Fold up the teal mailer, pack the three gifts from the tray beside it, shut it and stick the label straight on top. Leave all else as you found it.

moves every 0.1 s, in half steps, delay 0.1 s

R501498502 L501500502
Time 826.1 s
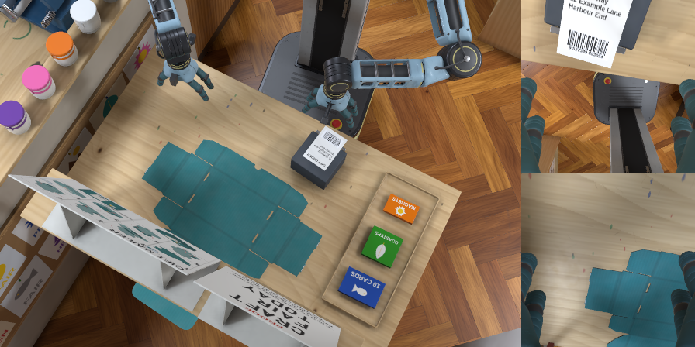C571 R443914453500600500595500468112t519434631i519566631m481566631r481434631e425871527 L542927441500600500405500532112t519566631i519434631m481434631r481566631e617877454

B503503497
B512512489
B524523479
L506502493 B534532471
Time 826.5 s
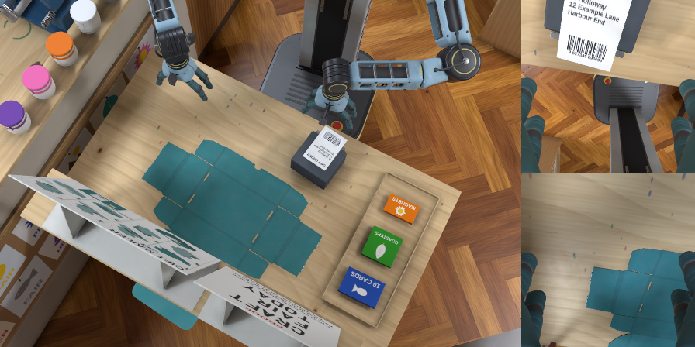C571 R442913453500600500594499466112t519434631i519566631m481566631r481434631e426871526 L540927439500600500406501534112t519566631i519434631m481434631r481566631e617877451

B539537466
B541538464
B537535467
R498498511 B530528473
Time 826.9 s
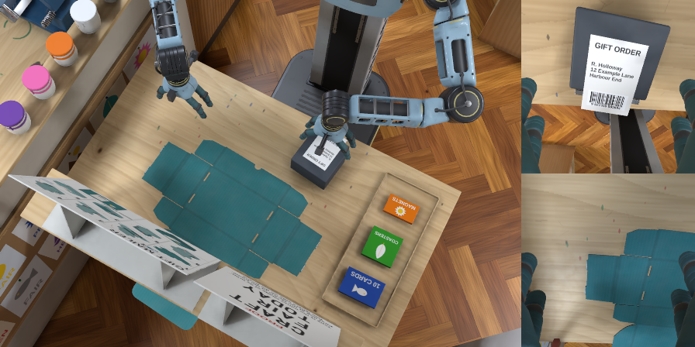C571 R443914441500600501590500457112t519434631i519566631m481566631r481434631e433871518 L539928417500600501410500543112t519566631i519434631m481434631r481566631e616877426

B519518483
hold
hold
hold
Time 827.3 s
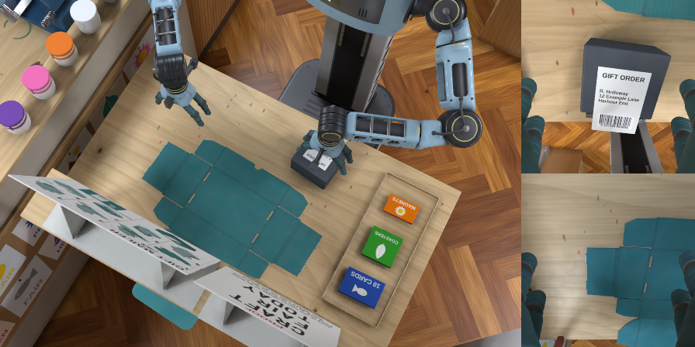C571 R442914437500600500588500453112t519434631i519566631m481566631r481434631e436871514 L538927409500600500412500547112t519566631i519434631m481434631r481566631e614877411

hold
hold
hold
hold
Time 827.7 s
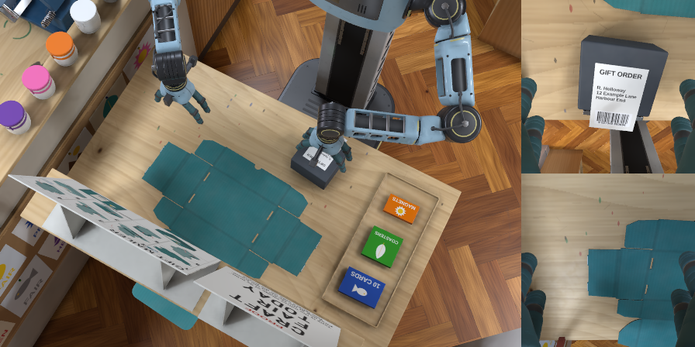C571 R442914438500600500588500453112t519434631i519566631m481566631r481434631e436871514 L537927410500600500412500547112t519566631i519434631m481434631r481566631e614877412

hold
hold
hold
hold
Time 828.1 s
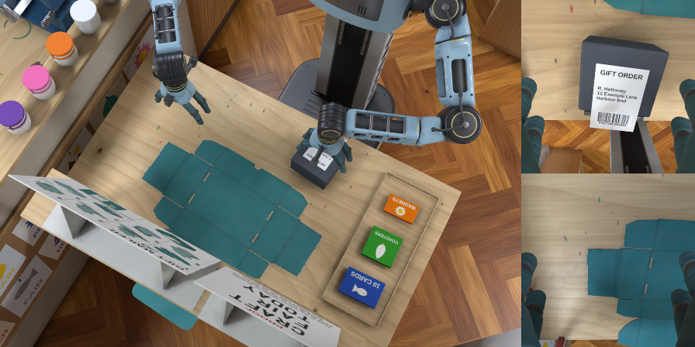C571 R442913438500600500588500453112t519434631i519566631m481566631r481434631e436871514 L537927410500600500412500547112t519566631i519434631m481434631r481566631e614877411

L502500499
hold
L500500504501498502500
L491500514507494508500
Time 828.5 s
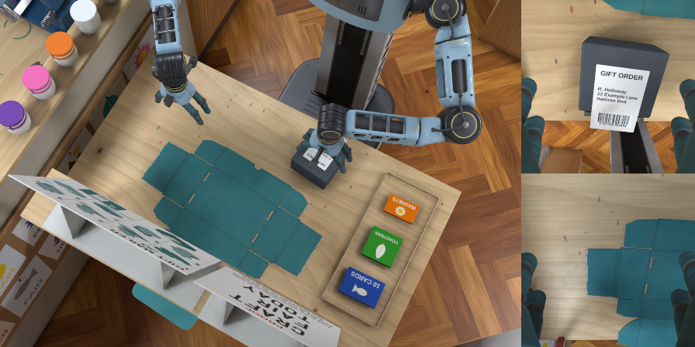C571 R442914438500600500588500453112t519434631i519566631m481566631r481434631e436871514 L537927410500600500412500547112t519566631i519434631m481434631r481566631e614877411

L477500530517486517500
L458498546530474529500
L440490562546460540500
L425474572561444552500
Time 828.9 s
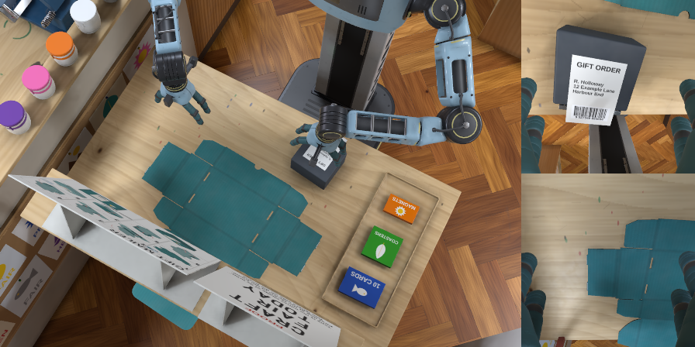C571 R442914438500600500588500453112t519434631i519566631m481566631r481434631e436871514 L532927416489599511408485537112t519566631i519434631m481434631r481566631e614879412

L414450572578430558500
L408420557595414562500
L411390526612400564500e545564556
L426364479632388565500
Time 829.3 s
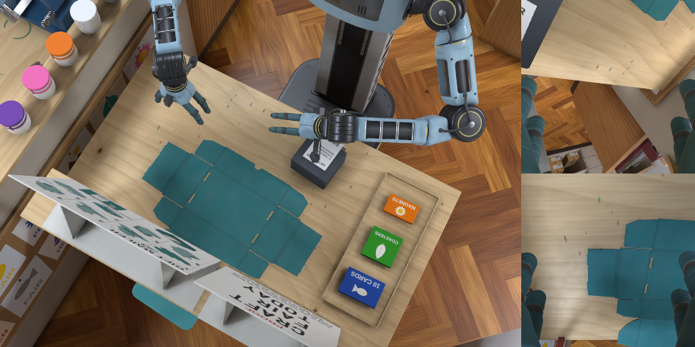C571 R442914438500600500588500453112t519434631i519566631m481566631r481434631e436871514 L516917428447575539415450481112t519566631i519434631m481434631r481566631e619886417

L456348420650380567500
L503350353666374569500
L565370291676372572500e573546596
L626406248687374578500
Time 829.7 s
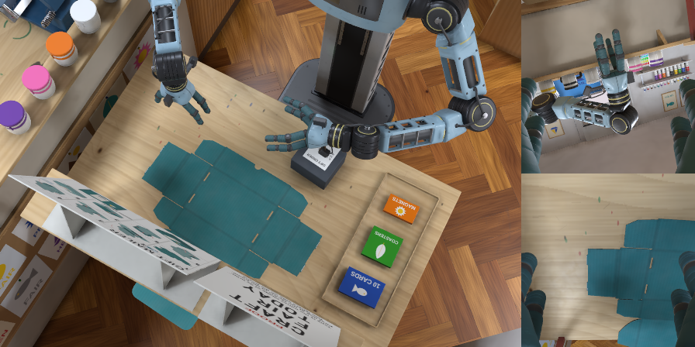C571 R442914438500600500588500453112t519434631i519566631m481566631r481434631e436871514 L508891413403513522476485404112t519566631i519434631m481434631r481566631e629896429

L648440244695388590500
L634478264699406604500
L610526295695422611500
L590586333693430612500e450536511
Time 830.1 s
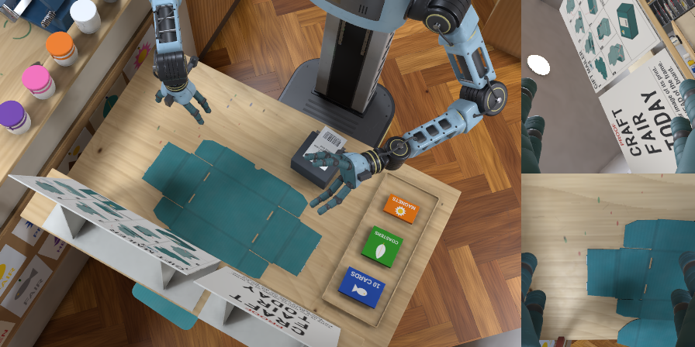C571 R442913438500600500588500453112t519434631i519566631m481566631r481434631e436871514 L528879373412480457513576436112t519566631i519434631m481434631r481566631e638900441

L572642380692434604500e445536508
L549680438690440594500e443532507
L522696500684446583500e445526502
L494690556679454568500e449520500
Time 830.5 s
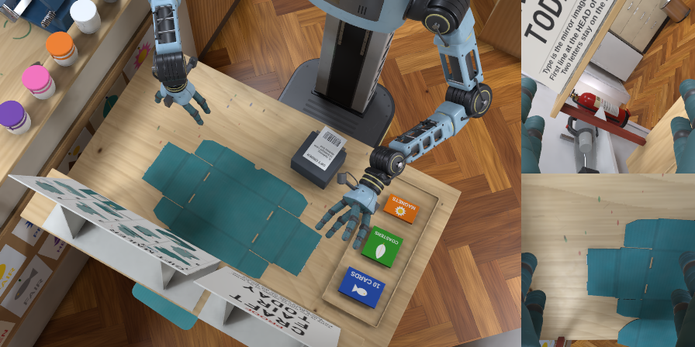C571 R442914438500600500588500453112t519434631i519566631m481566631r481434631e436871513 L542899348444511418460583539112t519566631i519434631m481434631r481566631e631906443

L470666601669462555500e452516497
L460626631656472543500e455512494
L478566622626478526500e464510495
L532488561570478503500e475506497
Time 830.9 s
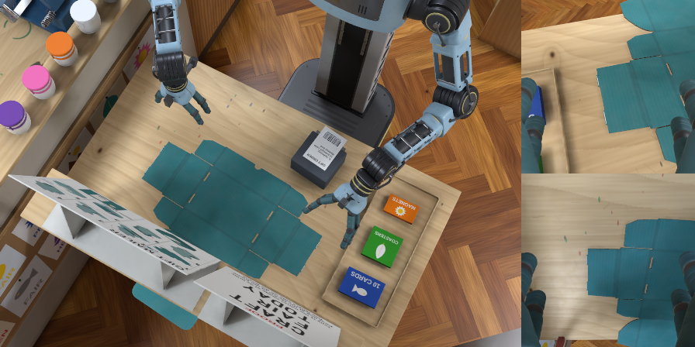C571 R442914438500600500588500453112t519434631i519566631m481566631r481434631e436871514 L538933365446569452427489567112t519566631i519434631m481434631r481566631e623909443

L590428489512476482500e489502498
L624402448478474472500e497500499
L625408446470474471500e501500502
L602426459476478477500e500500500
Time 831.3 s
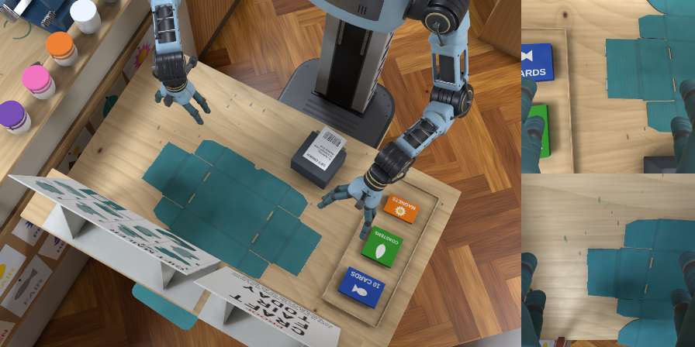C571 R442914438500600500588500453112t519434631i519566631m481566631r481434631e436871514 L553923365458578454417487554112t519566631i519434631m481434631r481566631e621910444

L570450475483484483500e499500498
L538472487
hold
L506494498
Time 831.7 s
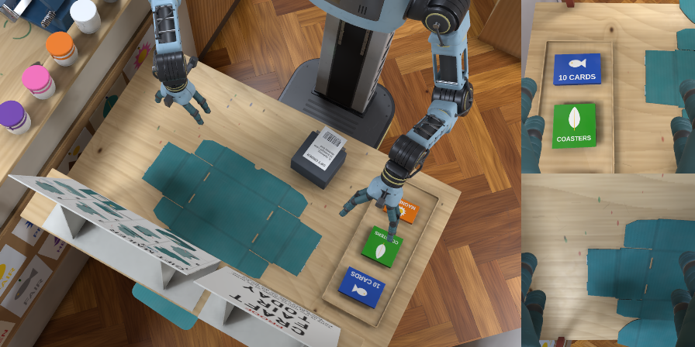C571 R442914438500600500588500453112t519434631i519566631m481566631r481434631e436871514 L564915360469577444412499548112t519566631i519434631m481434631r481566631e621910445

hold
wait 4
L503498503
hold
hold
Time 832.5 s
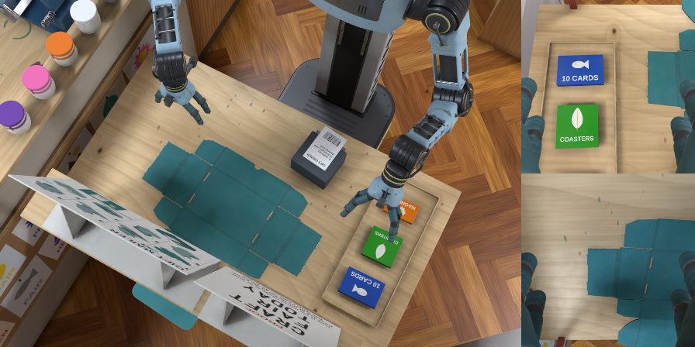C571 R442914438500600500588500453112t519434631i519566631m481566631r481434631e436871514 L564915360470577444412500547112t519566631i519434631m481434631r481566631e621910444

hold
L501498502
Rt500496498i500504498m500504498r500496498
Rt500488494i500513494m500513494r500487494
Rt500479487i500522487m500522487r500478487
Rt500477484i500524484m500524484r500476484
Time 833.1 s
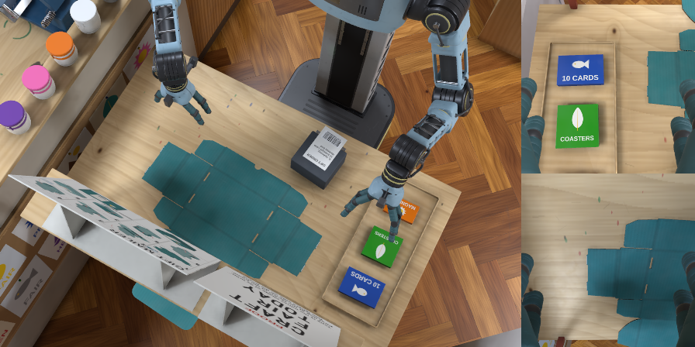C571 R442914438500600500588500453112t519429629i519570629m481570629r481430629e436871514 L564915360470577444412500547112t519566631i519434631m481434631r481566631e621910444

Rt500483488i500517487m500517487r500483487
hold
Ri500504496m500504496r500496496
hold
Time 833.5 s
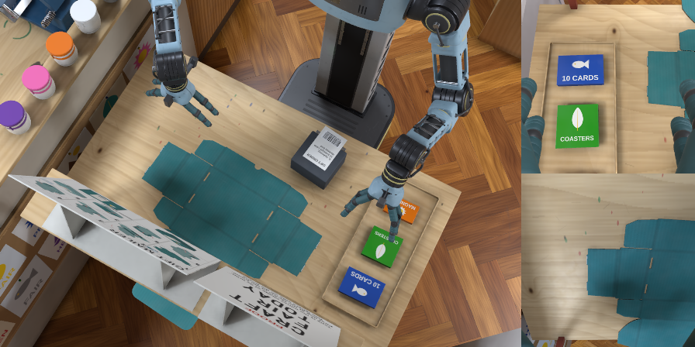C571 R442913438500600500588500453112t519406614i519592615m481592615r481408615e436871514 L564915360470577444412500547112t519566631i519434631m481434631r481566631e621910444

Rt500504503i500496503m500496503r500504503
R519502499t500506504i500494504m500494504r500506504
R542506492500502500500i500494504m500494504r500506504
R571510485500504500500t500505503
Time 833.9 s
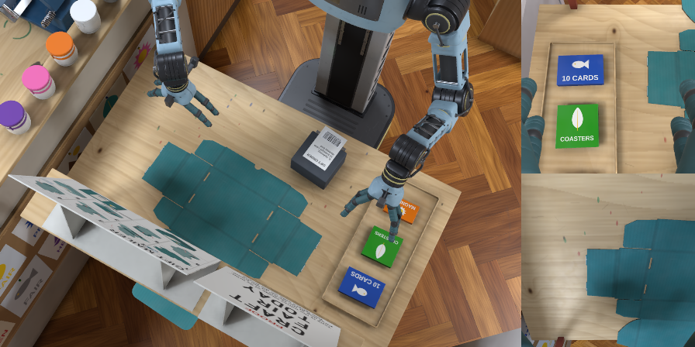C571 R443914438500600500588500453112t519410616i519589617m481589617r481411617e436872513 L564915360470577444412500547112t519566631i519434631m481434631r481566631e621910444

R595514480t500503502i500495504m500495504r500505504
R611516477500504500500i500499500m500499500r500501500
R621518475500506500500
R623518474500506500500
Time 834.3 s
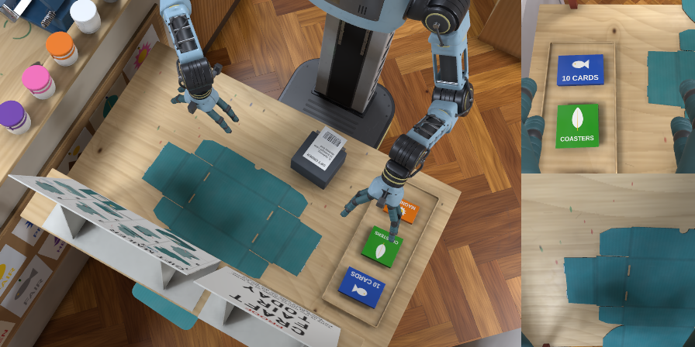C571 R459916434500600500587500451112t519414619i519585620m481585620r481415620e439875508 L564915360470577444412500547112t519566631i519434631m481434631r481566631e621910444

R625520473499506498500
R625518473499506498500i500502499m500502499r500498499
R625518473499506498500
R625518473497506499500e554510434
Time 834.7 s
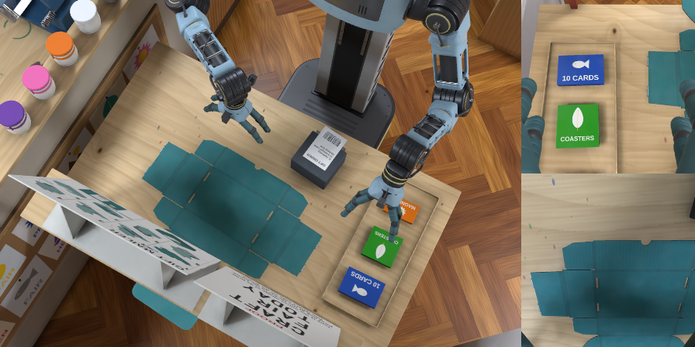C571 R481920429500600501585501447112t519414619i519585619m481585619r481415619e446880497 L565915360470577444412500547112t519566631i519434631m481434631r481566631e621910444

R625518473497506499500e552496435
R623520474e557494435
R621522475499504498500
R621526475499504498500
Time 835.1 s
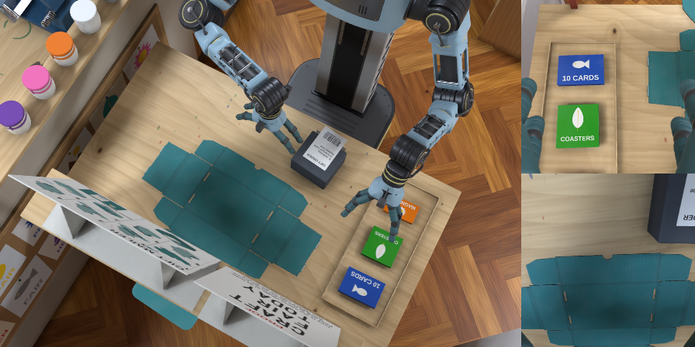C571 R503923424499600500583501444112t519414619i519586619m481586619r481414619e456880486 L565915360470577444412500547112t519566631i519434631m481434631r481566631e621910444

R619532476
R614538478497502499500
R605542479497502499500
R588538483
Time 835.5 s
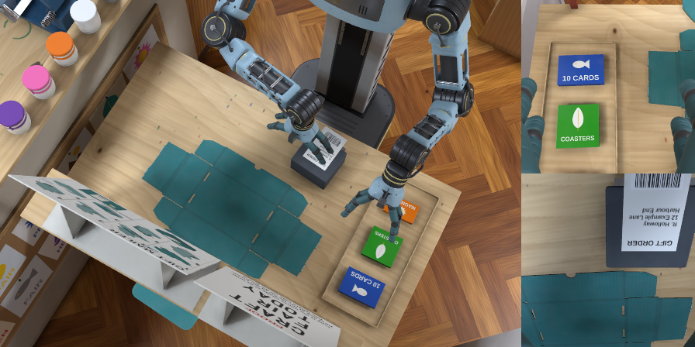C571 R523929419500600501582501443112t519414619i519586619m481586619r481414619e470882476 L565915360470577444412500547112t519566631i519434631m481434631r481566631e621910444

R568532487
R540522493
hold
hold
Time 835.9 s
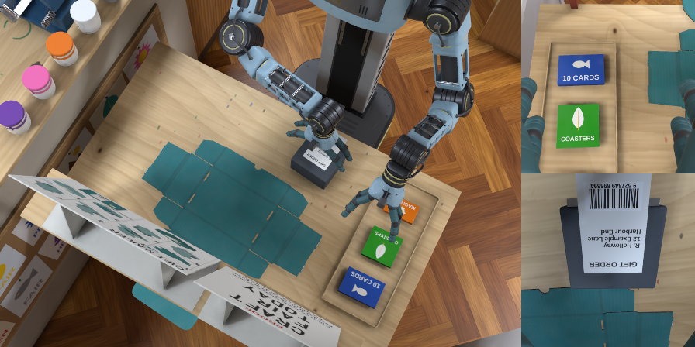C571 R535935417500600500582501442112t519414619i519586619m481586619r481414619e481884472 L565915360469577444412500547112t519566631i519434631m481434631r481566631e621910444

hold
R499498503
hold
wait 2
R500498504
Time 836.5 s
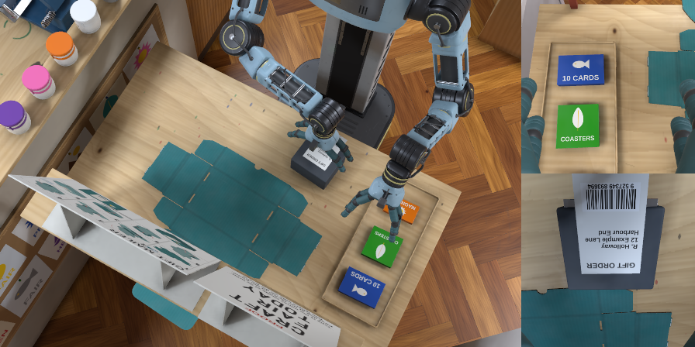C571 R535935417500600500582500442112t519414619i519586619m481586619r481414619e482884472 L565915360469577444412500547112t519566631i519434631m481434631r481566631e621910444

hold
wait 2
R501516502i500499501m500499501r500501501
R504534500t500506504i500491506m500491506r500509506
R505550502t500505503i500495503m500495503r500505503
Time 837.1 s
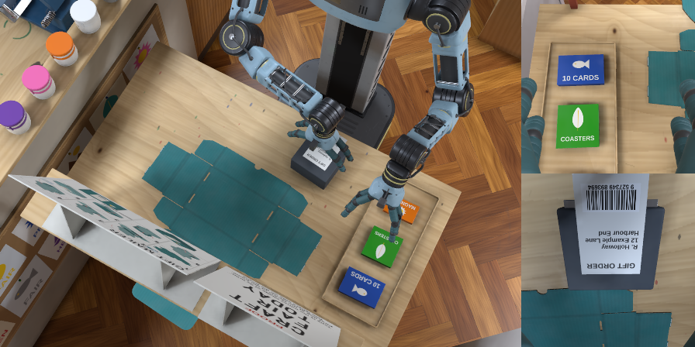C571 R535935417500600500582500442112t519414619i519586619m481586619r481414619e482884472 L565915360469577444412500547112t519566631i519434631m481434631r481566631e621910444

R505554502
R503550503t500507503i500489505m500489505r500511505
R501546502t500500499i500500499m500500499r500500499
R501542502t500499499i500502499m500502499r500498499
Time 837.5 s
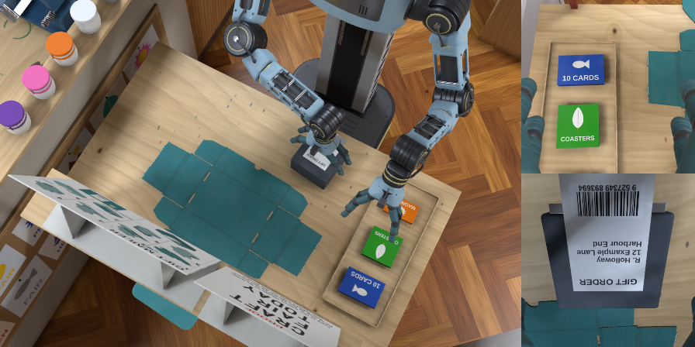C571 R536944417500600500582500442112t519421623i519579623m481579623r481421623e484887473 L565915360469577444412500547112t519566631i519434631m481434631r481566631e621910444

R499540503
R499538503
R499532503
R500522504
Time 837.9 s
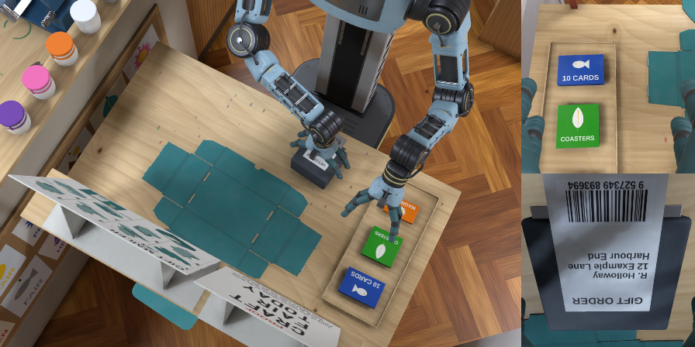C571 R536952417500600500582500442112t519420622i519581622m481581622r481419622e486889474 L565915360469577444412500547112t519566631i519434631m481434631r481566631e621910444

hold
hold
hold
Rt500505504i500492505m500492505r500508505
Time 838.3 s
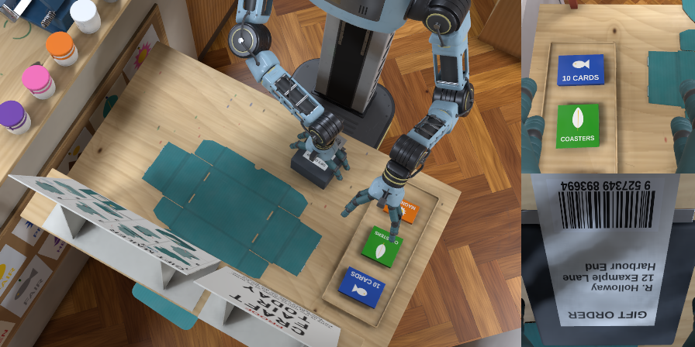C571 R536955417500600500582500442112t519420622i519581622m481581622r481419622e487890475 L565915360469577444412500547112t519566631i519434631m481434631r481566631e621910444

Rt500511508i500486509m500486509r500514509
Rt500511507i500486508m500486508r500514508
Rt500513505i500487505m500487505r500501500
Rt500506502i500491503m500491503r500510504
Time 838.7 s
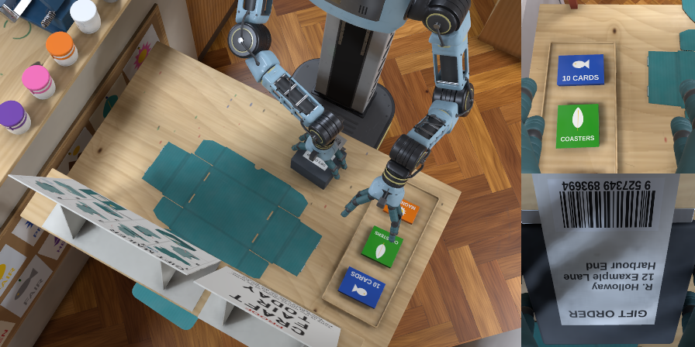C571 R536955417500600500582500443112t519428627i519572628m481572628r481426627e487890475 L565915360469577444412500547112t519566631i519434631m481434631r481566631e621910444

Rt500516505i500473507m500474507r500529508
Rt500528507i500457507m500457507r500546508
Rt500531507i500453506m500453506r500550507
hold
Rt500528507i500455507m500455507r500546507
Rt500522506i500463507m500463507r500538507
Rt500517505i500471507m500471507r500530507
R501500502t500512505i500479507m500479507r500522507
R501496502t500508504i500485505m500486505r500516506
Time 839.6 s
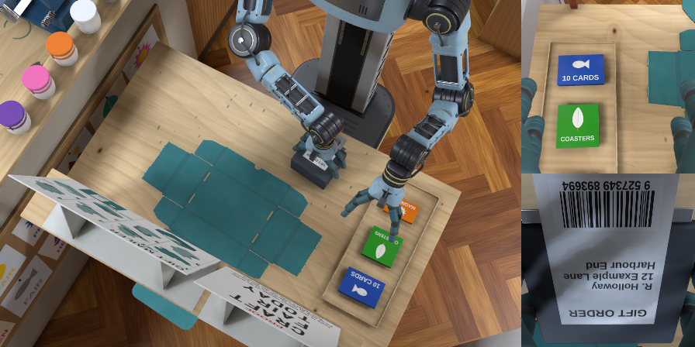C571 R536954417500600500582500442112t519429628i519570628m481570628r481429628e487890475 L565915360469577444412500547112t519566631i519434631m481434631r481566631e621910444

R499494503
R499490503i500485505
R499486503t500506503i500491504m500491504r500512505
R499486503t500504502i500493503m500493503r500509504
hold
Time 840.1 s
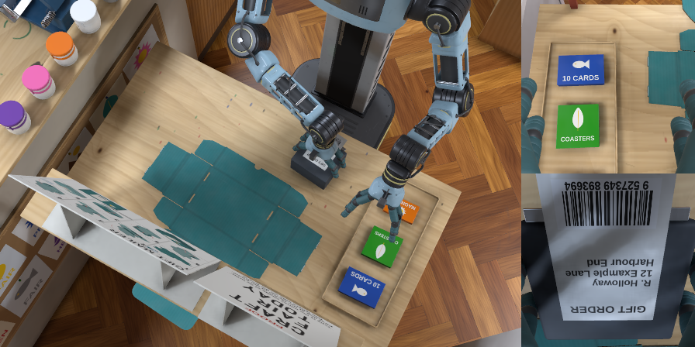C571 R536953417500600500582500442112t519430629i519569629m481569629r481430629e486890475 L565915360469577444412500547112t519566631i519434631m481434631r481566631e621910444

hold
Rt500504501i500492503m500492503r500509503
R501496502t500505501i500491503m500491503r500510503
Rt500506502i500490504m500490504r500512504
Rt500506503i500488504m500488504r500513505
Rt500507503i500487504m500487504r500515505
R499496503t500509503i500486504m500486504r500516505
R497496503t500510503i500485504m500485504r500518505
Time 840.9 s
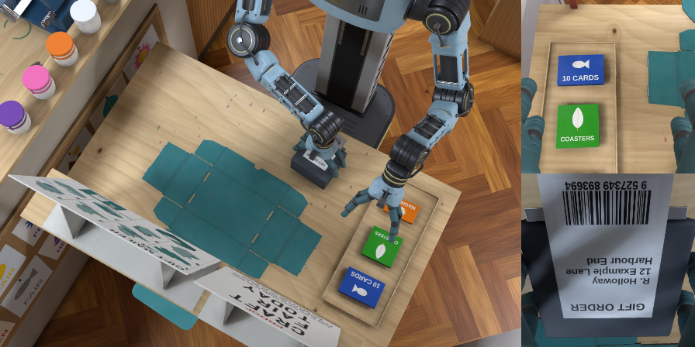C571 R536953417500600500582500442112t519431629i519568630m481568630r481431629e486890475 L565915360469577444412500547112t519566631i519434631m481434631r481566631e621910444

R496496506t500511504i500484505m500484505r500520506
R494496507t500511504i500481505m500481505r500521506
R492496507t500512504i500479506m500479506r500522506
R492496507t500512504i500477506m500477506r500523506
Rt500513504i500475506m500475506r500524506
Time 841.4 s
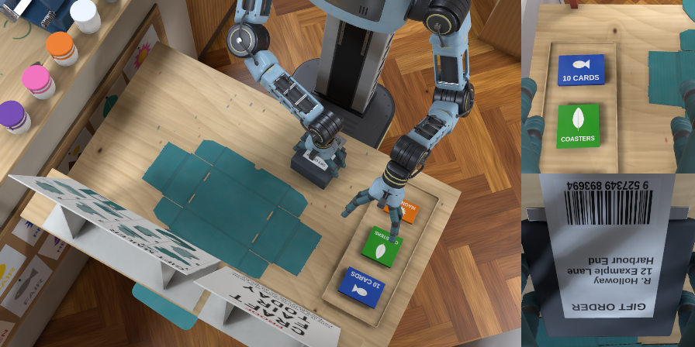C571 R536953417500600500582500442112t519432629i519568629m481568629r481432630e485890475 L565915360469577444412500547112t519566631i519434631m481434631r481566631e621910444

Rt500514504i500473506m500473506r500525506
Ri500471507m500471507r500526506
Rt500515504i500469506m500469506r500528505
Rt500516504i500467506m500467506r500529505
Rt500512503i500475506m500475506r500522505 L496496501t500494500i500506500m500506500r500494500
R497498503t500504501i500492503m500492503r500507502 L487496488498500501500t500488500i500512500m500512500r500488500
R503494501t500498500i500501500m500501500r500498500 L473494470496500501500t500488500i500512500m500512500r500488500
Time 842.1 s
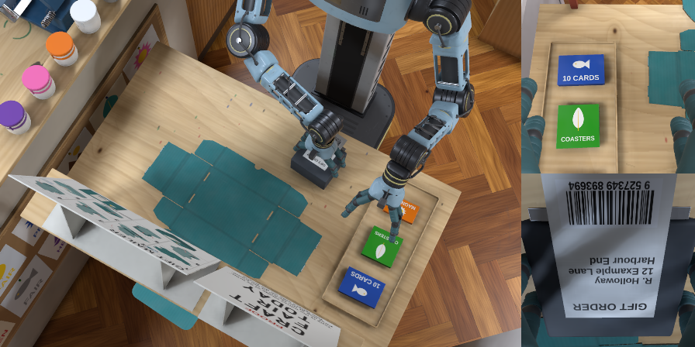C571 R536953417500600500582500442112t519434630i519569629m481569629r481434630e485890475 L565915360469577444412500547112t519564631i519435631m481435631r481565631e621910444

R502478499t500496500i500503498m500503498r500496499 L456492446494502502500t500489500i500511500m500511500r500489500
R502458499t500495499i500504497m500504497r500495498 L444488427493504503500t500489500i500511500m500511500r500489500
R494440500t500488493i500511493m500511493r500489493 L436488413493504503500t500496500i500502500m500502500r500498500
R481432501t500491494i500507495m500507495r500491494e475474490 L434488406491504505500t500493500i500512500m500512500r500489500
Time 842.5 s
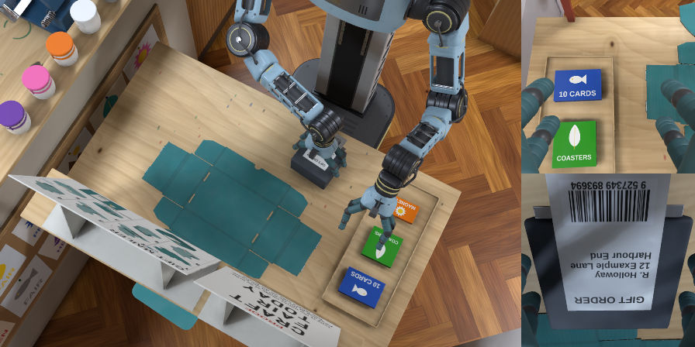C571 R536951417500600500582500442112t519430629i519571628m481571628r481430629e485889474 L560914353469576443412500548086t519551631i519448631m481448631r481552631e615908438

R454432496t500495496i500503498m500503498r500495496 L431486404491504505500t500496500i500504500m500504500r500497500
R426438496t500500499 L430484407491504505500r500497500
R405444494t500501500 L432484413491504504500t500494500i500508500m500508500r500492500
R399450494 L436486417491504504500t500485499i500522498m500522498r500477498
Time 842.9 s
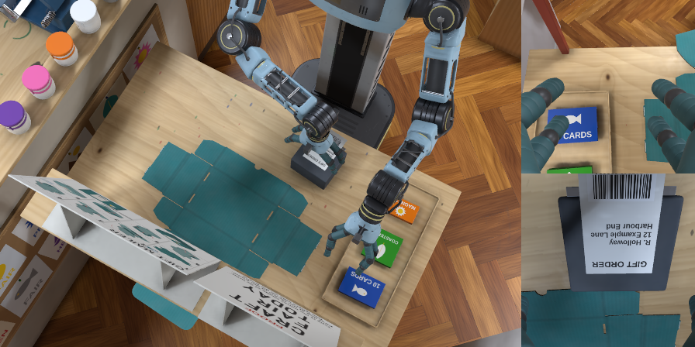C571 R531940416500600499582500442112t519421623i519578623m481578623r481422623e479885474 L548912336465573441413500550071t519543631i519456632m481456632r481544632e604901427

R402454495 L448488432491504504500t500498500i500505500m500505500r500496500
R414460494 L463490448t500506500i500493500m500493500r500507500
R441472497 L478492470i500488500m500488500r500512500
L491494488496500501500
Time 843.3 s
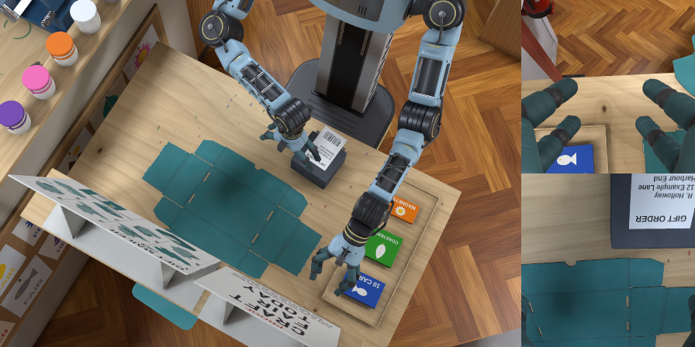C571 R513930414501600500582499442112t519422623i519578623m481578623r481422623e468881477 L537911321462570439415500552057t519538631i519465632m481465632r481536632e594892420

R493494503
hold
hold
hold
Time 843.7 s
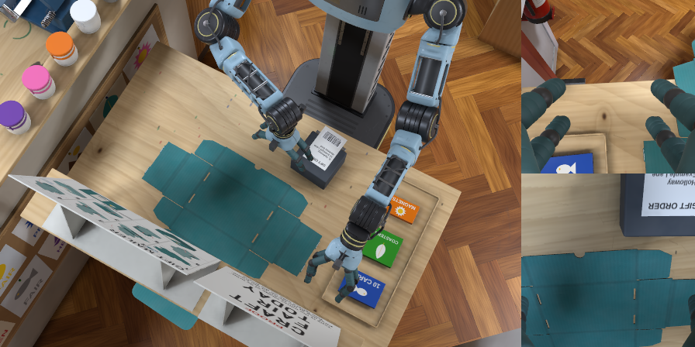C571 R509928414500600500582500442112t519422623i519578623m481578623r481422623e466880478 L536910319462568438415500552069t519542631i519458631m481458631r481543631e593890419

hold
L497498503
hold
hold
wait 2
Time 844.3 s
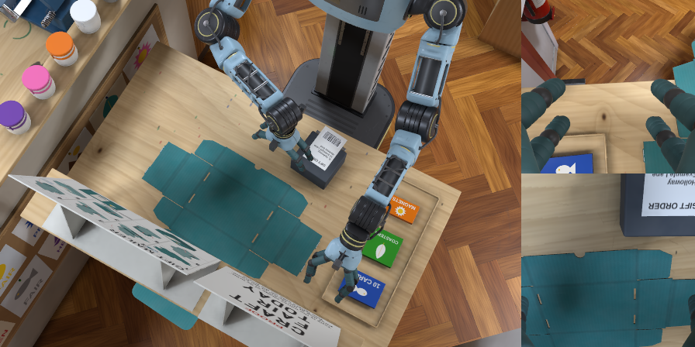C571 R509928414500600500582500442112t519422623i519578623m481578623r481422623e466880477 L536910319462568438415500552069t519542631i519457631m481457631r481543631e592890419

Rt500502502i500498502m500498502r500502502
Rt500506504i500495504m500495504r500505504
Rt500509506i500491506m500491506r500509506
Rt500509506i500490506m500490506r500510506 L500498504
Rt500507504
hold
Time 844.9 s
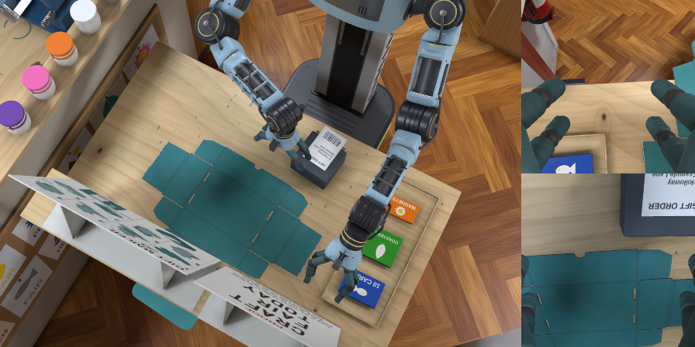C571 R509928414500600500582500442112t519430629i519570629m481570629r481430629e466880477 L536910319462568438415500552069t519542631i519457631m481457631r481543631e592890419

hold
hold
hold
R500496496497506499500
R502486478490520495500
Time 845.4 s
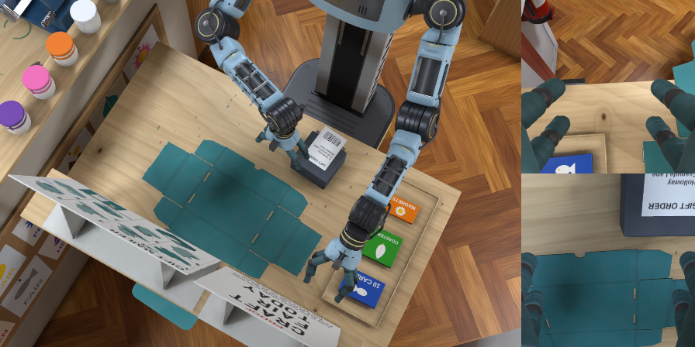C571 R509928414500600500582500442112t519434631i519566631m481566631r481434631e466880477 L535910319462568438415500552069t519542631i519457631m481457631r481543631e592890419

R505470451477542492500e513506495
R502452422466568485500e519512495
R493436398456594476500e526520496
R476420381450618464500e531524497
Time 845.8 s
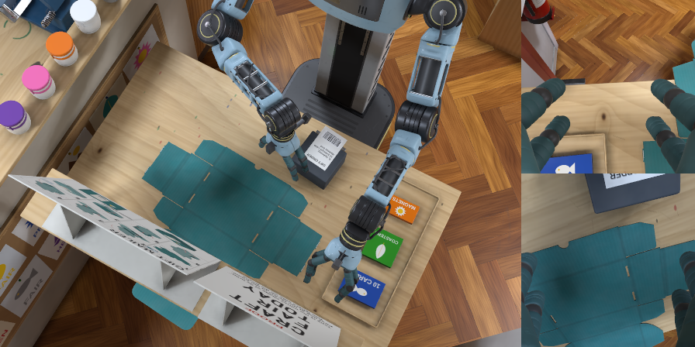C571 R510923404504599486562487423112t519434631i519566631m481566631r481434631e468881477 L535910319462568438415500552069t519542631i519457631m481457631r481543631e592890419

R453406372445636451500e533526498
R422404376444652438500e537530501
R390412388446660427500e540534504
R360430408449664419500e541534506
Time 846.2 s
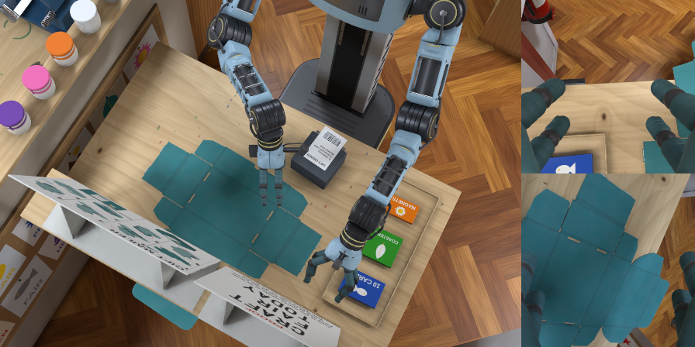C571 R503909384507590456494457410112t519434631i519566631m481566631r481434631e474885476 L536910319462568438415500552069t519542631i519457631m481457631r481543631e592890419

R338456436452660415500e542536508
R327484464457654416500e540534510
R331512490462642423500e538532511
R345532510465626432500e535530512
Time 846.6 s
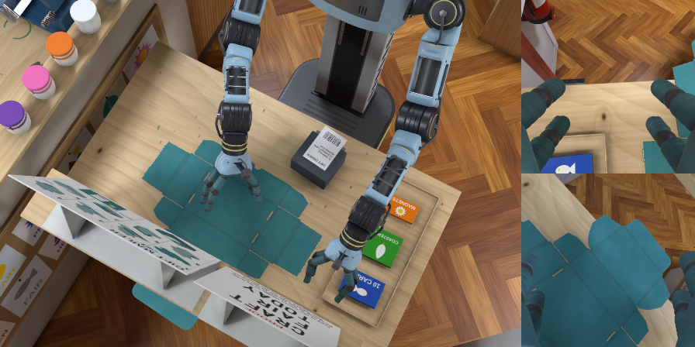C571 R477900369493574433410467473112t519434631i519566631m481566631r481434631e481890477 L536910319462568438415500552069t519542631i519457631m481457631r481543631e592890419

R369544522472606444500e530524510
R397546527479582457500e524518508
R430538525485558472500
R460524518492534484500
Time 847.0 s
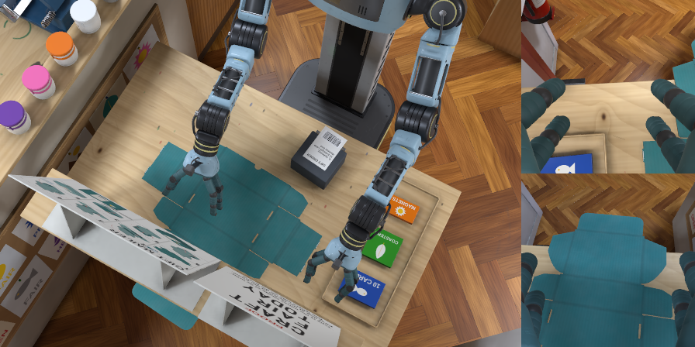C571 R451907372473568432410507543112t519434631i519566631m481566631r481434631e486895479 L535910319462568438415500552069t519542631i519457631m481457631r481543631e592890419

R483510511
hold
hold
hold
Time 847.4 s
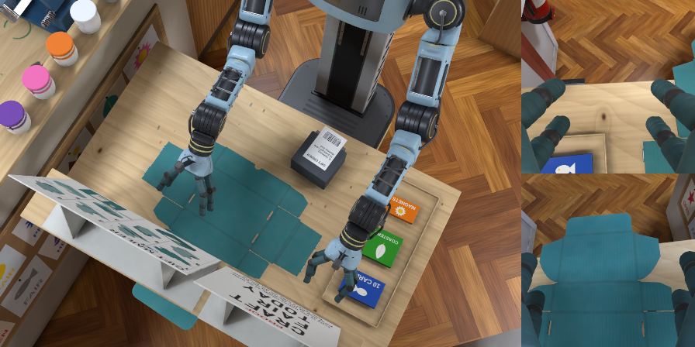C571 R448909373470568433415513552112t519434631i519566631m481566631r481434631e487896479 L535910319462568438415500552069t519542631i519457631m481457631r481543631e592890419

hold
B500492500
B500478500
B499462500
B499452499
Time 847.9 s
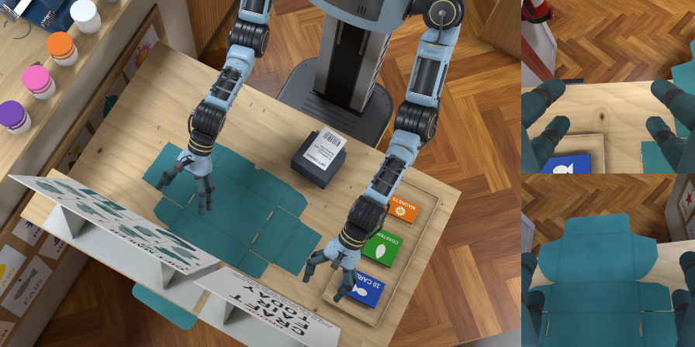C571 R446909374469568434415512552112t519434631i519566631m481566631r481434631e484896481 L534911320462568438415500552069t519542631i519457631m481457631r481543631e589890421

B499448499
B499452499
B499462500
L514502497501500502500 B500478500
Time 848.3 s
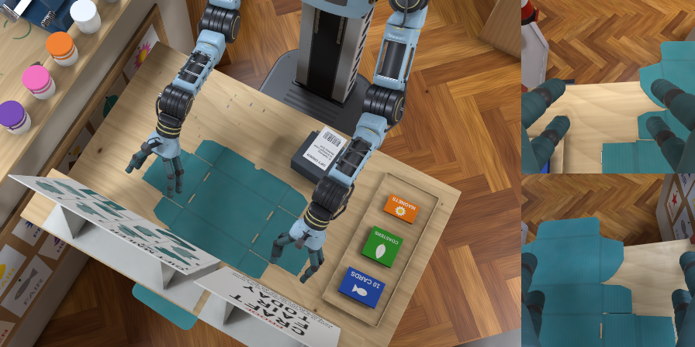C571 R425909386469568433415513552112t519434631i519566631m481566631r481434631e466896491 L512910332462568438415501553069t519542631i519457631m481457631r481543631e571890431

R514496497501502502500
hold
hold
hold
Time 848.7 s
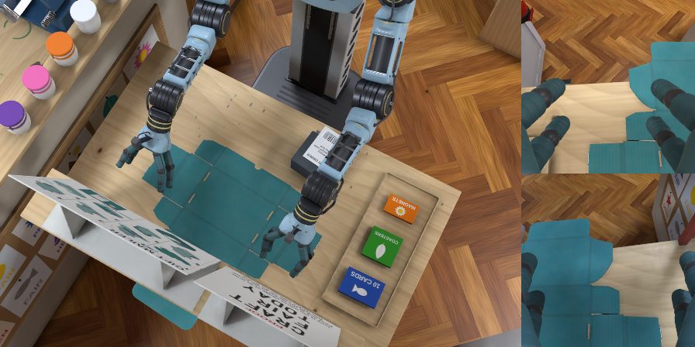C571 R422909388469568434416512552112t519434631i519566631m481566631r481434631e461896494 L509910333462568438415500553069t519542631i519457631m481457631r481543631e566890433

hold
R494500507
hold
hold
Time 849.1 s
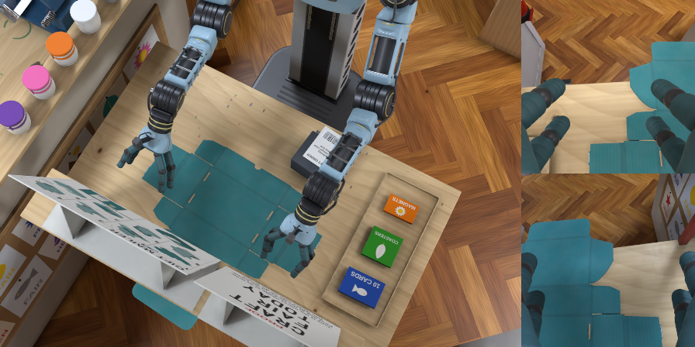C571 R422909388468568434416512553112t519434631i519566631m481566631r481434631e461896494 L509910334462568438415500553069t519542631i519457631m481457631r481543631e566890433

hold
hold
hold
hold
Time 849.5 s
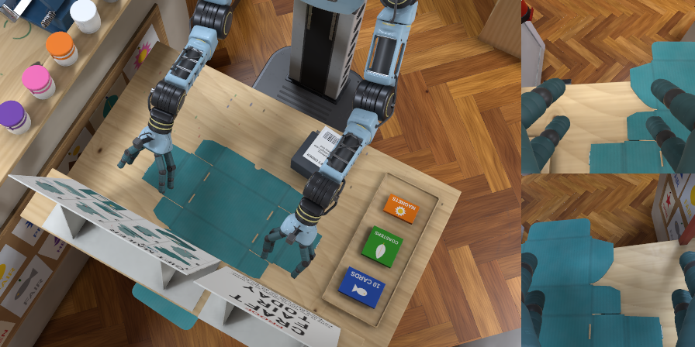C571 R422909388468568434416512553112t519434631i519566631m481566631r481434631e461896494 L509910333462568438415500553069t519542631i519457631m481457631r481543631e566890433

R500502504 L500502504
R501514502e499512496 L501514504e497510497
R501530502e499528496 L501530504e497528497
R501548502e499544498 L501548502e497544497
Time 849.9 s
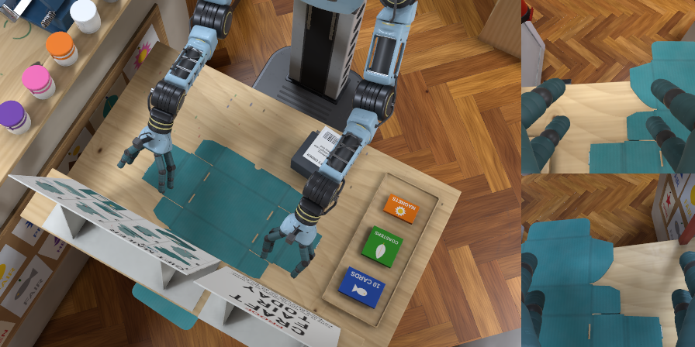C571 R422910388468568434416512553112t519434631i519566631m481566631r481434631e461896494 L509911334462568438415500553069t519542631i519457631m481457631r481543631e566891434

R499560503e498552501 L499560503e496550500
R499562503e498552501 L499560503e496552500
R500556504e497552499 L500554504e497550499
R500550504e499550498 L501550504e497550497
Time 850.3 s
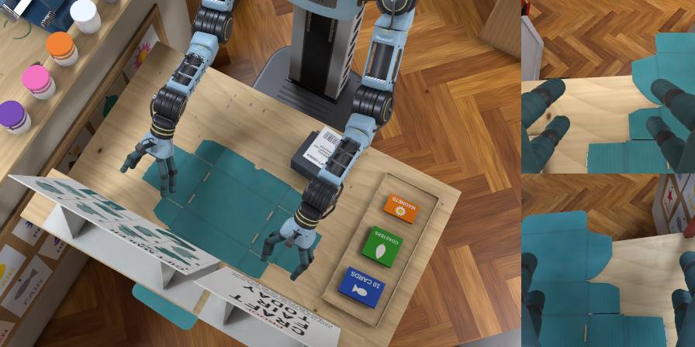C571 R422918388468568434416512553112t519434631i519566631m481566631r481434631e461905494 L509919333462568438415500553069t519542631i519457631m481457631r481543631e566900434

R501550504e499550498 L501550504e497550497
R501550502e499550496 L501550502e497548497
R501550502e499550496 L499548503e497548497
R499540503e496546495 L499538503e496546495
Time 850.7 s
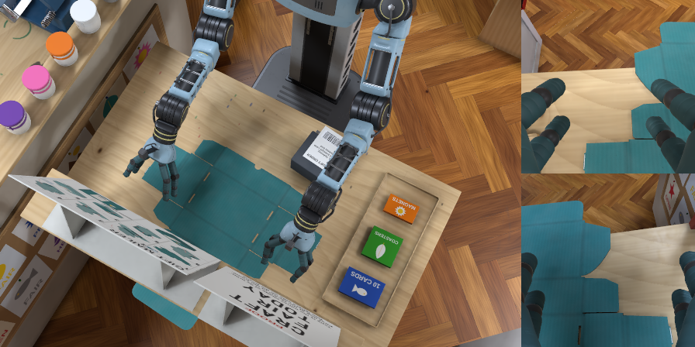C571 R422929388468568434416512553112t519434631i519566631m481566631r481434631e462915494 L509930334462568438415500553069t519542631i519457631m481457631r481543631e566909434

R500524504e496532495 L500524504e497532497
hold
hold
hold
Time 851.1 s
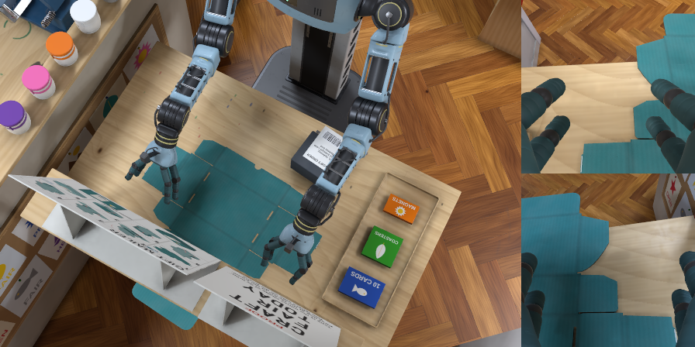C571 R422934388468568434416512553112t519434631i519566631m481566631r481434631e461921494 L509935333462568438415500553069t519542631i519457631m481457631r481543631e566916433

hold
hold
R499520498t500508500i500492500m500491500r500509500 L499520498t500492500i500508500m500508500r500492500
R498542494t500512500i500488500m500488500r500513500 L498540494t500489500i500512500m500512500r500488500
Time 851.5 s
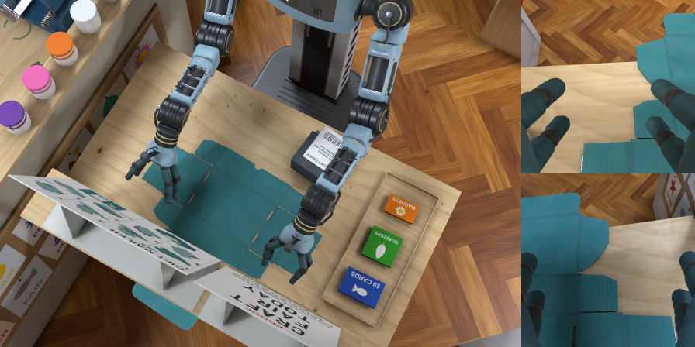C571 R422934388468568434416512553112t519434631i519566631m481566631r481434631e461921494 L509935334462568438415500553069t519542631i519457631m481457631r481543631e566916433

R496562491t500511500i500488500m500488500r500512500 L495560491t500489500i500512500m500512500r500488500
R496570489t500511500i500489500m500489500r500511500 L494568490t500497500i500504500m500504500r500496500
R494572490t500511500i500489500m500489500r500512500 L495570491t500488497i500517496m500517496r500483496
R494572490t500511500i500489500m500489500r500512500 L495568493t500495499i500506499m500506499r500493499
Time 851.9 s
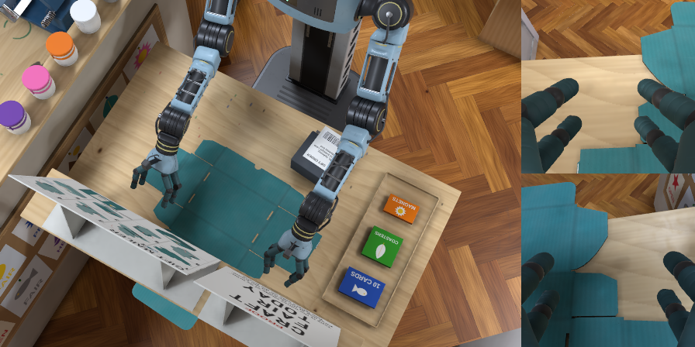C571 R421943386468568434416512553089t519448632i519553631m481553631r481447631e461922494 L508944332462568438415500553047t519531631i519468631m481468631r481532631e565916434

R497566493t500510500i500489500m500489500r500512500 L496562495t500486497i500520495m500520495r500480495
R499558496t500511500i500489500m500489500r500512500 L499556496t500503501i500496501m500496501r500504501
R500550500t500511500i500489500m500489500r500512500 L500550500i500493502m500493502r500507502
R501544502t500510500i500489500m500489500r500510500 L501544504
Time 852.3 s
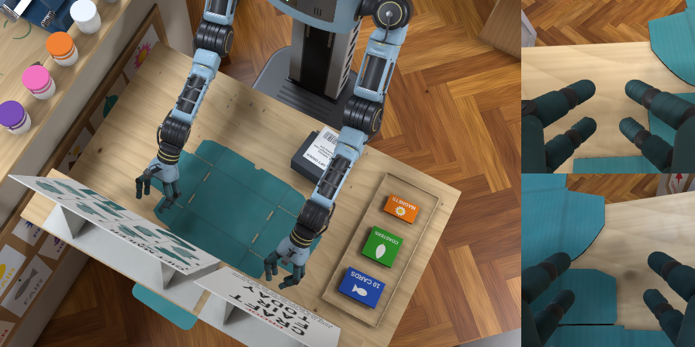C571 R420956384468568434416512553058t519464632i519538631m481538631r481463631e461921494 L508957330462568438415500553028t519523630i519480629m481480629r481520629e562914434

R501542504t500505500i500495500m500495500r500505500 L500540504
R500536504t500503500i500495500m500495500r500504500 L501536504
R500524504t500504499i500495499m500495499r500505499 L501524504
Rt500507498i500490498m500490498r500510498
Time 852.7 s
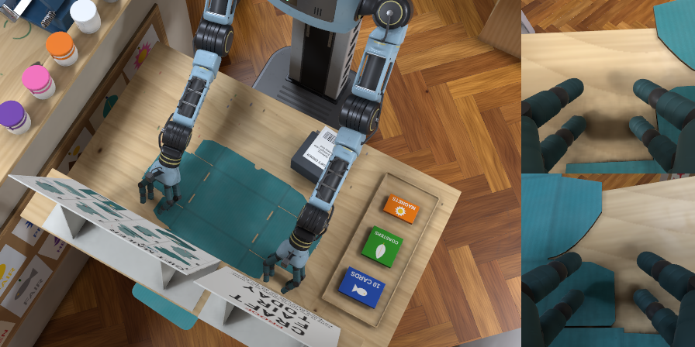C571 R420962384468567433416512552043t519471632i519531632m481530631r481471631e461921494 L508963330461568437415500553039t519528631i519472631m481472631r481527631e560913433

Rt500500499i500498500m500498500r500501500
R504516500501500497500t500497500
Rr500496501 Lr500502500
Ri500502500m500500501
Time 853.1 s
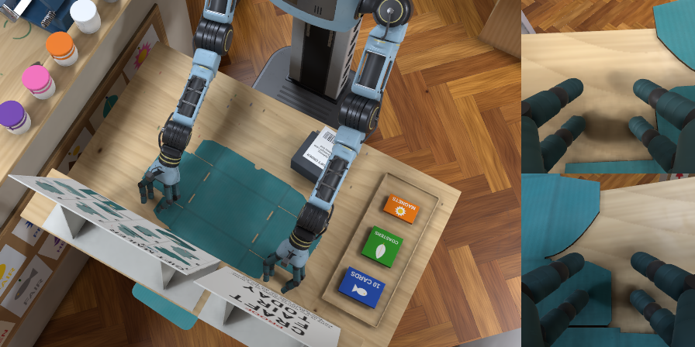C571 R420962384467567433415511552038t519473630i519527631m481528630r481474631e460920493 L507963330461567437415500553039t519528631i519472631m481472631r481527631e559911433

R504514500 L502514506
R507510502 L501510508
R511506502m500500502 L499506513r500502501
R519504505 L497502520
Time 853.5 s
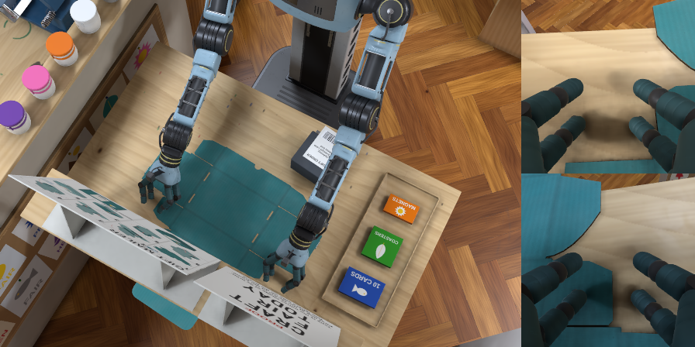C571 R420962384467567433415511552040t519472631i519528631m481529631r481472631e461921493 L507963330461567437415500553039t519528631i519472631m481472631r481527630e560912433

R525502510m500498501 L498502529r500503501
R528504513 L496502534
R524504517m500496500 L493502537
R505504519499498496500m500496500 L484502541500498500500m500501500r500503501
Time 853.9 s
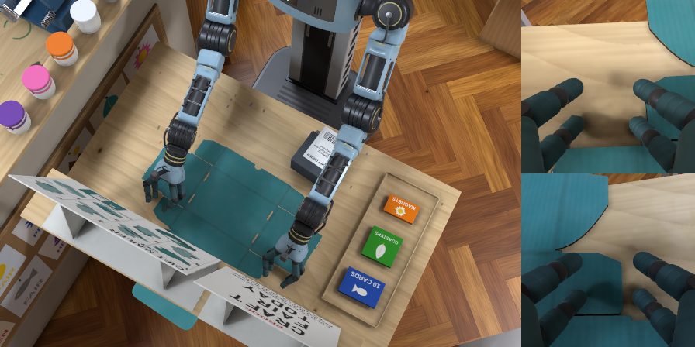C571 R424962385468567434415511552040t519472631i519528631m481530632r481472631e463923495 L507963334462568438415500553040t519528631i519472631m481471631r481527631e562918436

R486504525499496496500 L472502545500496500500r500503501
R464502529499496498500m500498499 L462502547m500502500
R452502531499496498500 L455502550502496499500
R446502533500494500500m500503500 L450502549500496500500r500505501
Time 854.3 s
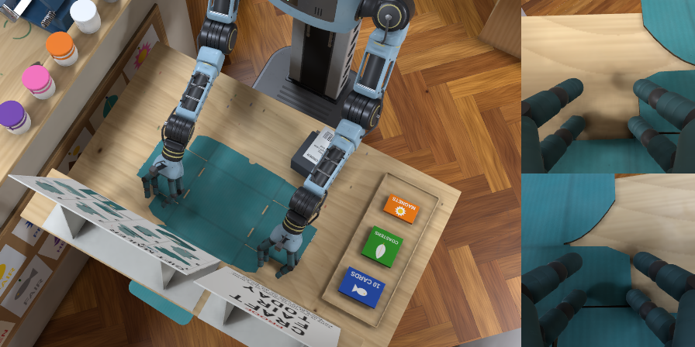C571 R423962388470567433415512551040t519472631i519528631m481524631r481472631e463926498 L503963340463568437414500551040t519528631i519472631m481471631r481526631e563923441

R445502534 L448502550500494500500e481514522
R446502538500496500500m500504500 L451502551500494500500r500506501
R449502539501496497500m500504500e465508526 L454502552r500506500
R453502544 L457502555r500507500
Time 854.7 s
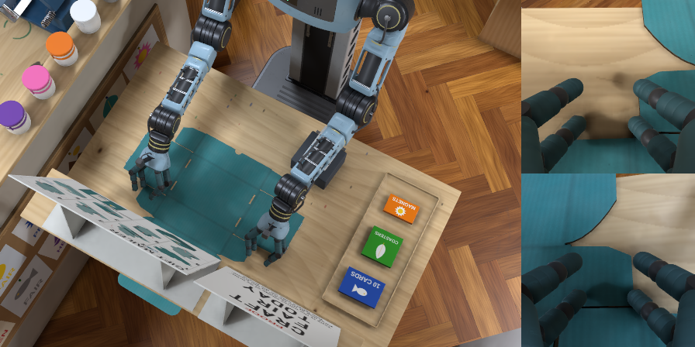C571 R412962394471567432413512548040t519472631i519528631m481526631r481472631e458928502 L494963349465568436412500548040t519528631i519472631m481473631r481526631e560927445

R457502549m500504501 L458502557500498500500m500499500
R460502552500498500500m500504501 L460502558
R465502554m500504501 L462502557
R468502555 L465502559
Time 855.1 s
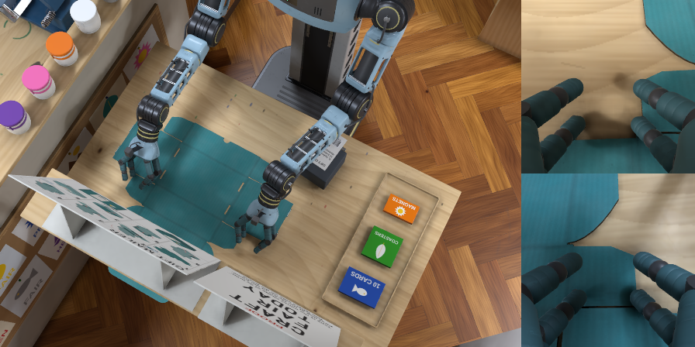C571 R405962402473568432412512547040t519472631i519528631m481528631r481472631e454931508 L487963358465568435412500547040t519528631i519472631m481471631r481529631e557930450

R471502558 L467502560
R474502559 L471502563m500501500r500503501
R478502560 L476502565
R482502558m500501501 L480502565r500502501
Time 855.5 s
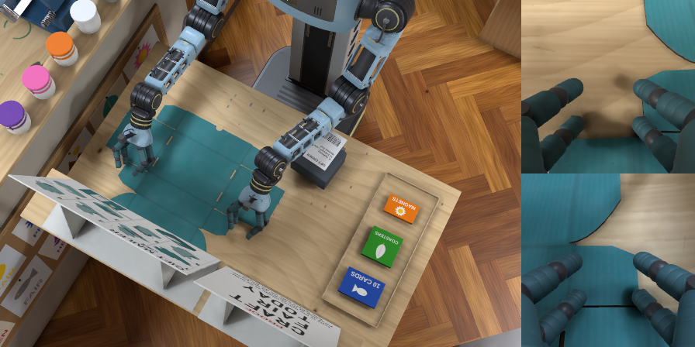C571 R400962412473568431412512547040t519472631i519528631m481530631r481472631e452935515 L482963368465568435412500547040t519528631i519472631m481471631r481530631e555933456

R486502557 L485502561m500502500
R489502549m500501501 L488502552m500502499r500502500e503512525
R492502540 L492502542m500501500
R497502525m500502500 L495502526r500501500
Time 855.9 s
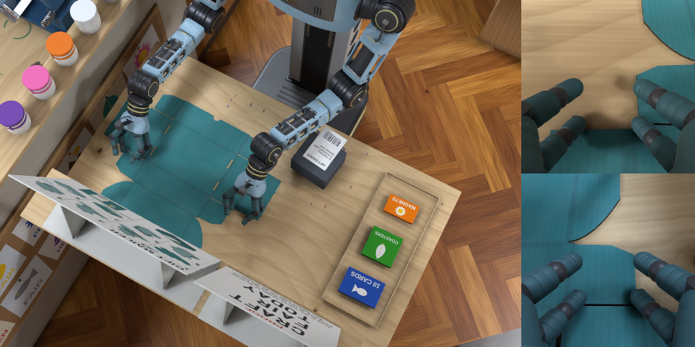C571 R397962421473567431412512546040t519472631i519528631m481528631r481472631e452938522 L479963378465567435412500547040t519528631i519472631m481473631r481529631e555936463

L499502513m500499500
hold
Lr500502501
hold
R501502504 L504502505
R504502511 L507502512
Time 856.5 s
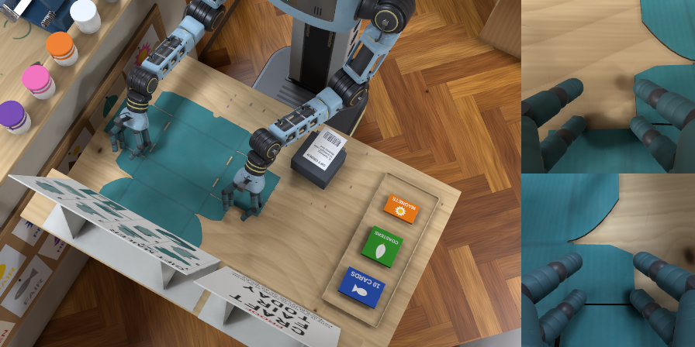C571 R396962423473567431412512546040t519472631i519528631m481528631r481472631e452938525 L478963380465568435412500547040t519528631i519472631m481472631r481528631e556936464

R510502522m500503500 L511502524
R518502536 L519502538
R525502548 L526502550
R532502561 L533504562
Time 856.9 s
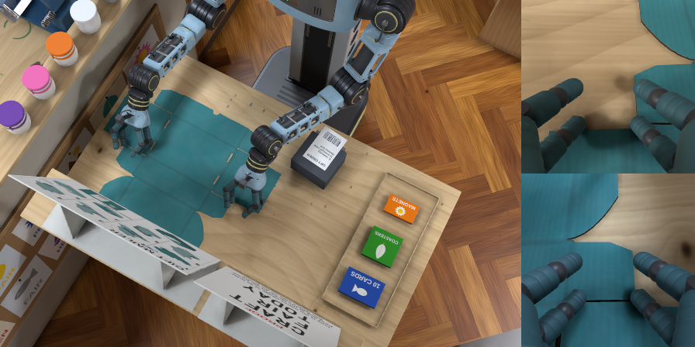C571 R398962426473567431412512546040t519472631i519528631m481528631r481472631e453939527 L480963383465568435412499547040t519528631i519472631m481472631r481529632e557938466

R536504570e525518565 L536504572r500501500e540524549
R540504575e528516573 L540504577e545522551
R542504576m500500501 L543504578e548520552
R544504575 L543504578r500501500e548516557
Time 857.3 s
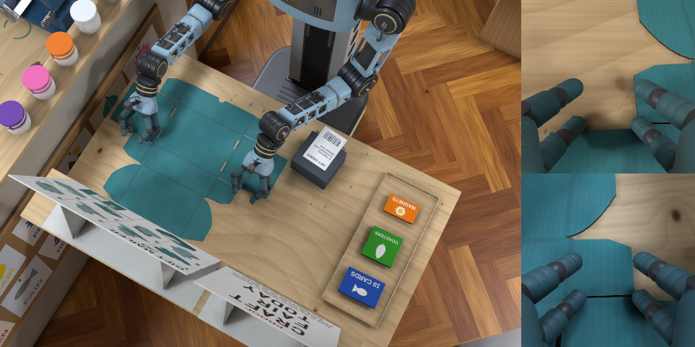C571 R403962437472567431412512547040t519472631i519528631m481530631r481472631e458943538 L485963394465568435412500547040t519528631i519472631m481472631r481529631e564942475

R542504576 L543504578e548512557
R542504576m500499500 L544504580r500501500e548508559
R542504576 L544504580e548506559
R544504575 L542504580e548502559
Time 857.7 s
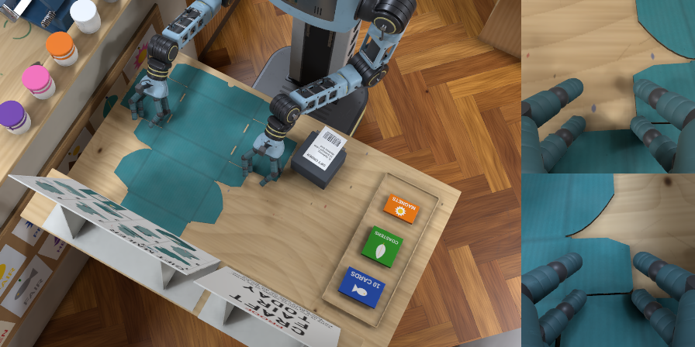C571 R410962450472567431412511546040t519472631i519528631m481529631r481472631e464944551 L492963407465567435412499547040t519528631i519472631m481472631r481529631e573944485

R542504576m500499500 L543504578r500501500e550498558
R542504576 L543502578e551494555
R541504574 L542502576e551490555
R539504567 L537502569e547488550
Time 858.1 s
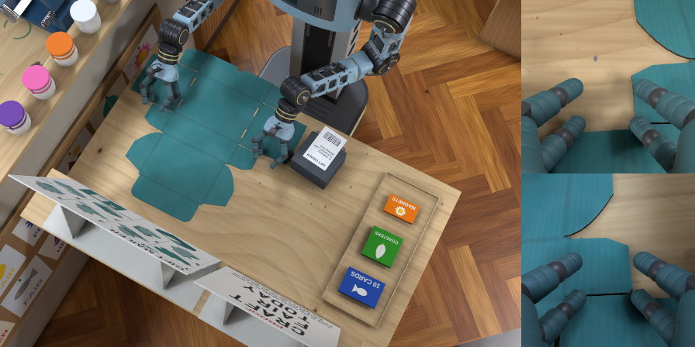C571 R417962463472567431412511546040t519472631i519528631m481528631r481472631e472942564 L499963420465567435412499547040t519528631i519472631m481472631r481527631e582944495

R533504558 L534502560r500502501e543486544
R525504544 L525504548e532488533
R519504533 L520504535e525490525
R512504519 L510504522e514494514
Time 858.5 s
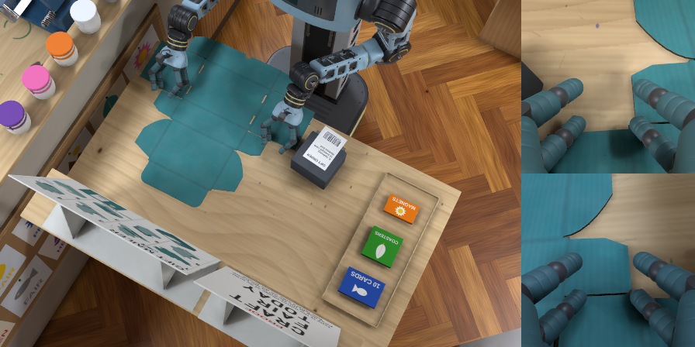C571 R422962473472567431412511546040t519472631i519528631m481528631r481472631e478938574 L505963431465567435412499547040t519528631i519472631m481472631r481528631e589942503

L506504510
R503504503 Lr500503500
hold
hold
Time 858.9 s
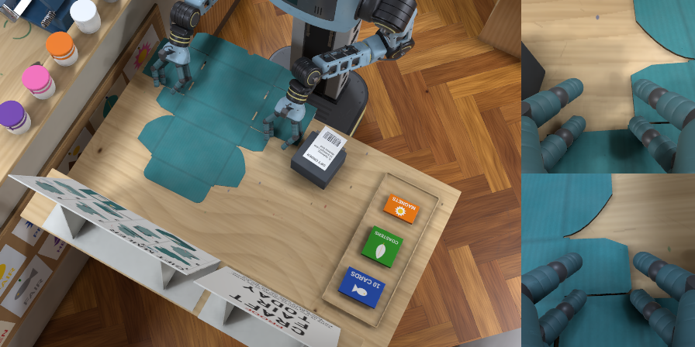C571 R423962475473567431412511546040t519472631i519528631m481528631r481472631e480936576 L506963433465568435412499547040t519528631i519472631m481472631r481527631e591942505

R497492499 L503492497
R492482497 L505482492r500504501
R492480497 L505480492
R495488498 Lr500500501
L502496499r500498500
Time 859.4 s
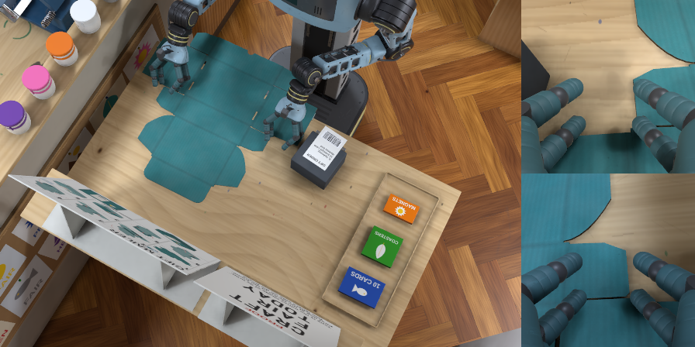C571 R422960475473568432412512546040t519472631i519528631m481528631r481472631e478937575 L507961432465568435412500547040t519528631i519472631m481472631r481530631e591942504

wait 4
R502500499 L502500499
R504500499 L504502499
hold
hold
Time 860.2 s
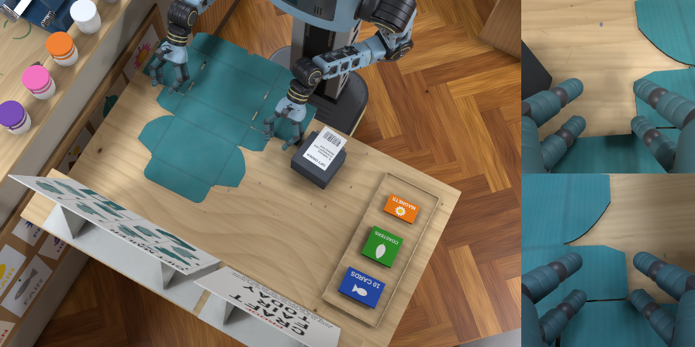C571 R422960475473568432412512546040t519472631i519528631m481528631r481472631e478937575 L507960432465568435412500547040t519528631i519472631m481472631r481529631e591942504

hold
L500498500
R500490500e500490500 L500490500e499492496
R500474500e500474500 L500474500e499476498
R500456500e500458500 L502456499e499458498
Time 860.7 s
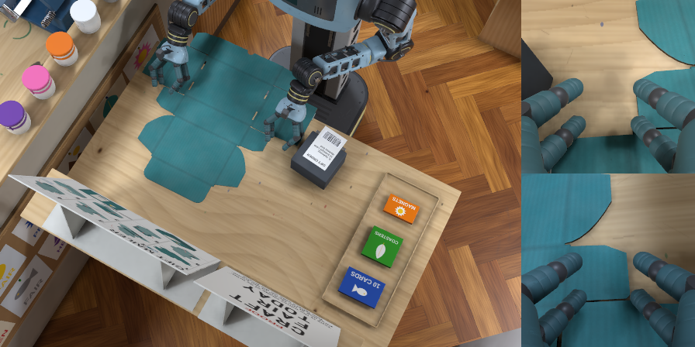C571 R422960475473568432412512547040t519472631i519528631m481528631r481472631e478937575 L507960432465568435412500547040t519528631i519472631m481472631r481529631e591942504

R503442501e499450498 L503442501e496450500
R503436501e497448499 L503438501e496450500
R503442501e499450498 L501442502e497450499
R500446500e500450500 L500446500e497450499
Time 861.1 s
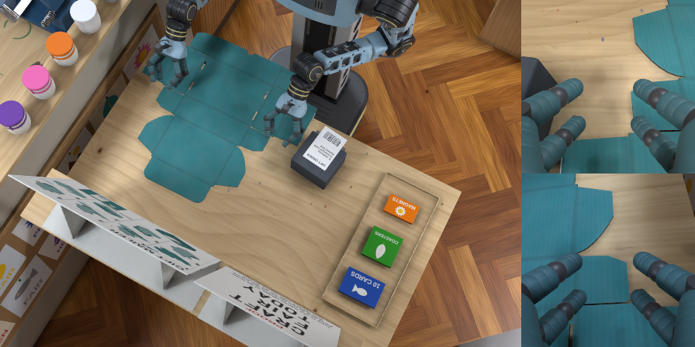C571 R422951475473568432412512547040t519472631i519528631m481528631r481472631e478929575 L507951432465568435412500547040t519528631i519472631m481472631r481529631e590934504

R500450500e500448500 L500450500e498450501
R500452500e500448500 L502452499e500448500
R502462499e503446503 L503462501e504448500
R503478501e503464503 L503478501e504464500
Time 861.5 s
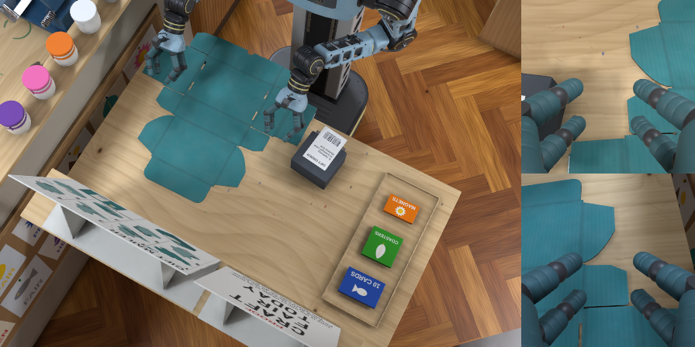C571 R422941475473568432412512547040t519472631i519528631m481528631r481472631e478921575 L507942432465568435412500547040t519528631i519472631m481472631r481529631e590925504

Le502482499
hold
R500498500
hold
hold
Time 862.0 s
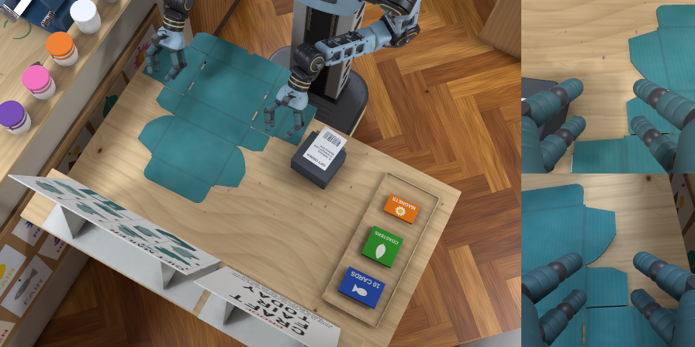C571 R422939475473568432412512546040t519472631i519528631m481528631r481472631e478916575 L507940432465568435412500547040t519528631i519472631m481472631r481529631e591921504

B499500500
B490500500
B476501500
B462502500
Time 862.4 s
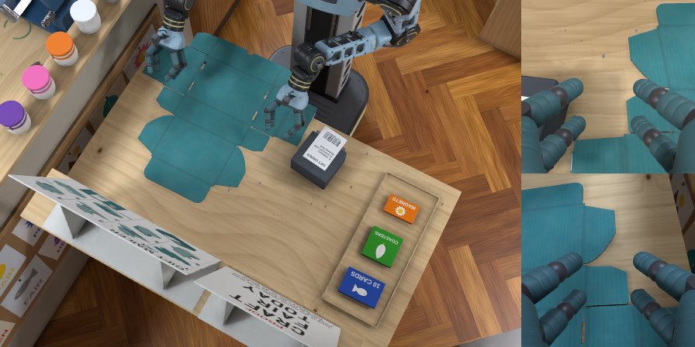C571 R423939475473568432412512547040t519472631i519528631m481528631r481472631e479916576 L507940432466568435412500547040t519528631i519472631m481472631r481529631e591921505

B457502500
B463502500
B478501500
hold
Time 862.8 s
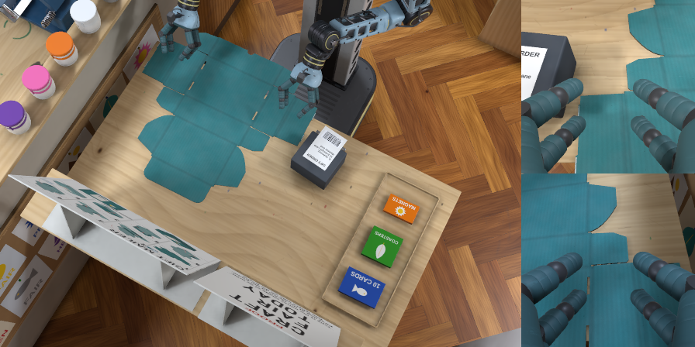C571 R432938491473567431412512546040t519472631i519528631m481528631r481472631e487916590 L517939448465567435412500547040t519528631i519472631m481472631r481529631e600921519

hold
hold
hold
hold
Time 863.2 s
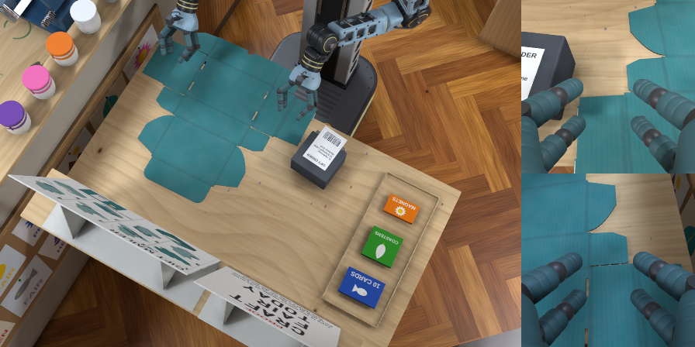C571 R431939490473568432412512547040t519472631i519528631m481528631r481472631e488916591 L516940447466568436412500547040t519528631i519472631m481472631r481529631e600921520

hold
hold
L499500496
hold
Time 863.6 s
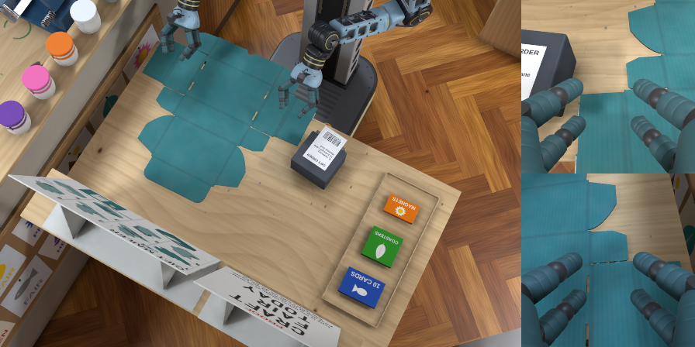C571 R432939491473568431412512546040t519472631i519528631m481528631r481472631e488916591 L517939448465568435412500547040t519528631i519472631m481472631r481529631e600921520

hold
hold
R520508501513498495500 L495506491514502503500
R539518500526496490500 L485512482527506504500
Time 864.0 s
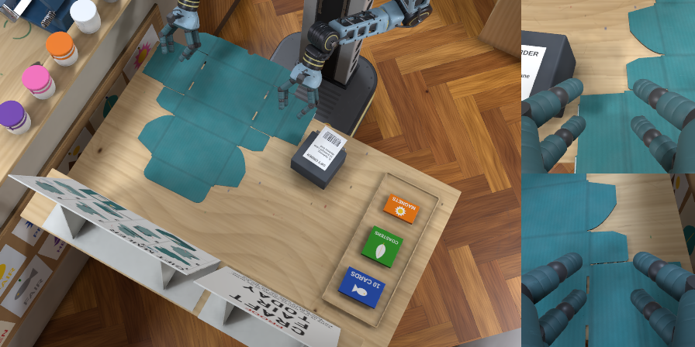C571 R432939491473568432412512547040t519472631i519528631m481528631r481472631e488916591 L517939448465568435412500547040t519528631i519472631m481472631r481529631e600921520

R553524499537496486500 L477518473539508506500
R557528497542494482500 L476518471541510506500
R558528499544494481500 L476518471542510508500
R558528501544494481500 L477516473542510508500
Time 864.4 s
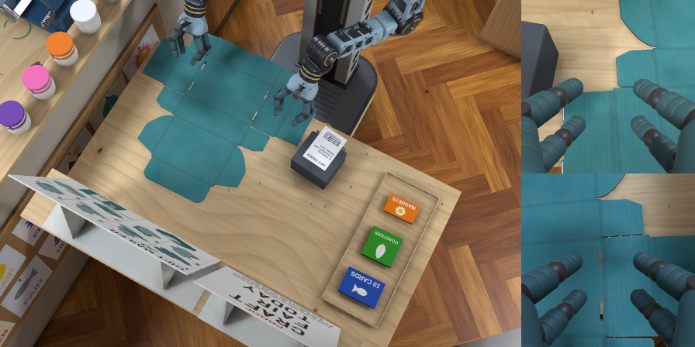C571 R441944491481583447412510546040t519472631i519528631m481528631r481472631e486919586 L513943444460579453414487550040t519528631i519472631m481472631r481529631e594923514

R560528500544494481500 L477516473540510508500
R560528500544494481500 L477516474540510508500
R561528498544494481500 L477518474540510508500
R559530499544494481500 L477518473542510508500
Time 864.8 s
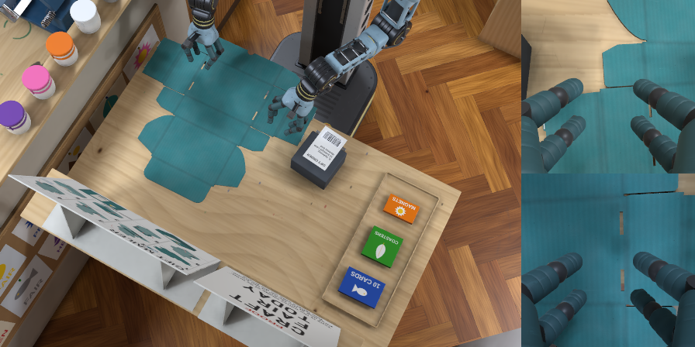C571 R451949491492595470411507546040t519472631i519528631m481528631r481472631e482922576 L508946440454586476418470549040t519528631i519472631m481472631r481529631e585924505

R558540499542494482500 L477518473541510506500
R552552501537494484500 L477516473541510506500
R537558501526496490500 L477518474539510506500
R522560502515498494500e498500490 L477520474540508508500
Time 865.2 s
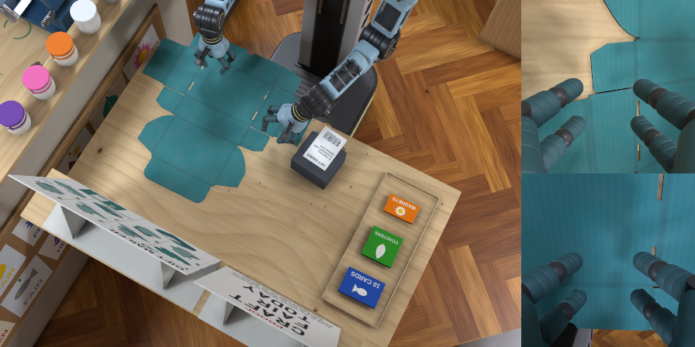C571 R461957492503600493410505544040t519472631i519528631m481528631r481472631e481923566 L503950435451587501423456545040t519528631i519472631m481472631r481529631e577922495

R510554503 L478524476538508509500
R503548503499500498500 L479526480533508509500
R501532504489500504500 L484532487525506510500
R504518505478500510500 L489538494517502511500
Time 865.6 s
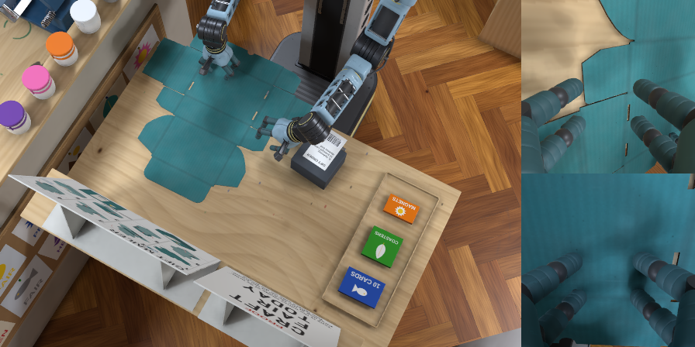C571 R462965492504600497410505544040t519472631i519527631m481527631r481472631e481923565 L499954431447582523427442538040t519528631i519472631m481472631r481529631e570918484

R505518507471500513500 L493540498510500509500
R505516507470500512500i500501501 L492538501505500509500
R503516503479498506500 L481524507504500511500
Ri500501502m500502502 L467512515506500515500
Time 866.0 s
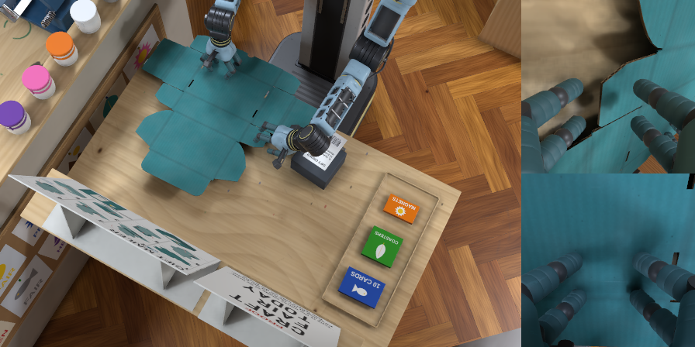C571 R462966492495599484410503544040t519472631i519527630m481527630r481472631e484922574 L498960431443577529431436534040t519528631i519472631m481472631r481529631e568916481

R500514500 L454502520506498515500
R499514498500500494500i500501502 L453500522
R499514496508500488500 L465500516
R498514494518500485500i500502502 L482498509501500502500
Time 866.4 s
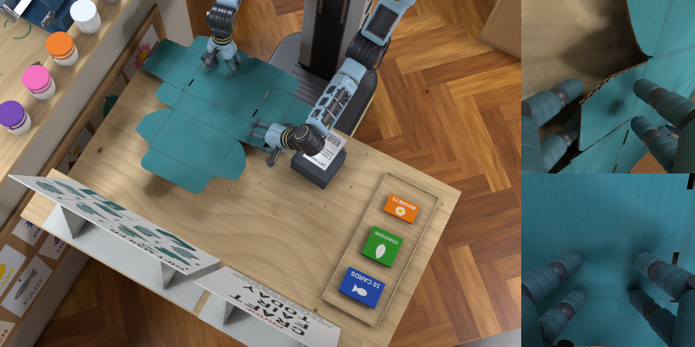C571 R463966493493598480410503543040t519472631i519527631m481527631r481472631e485922577 L491962435437571531436430531040t519528631i519472631m481472631r481529631e566916482

R498514494527500481500m500503502 L494494502
R498516494529500480500 L497488499
R498516494527500481500 L494478502
R499516496521498483500 L487470505
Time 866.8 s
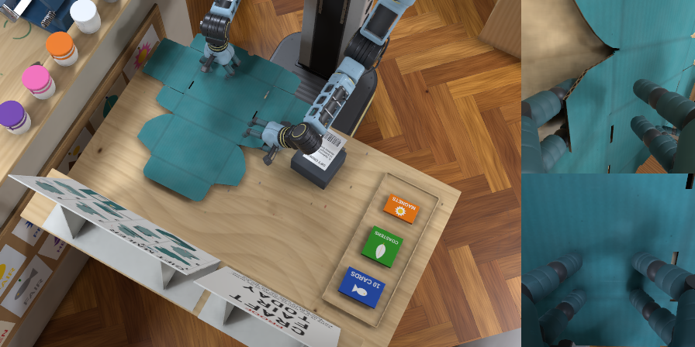C571 R462965492500600494410503544039t519472631i519527631m481527631r481472631e482923568 L490961435436570531437429531040t519528631i519472631m481472631r481529631e565916483

Ri500503502 L480464510
R500516500505498492500i500503502m500503501 L473462513m500501500
L464464518e487496501
Ri500504502m500502500 L457470521i500502499m500502500e492496495
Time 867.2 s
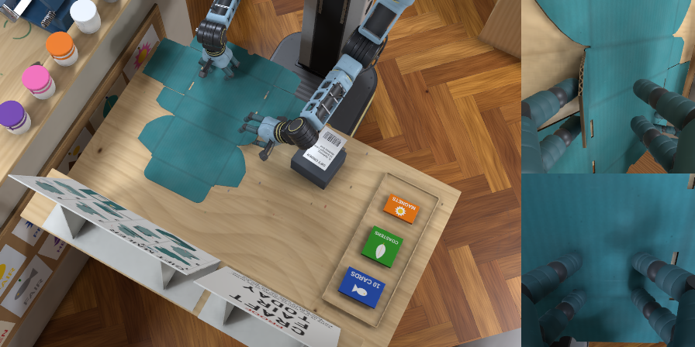C571 R462965492504600503411503545039t519472631i519527631m481529632r481472631e481924562 L486954437436571531437429531041t519528631i519471631m481471631r481529631e563916484

L449480524e493494492
L445490525e488492492
L444502526i500502500m500502500e486492492
Rm500501500 L446514527m500502500e488492492
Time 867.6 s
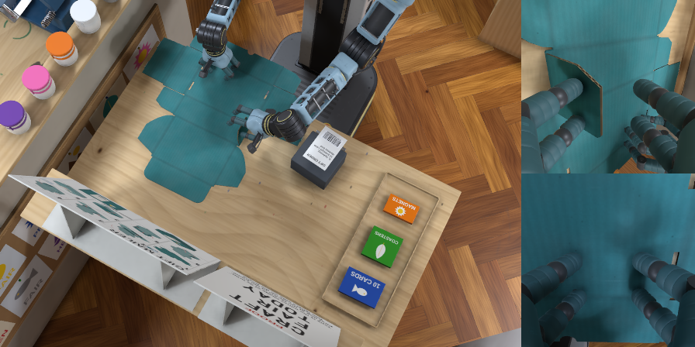C571 R462965491504600503411503545040t519472631i519528630m481529632r481472631e481924562 L478951441436571531437429532040t519528631i519472631m481471631r481529631e561915483

R501516502i500504503m500501499 L452526525m500502500e488492492
Rm500500499 L460532520i500500501e492492490
L470536516i500499500m500502500e494494490
Ri500505503m500499500 L480532510e498496490
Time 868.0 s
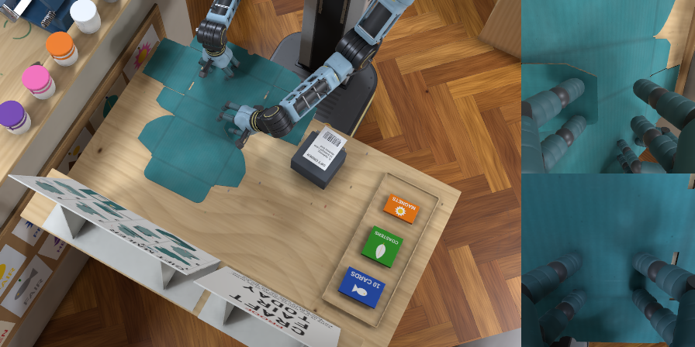C571 R462965492504600503410503544039t519472631i519527630m481529631r481472631e481923562 L470955445437571531437429531039t519528631i519473631m481473631r481529631e559913481

Rm500499500 L487524505m500499500
L494516502
hold
L499500498
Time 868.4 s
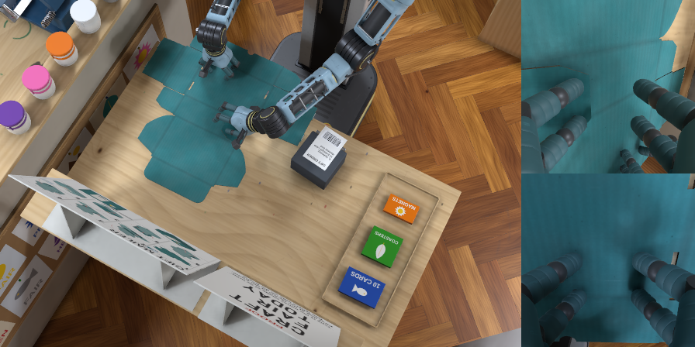C571 R462965491504600503410503544040t519472631i519527631m481529631r481472631e481923562 L468959446436571531437429531039t519528631i519472631m481473631r481529631e559912480

Ri500506503 L505476496
L512448493m500498500
L520422490
L524414489
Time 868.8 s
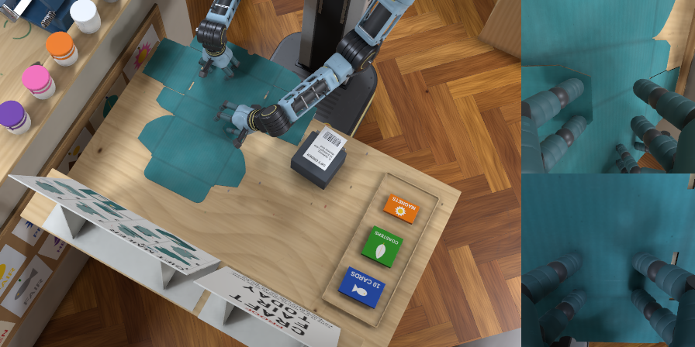C571 R462965492504600503410503544039t519472631i519527631m481529631r481472631e481923562 L469956446436571531437429531039t519528631i519472631m481473631r481529631e560913480

L516434492
hold
hold
Ri500507504
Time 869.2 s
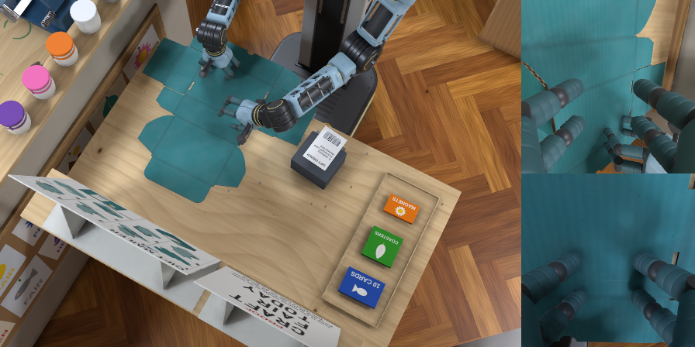C571 R462965491504600503410503544040t519472631i519527631m481529631r481472631e481923562 L472944444436571531437429531039t519528631i519472631m481471631r481529631e562913480

hold
Ri500507503
Lm500501500
L497500499
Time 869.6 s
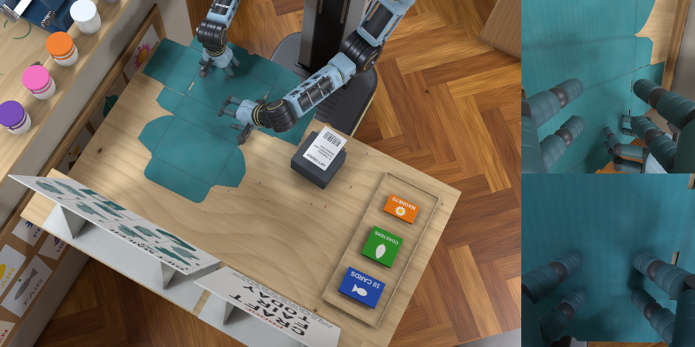C571 R462965491504600503410503544040t519472631i519528632m481529631r481472631e481923562 L472944444436570531437429531039t519528631i519472631m481471631r481529631e561913480

L495500498
hold
Ri500507502
hold
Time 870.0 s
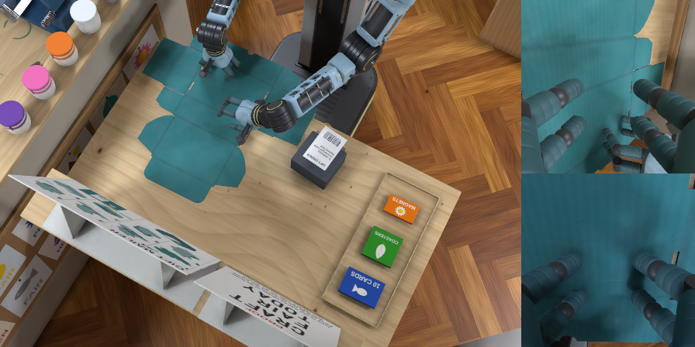C571 R462965491504600503410503544040t519472631i519528631m481529631r481472631e481923562 L472944444436570531437429531039t519528631i519472631m481472631r481529631e561913479

hold
L516488507
L534476515
L559476531499498498500
L577488545497498497500
L593504558496498495500
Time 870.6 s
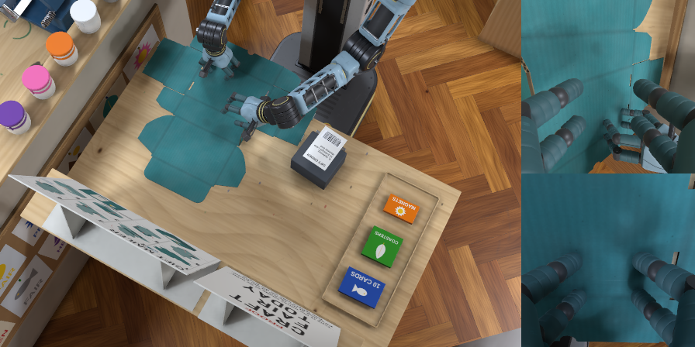C571 R462965491504600503410503544040t519472631i519528631m481529631r481472631e481923562 L477941446436571530437429531039t519528631i519472631m481472631r481529631e565916482

L599514567494498496500
Ri500508503 L602520570495498493500
L602522570495498493500
L600526571495498493500e602510576
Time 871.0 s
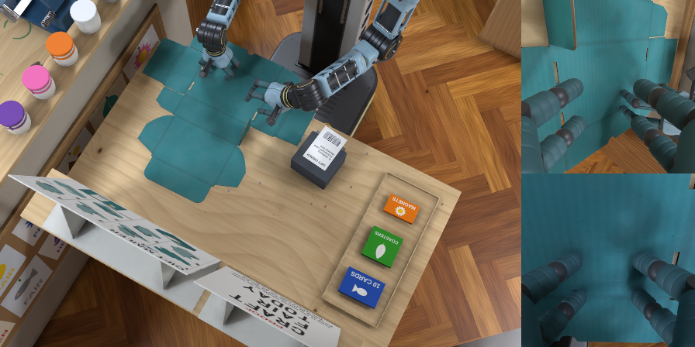C571 R462965491504600503410503544040t519472631i519528631m481529631r481472631e481923562 L491941455437573526435431532039t519528631i519472631m481472631r481529631e579922495

L598532570494496496500
L592544572492496497500
L583558571491494499500
Ri500507502 L570572565491492499500
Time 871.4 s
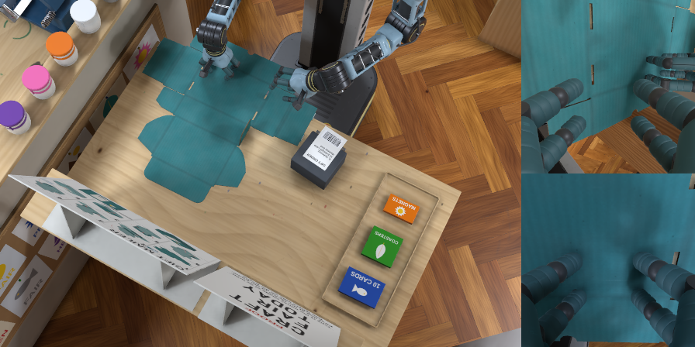C571 R462965491504600503410503544040t519472631i519528631m481529631r481472631e481924562 L509946467438575521432435533039t519528631i519472631m481472631r481529631e597923509

L556580558492494501500
R499518503503500492500i500507502 L535584540494496502500
L512580525
L487562516502498506500
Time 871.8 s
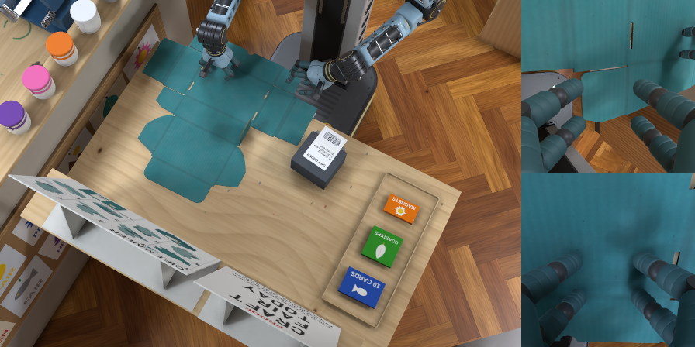C571 R462965491504600503410503544041t519472631i519528631m481529631r481472631e480924562 L521958478437576515431436534039t519528631i519472631m481472631r481529631e610917524

L468538517505498509500
L459516520507500512500
L455502522504500511500
L465486516503500507500
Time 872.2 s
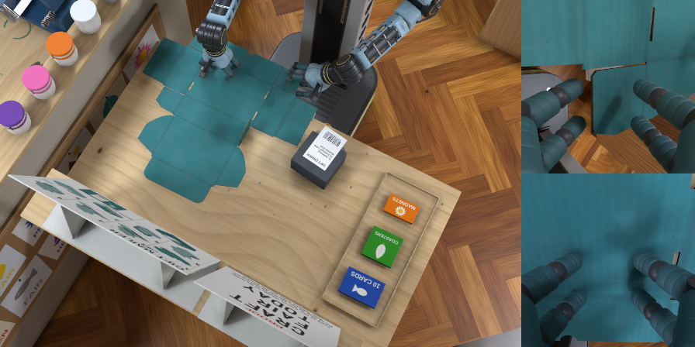C571 R462965491505600503410503544041t519472631i519528631m481529631r481472631e480924562 L518968482433572516434432532039t519528631i519472631m481472631r481529631e609917526

L478470509
L489458504
Ri500507503 L491456504
L489458504
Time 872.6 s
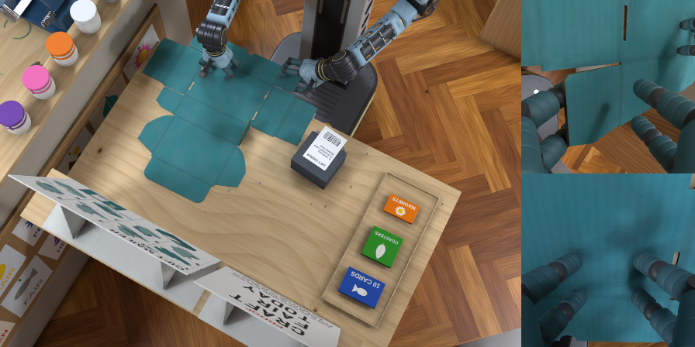C571 R462965491505600503410503544040t519472631i519528631m481529631r481472631e480924562 L514964484431570516436430531040t519528631i519471631m481472631r481529631e607917527

L484460504
L479462508
L472464511i500502500
L463466516
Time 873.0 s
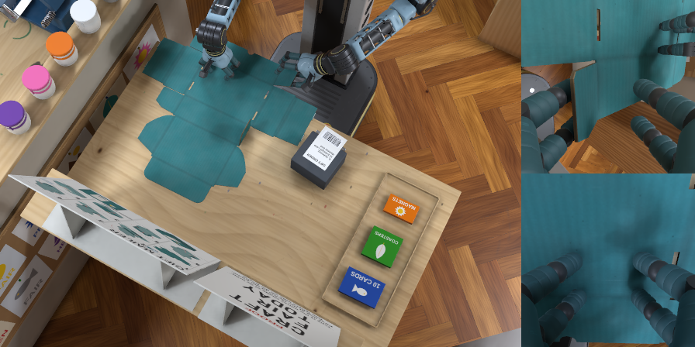C571 R462965491505600503410503544040t519472631i519528631m481529631r481472631e480924562 L512957485431570516436429531041t519528631i519471631m481472631r481529631e606917528

L456470519m500501500
L447480525i500502500
L444490526i500501500
L442504527m500503499
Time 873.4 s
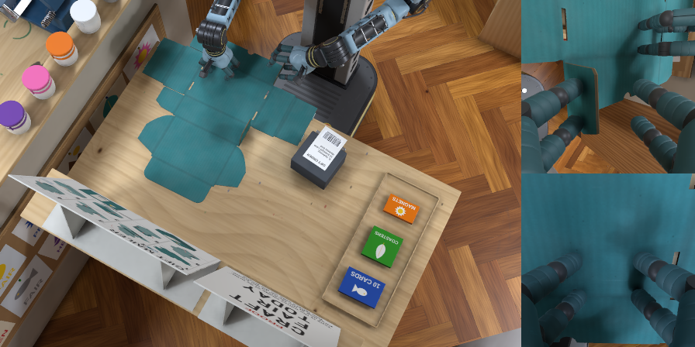C571 R462965491505600503410503544040t519472631i519528631m481529631r481472631e480924562 L506952488431570516436430531040t519528631i519472631m481470631r481529631e601918529

L444514526i500499500m500504499
L451526523
L458532518
L469534514m500502500
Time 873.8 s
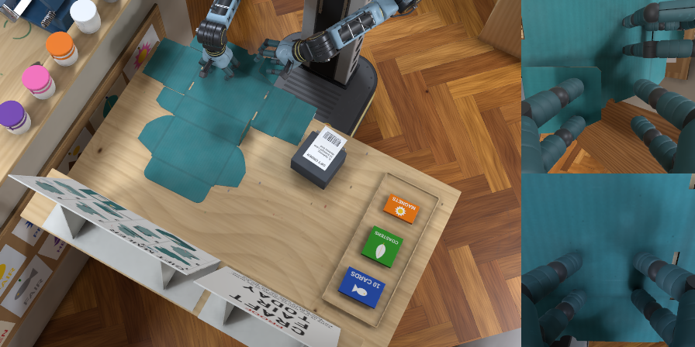C571 R462965491505600503410503544040t519472631i519528631m481529631r481472631e480924562 L496953493431570517436430531040t519528631i519472631m481472631r481529631e594919529

L478534510
L487526505
Ri500508503 L492516501m500499500
hold
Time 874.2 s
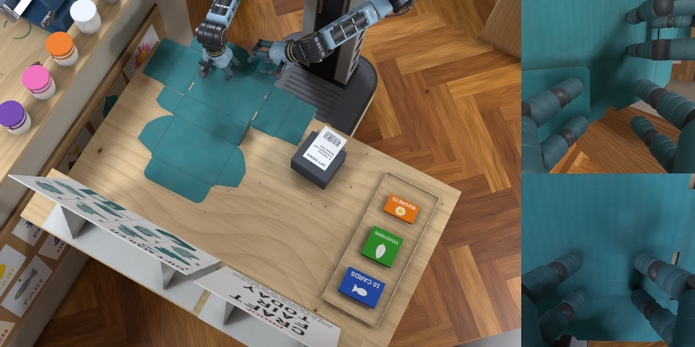C571 R462965491505600503410503544040t519472631i519528631m481529631r481472631e480924562 L492959495431570517436429531040t519528631i519472631m481474631r481529631e592919530

L499500498m500498501
L505476496
L512448493m500497501
L519422488504504499500e505502492
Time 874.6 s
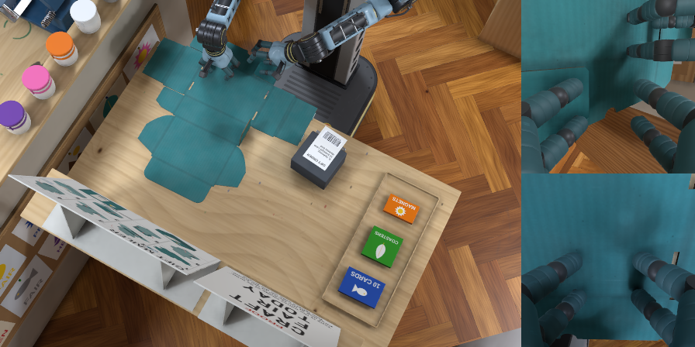C571 R462965491505600503410503544040t519472631i519528631m481529631r481472631e480924562 L492959495430570517436429531040t519528631i519472631m481474631r481529631e592919530

L520414486507506497500m500498500
L515436488
L506466493504504499500
Lm500501500
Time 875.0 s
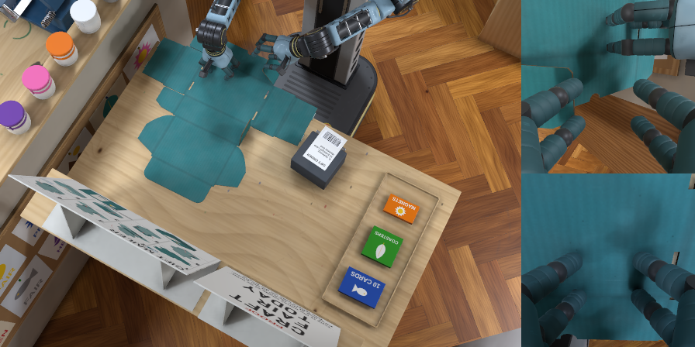C571 R462965491505600503410503544040t519472631i519528631m481529631r481472631e480923562 L495945493431570520437429531040t519528631i519472631m481471631r481529631e592919528

hold
hold
Ri500509503
hold
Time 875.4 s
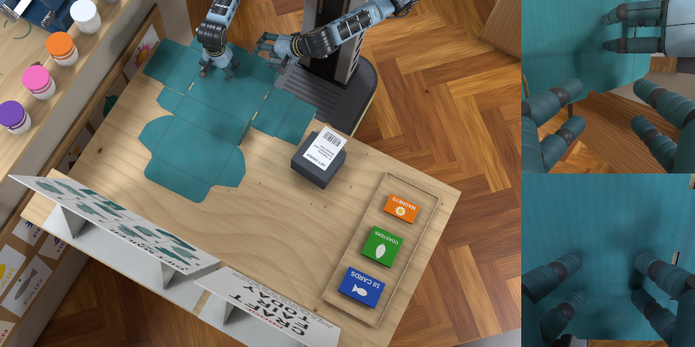C571 R462965491505600503410503544040t519472631i519528631m481529631r481472631e480923562 L496944493432570521437429531040t519528631i519472631m481472631r481529631e592919528

hold
hold
L513486491507508495500
L534474483512512493500
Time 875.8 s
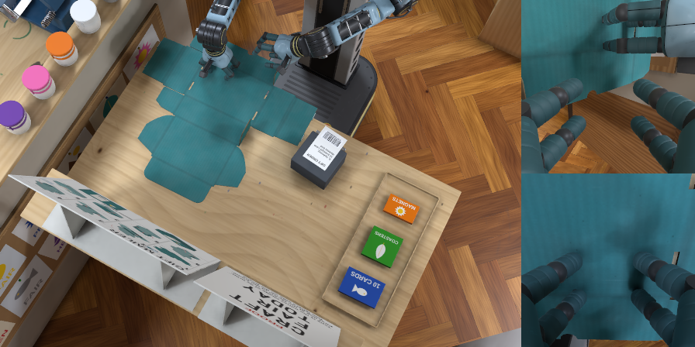C571 R462965491505600503410503544040t519472631i519528631m481529631r481472631e480923562 L496944493432570521437429531040t519528631i519472631m481472631r481529631e592919528

Ri500509502 L566478470510502494500
L591496463504488499500
L606516457498472501500
L608528456494464502500
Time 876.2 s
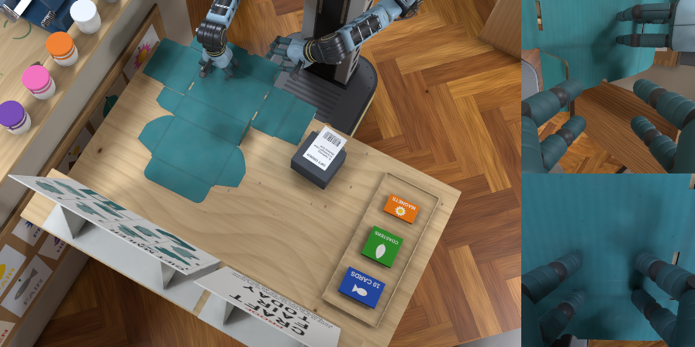C571 R462965491505600503410503544040t519472631i519528631m481529631r481472631e481923562 L508941488433570524435429527040t519528631i519472631m481472631r481529631e595920526

L589538459494460500500
L568544465496456500500
L544550470497454499500
L531554475499452498500
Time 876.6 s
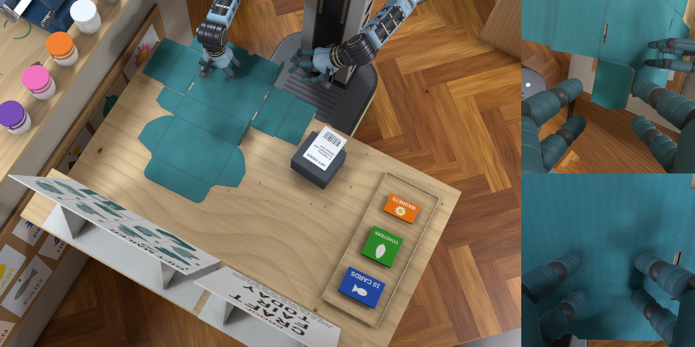C571 R462965491505600503410503544041t519472631i519529631m481529631r481472631e480923562 L523947481429570505431429513040t519528631i519472631m481472631r481529631e607912537

Ri500508503 L525560475499452498500
L521566477499454498500
Ri500507503 L514576482499466498500
L505582485499478498500
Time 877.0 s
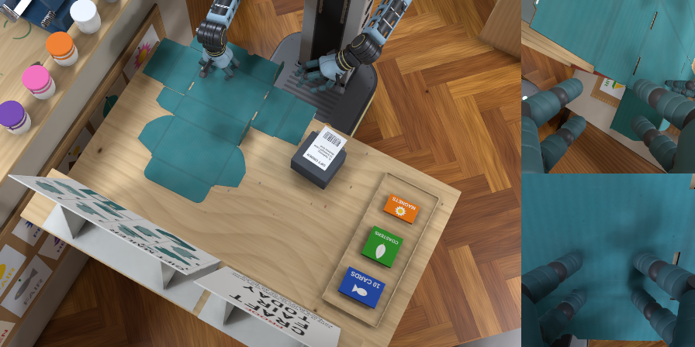C571 R462965491505600503410503544040t519472631i519528631m481529631r481472631e480923562 L527957476430570486430429494040t519528631i519472631m481472631r481529631e606906547

Ri500508503 L495574482
L488556475
L481532469
L477514464
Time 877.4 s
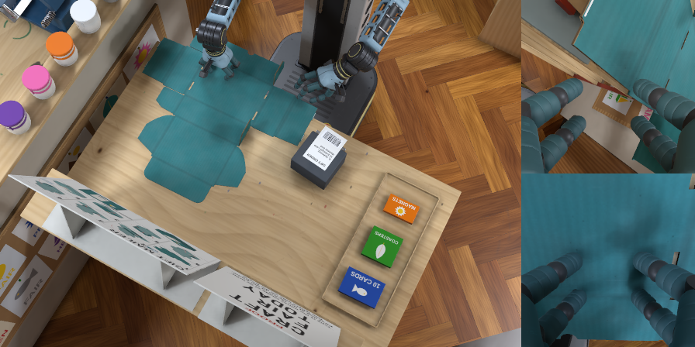C571 R462965491505600503410503544040t519472631i519528631m481529631r481472631e480923562 L527969473431570481431429489040t519528631i519472631m481472631r481529631e603908546

L475504463
L473494463497498499500
L479476474493494498500
L485452484489490498500e495492515
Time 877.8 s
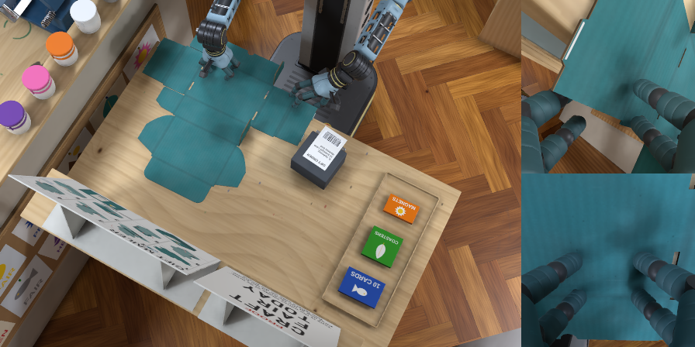C571 R462965491505600503410503544040t519472631i519528631m481529631r481472631e480923562 L523970466431570480430429489040t519528631i519472631m481472631r481529631e599912541

L488434496490492497500e512488515
L486426503493498498500e516492507
L483426506497514499500i500501500
L483428511500528500500
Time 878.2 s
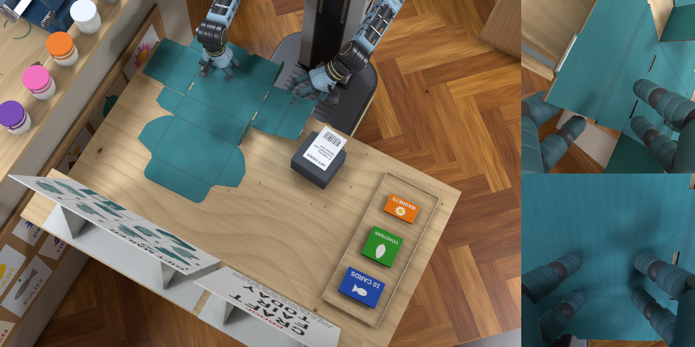C571 R462965491505600503410503544040t519472631i519528631m481529631r481472631e480923562 L522960466433570474430429490040t519528631i519471631m481472631r481529631e599911543

L479434512503538501500
L474440516503544501500
L471446520504546500500
Ri500508502 L467448521504548500500
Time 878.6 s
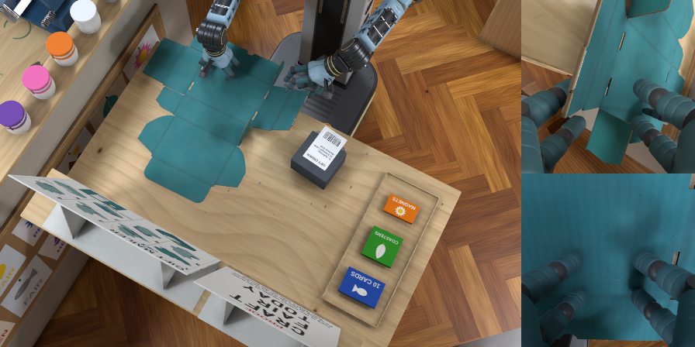C571 R462965491505600503410503544040t519472631i519528631m481529631r481472631e480924562 L518947469429570490430429506041t519528631i519470631m481472631r481529631e601914537

L464452523503548503500i500503499
L458456525504546505500
L451462528505540507500i500504499
L441466531505534509500
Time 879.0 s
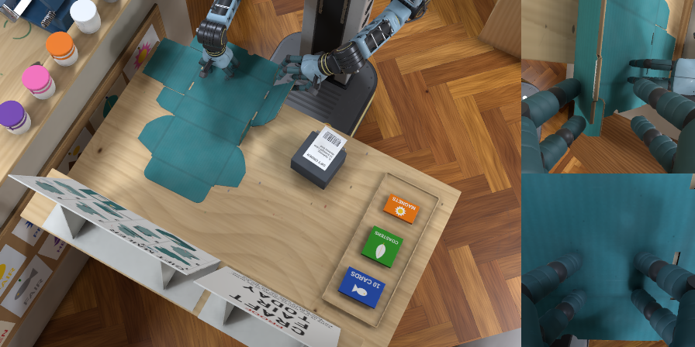C571 R462965491505600503410503544041t519472631i519528631m481529631r481472631e480924562 L513940473428569508434428521041t519528631i519471631m481472631r481529631e600919525

L435474531505522509500
L431482533505514507500
Ri500507503 L429492534504506505500
L428498534i500503500
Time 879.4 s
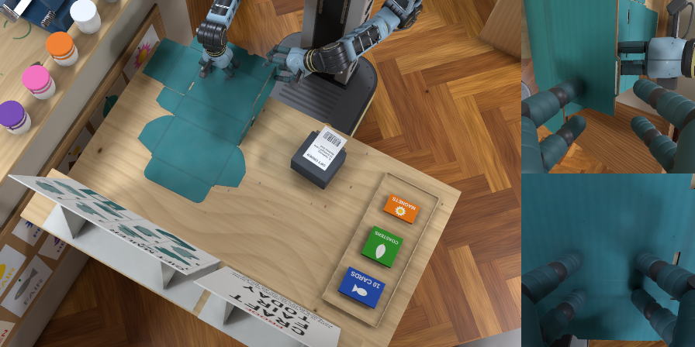C571 R462965491505600503410503544041t519472631i519528631m481529631r481472631e480924562 L501935479427565522441425529040t519528631i519472631m481472631r481529631e593922519

L433506532501500504500i500503500
L441510529
L462510519
L483504506
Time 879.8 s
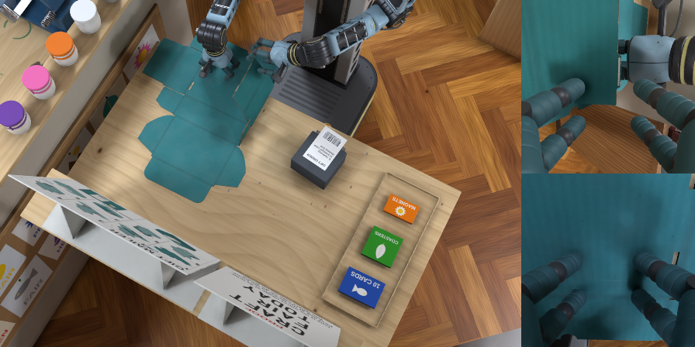C571 R462965491505600503410503544040t519472631i519528631m481529631r481472631e480924562 L490935485426564523443423529038t519528631i519473631m481472631r481529631e586922519

L515498490i500501500
L543494477
L573496461499500498500i500499500
L593500451497498497500
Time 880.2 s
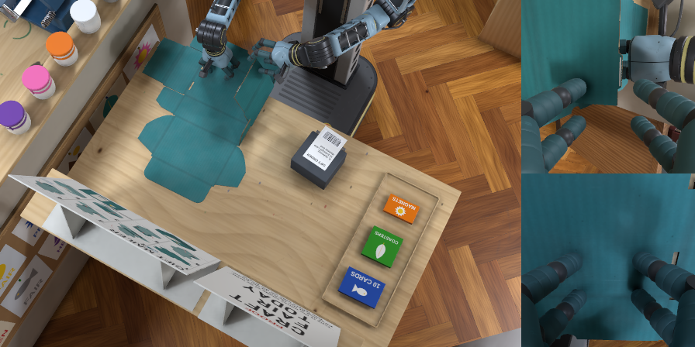C571 R462965491505600503410503544040t519472631i519528631m481529631r481472631e480924562 L494935483426563523443423528037t519528631i519474631m481472631r481529631e587922520

L600514449496498495500i500498500
L598526454496498495500
Ri500508503 L586530478500502494500
Ri500508503 L575528505504508494500i500499500
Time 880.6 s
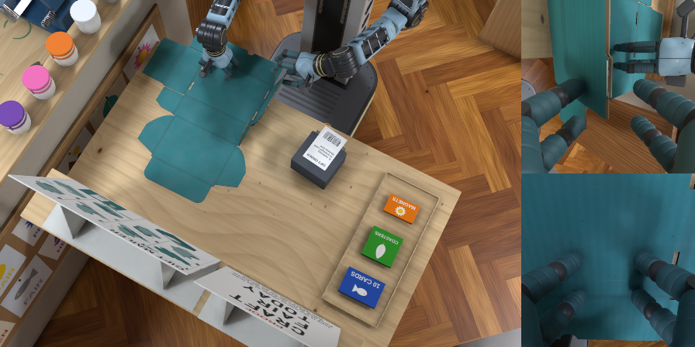C571 R462965491505600503410503544040t519472631i519528631m481529631r481472631e480924562 L511937475427565520441425529039t519528631i519473631m481472631r481529631e597921519

L559516537509512495500
L545506556510514494500
L526498546509510495500
hold
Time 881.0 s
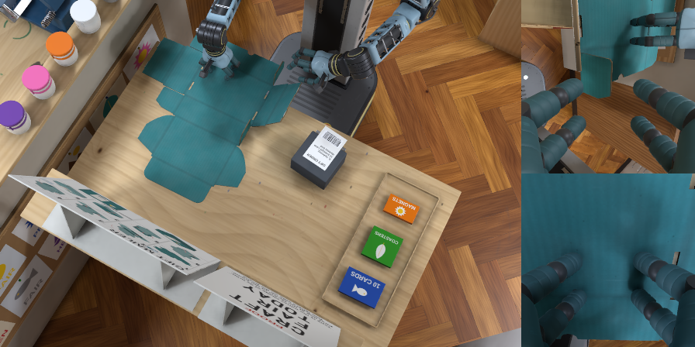C571 R462965491505600503410503544041t519472631i519528631m481529631r481472631e480924562 L522940481431566528441425530039t519528631i519472631m481472631r481529631e606919523

hold
hold
hold
R499500503
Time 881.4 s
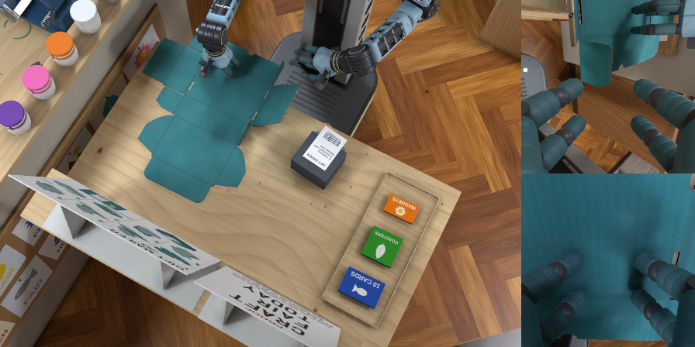C571 R462965491505600503410503544040t519472631i519528631m481529631r481472631e480924562 L523939483432567530440426530040t519528631i519472631m481472631r481529631e607918524

R496480501500500494500
R481464495492500497500
R462452485484502502500i500502500 L499500503
R441460475473504508500i500495498e476498505
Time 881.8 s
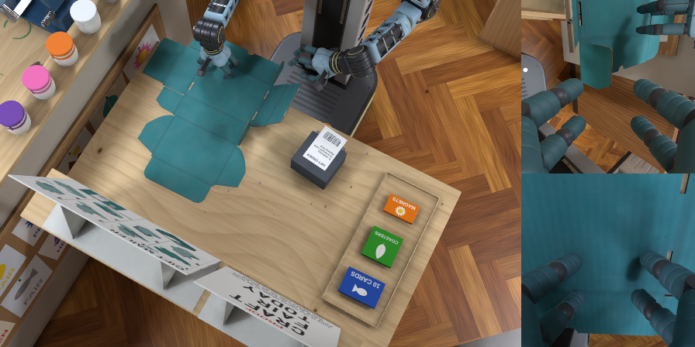C571 R460961491506600501410505544047t519472631i519535634m481529631r481472631e480924561 L522939482432567530440426529040t519528631i519472631m481472631r481529631e607918524

R425472467465504514500i500494498
R415482462459504516500i500495498
R410486462457504517500
R408488462457504517500
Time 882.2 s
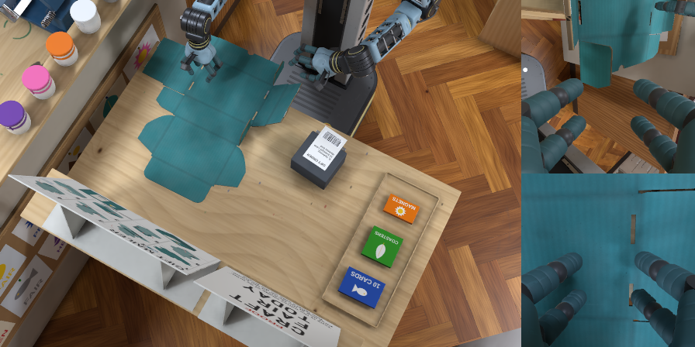C571 R447956484499598481411508545041t519472631i519529632m481529631r481472631e476923563 L522939483432567530440426530040t519528631i519472631m481472631r481529631e607918524

R410488462457504517500
R410488462456504519500
R413490463458504518500
R421502466463504516500
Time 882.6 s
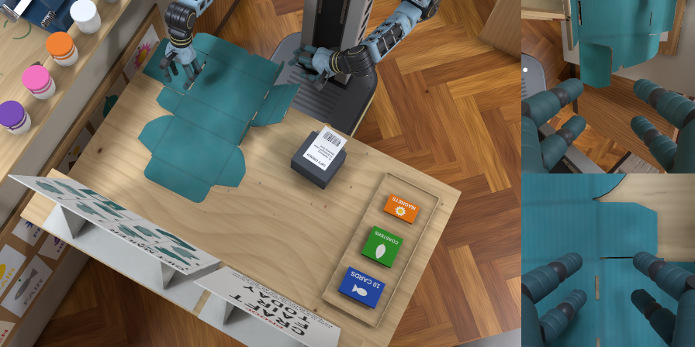C571 R433955478491591460411511545040t519472631i519528631m481529631r481472631e474923565 L522939483432567530440426530040t519528631i519472631m481472631r481529631e607918524

R433518470470502512500
R452536480479502508500
R468544489
R489542498
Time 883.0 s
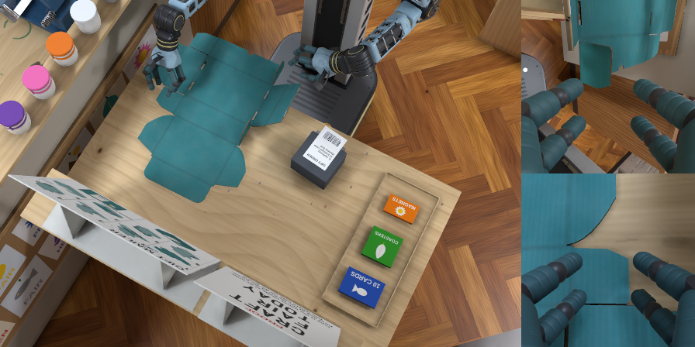C571 R420958471484581444411513544040t519472631i519528631m481529631r481472631e472923565 L522940483432567530440426530040t519528631i519472631m481472631r481529631e607918524

R505532502
R520520507
R530508510
R540504504
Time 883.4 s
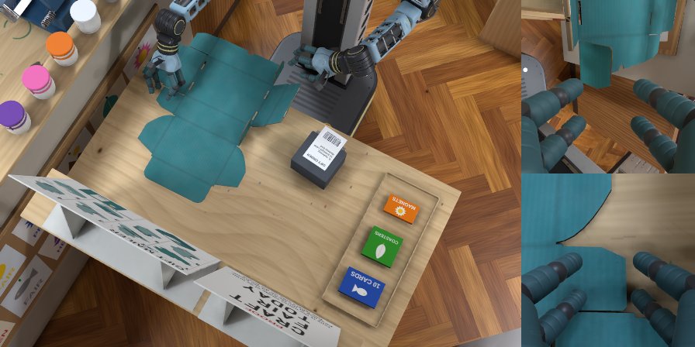C571 R420963471483580443411512544040t519472631i519528631m481529631r481472631e473923565 L522940483432567530440426530040t519528631i519472631m481472631r481529631e607918524

R550504496500502500500e527502509
R557504487m500499500
R563504480
R564504477499502498500
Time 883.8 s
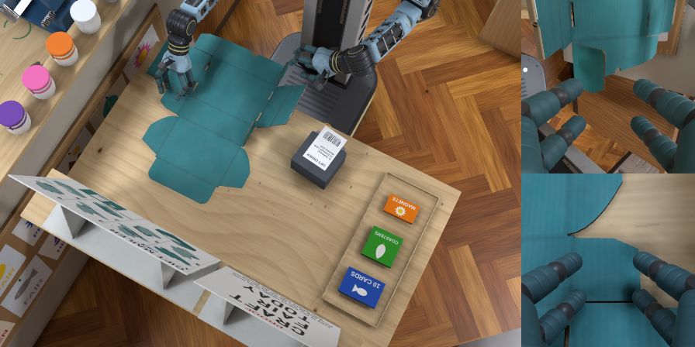C571 R428963471482580443411512545040t519472631i519528631m481530631r481472631e478923567 L522940483432567530440426530040t519528631i519472631m481472631r481529631e607918524

R565504475m500497500
R565504475499502498500
R563504476499502498500
R562504476
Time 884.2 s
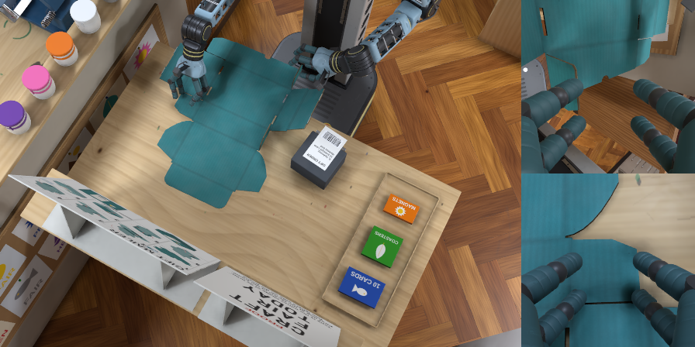C571 R439963467481580443412511545040t519472631i519528631m481529631r481472631e484924565 L522940483432567530440426530040t519528631i519472631m481472631r481529631e607918524

R560504477499502498500m500497501
R551504482
R540504487
R525504493m500497500
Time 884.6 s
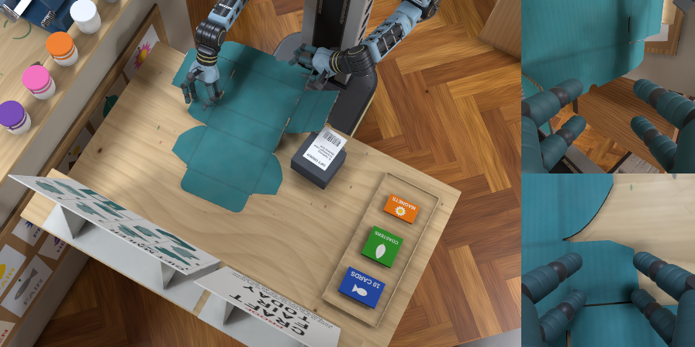C571 R448962463480580443412511546040t519472631i519528631m481529632r481472631e491923563 L522940483432567530440426530040t519528631i519472631m481472631r481529631e607918524

hold
Rm500495499
hold
hold
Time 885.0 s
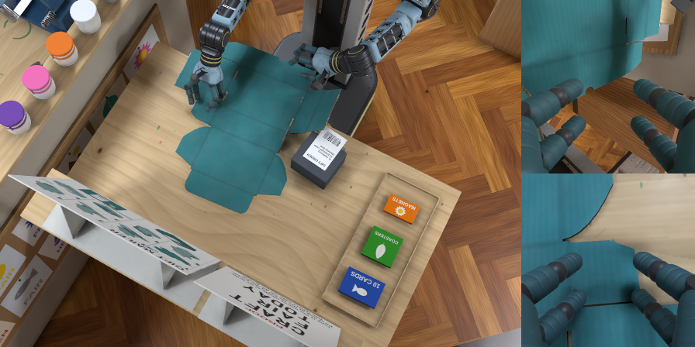C571 R450962462480580443412511546040t519472631i519528631m481529632r481472631e493923563 L522940483432567530440426530040t519528631i519472631m481472631r481529631e607918524

hold
hold
L501500502499500498500
Rm500496500 L497506510497500486500
L494512517493500471500
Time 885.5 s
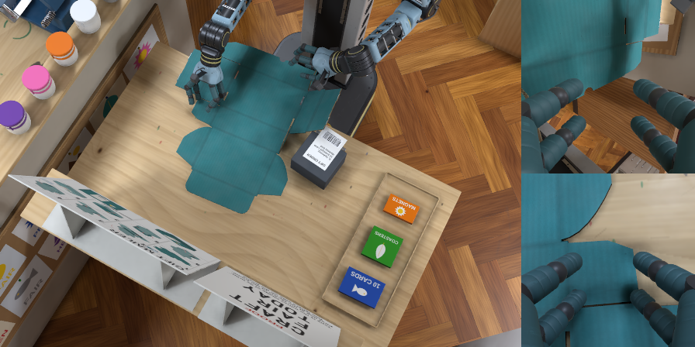C571 R450963462481580443412511546040t519472631i519528631m481528631r481472631e493923563 L522940483432567530440426530040t519528631i519472631m481472631r481529631e607918524

L492516524489500461500
L491516527490500457500
Rm500497500 L491518527490502457500
L491518527490502457500
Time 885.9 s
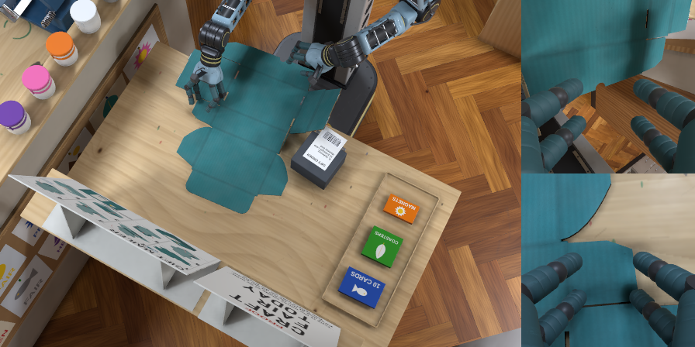C571 R450963462481580443412511546040t519472631i519528631m481527631r481472631e493923563 L521942486446580526427440533040t519528631i519472631m481472631r481529631e605919521

L494520530488500458500
Rm500498500 L497524536486500458500
L504536550484498459500
L514548563481498462500
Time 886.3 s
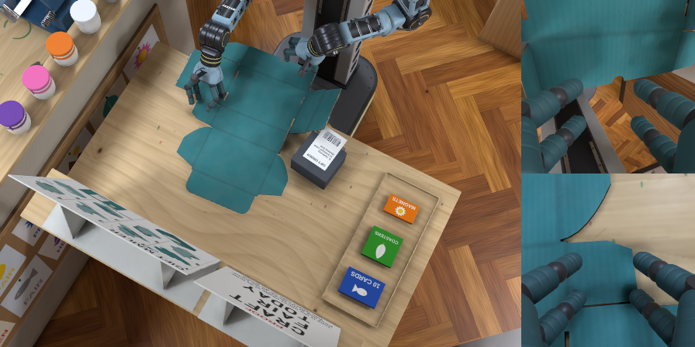C571 R450963462481580443412511546040t519472631i519528631m481527631r481472631e493923563 L521946491469593520414464536040t519528631i519472631m481472631r481529631e599922517

L522558575478498466500
Rm500499500 L526566580476500471500e524492519
L523570564476500477500e524492512
L514572542477500485500e519494505
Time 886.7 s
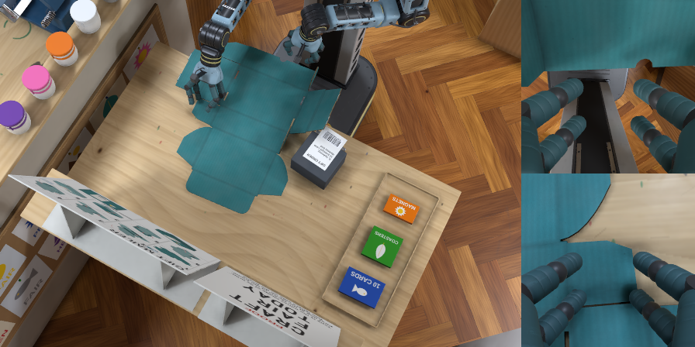C571 R450963462481580443412512546040t519472631i519528631m481527631r481472631e493923563 L524956503490599508408488538040t519528631i519472631m481472631r481529631e600921520

Rm500499500 L506564515480498493500e511498500
L499552498486500497500
L495532482491500499500
L494514474496502501500
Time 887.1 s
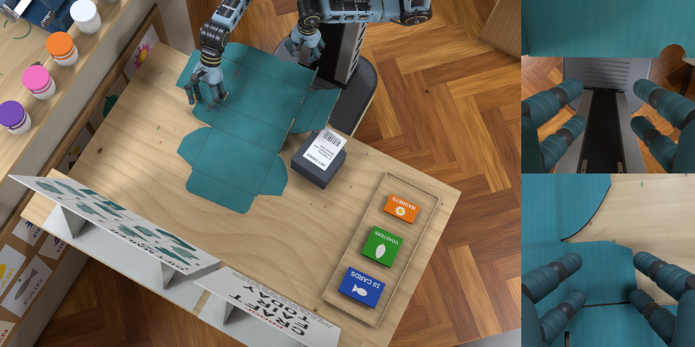C571 R450963462481580443412512546040t519472631i519528631m481527631r481472631e493923563 L526968507497600495408500538040t519528631i519472631m481472631r481529631e602920520

Rm500500501 L499504470498504501500
L504500471500506500500
R506504498 L509500473500508500500
R507504495 L511498472500508500500
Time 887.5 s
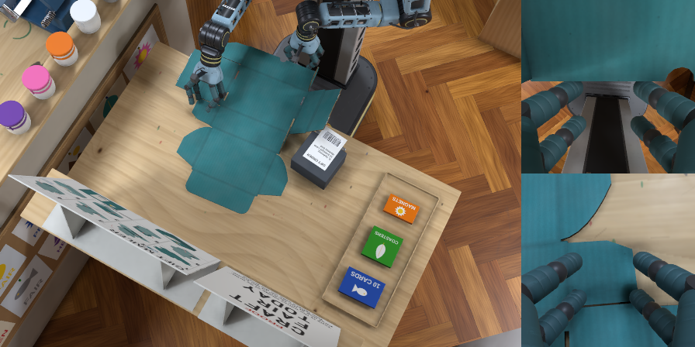C571 R450963462481580443412512546040t519472631i519528631m481527631r481472631e493923563 L525970503497600493408500540040t519528631i519472631m481472631r481529631e602921518

R507504495 L510498475500508500500
Rm500499500 L508500476500508500500
L505500485
L503498492
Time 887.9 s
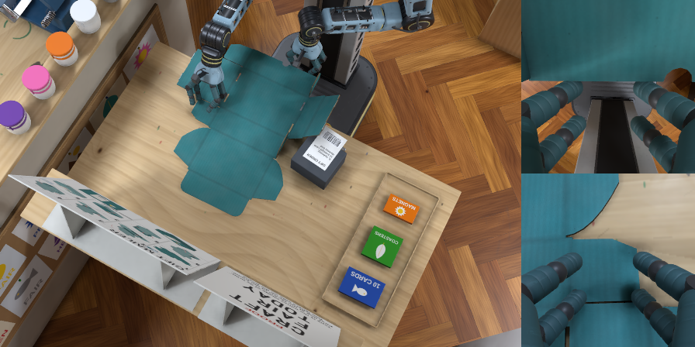C571 R451962462481580443412511546040t519472631i519528631m481529632r481472631e493923563 L527969499497600494410500544040t519528631i519472631m481472631r481529631e603921515

L507488506502500499500
L508474514504500499500
L504452509508500499500
Rm500498500 L493436492513500501500e478506493
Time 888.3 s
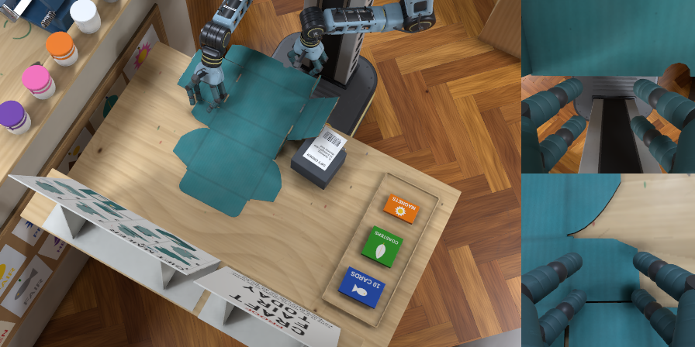C571 R451963462481580443412511546040t519472631i519528631m481529631r481472631e493923562 L528968498497600494411500546040t519528631i519472631m481472631r481529631e604921515

L470442462e450512476
Rm500497499 L447462435509500501500e425516462
L429482416e409514454
L422492410503500501500e409508447
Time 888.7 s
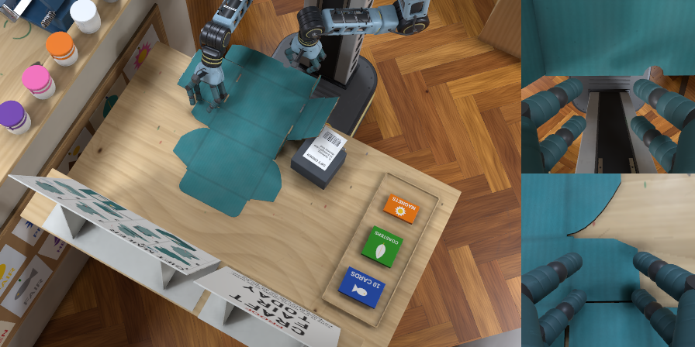C571 R451963462481580443412512546040t519472631i519528631m481529631r481472631e493923562 L524958494496600501411497546040t519528631i519472631m481472631r481529631e597923512

L424496409501500502500e414502443
Rm500497500 L426498413
L434498423
L445498435499500503500
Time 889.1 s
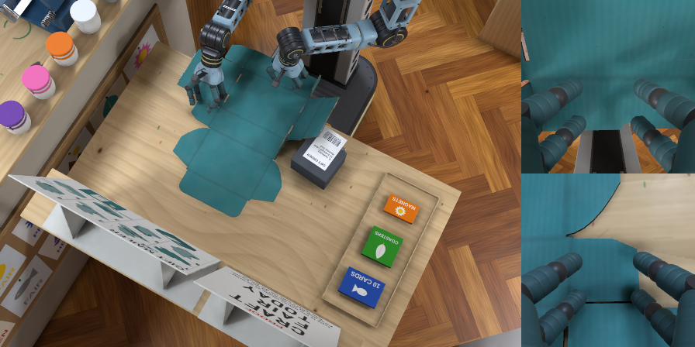C571 R451963462481580443412512546040t519472631i519528631m481529630r481472631e493923562 L512957480497600503411496546040t519528631i519472631m481472631r481529631e581923503

L467498459
Rm500496501 L486500480
hold
hold
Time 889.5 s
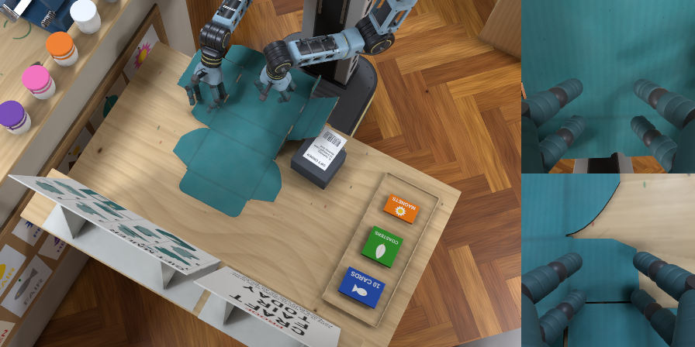C571 R451963462481580443412512546040t519472631i519528631m481528631r481472631e493923563 L503957470496600503411495546040t519528631i519472631m481472631r481529631e573922497

hold
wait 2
L503500501
L505500502
hold
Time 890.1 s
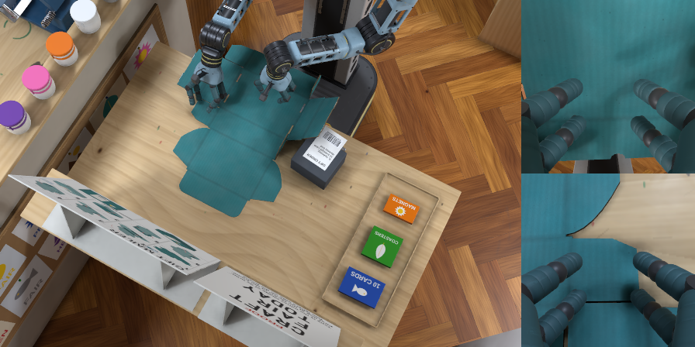C571 R451963462481580443412511546040t519472631i519528631m481528631r481472631e493923562 L503957470496600502411495546040t519528631i519472631m481472631r481529631e573922498

hold
hold
L500512500
L500526500
L502538499
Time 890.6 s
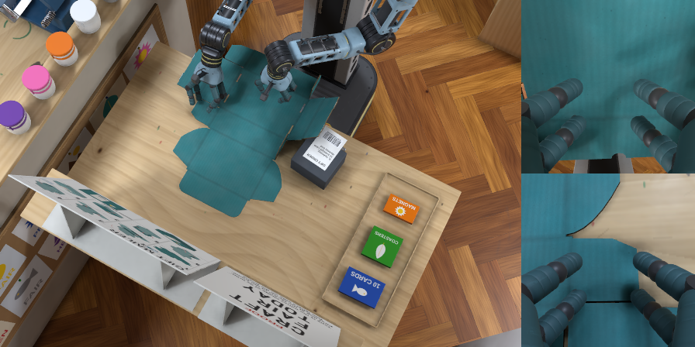C571 R451963462481580443412511546040t519472631i519528631m481528631r481472631e493923562 L504958470496600502411495546040t519528631i519472631m481472631r481529631e574922498

R504502499 L503540501
R494490496m500496499 L503538501
R484476493501500497500 L503532501
R474468493505498490500e465504477 L502522499
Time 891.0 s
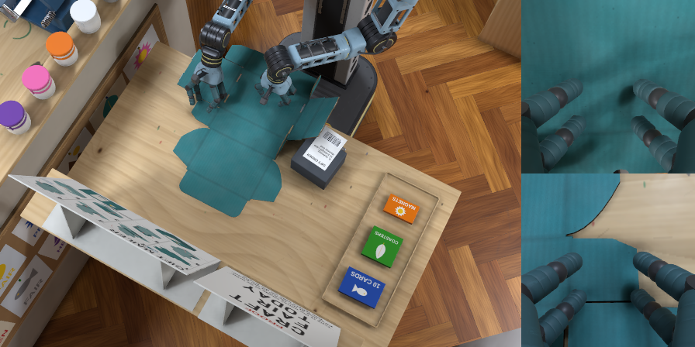C571 R451962462481580444412512546040t519472631i519528631m481528631r481472631e493923562 L504965470496600502411495546040t519528631i519472631m481472631r481529631e575922499

R473468496509494479500m500501500 L502516499501498502500m500499500
R475478497512490470500m500503501 L500516500i500499501
R480484499513486463500
R483488500516486459500m500502500 Li500498502m500497502
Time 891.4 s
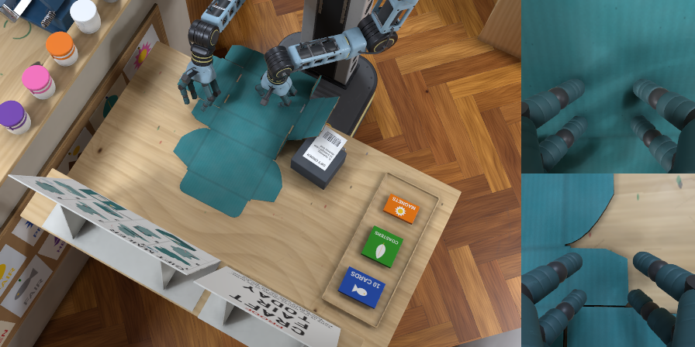C571 R447957461490584447412518545040t519472631i519528631m481526631r481472631e486924557 L504965470496600501411496545038t519528631i519473630m481474630r481529631e575922499

R484490502516486459500
R485490501517486461500
R485492501517486461500 Li500498502m500497502
R485490501517484461500
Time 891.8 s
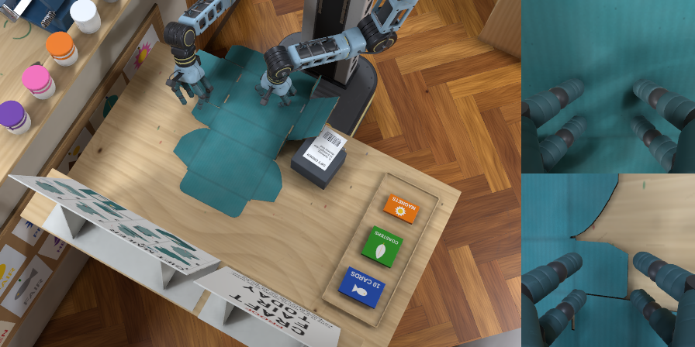C571 R445956462515588455415535540040t519472631i519528631m481528631r481472631e477922549 L504965470496600501411496545039t519528631i519473630m481473630r481529631e575922499

R485492501516484459500 Li500497502m500497502
R485494501516486459500
R487500501515486462500 L501516502501502504500i500497502m500496502
R493514498509490469500 L503518501493502509500
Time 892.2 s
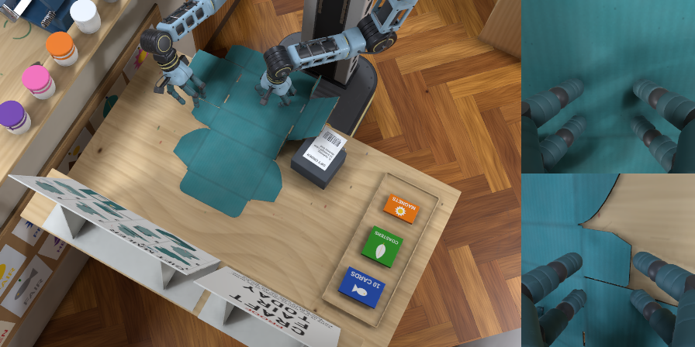C571 R443955462540585466422551537040t519472631i519528631m481528631r481472631e468919539 L504965470497600501411496545039t519528631i519472631m481473631r481529631e575922499

R497530497504494477500 L503518503482500514500e540506510
R503540497500498483500 L506518504475500518500i500498502
R507540495498500488500 L504518505475500518500
R517526489493500488500 L503518503484502515500
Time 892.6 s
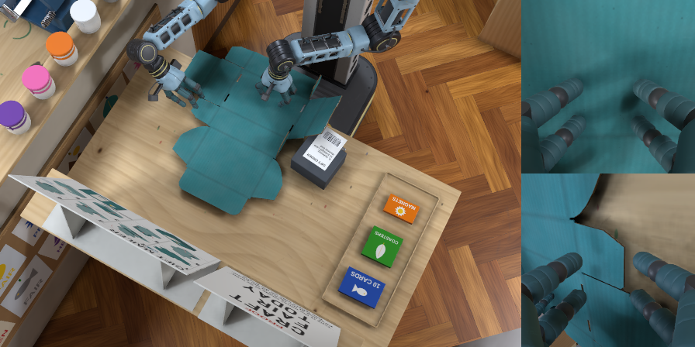C571 R442959462555578472430562535040t519472631i519528631m481528631r481472631e462915534 L504965470492599491411497545040t519528631i519472631m481472631r481529631e579923500

R532512483492500486500 L502518499493502509500
R543502477493500488500
R546500476495500491500 L501518497503500503500i500498501
R533500481 L500516496515500499500
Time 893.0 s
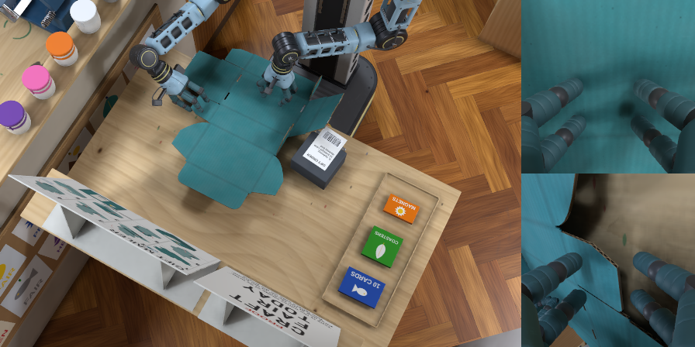C571 R447962460562572469435569532040t519472631i519528631m481528631r481472631e464915533 L504965471487598482411497546040t519528631i519472632m481472631r481529631e583923502

L500516494523500493500
R505496496 L499516492530500488500m500496501
R503488497 L499516492532500488500
R507478495 L500516494531500490500
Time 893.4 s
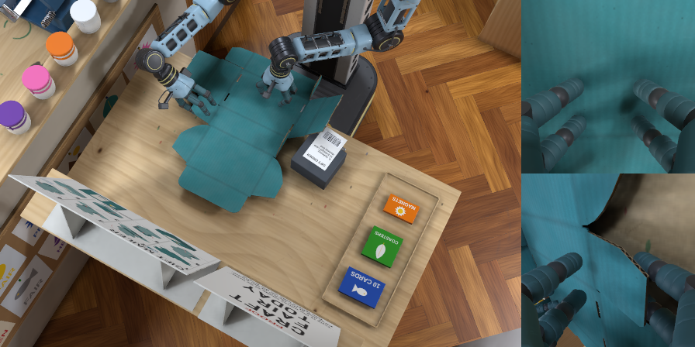C571 R451961458563571468437571531040t519472631i519528631m481528631r481472631e466915532 L504965470492599492411497545039t519528631i519472631m481472631r481529631e579923500

R512470493 L500516496527502492500i500497501
R520464490 L501516497520502497500
R527462487
R534466483
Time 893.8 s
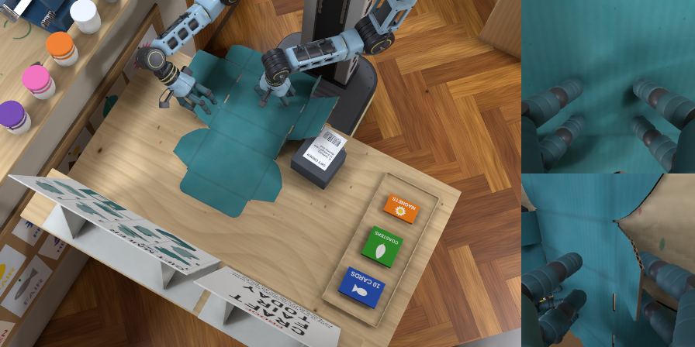C571 R452958457563571468437571532041t519472631i519529631m481529631r481472631e467916532 L503965470499600505411497545039t519528631i519472630m481471632r481529631e573922497

R541472478
R550480474 Lm500499500
R554490473i500498499m500498500 Li500498503
R556502472 Lm500500499
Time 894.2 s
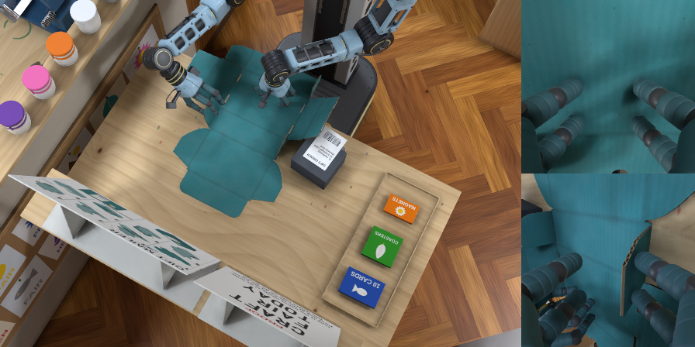C571 R459952453563571468436570532041t519472631i519529631m481529631r481472631e471916531 L503965470499600507411496545040t519528631i519472630m481470632r481529631e573922497

R554514473
R548526475i500498500 Lm500501499
R539532479i500499500 Li500497503m500502500
R530536484i500500501
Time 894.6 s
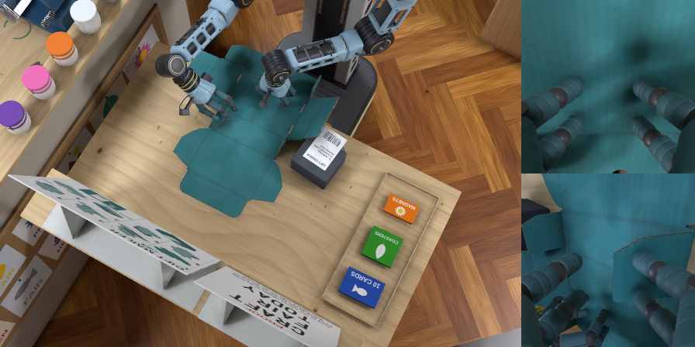C571 R468953449563571468436571532040t519472631i519527631m481528631r481472631e476916529 L503965469499600506411496545039t519528631i519472630m481470631r481529631e573922497

R522532490
R512524493i500501500 Li500497503
R505516496i500501500
Rm500501500
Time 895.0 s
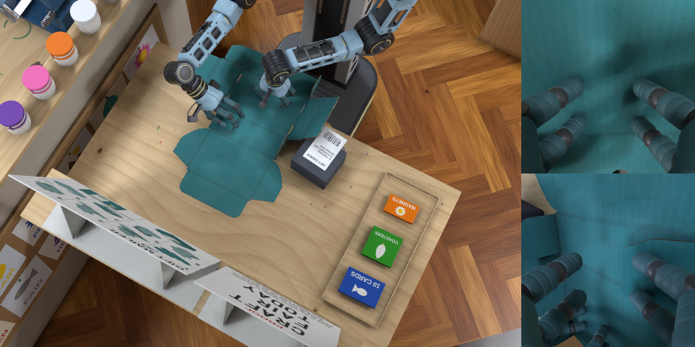C571 R472959447563571468437571531040t519472631i519527631m481527631r481472631e478916529 L503965469499600506411496545039t519528631i519472631m481472631r481529631e573922497

R500500500
R494474502 Li500496504
R487446505
R478422510e479502508
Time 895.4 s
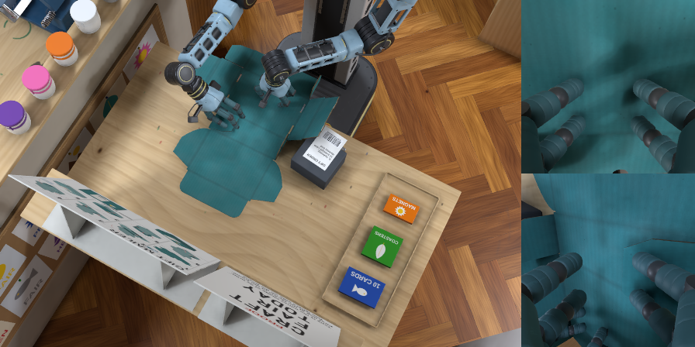C571 R472958447563571468437571531040t519472631i519527631m481527631r481472631e478916529 L504965469499600506411496545039t519528631i519473631m481472631r481529631e573922497

R476416511e471502509 Li500496503
R482438509
R491466504
Li500496502
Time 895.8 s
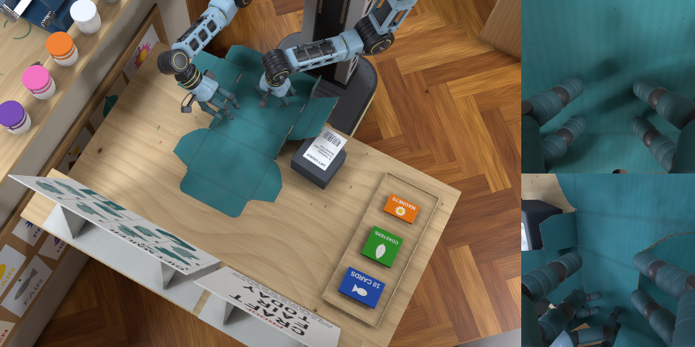C571 R469945449562571468436570532040t519472631i519528631m481528631r481472631e475916530 L503965469499600506411496545039t519528631i519472632m481472631r481529631e573922497

hold
Li500495502
hold
Li500495502
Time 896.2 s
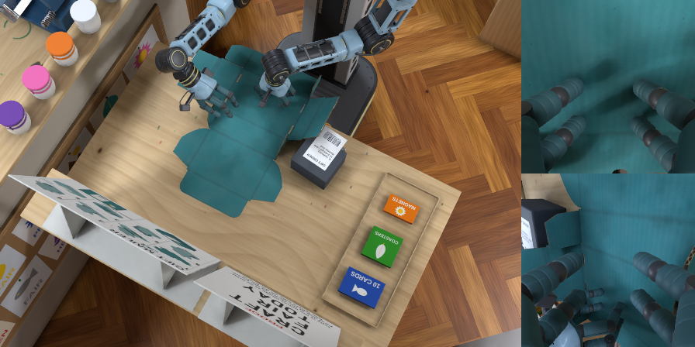C571 R469944449563571468437571531040t519472631i519528631m481528631r481472631e474916530 L503965469499600506411496545039t519528631i519472632m481472631r481529631e573922497

R499502498
R499502496
Li500495502
hold
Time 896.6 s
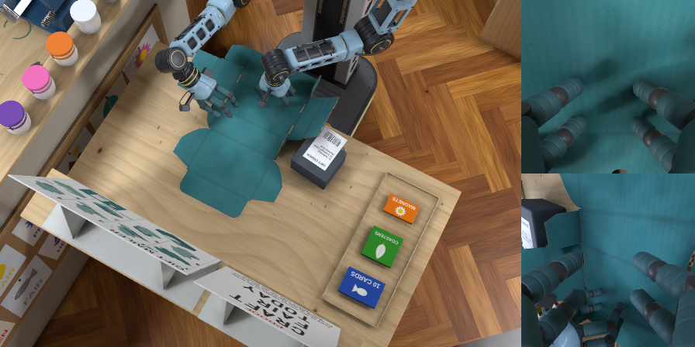C571 R468944449563571468437571531040t519472631i519528631m481528631r481472631e474916530 L503965470499600506411496545040t519528631i519472631m481472631r481529631e573922497

hold
R498486516
R495476536500502500500e495512532 Li500496502
R492476567501504502500e483524567
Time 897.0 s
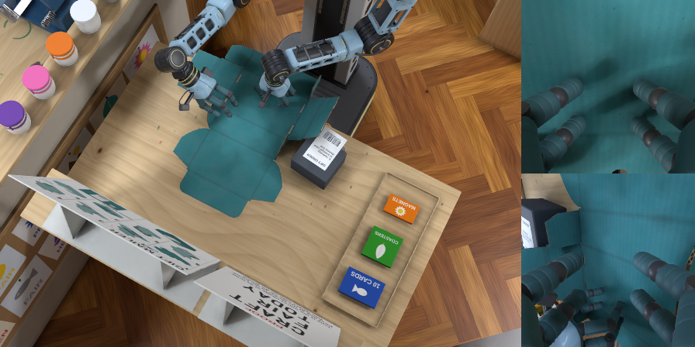C571 R468943450563571468437571532040t519472631i519528631m481528631r481472631e474916530 L503965470499600506411496545040t519528631i519472631m481472631r481529631e573922497

R492490591501504504500e468530600
R493504610500502506500e460528629 Li500495502
R492514619500502506500e455516646
R494518624500502506500e467504648
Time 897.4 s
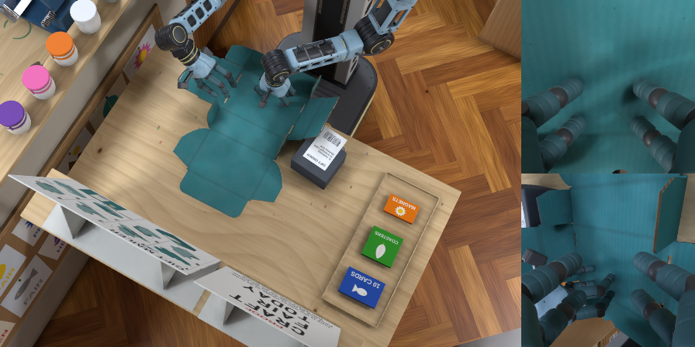C571 R466941465559573466435568533040t519472631i519528631m481528631r481472631e470921545 L503965470499600506411496545040t519528631i519472631m481472631r481529631e573922497

R496520624500502506500e491496638
R498524623500502506500
R499530620500502506500 Li500496503
R503544614498504507500
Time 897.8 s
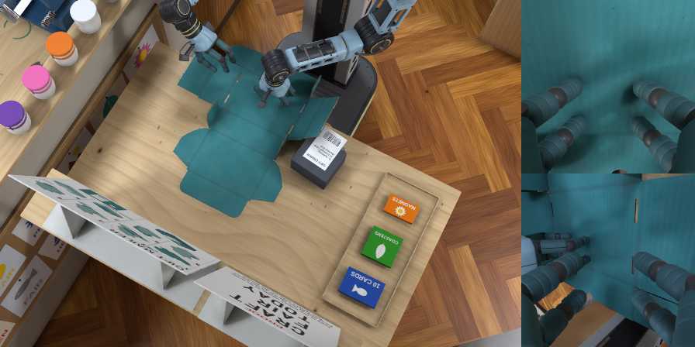C571 R465945487555575464432565534040t519472631i519528631m481528631r481472631e468921570 L503965470499600506411496545040t519528631i519471630m481472631r481529631e573921497

R508560609497506508500
R511574596494508507500
R512582581493508505500
R511582551 Li500496503
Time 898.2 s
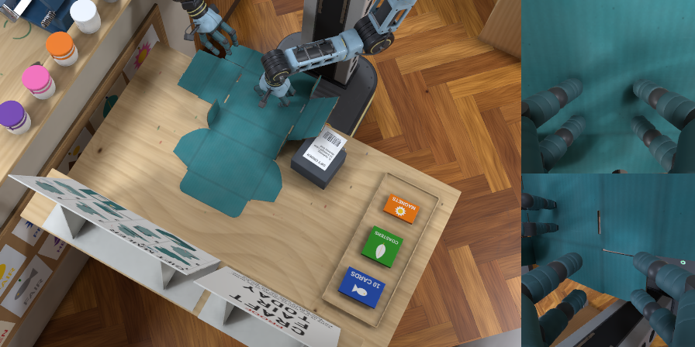C571 R466955505550576459431564535040t519472631i519528631m481528631r481472631e478916590 L503965470499600506411496545040t519528631i519472631m481472631r481529631e573921497

R511580524497502499500
R521560498498500494500
R531538486495500491500
R541516478494500490500
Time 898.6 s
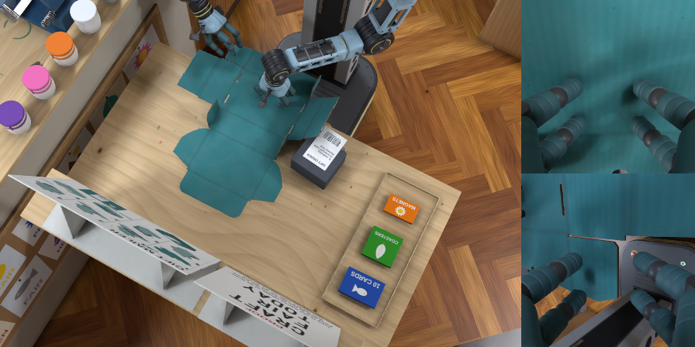C571 R469967510551574456433566534040t519472631i519528631m481528631r481472631e484914595 L503965470499600506411496545040t519528631i519472631m481472631r481529631e573921497

R543502477494500490500
R531486481
R518470486499500496500
R510458492
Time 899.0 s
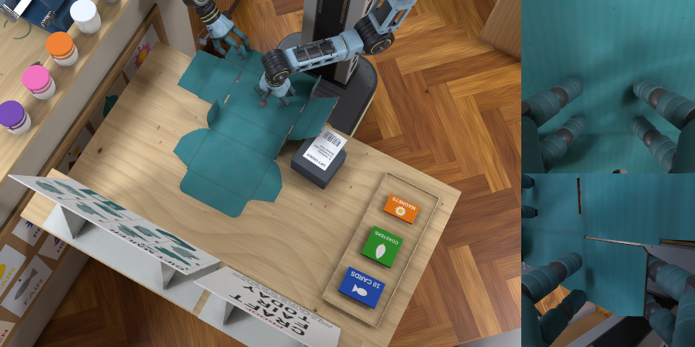C571 R475968507554570454436570532040t519472631i519528631m481528631r481472631e487915594 L503965470499600506411496545040t519528631i519472631m481472631r481529631e573921497

R508454493
R509458495i500499500
R512462491
R519462488
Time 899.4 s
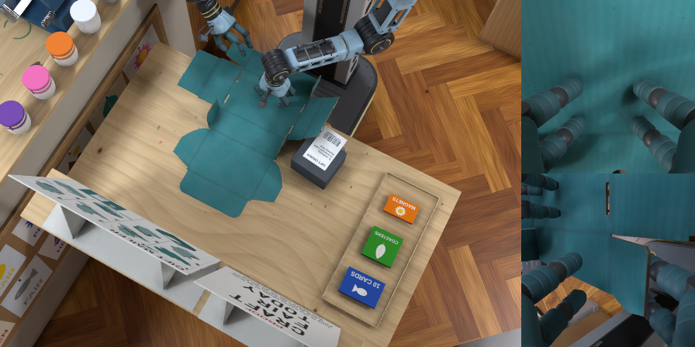C571 R477960506555570454437570532042t519472631i519529631m481528631r481472631e487914595 L503965470499600506411496545040t519528631i519472631m481472631r481529631e573921497

R526462484
R533466481i500498500
R540472476
R549480472i500497500m500498500
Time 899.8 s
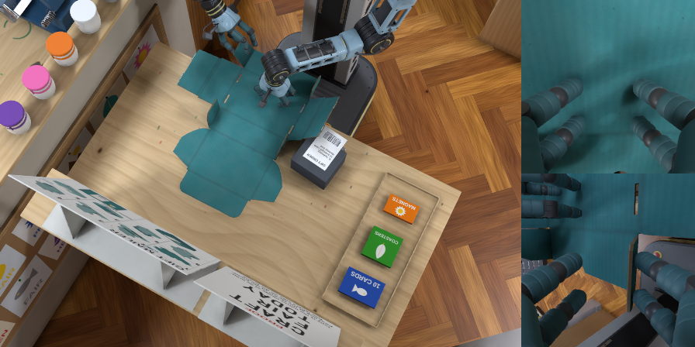C571 R481953503555570454437570532041t519472631i519529631m481530631r481472631e488914595 L503965470499600506411496545040t519528631i519472631m481472631r481529631e573921497

R553490471i500499500m500497500
R555502470
R553514471m500496500
R548526473i500501500m500496500
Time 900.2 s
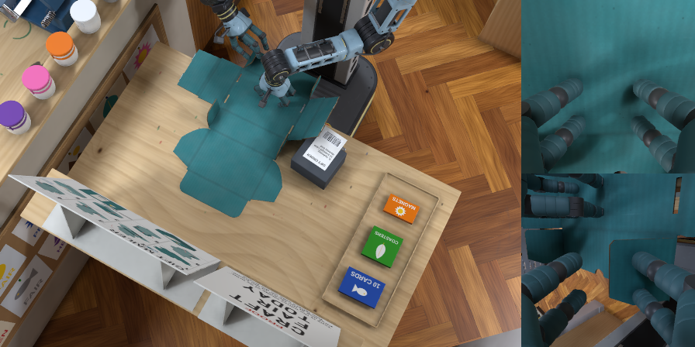C571 R489952500555570454437570532040t519472631i519527631m481530631r481472631e491915593 L503965470499600506411496545040t519528631i519472631m481472631r481529631e573921497

R540532476m500496500
R530534482m500497499
R521532488
R512526493
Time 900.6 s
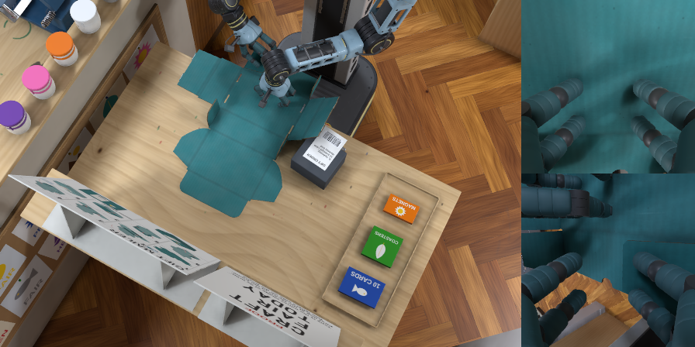C571 R496956496555570454437571532040t519472631i519528631m481526631r481472631e494915591 L503965470499600506411496545040t519528631i519472631m481472631r481529631e573921497

R505518496m500501500
Rm500502500
R499498498m500503501
R494474500m500504501
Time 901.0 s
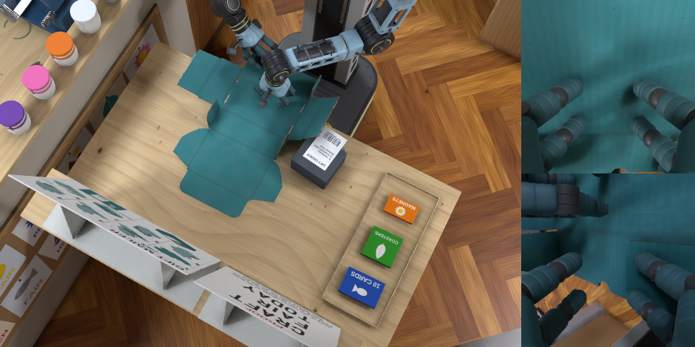C571 R498960495555570454437571532040t519472631i519528631m481525630r481472631e495915591 L503965470499600506411496545040t519528631i519472631m481472631r481529631e573921497

R487448505
R478422509504496499500m500504500
R476414509507494497500
R481436505m500501500
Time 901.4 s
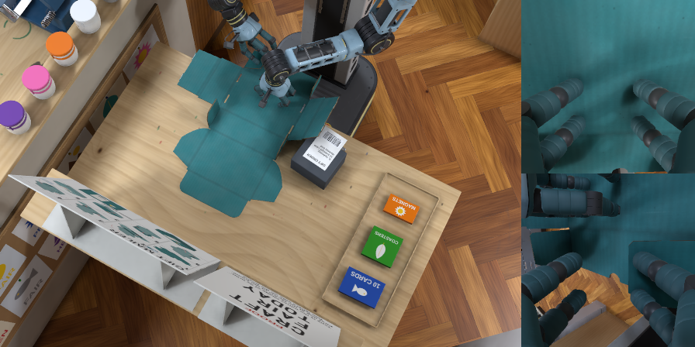C571 R495950496555570455437570532040t519472631i519528631m481529631r481472631e494915591 L503965470499600506411496545040t519528631i519472631m481472631r481529631e573921497

R490468502503496497500m500499500
hold
hold
hold
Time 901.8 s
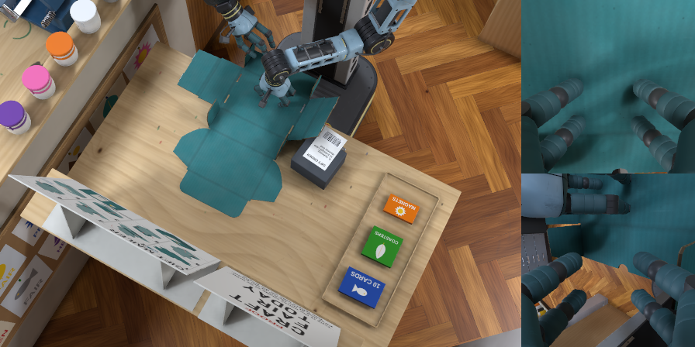C571 R494944497557570458437571532040t519472631i519528631m481529631r481472631e491916590 L503965470499600506411496545040t519528631i519472631m481472631r481529631e573921497

hold
hold
hold
hold
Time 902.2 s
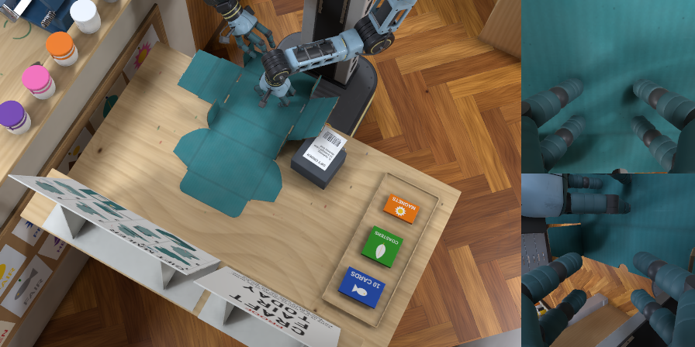C571 R494944497557570458437571532040t519472631i519528631m481528631r481472631e491916590 L503965470499600506411496545040t519528631i519472631m481472631r481529631e573921497

R492494497489492504500t500492501i500509500m500508500r500491500 L502500499505500502500t500509501i500486502m500492500r500508500
R486490497475484507500t500480501i500521500m500520500r500479500 L499484498503500503500t500510500i500483501m500490500r500509500
R482488498466476511500t500477500i500523500m500524500r500476500 L492474490491500505500i500481501r500508500
R483486500461476511500 L483472483478500510500i500490499
R484486504462474513500i500509499 L475480480469500514500i500501499
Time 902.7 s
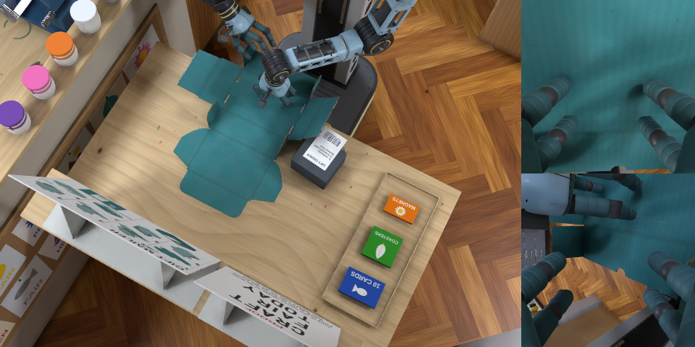C571 R492943497558568455434571522066t519458632i519540632m481540632r481460632e489916591 L503964469498600506411496545059t519536631i519461633m481465631r481535631e573922497

R482486503461476511500e488494513 L473488480463500514500i500506499e515502494
R482488503462476513500m500501500e488496509 L472494478463498514500
R481488501461476511500 L474498476463498514500
R483488500461476511500 L476508477467500515500
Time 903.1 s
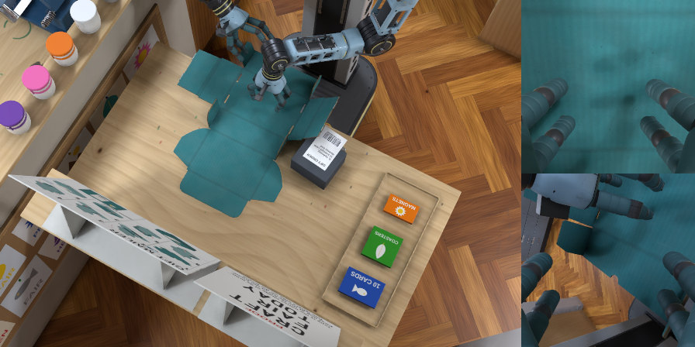C571 R488940497561560449427568492090t519447631i519553631m481553631r481447631e486915594 L498960465490598485411498545062t519538631i519460632m481462631r481537631e574922496

R484488502461474511500 L480520482471500513500
R486490503462476513500 L488530490479500508500
R489492504462476513500 L497534497
R493496505462476513500 L500524500
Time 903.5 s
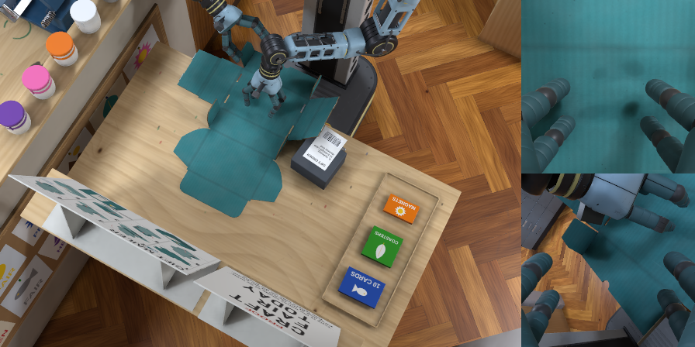C571 R486938497565553446426559469090t519447631i519553631m481553631r481447631e483914595 L494962461484594469411500545060t519538631i519461631m481462631r481537631e576922496

R495498504461474511500
R499502503463474510500
R501502504463474510500 L504518500r500502500
R505504507464476512500
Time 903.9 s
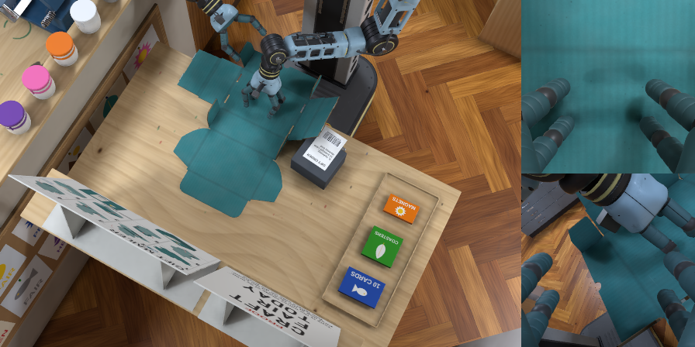C571 R484937498570545444429544445090t519447631i519553631m481553631r481447631e481914595 L493964461483592466411500545060t519538631i519461631m481461631r481537631e576922497

R505506507462476513500 Lr500502501
R505506507462476513500 Lm500501501r500502501
R507506506461474511500
R507506506463474510500e496506489 Lr500503501
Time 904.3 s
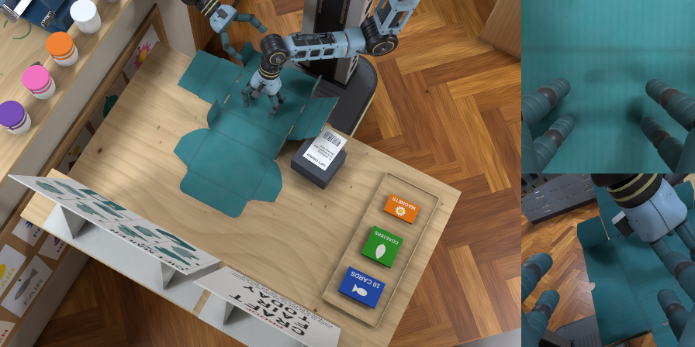C571 R485938499576537446437522426090t519447631i519553631m481553631r481447631e480914595 L493964461483593466411500545060t519538631i519461631m481462631r481537630e576922497

R507510506464476512500 Lr500503502
R507524506464476512500
R507542506466478511500
R503562503475482507500
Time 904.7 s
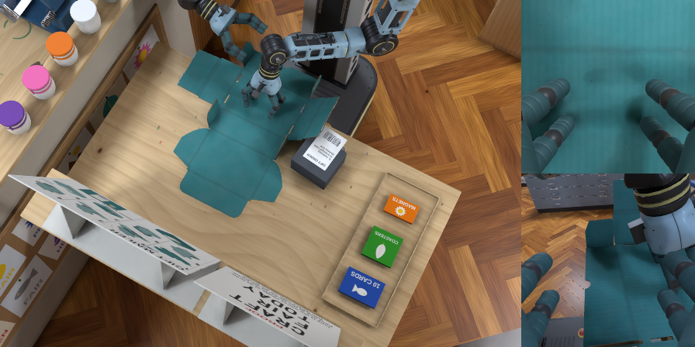C571 R486939500581531450447502415090t519447631i519553631m481553631r481447631e479915593 L493964461483593466411500545060t519538631i519461631m481462631r481537631e576922497

R500572500487490505500 Lm500501501r500504501
R499574498
R499564496
R496540491498500501500
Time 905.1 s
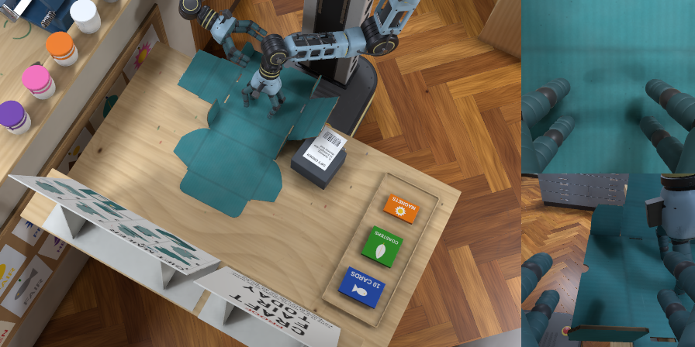C571 R487951501585527454455488411090t519447631i519553631m481553631r481447631e478917589 L493964461483593466411500545060t519538631i519461631m481462631r481537631e577922497

R491512482496500500500
R487488477493500498500 Lr500505501
R485474473490500497500
R485466472488498496500
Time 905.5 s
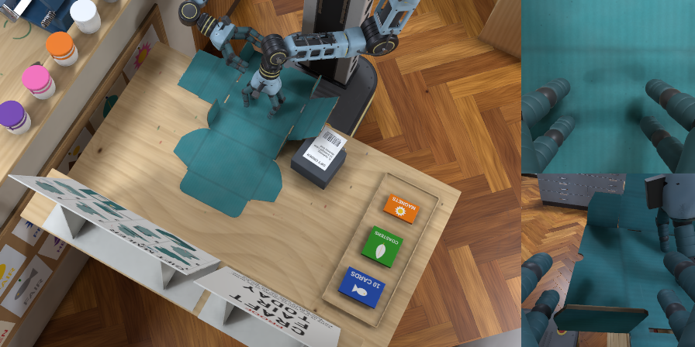C571 R486956499585526453456486411090t519447631i519553631m481553631r481447631e477918586 L493964461483593466411500545060t519538631i519461631m481462631r481537631e576922497

R484462470484498493500
R480460465484498491500r500503500
R477462462483496489500r500506501 Lr500505501
R475466456483496489500r500509502
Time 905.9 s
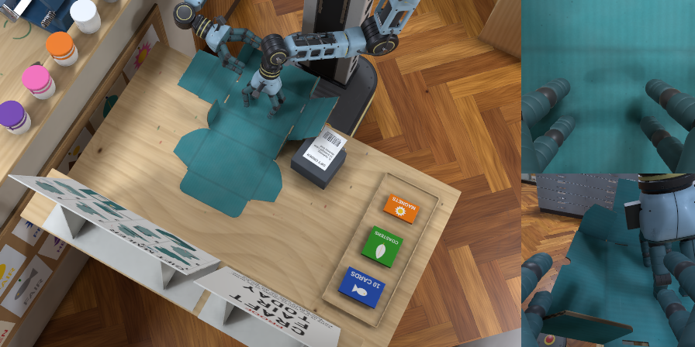C571 R483949494586518453456480412090t519447631i519553631m481553631r481440630e475919582 L493964461483592466411500545060t519538631i519461631m481462631r481537631e576922497

R472474451483496489500r500512502
R471482447485496489500r500514503 Lr500505501
R470490445489496489500r500515503 Lm500500501
R473502446496498491500r500516503
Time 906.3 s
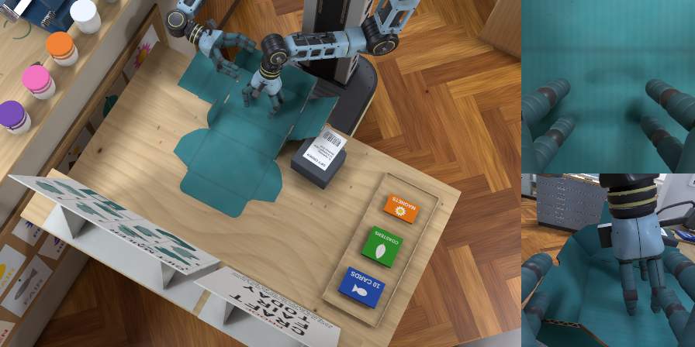C571 R479943487588508454456477413090t519447631i519553631m481553631r481440629e471921574 L494964461482592466411500545060t519538631i519461631m481462631r481538631e576922497

R474510448502500493500r500514502 Lr500506500
R478516455504500494500r500510502
R480516460505500496500r500505501
R487516471507500495500r500501500
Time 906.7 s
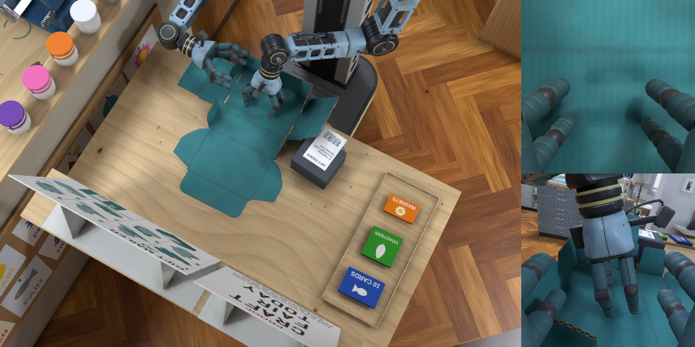C571 R475943480589504455456480412090t519447631i519553631m481553631r481453632e467921565 L494964461483592466411500545060t519538631i519461631m481463631r481538631e576922497

R490514480507502497500r500498500
R496512489506502498500r500497500 Lm500499501
R498508494r500496500
Rr500496499
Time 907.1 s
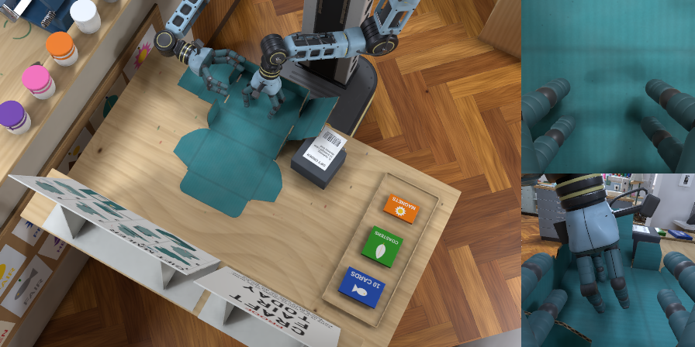C571 R472945475589503455456486411090t519447631i519553631m481553631r481453632e465921560 L494964461483593466411500545060t519538631i519461631m481463631r481538631e576922497

R499502498r500495499 Lr500506501
R497482493502500499500r500495499
R492462484508500499500r500495499
R479458452520500503500r500496499
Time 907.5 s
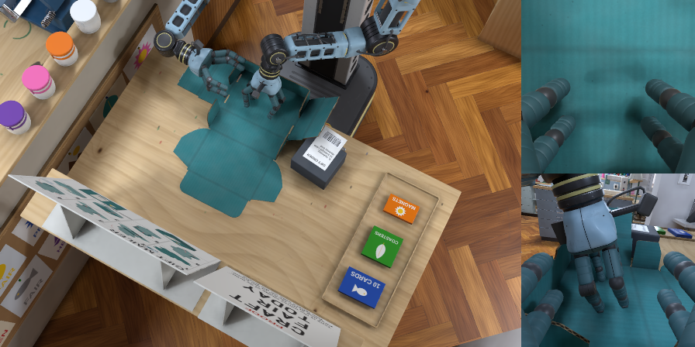C571 R472944475589504455455488411090t519447631i519553631m481553631r481449631e465921560 L493964461483593466411500545060t519538631i519461631m481463631r481538631e576922497

R465468421531500507500
R455482393537500513500r500499500 Lm500498500
R452496388538500515500r500501500
R460522406534502515500
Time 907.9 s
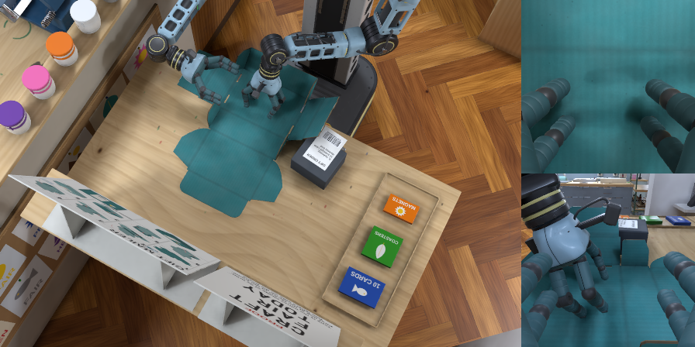C571 R467939463589513457456500410090t519447631i519553631m481553631r481446631e458918551 L493964461483593466411500545060t519538631i519461631m481462631r481538631e576922497

R473550435524502512500
R485572467514502508500 Lr500507501
R496580489
R500578500 Lm500498501
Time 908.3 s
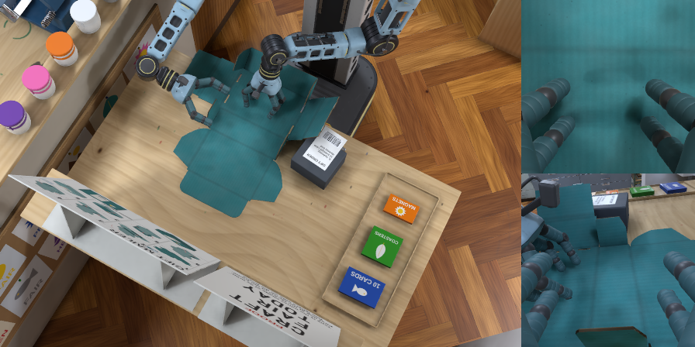C571 R462945450588526460456512411090t519447631i519553631m481553631r481447631e452911535 L493964461483593467411500545060t519538631i519461631m481462631r481537631e577922497

R501568502
R503544501
R502522499
Lr500508501
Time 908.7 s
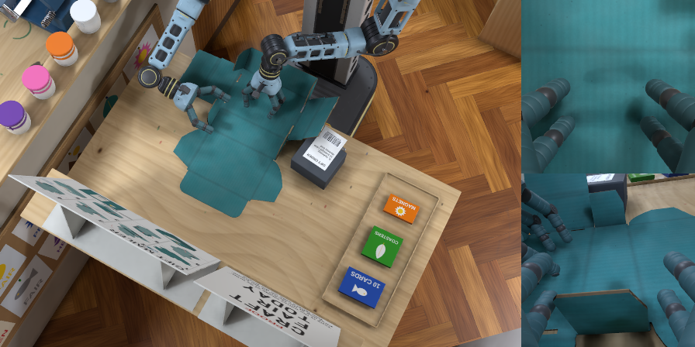C571 R462957450588526460456512411090t519447631i519553631m481553631r481447631e452907528 L493964461483593467411500545060t519538631i519461631m481462631r481537631e577922497

R500502500
R500500500501500502500 L503518501
Lm500498502
hold
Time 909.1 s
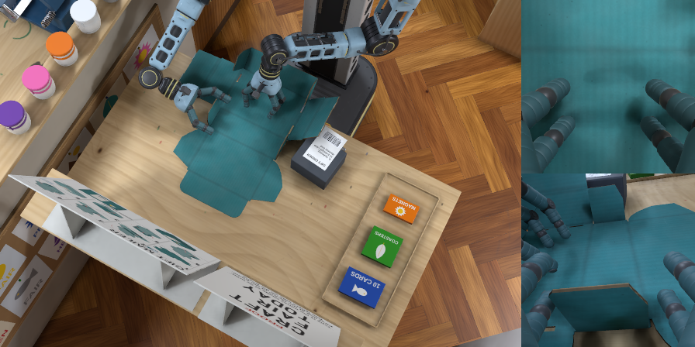C571 R462958450587527460455512411090t519447631i519553631m481553631r481447631e452906527 L493964461483593467411500545060t519538631i519461631m481462631r481538631e577922497

hold
Lm500498501
hold
R501500502
Lr500509501
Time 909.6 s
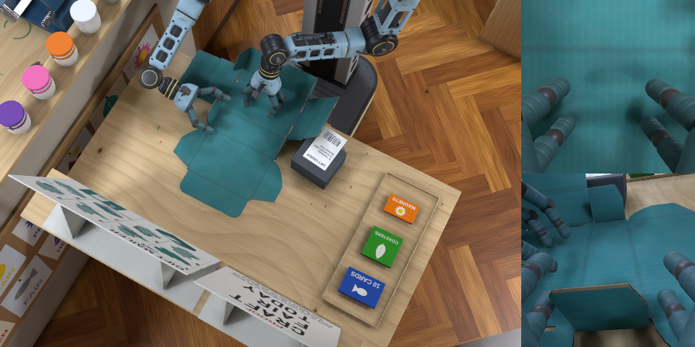C571 R462958450587527460455512411090t519447631i519553631m481553631r481447631e452907527 L493964461483593466411500545060t519538631i519461631m481462632r481537631e576922497

hold
hold
R506500510499500498500
R512498519500500496500 Lr500509500
R514488525501500491500 Lm500497500
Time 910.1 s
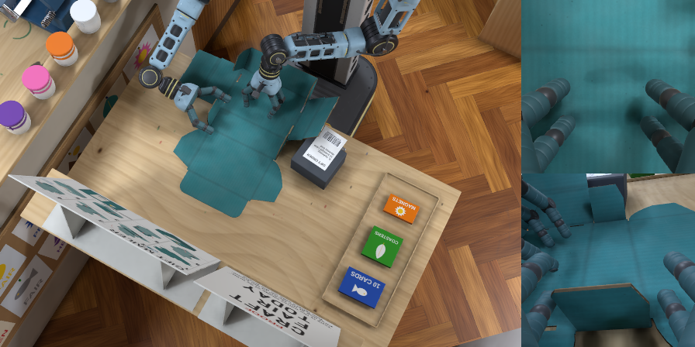C571 R462958451587527460455512411090t519447631i519553631m481553631r481447631e452907528 L493963461483593467411500545060t519538631i519461631m481462632r481538631e576922497

R512474525502502489500
R511460524504502488500
R513454527506502487500
R517452532505500485500
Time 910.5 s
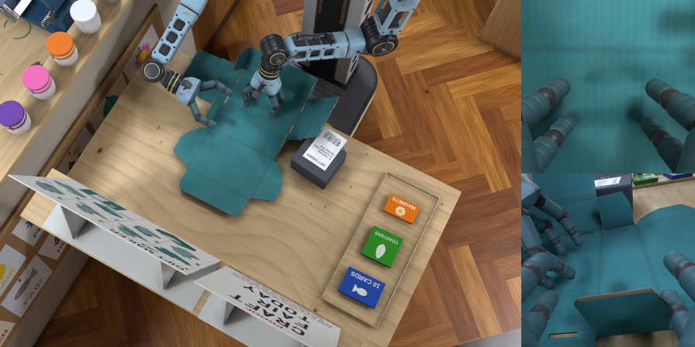C571 R464954455588523459455515412090t519447631i519553631m481556631r481447631e454912536 L493964461483593467411500545060t519538631i519461631m481462631r481537631e576922497

R517454538505500485500m500494501 Lr500510501
R521462543501502485500m500491501
R523468549499502485500m500489502
R525478555496502484500m500488502
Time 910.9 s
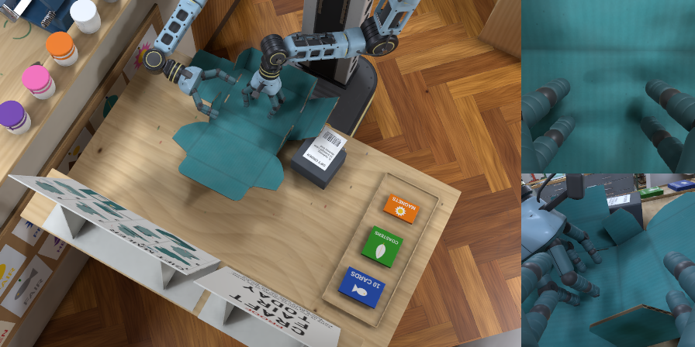C571 R466946460589518459456521413090t519447631i519553631m481560629r481447631e457916545 L493964461483593467411500545060t519538631i519461631m481462631r481538631e576922497

R526488556496502484500m500487503
R525498555496502484500m500486503
R522508552496504484500m500486502
R517516543m500488502
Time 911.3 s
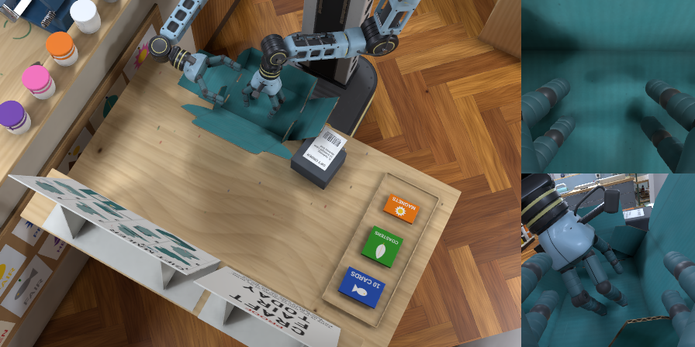C571 R470942469590510457456520413090t519447631i519553631m481555631r481447631e461920555 L493964461483593467411500546060t519538631i519461631m481462631r481538631e576922497

R512520532500502489500m500492501
R506518517m500497501
Rm500501500
Rm500505500 Lm500496501
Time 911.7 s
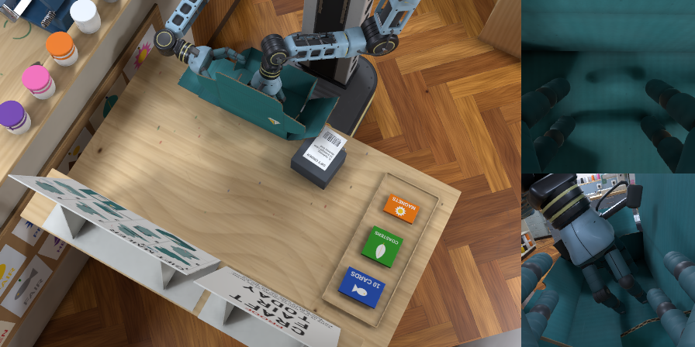C571 R473944476589504456456521413090t519447631i519553631m481543632r481447631e465921560 L493964461483593467411500546060t519538631i519461631m481462631r481538631e576922497

Rm500508499
Rm500510499
Rm500512498 L503514501t500495500i500505500m500503501r500500501
Rm500513498 L504496505m500505500r500496500
Rm500515497 L506472510t500495500
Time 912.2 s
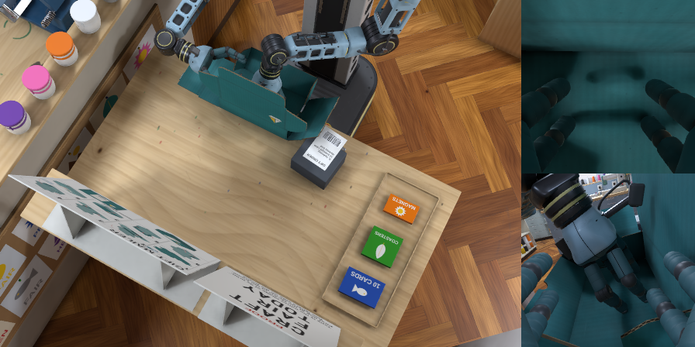C571 R473944476590504456456521413090t519447631i519553631m481544632r481447631e465921561 L494964461483593466411500545058t519537631i519462631m481463631r481538631e576922497

Rm500516497 L512442519501500502500t500496500i500505500m500505500r500495500e506502504
Rm500517497 L516418530504500505500m500504500r500495500e509502507
Rm500517496 L527420554511500511500t500497500i500505499m500505499r500495499e528504522
Rm500517496 L536432576516500520500t500492498i500513497m500513497r500487497e546506540
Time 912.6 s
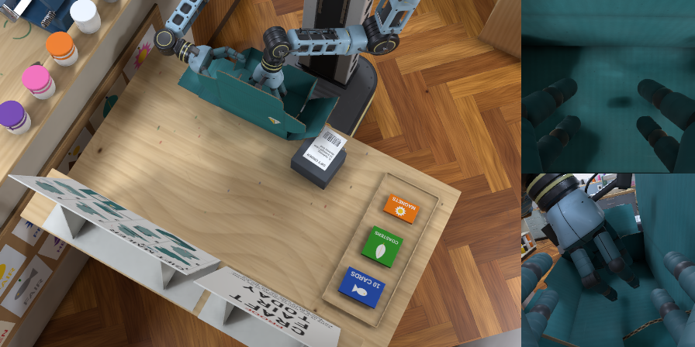C571 R473944476590504456456520413090t519447631i519553631m481547632r481447631e465921561 L495957463482593466411499545048t519531631i519467631m481467631r481534631e578923498

Rm500516496 L543452595519502523500t500500501i500501500m500501500r500499500e563506553
Rm500516496 L545468600519502521500t500502501m500497501e571504556
L542488597514502514500t500504501e566498554
Rm500515496 L537502591509500507500e561494547
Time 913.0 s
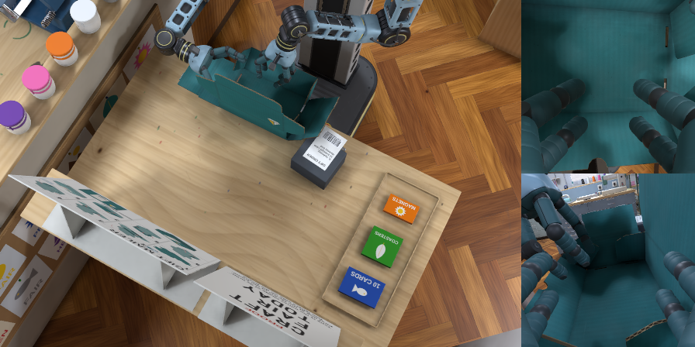C571 R473943476590504456456519412090t519447631i519553631m481552631r481447631e465921561 L502945479470592476412483545040t519529631i519472631m481473631r481528631e587924505

L530518585503500503500e556492540
L524528574497498503500i500499500
L513540551488496507500
L501548525482496509500
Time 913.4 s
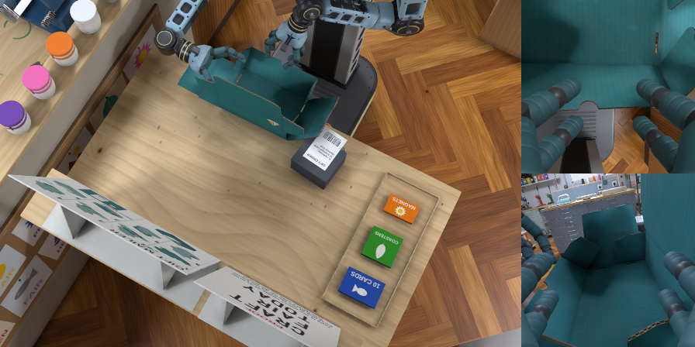C571 R473943476590504456456519412090t519447631i519553631m481554631r481447631e465921561 L507946493466591478413479545044t519531631i519470631m481470631r481530631e598922513

Rm500512496 L491548504479496512500
Rm500511497 L486542491479496512500e518496508
L482526477483496511500e505496518
Rm500510497 L480508465
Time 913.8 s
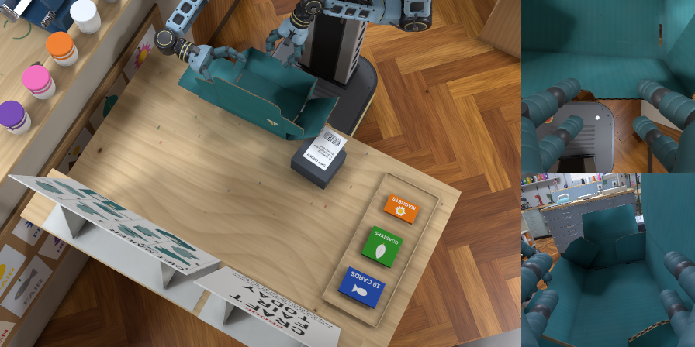C571 R473943476590504456456519412090t519447631i519553631m481555631r481447631e465921561 L507955497461586466413478545045t519531631i519470631m481470631r481531631e603921515

L478494459494498502500
Rm500509497 L479486457
L479484457500500500500
R499514496505500496500m500509498 L479482457502500499500
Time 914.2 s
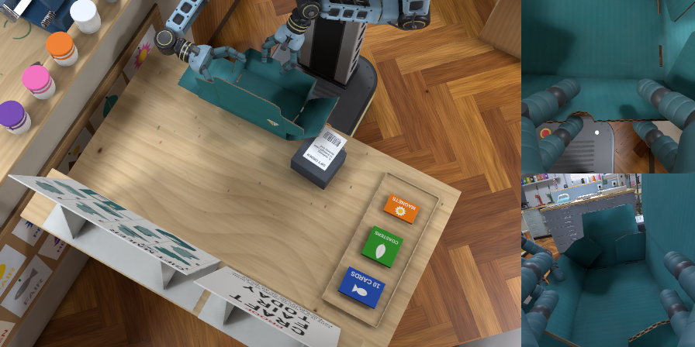C571 R473943476589504456456519412090t519447631i519553631m481555631r481447631e465921561 L503955491460583461413479545045t519531631i519470631m481470631r481531631e601922516

R500518500496500500500m500509498 L480484459504500499500
R501524502487502505500 L481488462504500499500
R501526502481502507500 L485494473
R500526500482500509500m500508498
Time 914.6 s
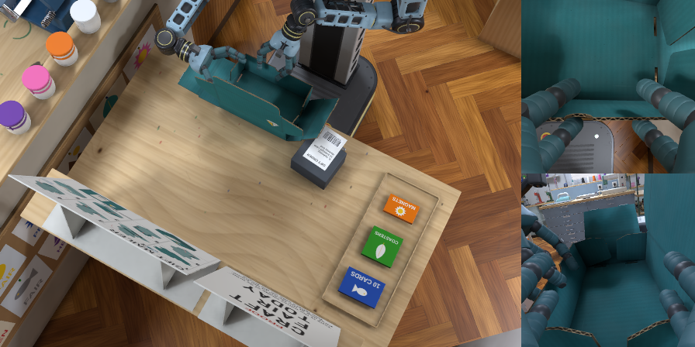C571 R473944476589504455455513412090t519447631i519553631m481555631r481447631e465921561 L500952485460584463413478545045t519531631i519470631m481470631r481530631e596923514

R500524500486500508500m500507498
R499522498491500504500 L499498496
R499520498m500505499 L506484498502500499500
Rm500503500 L516468502506502498500r500503501e503500497
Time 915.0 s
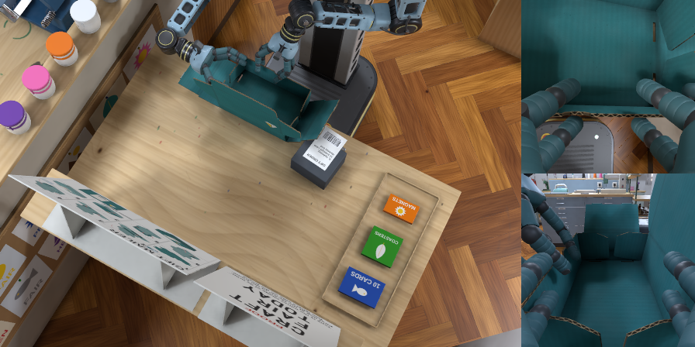C571 R473946477589504454454498411090t519447631i519553631m481557630r481447631e466921562 L499951483460584463413478545045t519531631i519470631m481470631r481529631e595923513

Rm500501500r500500501 L526450501507502495500r500501500e503500497
Rm500499500 L529440493508502493500e495502493
Rm500499500 L528446457506502487500
Rm500498500 L525458420504502481500
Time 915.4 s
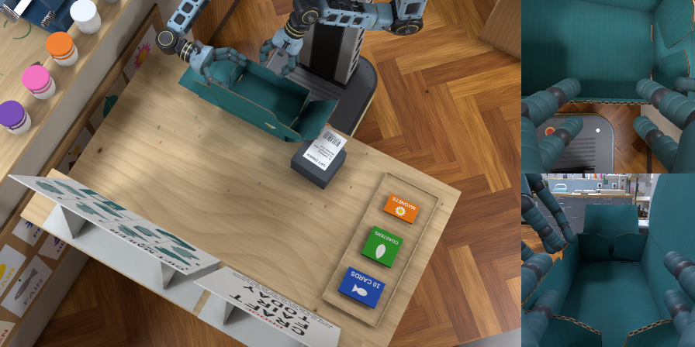C571 R473946477589504454454498411090t519447631i519553631m481558630r481447631e466921561 L503944484461586466413479545045t519531631i519470631m481470631r481531631e595923513

Rm500499501 L522466391503500480500
Rm500499501 L524468379503500480500
Rm500499501 L537462385507500484500e462500435
Rr500499499 L552456396508502488500
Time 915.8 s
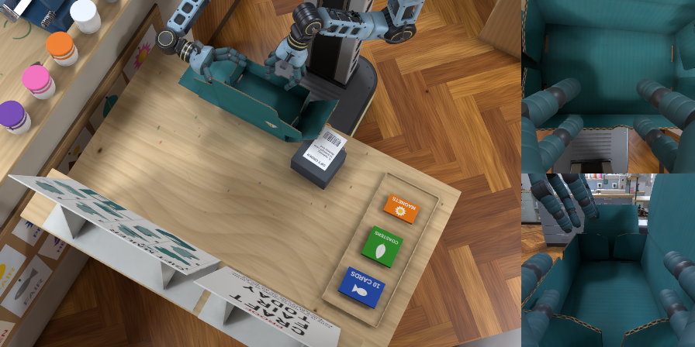C571 R473946477589504454454498411090t519447631i519553631m481554631r481447632e466921561 L508937468470590468412487545045t519531631i519470631m481470631r481531631e588924505

L575450416511502496500e509496445
Rm500502499 L591452431511502502500e532496462
Rm500503499 L605468438514500509500e555496487
L611488442514500514500e564496512
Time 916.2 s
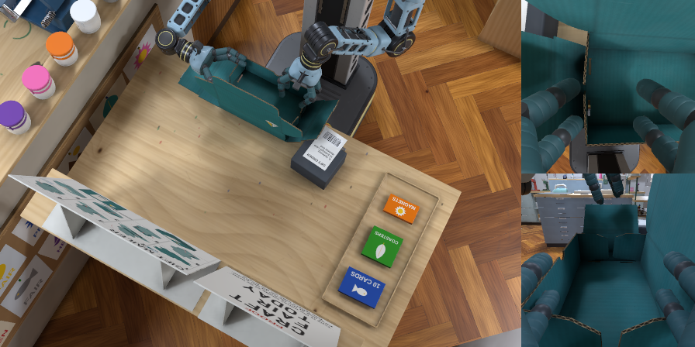C571 R473946477589504454454499411090t519447631i519553631m481551632r481447631e466921561 L520929453473593475412487546045t519531631i519470631m481470631r481531631e588923496

Rm500504499 L613510442514500518500
Rm500505499 L610522445512500519500
L598524449510498520500
Rr500498500 L580522458508498516500e548492524
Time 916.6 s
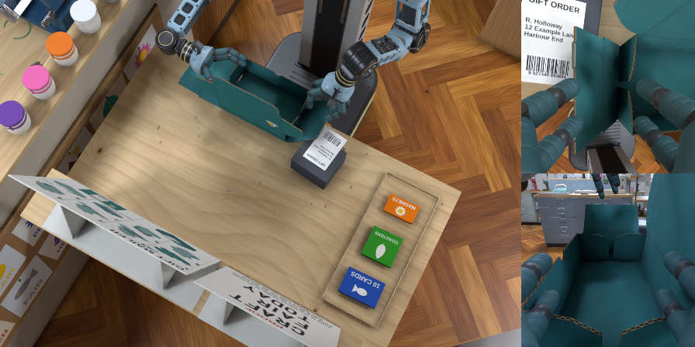C571 R473946477589504454454499411090t519447631i519553631m481551631r481448631e466921561 L539928443463591483415474545045t519531631i519470631m481470631r481531631e599922500

Rm500505499 L549514472e536492510
Le524494501
L504502494
hold
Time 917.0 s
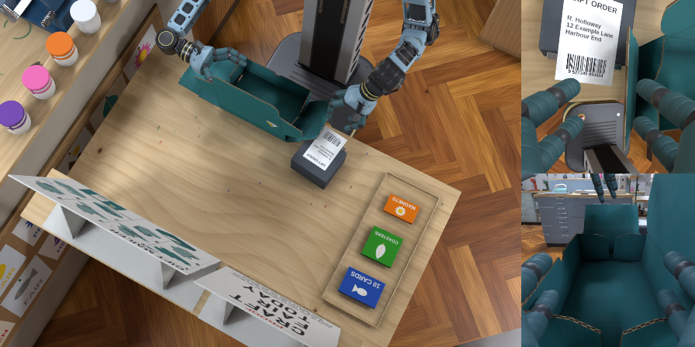C571 R473946477589504454454499411090t519447631i519553631m481553631r481447631e466921561 L550931438456589486417465543045t519531631i519470631m481470631r481531631e605921503

Rm500505499 L497502499500500500500
hold
hold
R500518500t500505500i500495500m500497500r500504500 L508516486501500502500
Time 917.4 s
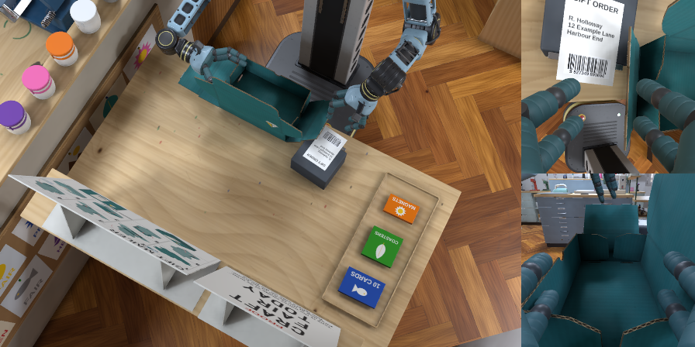C571 R473946477589504454454499411090t519447631i519553631m481553631r481447631e466921561 L550931438456589486417466543045t519531631i519470631m481470631r481531631e606921503

R503520501m500495500r500505500 L517532476500500506500
Rt500505500i500495500m500495500r500505500 L518546474495500510500
Rt500504500i500494500m500495500r500505500 L510552481492498512500
Rt500509500i500486500m500488500r500513500 L494554496485494510500
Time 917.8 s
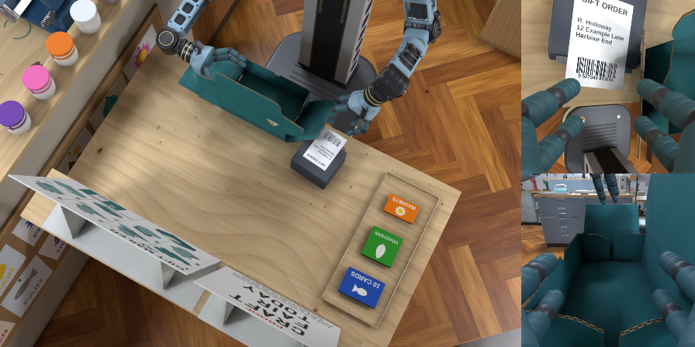C571 R474946477589504454454499411081t519452631i519549631m481547631r481452631e466921561 L552935435453587486418463543045t519531631i519470631m481470631r481531631e607921505

Rt500499500i500500501m500502500r500499500 L478548509482492509500
Rt500497500i500504500m500506500 L460528518484492508500
R499516498500500500500m500510500r500493500 L448506522488494507500
R499516498m500509499 L441490520492494507500
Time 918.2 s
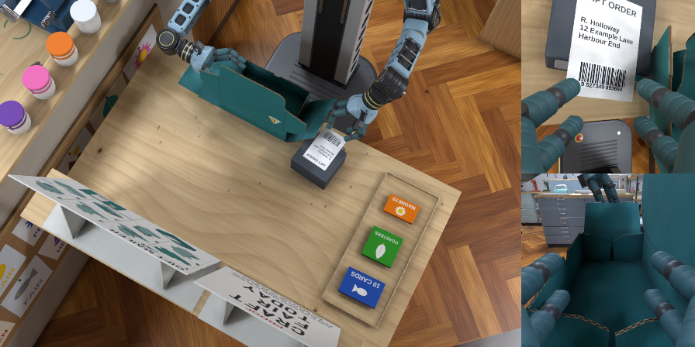C571 R474946477589504454454500411072t519455631i519543632m481541631r481457631e466921561 L550943435449583478419462544045t519531631i519470631m481470631r481531631e606920515

Rm500509499r500494500 L438484517492496507500
Rr500494499 L437484516495496508500r500499500
Rm500508499r500494499 L436486512495498508500
Rr500494499 L434490506497496510500
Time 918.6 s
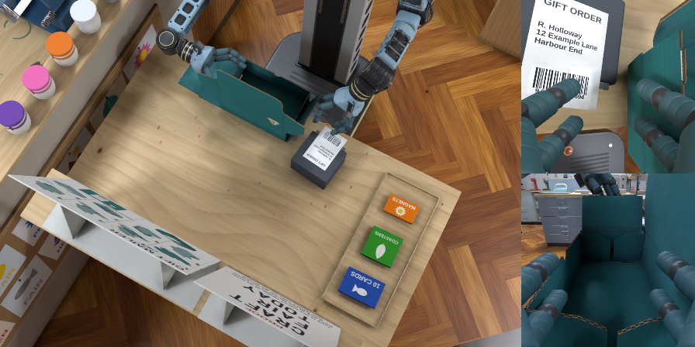C571 R474946477589504454454499411079t519453631i519547631m481546631r481454632e466921561 L541941439446579471419461543045t519531631i519470631m481470631r481531631e602920520

L434498502498496511500
L437504503499496515500
Rm500505498 L443510507499498515500
L447514514498496518500r500501500
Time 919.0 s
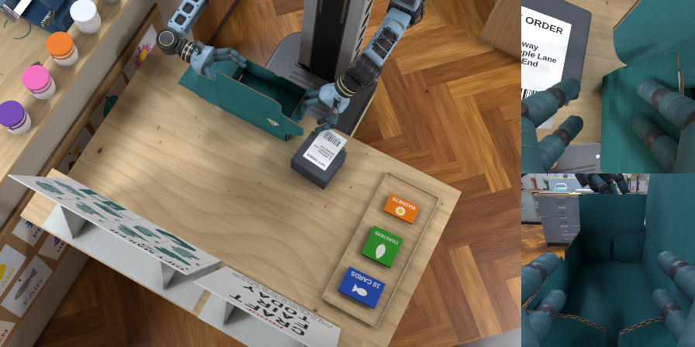C571 R474946477589504454454499411079t519453631i519547631m481548631r481452631e466921561 L528940440441575468421456542045t519531631i519470631m481470631r481530631e596921521

Rm500505499 L451522517498494516500
L453528518492492514500r500505501
L455536517488492507500
L460538513482494492500r500508502
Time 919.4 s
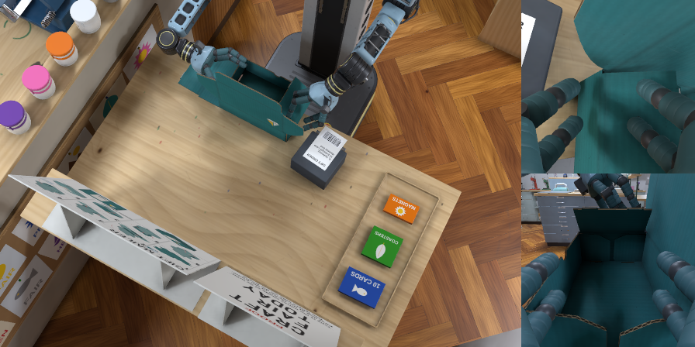C571 R474946477589504454454499411079t519453631i519547631m481548630r481452631e466921561 L520943443436568465424449541045t519531631i519470631m481470631r481526630e593920526

Rm500504500 L467538508479496478500r500507501e479494523
L475536503477498468500r500505501e483500506
L481536501479498461500e489506494
Rm500503500 L482540498480500459500e485506489
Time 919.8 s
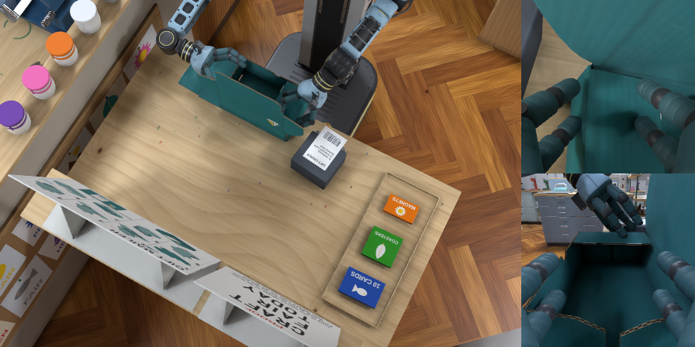C571 R474946477589504454454499411079t519453631i519547631m481549631r481452631e466921561 L514949445443569455419461544045t519531631i519470631m481468631r481533631e590918531

L484544498482500458500m500502500e484508480
L485548499483502457500m500503500r500499500e485508478
L489548500485500461500r500498500e484508480
Rm500503499 L493534498489500472500r500497500
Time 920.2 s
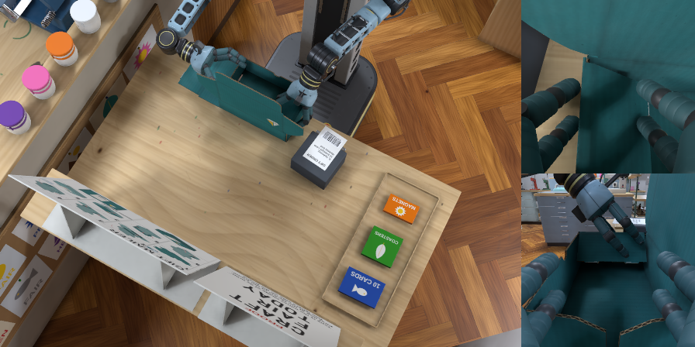C571 R474946477589504454454499411079t519453631i519547631m481548631r481452631e466921561 L512955445460575447413487547045t519531631i519470631m481467631r481534632e587920528

Rm500502499 L495520498m500505499r500497499
Lr500496499
Rr500496499 Li500503500m500505499
Lr500497500
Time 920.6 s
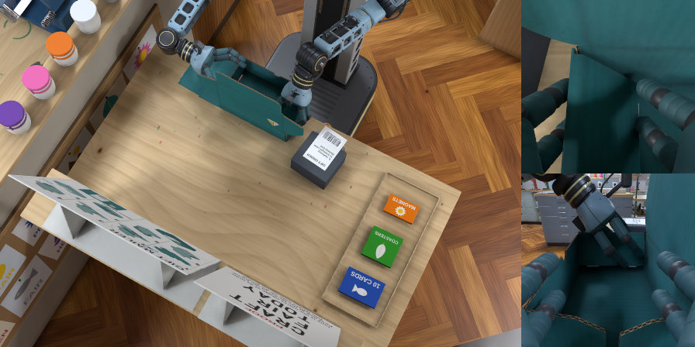C571 R474946477589504454454499411079t519453631i519547631m481548631r481452631e466922561 L512959445469576443412500547047t519531631i519467631m481467631r481533631e585920526

Rm500503500 Lm500506500r500497500
L499504498i500504499m500506499
L500506496t500495500i500501500m500502500r500499500
Rr500497500 L503514492m500501500r500501500
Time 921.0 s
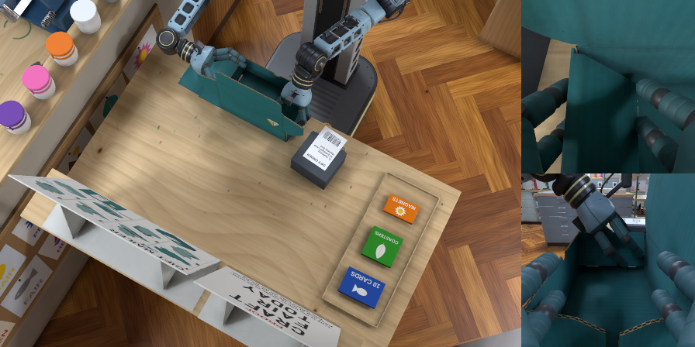C571 R474946477589504454454499411079t519453631i519547631m481548631r481452631e466922561 L512959445469576443412500547047t519531631i519467631m481468631r481532631e585920526

L506518489t500495500m500499500
L508520488t500495500m500499500
L508516488t500495500m500499500
Rm500502500 L507512491t500495500m500501500
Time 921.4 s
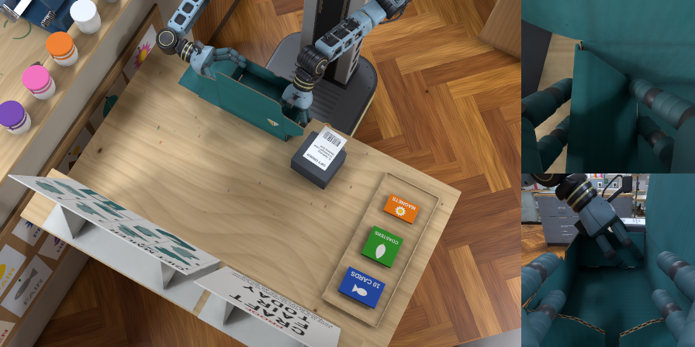C571 R474946477589504454454499411079t519453631i519547631m481548631r481452631e466922562 L513961444469577443412500548039t519524631i519468631m481467631r481533631e586921526

L506508493t500495500m500501500
L504506494t500494500i500499500
L504504494t500493498i500511498m500510499r500489499
Lt500485493i500526492m500525493r500475493
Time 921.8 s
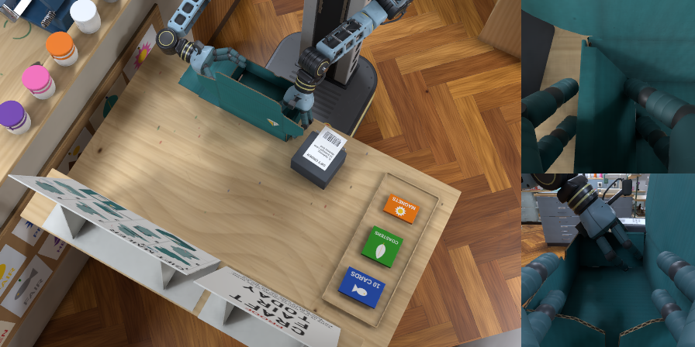C571 R473946477589504454454499411079t519453631i519547631m481548631r481452631e466922562 L514963443469577444412500548035t519519632i519468631m481468631r481533631e587921525

L504502494t500477488i500538484m500537485r500462485
L504498494498500501500t500479489i500531485m500531485r500468486
L500496496496500501500t500483491m500527487r500476489
Rm500503500r500498500 L497492499495502504500t500488494r500489495
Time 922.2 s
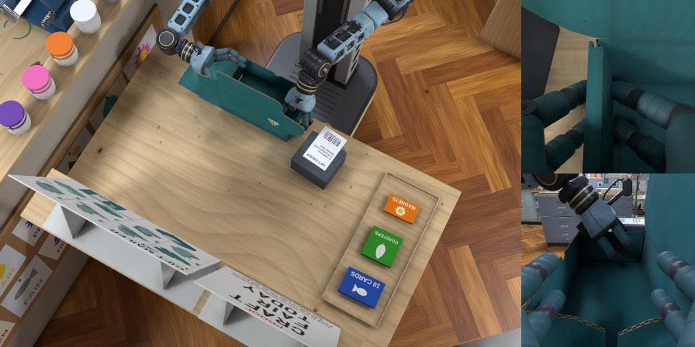C571 R474946477589504454454499411079t519453631i519547631m481547631r481452631e466922562 L515963442470577443412501547004t519505625i519485628m481484628r481505623e587921525

Lt500493497r500493497
Rm500504500 L498496501
L498500501499504503500r500492496
L498502501501504502500
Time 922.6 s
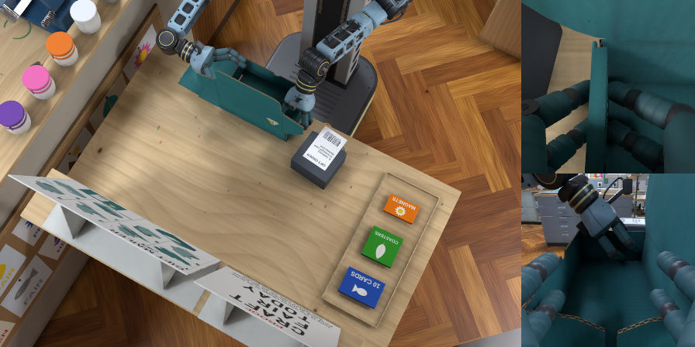C571 R474946477589504454454499411079t519453631i519547631m481546632r481452631e466922562 L515962442471576442411501546004t519505626i519485628m481485628r481505624e587921525

Rm500505499 Lr500491495
L496502501501504504500t500493497
Rr500498500 L496500501
hold
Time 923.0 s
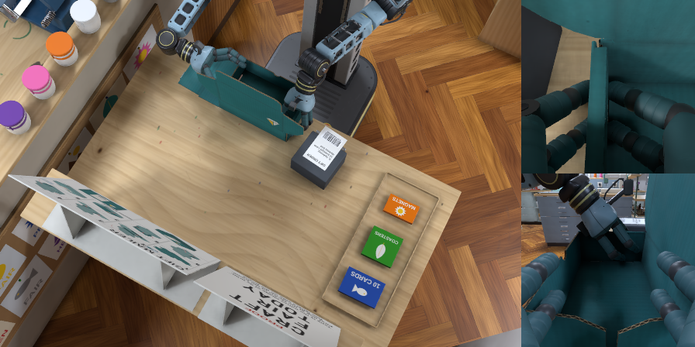C571 R474946477589504454454499411079t519453631i519547631m481547631r481452631e466922562 L515963442472577443411502546004t519505626i519485628m481485628r481505624e586921525

Rr500498500 Lt500494497
Lr500490494
Rm500505499 L497500499
L498500490500508504500
Rm500506499 L497500482499512503500t500494498
L493498475499516503500
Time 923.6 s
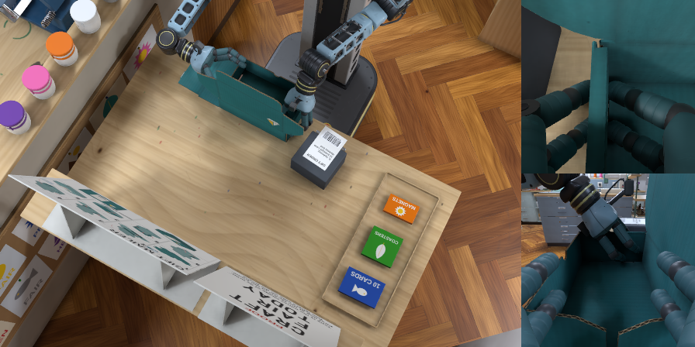C571 R474946477589504454454499411079t519453631i519547631m481547631r481453631e466922562 L515963442471577443412501547004t519505626i519485628m481485628r481505624e586921525

L491498476497516503500i500523487r500489493
L490496478488514509500m500521488r500488492
L491494482480512510500i500522488r500487492
L493496488476510509500
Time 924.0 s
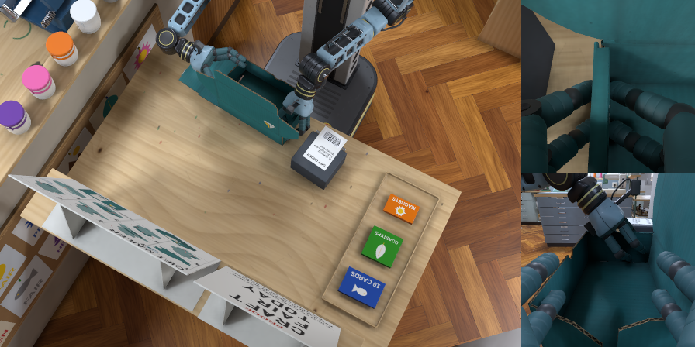C571 R473946477589504454454499411079t519453631i519547631m481547631r481453631e466922562 L513962439467576444415502552004t518506627i519486628m481486628r481506624e587922521

L496500491476508509500m500520489
Rr500498499 L496506491476506511500m500519489r500486491
L498512490479506512500r500485491
hold
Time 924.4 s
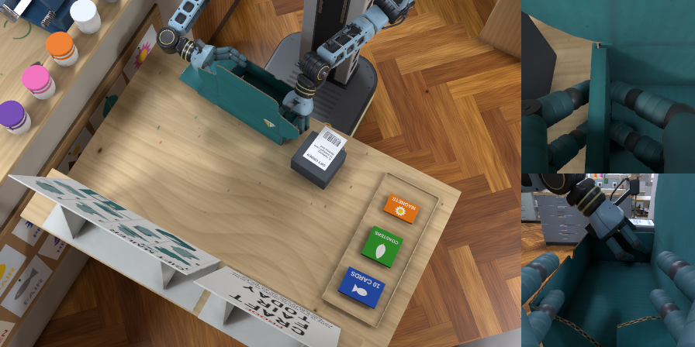C571 R474946478589504454454497411079t519453631i519547631m481546631r481452631e466922562 L512962438466571439416506554004t518506627i519486628m481487627r481507624e588922522

Rm500507499 Li500523487
Lt501494497
Rm500508499
Lr500485490
L500510489483506511500t500496498i500515493m500512494r500491494
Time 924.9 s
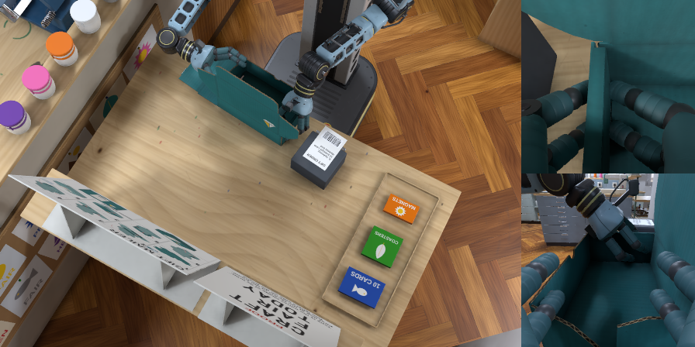C571 R474946478589504454454497411079t519453631i519547631m481546631r481452631e466922562 L512962438466571438416507553004t519506627i519486628m481487627r481507624e587921522

Rm500508499r500498500 L501510487478508504500t500499500i500503499m500502499r500498499e525498503
Rm500508499 L505508485473510496500t500502500i500498500m500498500r500502500e521498505
Rm500508499 L507506484472510489500t500504500i500497500m500497500r500504501e519498504
L509508486476508488500t500513501i500493500m500491501r500509502
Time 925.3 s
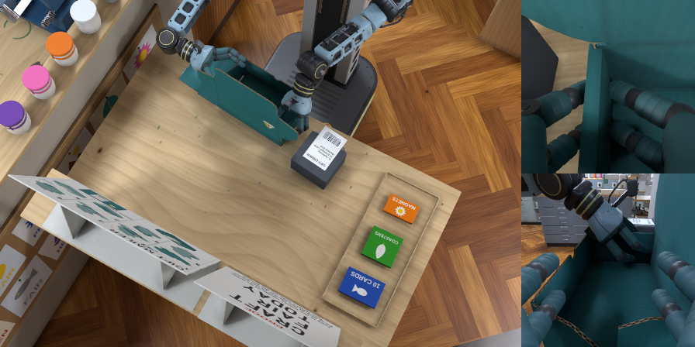C571 R474946477589504454454499411079t519453631i519547631m481548631r481453631e466922562 L512962438468569435416510553006t519506627i519484629m481486628r481508624e587921523

Rr500497500 L510510488482506492500t500519503i500484501m500486502r500520505
R502512495m500506499 L510502492491504499500t500517503i500488502m500488503r500524506
R502504495 L510480503502504512500t500511502i500493501m500492502r500518504
R505492496 L511454513512504521500i500498501r500506502
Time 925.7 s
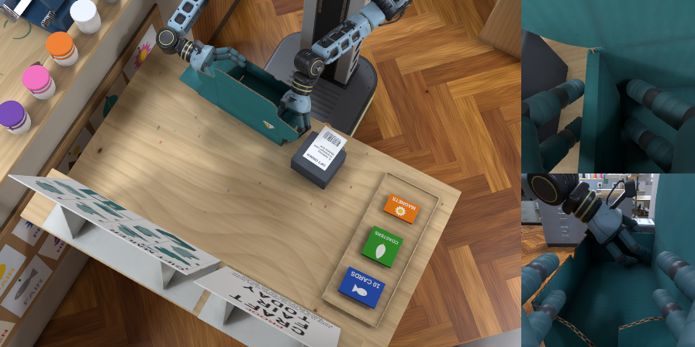C571 R473946478589504454454499411079t519453631i519547631m481549631r481453631e466921562 L512961437473565429419523553032t519522630i519474630m481476629r481522628e586921524

R506480498m500505499r500497500 L514424520520504524500m500497501r500500501
R503466503499506498500 L513408527525502520500t500501500r500497500e519496505
R497452514499516498500m500499500r500500501 L512406525523500515500t500501500r500498500e504498500
R495448519499522498500m500496500r500501500 L510422522519500510500
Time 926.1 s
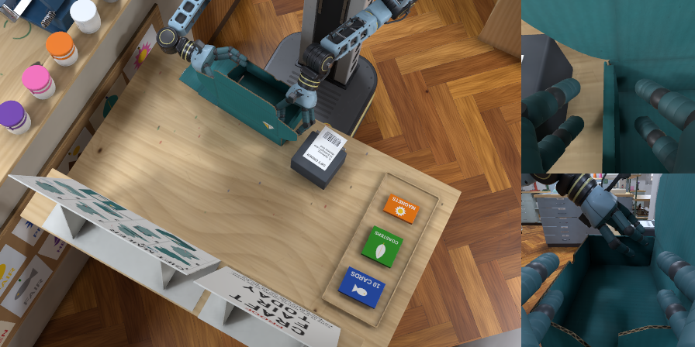C571 R474943477589504454454500411079t519453631i519547631m481553631r481451631e467922564 L515951440465569436417509555044t519530631i519470631m481470631r481532631e590920526

R496464517499518498500m500495501r500502500 L509452513
hold
L502496499
hold
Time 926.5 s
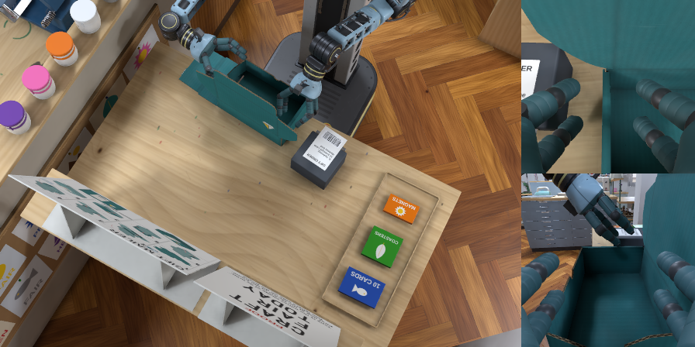C571 R473937479583504445445500417079t519453631i519547631m481549631r481452631e471922571 L516941443462572442417501555044t519530631i519470631m481470631r481531631e590920526

Rm500499500 L500500500
hold
hold
R503500503 L503500503
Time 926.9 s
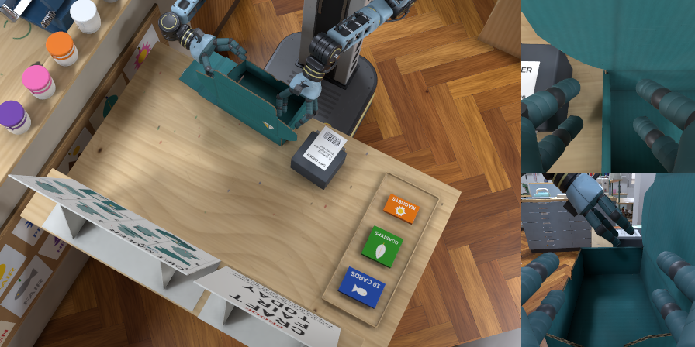C571 R473937479583503445445500417079t519453631i519547631m481548631r481452631e471922571 L515941442462572442417501555044t519530631i519470631m481470631r481531631e589920526

hold
hold
R503500501
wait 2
Le506502493
Le517506478
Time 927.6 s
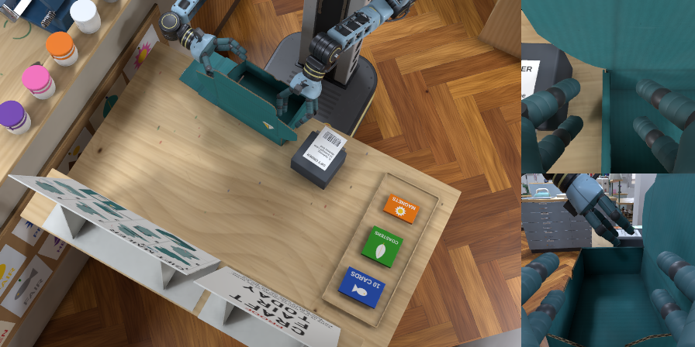C571 R473937479583503445445500417079t519453631i519547631m481547631r481452631e471922571 L516941443462572442417501555044t519530631i519470631m481470631r481531631e590920526

L501498502e529508463
Rt500505500i500495500m500496500r500505500 L495498504506500498500e518510459
L480500514514500492500e479510463
Rt500505500i500495500m500496500r500505500 L462500523525500486500e437508469
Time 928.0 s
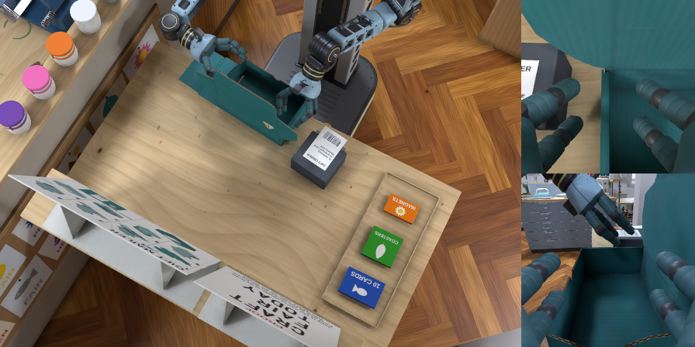C571 R473937479583503445445500417074t519455631i519546631m481546631r481454631e471922571 L515940443462573443417500555044t519530631i519470631m481470631r481531631e593921521

Rt500504500i500496500m500496500r500504500 L448500531533500479500e410506466
Ri500496500r500504500 L441502536534500478500e410502451
Rt500509499i500487499m500487499r500513499 L441514536536500477500e424500435
R501500502502500506500t500502500i500497500m500498500r500503500 L452530531531500481500e446498437
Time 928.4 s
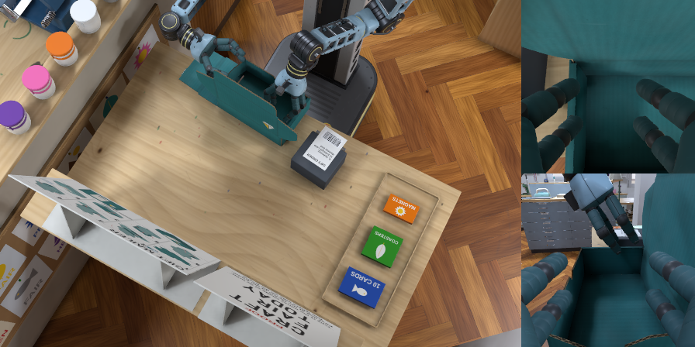C571 R473937479583503445445500417064t519460631i519540631m481541631r481460631e471922571 L506941448472586457417500555044t519530631i519470631m481470631r481531631e581923515

R494502502511500517500t500498500i500502500r500498500 L469548520523500487500e472498460
R487506505518500530500 L485560512512500493500e494500485
R483508506523500536500 L496564506e508502499
R481508507526500539500 L501564504
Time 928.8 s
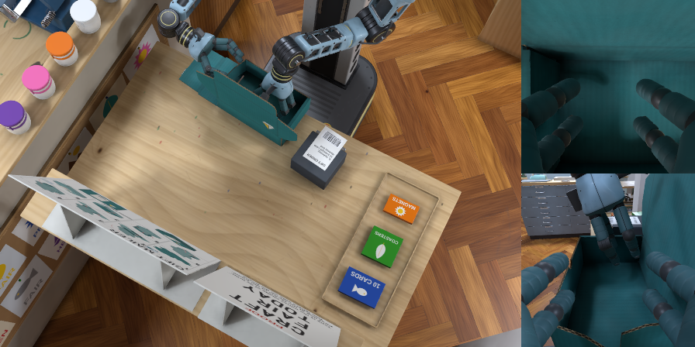C571 R471938480582516445445500417063t519460631i519539631m481539631r481461631e470921572 L500950452479593469416500555044t519530631i519470631m481470631r481531631e574922507

R481508505526500539500 L503564501
R481516505525500537500 L503562501
R484534504522500534500 L503556501
R494550500520500529500 L503544501
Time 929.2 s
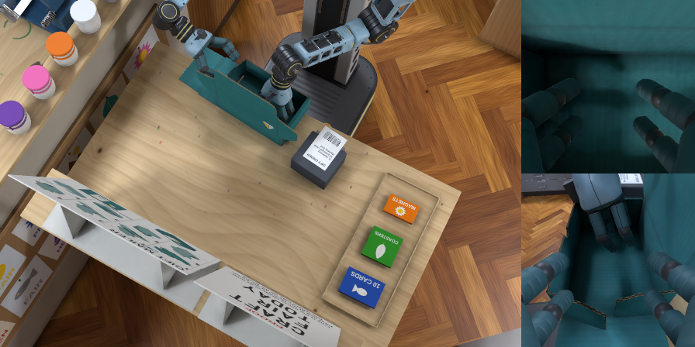C571 R468941481575543450445500417064t519460631i519540631m481540631r481460631e464919575 L500961452479593469416500555044t519530631i519470631m481470631r481531631e576923508

R507558495514500520500 L504526500
R521552488509500513500 L504518500
R534536476
R542516471 Lr500500501
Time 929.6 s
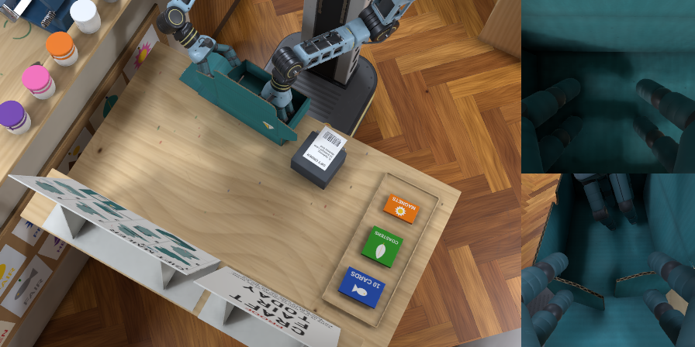C571 R468949480570554454445500417064t519460631i519540631m481540631r481460631e462919574 L500964452479593469417500555044t519530631i519470631m481469630r481531630e577923508

R547504467
R539500474501500502500
R517498489
R490496508501500504500
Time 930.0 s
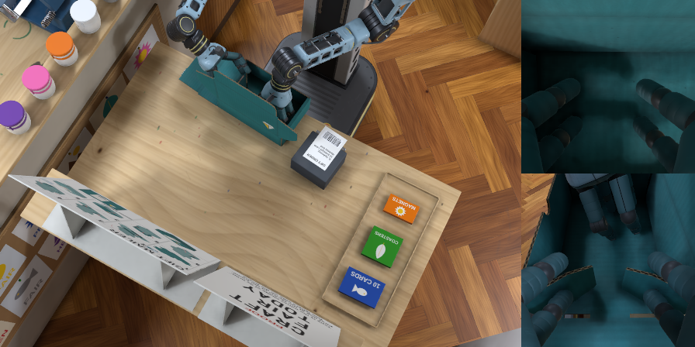C571 R475952475569556454445500417064t519460631i519540631m481540631r481460631e464920571 L500964452479593469417500555044t519530631i519470631m481469630r481531630e577923508

R466490524504500505500 Lm500500502r500500502
R454482531505500509500
R455468528509500512500
R467462521509500513500
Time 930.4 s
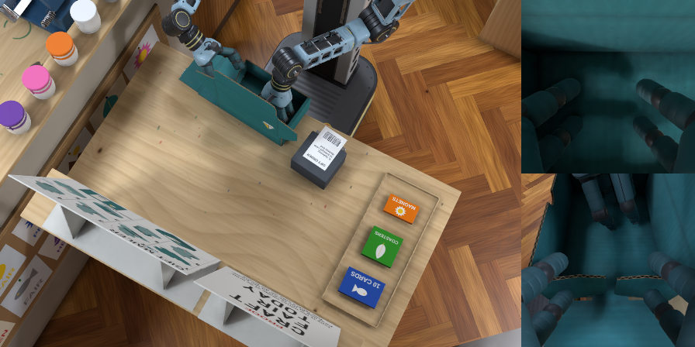C571 R470950479567560455445500417064t519460631i519540631m481540631r481460631e462919574 L500964452479593469417500555044t519530631i519470631m481469631r481531631e577923508

R483472511 Lr500500501
R494486502
Lm500501501
hold
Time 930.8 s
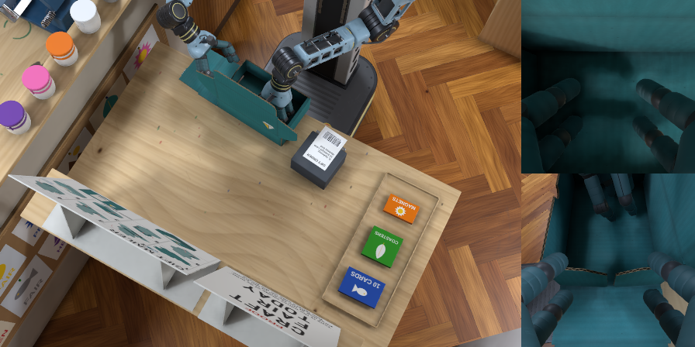C571 R466946481564564458445500417064t519460631i519540631m481540631r481460631e458917575 L500963452479593469417500555044t519530631i519470631m481469631r481530631e577923508

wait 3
R500500496
hold
R500498496
hold
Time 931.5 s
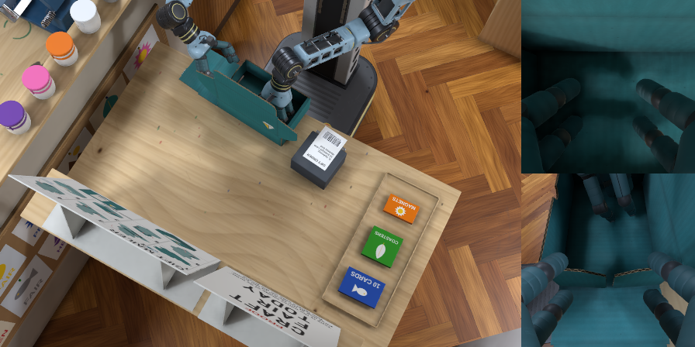C571 R466946481564564458445500417064t519460631i519540631m481540631r481460631e458917575 L500963452479593469417500555044t519530631i519470631m481469631r481530631e577923508

hold
hold
R503500507506512493500t500504500i500496500m500497500r500504500
R504500516511524485500t500505500i500495500m500495500r500505500
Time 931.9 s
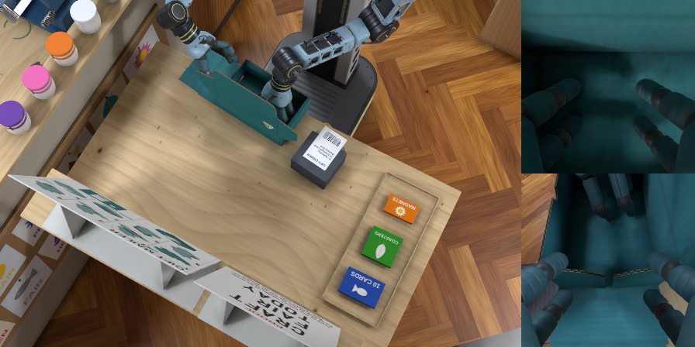C571 R466945481564564458445500417064t519460631i519540631m481540631r481460631e458917575 L500963452479593469417500555044t519530631i519470631m481469631r481530631e577923508

R507498523516534481500t500505500i500495500r500505500
R507498525515538479500t500505500i500495500m500495500r500505500
R507498525517538478500t500505500i500495500m500495500r500505500e547502538
R507498523517538478500t500501500i500498500m500498500r500502500 Lr500501500
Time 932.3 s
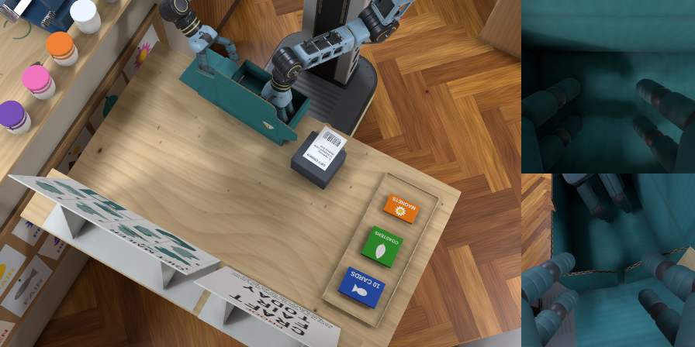C571 R467945485562561450430514430052t519466631i519534631m481535631r481466631e463917580 L500963452479593469417500555044t519530631i519470631m481469631r481530631e577923508

R507498523517538478500t500507499i500488498m500488498r500512498
R509500522517538478500t500501500i500499500m500499500r500501500
R509500524517536478500t500507499i500490498m500489498r500510498
R507498525517536478500t500498501i500503501m500503501r500497501
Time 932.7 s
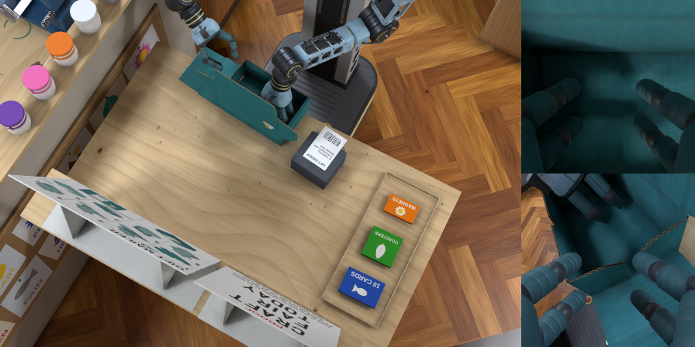C571 R468945489557559443419530450041t519471631i519528631m481528631r481472631e471917587 L500964452479593469416500555044t519530631i519470631m481470631r481531631e577923508

R507498525518536480500 Lm500501502r500500501
R507498523518538480500i500505501m500505501
R509498522517538478500t500499500 Lr500499501
R507500523517538478500r500499500
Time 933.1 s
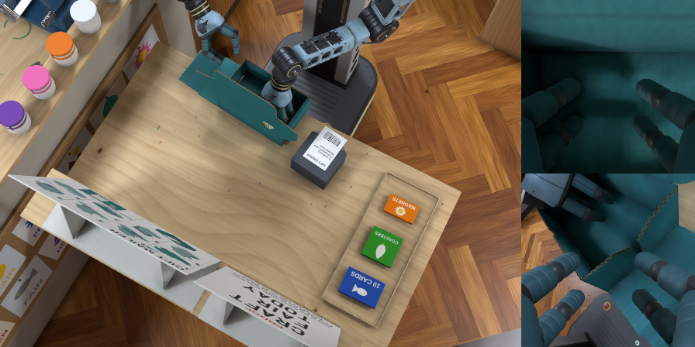C571 R469944493552559438415543470044t519470631i519529631m481530631r481471631e479916592 L500963452480593469416500555044t519530631i519470631m481470631r481531631e576923508

R505502524517536478500 Lm500500501
R505504524517536478500
R502510523515538479500
R499514524515538479500 Lr500499500
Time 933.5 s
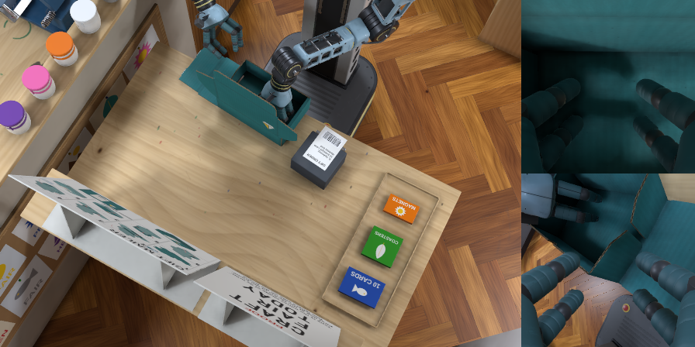C571 R469944498544559432418558497045t519470631i519530631m481530631r481470631e488913597 L500963452480593469416500555044t519530631i519470631m481470631r481531631e576923508

R497520525518538480500
R494522524518536480500
R494524524517538478500
R492526524517538478500e551486498
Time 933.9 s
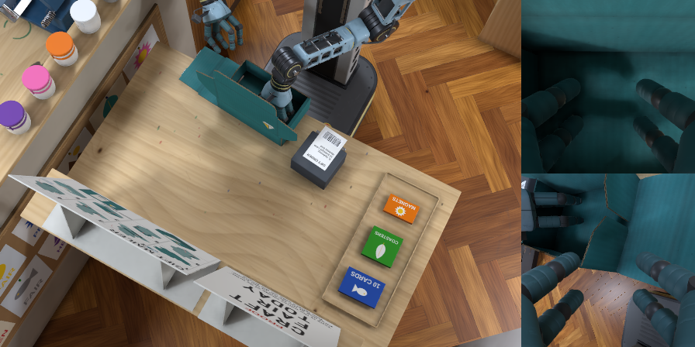C571 R469947502537561429427566518045t519470631i519530631m481530631r481470631e497910599 L500963452480593468416500555044t519530631i519470631m481470631r481531631e576923508

R495526526517538478500
R494526524518536480500
R494524524518536480500
R492524523518538480500
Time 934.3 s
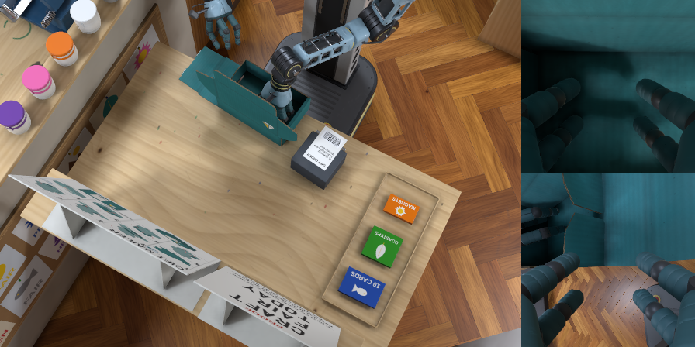C571 R467952507528564428445572542045t519470631i519530631m481530631r481470631e505907599 L500963452480593468416500555044t519530631i519470631m481470631r481531631e576923508

R492526524517538478500 Lm500499500
R492530523518536480500
R494548517515530483500
R494564511512524487500 Lr500499501
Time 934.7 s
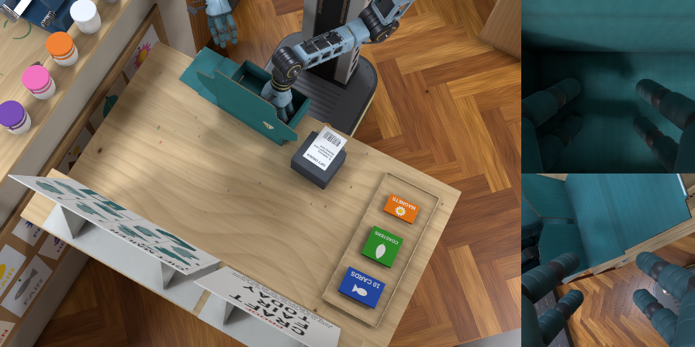C571 R465957512520568430465572560045t519470631i519530631m481530631r481470631e512905598 L500964452479593469416500555044t519530631i519470631m481469631r481531631e576923508

R493572498 Lm500500501
R488564485505508496500
R485544473
R482520464
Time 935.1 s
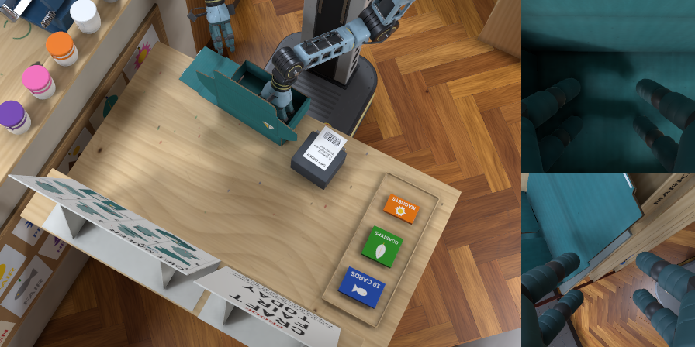C571 R464969511518570431475571565045t519470631i519530631m481530631r481470631e512907594 L500964452479593469417499555044t519530631i519470631m481469631r481531631e577923508

R480506459501500502500 Lm500500502
R480496460
R483478468498504505500
R491458476497510510500e508494505 Lr500498501
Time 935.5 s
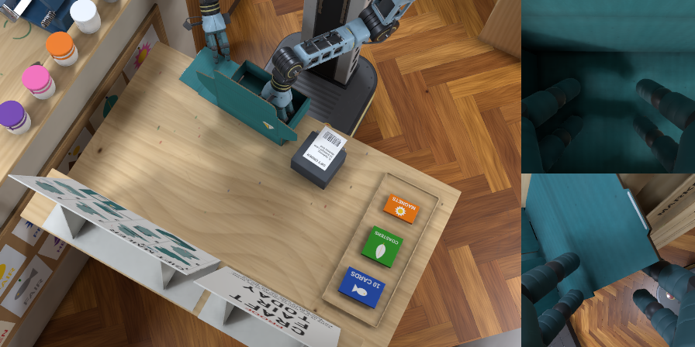C571 R460970505517570431474571566045t519470631i519530631m481530631r481470631e508912590 L500963452479593469417500555044t519530631i519470631m481470631r481531631e577923508

R500440483495508510500e509484522
R508430488497502508500e504484526
R513424491499490503500e488492524
R518426491500476500500e470504518
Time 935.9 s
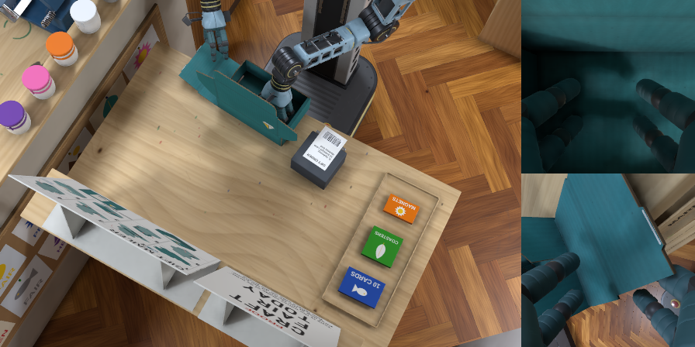C571 R460960502511570429473571565046t519470631i519531631m481530631r481470631e509910592 L500963452479593469417500555044t519530631i519470631m481469631r481531631e577923508

R522430490502464499500
R525438488501458497500i500499500
R529444487501454497500
R532448483500452496500i500497500 Lm500500501r500499500
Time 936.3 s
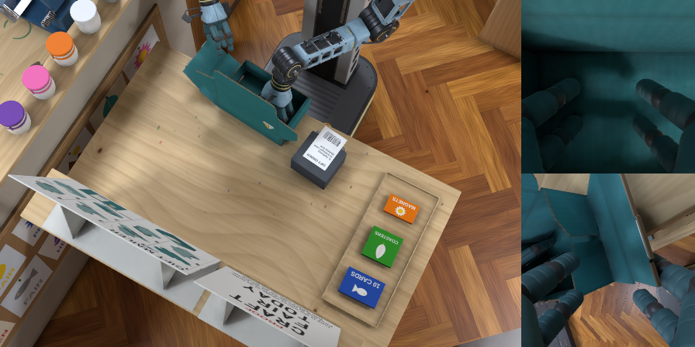C571 R464948501525570433461570559047t519470631i519533631m481530631r481470631e502912594 L500963452479593469417500555044t519530631i519470631m481469631r481530631e577923508

R536452482500452496500i500497499
R541456478500452494500i500496499
R547460471497456493500
R552464467495464491500i500496499
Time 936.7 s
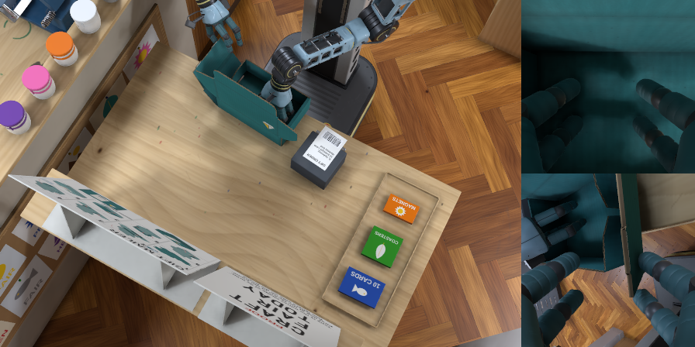C571 R470940499542570442449571548046t519470631i519532631m481530631r481470631e490916592 L500963452479593469416500555044t519530631i519470631m481469631r481530631e577923508

R553470465495476491500
R548478469495486493500
R517492489500496500500i500497500
R483508511506500510500
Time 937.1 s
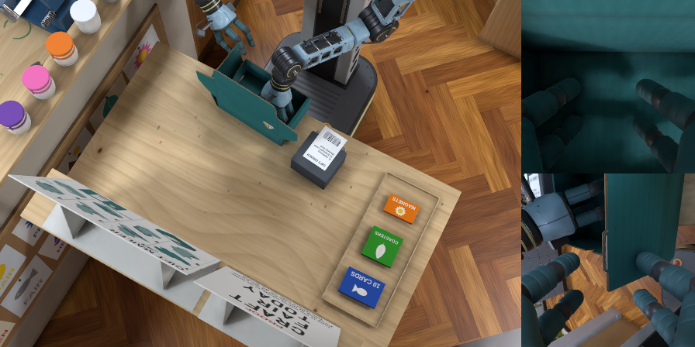C571 R479934493555566448445575537045t519470631i519531631m481530631r481470631e485919586 L500963452479593469416500555044t519530631i519470631m481469631r481531631e576923508

R450524532513502523500
R433532543519502531500 Lm500500501
R428534547523502536500
R426526546525500537500
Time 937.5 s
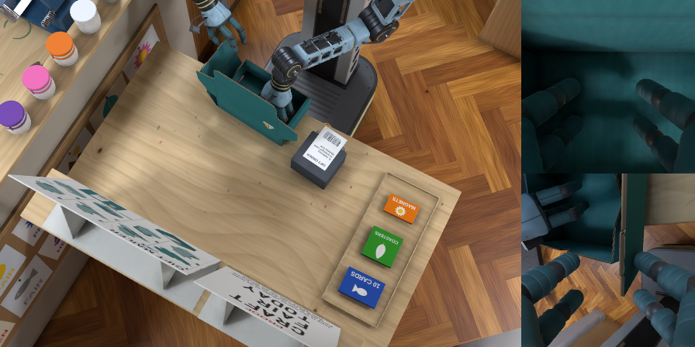C571 R471939499545576453436564543043t519470631i519529631m481530631r481470631e481918588 L500963452479593469416500555044t519530631i519470631m481469631r481531631e576923508

R421506539523502538500i500500501
R413486529520502540500i500501500
R405478498511506539500i500502500
R401478465501508536500 Lm500500501
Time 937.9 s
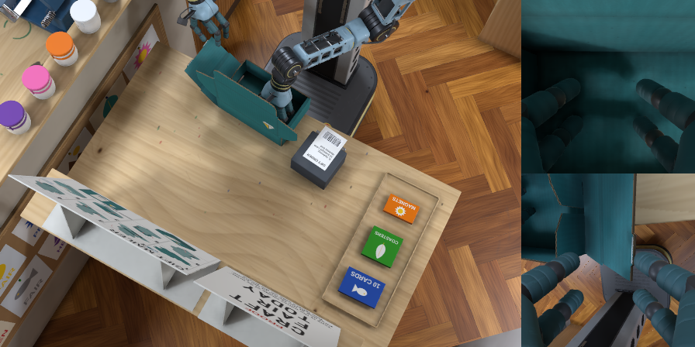C571 R456940506526589463424542550044t519470631i519529631m481530631r481470631e474916591 L500963452479593469416500555044t519530631i519470631m481469631r481531631e576923508

R409484447493510531500 Lm500500501
R424488448490508525500 Lm500500501
R454492464 Lm500500501
Lm500500501
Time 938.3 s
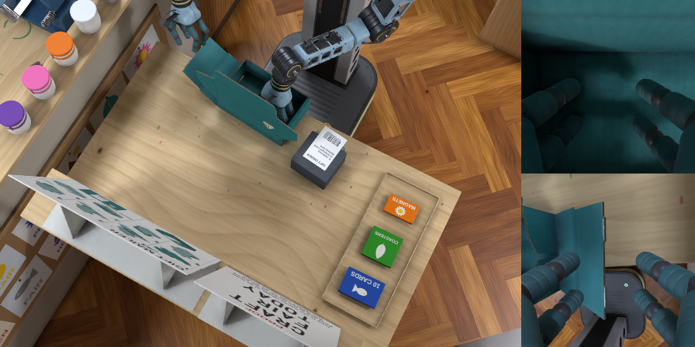C571 R441937498508591460421531553045t519470631i519530631m481530631r481470631e465916585 L500964452479593469416500555044t519530631i519470631m481469631r481531631e577923508

R495498493 Lm500500501
R501498497499502503500 Lm500500501
Lm500500501
R501500497 Lm500500501
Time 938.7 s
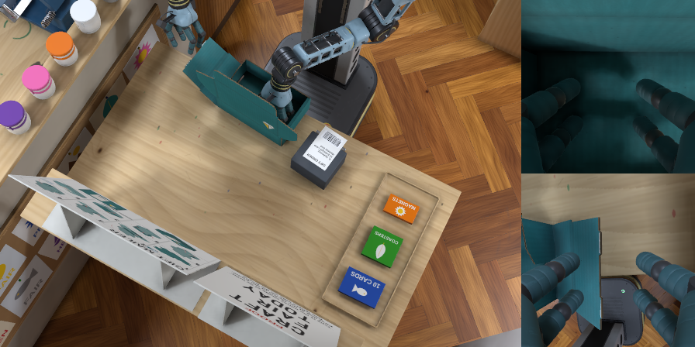C571 R439937497506591459420529553045t519470631i519530631m481530631r481470631e463916584 L500964452479593469416500555044t519530631i519470631m481469631r481531631e576923508

R499502498 Lm500500501
R486512508495502508500 Lm500500501
R474524516489504515500 Lm500500501
R468536523486506518500 Lm500500501
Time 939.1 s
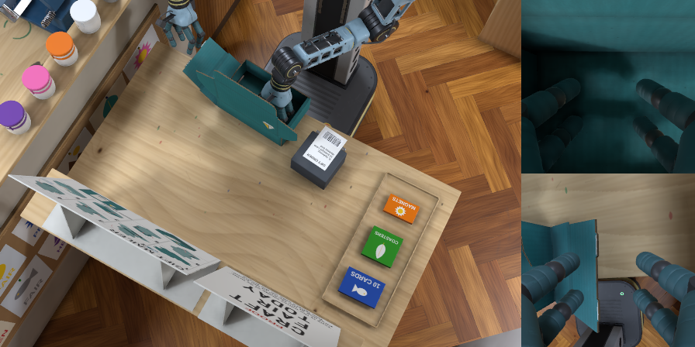C571 R438937498503590457420528553045t519470631i519530631m481530631r481470631e464916585 L500964452479593469416500555044t519530631i519470631m481469631r481531631e576923508

R472544522488506518500 Lm500500501
R482552515492506514500 Lm500500501
R492554507495504508500 Lm500501500
R500554500497502503500 Lm500501500
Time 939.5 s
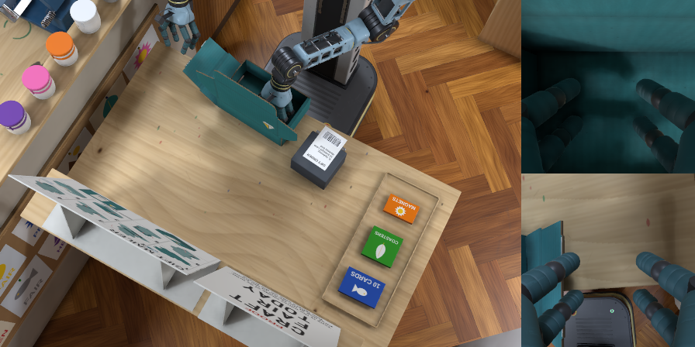C571 R433945501494587451419525554045t519470631i519530631m481530631r481470631e471915592 L500964452479593469416500555044t519530631i519470631m481469631r481530631e576923508

R507548495496500500500 Lm500501500
R515536490495500498500
R522518485492502495500 Lm500500501
R526496479491502493500 Lm500501501
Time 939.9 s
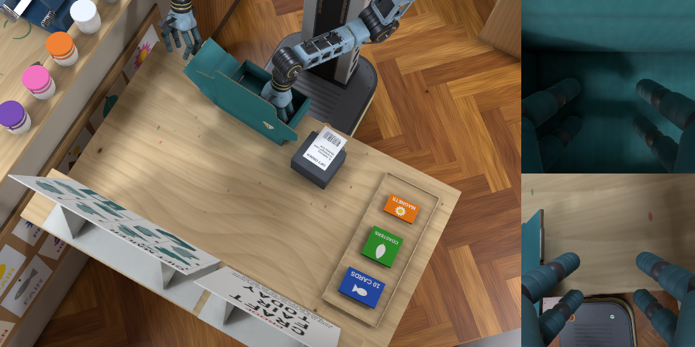C571 R433952501494586449420526553045t519470631i519530631m481530631r481470631e475915594 L500964452479593469417499555044t519530631i519470631m481469630r481530631e577923508

R527478477492500490500
R532470471492500490500
R535466467490502491500r500495500
R538466464486504492500r500494500e512504493 Lr500500501
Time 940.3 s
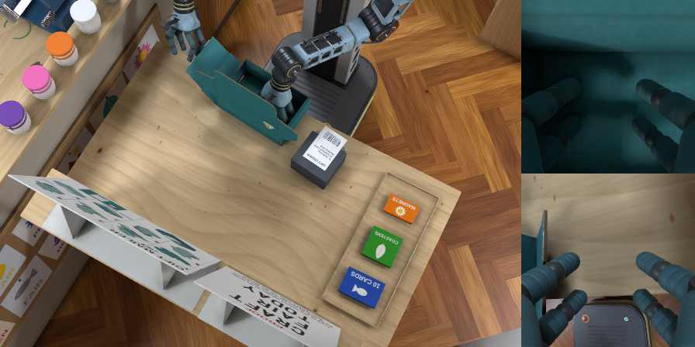C571 R438949497499583444422534552045t519470631i519530631m481530631r481472631e477915592 L500964452479593469417500555044t519530631i519470631m481469631r481530631e577923508

R540466465484504493500e518504495
R543470462484504493500
R547474460486504492500
R551478455487502494500r500499501
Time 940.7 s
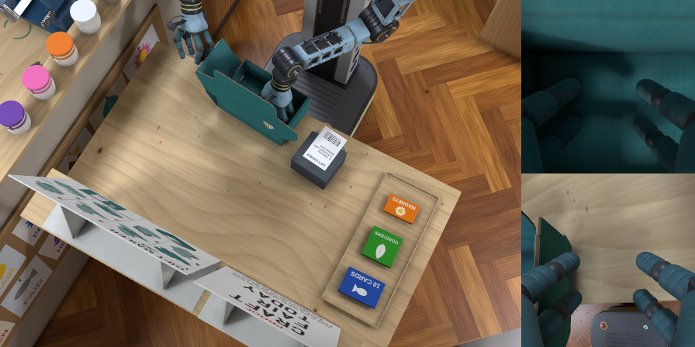C571 R445944491501578437425542551045t519470631i519530631m481530631r481468631e480916591 L500964452479593469417500555044t519530631i519470631m481469631r481531631e577923508

R552480452490502497500 Lm500501501
R552484450494502502500
R550488451497502503500r500501500 Lm500501502
R549494453496502501500
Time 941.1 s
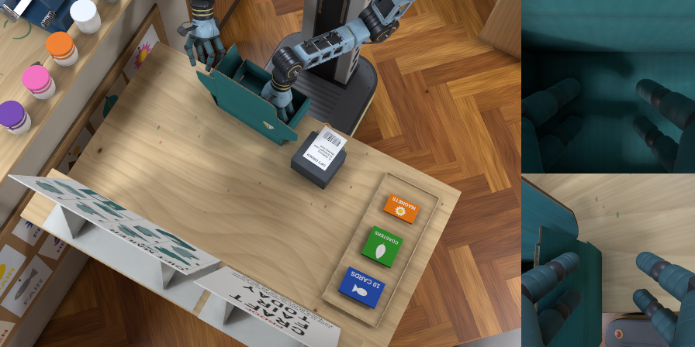C571 R454940483501574433426545550045t519470631i519530631m481530631r481468632e484918587 L500964452479593469417500555044t519530631i519470631m481469631r481531631e577923508

R545500457493502498500
R545510461487504494500 Lr500499501
R542518465483506496500
R541528467485508499500
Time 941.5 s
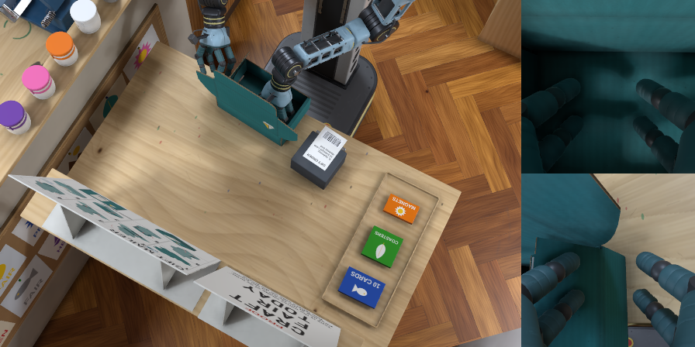C571 R461940476500572430427548549045t519470631i519530631m481530631r481470631e489920582 L500963452479593469417500555044t519530631i519470631m481470631r481531631e577923508

R537534469488508507500
R532538471496508519500
R525538475507506529500r500495501
R517536478518502536500r500495501
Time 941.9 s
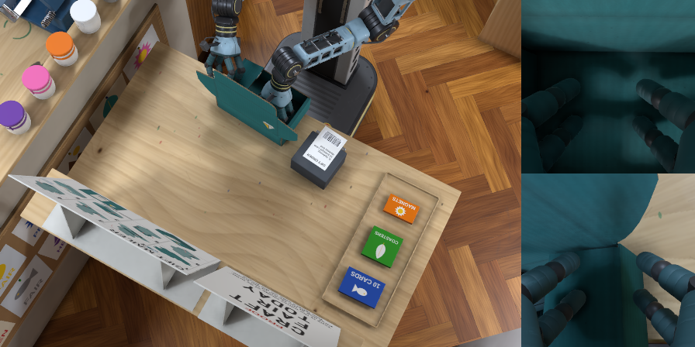C571 R467946471493566425427548549045t519470631i519530631m481530631r481471631e497919582 L500963452479593469417500555044t519530631i519470631m481469632r481530631e576923508

R512534482523500538500e528502468
R509538484528500539500e522504464 Lm500501500
R508542486529500536500e518504463 Lr500499500
R508546488531500535500r500501500e505506464
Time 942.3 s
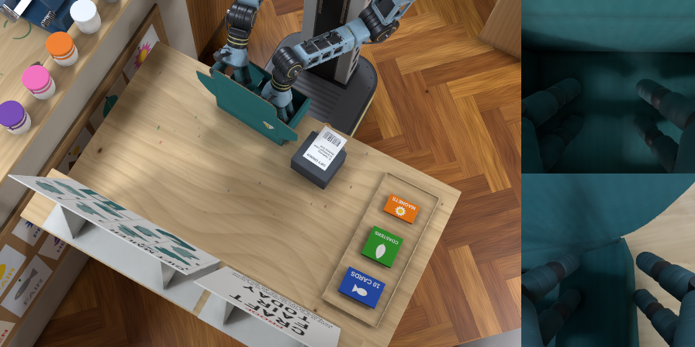C571 R469952468477572435419523554045t519469631i519531631m481530631r481467631e503919577 L500963452479593469417500555044t519530631i519470631m481470631r481531631e576923508

R507546491529500532500e488508470
R504534494519500523500r500502500e486508480
Rr500503500 Lm500500501
hold
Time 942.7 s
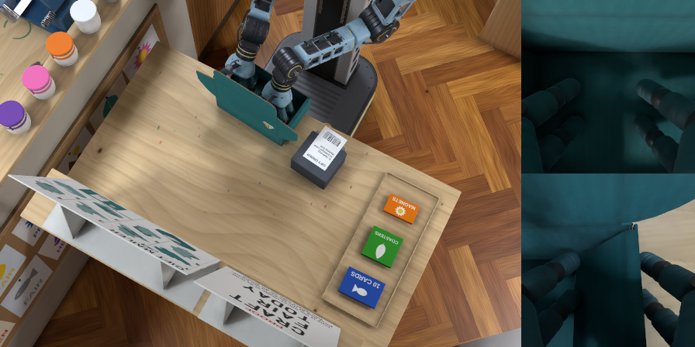C571 R470959467465576446417501556045t519469631i519531631m481531631r481467631e502920572 L501964452479593469417500555044t519530631i519470631m481470631r481531631e577923508

R497502499501500502500r500503500
Rr500503500
Rr500504500 Lr500498500
hold
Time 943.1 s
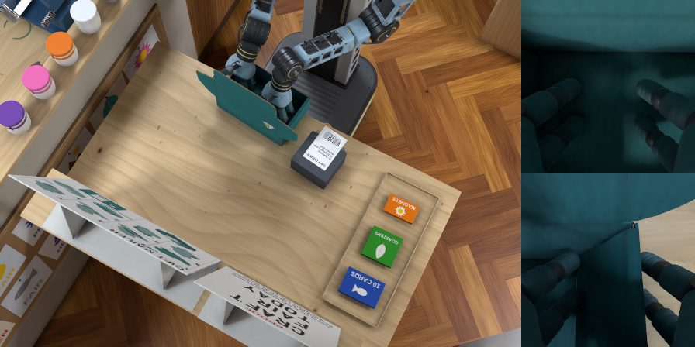C571 R470959467464576446417500556045t519469631i519531631m481531631r481468631e502920572 L500964452479593469417500555044t519530631i519470631m481470631r481531631e577923508

Rt500505500i500495500m500495500r500502500
R494508500r500500499 Lm500499501
R487514501500498500500t500505500i500495500m500494500
R485518501t500505500i500501500m500500499r500501500 Lm500499502r500497501
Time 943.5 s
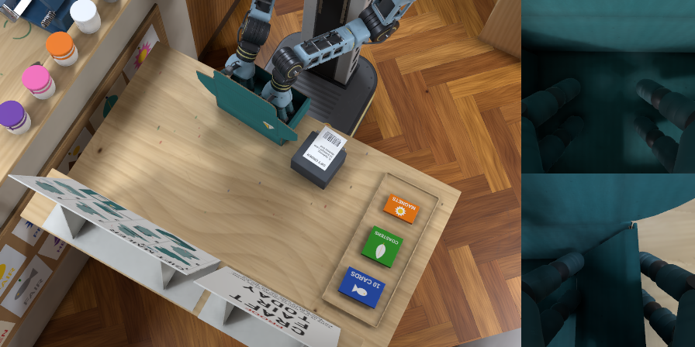C571 R470959467464576446417500556039t519473631i519528631m481528631r481468631e502920572 L500964452479593469417500555044t519530631i519470631m481470631r481531631e577923508

R487516501t500505500i500502500m500502500r500500501
R492512501t500505500r500500501
R494508502t500505500
R494506502t500505498i500492498m500492498r500509498
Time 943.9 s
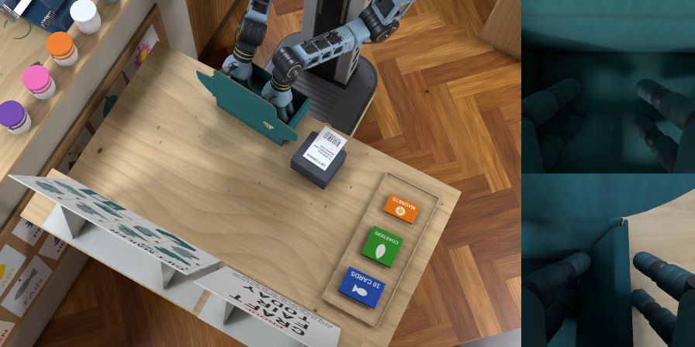C571 R468962467465576446416500555034t519478631i519528631m481528631r481466632e500921572 L500963452479593469417500555044t519530631i519470631m481470631r481531631e577923508

Rt500514494i500476492m500476492r500524493 Lm500499501
R496502501t500523489i500464484m500464484r500537486
R496500501t500523489i500468484m500468484r500533486 Lr500497500
R496496501t500519491i500473486m500473486r500529488
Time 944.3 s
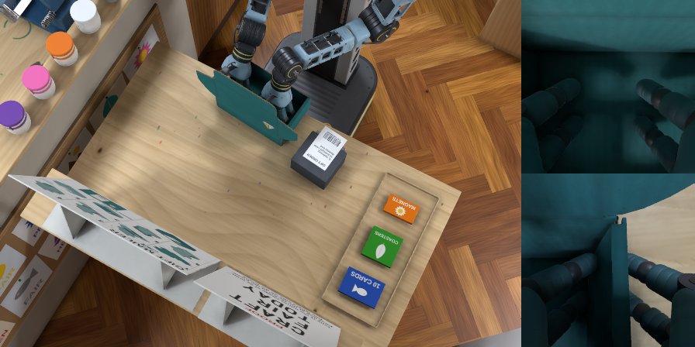C571 R467962468464576446416500555013t519486628i519515628m481515628r481480629e500921573 L500963452479593469417500555044t519530631i519470631m481470631r481531631e577923508

R498494501496500501500r500521490
R500492500m500476486r500515493
R501492497493498503500t500511494m500478487r500512493
Rr500513493
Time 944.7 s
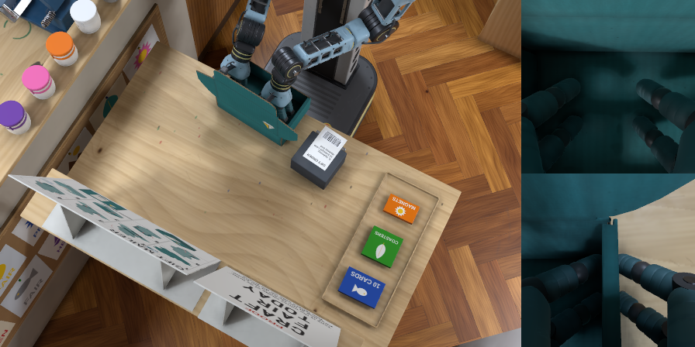C571 R466962468464577447417500556004t519491627i519511627m481511627r481491626e500921572 L500963452479593469417500555044t519530631i519470631m481469631r481530631e576923508

R502496499496498501500
R502498499498498501500t500511495
R503498501499498498500
hold
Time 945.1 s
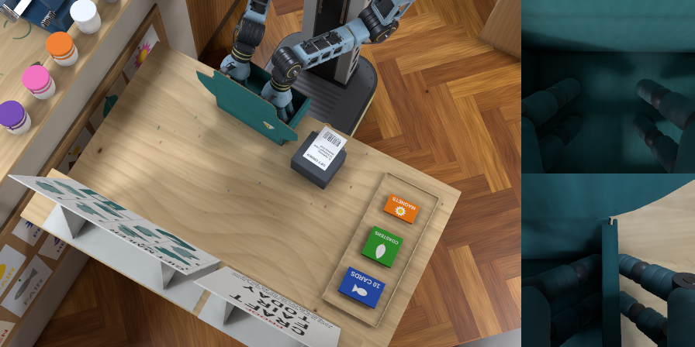C571 R466962468464577447417499556004t519491627i519511627m481511627r481491626e500921572 L500964452480593469416500555044t519530631i519470631m481469631r481530631e576923508

hold
hold
R499498492r500514492 L502506493
R495498482 L498496484m500500501
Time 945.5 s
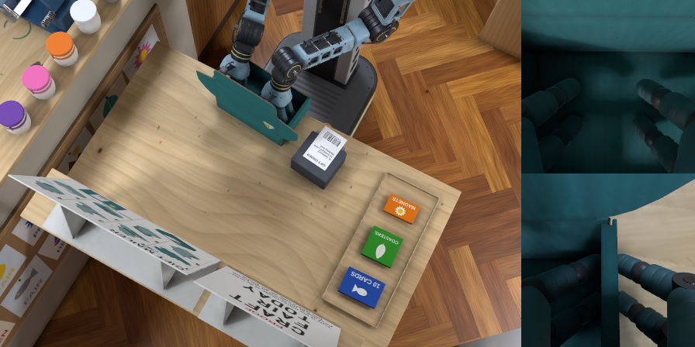C571 R466962468465577447417500555004t519491627i519511627m481511627r481491626e500921572 L500964452480593469416500555044t519530631i519470631m481469631r481530631e576923508

R490498468498498501500 L494494468
R485498454498496501500 L486494454499498503500r500499500
R479500440e472510444 L481496441498496501500r500501500
R474500426498496501500 L477496430r500502500
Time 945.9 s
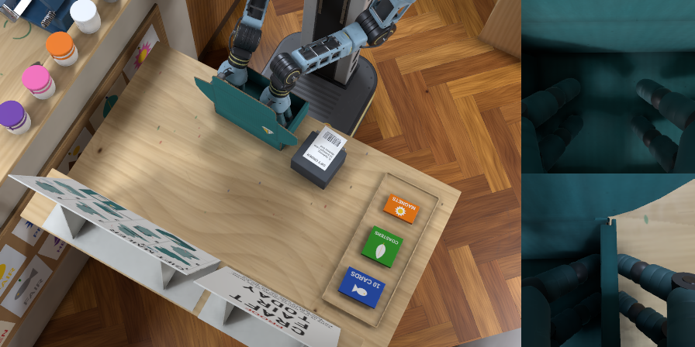C571 R464962462466577446416500554004t519491627i519511627m481511627r481491626e498922568 L499963446480593469416500554044t519530631i519470631m481469632r481529631e574923505

R470498417498496501500 L474498422500496500500m500500499e466486434
R470498411500494500500 L472498416501496502500e473482418
R471498408 L473498414501494502500e472476416
R470498406498494501500t500510495r500515491 L475498413498494501500e467472425
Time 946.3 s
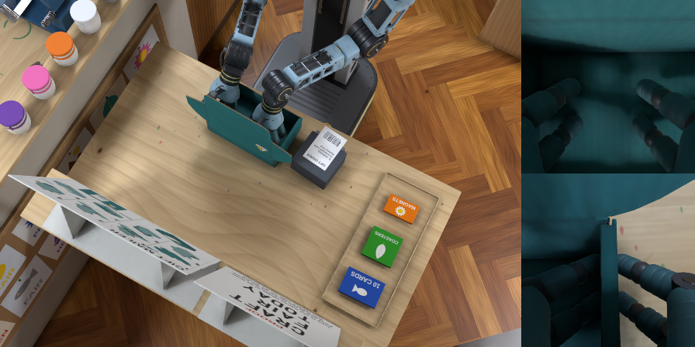C571 R459962449466577446415500552004t519491627i519511627m481511627r481491626e493923554 L495963435481593469415500553044t519530631i519470631m481469631r481530631e568920495

R471498408e456482414 L475496413498494501500
R472498410498494501500e442478417 L474496416
R472498416e444472421 L474496420499496503500
R472498423497496499500 L476498426499496503500
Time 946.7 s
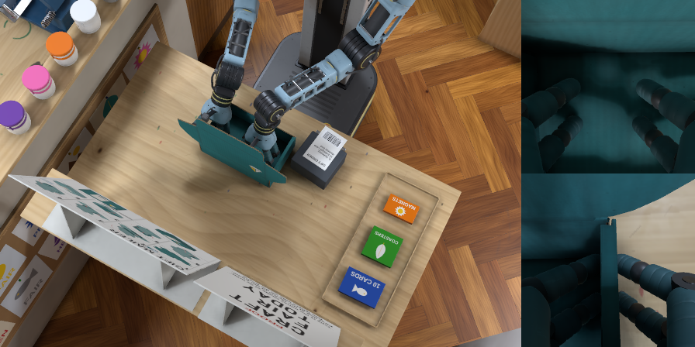C571 R454962431468577445413499549004t519491627i519510627m481511627r481491626e485920539 L489963417482593468413500549044t519530631i519470631m481469631r481530631e562915482

R477498436497496499500 L481498439498496501500
R483498451496496501500 L486498454
R491494471490498508500 L493504475
R495492487483498513500 L498510490
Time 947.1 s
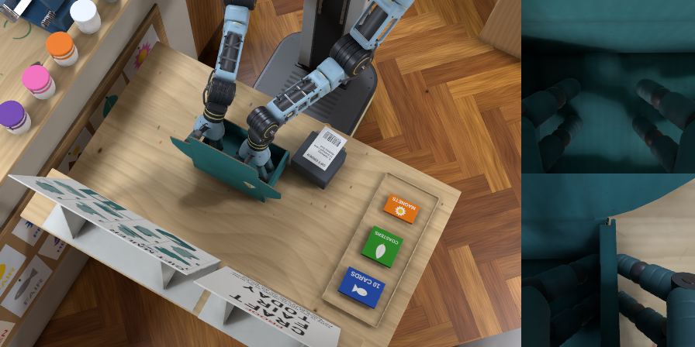C571 R450962419469577444412499547004t519491627i519510627m481511627r481491626e479915527 L486963406482593468412500548044t519530631i519470631m481469631r481530631e555907474

R500494496483500517500 L500516500
R500498496484500519500 L503522501
R500508494483500517500t500508497i500483490m500482489r500513492 L502526499
R500512494482498514500t500504499i500488494m500488493r500508495 Lm500502501r500502501
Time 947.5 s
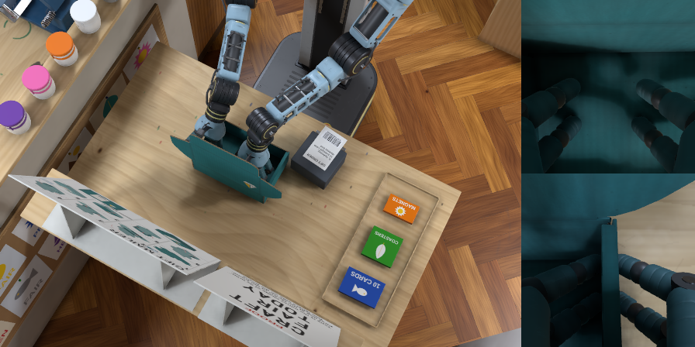C571 R450961419464571440412496547004t518490627i519510627m481510627r481490626e480915527 L485963406482593467412500548044t519530631i519470631m481468630r481529630e554905472

R500514494t501507498i500485492m500485492r500513493
R501512497485500510500t501510496i500481489m500482489r500516491 Lr500503501
Rt501511495i500479487m500480488r500518490 Lm500503501
Rt500510495
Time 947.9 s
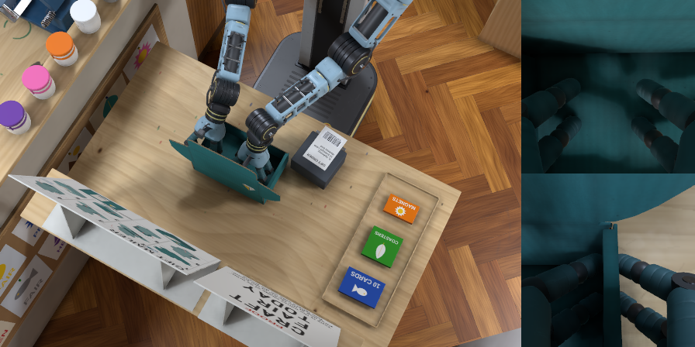C571 R449961418464570438412495546004t519490628i519511627m481510627r481490626e479915527 L485964406482593467412500548044t519530631i519470631m481468631r481529630e553905472

Lr500504501
R500510500t500507497i500484491m500485492r500513493 Lm500503501r500504502
R498510501489500517500t500502499i500494498m500495498r500505498 L503518501501500502500
R496510501493500526500t500499500i500501500m500501500r500499500 Lm500504501
R493510505498500533500t500497500i500503500m500503500r500497500 Lm500504501r500505502
R491510505500502534500t500495500i500504500m500505500r500496500
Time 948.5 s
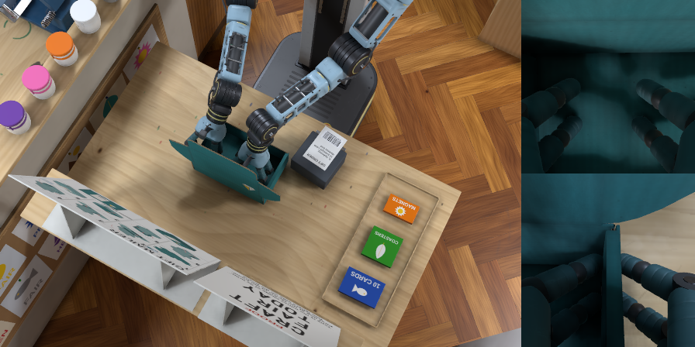C571 R449961418460569439412489545008t518489628i519513628m481511627r481487626e480915526 L486964406482593467412500548044t519530631i519470631m481469631r481530631e554905472

R494512507500502528500t500482502i500516502m500515503r500484503
R496508506i500515503m500515504r500480504
R504490511492502501500t500488502m500513503r500482504
R511464517488504485500i500506501m500508501r500494502 Lm500502501
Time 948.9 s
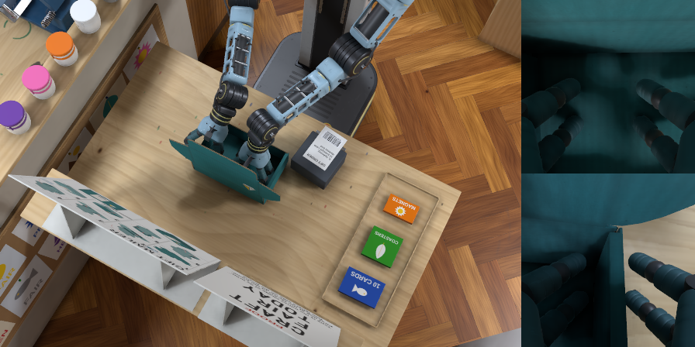C571 R449960418453566441413477544037t518473630i519526630m481524630r481471630e481914526 L486963406482593467412500548044t519530631i519470631m481470631r481531631e554905472

R515432522486504475500t500498501m500505501r500501501e507520540
R516410524491502471500e501514530 Lr500504501
R515408522496502474500r500502500e484508519
R512418519500500477500e479502508
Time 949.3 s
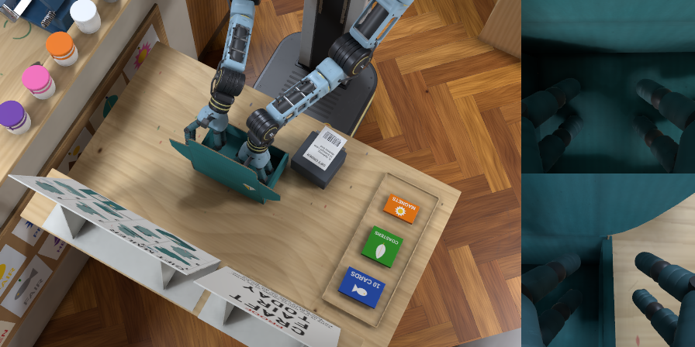C571 R451949422461568438412493547044t518470631i519530631m481530631r481469631e482917531 L486963406482593468412500548044t519530631i519470631m481470631r481530631e554905472

R507446512e483500500
R502474506502500493500e491498499 Lr500504500
hold
Lm500502501
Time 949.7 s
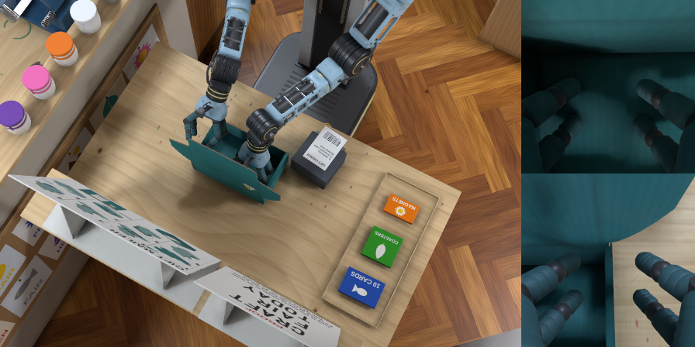C571 R453940424467571438412500547044t518470631i519530631m481530631r481469631e479917532 L486964406482593467412500548044t519530631i519470631m481470631r481531631e554905472

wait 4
R498502501 Lm500501501
Lr500504501
hold
hold
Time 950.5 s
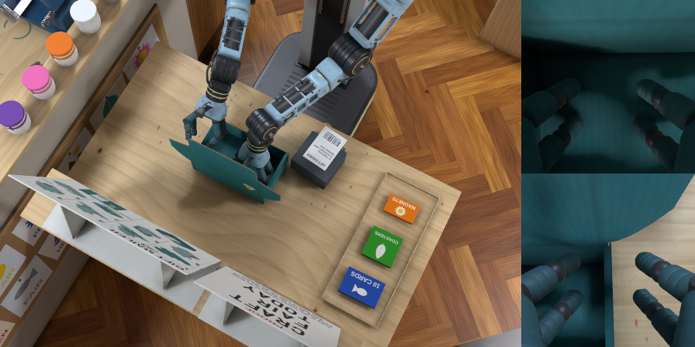C571 R452940424467572438412500547044t518470631i519530631m481530631r481469631e479917532 L486964406483593467412500547044t519530631i519470631m481470631r481531631e553905472

R483492506496486501500t500501500m500499500 Lm500501500r500502501
R469482514491472504500t500505499i500494500m500493499r500507499 Lt500495500i500508499m500508499r500493500
R454476520486462503500t500502500i500498501m500498500r500503500 Lt500489498i500517496m500517496r500484497
R452478521484458504500t500505499i500493499m500492498r500508498 Lt500483495i500525492m500527492r500474492
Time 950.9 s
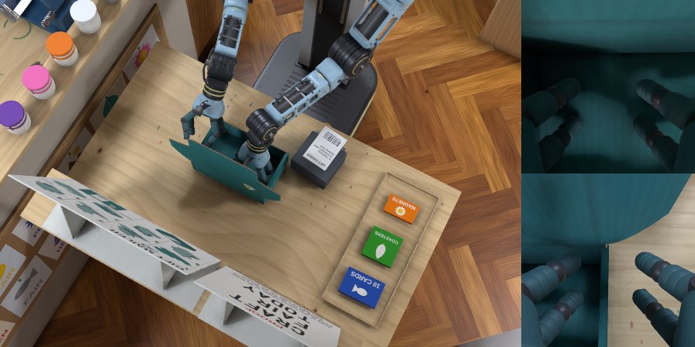C571 R450939425470570435409500541041t518471631i519529631m481529631r481470631e476918534 L486964406482593467412500548042t519529631i519471631m481470631r481530631e553905472

R449486518486456503500t500499500i500501500m500501500r500499500 Lt500503500i500495501m500502500r500498500
R452496514486454503500 Lt500509502m500492503r500505502
R451506512487454501500 Lt500510503i500485504m500483505r500512505
R452512508487454501500 Lm500481505r500514505
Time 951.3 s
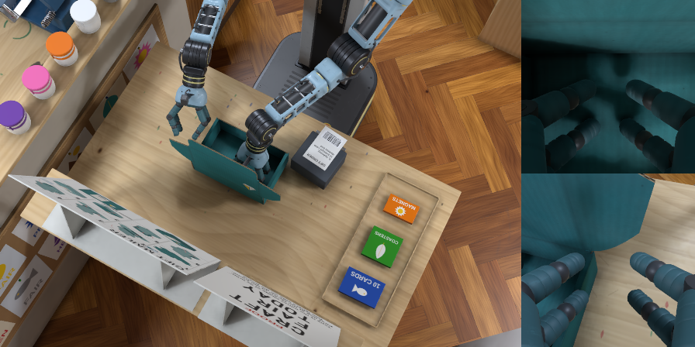C571 R442936428487564424401500517037t518473631i519526631m481526631r481474630e465919543 L485964406482593468412499547030t519525630i519479630m481485627r481518628e554905472

R453514490489456500500 Lm500479504r500515504
R458514469491460499500 Lm500479504r500516504
R482510449494468500500 Lm500479503r500517503
R512504442496476500500 Lm500480503r500518503
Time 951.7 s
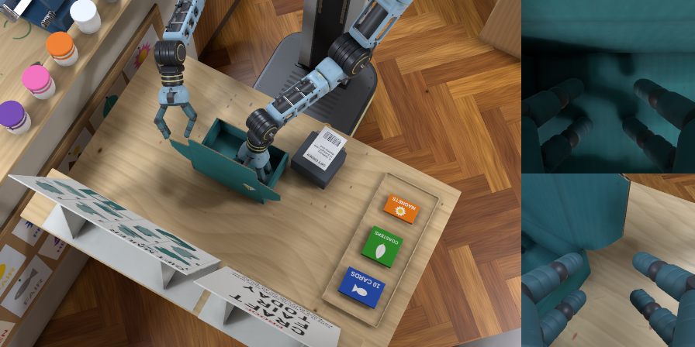C571 R435938427508559419400500490039t518472631i519528631m481528631r481472631e453914544 L485964406482593468412499547040t519528631i519472631m481478629r481521630e554905472

R539500463498484501500 Lm500480503r500518503
R552500497500486500500 Lr500518503
R553500527500488500500 Lm500482502r500517502
R552502540502488499500
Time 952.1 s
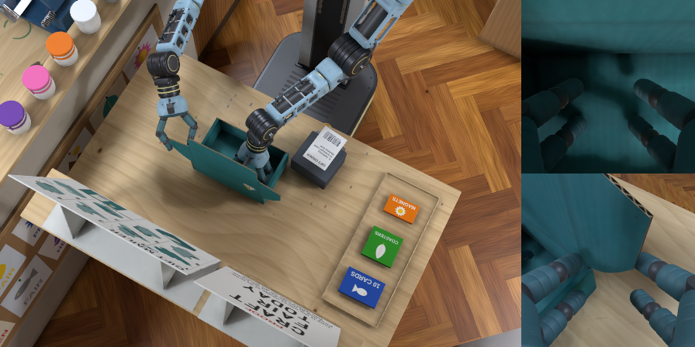C571 R439938421518557420402499478040t518472631i519528631m481528631r481472631e452911538 L485964406482593468412499547040t519528631i519472631m481473631r481527631e554905472

R555502537502486499500
R562502528500486500500i500498500 Lm500485502
R570502509500484500500i500496500
R570502492500484500500i500494500 Lm500487502r500510501
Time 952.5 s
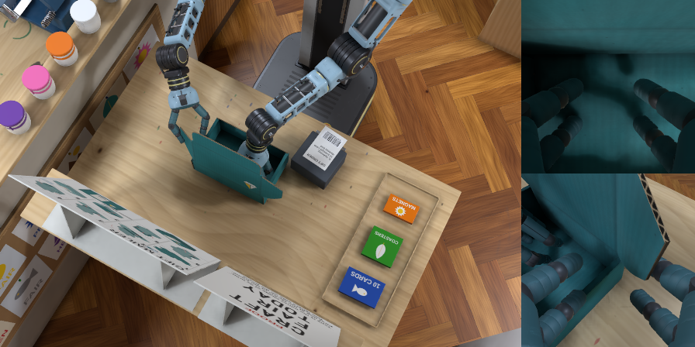C571 R448939428523557422404500471045t518472631i519533631m481528631r481472631e453914544 L485963406482593467412499547040t519528631i519472631m481469631r481531632e554905472

R563500476500484500500i500492499 Lm500488502
R554500468500486500500i500492499 Lm500489502r500508501
R543500490500496500500i500493499e505502496 Lr500507500
R536502521502508499500 L506516500m500489501r500505500
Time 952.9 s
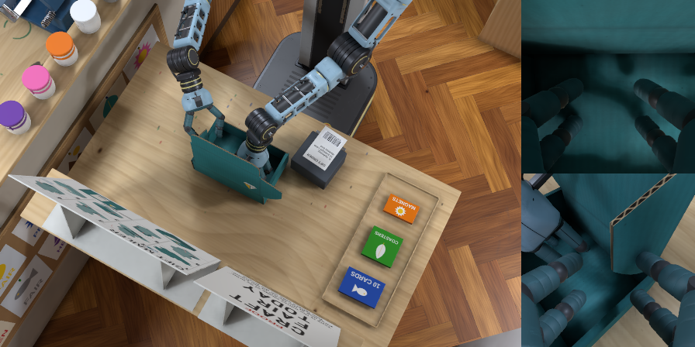C571 R458939426530557424407499463042t518472631i519530631m481528631r481472631e455915542 L485963406482593467412500547040t519528631i519472631m481469632r481533632e553905472

R533502541504520500500i500494499 L506498500m500490501
R530500540508528499500i500495500 L506474500r500502500
R527498520513534499500i500497500 L506438500m500491501r500500501
R524496501516538498500i500500501 L506404500m500503500r500494500
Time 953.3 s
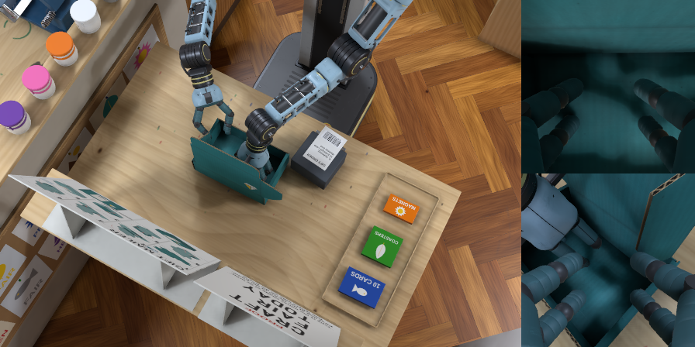C571 R464939430524559423404500471037t518472631i519525631m481528631r481472631e458918548 L485963406483593468412500547040t519528631i519472631m481464633r481536632e554906473

R519494488519540499500i500504500 L516390498496504501500m500509499r500493499
R517494483519542499500i500504500 L531394492493510505500m500510498r500494499
R514496480521542498500 L559418481488520507500
R515498479521542498500 L583444470485526510500e580536495
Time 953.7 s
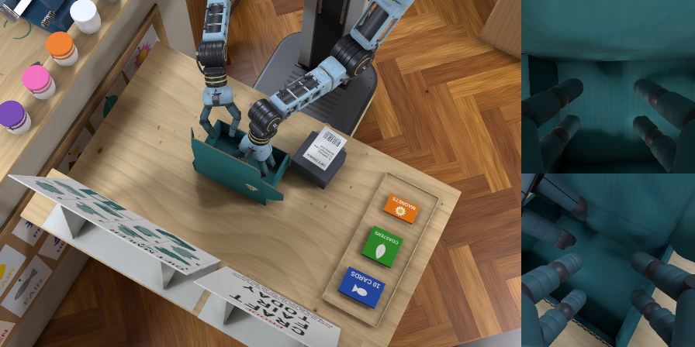C571 R467939429507567426400503494038t518472631i519526631m481528631r481472631e467920545 L488945405480592466413499549040t519528631i519472631m481468632r481530631e556907473

R515498479522542500500 L596470465482532514500
R515496479522542500500 L591482465480532516500m500501500
R515496479522540500500 L577492466480532521500
R515498477521540498500 L562496467478530521500
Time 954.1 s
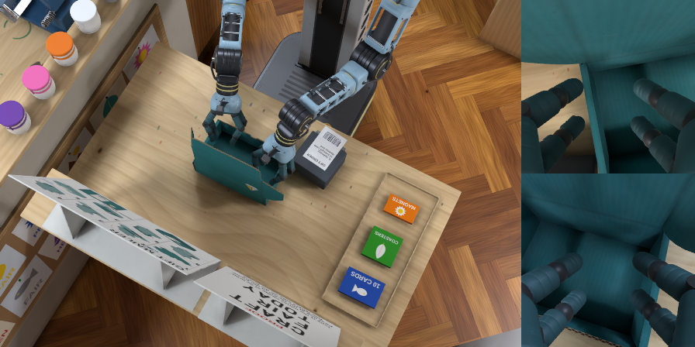C571 R469939426490575435402504519040t518472631i519528631m481528631r481472631e476919535 L502938399467586462423499564040t519528631i519472631m481471631r481529631e571914473

R513508472525538497500e520460424 L551502470479530523500
R509522462528532494500e502446416 L542506471480528525500
R504546454529522491500e491436411 L540508470480528527500
R500566451528510489500e484428414 L537508469480528527500
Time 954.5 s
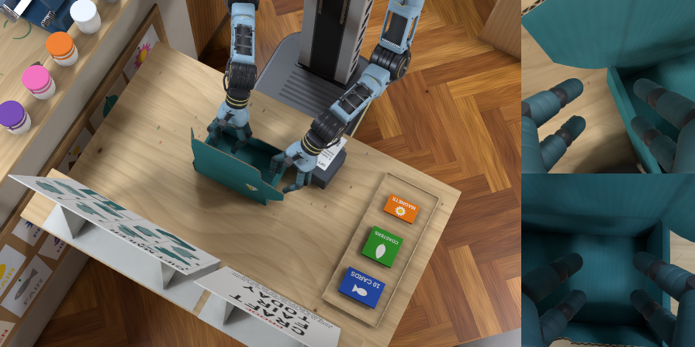C571 R471940421479584450409501541040t518472631i519528631m481528631r481472631e480912522 L511938393449576459436498577040t519528631i519472631m481472631r481529631e583917475

R500576461520504490500e487440434 L537508469478528526500
R500574477e492456456 L531506469480526525500
R503570490503500497500e501474476 L501502463486520518500
R502566495 L466500462493514509500
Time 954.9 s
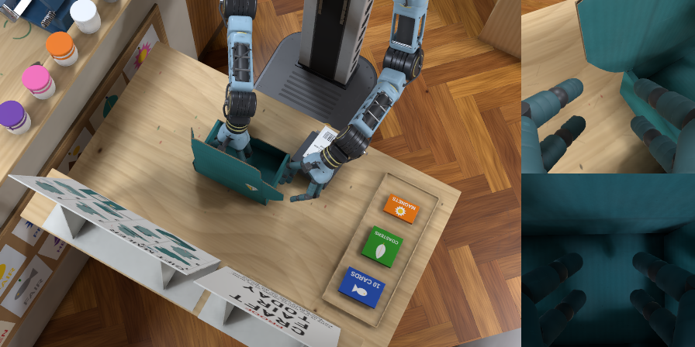C571 R471953413481591464411499546040t518472631i519528631m481528631r481472631e479902510 L517939387431562461450499587040t519528631i519472631m481472631r481529631e592917475

R501562497 L438498479497514503500
R500552496 L433498504500514500500
R500534500 L458498535500514500500
L487496554500512500500
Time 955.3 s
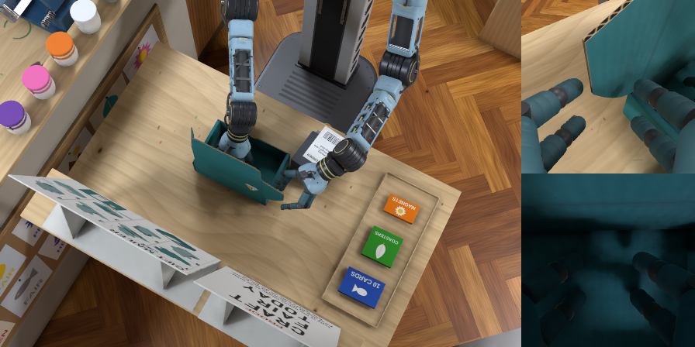C571 R472963412481591464411499546040t518472631i519528631m481528631r481472631e480898507 L511939383426557465457499590040t519528631i519472631m481472631r481529631e587914469

R500518506r500499501 L504500561500512500500
L505502562500512500500
Rm500499501r500498502 L494502562500512500500i500502500
Rr500497502 L481500563500512500500i500504500
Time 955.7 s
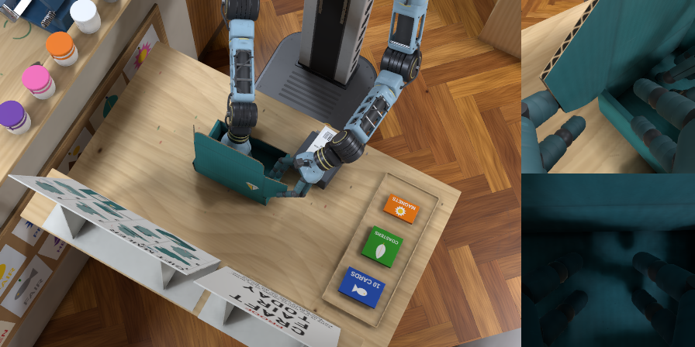C571 R472964411481591464411500546040t518472631i519528631m481529630r481474630e480897506 L508939391423557471464500593042t519528631i519470631m481472631r481529631e590916473

L466500556500514500500i500507499
Rm500497501r500496502 L454500548500516500500i500509499
Rr500495502 L445498534500516500500i500509499
L450498519500514500500i500510499
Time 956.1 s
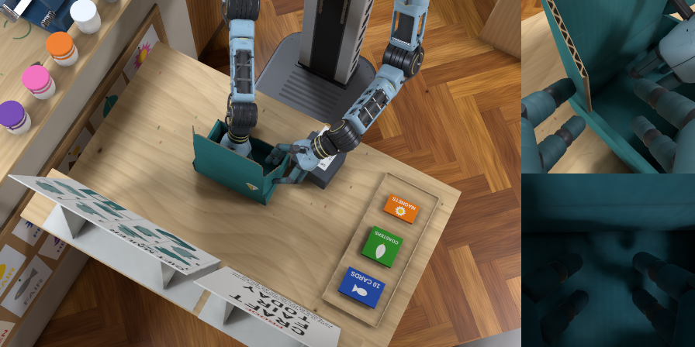C571 R472964411481591464411500545040t518472631i519528631m481530631r481474630e480897506 L504939402421557477472500596045t519528631i519467632m481472631r481529631e591918477

Rm500497501r500494502 L479498506500506500500
L517500494500496500500i500509499
Rm500497501r500494502 L553498482500486500500
L576498475500480500500i500503499
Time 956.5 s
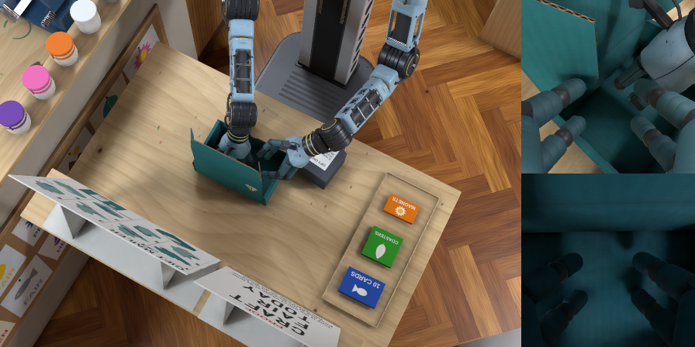C571 R472963411481591464411500545040t518472631i519528631m481528631r481473631e480897506 L500939405420557480476500597037t519528631i519475631m481472631r481529631e589917476

Rr500494502 L584498472502478499500i500500499
L580500474502480499500i500498500
L557500480499486498500i500495501
L528500489499492498500i500495501
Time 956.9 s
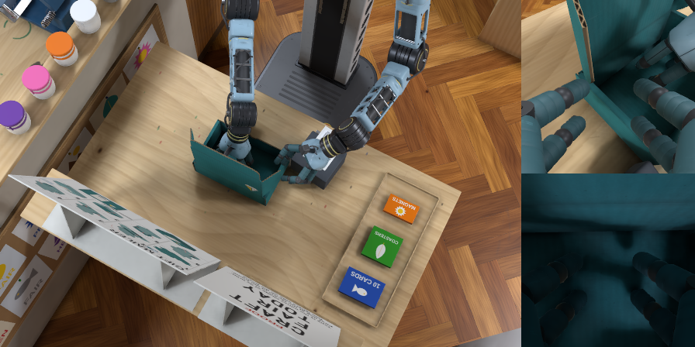C571 R472963411481591464411500545040t518472631i519528631m481528631r481473631e480897506 L513938400423557471464499593035t519528631i519477630m481472631r481529631e596918480

Rr500493502
hold
hold
hold
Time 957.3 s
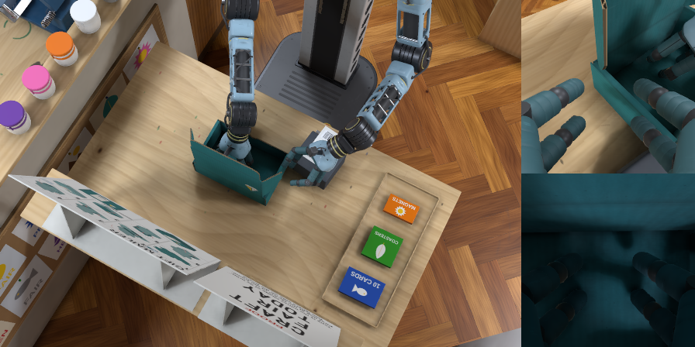C571 R472963411481591464411500545040t518472631i519528631m481528631r481473631e480897506 L517938399425557468461500592039t519528631i519473631m481472631r481529631e598919481

hold
L497502499
Rr500492502 L497502497
hold
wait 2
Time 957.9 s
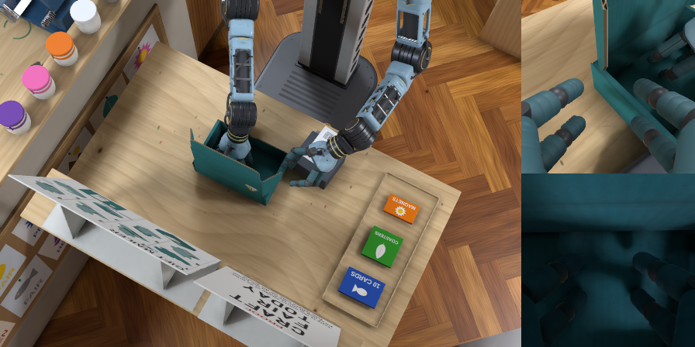C571 R472963411481591464411500545040t518472631i519528631m481528631r481473631e480897506 L517938399425557468461500592039t519528631i519472631m481472631r481529631e597918480

R504498505498500501500 L515496499505488496500
R507472506494500502500r500491501 L529492497510474492500
R513436512491498504500 L539488496512464487500
R516404520486498508500m500501500r500499500 L542486499512460487500
R522392541484498508500r500505499 L543484501511460485500
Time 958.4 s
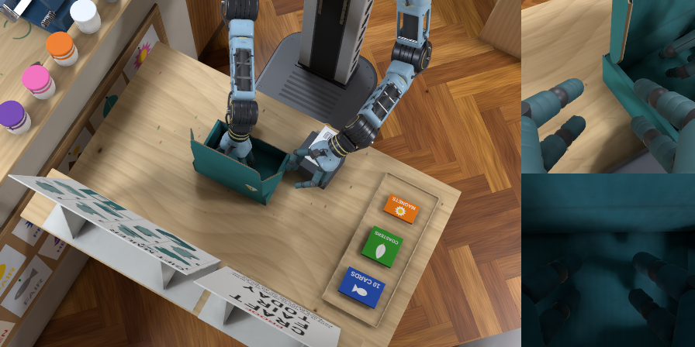C571 R473960411481590462411500545040t518472631i519528631m481526632r481466632e480901509 L521938397431562463451497587040t519528631i519472631m481472631r481529631e598919482

R525396559482500509500m500502499r500506499 L545484500511460485500
R508410576484500508500r500505499e487554572 L544486496511460485500
R482426586486500508500 L543488494512460487500
R444450584490500506500 L543488494514460486500
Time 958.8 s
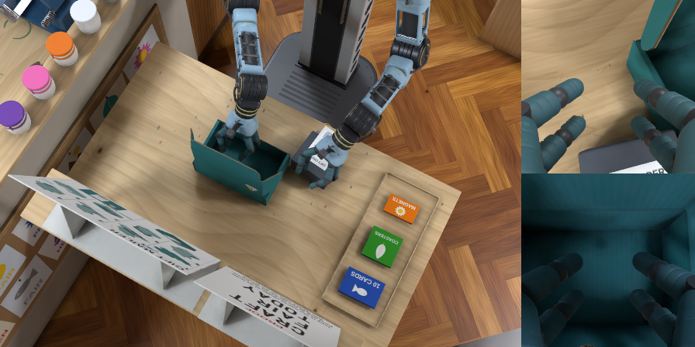C571 R476941420477585452410500545040t518472631i519528631m481528631r481470631e480911520 L529935397447570453431497573040t519528631i519472631m481472631r481529631e597920485

R414472578493500505500 L543490490514460486500
R396486574 L552492474511462485500
R392492576e443516565 L559498454508464488500
R398492580503500501500e444512567 L563508429503474492500
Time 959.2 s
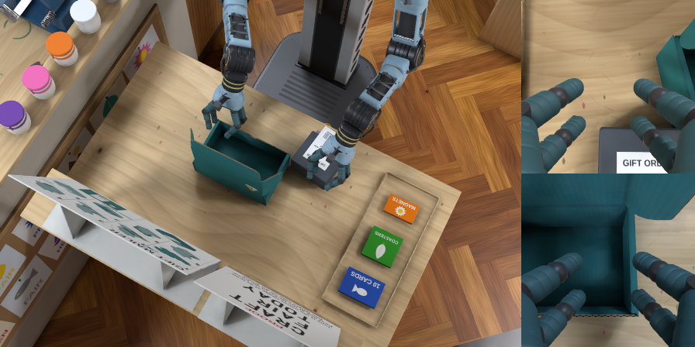C571 R464935433475581448410501544040t518472631i519528631m481528631r481472631e473917533 L537934394464577448416497554040t519528631i519472631m481472631r481529631e594920483

R405492586506500500500e449508567 L561516408497486499500
R412492590507500497500e456504564 L560520395492494501500
R420492587507500497500 L559522392491498504500
R433494575507500497500 L559522392491498504500
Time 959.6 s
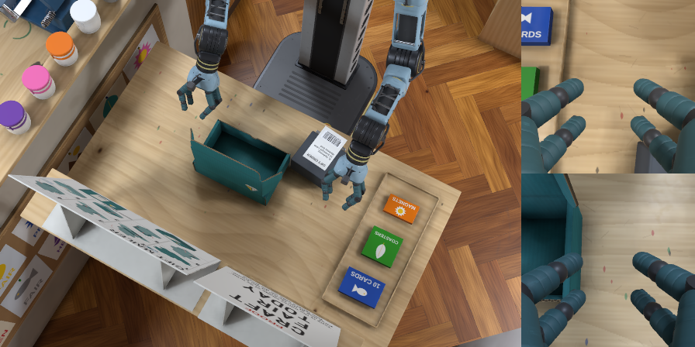C571 R447934447475583449410500544040t518472631i519528631m481528631r481472631e464919545 L548936379472579445410499544040t519528631i519472631m481472631r481529631e593917476

R449494558 L558522394489498504500
R469496536 L557522397489498504500
L553520404491498504500
L546516420493500503500
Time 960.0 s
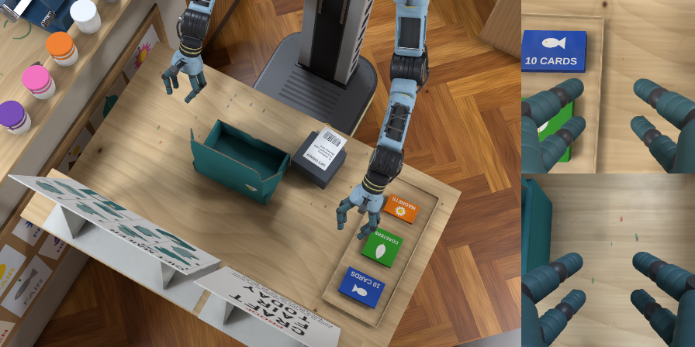C571 R438933457477584452410500544040t518472631i519528631m481528631r481472631e460919553 L558940360471575441410499544040t519528631i519472631m481472631r481529631e594911466

L535512440493500503500
L521506464
hold
hold
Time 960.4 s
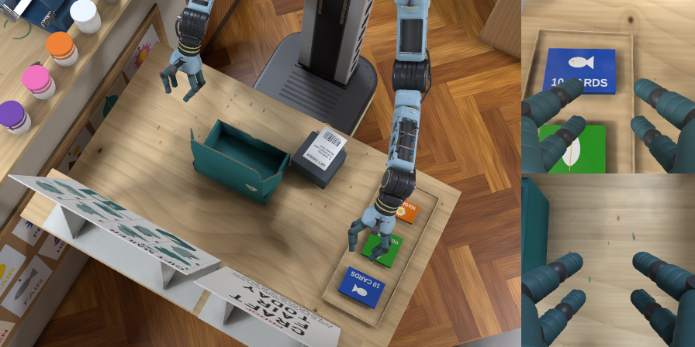C571 R437933458476584452410500544040t518472631i519528631m481528631r481472631e460919553 L564943348469573438410499544040t519528631i519472631m481472631r481529631e593905458

hold
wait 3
R500498504 L501498504
R500498506 L500496504
hold
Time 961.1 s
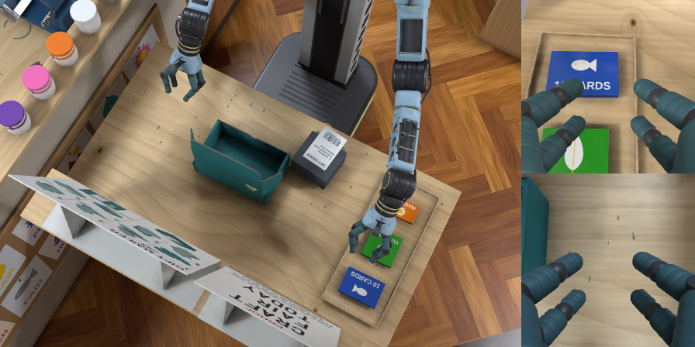C571 R437933458476585452410500544040t518472631i519528631m481528631r481472631e460919553 L565943347469572438410499543040t519528631i519472631m481472631r481529631e593905458

hold
hold
Li500499500
Lt500510502i500489502m500490502r500510502
L501498504t500533500i500466500m500467500r500533500
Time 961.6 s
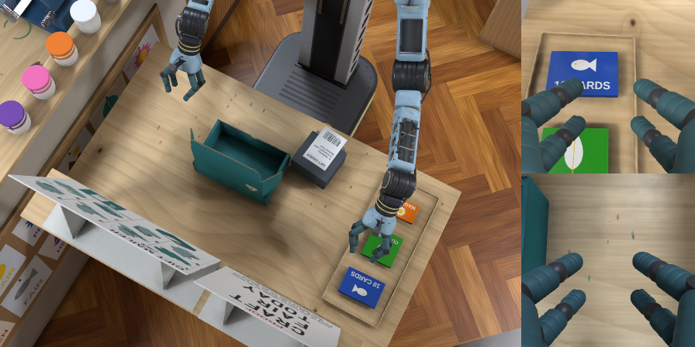C571 R437933458476585452410500544040t518472631i519528631m481528631r481472631e460919553 L565943348469572438410499543041t519529631i519472631m481472631r481529631e593905458

Lt500552490i500446490m500446490r500553490
Lt500552480i500447482m500447482r500553481
Lt500534482i500463481m500462481r500537481
Lr500519486
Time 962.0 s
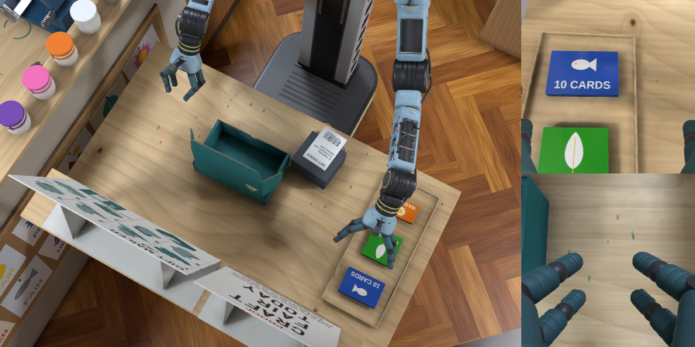C571 R437933458476585452410500544040t518472631i519528631m481528631r481472631e460919553 L565943348469572438410499543112t519585620i519418623m481418623r481582623e593905458

Lt500505496i500492493r500508493
hold
B501500500
B508504500
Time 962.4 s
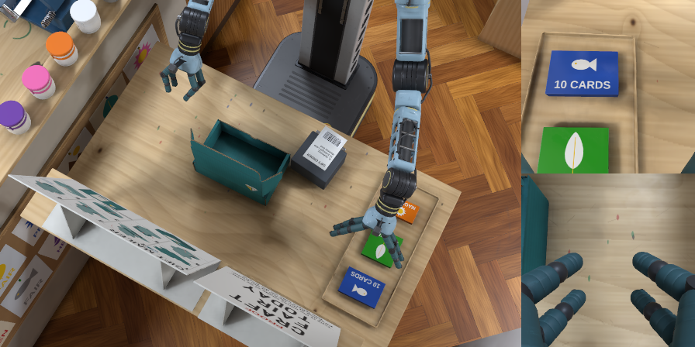C571 R437933458476585452410500544040t518472631i519528631m481528631r481472631e460919553 L565943348469572438410499543112t519595613i519406613m481406613r481594613e593905458

B520510500
B532515500
B537518500
B536517500
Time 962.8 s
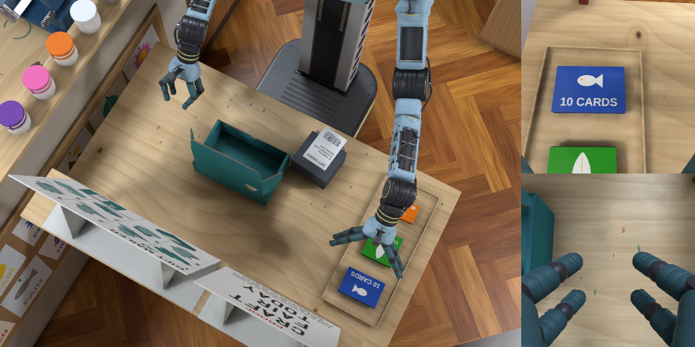C571 R437932449476584452410500544040t518472631i519528631m481528631r481472631e459919545 L564942338469572438410499543112t519595613i519405613m481405613r481594613e593905450

B527513500
R502494512500500500500 B514506500
L500486517497500499500
L499488515
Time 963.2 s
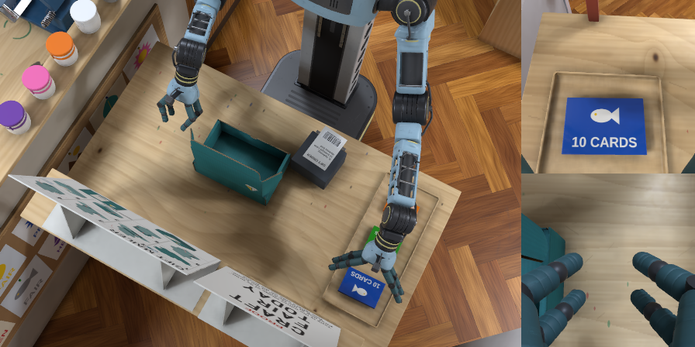C571 R436933436476585453410500544040t518472631i519528631m481528631r481472631e459919533 L564944326469572438410499543112t519595613i519405613m481405613r481594613e593905438

hold
hold
hold
hold
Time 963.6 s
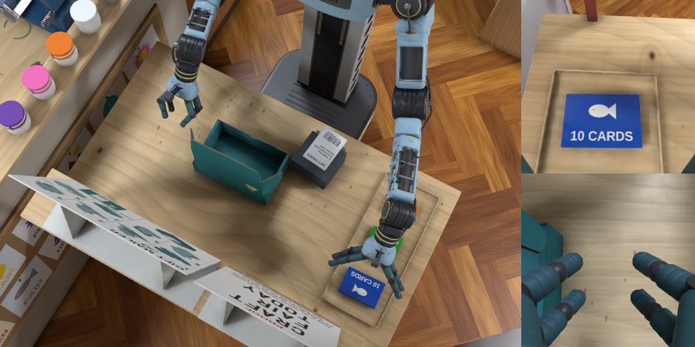C571 R436933438476585453410500544040t518472631i519528631m481528631r481472631e458919533 L563943327470572438410500543112t519595613i519405613m481405613r481594613e592905438

hold
hold
hold
hold
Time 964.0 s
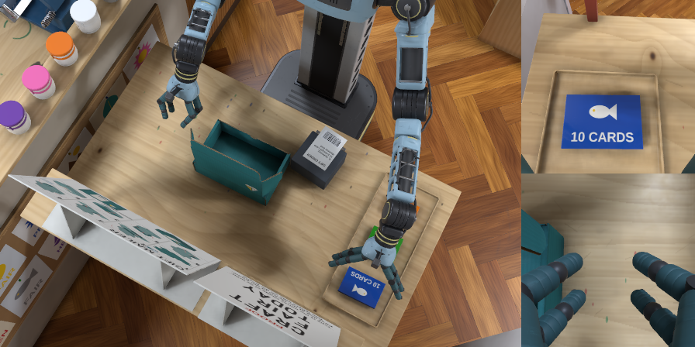C571 R436932438476585453410500544040t518472631i519528631m481528631r481472631e458919533 L564943327470572438410500543112t519595613i519405613m481405613r481594613e592905438

hold
L499516498t500488508i500512508m500512508r500488508
L500532494t500486509i500514509m500514509r500487509
L498546490r500487508
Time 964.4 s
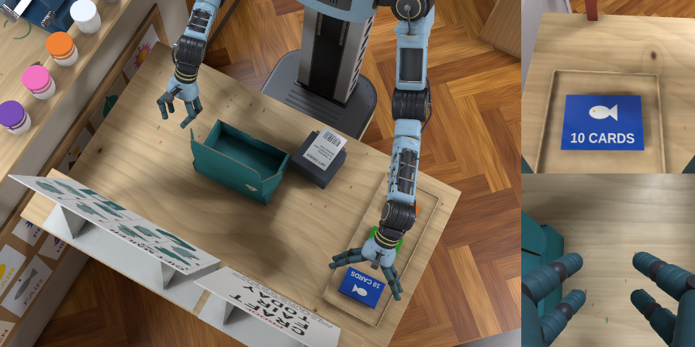C571 R436933438476585453410500544040t518472631i519528631m481528631r481472631e458919533 L564944327470572438410500543112t519592615i519408615m481408615r481592615e592905437

L498550488t500489507i500511507m500510506r500488508
L498552490t500489507i500511507m500510506r500490506
L498548494t500494504i500506504m500507504
L499544498t500495503i500506504m500506504r500494504
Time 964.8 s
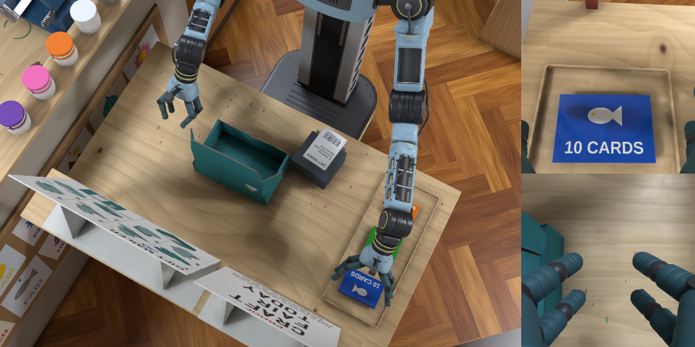C571 R436933438476585453410500544040t518472631i519528631m481528631r481472631e458919533 L563954324469572438410499544112t519573627i519425626m481424625r481575626e589902435

L501540502t500499501i500502501m500501501r500498501
L501534502t500493503i500510504m500509504r500491504
L501530502t500499501i500502501m500501501r500498501
L501520502m500502501
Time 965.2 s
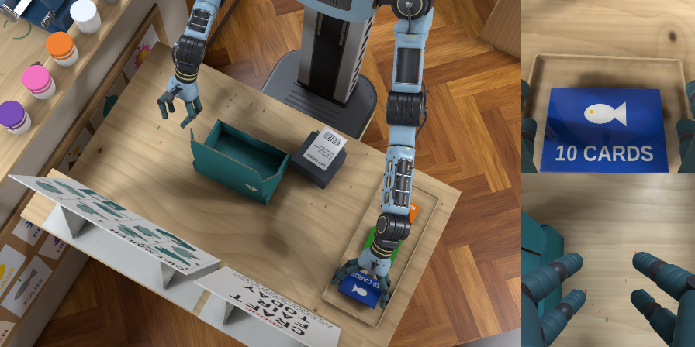C571 R436933438476585453410500544040t518472631i519528631m481528631r481472631e458919533 L563961324469572438410500544112t519569629i519431629m481430628r481569629e587900432

Lt500502499m500499500r500502499
hold
hold
Lr500501500
hold
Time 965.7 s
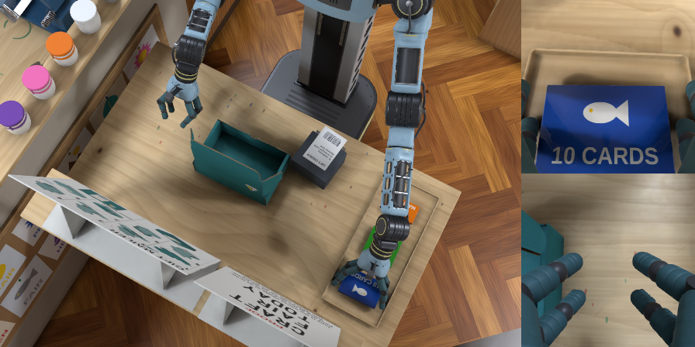C571 R436933438476585453410500544040t518472631i519528631m481528631r481472631e458919533 L563963324470572438410500543112t519570629i519430629m481429629r481570629e586898430

hold
L500496504
L500496506
hold
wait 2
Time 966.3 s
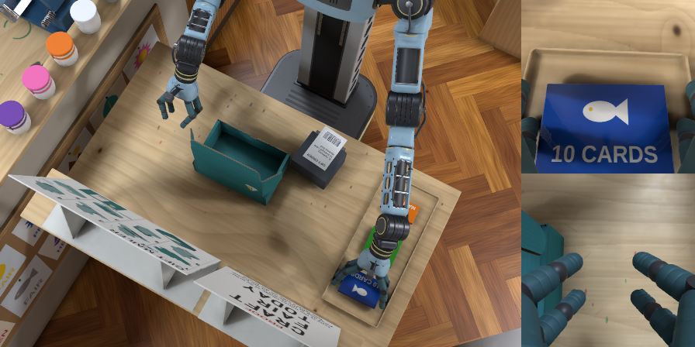C571 R436933438476585453410500544040t518472631i519528631m481528631r481472631e458919533 L563963324470572438410500543112t519570629i519430629m481429629r481571629e586899431

Lt500494502i500506502m500507502r500492502
Lt500488502i500512502m500513502r500487502
hold
Lt500493501m500496499
Lt500498501i500503501m500506502r500495502
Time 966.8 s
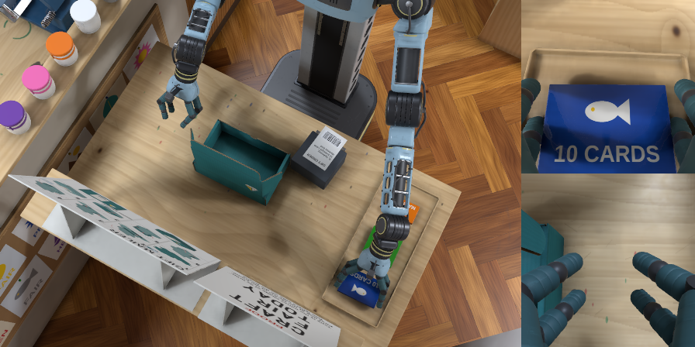C571 R436932438476585453410500544040t518472631i519528631m481528631r481472631e458919533 L563963324470572438410500543105t519560631i519439631m481436630r481563630e586899431

Lt500496502i500507503m500512504r500489504
Lt500493502i500513503m500520505r500484504
L501496504t500492502i500514503m500520505r500482504
L502488506m500520504
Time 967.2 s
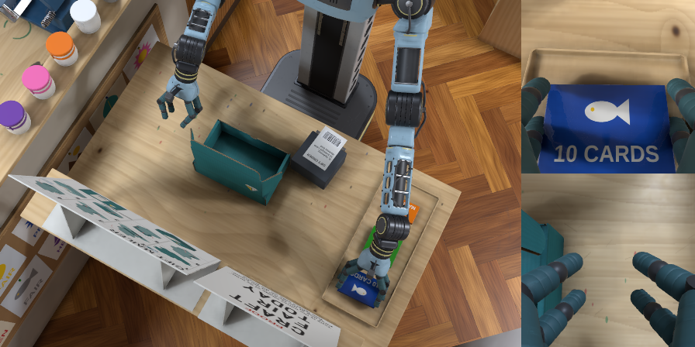C571 R436932438476585453410500544040t518472631i519528631m481528631r481472631e458919533 L563963324470572438410500543092t519555633i519447633m481437630r481561631e586899431

L502472506
L501452508
L495434521t500499500i500502500r500482504
L487428544502500499500i500501500
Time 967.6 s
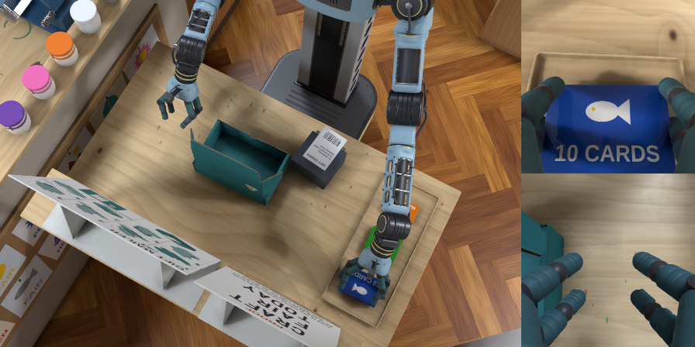C571 R436933438476585453410500544040t518472631i519528631m481528631r481472631e458919533 L563959325470572438410500543077t519549634i519456635m481438631r481561631e588901433

L476440576
L466456605506502498500
L459470623507502497500
L457472628507502497500
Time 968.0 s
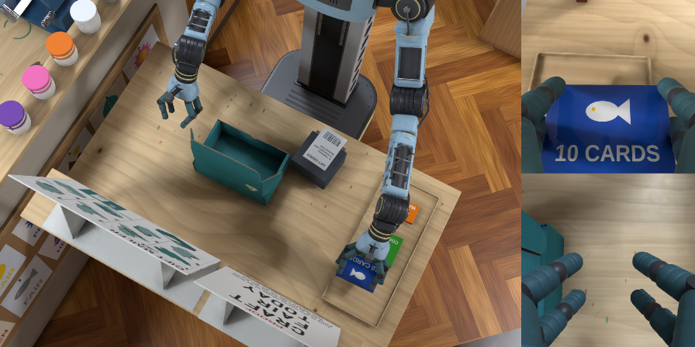C571 R436933438476585453410500544040t518472631i519528631m481528631r481472631e458919533 L560949335471573439410500543076t519549634i519457635m481438631r481562631e592911444

L458474630507500497500
L458476630507502497500e511532579
L458476630507502497500e510526576
L455476629507502497500
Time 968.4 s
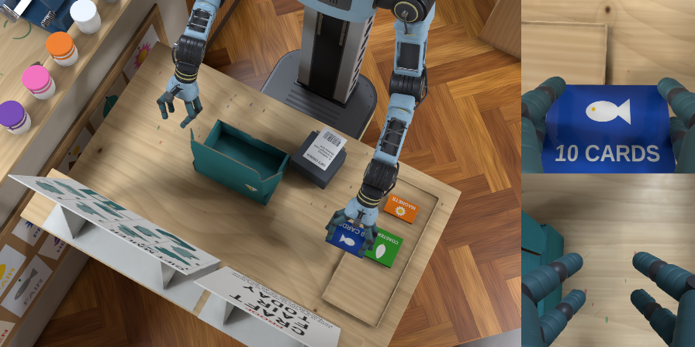C571 R436933438476585453410500544040t518472631i519528631m481528631r481472631e458919532 L553944357472576441410500543076t519549634i519457635m481438631r481562631e594919460

L455476627509500496500
L452478626509500496500
L439480620507502497500
L425484610506502498500
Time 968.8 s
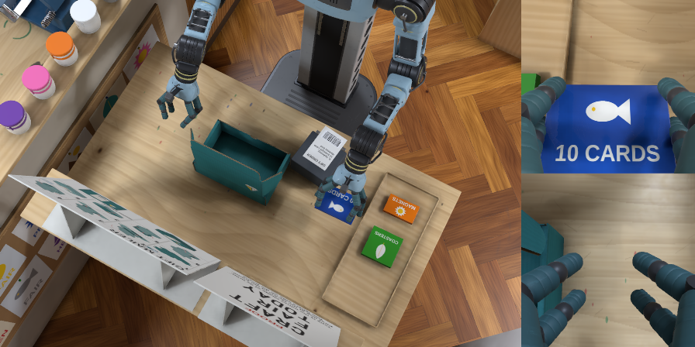C571 R436933438476585453410500544040t518472631i519528631m481528631r481472631e458919532 L546940379474579445410501544076t519549634i519457635m481438631r481562631e595922473

L406490594e460506535
L392494580e450504521
L382498571e440502512
L378498566e433498511
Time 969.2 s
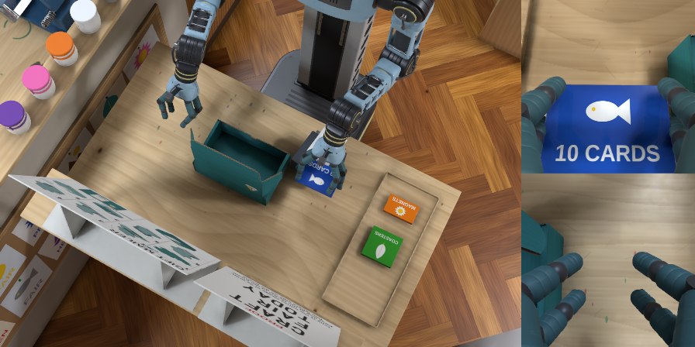C571 R436933438476585453410500544040t518472631i519528631m481528631r481472631e458919532 L531938397474581447410501544076t519549634i519457635m481438631r481562631e589924481

L379496564e428494508
L379498564e428492508
L379498564e429488504
L378498562e441488480
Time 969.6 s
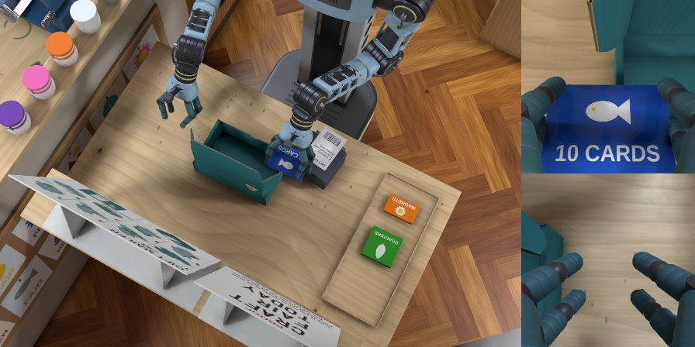C571 R436933438476585453410500544040t518472631i519528631m481528631r481472631e458919532 L509938407475581447410501544076t519549634i519457635m481438631r481562631e577923483

L382502554e451484450
L391508540e459482428
L415522507e469480420
L440532478e475480430
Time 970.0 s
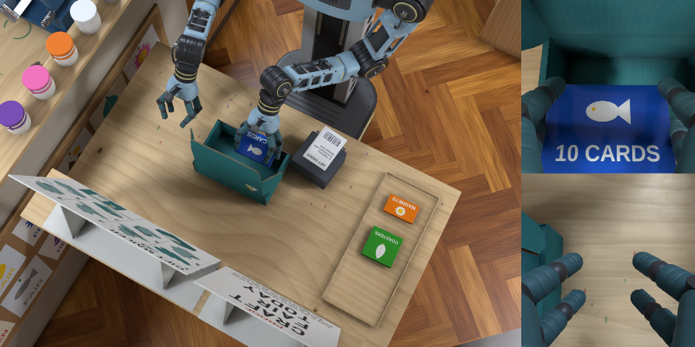C571 R436933438476585453410500544040t518472631i519528631m481528631r481472631e458919532 L488939417475581446410501544076t519549634i519457635m481438631r481562631e567920477

L463538459e482482449
L477534457
L488522470
hold
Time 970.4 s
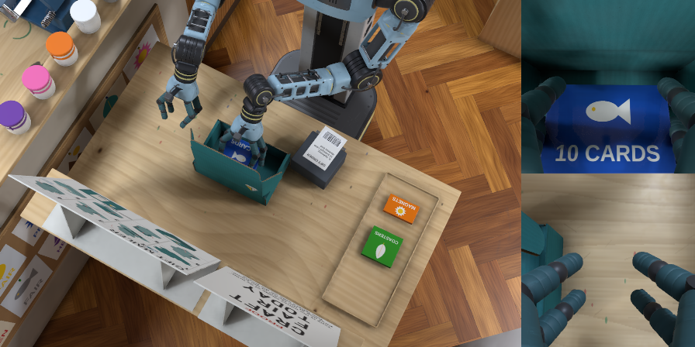C571 R436933438476585453410500544040t518472631i519528631m481528631r481472631e458919533 L479945412475581447410501544076t519549634i519457635m481438631r481562631e563917467

hold
hold
hold
hold
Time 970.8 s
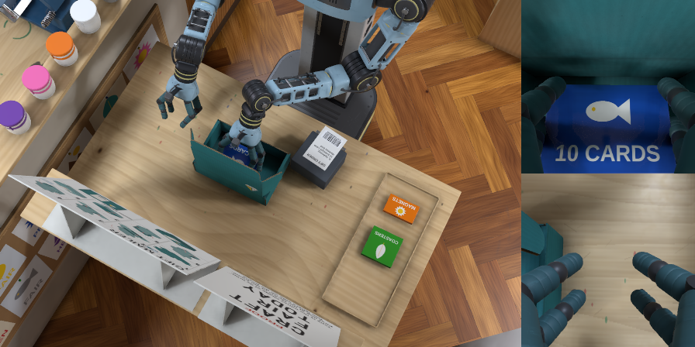C571 R436933438476585453410500544040t518472631i519528631m481528631r481472631e458919533 L478946410474581447410500544076t519549634i519457635m481438631r481562631e563917466

L504500499
L506500498
hold
hold
hold
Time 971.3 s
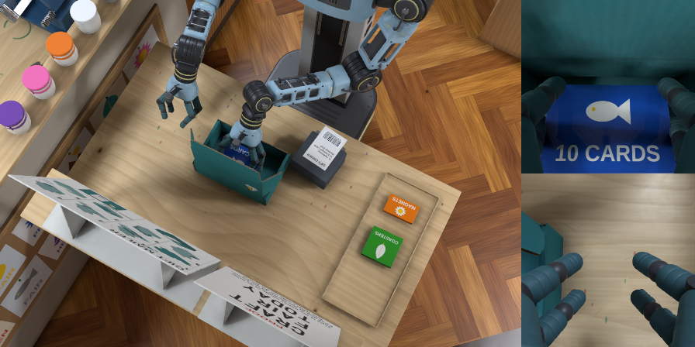C571 R436933438476585453410500544040t518472631i519528631m481528631r481472631e458919533 L478946410474581447410500545076t519549634i519457635m481438631r481562631e563917466

hold
L503514501
L502532499
L502546499
L502550499
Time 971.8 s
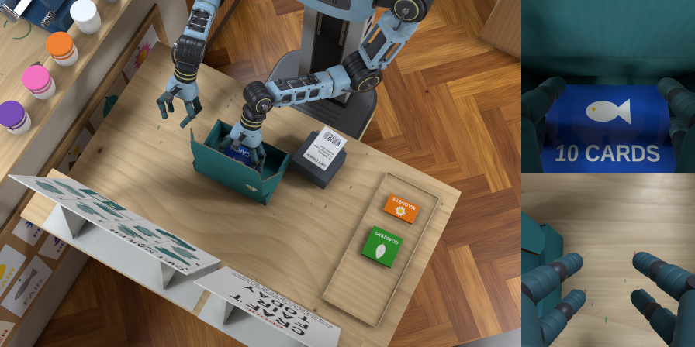C571 R436933438476585453410500544040t518472631i519528631m481528631r481472631e458919533 L478948410474581447410500545076t519549634i519457635m481438631r481562631e563917466

L503550501
L503550501
L503544501
L502538499
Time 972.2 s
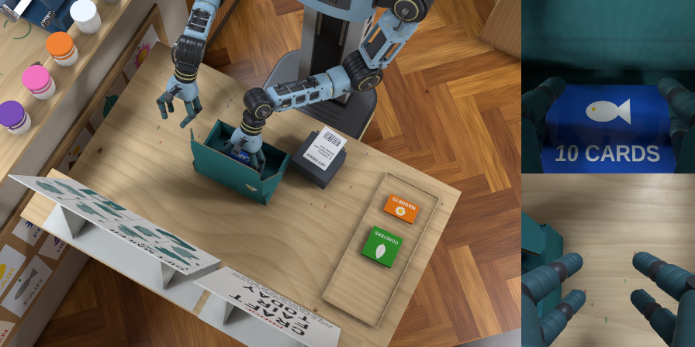C571 R436933438476585453410500544040t518472631i519528631m481528631r481472631e458919533 L478958409474581447410500544076t519549634i519457635m481438631r481562631e564917467

L503524501
hold
hold
hold
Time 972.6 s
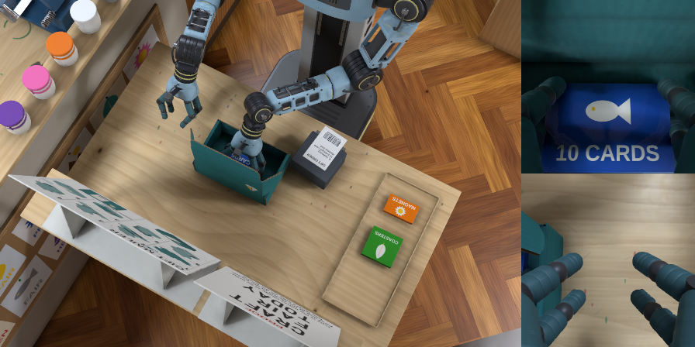C571 R436933438476585453410500544040t518472631i519528631m481528631r481472631e458919533 L478963409474581447410500544076t519549634i519457635m481438631r481562631e564918468

hold
Lt500506499i500492499m500511503r500489503
Lt500518496i500479496m500497499r500503499
Lt500523493i500471492m500489496r500511496
Lt500518494i500476493m500487495r500512495
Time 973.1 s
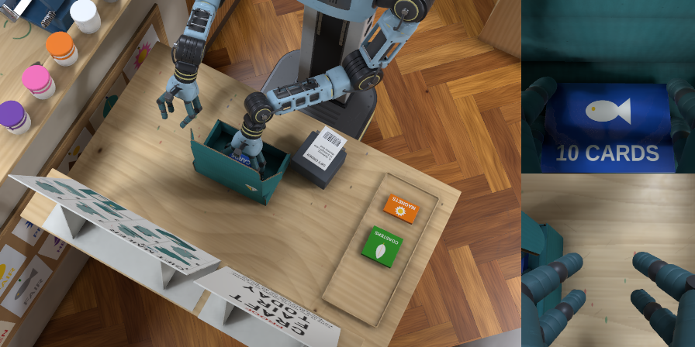C571 R436933438476585453410500544040t518472631i519528631m481528631r481472631e458919533 L478963409474581447410500545100t519561632i519445633m481436630r481564631e564918468

Lm500490496r500510496
Li500494497m500495498r500505498
Lm500499499
L500496500
L501480502
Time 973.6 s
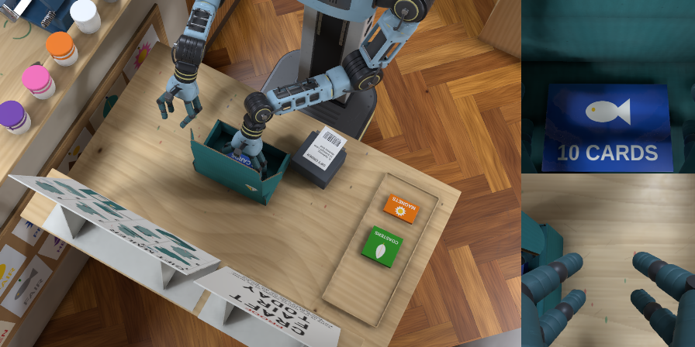C571 R436933438476585453410500544040t518472631i519528631m481528631r481472631e458919533 L478963409474581447410500545112t519574627i519426627m481425626r481575626e564918468

L503462501r500499500e501498491
L504438505e503498490
L507424508
L514412525
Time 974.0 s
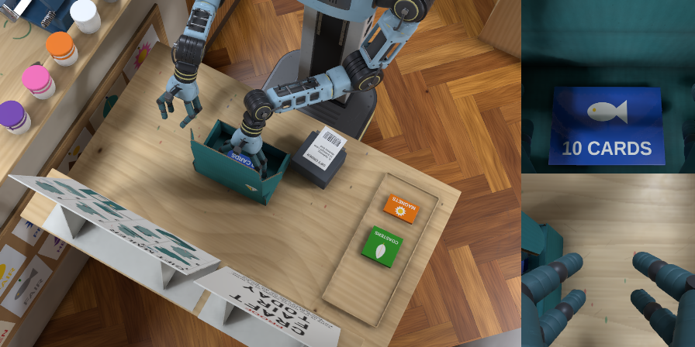C571 R436933438476585453410500544040t518472631i519528631m481528631r481472631e458919533 L478959409474581447411500545112t519574627i519426626m481426626r481574626e564917467

L525408537
L551414543
L579430532e549518511
L603456501e569518501
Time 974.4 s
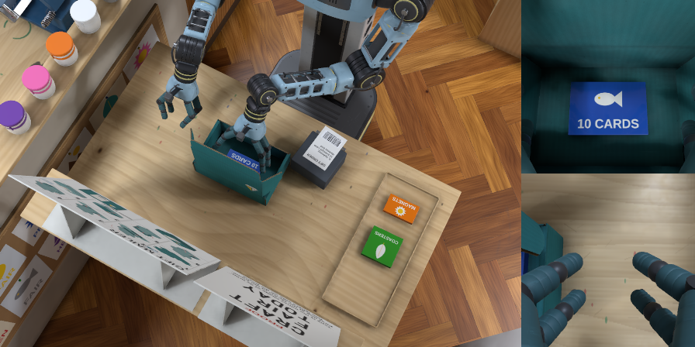C571 R436933438477585453410500544040t518472631i519528631m481528631r481472631e458919533 L482942415473580447411500545112t519574627i519426626m481426626r481574626e566919469

L616480468e583514492
L621494447e586510490
L624500439e589504491
L624500439e590500493
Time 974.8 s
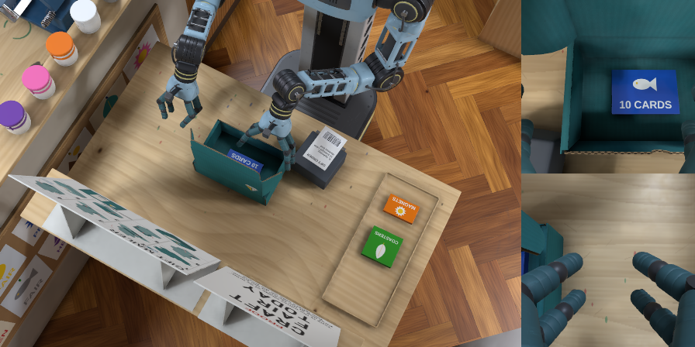C571 R436933438477585453410500544040t518472631i519528631m481528631r481472631e458919532 L500936412473581447411500545112t519574627i519426626m481426626r481574626e580922469

L624500439e590494493
L623500442e588490496
L623500440e585484497
L619500437501498497500e578480496
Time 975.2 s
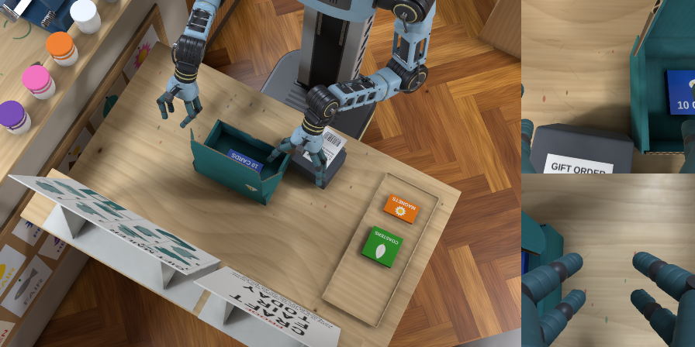C571 R436933438477585452410500544040t518472631i519528631m481528631r481472631e458919532 L522937401473581447411500545112t519574627i519426626m481426626r481574626e596921468

L618502433e569478490
L611504427505498496500e557478482
L606508420507500495500e546476474
L602510414509498495500e532474462
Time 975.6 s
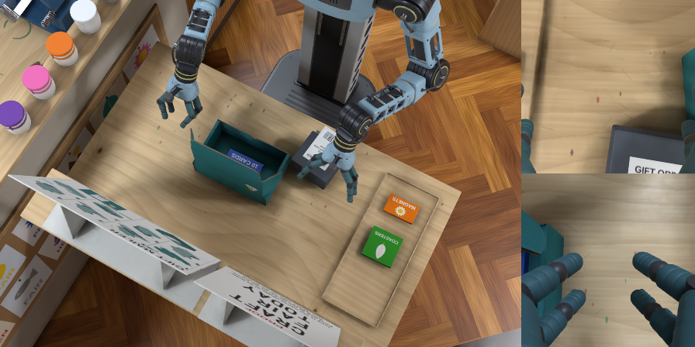C571 R436933438476585453410500544040t518472631i519528631m481528631r481472631e458919532 L542937390474582448410500545112t519574627i519426626m481426626r481574626e609918467

L598512411510498494500
L598514409510498494500
L596514409510498494500
L592514411510498494500
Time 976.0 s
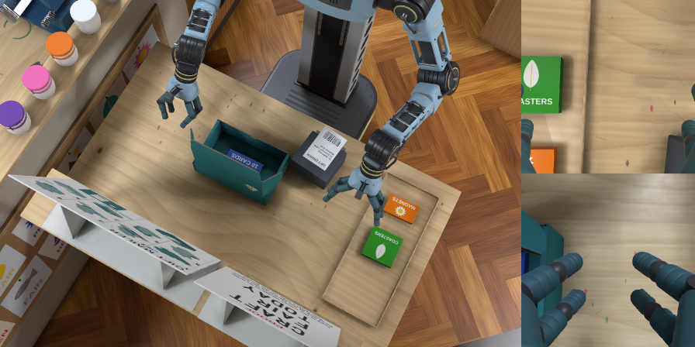C571 R436933438476585453410500544040t518472631i519528631m481528631r481472631e458919532 L559940374477586454410500544112t519574627i519426626m481426626r481574626e614913460

L586512418510498494500
L572508431
L555506449505498496500
L533502470
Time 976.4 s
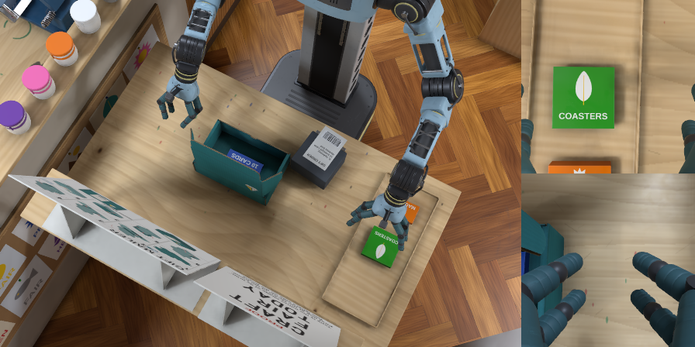C571 R436933438476585453410500544040t518472631i519528631m481528631r481472631e458919533 L573942361480589459410499544112t519574627i519426626m481426626r481574626e615908451

hold
hold
hold
L499498503500500500500
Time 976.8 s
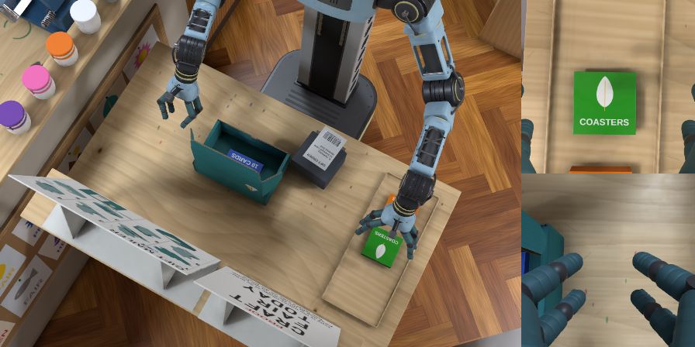C571 R436933438476585453410500544040t518472631i519528631m481528631r481472631e458919533 L579943355481590460410500543112t519574627i519426626m481426626r481574626e614906448

hold
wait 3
L498498505
hold
hold
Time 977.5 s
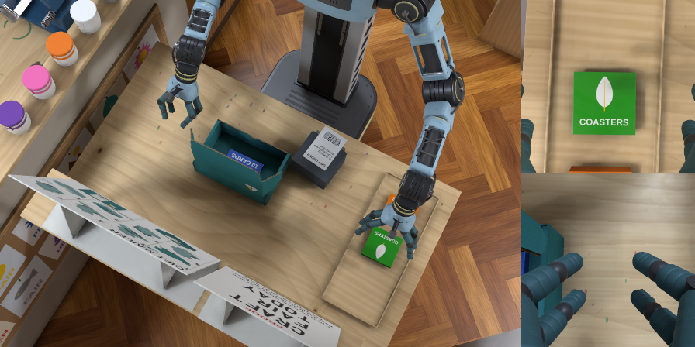C571 R436933438476585453410500544040t518472631i519528631m481528631r481472631e458919533 L579943355481590460410500543112t519574627i519426626m481426626r481574626e614906448

hold
L497520497t500493504i500505503m500504503r500495503
L496542491t500487504i500511505m500510505r500489505
L496562484i500511504m500511504r500489504
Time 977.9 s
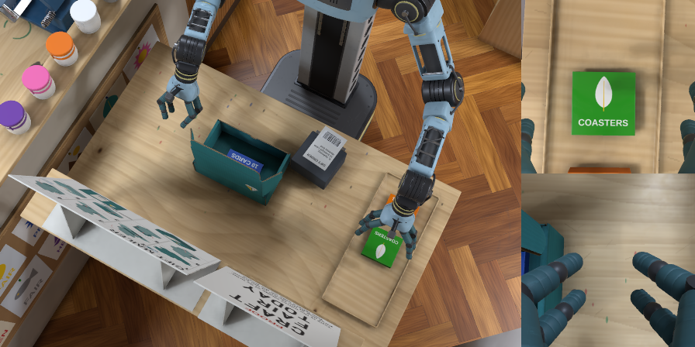C571 R436932438476585453410500544040t518472631i519528631m481528631r481472631e458919533 L578945355481590461410500543112t519570629i519428627m481428627r481572628e614907448

L497568486t500496502i500510503m500510503r500491503
L498564490t500496501i500501502m500502502r500491502
L499558496t500492501i500505503m500506503r500488502
L501550502t500499500i500504501m500504501r500498501
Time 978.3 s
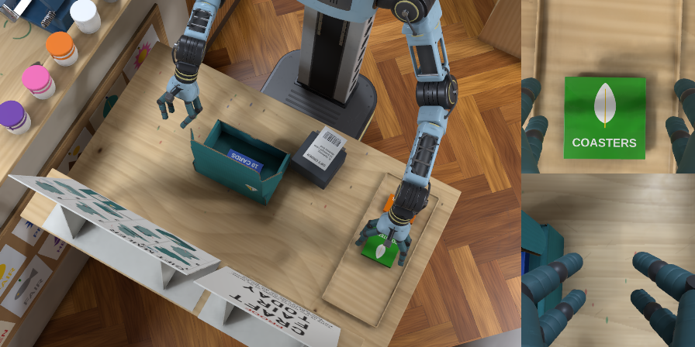C571 R436933438476585453410500544040t518472631i519528631m481528631r481472631e458919533 L578955352481590461410499543108t519562632i519437631m481437631r481561631e610908447

L501542504t500498501i500511502m500511502r500494502
L500526504t500504499i500500499m500500499r500505499
L499512503t500502499
Li500496498
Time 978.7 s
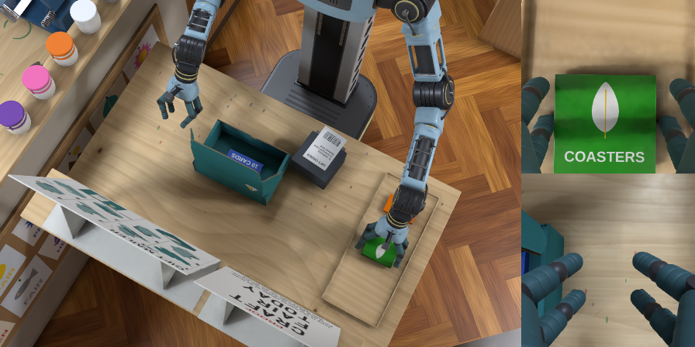C571 R436933438476585453410500544040t518472631i519528631m481528631r481472631e458919533 L578963352481590460410500543100t519559632i519443633m481443633r481557633e609909448

Lm500497499
Lm500498499
L501498502t500494500i500505499m500504499r500495499
Lt500488500i500512500m500511500r500489500
Lt500489500m500512500r500489500
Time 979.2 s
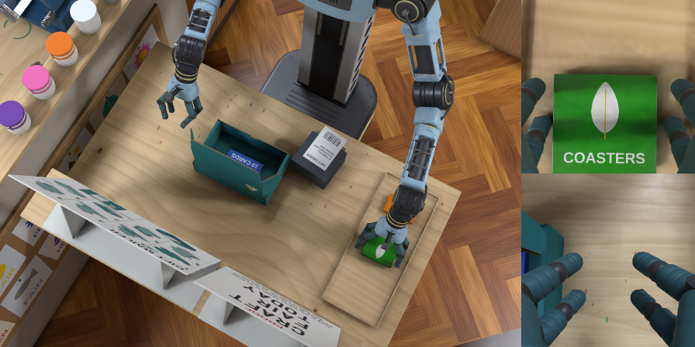C571 R436933438476585453410500544040t518472631i519528631m481528631r481472631e458919533 L578963352481590460410500543098t519557631i519443631m481442631r481558631e608909448

Lt500498501i500504501m500505501r500496501
Lt500495501i500509501m500510501r500491501
Lt500491500i500514501m500516501r500485501
Lt500490500i500515500m500518501r500483501
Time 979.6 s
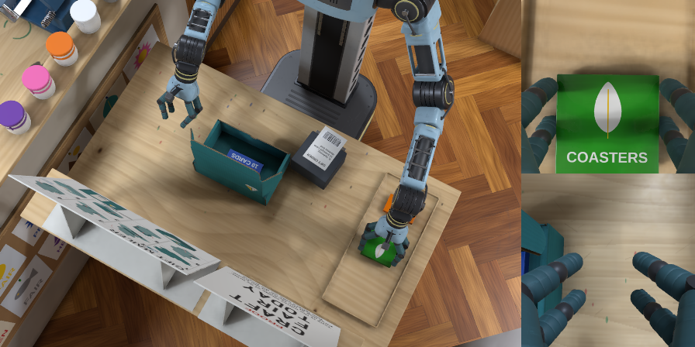C571 R436933438476585453410500544040t518472631i519528631m481528631r481472631e458919533 L578963352481590460410500543078t519548632i519453632m481448631r481551632e609909448

hold
Lt500505500i500493499m500503500r500496500
L499498503t500507499i500491498m500504499r500496499
L498494501r500495499
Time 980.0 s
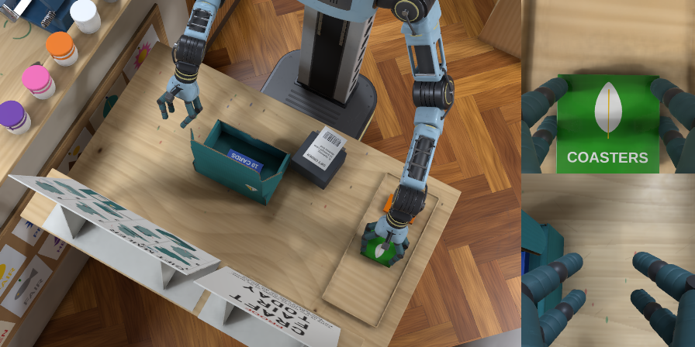C571 R436933438476585453410500544040t518472631i519528631m481528631r481472631e458919533 L578963352481590460410500543070t519544632i519457632m481449631r481551631e608909448

L501476502t500502500i500496500m500506500r500494500
L499456503i500499500m500507500r500493500e513490495
L491436514t500499500i500501500r500492500
L475428529m500508501
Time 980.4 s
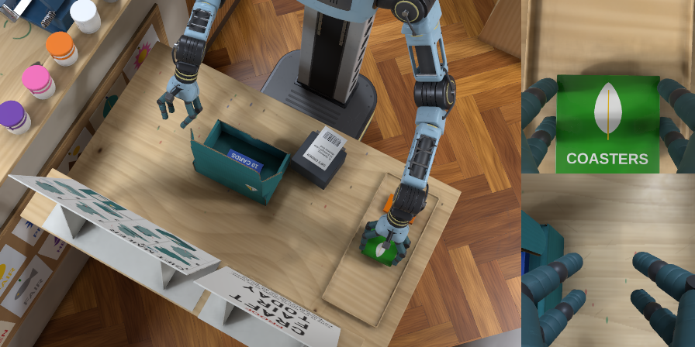C571 R436933438476585453410500544040t518472631i519528631m481528631r481472631e458919533 L578960352481590460410500543080t519548632i519451631m481449630r481551630e609909448

L450436554m500509501r500491501
L428450575m500510501r500491501
L415462591r500490501
L411466597500502500500m500511501
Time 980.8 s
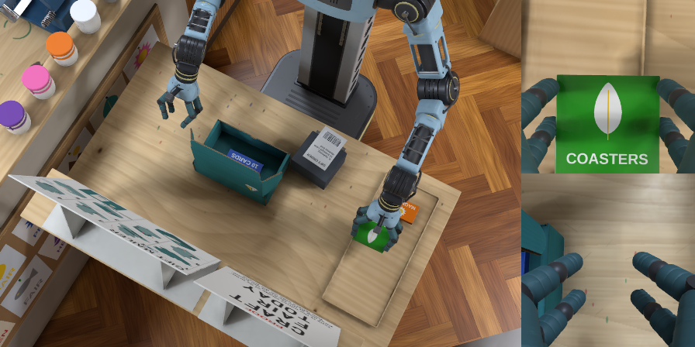C571 R436933438476585453410500544040t518472631i519528631m481528631r481472631e458919533 L569949361481590460410500543078t519547631i519452631m481449630r481551630e612910451

L409466597m500512501r500489501
L410466595r500488501e483518522
L408468595503502501500m500513502
L406472594r500487502
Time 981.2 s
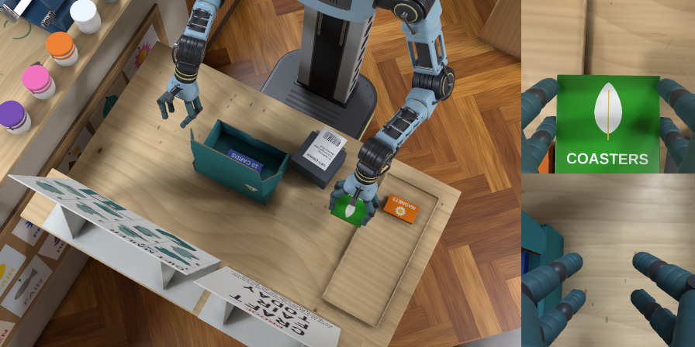C571 R436933438476585453410500544040t518472631i519528631m481528631r481472631e458919533 L554943378481590460410501544078t519547631i519453631m481449630r481551630e610914458

L400476590m500514502r500486502
L395480583m500515501
L387486574500502500500r500485501
L383492569r500484501e425512495
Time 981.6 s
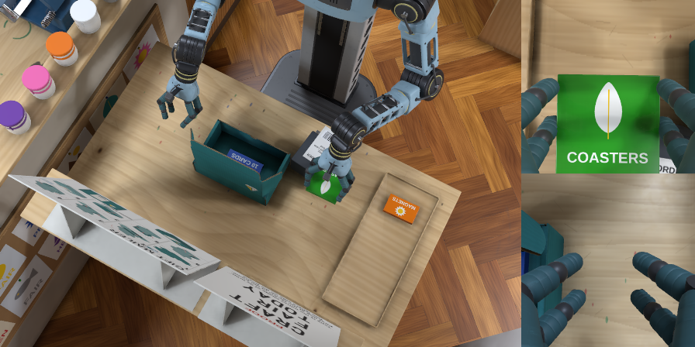C571 R436933438476585453410500544040t518472631i519528631m481528631r481472631e458919532 L537939393481590460410500544078t519547631i519453631m481450631r481551631e603917460

L381496563m500516500e421508494
L381496563m500517500r500483500e417506496
L383498562r500482500e413502501
L383498562m500518500e410498505
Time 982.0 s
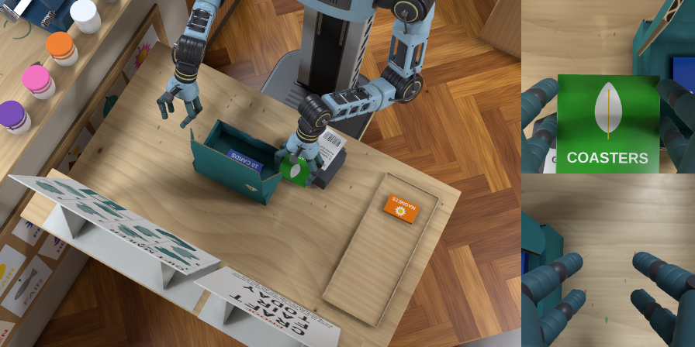C571 R436933438476585453410500544040t518472631i519528631m481528631r481472631e458919532 L516939403481590460410501544078t519547631i519453631m481450631r481551631e590919459

L383498562r500481500e409494507
L382498561m500519500e407488510
L386502550r500480500e411482509
L394510537m500520499e416478505
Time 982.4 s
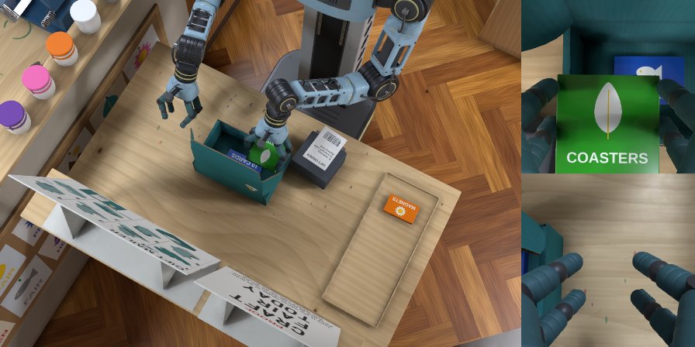C571 R436933438476585453410500544040t518472631i519528631m481528631r481472631e458919532 L495939413481590460410501544078t519547631i519453631m481450631r481550631e574918461

L417522506r500479499
L441530480m500521499
L463534461r500478499
L477532457m500522499
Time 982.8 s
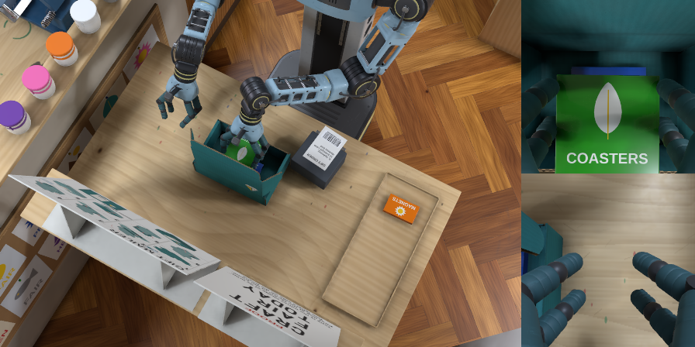C571 R436933438476585453410500544040t518472631i519528631m481528631r481472631e458919532 L480943414482590461410501544078t519547631i519453631m481450631r481550631e561914460

L488522470m500523499r500478499
Lr500477499
L503502497m500524499
Lr500476499
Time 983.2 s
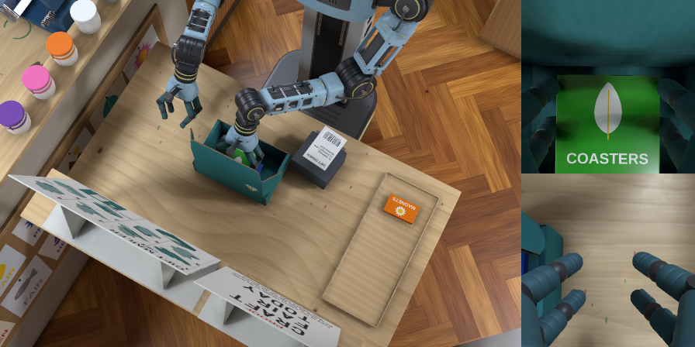C571 R436933438476585453410500544040t518472631i519528631m481528631r481472631e458919533 L477947409481590461411501545078t519547631i519453631m481450630r481550631e558912459

Lm500525499
Lr500475499
Lm500526499
L504500500r500474499
Lm500527499
Lr500473499
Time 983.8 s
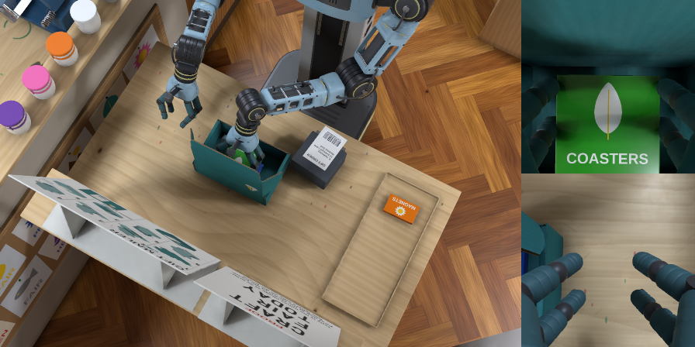C571 R436933438476585453410500544040t518472631i519528631m481528631r481472631e458919533 L478947409481590461411500545078t519547631i519453631m481450630r481550631e559912459

L504498499m500528499
Lr500472499
Lm500529499
Lr500471498
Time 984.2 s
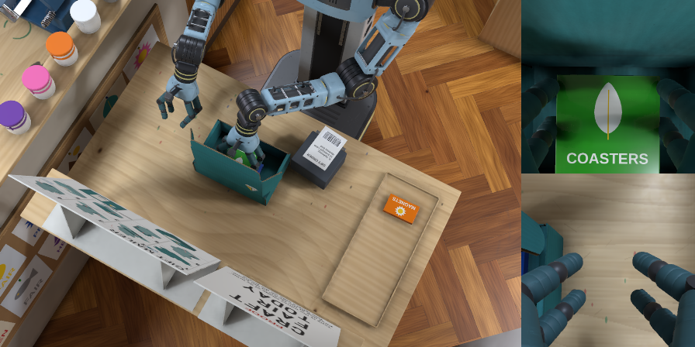C571 R436933438476585453410500544040t518472631i519528631m481528631r481472631e458919533 L478947409481590461411500545078t519547631i519453631m481450630r481550631e559912459

Lm500530499
L503508501r500470498
L503524501m500531499
L503542501r500469498
L500550500
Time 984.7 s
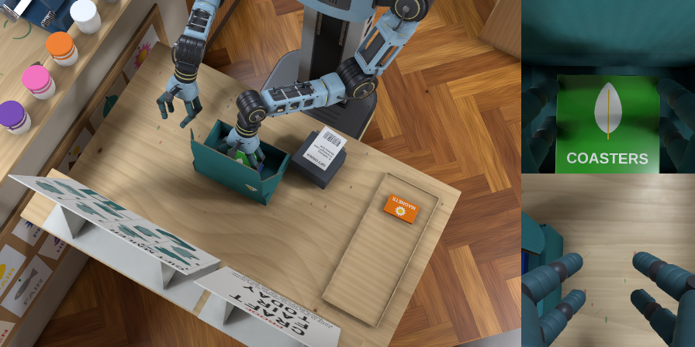C571 R436933438476585453410500544040t518472631i519528631m481528631r481472631e458919533 L478948409481590461411500545078t519547631i519453631m481450631r481550631e559913459

L500550500m500532498r500468498
L502544499
L503532501m500533498r500467498
L503518501m500533497
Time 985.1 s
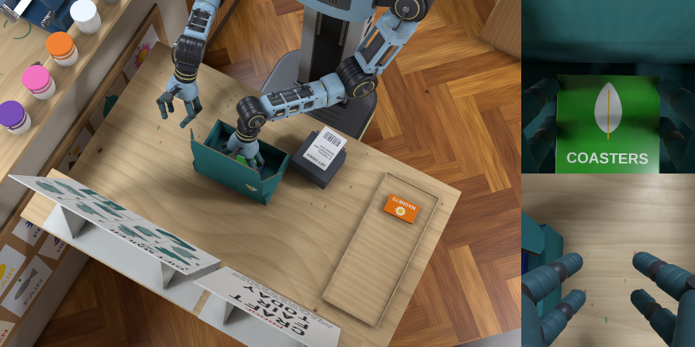C571 R436933438476585453410500544040t518472631i519528631m481528631r481472631e458919533 L478957409481590461410500545078t519547631i519453631m481450631r481550631e559913460

Lr500466497
Lm500534497
Lr500465497
Lm500535496
Lt500513500i500488500m500523503r500477503
Lt500517500i500483500m500516506r500483506
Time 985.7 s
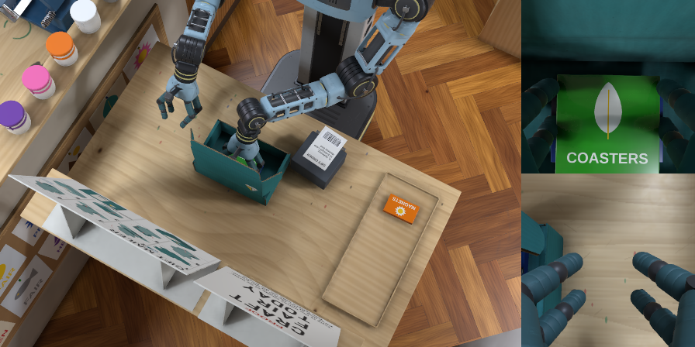C571 R436933438476585453410500544040t518472631i519528631m481528631r481472631e458919533 L478960409481590461411500545078t519547631i519453631m481450631r481550631e559913460

Lm500513506r500486506
Lm500511505r500488506
Lt500502500m500509503r500491504
Lm500506502r500494502
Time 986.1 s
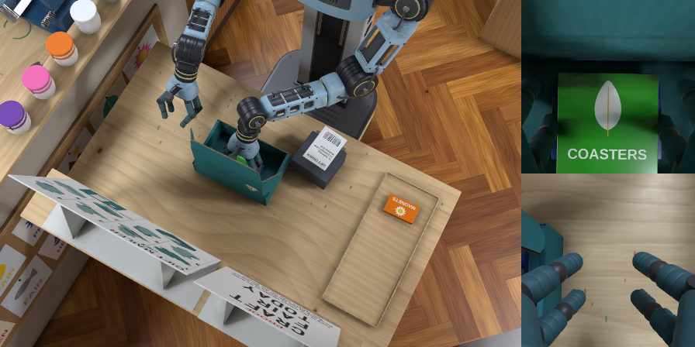C571 R436932438476585452410500544040t518472631i519528631m481528631r481472631e458919532 L478959409480590461411500545111t519564631i519436631m481449635r481551635e559913460

L502494499m500504501r500496501
L502478499m500502500r500498500e503496490
L505456502m500500499r500501499
L508432510m500497499r500503498
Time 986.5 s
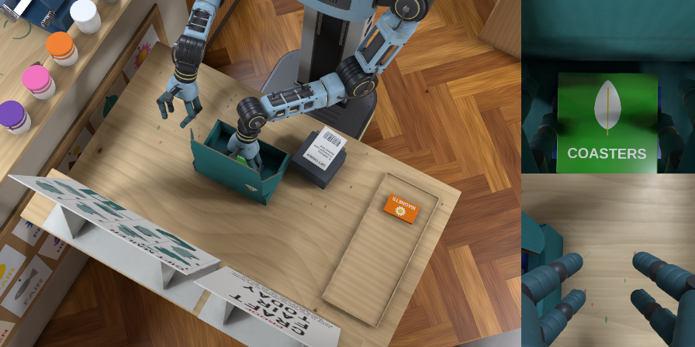C571 R436933438476585453410500544040t518472631i519528631m481528631r481472631e458919532 L478958409481590461411500545112t519565631i519435631m481447636r481552636e559913460

L517418528m500495499r500505498
L529410549m500492497r500509497
L554422546m500491497r500509497
L581440522m500493497r500507497
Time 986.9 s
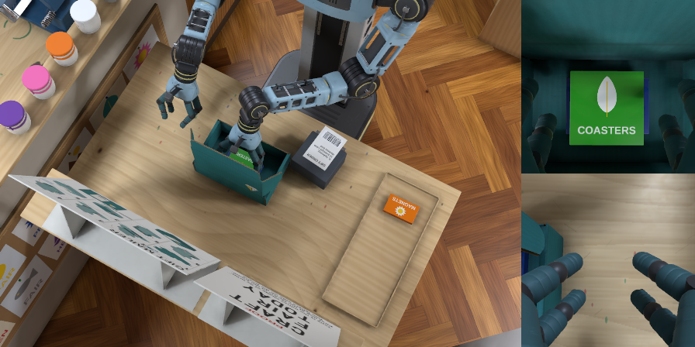C571 R436933438476585453410500544040t518472631i519528631m481528631r481472631e458919533 L480945412480590461411500545112t519565631i519435631m481443634r481557634e561914460

L605466489e573520493
L617484464r500502499e583516487
L620494450e587512486
L620498443e586508488
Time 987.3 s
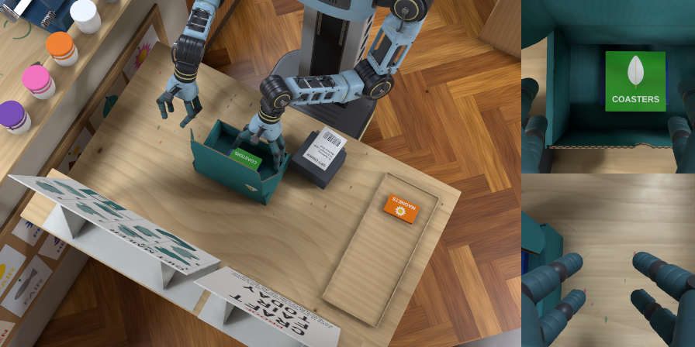C571 R436933438477585452410500544040t518472631i519528631m481528631r481472631e458919533 L495937413480590460411500545112t519565631i519436631m481436631r481564631e572918461

L619500441e584504491
L619500441e585500493
L620500443e582494496
L620500443e580490497
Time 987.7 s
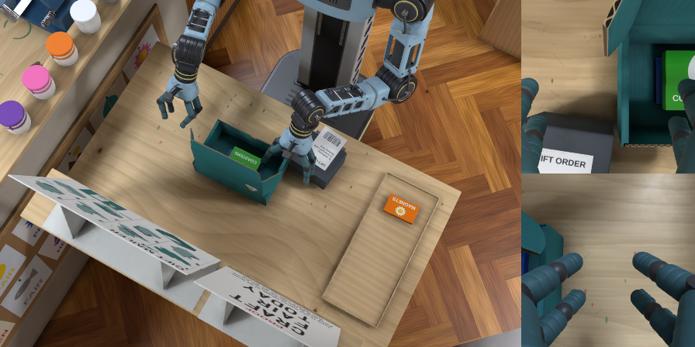C571 R436933438477585453410500544040t518472631i519528631m481528631r481472631e458919533 L513937405480590461411500545112t519565631i519436631m481436631r481564631e588919459

L618500446e580488501
L620502450
L621504458
L624506467
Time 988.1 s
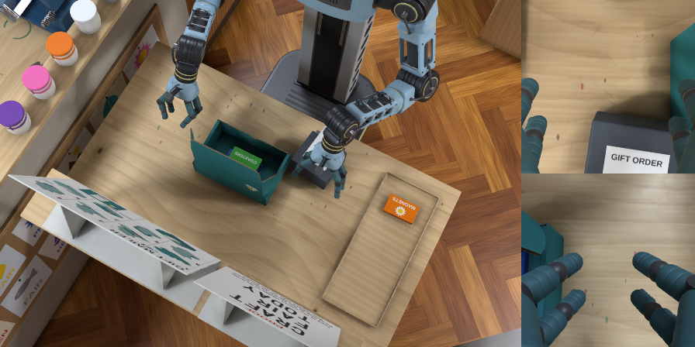C571 R436933438476585453410500544040t518472631i519528631m481528631r481472631e458919533 L536938394480590461411499545112t519565631i519436631m481436631r481564631e602917460

L627508475499498498500
L627512479
L628512481
L626514483e564474538
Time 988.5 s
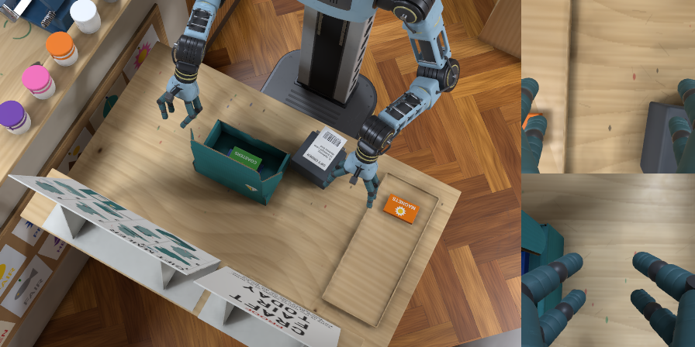C571 R436933438476585453410500544040t518472631i519528631m481528631r481472631e458919533 L558939388480590461410500545112t519565631i519436631m481436631r481564631e616914465

L625512484500498500500e557474536
L619512486
L606510487
L586508490499498498500
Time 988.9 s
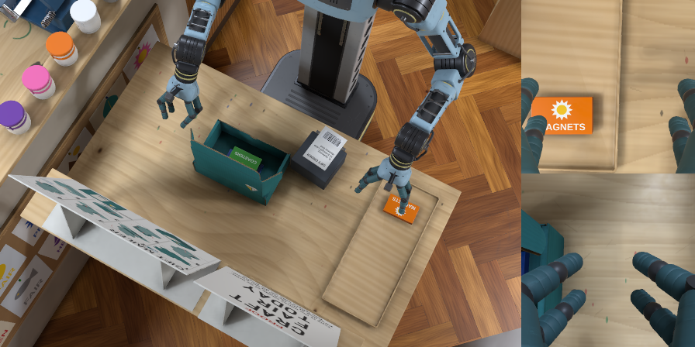C571 R436933438476585453410500544040t518472631i519528631m481528631r481472631e458919532 L580942385480590461410499544112t519565631i519435631m481436631r481564631e626910472

L560506494
hold
L511500500
hold
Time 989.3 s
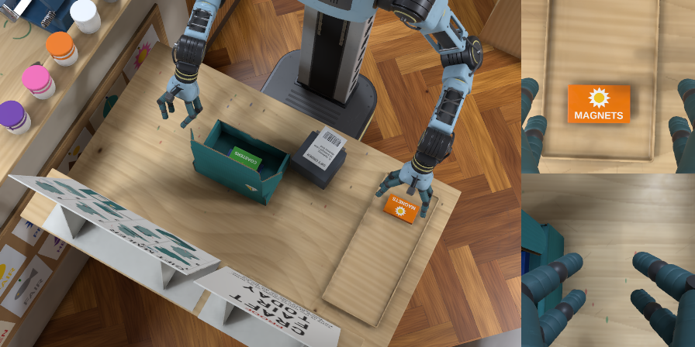C571 R436932438476585453410500544040t518472631i519528631m481528631r481472631e458919532 L592943383480590461410499544112t519565631i519435631m481436631r481564631e629908476

hold
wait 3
L495498504
hold
hold
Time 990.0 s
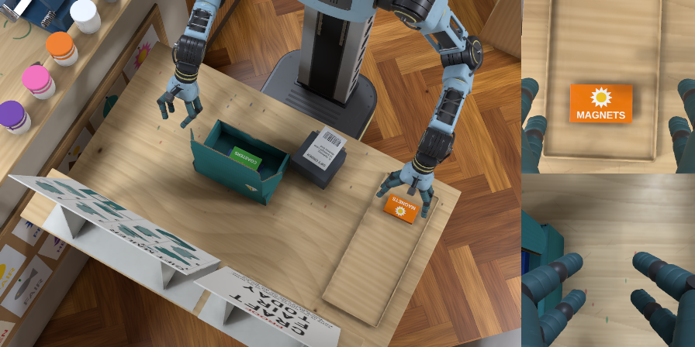C571 R436933438476585453410500544040t518472631i519528631m481528631r481472631e458919532 L592943383481590460410500543112t519565631i519436631m481436631r481564631e629908475

hold
hold
L501520497t500499501i500504502m500502501r500498501
L503542490t500495502i500509503m500508503r500492503
L504562483t500499500i500502500m500502500r500498500
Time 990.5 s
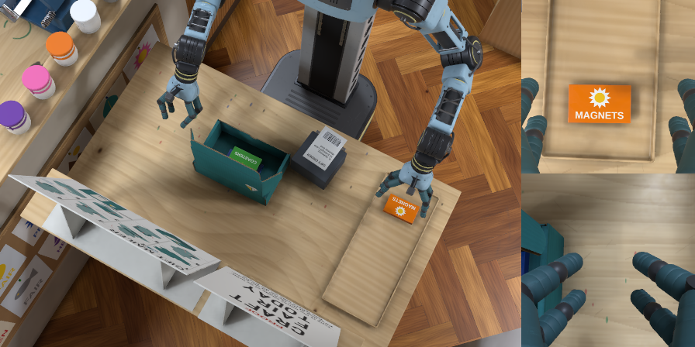C571 R436933438476585453410500544040t518472631i519528631m481528631r481472631e458919532 L592944383481590460410500543112t519565632i519436631m481436631r481564631e629909475

L504568483t500496501i500506502m500506502r500494502
L502564489t500493501i500511502m500511502r500489502
L502558495t500491502i500514503m500514503r500486503
L502548499t500502498i500495497m500496497r500505497
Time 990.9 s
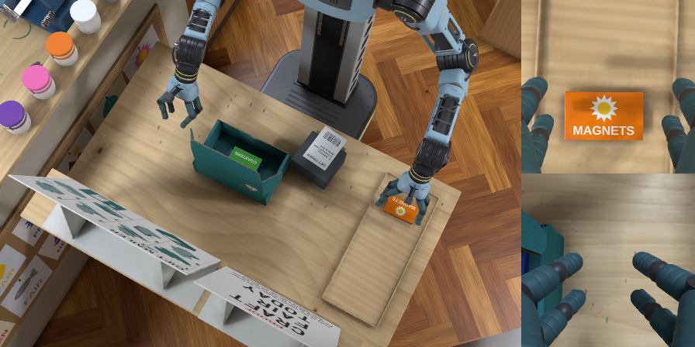C571 R436933438476585453410500544040t518472631i519528631m481528631r481472631e458919532 L592954380481590461410499543102t519561633i519442633m481442633r481558633e626910475

L501542502t500503499i500495498m500495498r500505498
L500528504t500500499i500500499m500499499r500501499
L499512503t500502499i500494498m500495498r500505498
hold
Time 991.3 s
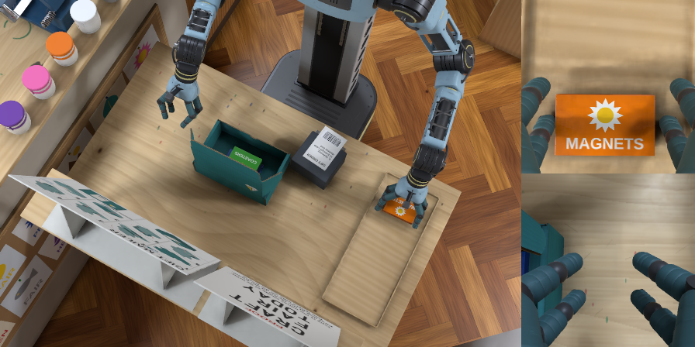C571 R436933438476585453410500544040t518472631i519528631m481528631r481472631e458919532 L593963380481590461410500543097t519558632i519445633m481444633r481556633e624912475

Lm500494498r500506498
Li500497499m500496499
Lt500495500i500505500m500505500r500495500
Lt500489500i500512500m500512500r500488500
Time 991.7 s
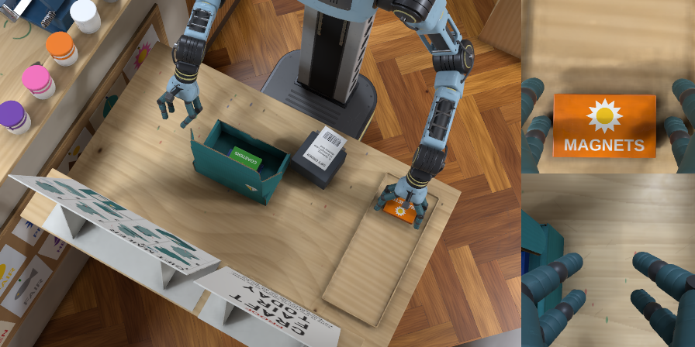C571 R436933438476585453410500544040t518472631i519528631m481528631r481472631e458919532 L593963380481590460410500543104t519560631i519440631m481439631r481560631e624912475

Lt500489500i500512500m500512500r500488500
Lt500499500i500504501m500504501r500496501
Lt500496500i500508501m500509501r500491501
Lt500492500i500513501m500515501r500485501
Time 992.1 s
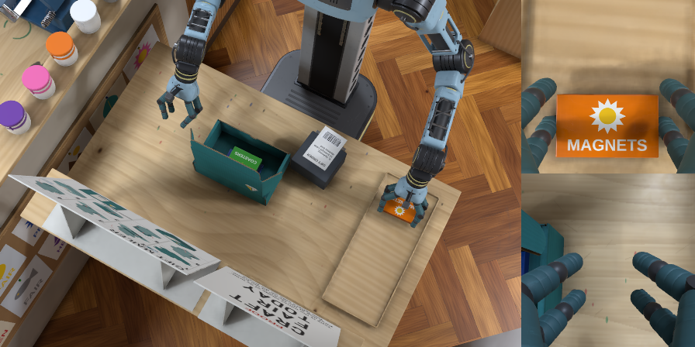C571 R436933438476585453410500544040t518472631i519528631m481528631r481472631e458919532 L592963380481590460410500543084t519550632i519450631m481448631r481552631e624912475

Li500514501m500517501r500484501
Li500510500
Lt500504500i500492499m500504500r500497500
Lr500497499
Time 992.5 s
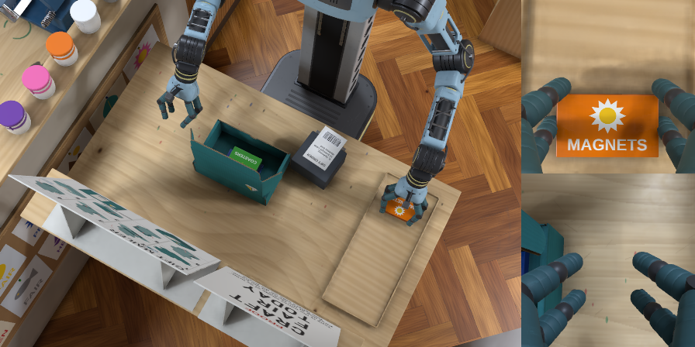C571 R436933438476585453410500544040t518472631i519528631m481528631r481472631e458919532 L593963380481590460410500543064t519543632i519463633m481449631r481550632e624912475

L500494500m500505499r500496499
L500478500m500506500r500494500e509492495
L498458501i500498499e512490493
L485438506m500507500r500493500e512490491
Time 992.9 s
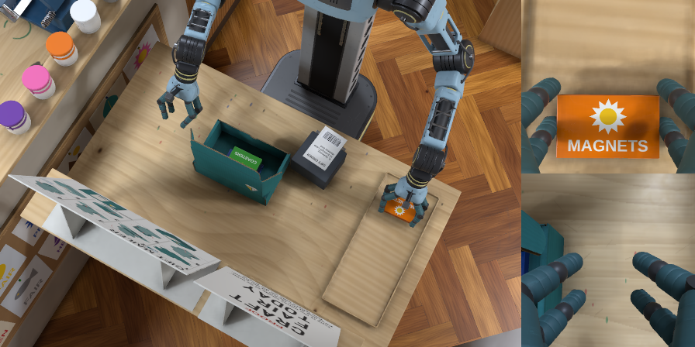C571 R436933438476585453410500544040t518472631i519528631m481528631r481472631e458919532 L592963380481590460410500543078t519547632i519453632m481449631r481552630e625911475

L466428511r500492500
L432434518m500508501
L402450523m500509501r500491501
L380460527r500491501
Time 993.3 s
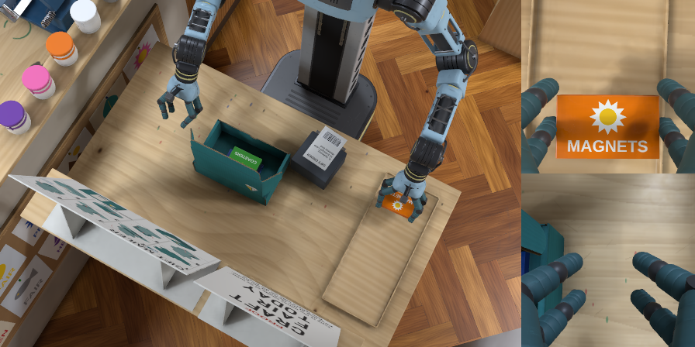C571 R436932438476585453410500544040t518472631i519528631m481528631r481472631e458919532 L587952381481590460410500543079t519548632i519452631m481449630r481551630e626910474

L373466527500502500500m500510501r500490501
L372466530m500511501r500489501
L374466529e444518460
L375466531m500512501r500488501
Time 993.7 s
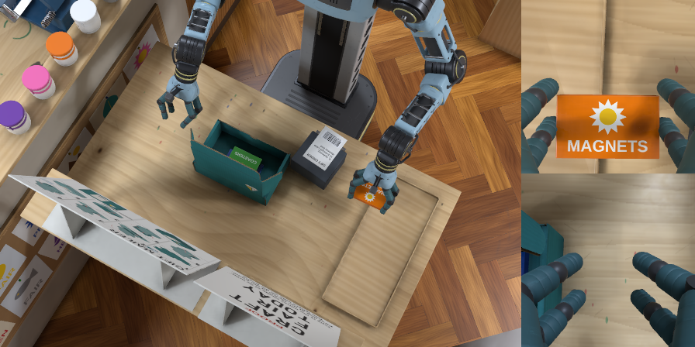C571 R436933438476585453410500544040t518472631i519528631m481528631r481472631e458919532 L569946385481590460410501543079t519548632i519452631m481449630r481551630e618914469

L376470533m500513501
L376474539501502502500r500487501
L376480546m500514501r500486502
L376486552
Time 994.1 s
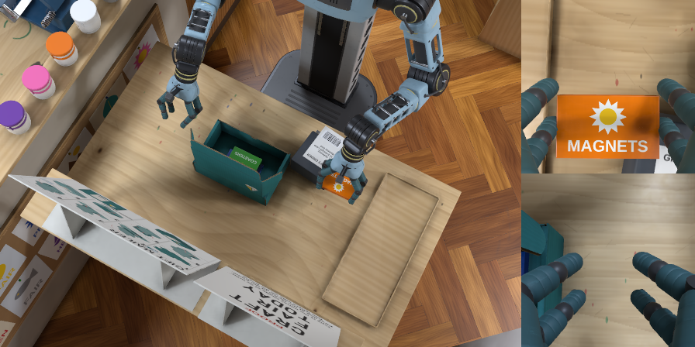C571 R436933438476585453410500544040t518472631i519528631m481528631r481472631e458919532 L545940390481590460410501544079t519548632i519452631m481449630r481551630e606917463

L380494557m500515501r500485501e421510490
L382496561r500485501e422506493
L383498562m500516501r500484501
L383498562
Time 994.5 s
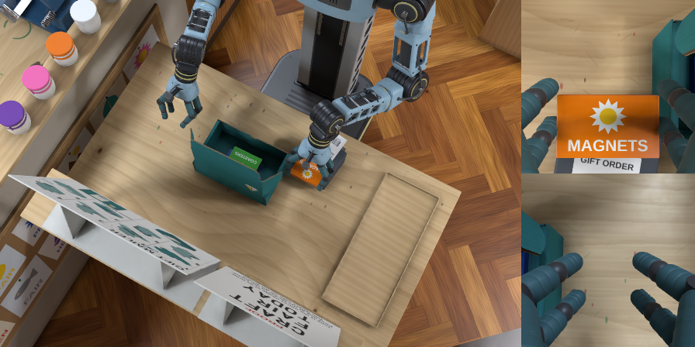C571 R436933438476585453410500544040t518472631i519528631m481528631r481472631e458919532 L523939400481590461410500544079t519548632i519452631m481450631r481551631e592919461

L383498562m500517501r500483501
L382498561r500482501
L383498558m500518501e412486506
L386504550r500481500e415480503
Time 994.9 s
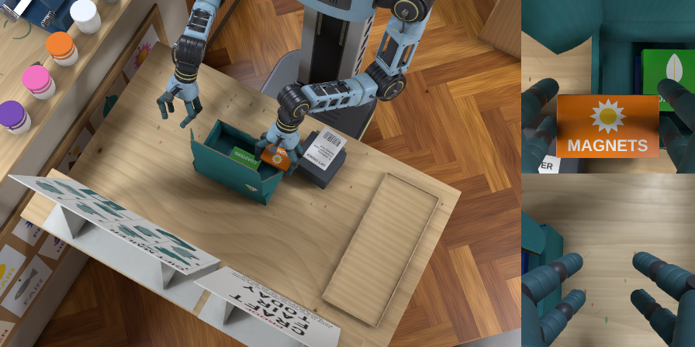C571 R436933438476585453410500544040t518472631i519528631m481528631r481472631e458919532 L502939410481590461410500544079t519548632i519452631m481450631r481550631e577919462

L396510536m500519501
L417522506
L443530479m500520500r500480500
L464536462m500521500
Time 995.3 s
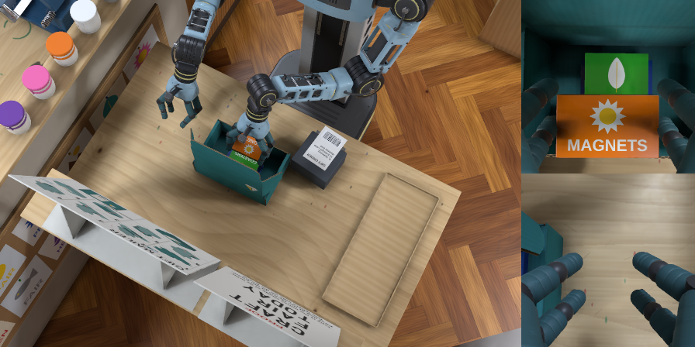C571 R436933438476585453410500544040t518472631i519528631m481528631r481472631e458919533 L485940416481590461410501544079t519548632i519452631m481449631r481550631e562915462

L478532459
L488522470m500522500r500479499
hold
Lm500523500r500478499
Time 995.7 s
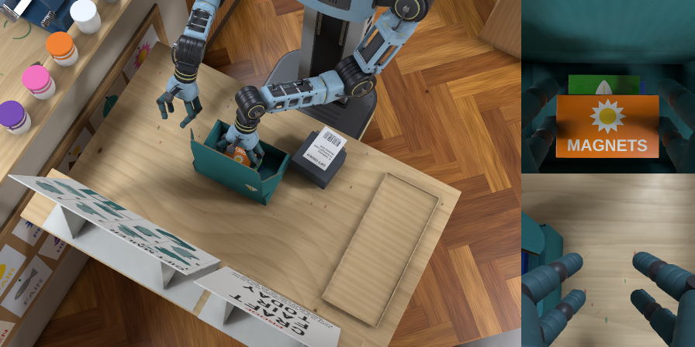C571 R436933438476585453410500544040t518472631i519528631m481528631r481472631e458919533 L478946410481590461410500544079t519548632i519452631m481449631r481550631e558912460

hold
Lm500524499
Lr500477499
Lm500525499
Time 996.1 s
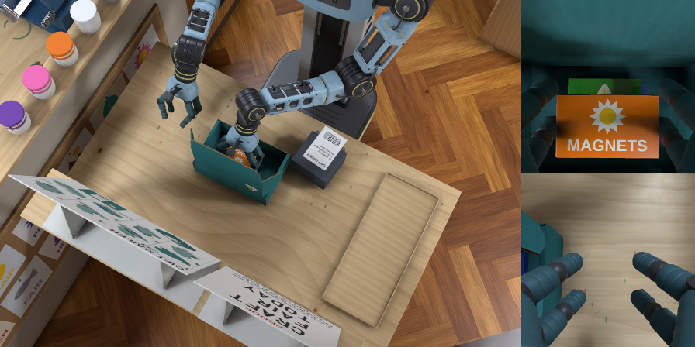C571 R436933438476585453410500544040t518472631i519528631m481528631r481472631e458919533 L478947409480590461410500544079t519548632i519452631m481449631r481550631e558912460

L506498498r500476499
Lm500525499
Lm500526499r500475499
L504500500
Lr500474499
Lm500527498
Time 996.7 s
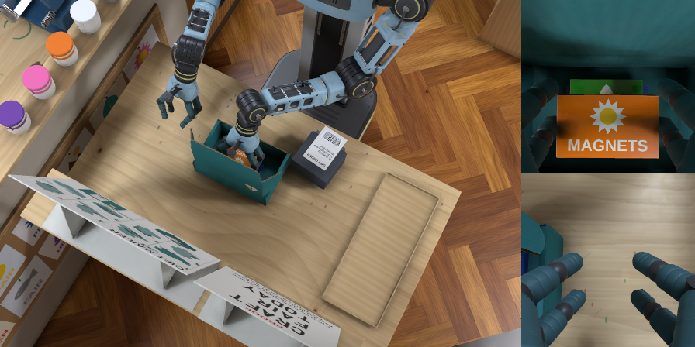C571 R436933438476585453410500544040t518472631i519528631m481528631r481472631e458919533 L478947409480590461410500544079t519548632i519452631m481450631r481550631e558913460

Lr500473499
L503508501m500528498
L500526500r500472499
L500542500m500528498
L500548500m500529498r500471498
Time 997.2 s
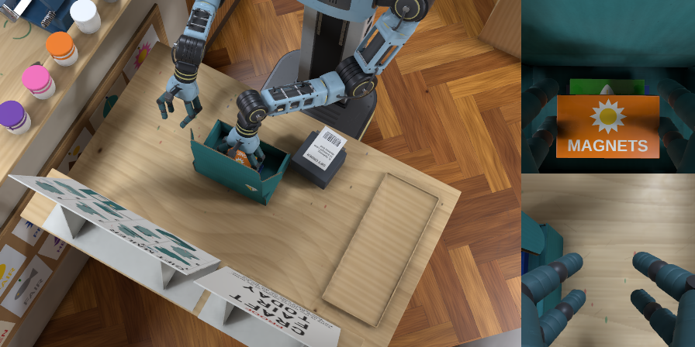C571 R436933438476585453410500544040t518472631i519528631m481528631r481472631e458919533 L478949409480590461410500544079t519548632i519452631m481450631r481550631e558913460

L502538499
Lm500530498r500470498
hold
Lr500469498
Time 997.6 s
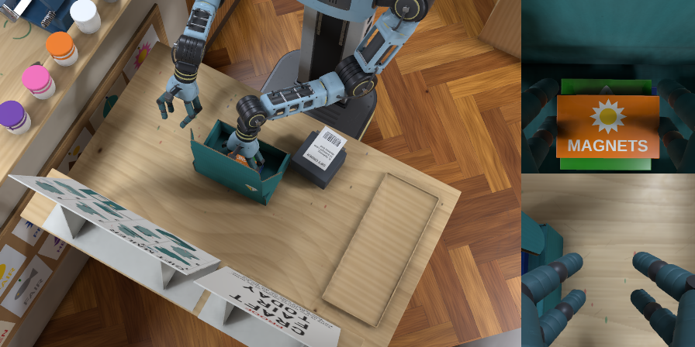C571 R436933438476585453410500544040t518472631i519528631m481528631r481472631e458919533 L478956408481590461410500544079t519548632i519452631m481450631r481550631e559913461

Lm500531497
hold
Lt500513499i500487500m500518503r500481504
Lt500515500i500483500m500512506r500488506
Lt500514499m500509506r500490506
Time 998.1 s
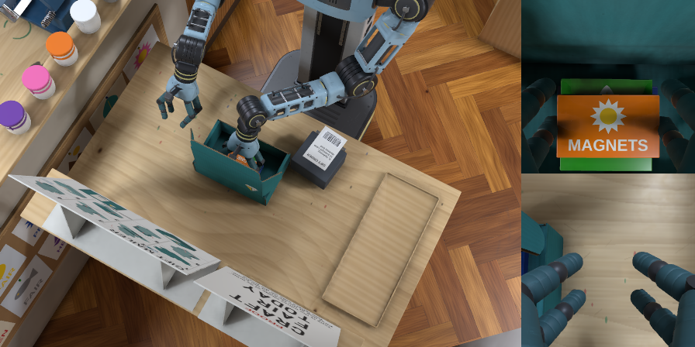C571 R436933438476585453410500544040t518472631i519528631m481528631r481472631e458919533 L478956408480590461410500544093t519555632i519446631m481450632r481551632e559913461

Lm500507505r500493505
Lm500504503r500495503
Lt500501500m500502502r500498502
L502494499m500500501r500500501
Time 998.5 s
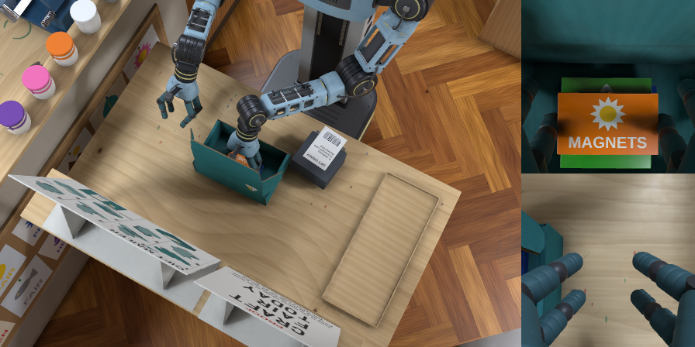C571 R436933438476585453410500544040t518472631i519528631m481528631r481472631e458919533 L478955409480590461410500545112t519565631i519435631m481448636r481552636e559913461

L503476503m500498499r500502499
L509454512m500496498r500503498e504500494
L515432528m500494497r500506497e510504498
L524422546m500491496r500509496
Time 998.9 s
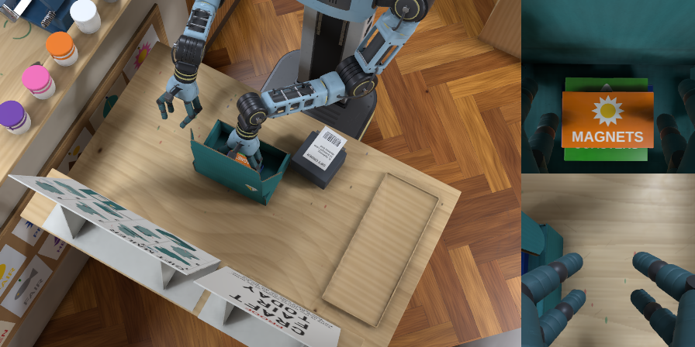C571 R436933438477585453410500544040t518472631i519528631m481528631r481472631e458919533 L478951409480590461410500544112t519565631i519435631m481445635r481555635e559913461

L532420561m500492496r500508496
L530436555r500506497
L520462535m500497499
hold
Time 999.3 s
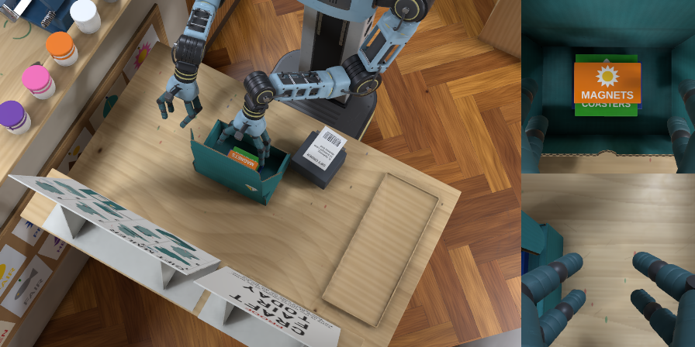C571 R436933438476585453410500544040t518472631i519528631m481528631r481472631e458919533 L483938419479590461411499545112t519565631i519435631m481436631r481564631e562916463

Lr500501500
hold
hold
R511496500490490497500 L523492493500502504500t500488500i500513500m500512500r500488500
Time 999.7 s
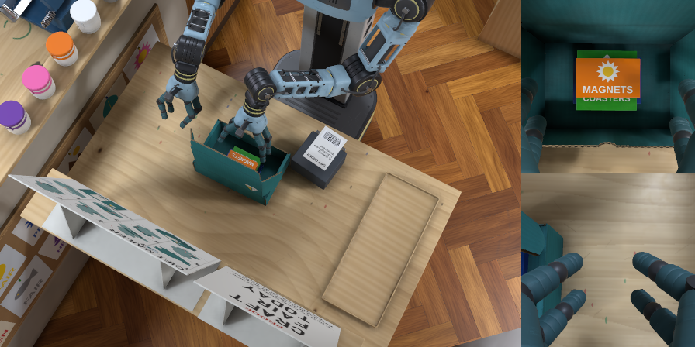C571 R436933438476585453410500544040t518472631i519528631m481528631r481472631e458919532 L483937419480590461410500545112t519565631i519435631m481435631r481565631e562916463

R519496499481480495500 L547484484497506510500
R525494497473472491500 L577474471496508517500t500488500i500512500m500511500r500489500
R526494496470472490500 L593468464493512522500t500489500i500511500m500510500r500489500e599522494
R526492496469472491500 L603464456495516526500t500488500i500512500m500511500r500489500e611516494
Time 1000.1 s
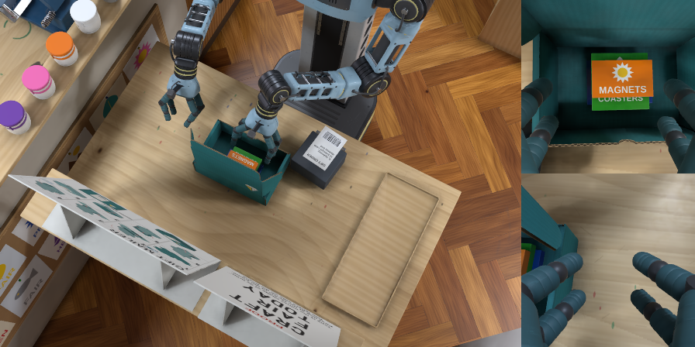C571 R439932437486580441406507533040t518472631i519528631m481528631r481472631e459920537 L491934416473588460412494548087t519551631i519448631m481447632r481553631e569918463

R526494494469470491500 L600464453497520527500t500488500i500511500m500510500r500489500e611508494
R526494494470470490500 L585466452501526525500t500488500i500511500m500510500r500489500
R524496495470470490500 L564468456505532524500t500488500i500511500m500511500r500489500
R524496495470472490500 L547472460507534525500t500493500i500512500m500511500r500489500
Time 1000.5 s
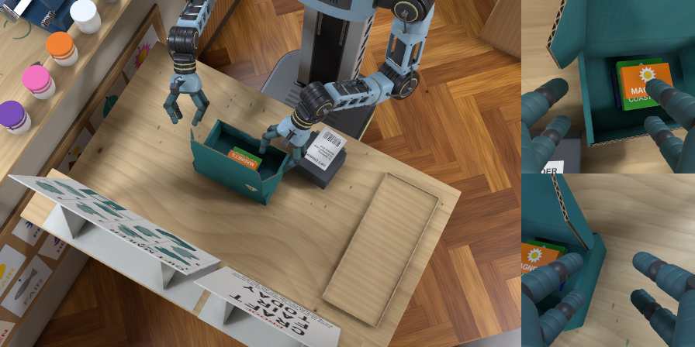C571 R444931436502568427403517514040t518472631i519528631m481528631r481472631e460920545 L507928408455582464421482559058t519536631i519461631m481459632r481540631e588920463

R522496491471472492500 L537476462509536524500t500495500i500505500m500511500r500490500
R519494478474476493500 L519478461510532520500t500497500i500505500m500505500r500495500
R515494462478480493500 L500480455508528516500m500502499
R511496446488486496500 L478488453504518511500t500495499i500509498m500507498r500493498
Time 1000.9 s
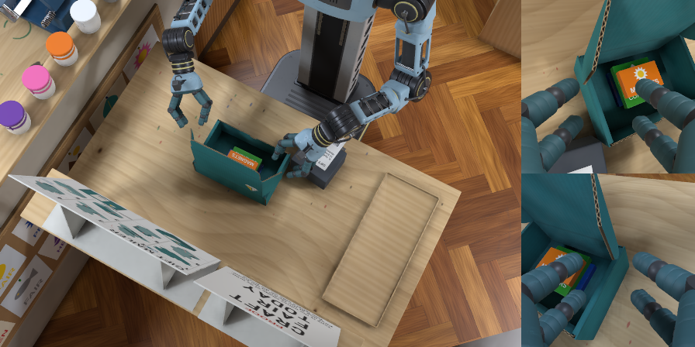C571 R447930434516557419403522497040t518472631i519528631m481528631r481472631e459919549 L512924402440577478436470571044t519530631i519469631m481470632r481530632e595918460

R507500441495492498500 L461494455502510506500t500499500i500502500m500502500r500498500
R504498443 L454498460m500501500r500499500
R502498450 L457498467
R502498467 L471498481498500501500
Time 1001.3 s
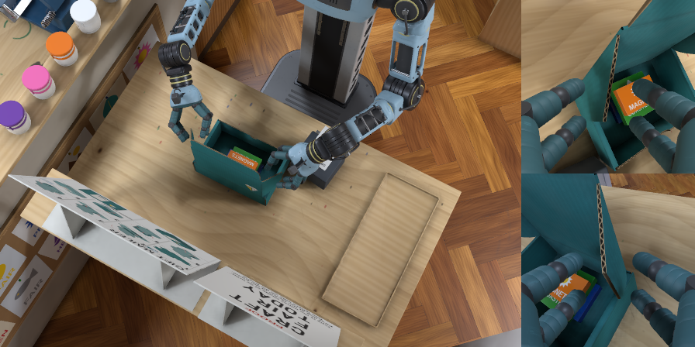C571 R449930422522552417404524489040t518472631i519528631m481528631r481472631e458919541 L505923393434574486444465575038t519527631i519473631m481472631r481527631e590916452

Li500499500
hold
hold
L501498502
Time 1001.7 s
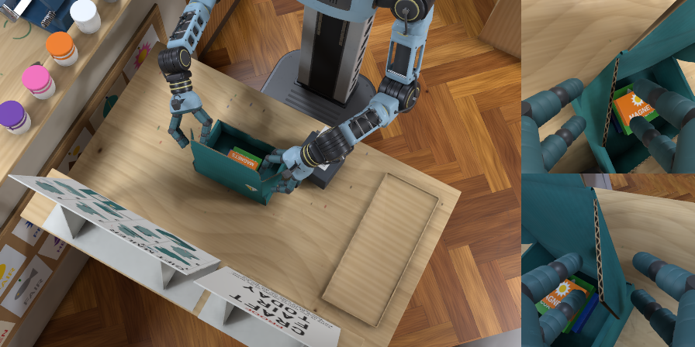C571 R449930419522552417404524489040t518472631i519528631m481528631r481472631e458919537 L503923392434574485444465575039t519528631i519472631m481472631r481528631e587915450

Rt500504500i500495500m500496500r500505500 Lt500495500i500506500m500505500r500495500
R504500500498500501500 L500502504
R509502501498502501500t500504500m500495500r500505500 L497504508498496501500t500495500m500505500r500495500
R513502501498508501500t500504500i500496500m500496500r500505500 L496504512498490501500t500495500i500506500m500505500r500495500
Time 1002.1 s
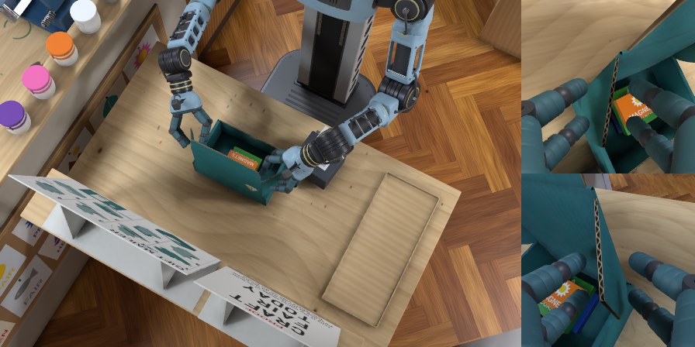C571 R449930419522551417403524489032t518475631i519524631m481525631r481476631e458919537 L502923392434574485444466575031t519523631i519477631m481476631r481524631e587915450

R514502503498514501500t500504500i500496500m500496500r500505500 L494502513498484501500t500495500i500506500m500505500r500495500
R516500502500518500500t500504500i500496500m500496500r500505500 L494502513500482500500t500495500i500506500m500499500r500495500
R515502501500522500500t500504500i500496500m500501500r500505500 L492502512500480500500t500495500i500506500m500499500r500495500
R516500498500522500500t500504500i500496500r500505500 L491502510500478500500t500495500i500506500r500495500
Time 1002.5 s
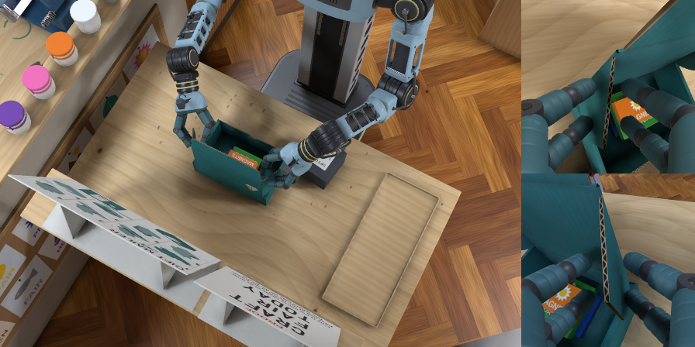C571 R451930419515551415403524497023t518480631i519520631m481522631r481481631e461920538 L501924393436574479438466570018t519517631i519483631m481478631r481518631e587916453

R514500497500522500500t500504500i500496500r500505500 L489502511500478500500t500495500i500506500r500495500
R514500497500522500500t500504500i500496500r500505500 L488502509500478500500t500495500i500501500r500495500
R512502498500520500500t500504500i500501500r500505500 L488502509500480500500t500495500r500495500
R511502496500518500500t500504500i500501500r500505500 L490502506500482500500t500494500r500495500
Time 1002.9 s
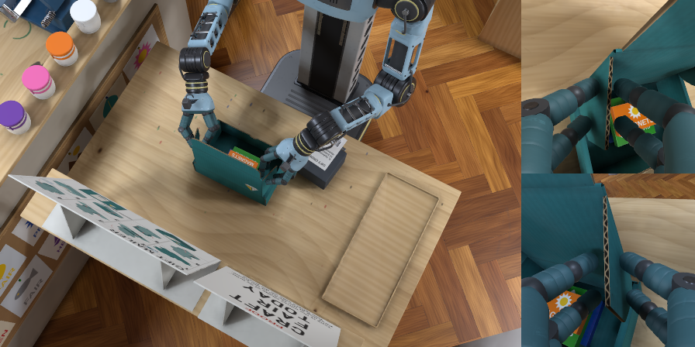C571 R453931419504551414403524510015t518485631i519516631m481524631r481487631e469922537 L500924394439574470429466561009t519511631i519486632m481477631r481512631e585918456

R509502495500516500500t500504500r500505500 L491502505500484500500t500494500r500495500
R507502495500514500500t500504500r500505500 L491502504500488500500r500495500
R506500498500510500500t500504500r500505500 L493502503500492500500t500499500i500502499m500501500r500497500
Rt500504500r500504500 Lt500497498i500509497m500507498r500495497
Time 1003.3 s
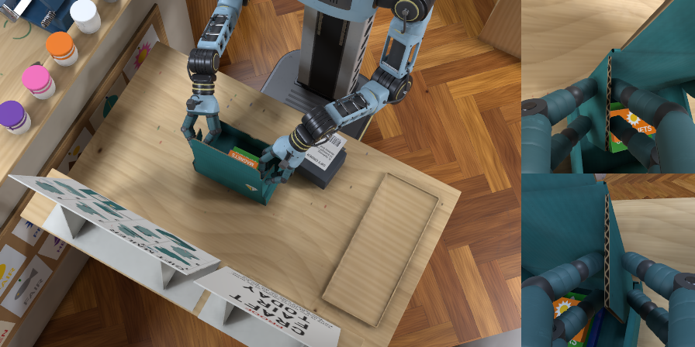C571 R454931418496551414405524518013t518490631i519518631m481524631r481492631e476923536 L499924395442574465424466555004t519505631i519484632m481477631r481508631e582918458

Rt500504500 L497500503500498500500t500492495i500517493m500515495r500489493
R503500501t501500500i500498500m500499500 Lt500488493i500524489m500521492r500482489
Rt500503498i500492497m500492498r500507496 Lt500488493i500523489
Rt500507496i500484494m500485495r500514492 Lr500487493
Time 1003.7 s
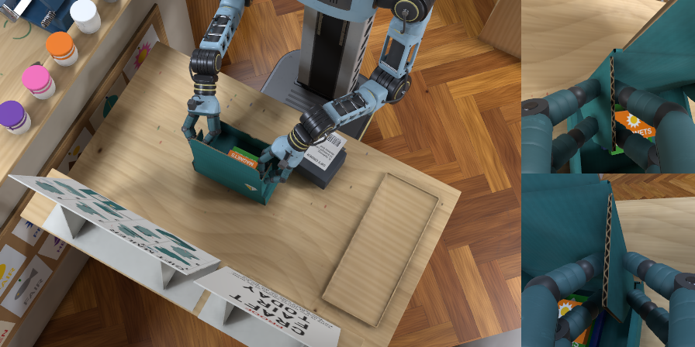C571 R455931417494551414405524521009t519493631i519519631m481524631r481496631e477923536 L498925395443574464422466553000t519503630i519488631m481485629r481501628e582919459

Rt500512494i500477490m500478492r500519488
Rt500509495
hold
R504498500498500501500m500485494 L500500504
R506500504494502502500 L501502508495502504500
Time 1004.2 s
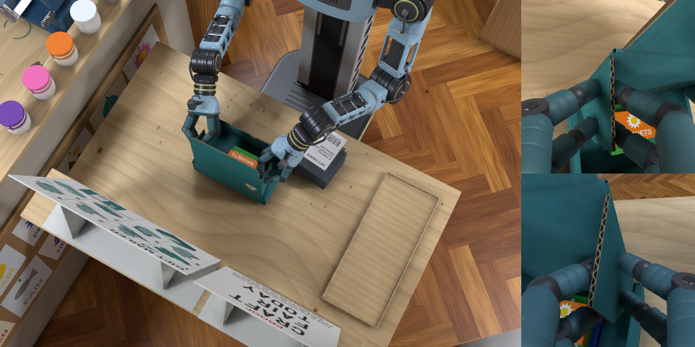C571 R454931418494551414405524521000t519499628i519514630m481516629r481501628e477923536 L498925395443574464422466553000t519503629i519488631m481485629r481501628e582919459

R507504508488502507500 L502504516490502506500
R510508515480504510500 L507508523481502512500
R514510518475506514500 L509512529475502514500
R514514520472508515500 L510516531472502515500e553514555
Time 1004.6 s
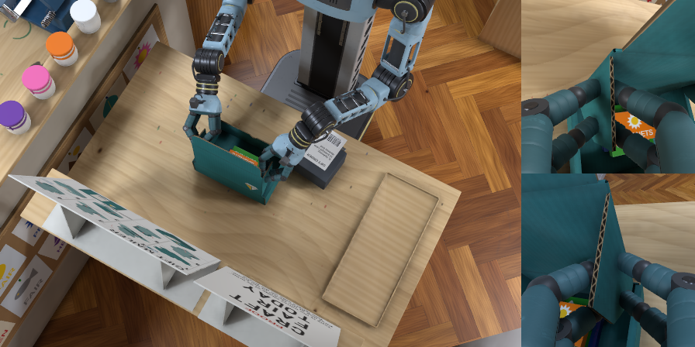C571 R455932418491546412405522521000t519499628i519514630m481516629r481501628e480924539 L499925396441570460423467555000t519503629i519488631m481485629r481501628e584920462

R515516522470508516500 L510520532470502516500e557512559
R515520522469508519500 L512522532468502517500e559508563
R514522520467510519500 L512526532466502517500e554504569
R514524520467510521500 L512528530466502517500e549500567
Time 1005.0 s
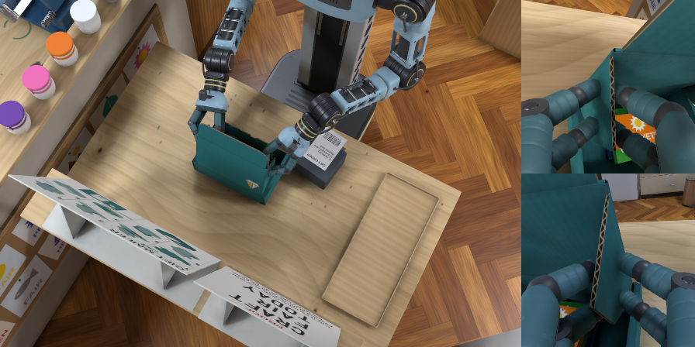C571 R457934422483530406404517523000t519499628i519514630m481516629r481501628e486923547 L501928401435556449426470560000t519503629i519488631m481485629r481501628e594922472

R514526518467510521500 L512530530468502517500e540498566
R513526517469508520500 L510530526470502516500e532496561
R511526513473508519500 L507530525470500516500e522494556
R511522511477506518500t500506497 L505526519473500515500e514494546
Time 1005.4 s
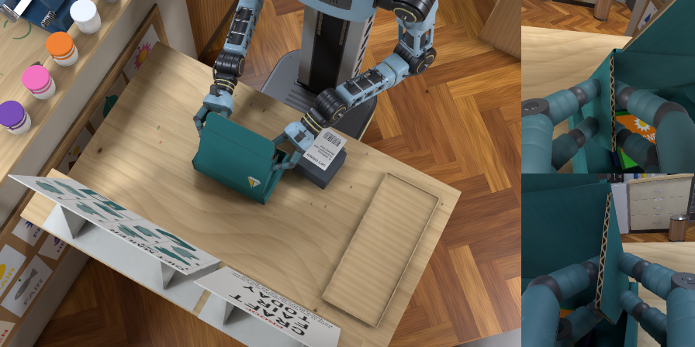C571 R458937425475511404404511526000t519499628i519514630m481516629r481501628e492922551 L503931404431541440429475565000t519503629i519488630m481485629r481501628e601922484

R508518510482506514500 L504522516479502512500e507496536
R507512506488504509500 L502514510488502507500e504498522
hold
R504502500499500503500
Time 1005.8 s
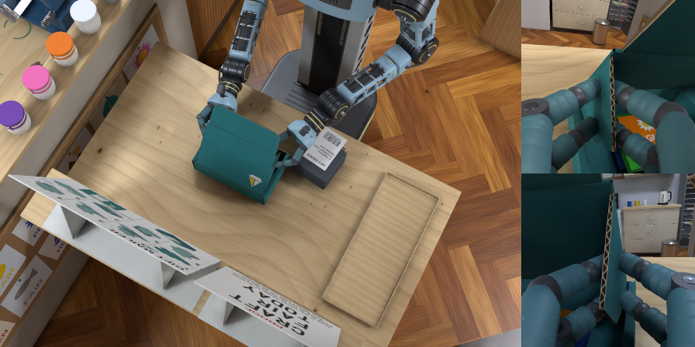C571 R459941427470495405405506529000t519499627i519514630m481516629r481501628e494922550 L504935407428525435430479569000t519503629i519488631m481485629r481501628e603921491

hold
hold
R497502503501504502500t500508496i500477488m500481491r500518488 Lt500494497i500513495m500508497r500493496
R491502505501508502500t500514491i500468480m500472484r500526479 Lt500499500i500501500m500501500r500499500
R491502505i500467479m500471483r500527478 Lt500502500i500498500m500498500r500502500e512498482
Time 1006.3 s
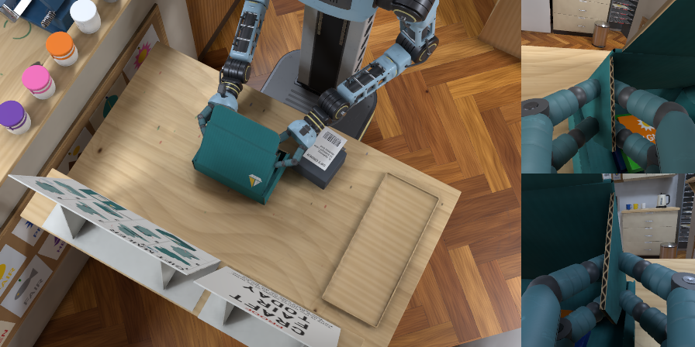C571 R459941427470494405405506530000t519499627i519514630m481516629r481501628e494922550 L504935407428525435430480569000t519503629i519488631m481485629r481501628e603921492

Rt500515490i500468480m500470483r500526479 L499502503t500504500i500496500m500496500r500504500e524496467
Lt500513500i500491500m500491500r500513501e532494455
R497500503 Lt500515501i500489500m500487501r500515502e533492453
R494500507500504500500 L506498504t500511501i500494500m500487501r500513502
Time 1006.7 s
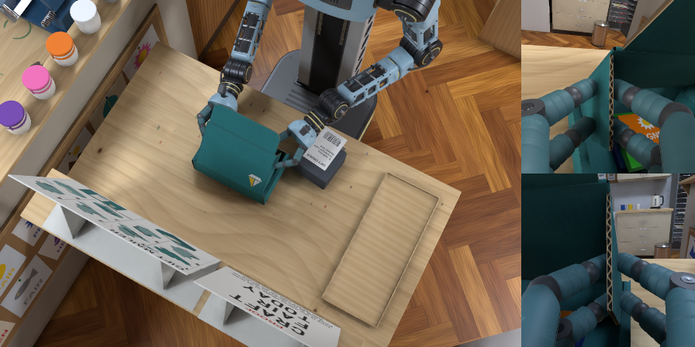C571 R458941427467494406406505533000t518499627i519512629m481515629r481502627e496922549 L504936408428525435431480569010t519509630i519483631m481480629r481506629e606921488

R490500508500506500500 L516498509i500501500m500493501e530490484
L524494523m500502501r500504501
L528490539m500508500
L527488554501500497500m500510500
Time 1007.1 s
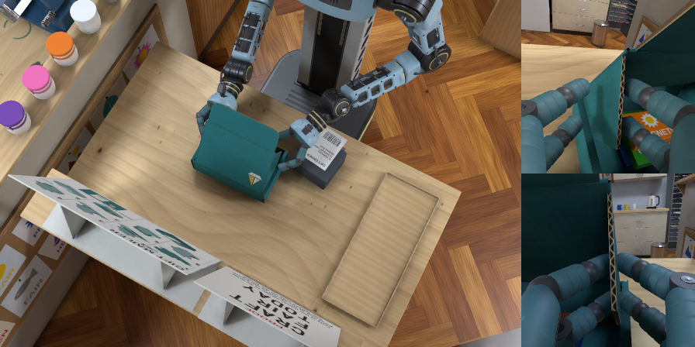C571 R457941428464494407407505535000t518499627i519512629m481515629r481502627e498921549 L506936409428525435431480569024t519519631i519479631m481470631r481518631e611919484

L524484562504500494500t500501500m500507500
L513480557512500487500r500501500
L503476548519498478500
L494476541527498470500e497504458
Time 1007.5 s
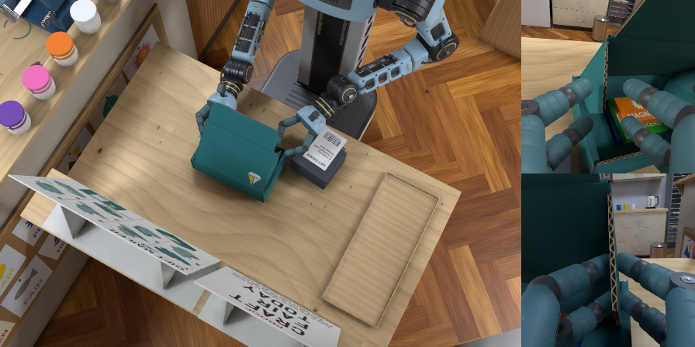C571 R457941428464494407407505536000t518499627i519512629m481515629r481502627e498921549 L510933418429529436430480569024t519520631i519480631m481479631r481519631e616917491

L490474540530498467500e478512453
L482468541533500468500
R499502503 L472458545535500469500
L453444550536500471500
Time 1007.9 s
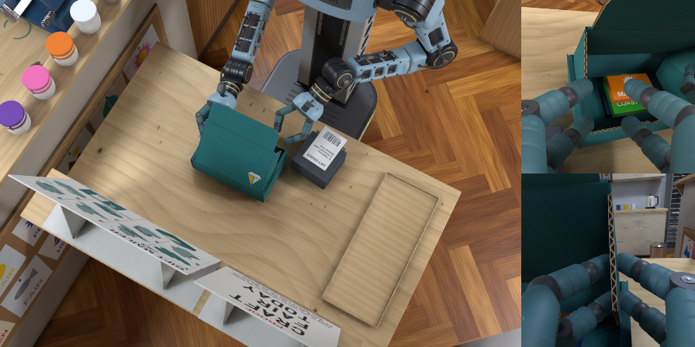C571 R457941428464494407407505536000t518499627i519512629m481515629r481502627e498921549 L509929425437551442426482564024t519520631i519480631m481480631r481520631e613918485

L435428555539500474500
L427422556538500477500
L428422553535502480500e322496466
L439434547530502482500e349482470
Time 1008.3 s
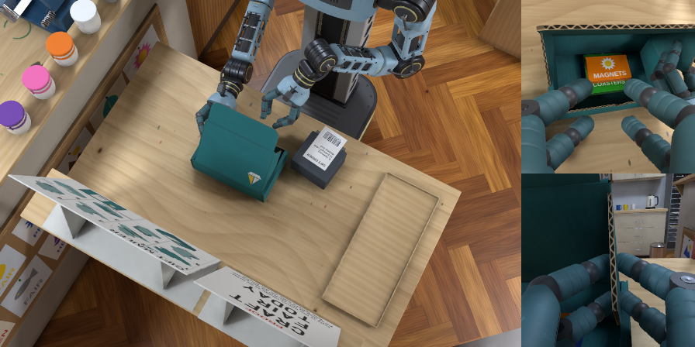C571 R457941428464494407407505536000t518499627i519512629m481515629r481502627e498921549 L501919434447572455422480559024t519520631i519480631m481480631r481520631e589923480

L450444538525502486500e383476468
L469464525516500492500e426480475
L485480512e464488484
hold
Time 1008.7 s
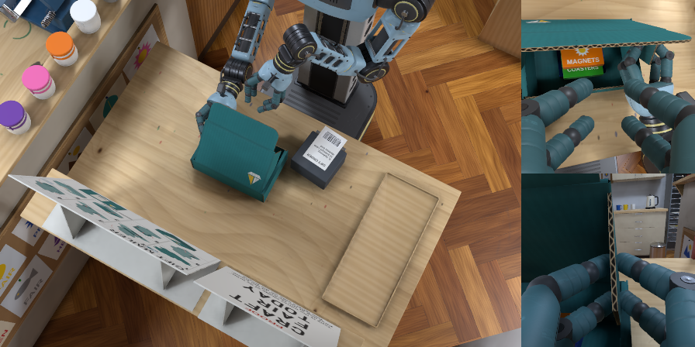C571 R457941428464494407407505536000t518499627i519512629m481515629r481502627e498921549 L492910441453582467421478556024t519520631i519480631m481480631r481520631e567920474

Rt500514492
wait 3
L499500503
hold
L497500503
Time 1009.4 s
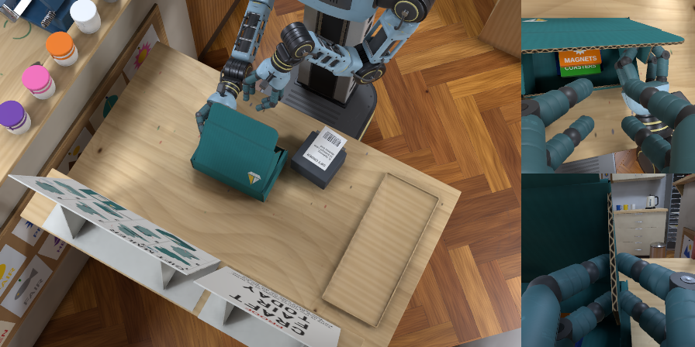C571 R457941428464493407407505536000t518499627i519512629m481515629r481502627e498921549 L491909441454583468420477556024t519520631i519480631m481480631r481520631e566920474

hold
hold
hold
hold
Le504498483
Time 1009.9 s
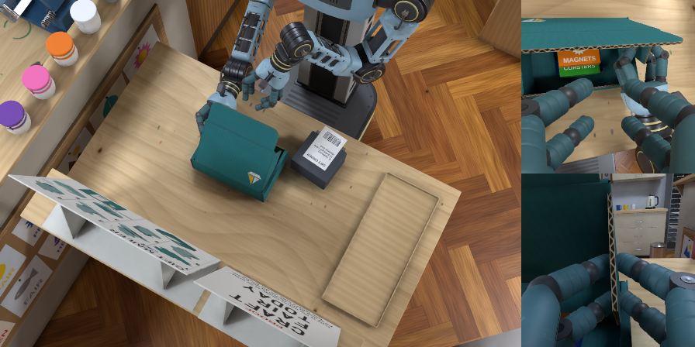C571 R457941428464493407407505536000t518499627i519512629m481515629r481502627e498921549 L491909441454583468420477556024t519520631i519480631m481480631r481520631e566920474

Le510496466
L499496498e510492453
L492488490501500497500e492486458
L482476481505498496500e468480467
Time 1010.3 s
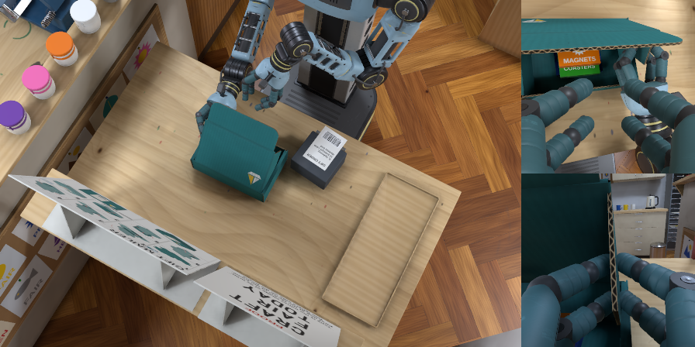C571 R457941428464493407407505536000t518499627i519512629m481515629r481502627e498921549 L491909441454582467420478556024t519520631i519480631m481480631r481520631e567919469

L472466472
L469464469506498498500
L468474467505496496500e458470465
L471490468504496494500e473472459
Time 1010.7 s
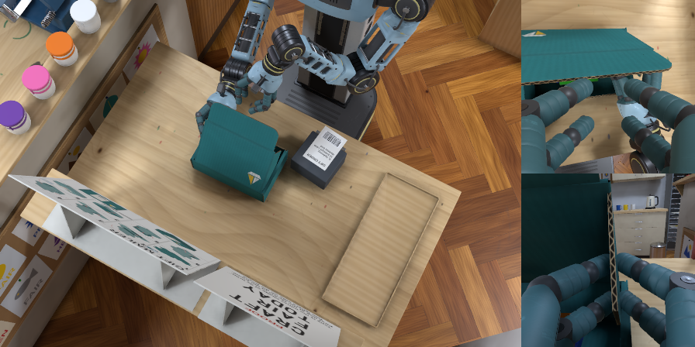C571 R457941428464493407407505536000t518499627i519512629m481515629r481502627e498921549 L486904436456585470419478554024t519520631i519480631m481480631r481520631e560915464

L477512473501494491500e489480466
L483526479498494490500
L486536486496494489500
L489538494494494490500
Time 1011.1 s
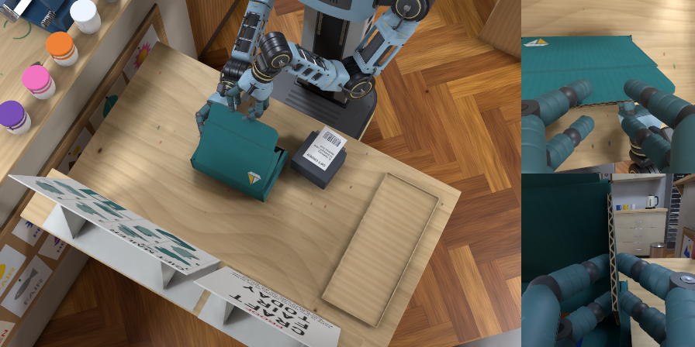C571 R457941428464493407407505536000t518499627i519512629m481515629r481502627e498921549 L482906431462587469416482551024t519520631i519480631m481480631r481520631e557911458

L498538505493492488500
L505534518493492488500
L510532526494494490500
L513530527
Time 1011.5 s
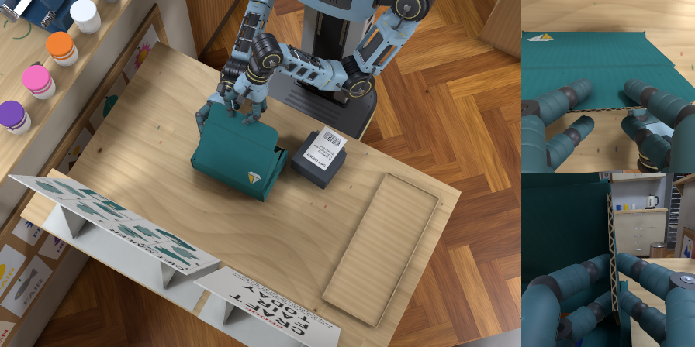C571 R457941428464493407407505536000t518499627i519512629m481515629r481502627e498921549 L481912432470588464413490548024t519520631i519480631m481480631r481520631e557911459

Ri500469479m500470482r500525480 L512534525496498500500e522520524
L510538522496500501500
L508544516493500503500
R500494500 L505546509491500505500i500498501
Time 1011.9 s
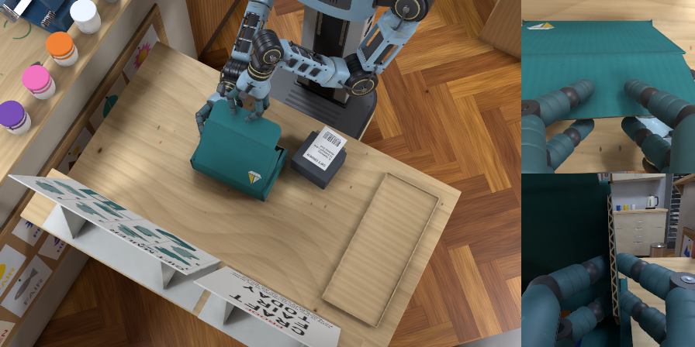C571 R457942428464493407407505536000t518499627i519512629m481515629r481502627e497921549 L483918436471587461412493548023t519520631i519481630m481480631r481520631e560914462

L503548503486500508500
L499548498485500510500
L497548493479500512500i500497502
L496546491477500513500
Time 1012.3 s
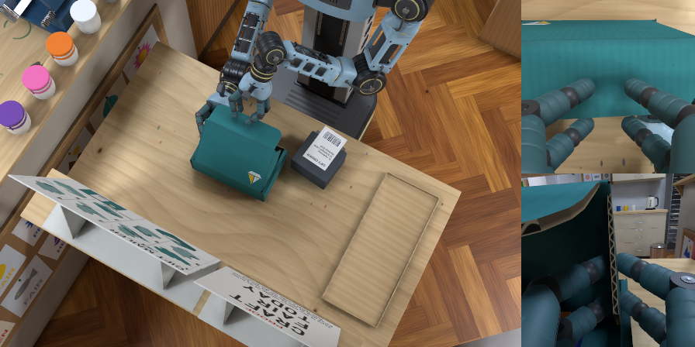C571 R457941428464493407407505535000t518499627i519512629m481515629r481502627e497921549 L483925436468582453412493548022t519520631i519482630m481480631r481520631e566917464

L496538491477500513500i500496502
L497530493482502509500
L499516496491502505500
L503502501504502499500i500495502
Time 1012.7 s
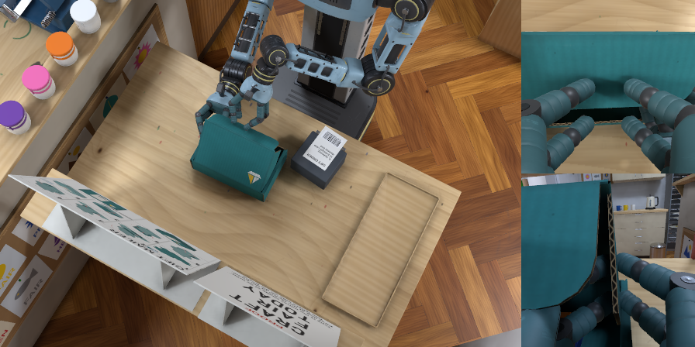C571 R457941428464493407407505536000t518499627i519512629m481515629r481502627e497921549 L482930434463573442413494549022t519520631i519482630m481480631r481520631e573919465

L503488503517500494500e481494495
L503474503528500489500e463490493
L505462502534500487500i500495502
L506456500535502486500i500495502
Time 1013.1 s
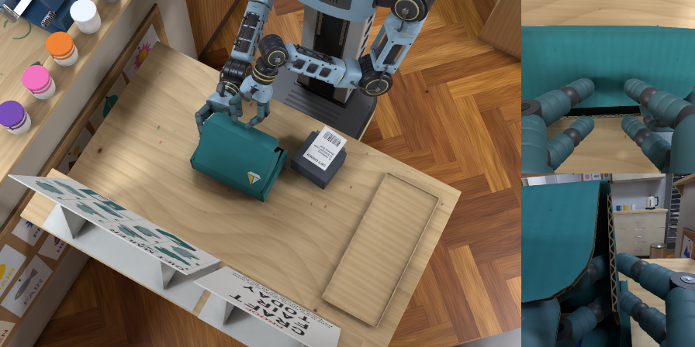C571 R457941428464493407407505536000t518499627i519512629m481515629r481502627e497921549 L483928435466579449413493548023t519520631i519481631m481480631r481520631e571919464

L506468500
L504482499513502495500i500496501
Li500497500
hold
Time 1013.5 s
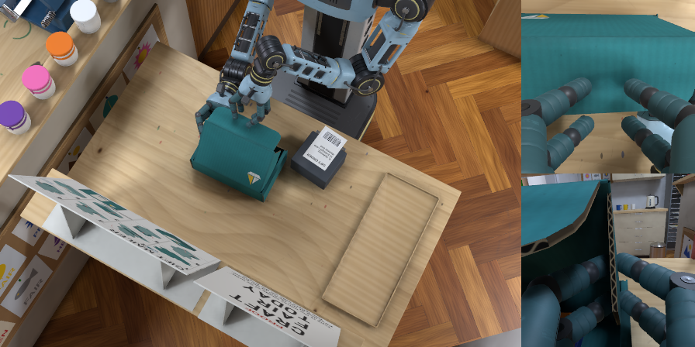C571 R457941428464494407407505536000t518499627i519512629m481515629r481502627e498921549 L484923435470587461413491548026t519520631i519479632m481480631r481520631e565917464

Li500498500
Li500498500
Rt500510494i500477487m500477488r500519487 Li500499500
Rt500503498i500493497m500493497r500506496
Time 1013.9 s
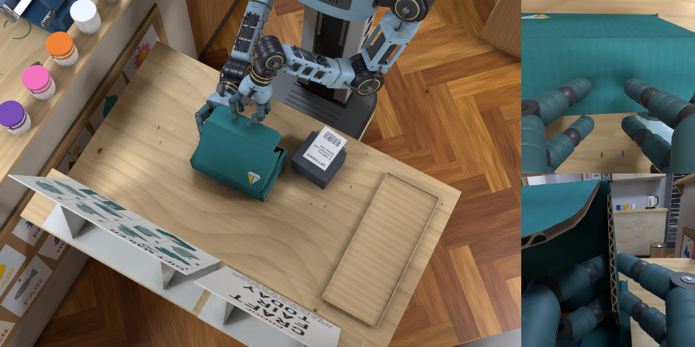C571 R457941428464494407407505536000t518499627i519512629m481515629r481502627e498921549 L484923435470587461413491548026t519520631i519478632m481480631r481520631e564917464

Rt500499500i500501500m500501500r500499500 Li500499500
Rt500497500i500503500m500503500r500497500
Rt500493500i500505500m500505500r500493500 Li500500499
Rt500484502i500510501m500511501r500481502
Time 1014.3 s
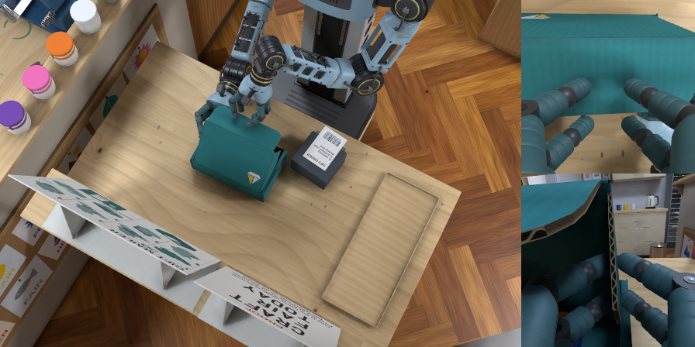C571 R457941428464494407407505535003t518496628i519515630m481518629r481499628e498921549 L484923435470587461413491548026t519520631i519479631m481480631r481520631e564917464

Rt500486503i500508501m500509502r500482503 L501500502
Ri500503501m500503501
R501498504t500496502i500498501m500496501 Li500501500
R504498511t500498501m500494501 Li500501501
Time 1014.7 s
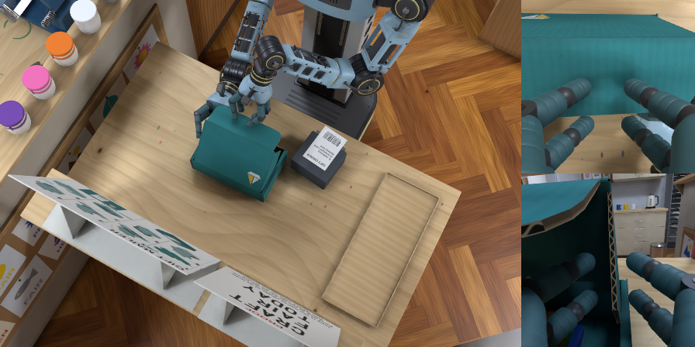C571 R457941428464494407407505535024t518482630i519522631m481526631r481482630e498921549 L484923435470587461413491548026t519520631i519478630m481480631r481520631e564917464

R508496521
R516492537m500497500 Li500502501
R521488548
R520486559504498499500
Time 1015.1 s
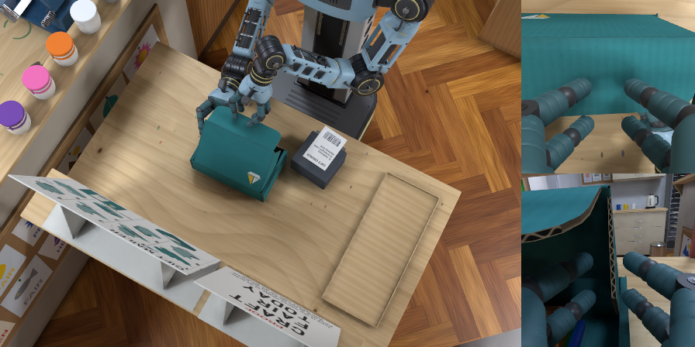C571 R458941432464494407407505535023t518480631i519520631m481520631r481481631e499921552 L484923435470587461413491548025t519520631i519479631m481480631r481520631e564917464

R509484561509494496500
R485484555520488490500
R462484547527482487500
R449484541533480485500
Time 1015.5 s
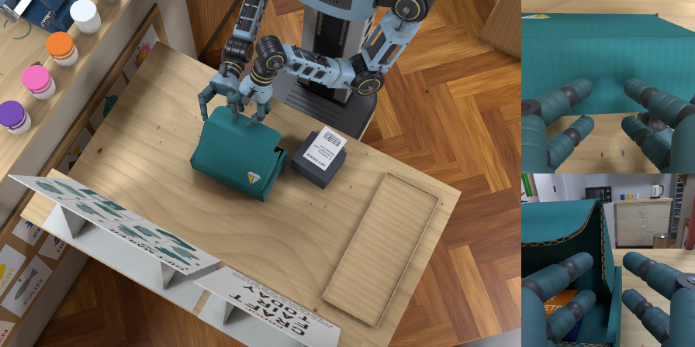C571 R458938442468503405405505532023t518480631i519520631m481520631r481481631e498918563 L484923435470587461413491548024t519520631i519480632m481480631r481520631e564917464

R446482538535478486500
R448482531537480486500e359474546 Li500501499
R450482515539480485500e352470521
R451484485541486484500e365484477
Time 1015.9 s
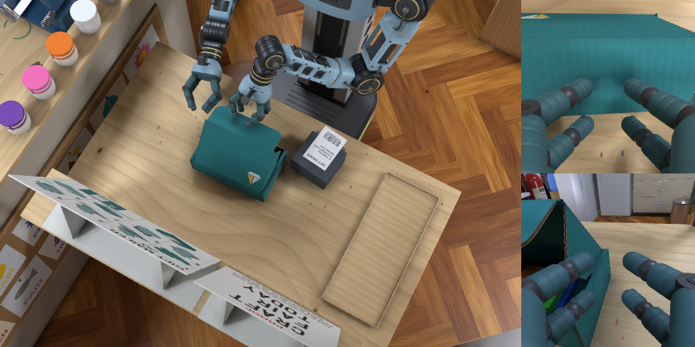C571 R450936448482525405403508521023t518480631i519520631m481520631r481481631e478915574 L484923435470587461413491548024t519520631i519480631m481480631r481520631e564917464

R454484453542490486500
R456484429544494487500
R458484418544496487500
R460484413544496487500
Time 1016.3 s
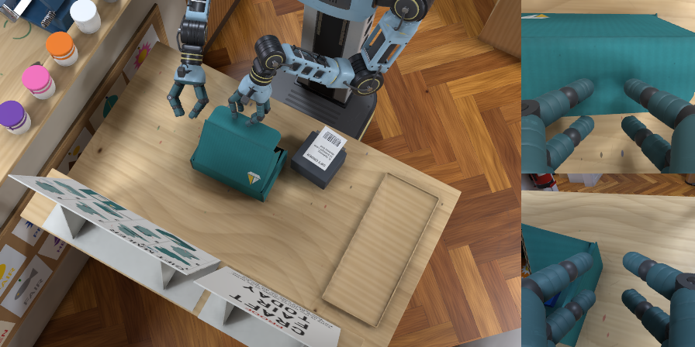C571 R442935442490547412402512517023t518480631i519520631m481520631r481481631e457914566 L483923435470587461413491548023t519520631i519481631m481480631r481520631e564917464

R466486412544496487500
R481486411545494489500 Li500499501
R499488408545492489500
R522490406546490491500
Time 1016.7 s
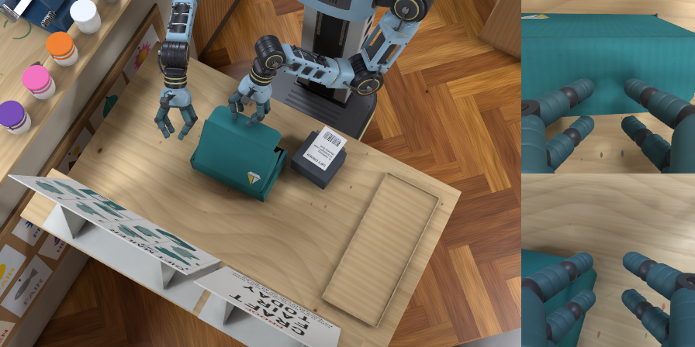C571 R436933425497571430403515519023t518480631i519520631m481520631r481481631e446913541 L483923435470587461413491548023t519520631i519481631m481480631r481520631e564917464

R541492405544490492500 Li500499501
R560496406539490491500
R574502414534490489500
R586508428527494485500 Li500498501
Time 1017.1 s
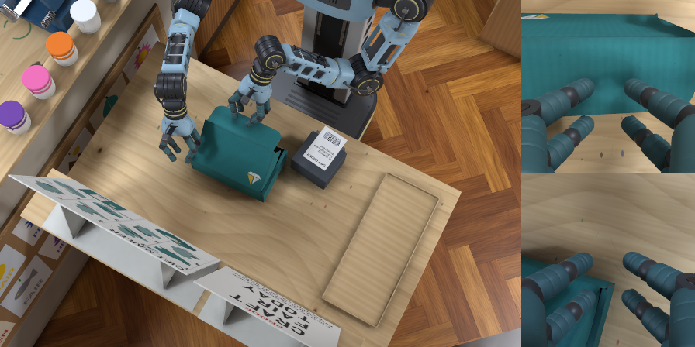C571 R443934408506587451403516517023t518480631i519520631m481520631r481481631e445906512 L484923435470587461413491548023t519520631i519481631m481480631r481520631e564917464

R590514444517496483500
R590518457510500481500 Li500497501
R586520467506502483500
R576520481503502486500
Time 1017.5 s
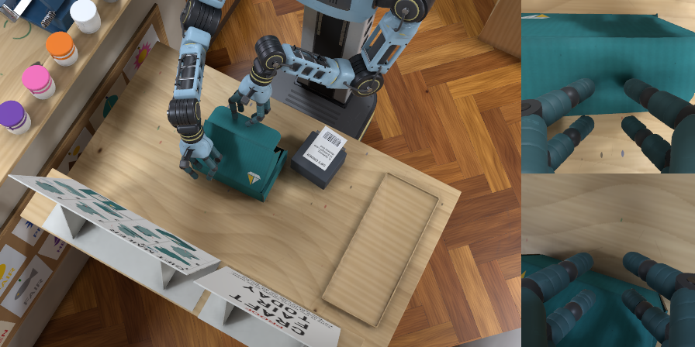C571 R456936399515591461404523516023t518480631i519520631m481520631r481481631e453900496 L484923435470587461413491548023t519520631i519481631m481480631r481520631e564917464

R562520495502502489500
R545520511e510514509 Li500496500
R527516520
R514510518
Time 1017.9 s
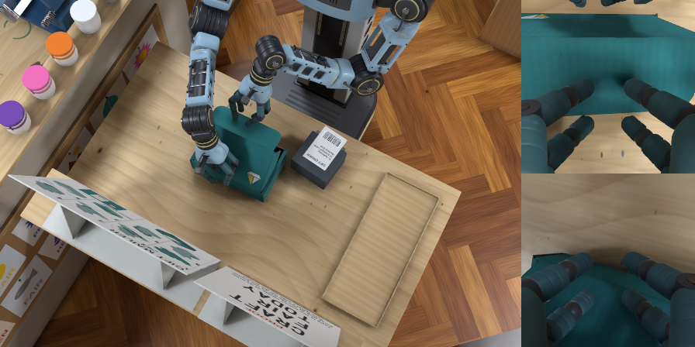C571 R468940398521590462406530518023t518480631i519520631m481520631r481481631e459900494 L484923435470587461413491548023t519520631i519481631m481480631r481520631e564917464

Li500496501
hold
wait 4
R502498499
Li500498501
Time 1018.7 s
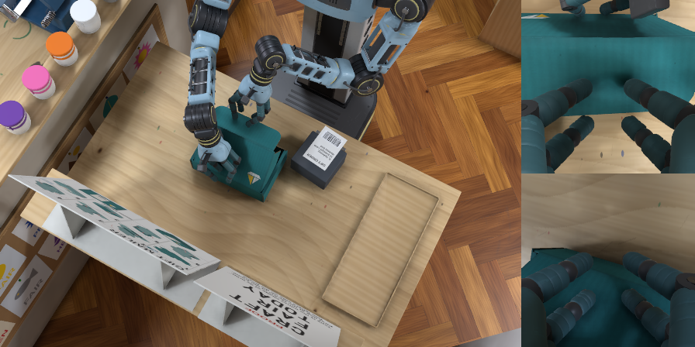C571 R469941399522590462406530518023t518480631i519520631m481520631r481481631e458902496 L484923435470587461413491548025t519520631i519479631m481480631r481520631e564917464

hold
hold
R501498504 L501510504494502507500
R502498506 L500518506487502511500i500498501
R502500506 L505530507480502514500
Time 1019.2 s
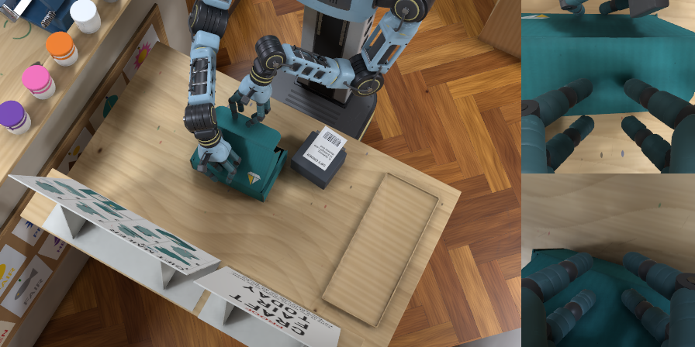C571 R469941399522590462406530518023t518480631i519520631m481520631r481481631e458902496 L484923435469586460413491548025t519520631i519479631m481480631r481520631e565917464

R504500505501498502500 L508536505473500515500i500499501
R504502505500496504500 L510542505472500515500
R504502505500494504500 L511544502470500516500e565512501
R504502505500496504500 L509544501472502515500
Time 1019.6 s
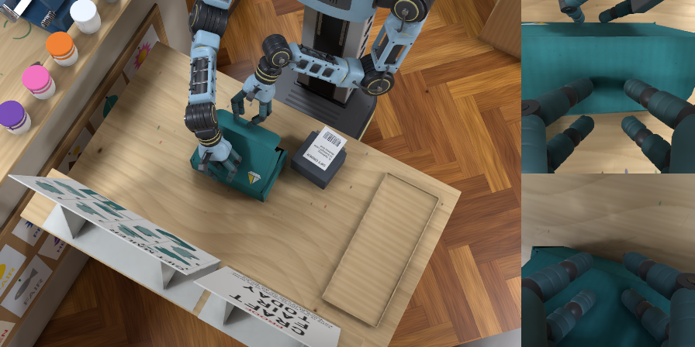C571 R469941400521590462406529517023t518480631i519520631m481520631r481481631e458902496 L484929436462577449414491550023t519520631i519481631m481480631r481520631e574920466

R504502505501496504500 L507542497475502514500
R504504505502496506500 L505540496
R505504507502496506500 L503538497500500500500
R505506507502496506500m500501500 L500532494516500492500i500493502
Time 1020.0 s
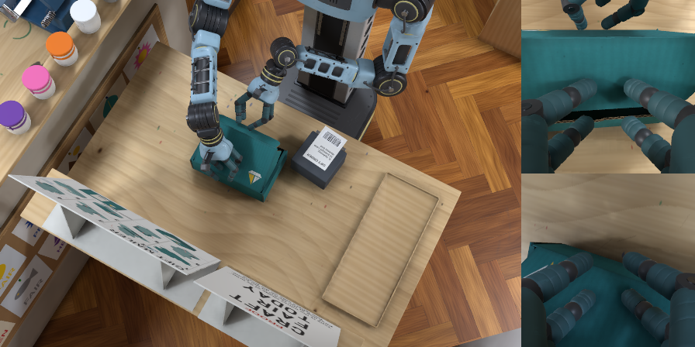C571 R470941400520591463405527515023t518480631i519520631m481520631r481481631e458902496 L485935436456565438415492552021t519520631i519483630m481480631r481520631e582921466

R505506507501496504500 L497526493530500484500i500492502
R505506507501496504500 L497520493538500483500i500491502
R505508507502496506500 L498518494540500480500i500491502e462492489
R505508509502496506500 L499514498537500484500i500491502
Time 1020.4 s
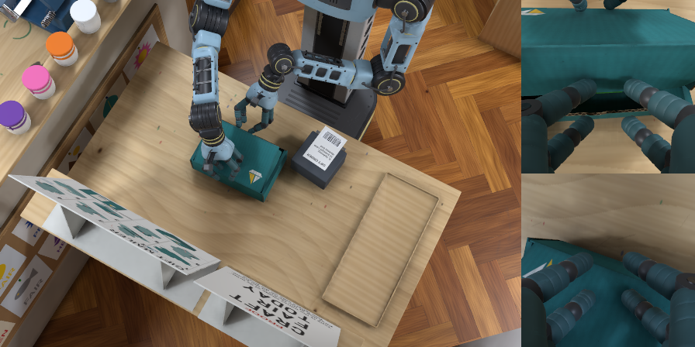C571 R470942401518592464404524512023t518480631i519520631m481520631r481481631e458903496 L485940435460574445414492551021t519520631i519483630m481480631r481520631e580921466

R505508509502496506500m500501501r500499501 L502514499532500483500
R505510509502496506500 L503514501529500487500
R506510510502496506500 L502516506525500488500
R506512510503496507500 L505518509518500491500i500496501
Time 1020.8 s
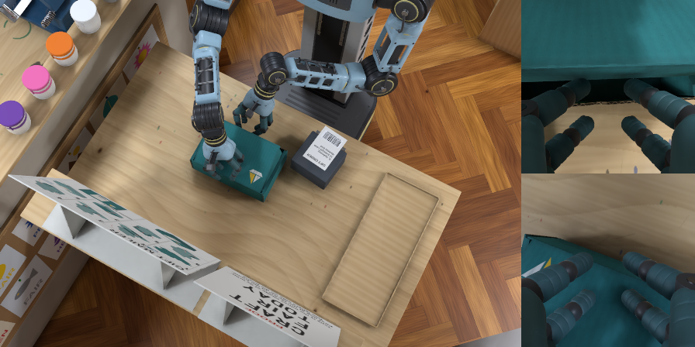C571 R471942401515592465403520510023t518480631i519520631m481520631r481481631e458903496 L485943435469588464413489548027t519520631i519477632m481480631r481520631e574920465

R505512509503496507500 L506520510511500496500i500498501
R505512509504498509500r500498501 L507524512
R505512507504498509500 L507524512i500500501
R505512507 L505518509i500501500
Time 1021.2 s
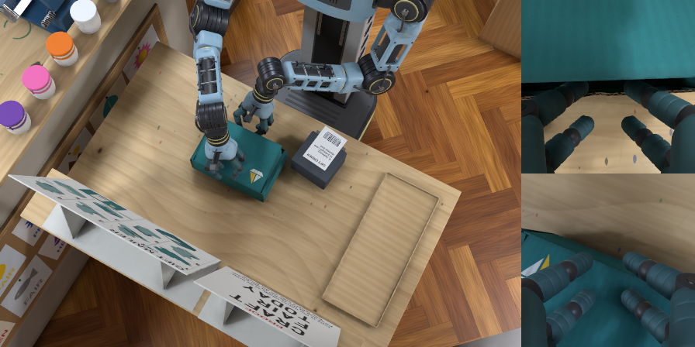C571 R471943402512593466402516508023t518480631i519520631m481520631r481481631e459902496 L486947437473592472413489547028t519520631i519476632m481480631r481520631e573920466

hold
Li500501499
Li500501499
Rr500497501 L499502503i500502499
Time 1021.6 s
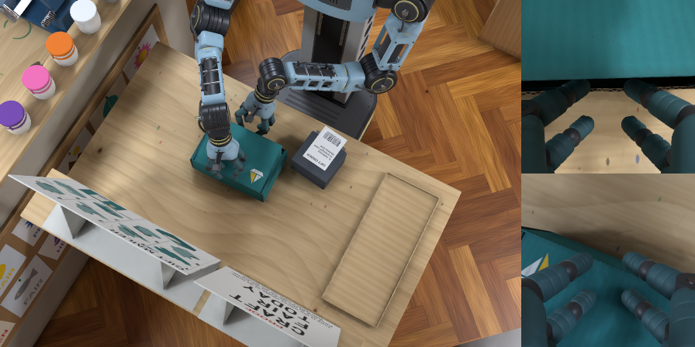C571 R472943402510594467401513507023t518480631i519520631m481520631r481481631e459902496 L487949438473592471413489547027t519520631i519477631m481480631r481520631e574920467

L500502506
L509498522i500503500
L520496541499502498500e519506510
R503510503501498504500 L535494553494506496500e532508511
R506510500502498506500m500502501r500498500 L545492551486510492500i500503499e542506508
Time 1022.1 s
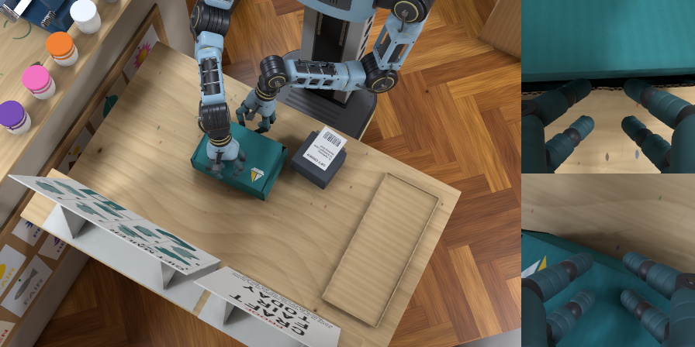C571 R472944402510594468401513507023t518480631i519520631m481519631r481480631e459902496 L488949441473592471413489548025t519520631i519479631m481480631r481520631e575921468

R508506499502496510500m500501500 L553490537479516489500
R507508502502498512500r500499500 L555492522471520486500i500501500
R505512502503498514500 L556492511468524483500i500499500
R504516505503498514500m500499500 L554494507466524483500
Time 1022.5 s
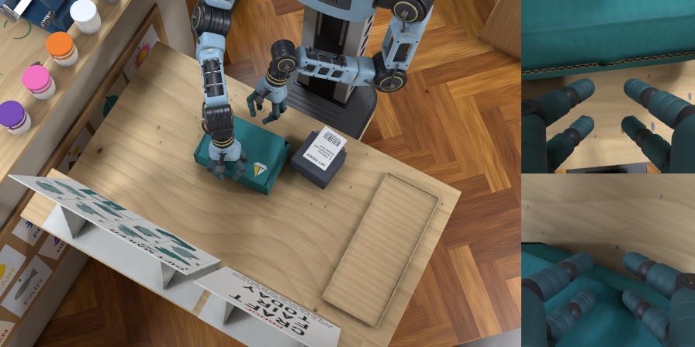C571 R472945402506595469401508506023t518480631i519520631m481521631r481481630e460902495 L496947448475589463417499555023t519520631i519481631m481480631r481520631e583922469

R504520505503498514500 L554494507466524483500
R502524506 L552494508466524483500
R500526506503500507500r500495503 L552494506468524483500
L552494506468522483500e541488473
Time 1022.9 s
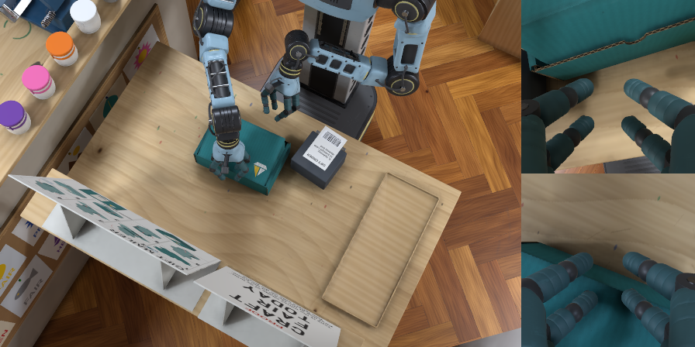C571 R474945402500595470400502505023t518480631i519520631m481520631r481483628e461901493 L506946448477582449427520565024t519520631i519480631m481480631r481520631e592921466

Rr500493505 L552494506467522481500
R496516506m500501500r500492505 L552494506465522481500
R496500506r500492505 L552492506466524483500
R493480505r500491504 L552494506466524483500
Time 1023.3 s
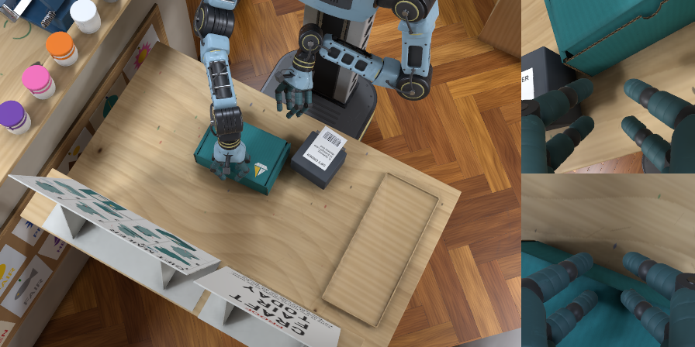C571 R474946402499596471400500505023t518480631i519520631m481519631r481483630e461901493 L515945449477573436439540568024t519520631i519480631m481480631r481520631e599918461

R478456510 L553494505466524483500
R460438518496502501500r500496501 L554496507466524483500
R434442528496504501500r500503498 L554498507466522483500
R410458535496504500500r500505498 L551500504466522483500e541472478
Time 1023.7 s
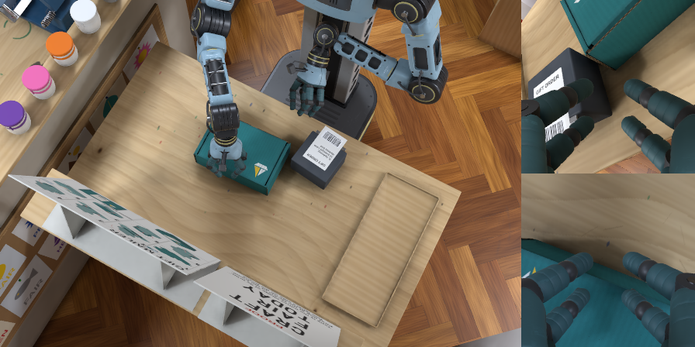C571 R470940404498596471400500505023t518480631i519520631m481520631r481475634e459901494 L524944449473561426454560566024t519520631i519480631m481480631r481520631e608915458

R397470538496504500500r500504498 L550502502466522483500
R393474539496504500500e441496542 L551504500466524483500
R400474536496504501500 L551506500466524483500
R409476535496504501500 L553508499466524483500
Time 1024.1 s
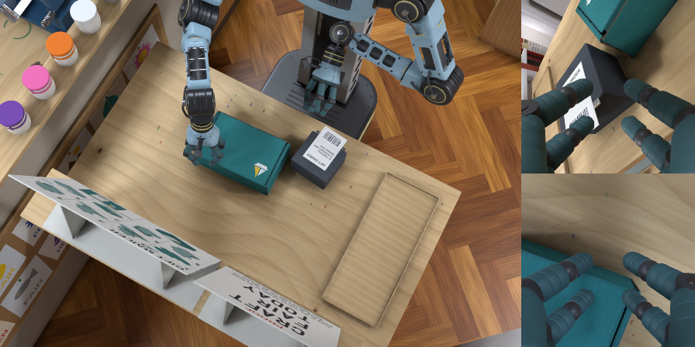C571 R454934409498595468400500508023t518480631i519520631m481520631r481479631e450901501 L533943450467548419470576557024t519520631i519480631m481480631r481520631e616910455

R425480529 L551508498466522483500
R442486522498502501500 L551508498466522483500
R466492513 L550508496466522483500
R486496508 L552508495466524483500
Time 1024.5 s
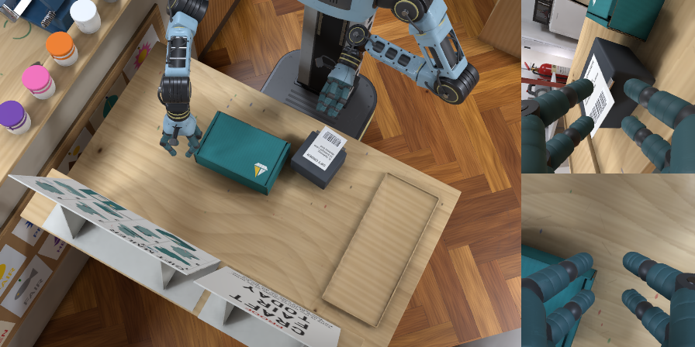C571 R440930414497594466400500510023t518480631i519520631m481520631r481480631e443900506 L542944449459535415485589543024t519520631i519480631m481480631r481520631e623904453

R497498503500502500500 L552508497466524483500
L550510496466524483500
L543516490465522486500
L531522481464518490500
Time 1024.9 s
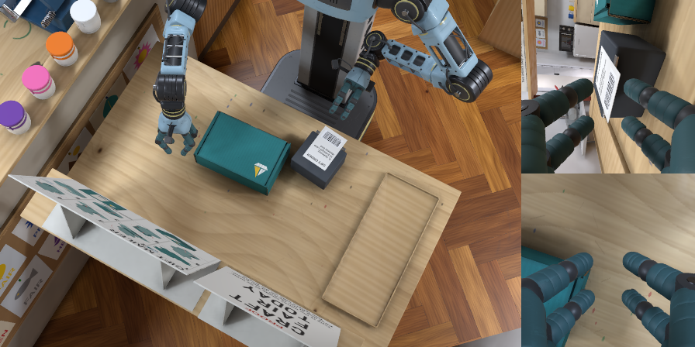C571 R438930415497594466401500510023t518480631i519520631m481520631r481480631e442900507 L551945448450522416500597525024t519520631i519480631m481480631r481520631e630897452

L511528474470512499500e488506490
L493532471478506504500
L488524479
hold
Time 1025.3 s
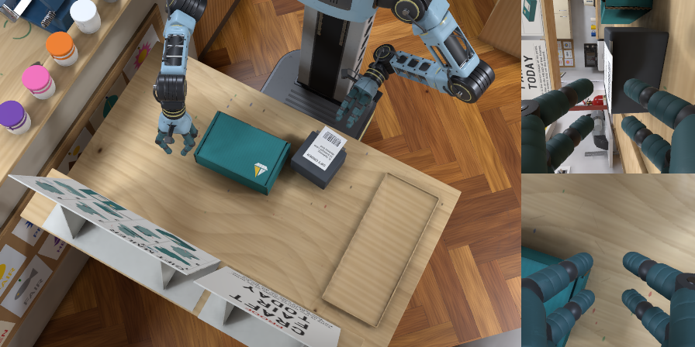C571 R438930415496594466401500511023t518480631i519520631m481520631r481480631e442900507 L554950444443507418504600506024t519520631i519480631m481480631r481520631e629897450

L497502499
hold
hold
L494500490
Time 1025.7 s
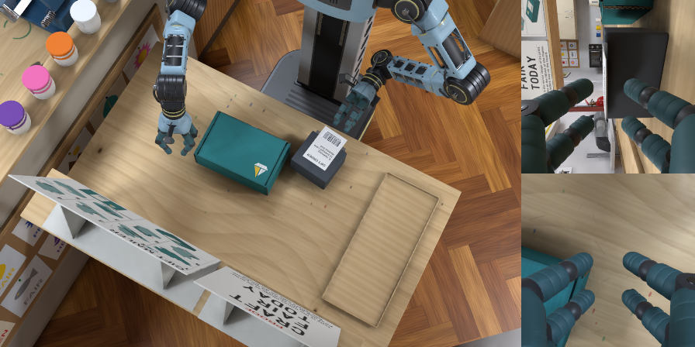C571 R438930415496594466401500511023t518480631i519520631m481520631r481480631e442900507 L553951443443505418503600504024t519520631i519480631m481480631r481520631e628898450

L484500476
L478500466
L476500464
L478498466
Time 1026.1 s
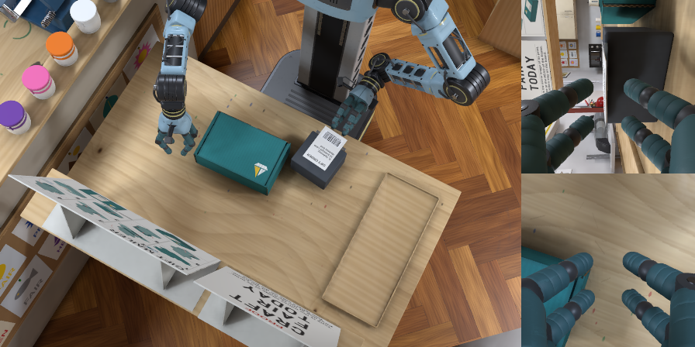C571 R438930415496594466401500511023t518480631i519520631m481520631r481480631e442900507 L551951439443505418503600505024t519520631i519480631m481480631r481520631e627898449

L480498469
L488498479
hold
hold
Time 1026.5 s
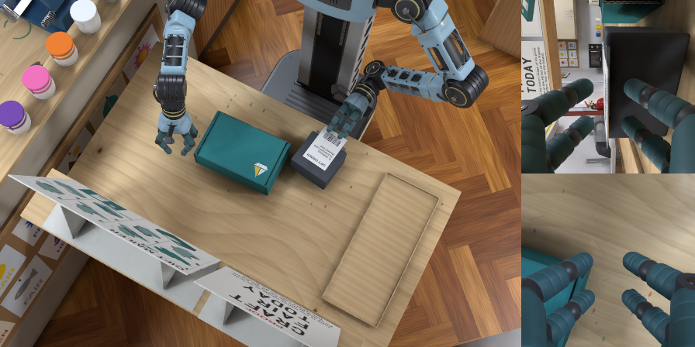C571 R438930415496594466401500511023t518480631i519520631m481520631r481480631e442900507 L547951433443505418503600505024t519520631i519480631m481480631r481520631e626898447

hold
Lt500496500i500504500m500504500r500495500
hold
Lt500496500i500504500m500504500r500495500
Lt500496500i500504500m500504500r500495500
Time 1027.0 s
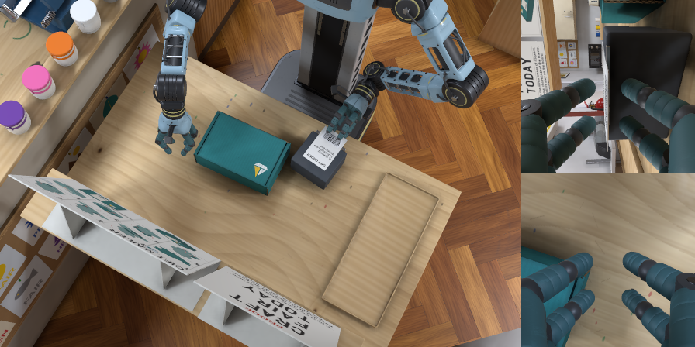C571 R438930415496594466401500511023t518480631i519520631m481520631r481480631e442900507 L547951433443506418503600505018t519517631i519483631m481482631r481517631e626897447

Lt500496500i500504500m500504500r500495500
Lt500496500i500504500m500504500r500495500
Lt500496500i500504500m500504500r500495500
Lt500496500i500504500m500504500r500495500
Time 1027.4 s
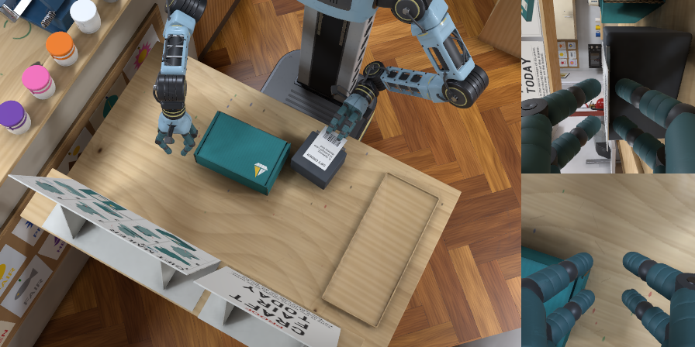C571 R438930415496594466401500511023t518480631i519520631m481520631r481480631e442900507 L547951433443506418503600505009t519513631i519487631m481487631r481512631e626897447

Lt500496500i500504500m500504500r500495500
Lt500496500i500504500m500504500r500495500
Lt500496500i500504500m500504500r500497500
L501488504t500499500i500501500m500501500r500499500
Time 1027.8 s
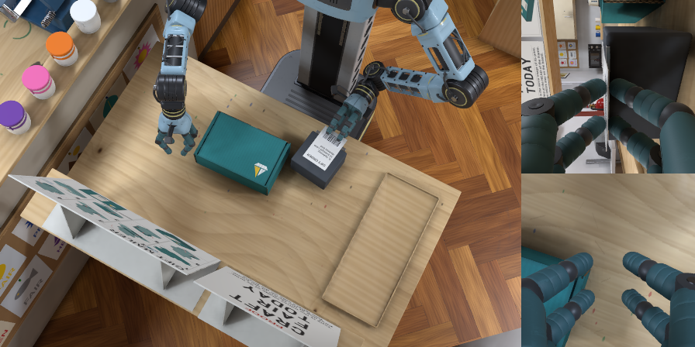C571 R438930415496594466401500511023t518480631i519520631m481520631r481480631e442900507 L547951433443506418503600505000t519508631i519491631m481491631r481506631e626897447

L502474506501500497500t500498498i500505497m500506497r500494497
L506460510505500496500t500494497i500511495m500511495r500488494
L511450517507500495500t500491496i500514493m500514493r500485492
L516438526509500495500i500512494
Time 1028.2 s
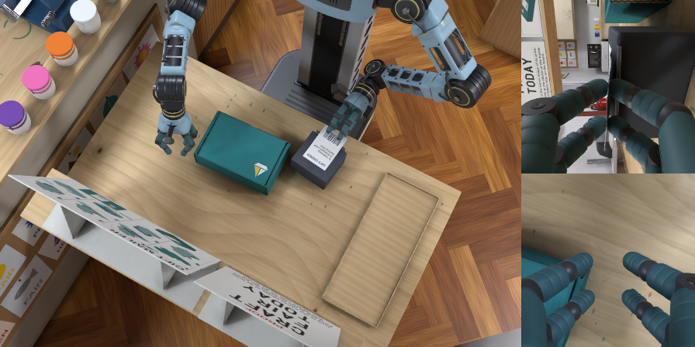C571 R438930415497594466401500511023t518480631i519520631m481520631r481480631e442900507 L547948433443507418504600506000t519507630i519493630m481492631r481506631e628895447

L513430527509500495500
L494428517510498494500e519466493
L467432502509494495500
L430452480507492495500
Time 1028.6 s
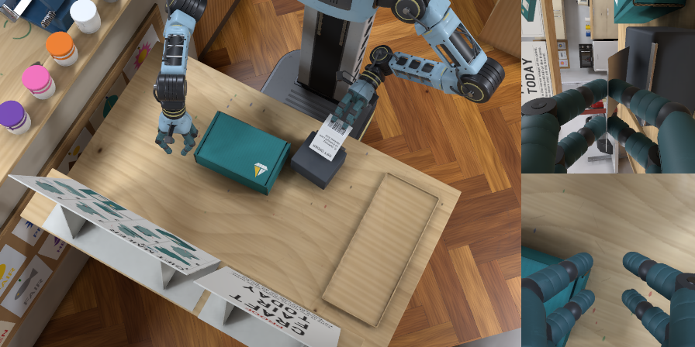C571 R438930415496594466401500511023t518480631i519520631m481520631r481480631e442900507 L549937437444515419508599512000t519506630i519494630m481493630r481505631e634888447

L404474462505490496500
L387490451504488499500
L381496447504488499500
L380496445504488499500e394554476
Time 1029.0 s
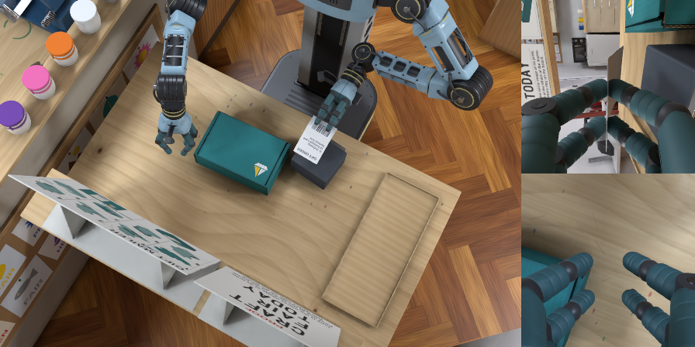C571 R438930415496594466401500511023t518480631i519520631m481520631r481480631e442900507 L537931433448519417510598516000t519506630i519494630m481493630r481505631e626894443

L382496449504488499500e391546478
L384498459504490499500e387540486
L387502475504492499500e389538496
L395504493506494498500
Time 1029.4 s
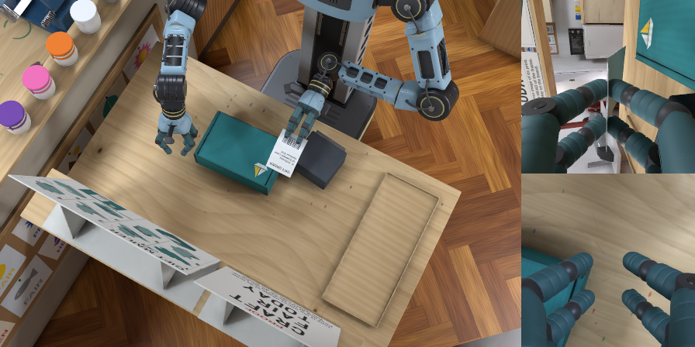C571 R438930415496594466401500511023t518480631i519520631m481520631r481480631e442900507 L514931422456521413509598519000t519506630i519494630m481493630r481505631e607903440

L404506511
L413508525
L421510535504500499500
L424510538e422516526
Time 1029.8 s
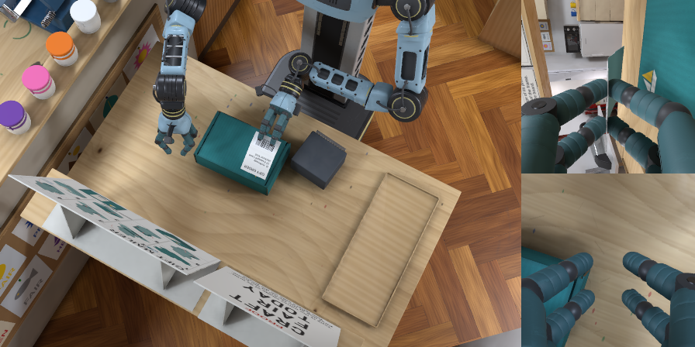C571 R438930415496594466401500511023t518480631i519520631m481520631r481480631e442900507 L497932422459523412510597521000t519506630i519494630m481493630r481505631e590909442

L429510538504502499500e424510525
L435510536
L445508530502502499500
L465504520502500499500
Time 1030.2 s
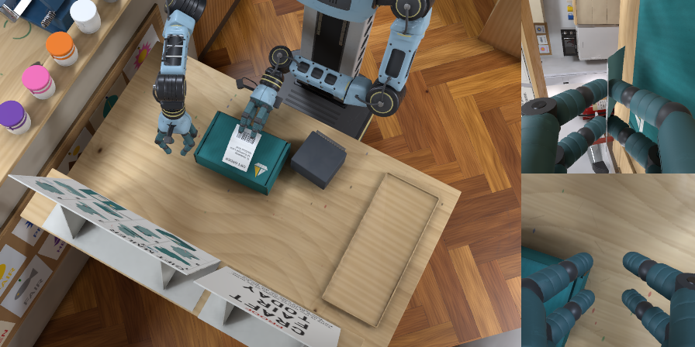C571 R438930415496594466401500511023t518480631i519520631m481520631r481480631e442900507 L485934428459525412510597522000t519506630i519494630m481493630r481505631e576912447

L485502510
L498500505
hold
hold
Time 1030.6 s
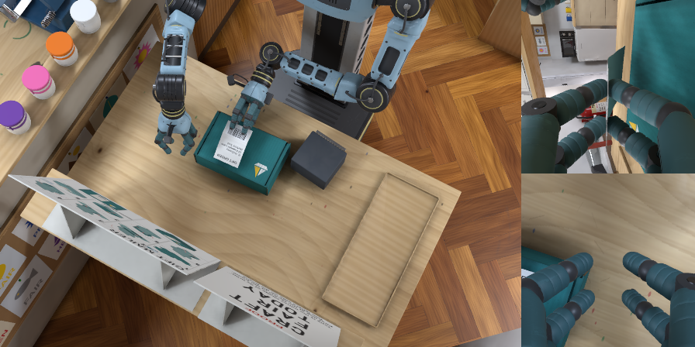C571 R437930415497594466401500511023t518480631i519520631m481520631r481480631e442900507 L479935431459526412511597523000t519506630i519494630m481493630r481505631e572912450

hold
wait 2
L504498500
hold
hold
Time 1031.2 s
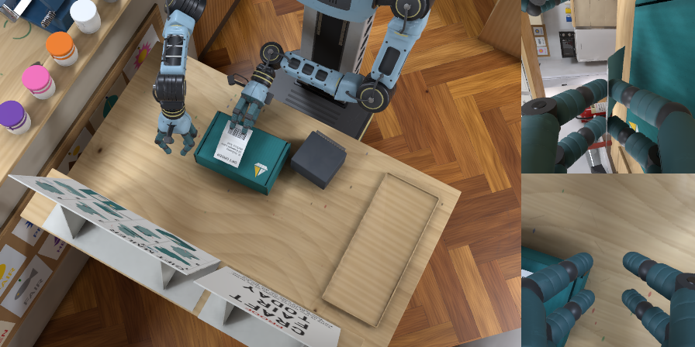C571 R438930415497594466401500511023t518480631i519520631m481520631r481480631e442900507 L479935431459526412511597523000t519506630i519494630m481493630r481505631e572912449

hold
R527500498 L503508503
R555504494 L505518507502500499500
R590508489500498500500 L505524509
R612512485 L506526510504500499500
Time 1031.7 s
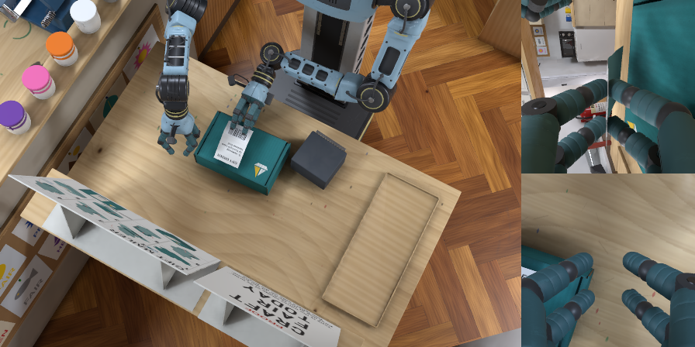C571 R441930414497594466401500511023t518480631i519520631m481520631r481480631e444901506 L480936431459526412511597524000t519506630i519494630m481493630r481505631e572913450

R626512482 L506528510
R628518483e551510470 L504528511504500499500
R606530485506506498500 L504526511
R577546489510512498500 L504524509504500499500
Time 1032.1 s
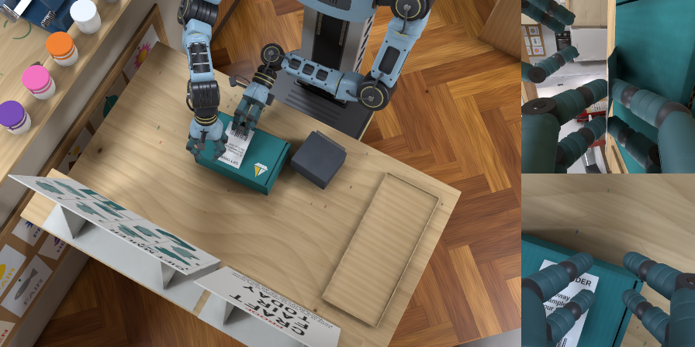C571 R458932412497594466400500510023t518480631i519520631m481520631r481480631e452903502 L480941432460527413511596525000t519506630i519494630m481493630r481505631e572914452

R543554494514518497500 L503516507
R519554499516520496500
R503548501514518497500
R499542503512516498500
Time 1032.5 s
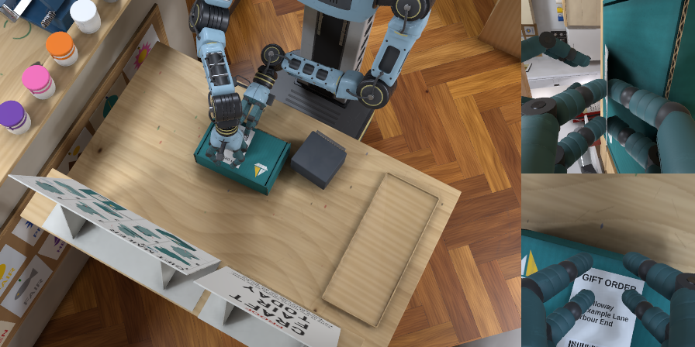C571 R471941410495596474402500519023t518480631i519520631m481520631r481480631e459904498 L481944434460529413512596527000t519505630i519493630m481493630r481505631e572914453

R499526503508510499500 L499494496505500496500
L497488493510500494500
L496480491514500492500e496492484
L496478491516500492500
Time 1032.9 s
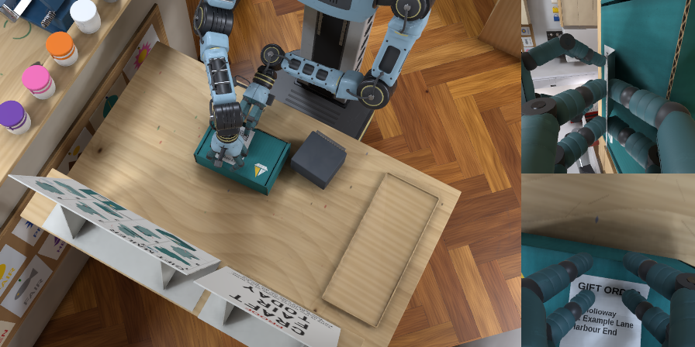C571 R471946410495598480403500526023t518480631i519520631m481520631r481480631e461903496 L480944434460532414513595529000t519505630i519493630m481493630r481505631e572914453

L497484493
hold
L500496500502498499500
hold
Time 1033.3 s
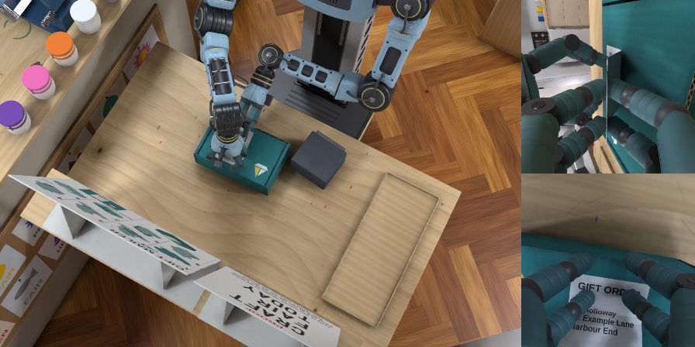C571 R471946410495598480403500526023t518480631i519520631m481520631r481480631e461903496 L480941432461540417517592536000t519505630i519493630m481493630r481505631e572913450

Rm500500501
Lt500495497i500510495m500510495r500491495
Lt500498499i500503499m500503499r500497499
Lt500501500i500499500m500499500r500501500
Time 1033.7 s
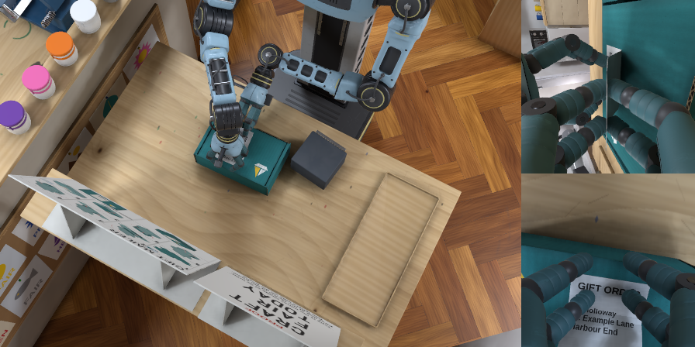C571 R471946410495598480403500526023t518480631i519520631m481520631r481480631e461903496 L480941432462541417517591537000t519505630i519493630m481493630r481505631e572913451

Rr500499501 Lt500503500i500496500m500497500r500503500
Lt500505500i500495500m500495500r500505500
Lt500519500i500483500m500483500r500520499
Lt500526500i500478501m500478501r500531499
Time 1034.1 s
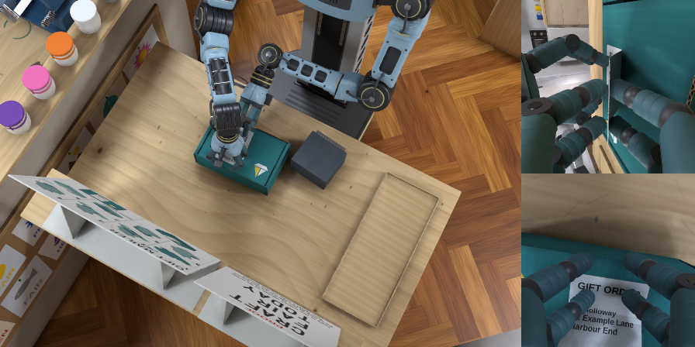C571 R471946410494598480403500526023t518480631i519520631m481520631r481480631e461903496 L480941432462541417517591537002t519508630i519490630m481490630r481508631e572913451

Lt500529499r500530498
Lt500521498r500523497
Lt500513498r500514497
Rr500499500 Lt500506500i500502499m500503499r500505499
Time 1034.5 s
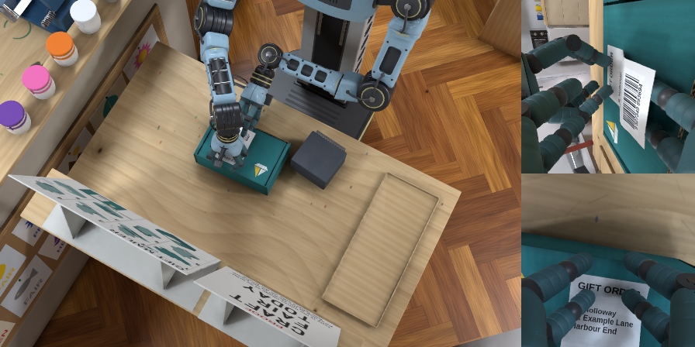C571 R471946410495598480403500526023t518480631i519520631m481520631r481480631e461903496 L480941432462541417517591537051t519537629i519470631m481470631r481538630e572913451

Lt500495501i500509498m500510498r500491501
Lt500489501i500515497m500515497r500483501
Lt500488500i500515496m500515496r500481499
Rr500499500 Lt500493500i500508498m500508498r500488499
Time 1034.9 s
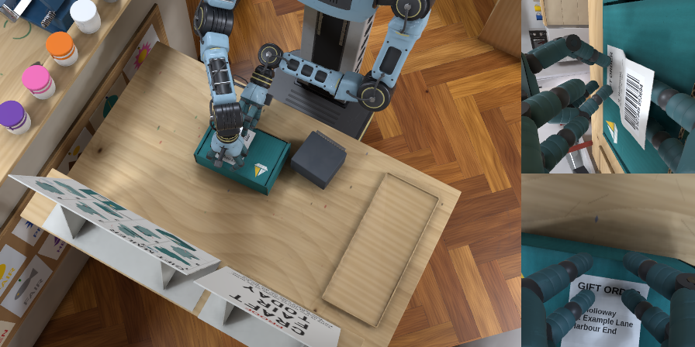C571 R471946410494598480403500526023t518480631i519520631m481520631r481480631e461903496 L480941432462541417517591537041t519533630i519477630m481477630r481534630e572913451

Lt500494500i500505500m500505500r500493500
Rm500501500 Lt500499501i500499502m500499502r500501502
Lt500499501i500499502m500499502
Lt500499500r500502501
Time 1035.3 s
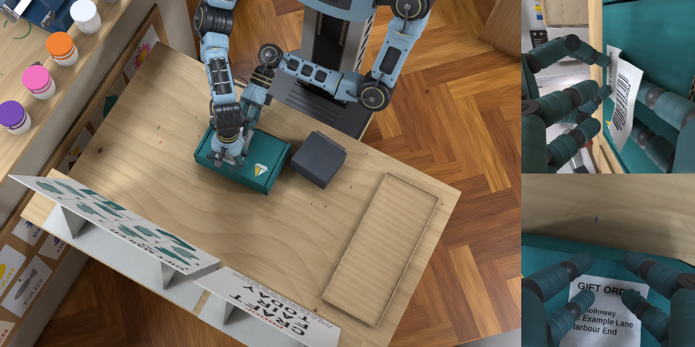C571 R471946410494598480403500526023t518480631i519520631m481520631r481480631e461903496 L480941432462541417517591537024t519525630i519485628m481486629r481522629e572913451

Rm500501501 Li500500501
Lt500499500i500500501
Lm500499501
Rr500499501 Li500499501
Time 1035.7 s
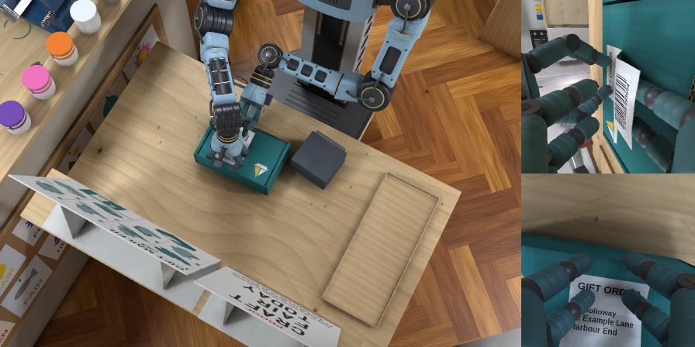C571 R471946410495598480403500526023t518480631i519520631m481520631r481480631e461903496 L480941432462541417517591537024t519524630i519484630m481484630r481524630e572913451

hold
Lt500501500
hold
Lr500501501
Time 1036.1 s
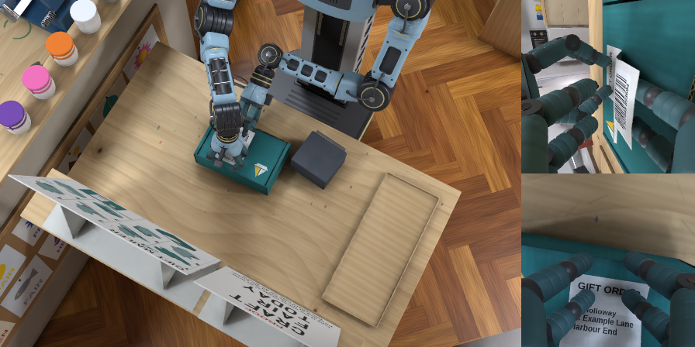C571 R471946410495598480403500526023t518480631i519520631m481520631r481480631e461903496 L480941432462541417517591537025t519524630i519483631m481483631r481524630e572913451

Rm500502501
Lm500499500
hold
hold
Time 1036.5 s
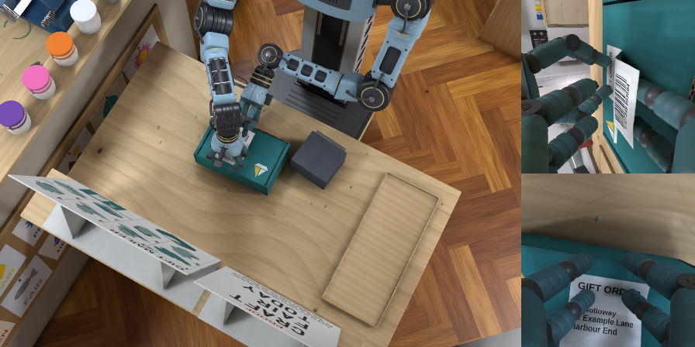C571 R471946410495598480403500526023t518480631i519520631m481520631r481480631e461903496 L480941432462541417517591537026t519525630i519483631m481483631r481525631e572913451

Rr500498500
hold
hold
hold
Li500499500
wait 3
Rr500500501
Lt500500501
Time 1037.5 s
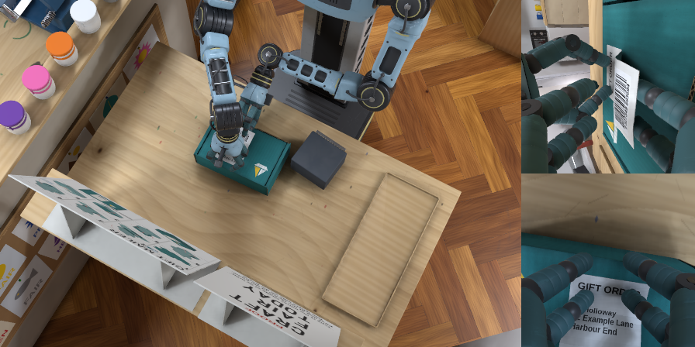C571 R471946410494598480403500526023t518480631i519520631m481520631r481479631e461903496 L480941432462541417517591537027t519525630i519482631m481482631r481525631e572913451

hold
hold
hold
hold
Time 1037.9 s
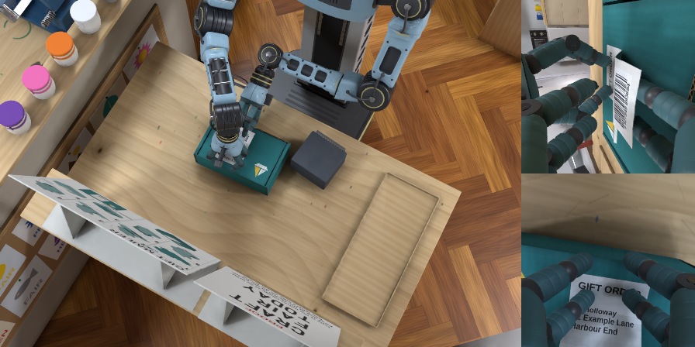C571 R471946410495598480403500526023t518480631i519520631m481520631r481480631e461903496 L480941432462541417517591537027t519525631i519482631m481482631r481525631e572913451

hold
hold
Rr500499500
hold
Rr500500499
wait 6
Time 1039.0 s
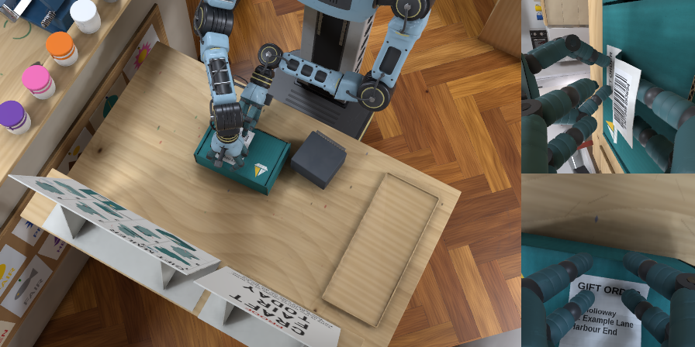C571 R471946410494598480403500526023t518480631i519520631m481520631r481480631e461903496 L480941432462541417517591537027t519525631i519482631m481482631r481525631e572913451

hold
hold
Rr500500501
hold
hold
hold
Rm500502500
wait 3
Rm500502501 L503494501
Rr500499500 L503492501
L503490501t500499500i500501500m500501500r500499500
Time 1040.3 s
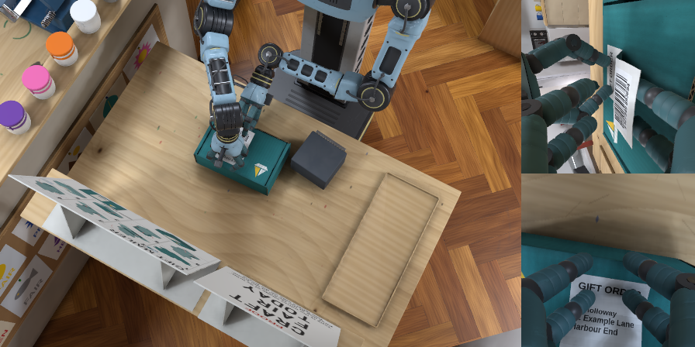C571 R471946410495598480403500526023t518480631i519520631m481520631r481480631e461903496 L480941432462541417517591537027t519525631i519482631m481482631r481525631e572913451

L500490500
Rm500502501
hold
hold
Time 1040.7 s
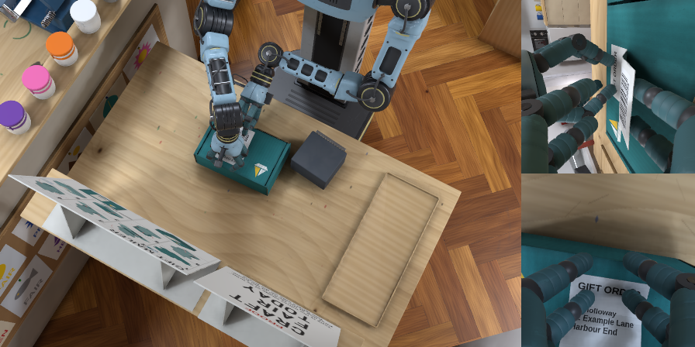C571 R471946410495598480403500526023t518480631i519520631m481520631r481480631e461903496 L480939432462541417517591537025t519524631i519483631m481483631r481524631e572913450

hold
hold
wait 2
Lt500501500i500499500m500499500r500501500
Lt500504500i500496500m500496500r500504500
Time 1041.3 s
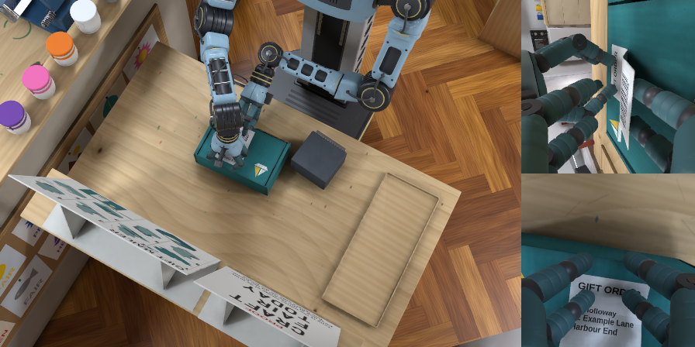C571 R471946410495598480403500526023t518480631i519520631m481520631r481480631e461903496 L480939432462541417517591537025t519524631i519483631m481483631r481524631e572913450

Lt500506500i500494500m500494500r500506500
Rm500502502 Lt500516499i500482500m500481500r500516499
Lt500516499r500517499
Lt500514499r500515499
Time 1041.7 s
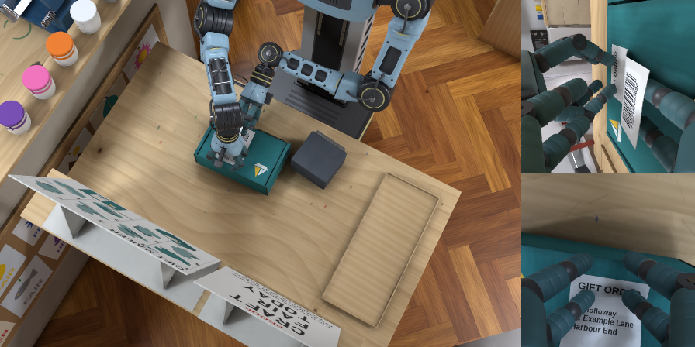C571 R471946410494598480403500526023t518480631i519520631m481520631r481480631e461903496 L480939432462541417517591537047t519535631i519472631m481472631r481534631e572913450

Rm500502501 Lt500508499i500494500r500509499
Lt500502500i500502500m500502500r500502500
Lt500491501i500512499m500512499r500487500
Lt500481499i500525495m500524495r500472497
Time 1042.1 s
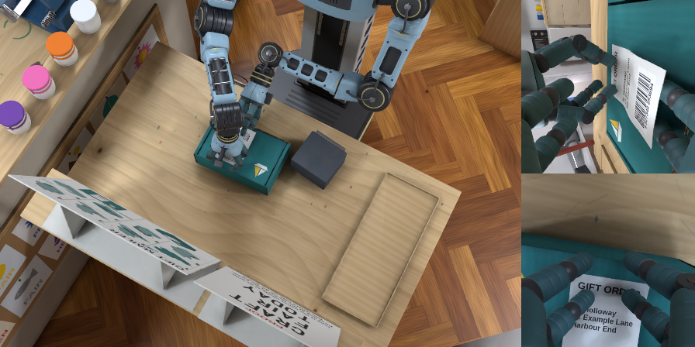C571 R471946410494598480403500526023t518480631i519520631m481520631r481480631e461903496 L480939432462541417517591537064t519545630i519464631m481464631r481544630e572913450

Lt500474496i500533489m500533489r500463492
Lt500487498i500517495m500517495r500480496
Lt500490499i500510498m500510498r500488497
Rm500503501 Lt500496501i500501503m500501503r500497500
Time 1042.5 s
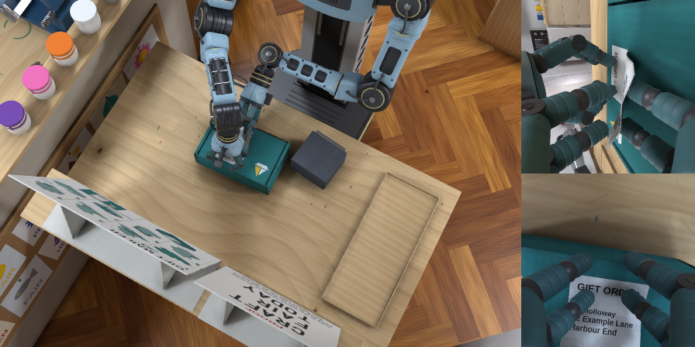C571 R471946410494598481403500526023t518480631i519520631m481519631r481480631e461903496 L480939432462541417517591537011t519521628i519494624m481493624r481516628e572913450

Lt500498501i500498503m500498504r500500501
Lt500500501i500497503
Rr500501500 Li500496503m500496503r500502502
Lt500500501
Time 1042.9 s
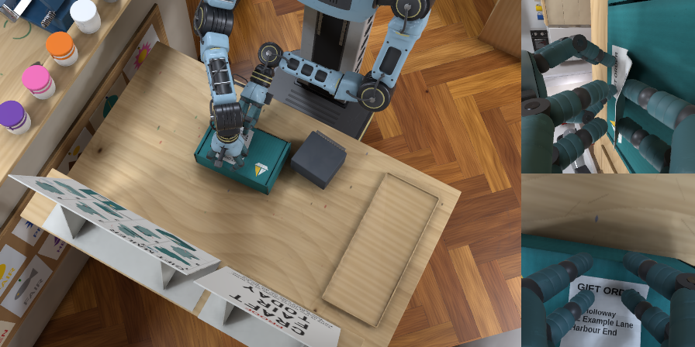C571 R471946410494598481403500526023t518480631i519520631m481520631r481480631e461903496 L480939432462541417517591537010t519519630i519492628m481492628r481516629e572913450

Rm500503501 Li500497502m500497502r500502502
Lr500502501
hold
hold
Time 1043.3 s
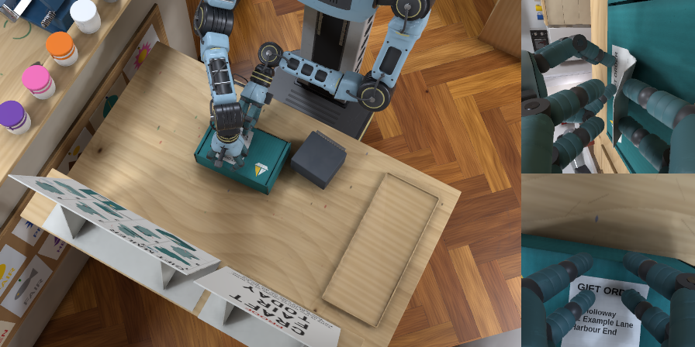C571 R471946410494598480403500526023t518480631i519520631m481520631r481480631e461903496 L480939432462541417517591537014t519519631i519489630m481489630r481517630e572913450

Rm500504501r500500501
hold
Rr500499500
Rr500499500
hold
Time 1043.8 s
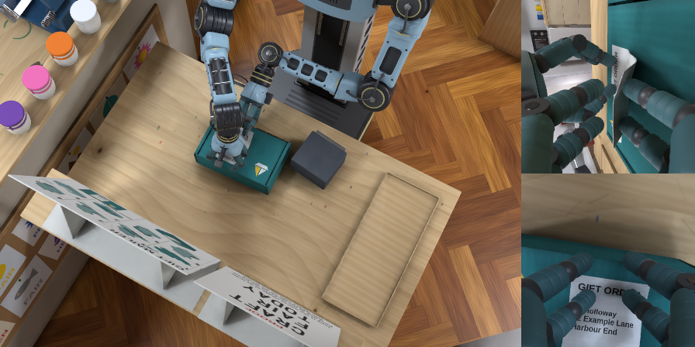C571 R471946410495598480403500526023t518480631i519520631m481520631r481481631e461903496 L480939432462541417517591537014t519519631i519489630m481489630r481517630e572913450

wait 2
Rr500498500 Lr500499500
Lt500502500i500498500m500498500r500502500
Rr500498501 Lt500505500i500495500m500495500r500505500
Lt500512500i500485500m500485500r500512500
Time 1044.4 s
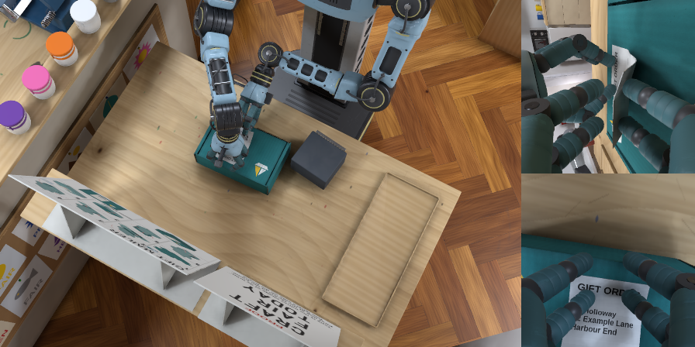C571 R471946410495598480403500526023t518480631i519520631m481520631r481480631e461903496 L480939432462541417517591537014t519519631i519489630m481489630r481517630e572913450

Lt500520500i500479501m500479501r500521500
Lt500520500i500482501m500482501r500521500
Lt500515499r500517499
Lt500509499r500511499
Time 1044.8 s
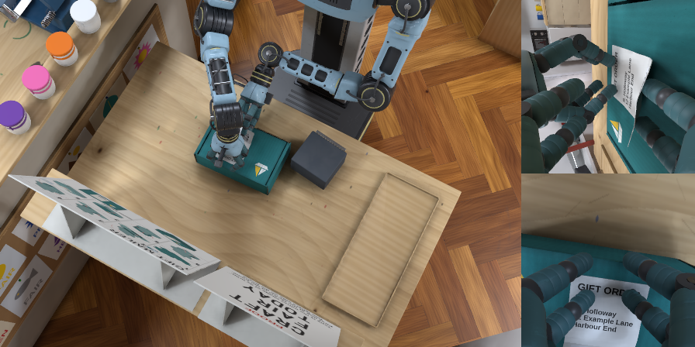C571 R471946410495598480403500526023t518480631i519520631m481520631r481480631e461903496 L480939432462541417517591537051t519538631i519471631m481470631r481535631e572913450

Rm500504502 Lt500503500i500502500m500502500r500503500
Lt500497501r500495501
Lt500496501r500493501
hold
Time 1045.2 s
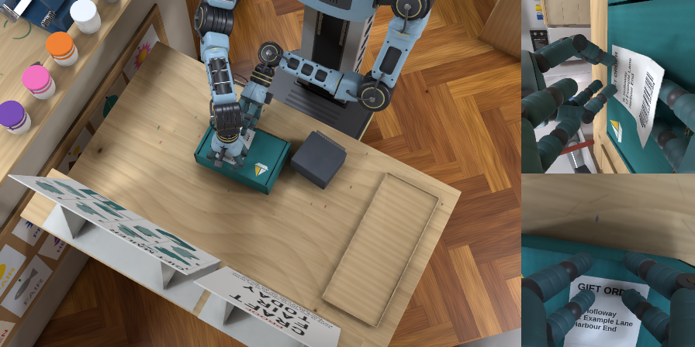C571 R471946410495598480403500526023t518480631i519520631m481520631r481480631e461903496 L480939432462541417517591537060t519544631i519468631m481468631r481542630e572913450

Lt500498500
hold
Rm500504501
L501498502
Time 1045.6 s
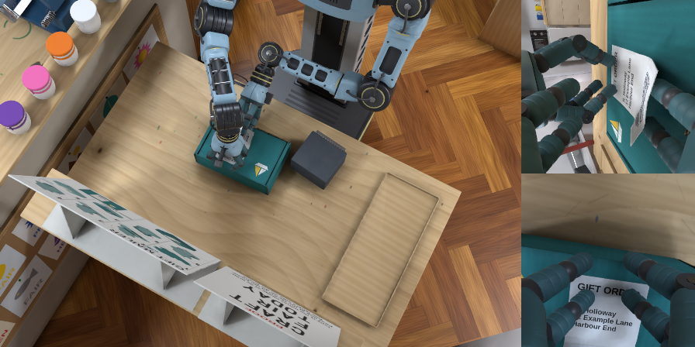C571 R471946410495598480403500526023t518480631i519520631m481520631r481480631e461903496 L480939432462541417517591537055t519540631i519469631m481469631r481537631e572913450

Rr500499500 L502498506
L505498513
L507498519
L510496520
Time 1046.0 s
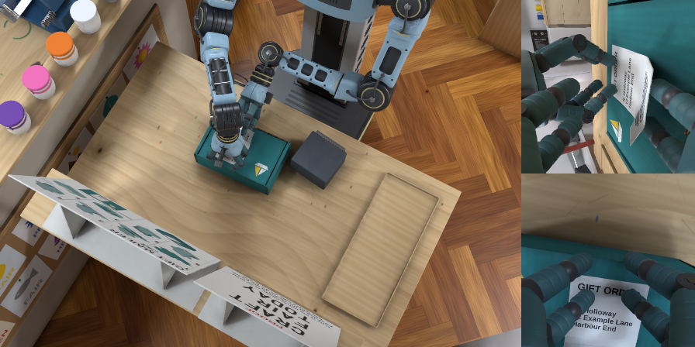C571 R471946410495598481403500526023t518480631i519520631m481520631r481480631e461903496 L480939432462541417517591537055t519540631i519469631m481469631r481538631e572913451

Rm500504501 Lt500499500i500502500m500502500r500497500
hold
L502500506
Lt500499500r500497499
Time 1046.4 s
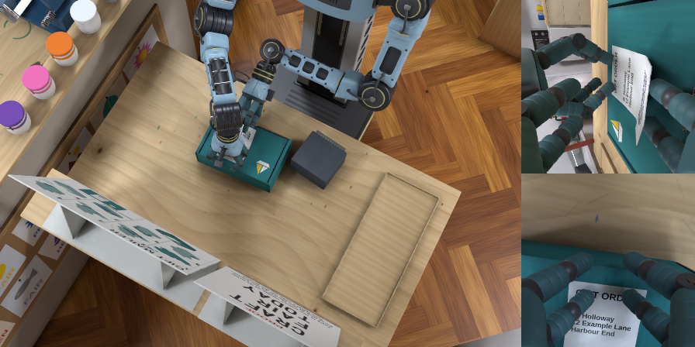C571 R471946410495598481403500526023t518480631i519520631m481520631r481479631e461903496 L481939434462540417517592537054t519540631i519470631m481470631r481539632e572913451

Lt500495500i500494500m500495500r500497499
Lr500496499
Lt500497500
hold
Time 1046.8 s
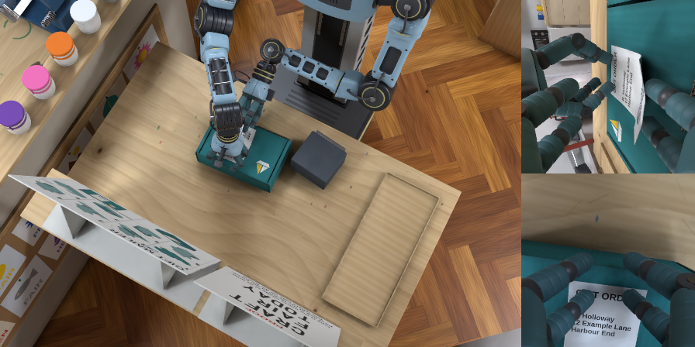C571 R471946410495598481403500526023t518480631i519520631m481520631r481480631e461903496 L481939435462540417517591537052t519537631i519469631m481469631r481537631e572914451

hold
Lr500497500
L502498506
Rm500504502 L504500509r500497499
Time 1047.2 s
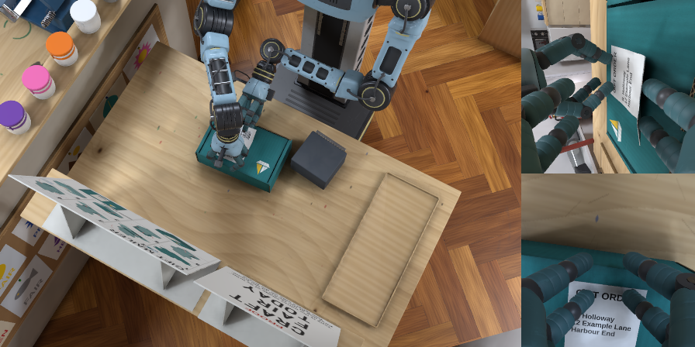C571 R471946410495598481403500526023t518480631i519520631m481520631r481480631e461903496 L481939435462540417517591537054t519535631i519465631m481466631r481536631e572914451

Lr500497499
hold
Rr500500501 L502498506
R501498502500500500500 L501500502500500500500
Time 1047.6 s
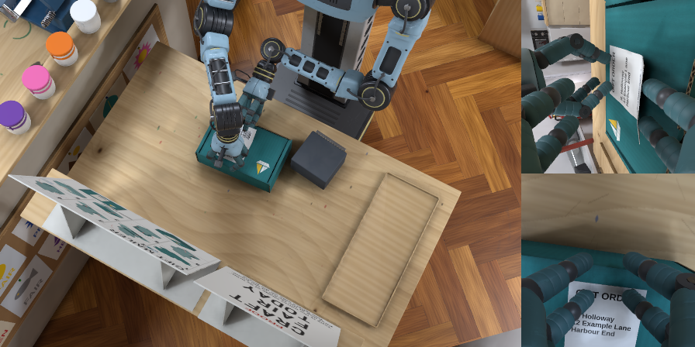C571 R471946410495598481403500526023t518480631i519520631m481520631r481479631e461903496 L481939435462540417517591537054t519535631i519465631m481466631r481535631e572914452

Rm500504501
Lr500499500
Rr500500499 Lr500502501
Rm500501500
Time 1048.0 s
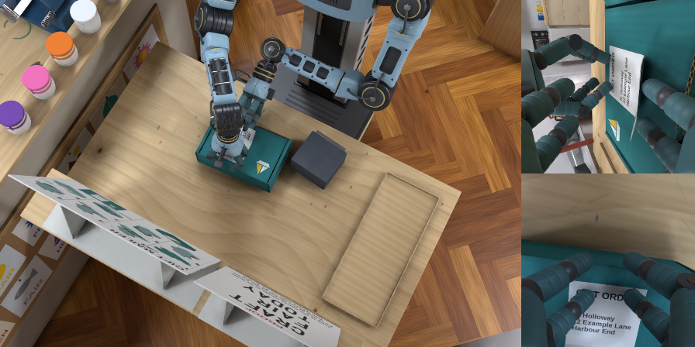C571 R471946410494598481404500526023t518480631i519520631m481522632r481480632e461903495 L481939435462540417517591537054t519535631i519465631m481466631r481533630e572914452

R501502502 L501498502
R499504503498500501500 L501496504
R499508503m500500501 L505496509
R499508503497500499500m500499500 L508498514
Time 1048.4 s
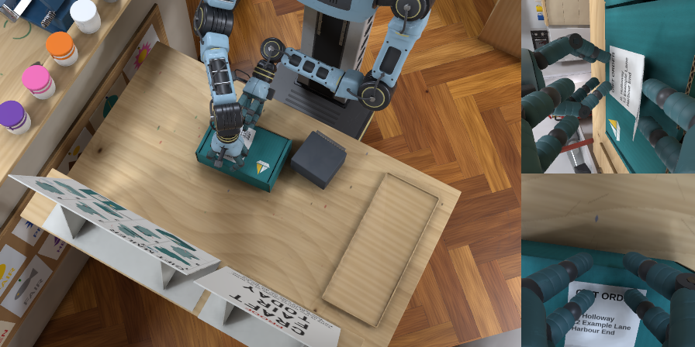C571 R471946410494598481403500526023t518480631i519520631m481522632r481480631e461903496 L481939435462540417517591537054t519535631i519465631m481466631r481535631e572914452

L509500518
L510502522
L512500525
L513500529
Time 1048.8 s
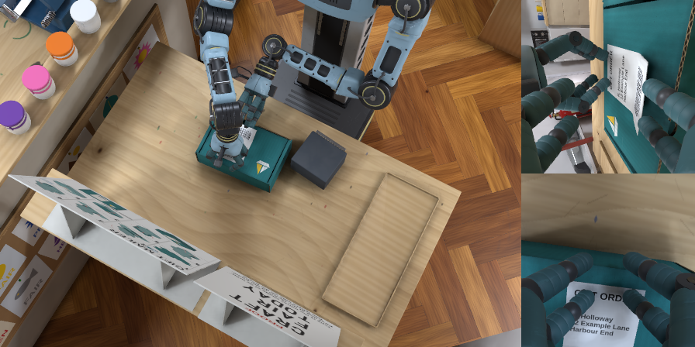C571 R471946410494598480403500526023t518480631i519520631m481521631r481480631e461903496 L483939438462540417517591537054t519535631i519465631m481466631r481535631e573914453

L513498529
Rm500500501 L510498522
L504498511
Rr500501501
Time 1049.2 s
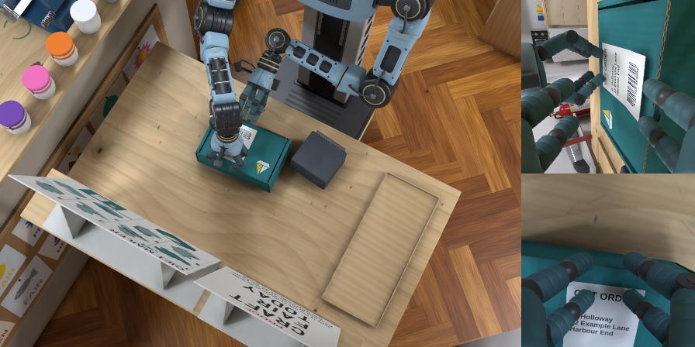C571 R471946410494598480403500526023t518480631i519520631m481521631r481480631e461903496 L485939443462540417517591537054t519535631i519465631m481466631r481535631e574916454

Rm500499501
hold
R501504502 L505500502
R501494502498498501500 L517498515
R501484504498496501500 L534496528498498501500
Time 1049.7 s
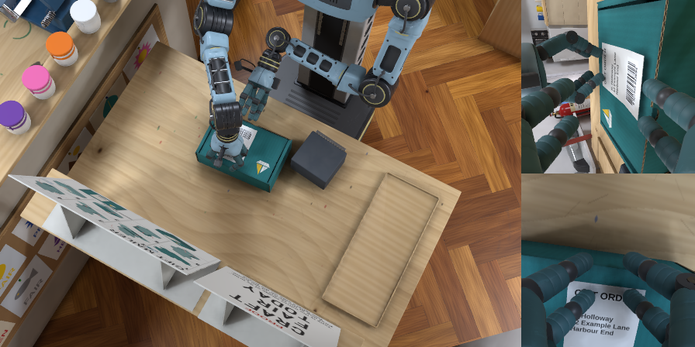C571 R471946410495598480403500526023t518480631i519520631m481521631r481480631e461903496 L485939443462540417517591537054t519535631i519465631m481466631r481535631e574916455

R503476507 L559490526496498501500e536502495
R506474515 L580484514494498502500e555498481
R515488533m500500499r500500499 L593480486e576488464
R521504543 L598478460494498502500e590478457
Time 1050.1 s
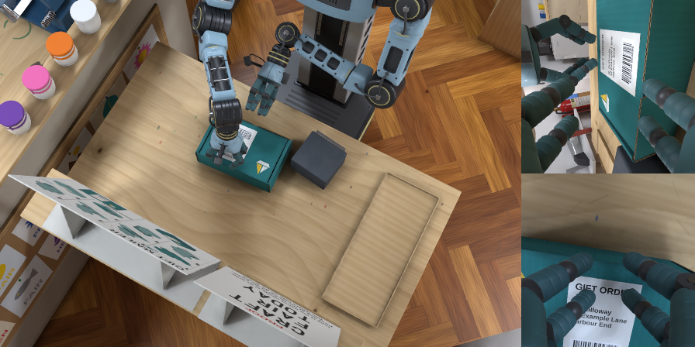C571 R471943411495598479403500524023t518480631i519520631m481520632r481480632e460904497 L493937447462539416516592536054t519535631i519465631m481466631r481535631e580916454

R518518536 L601476444e600466453
R510524520r500499500 L599476440494498502500e603458456
R503524507 L594478443e601454463
R501520504 L587480447494498502500e594450470
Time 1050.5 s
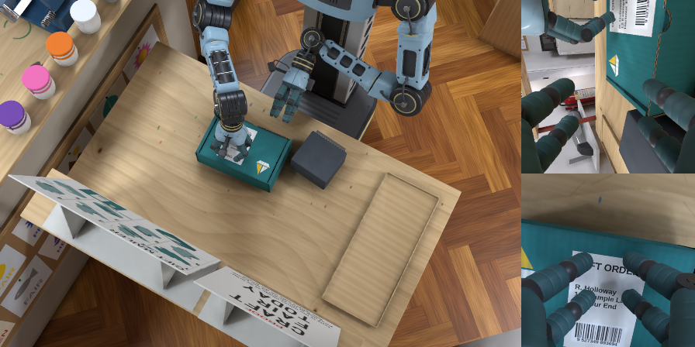C571 R474945417495598479403500524023t518480631i519520631m481520631r481480631e460907501 L510933439462537415515593534054t519535631i519465631m481466631r481535631e597911446

L571482457
R501504502 L554486468
R499494503 L530492482
R499482503m500500501
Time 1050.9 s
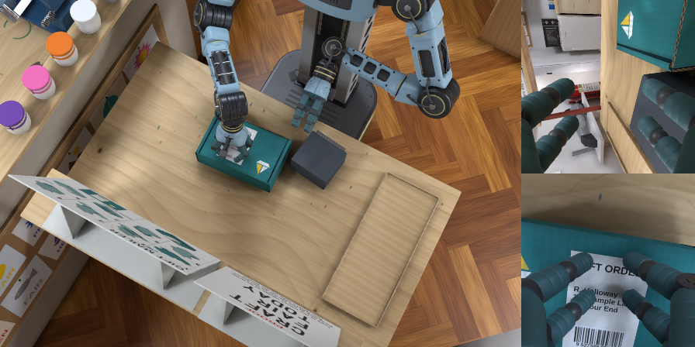C571 R474946417495598479403500524023t518480631i519520631m481520631r481481631e460907502 L524930431461535415514594532054t519535631i519465631m481466631r481535631e611903442

R500474506
R506476515
R515488533
R520504546
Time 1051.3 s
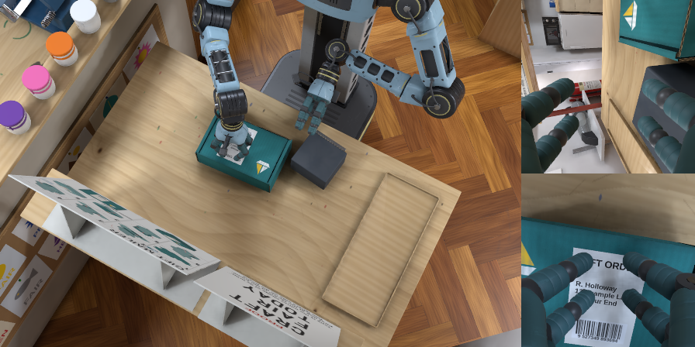C571 R474943418495598479403500524023t518480631i519520631m481520631r481480631e460907502 L525930430462535414514594532054t519535631i519465631m481466631r481535631e613902442

R515516539
R509524522
R502524506
R501520502
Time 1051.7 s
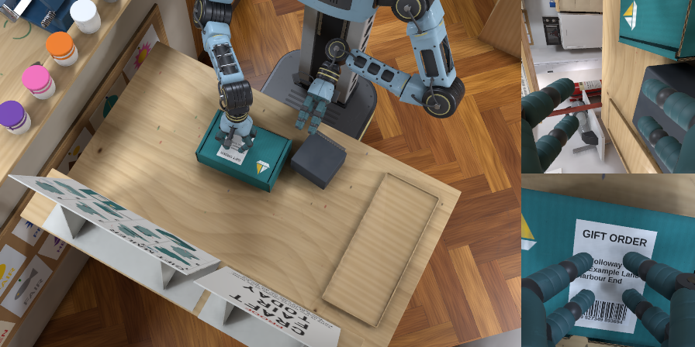C571 R477945424495598479403500524023t518480631i519520631m481520631r481480631e460911507 L525930430462535414514594532054t519535631i519465631m481466631r481535631e613902442

hold
R501506502
R501496502
R501484502
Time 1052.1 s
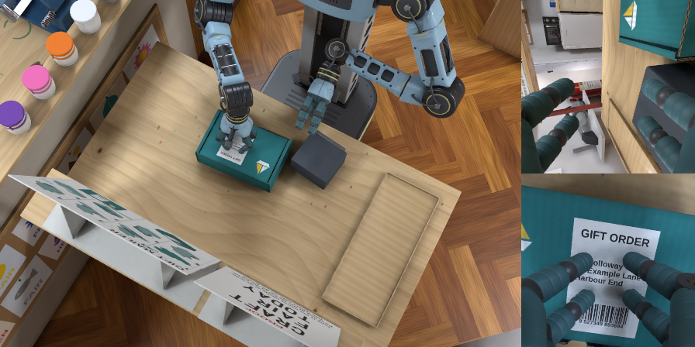C571 R477947424494598479403499524023t518480631i519520631m481520631r481480631e460911507 L525930430462535414514594532054t519535631i519465631m481466631r481535631e613902442

R502476506
R506474515 L501498502
R513488534e492506518
R518502547e492514529
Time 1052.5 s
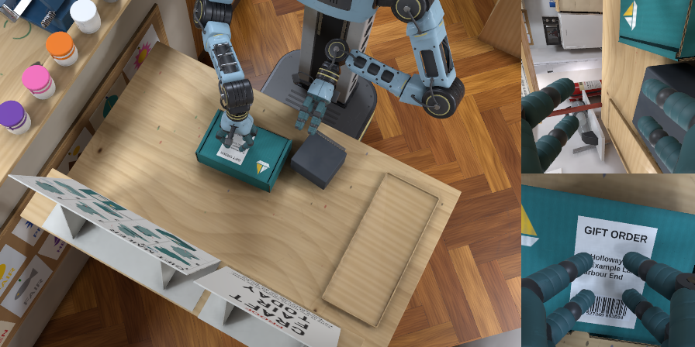C571 R477943425495598479403500524023t518480631i519520631m481520631r481480631e460911507 L525930430462535414514594532054t519535631i519465631m481466631r481535631e613902442

R515518539
R508524521
R502524506
R501518502
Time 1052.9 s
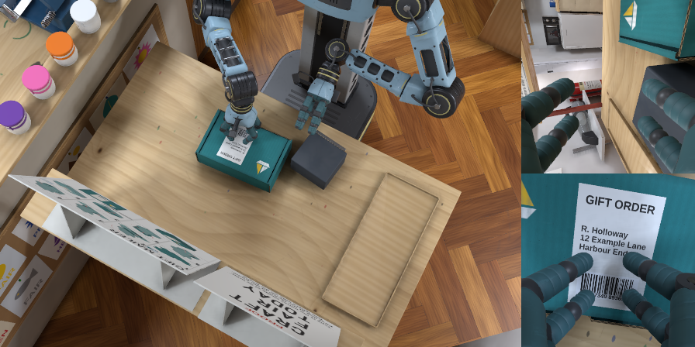C571 R479946430495598479403500524023t518480631i519520631m481520631r481480631e459913511 L525930430462535414514594532054t519535631i519465631m481466631r481535631e613902442

R501510502
R501506502
R501494502
R501476502
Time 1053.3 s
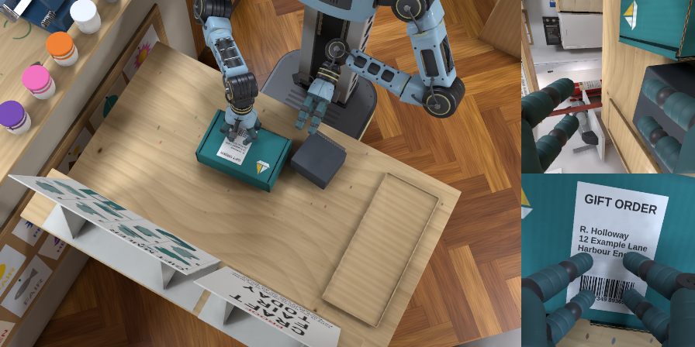C571 R479947430494598479403499524023t518480631i519520631m481520631r481480631e459913512 L525930430462535414514594532054t519535631i519465631m481466631r481535631e613902442

R501452502
R501440504
R500454504
hold
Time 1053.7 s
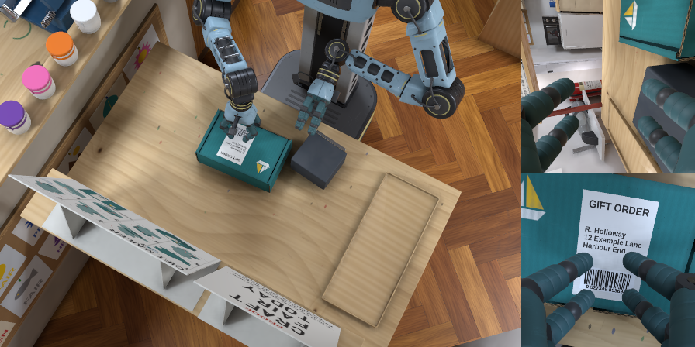C571 R480939430495598479403500524023t518480631i519520631m481520631r481480631e459912510 L525930430462535414514594532054t519535631i519465631m481466631r481535631e613902442

hold
R500498500
hold
R499494503498496501500t500493500i500507500m500506500r500493500
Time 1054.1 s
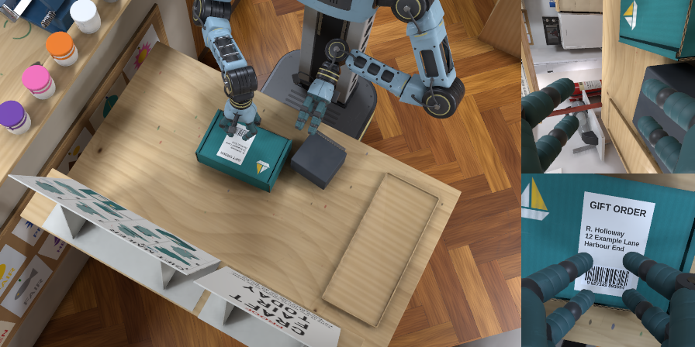C571 R479938430495598479403500524023t518480631i519520631m481520631r481480631e459912509 L525930430462535414514594532054t519535631i519465631m481466631r481535631e613902442

R497480508492486501500t500481500i500519500m500518500r500481500
R490464512484478502500t500481500i500520500m500519500r500481500
R469452519478478504500
R446448527480484503500e448494544
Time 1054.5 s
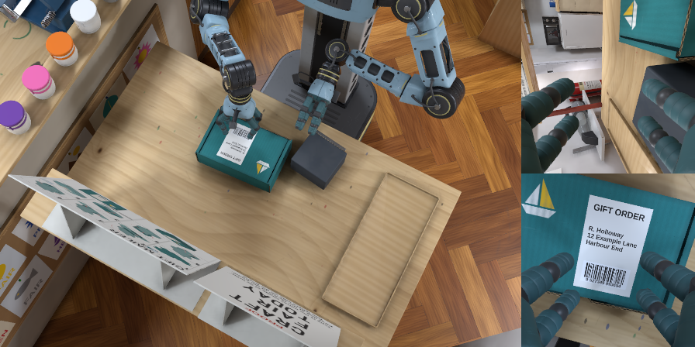C571 R479935431496597475402500518053t518465631i519534632m481533632r481466631e457912511 L525930430462535414514594532054t519535631i519465631m481466631r481535631e613902442

R419454534488496502500e445490547
R399462537494508500500e447486546
R392470537498516501500
R397474538500518500500
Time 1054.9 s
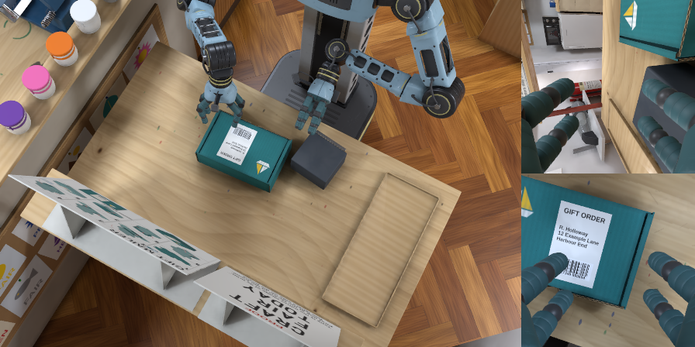C571 R464926436495594465401500514065t518460631i519540631m481540632r481460631e448911519 L525930430462535414514594532054t519535631i519465631m481466631r481535631e613902442

R416478532501516502500
R437484524503512501500
R463490514
hold
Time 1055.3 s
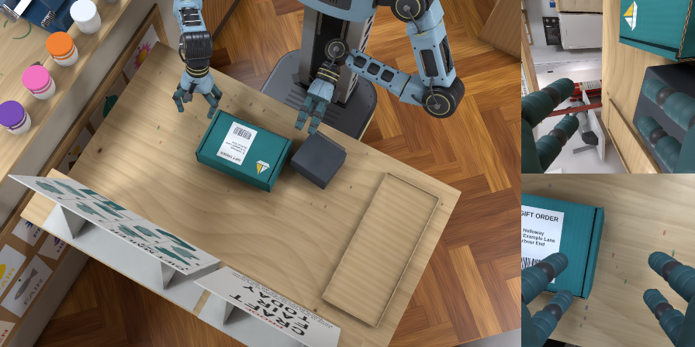C571 R450923441492594466403500523065t518460631i519541631m481540632r481460631e442909525 L525930430462535414514594532054t519535631i519465631m481466631r481535631e613902442

R497498503500502500500
hold
hold
hold
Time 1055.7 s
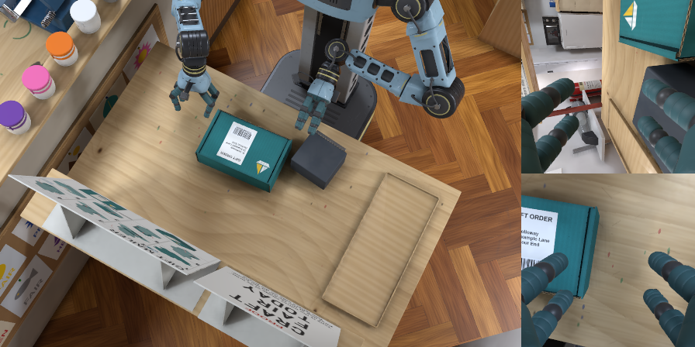C571 R449922442492594467403500524065t518460631i519541631m481540632r481460631e442908526 L525930430462535414514594532054t519535631i519465631m481466631r481535631e613902442

hold
hold
hold
hold
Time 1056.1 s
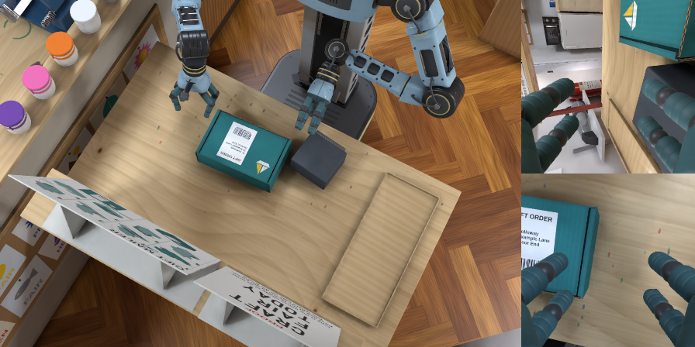C571 R449923442492594467403500524065t518460631i519541631m481540632r481460631e442908526 L525930430462535414514594532054t519535631i519465631m481466631r481535631e613902442

hold
hold
hold
hold
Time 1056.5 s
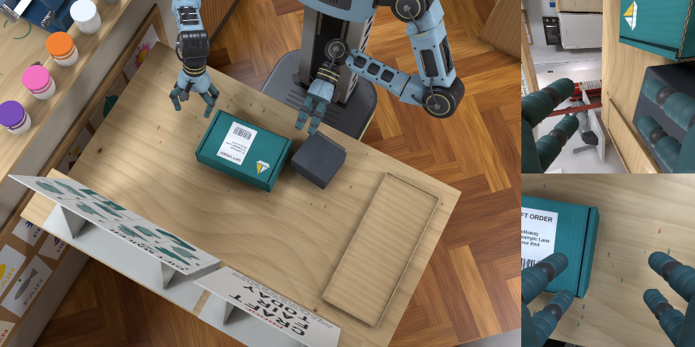C571 R449923442492594467403500524065t518460631i519541631m481540632r481460631e442908526 L525930430462535414514594532054t519535631i519465631m481466631r481535631e613902442

done
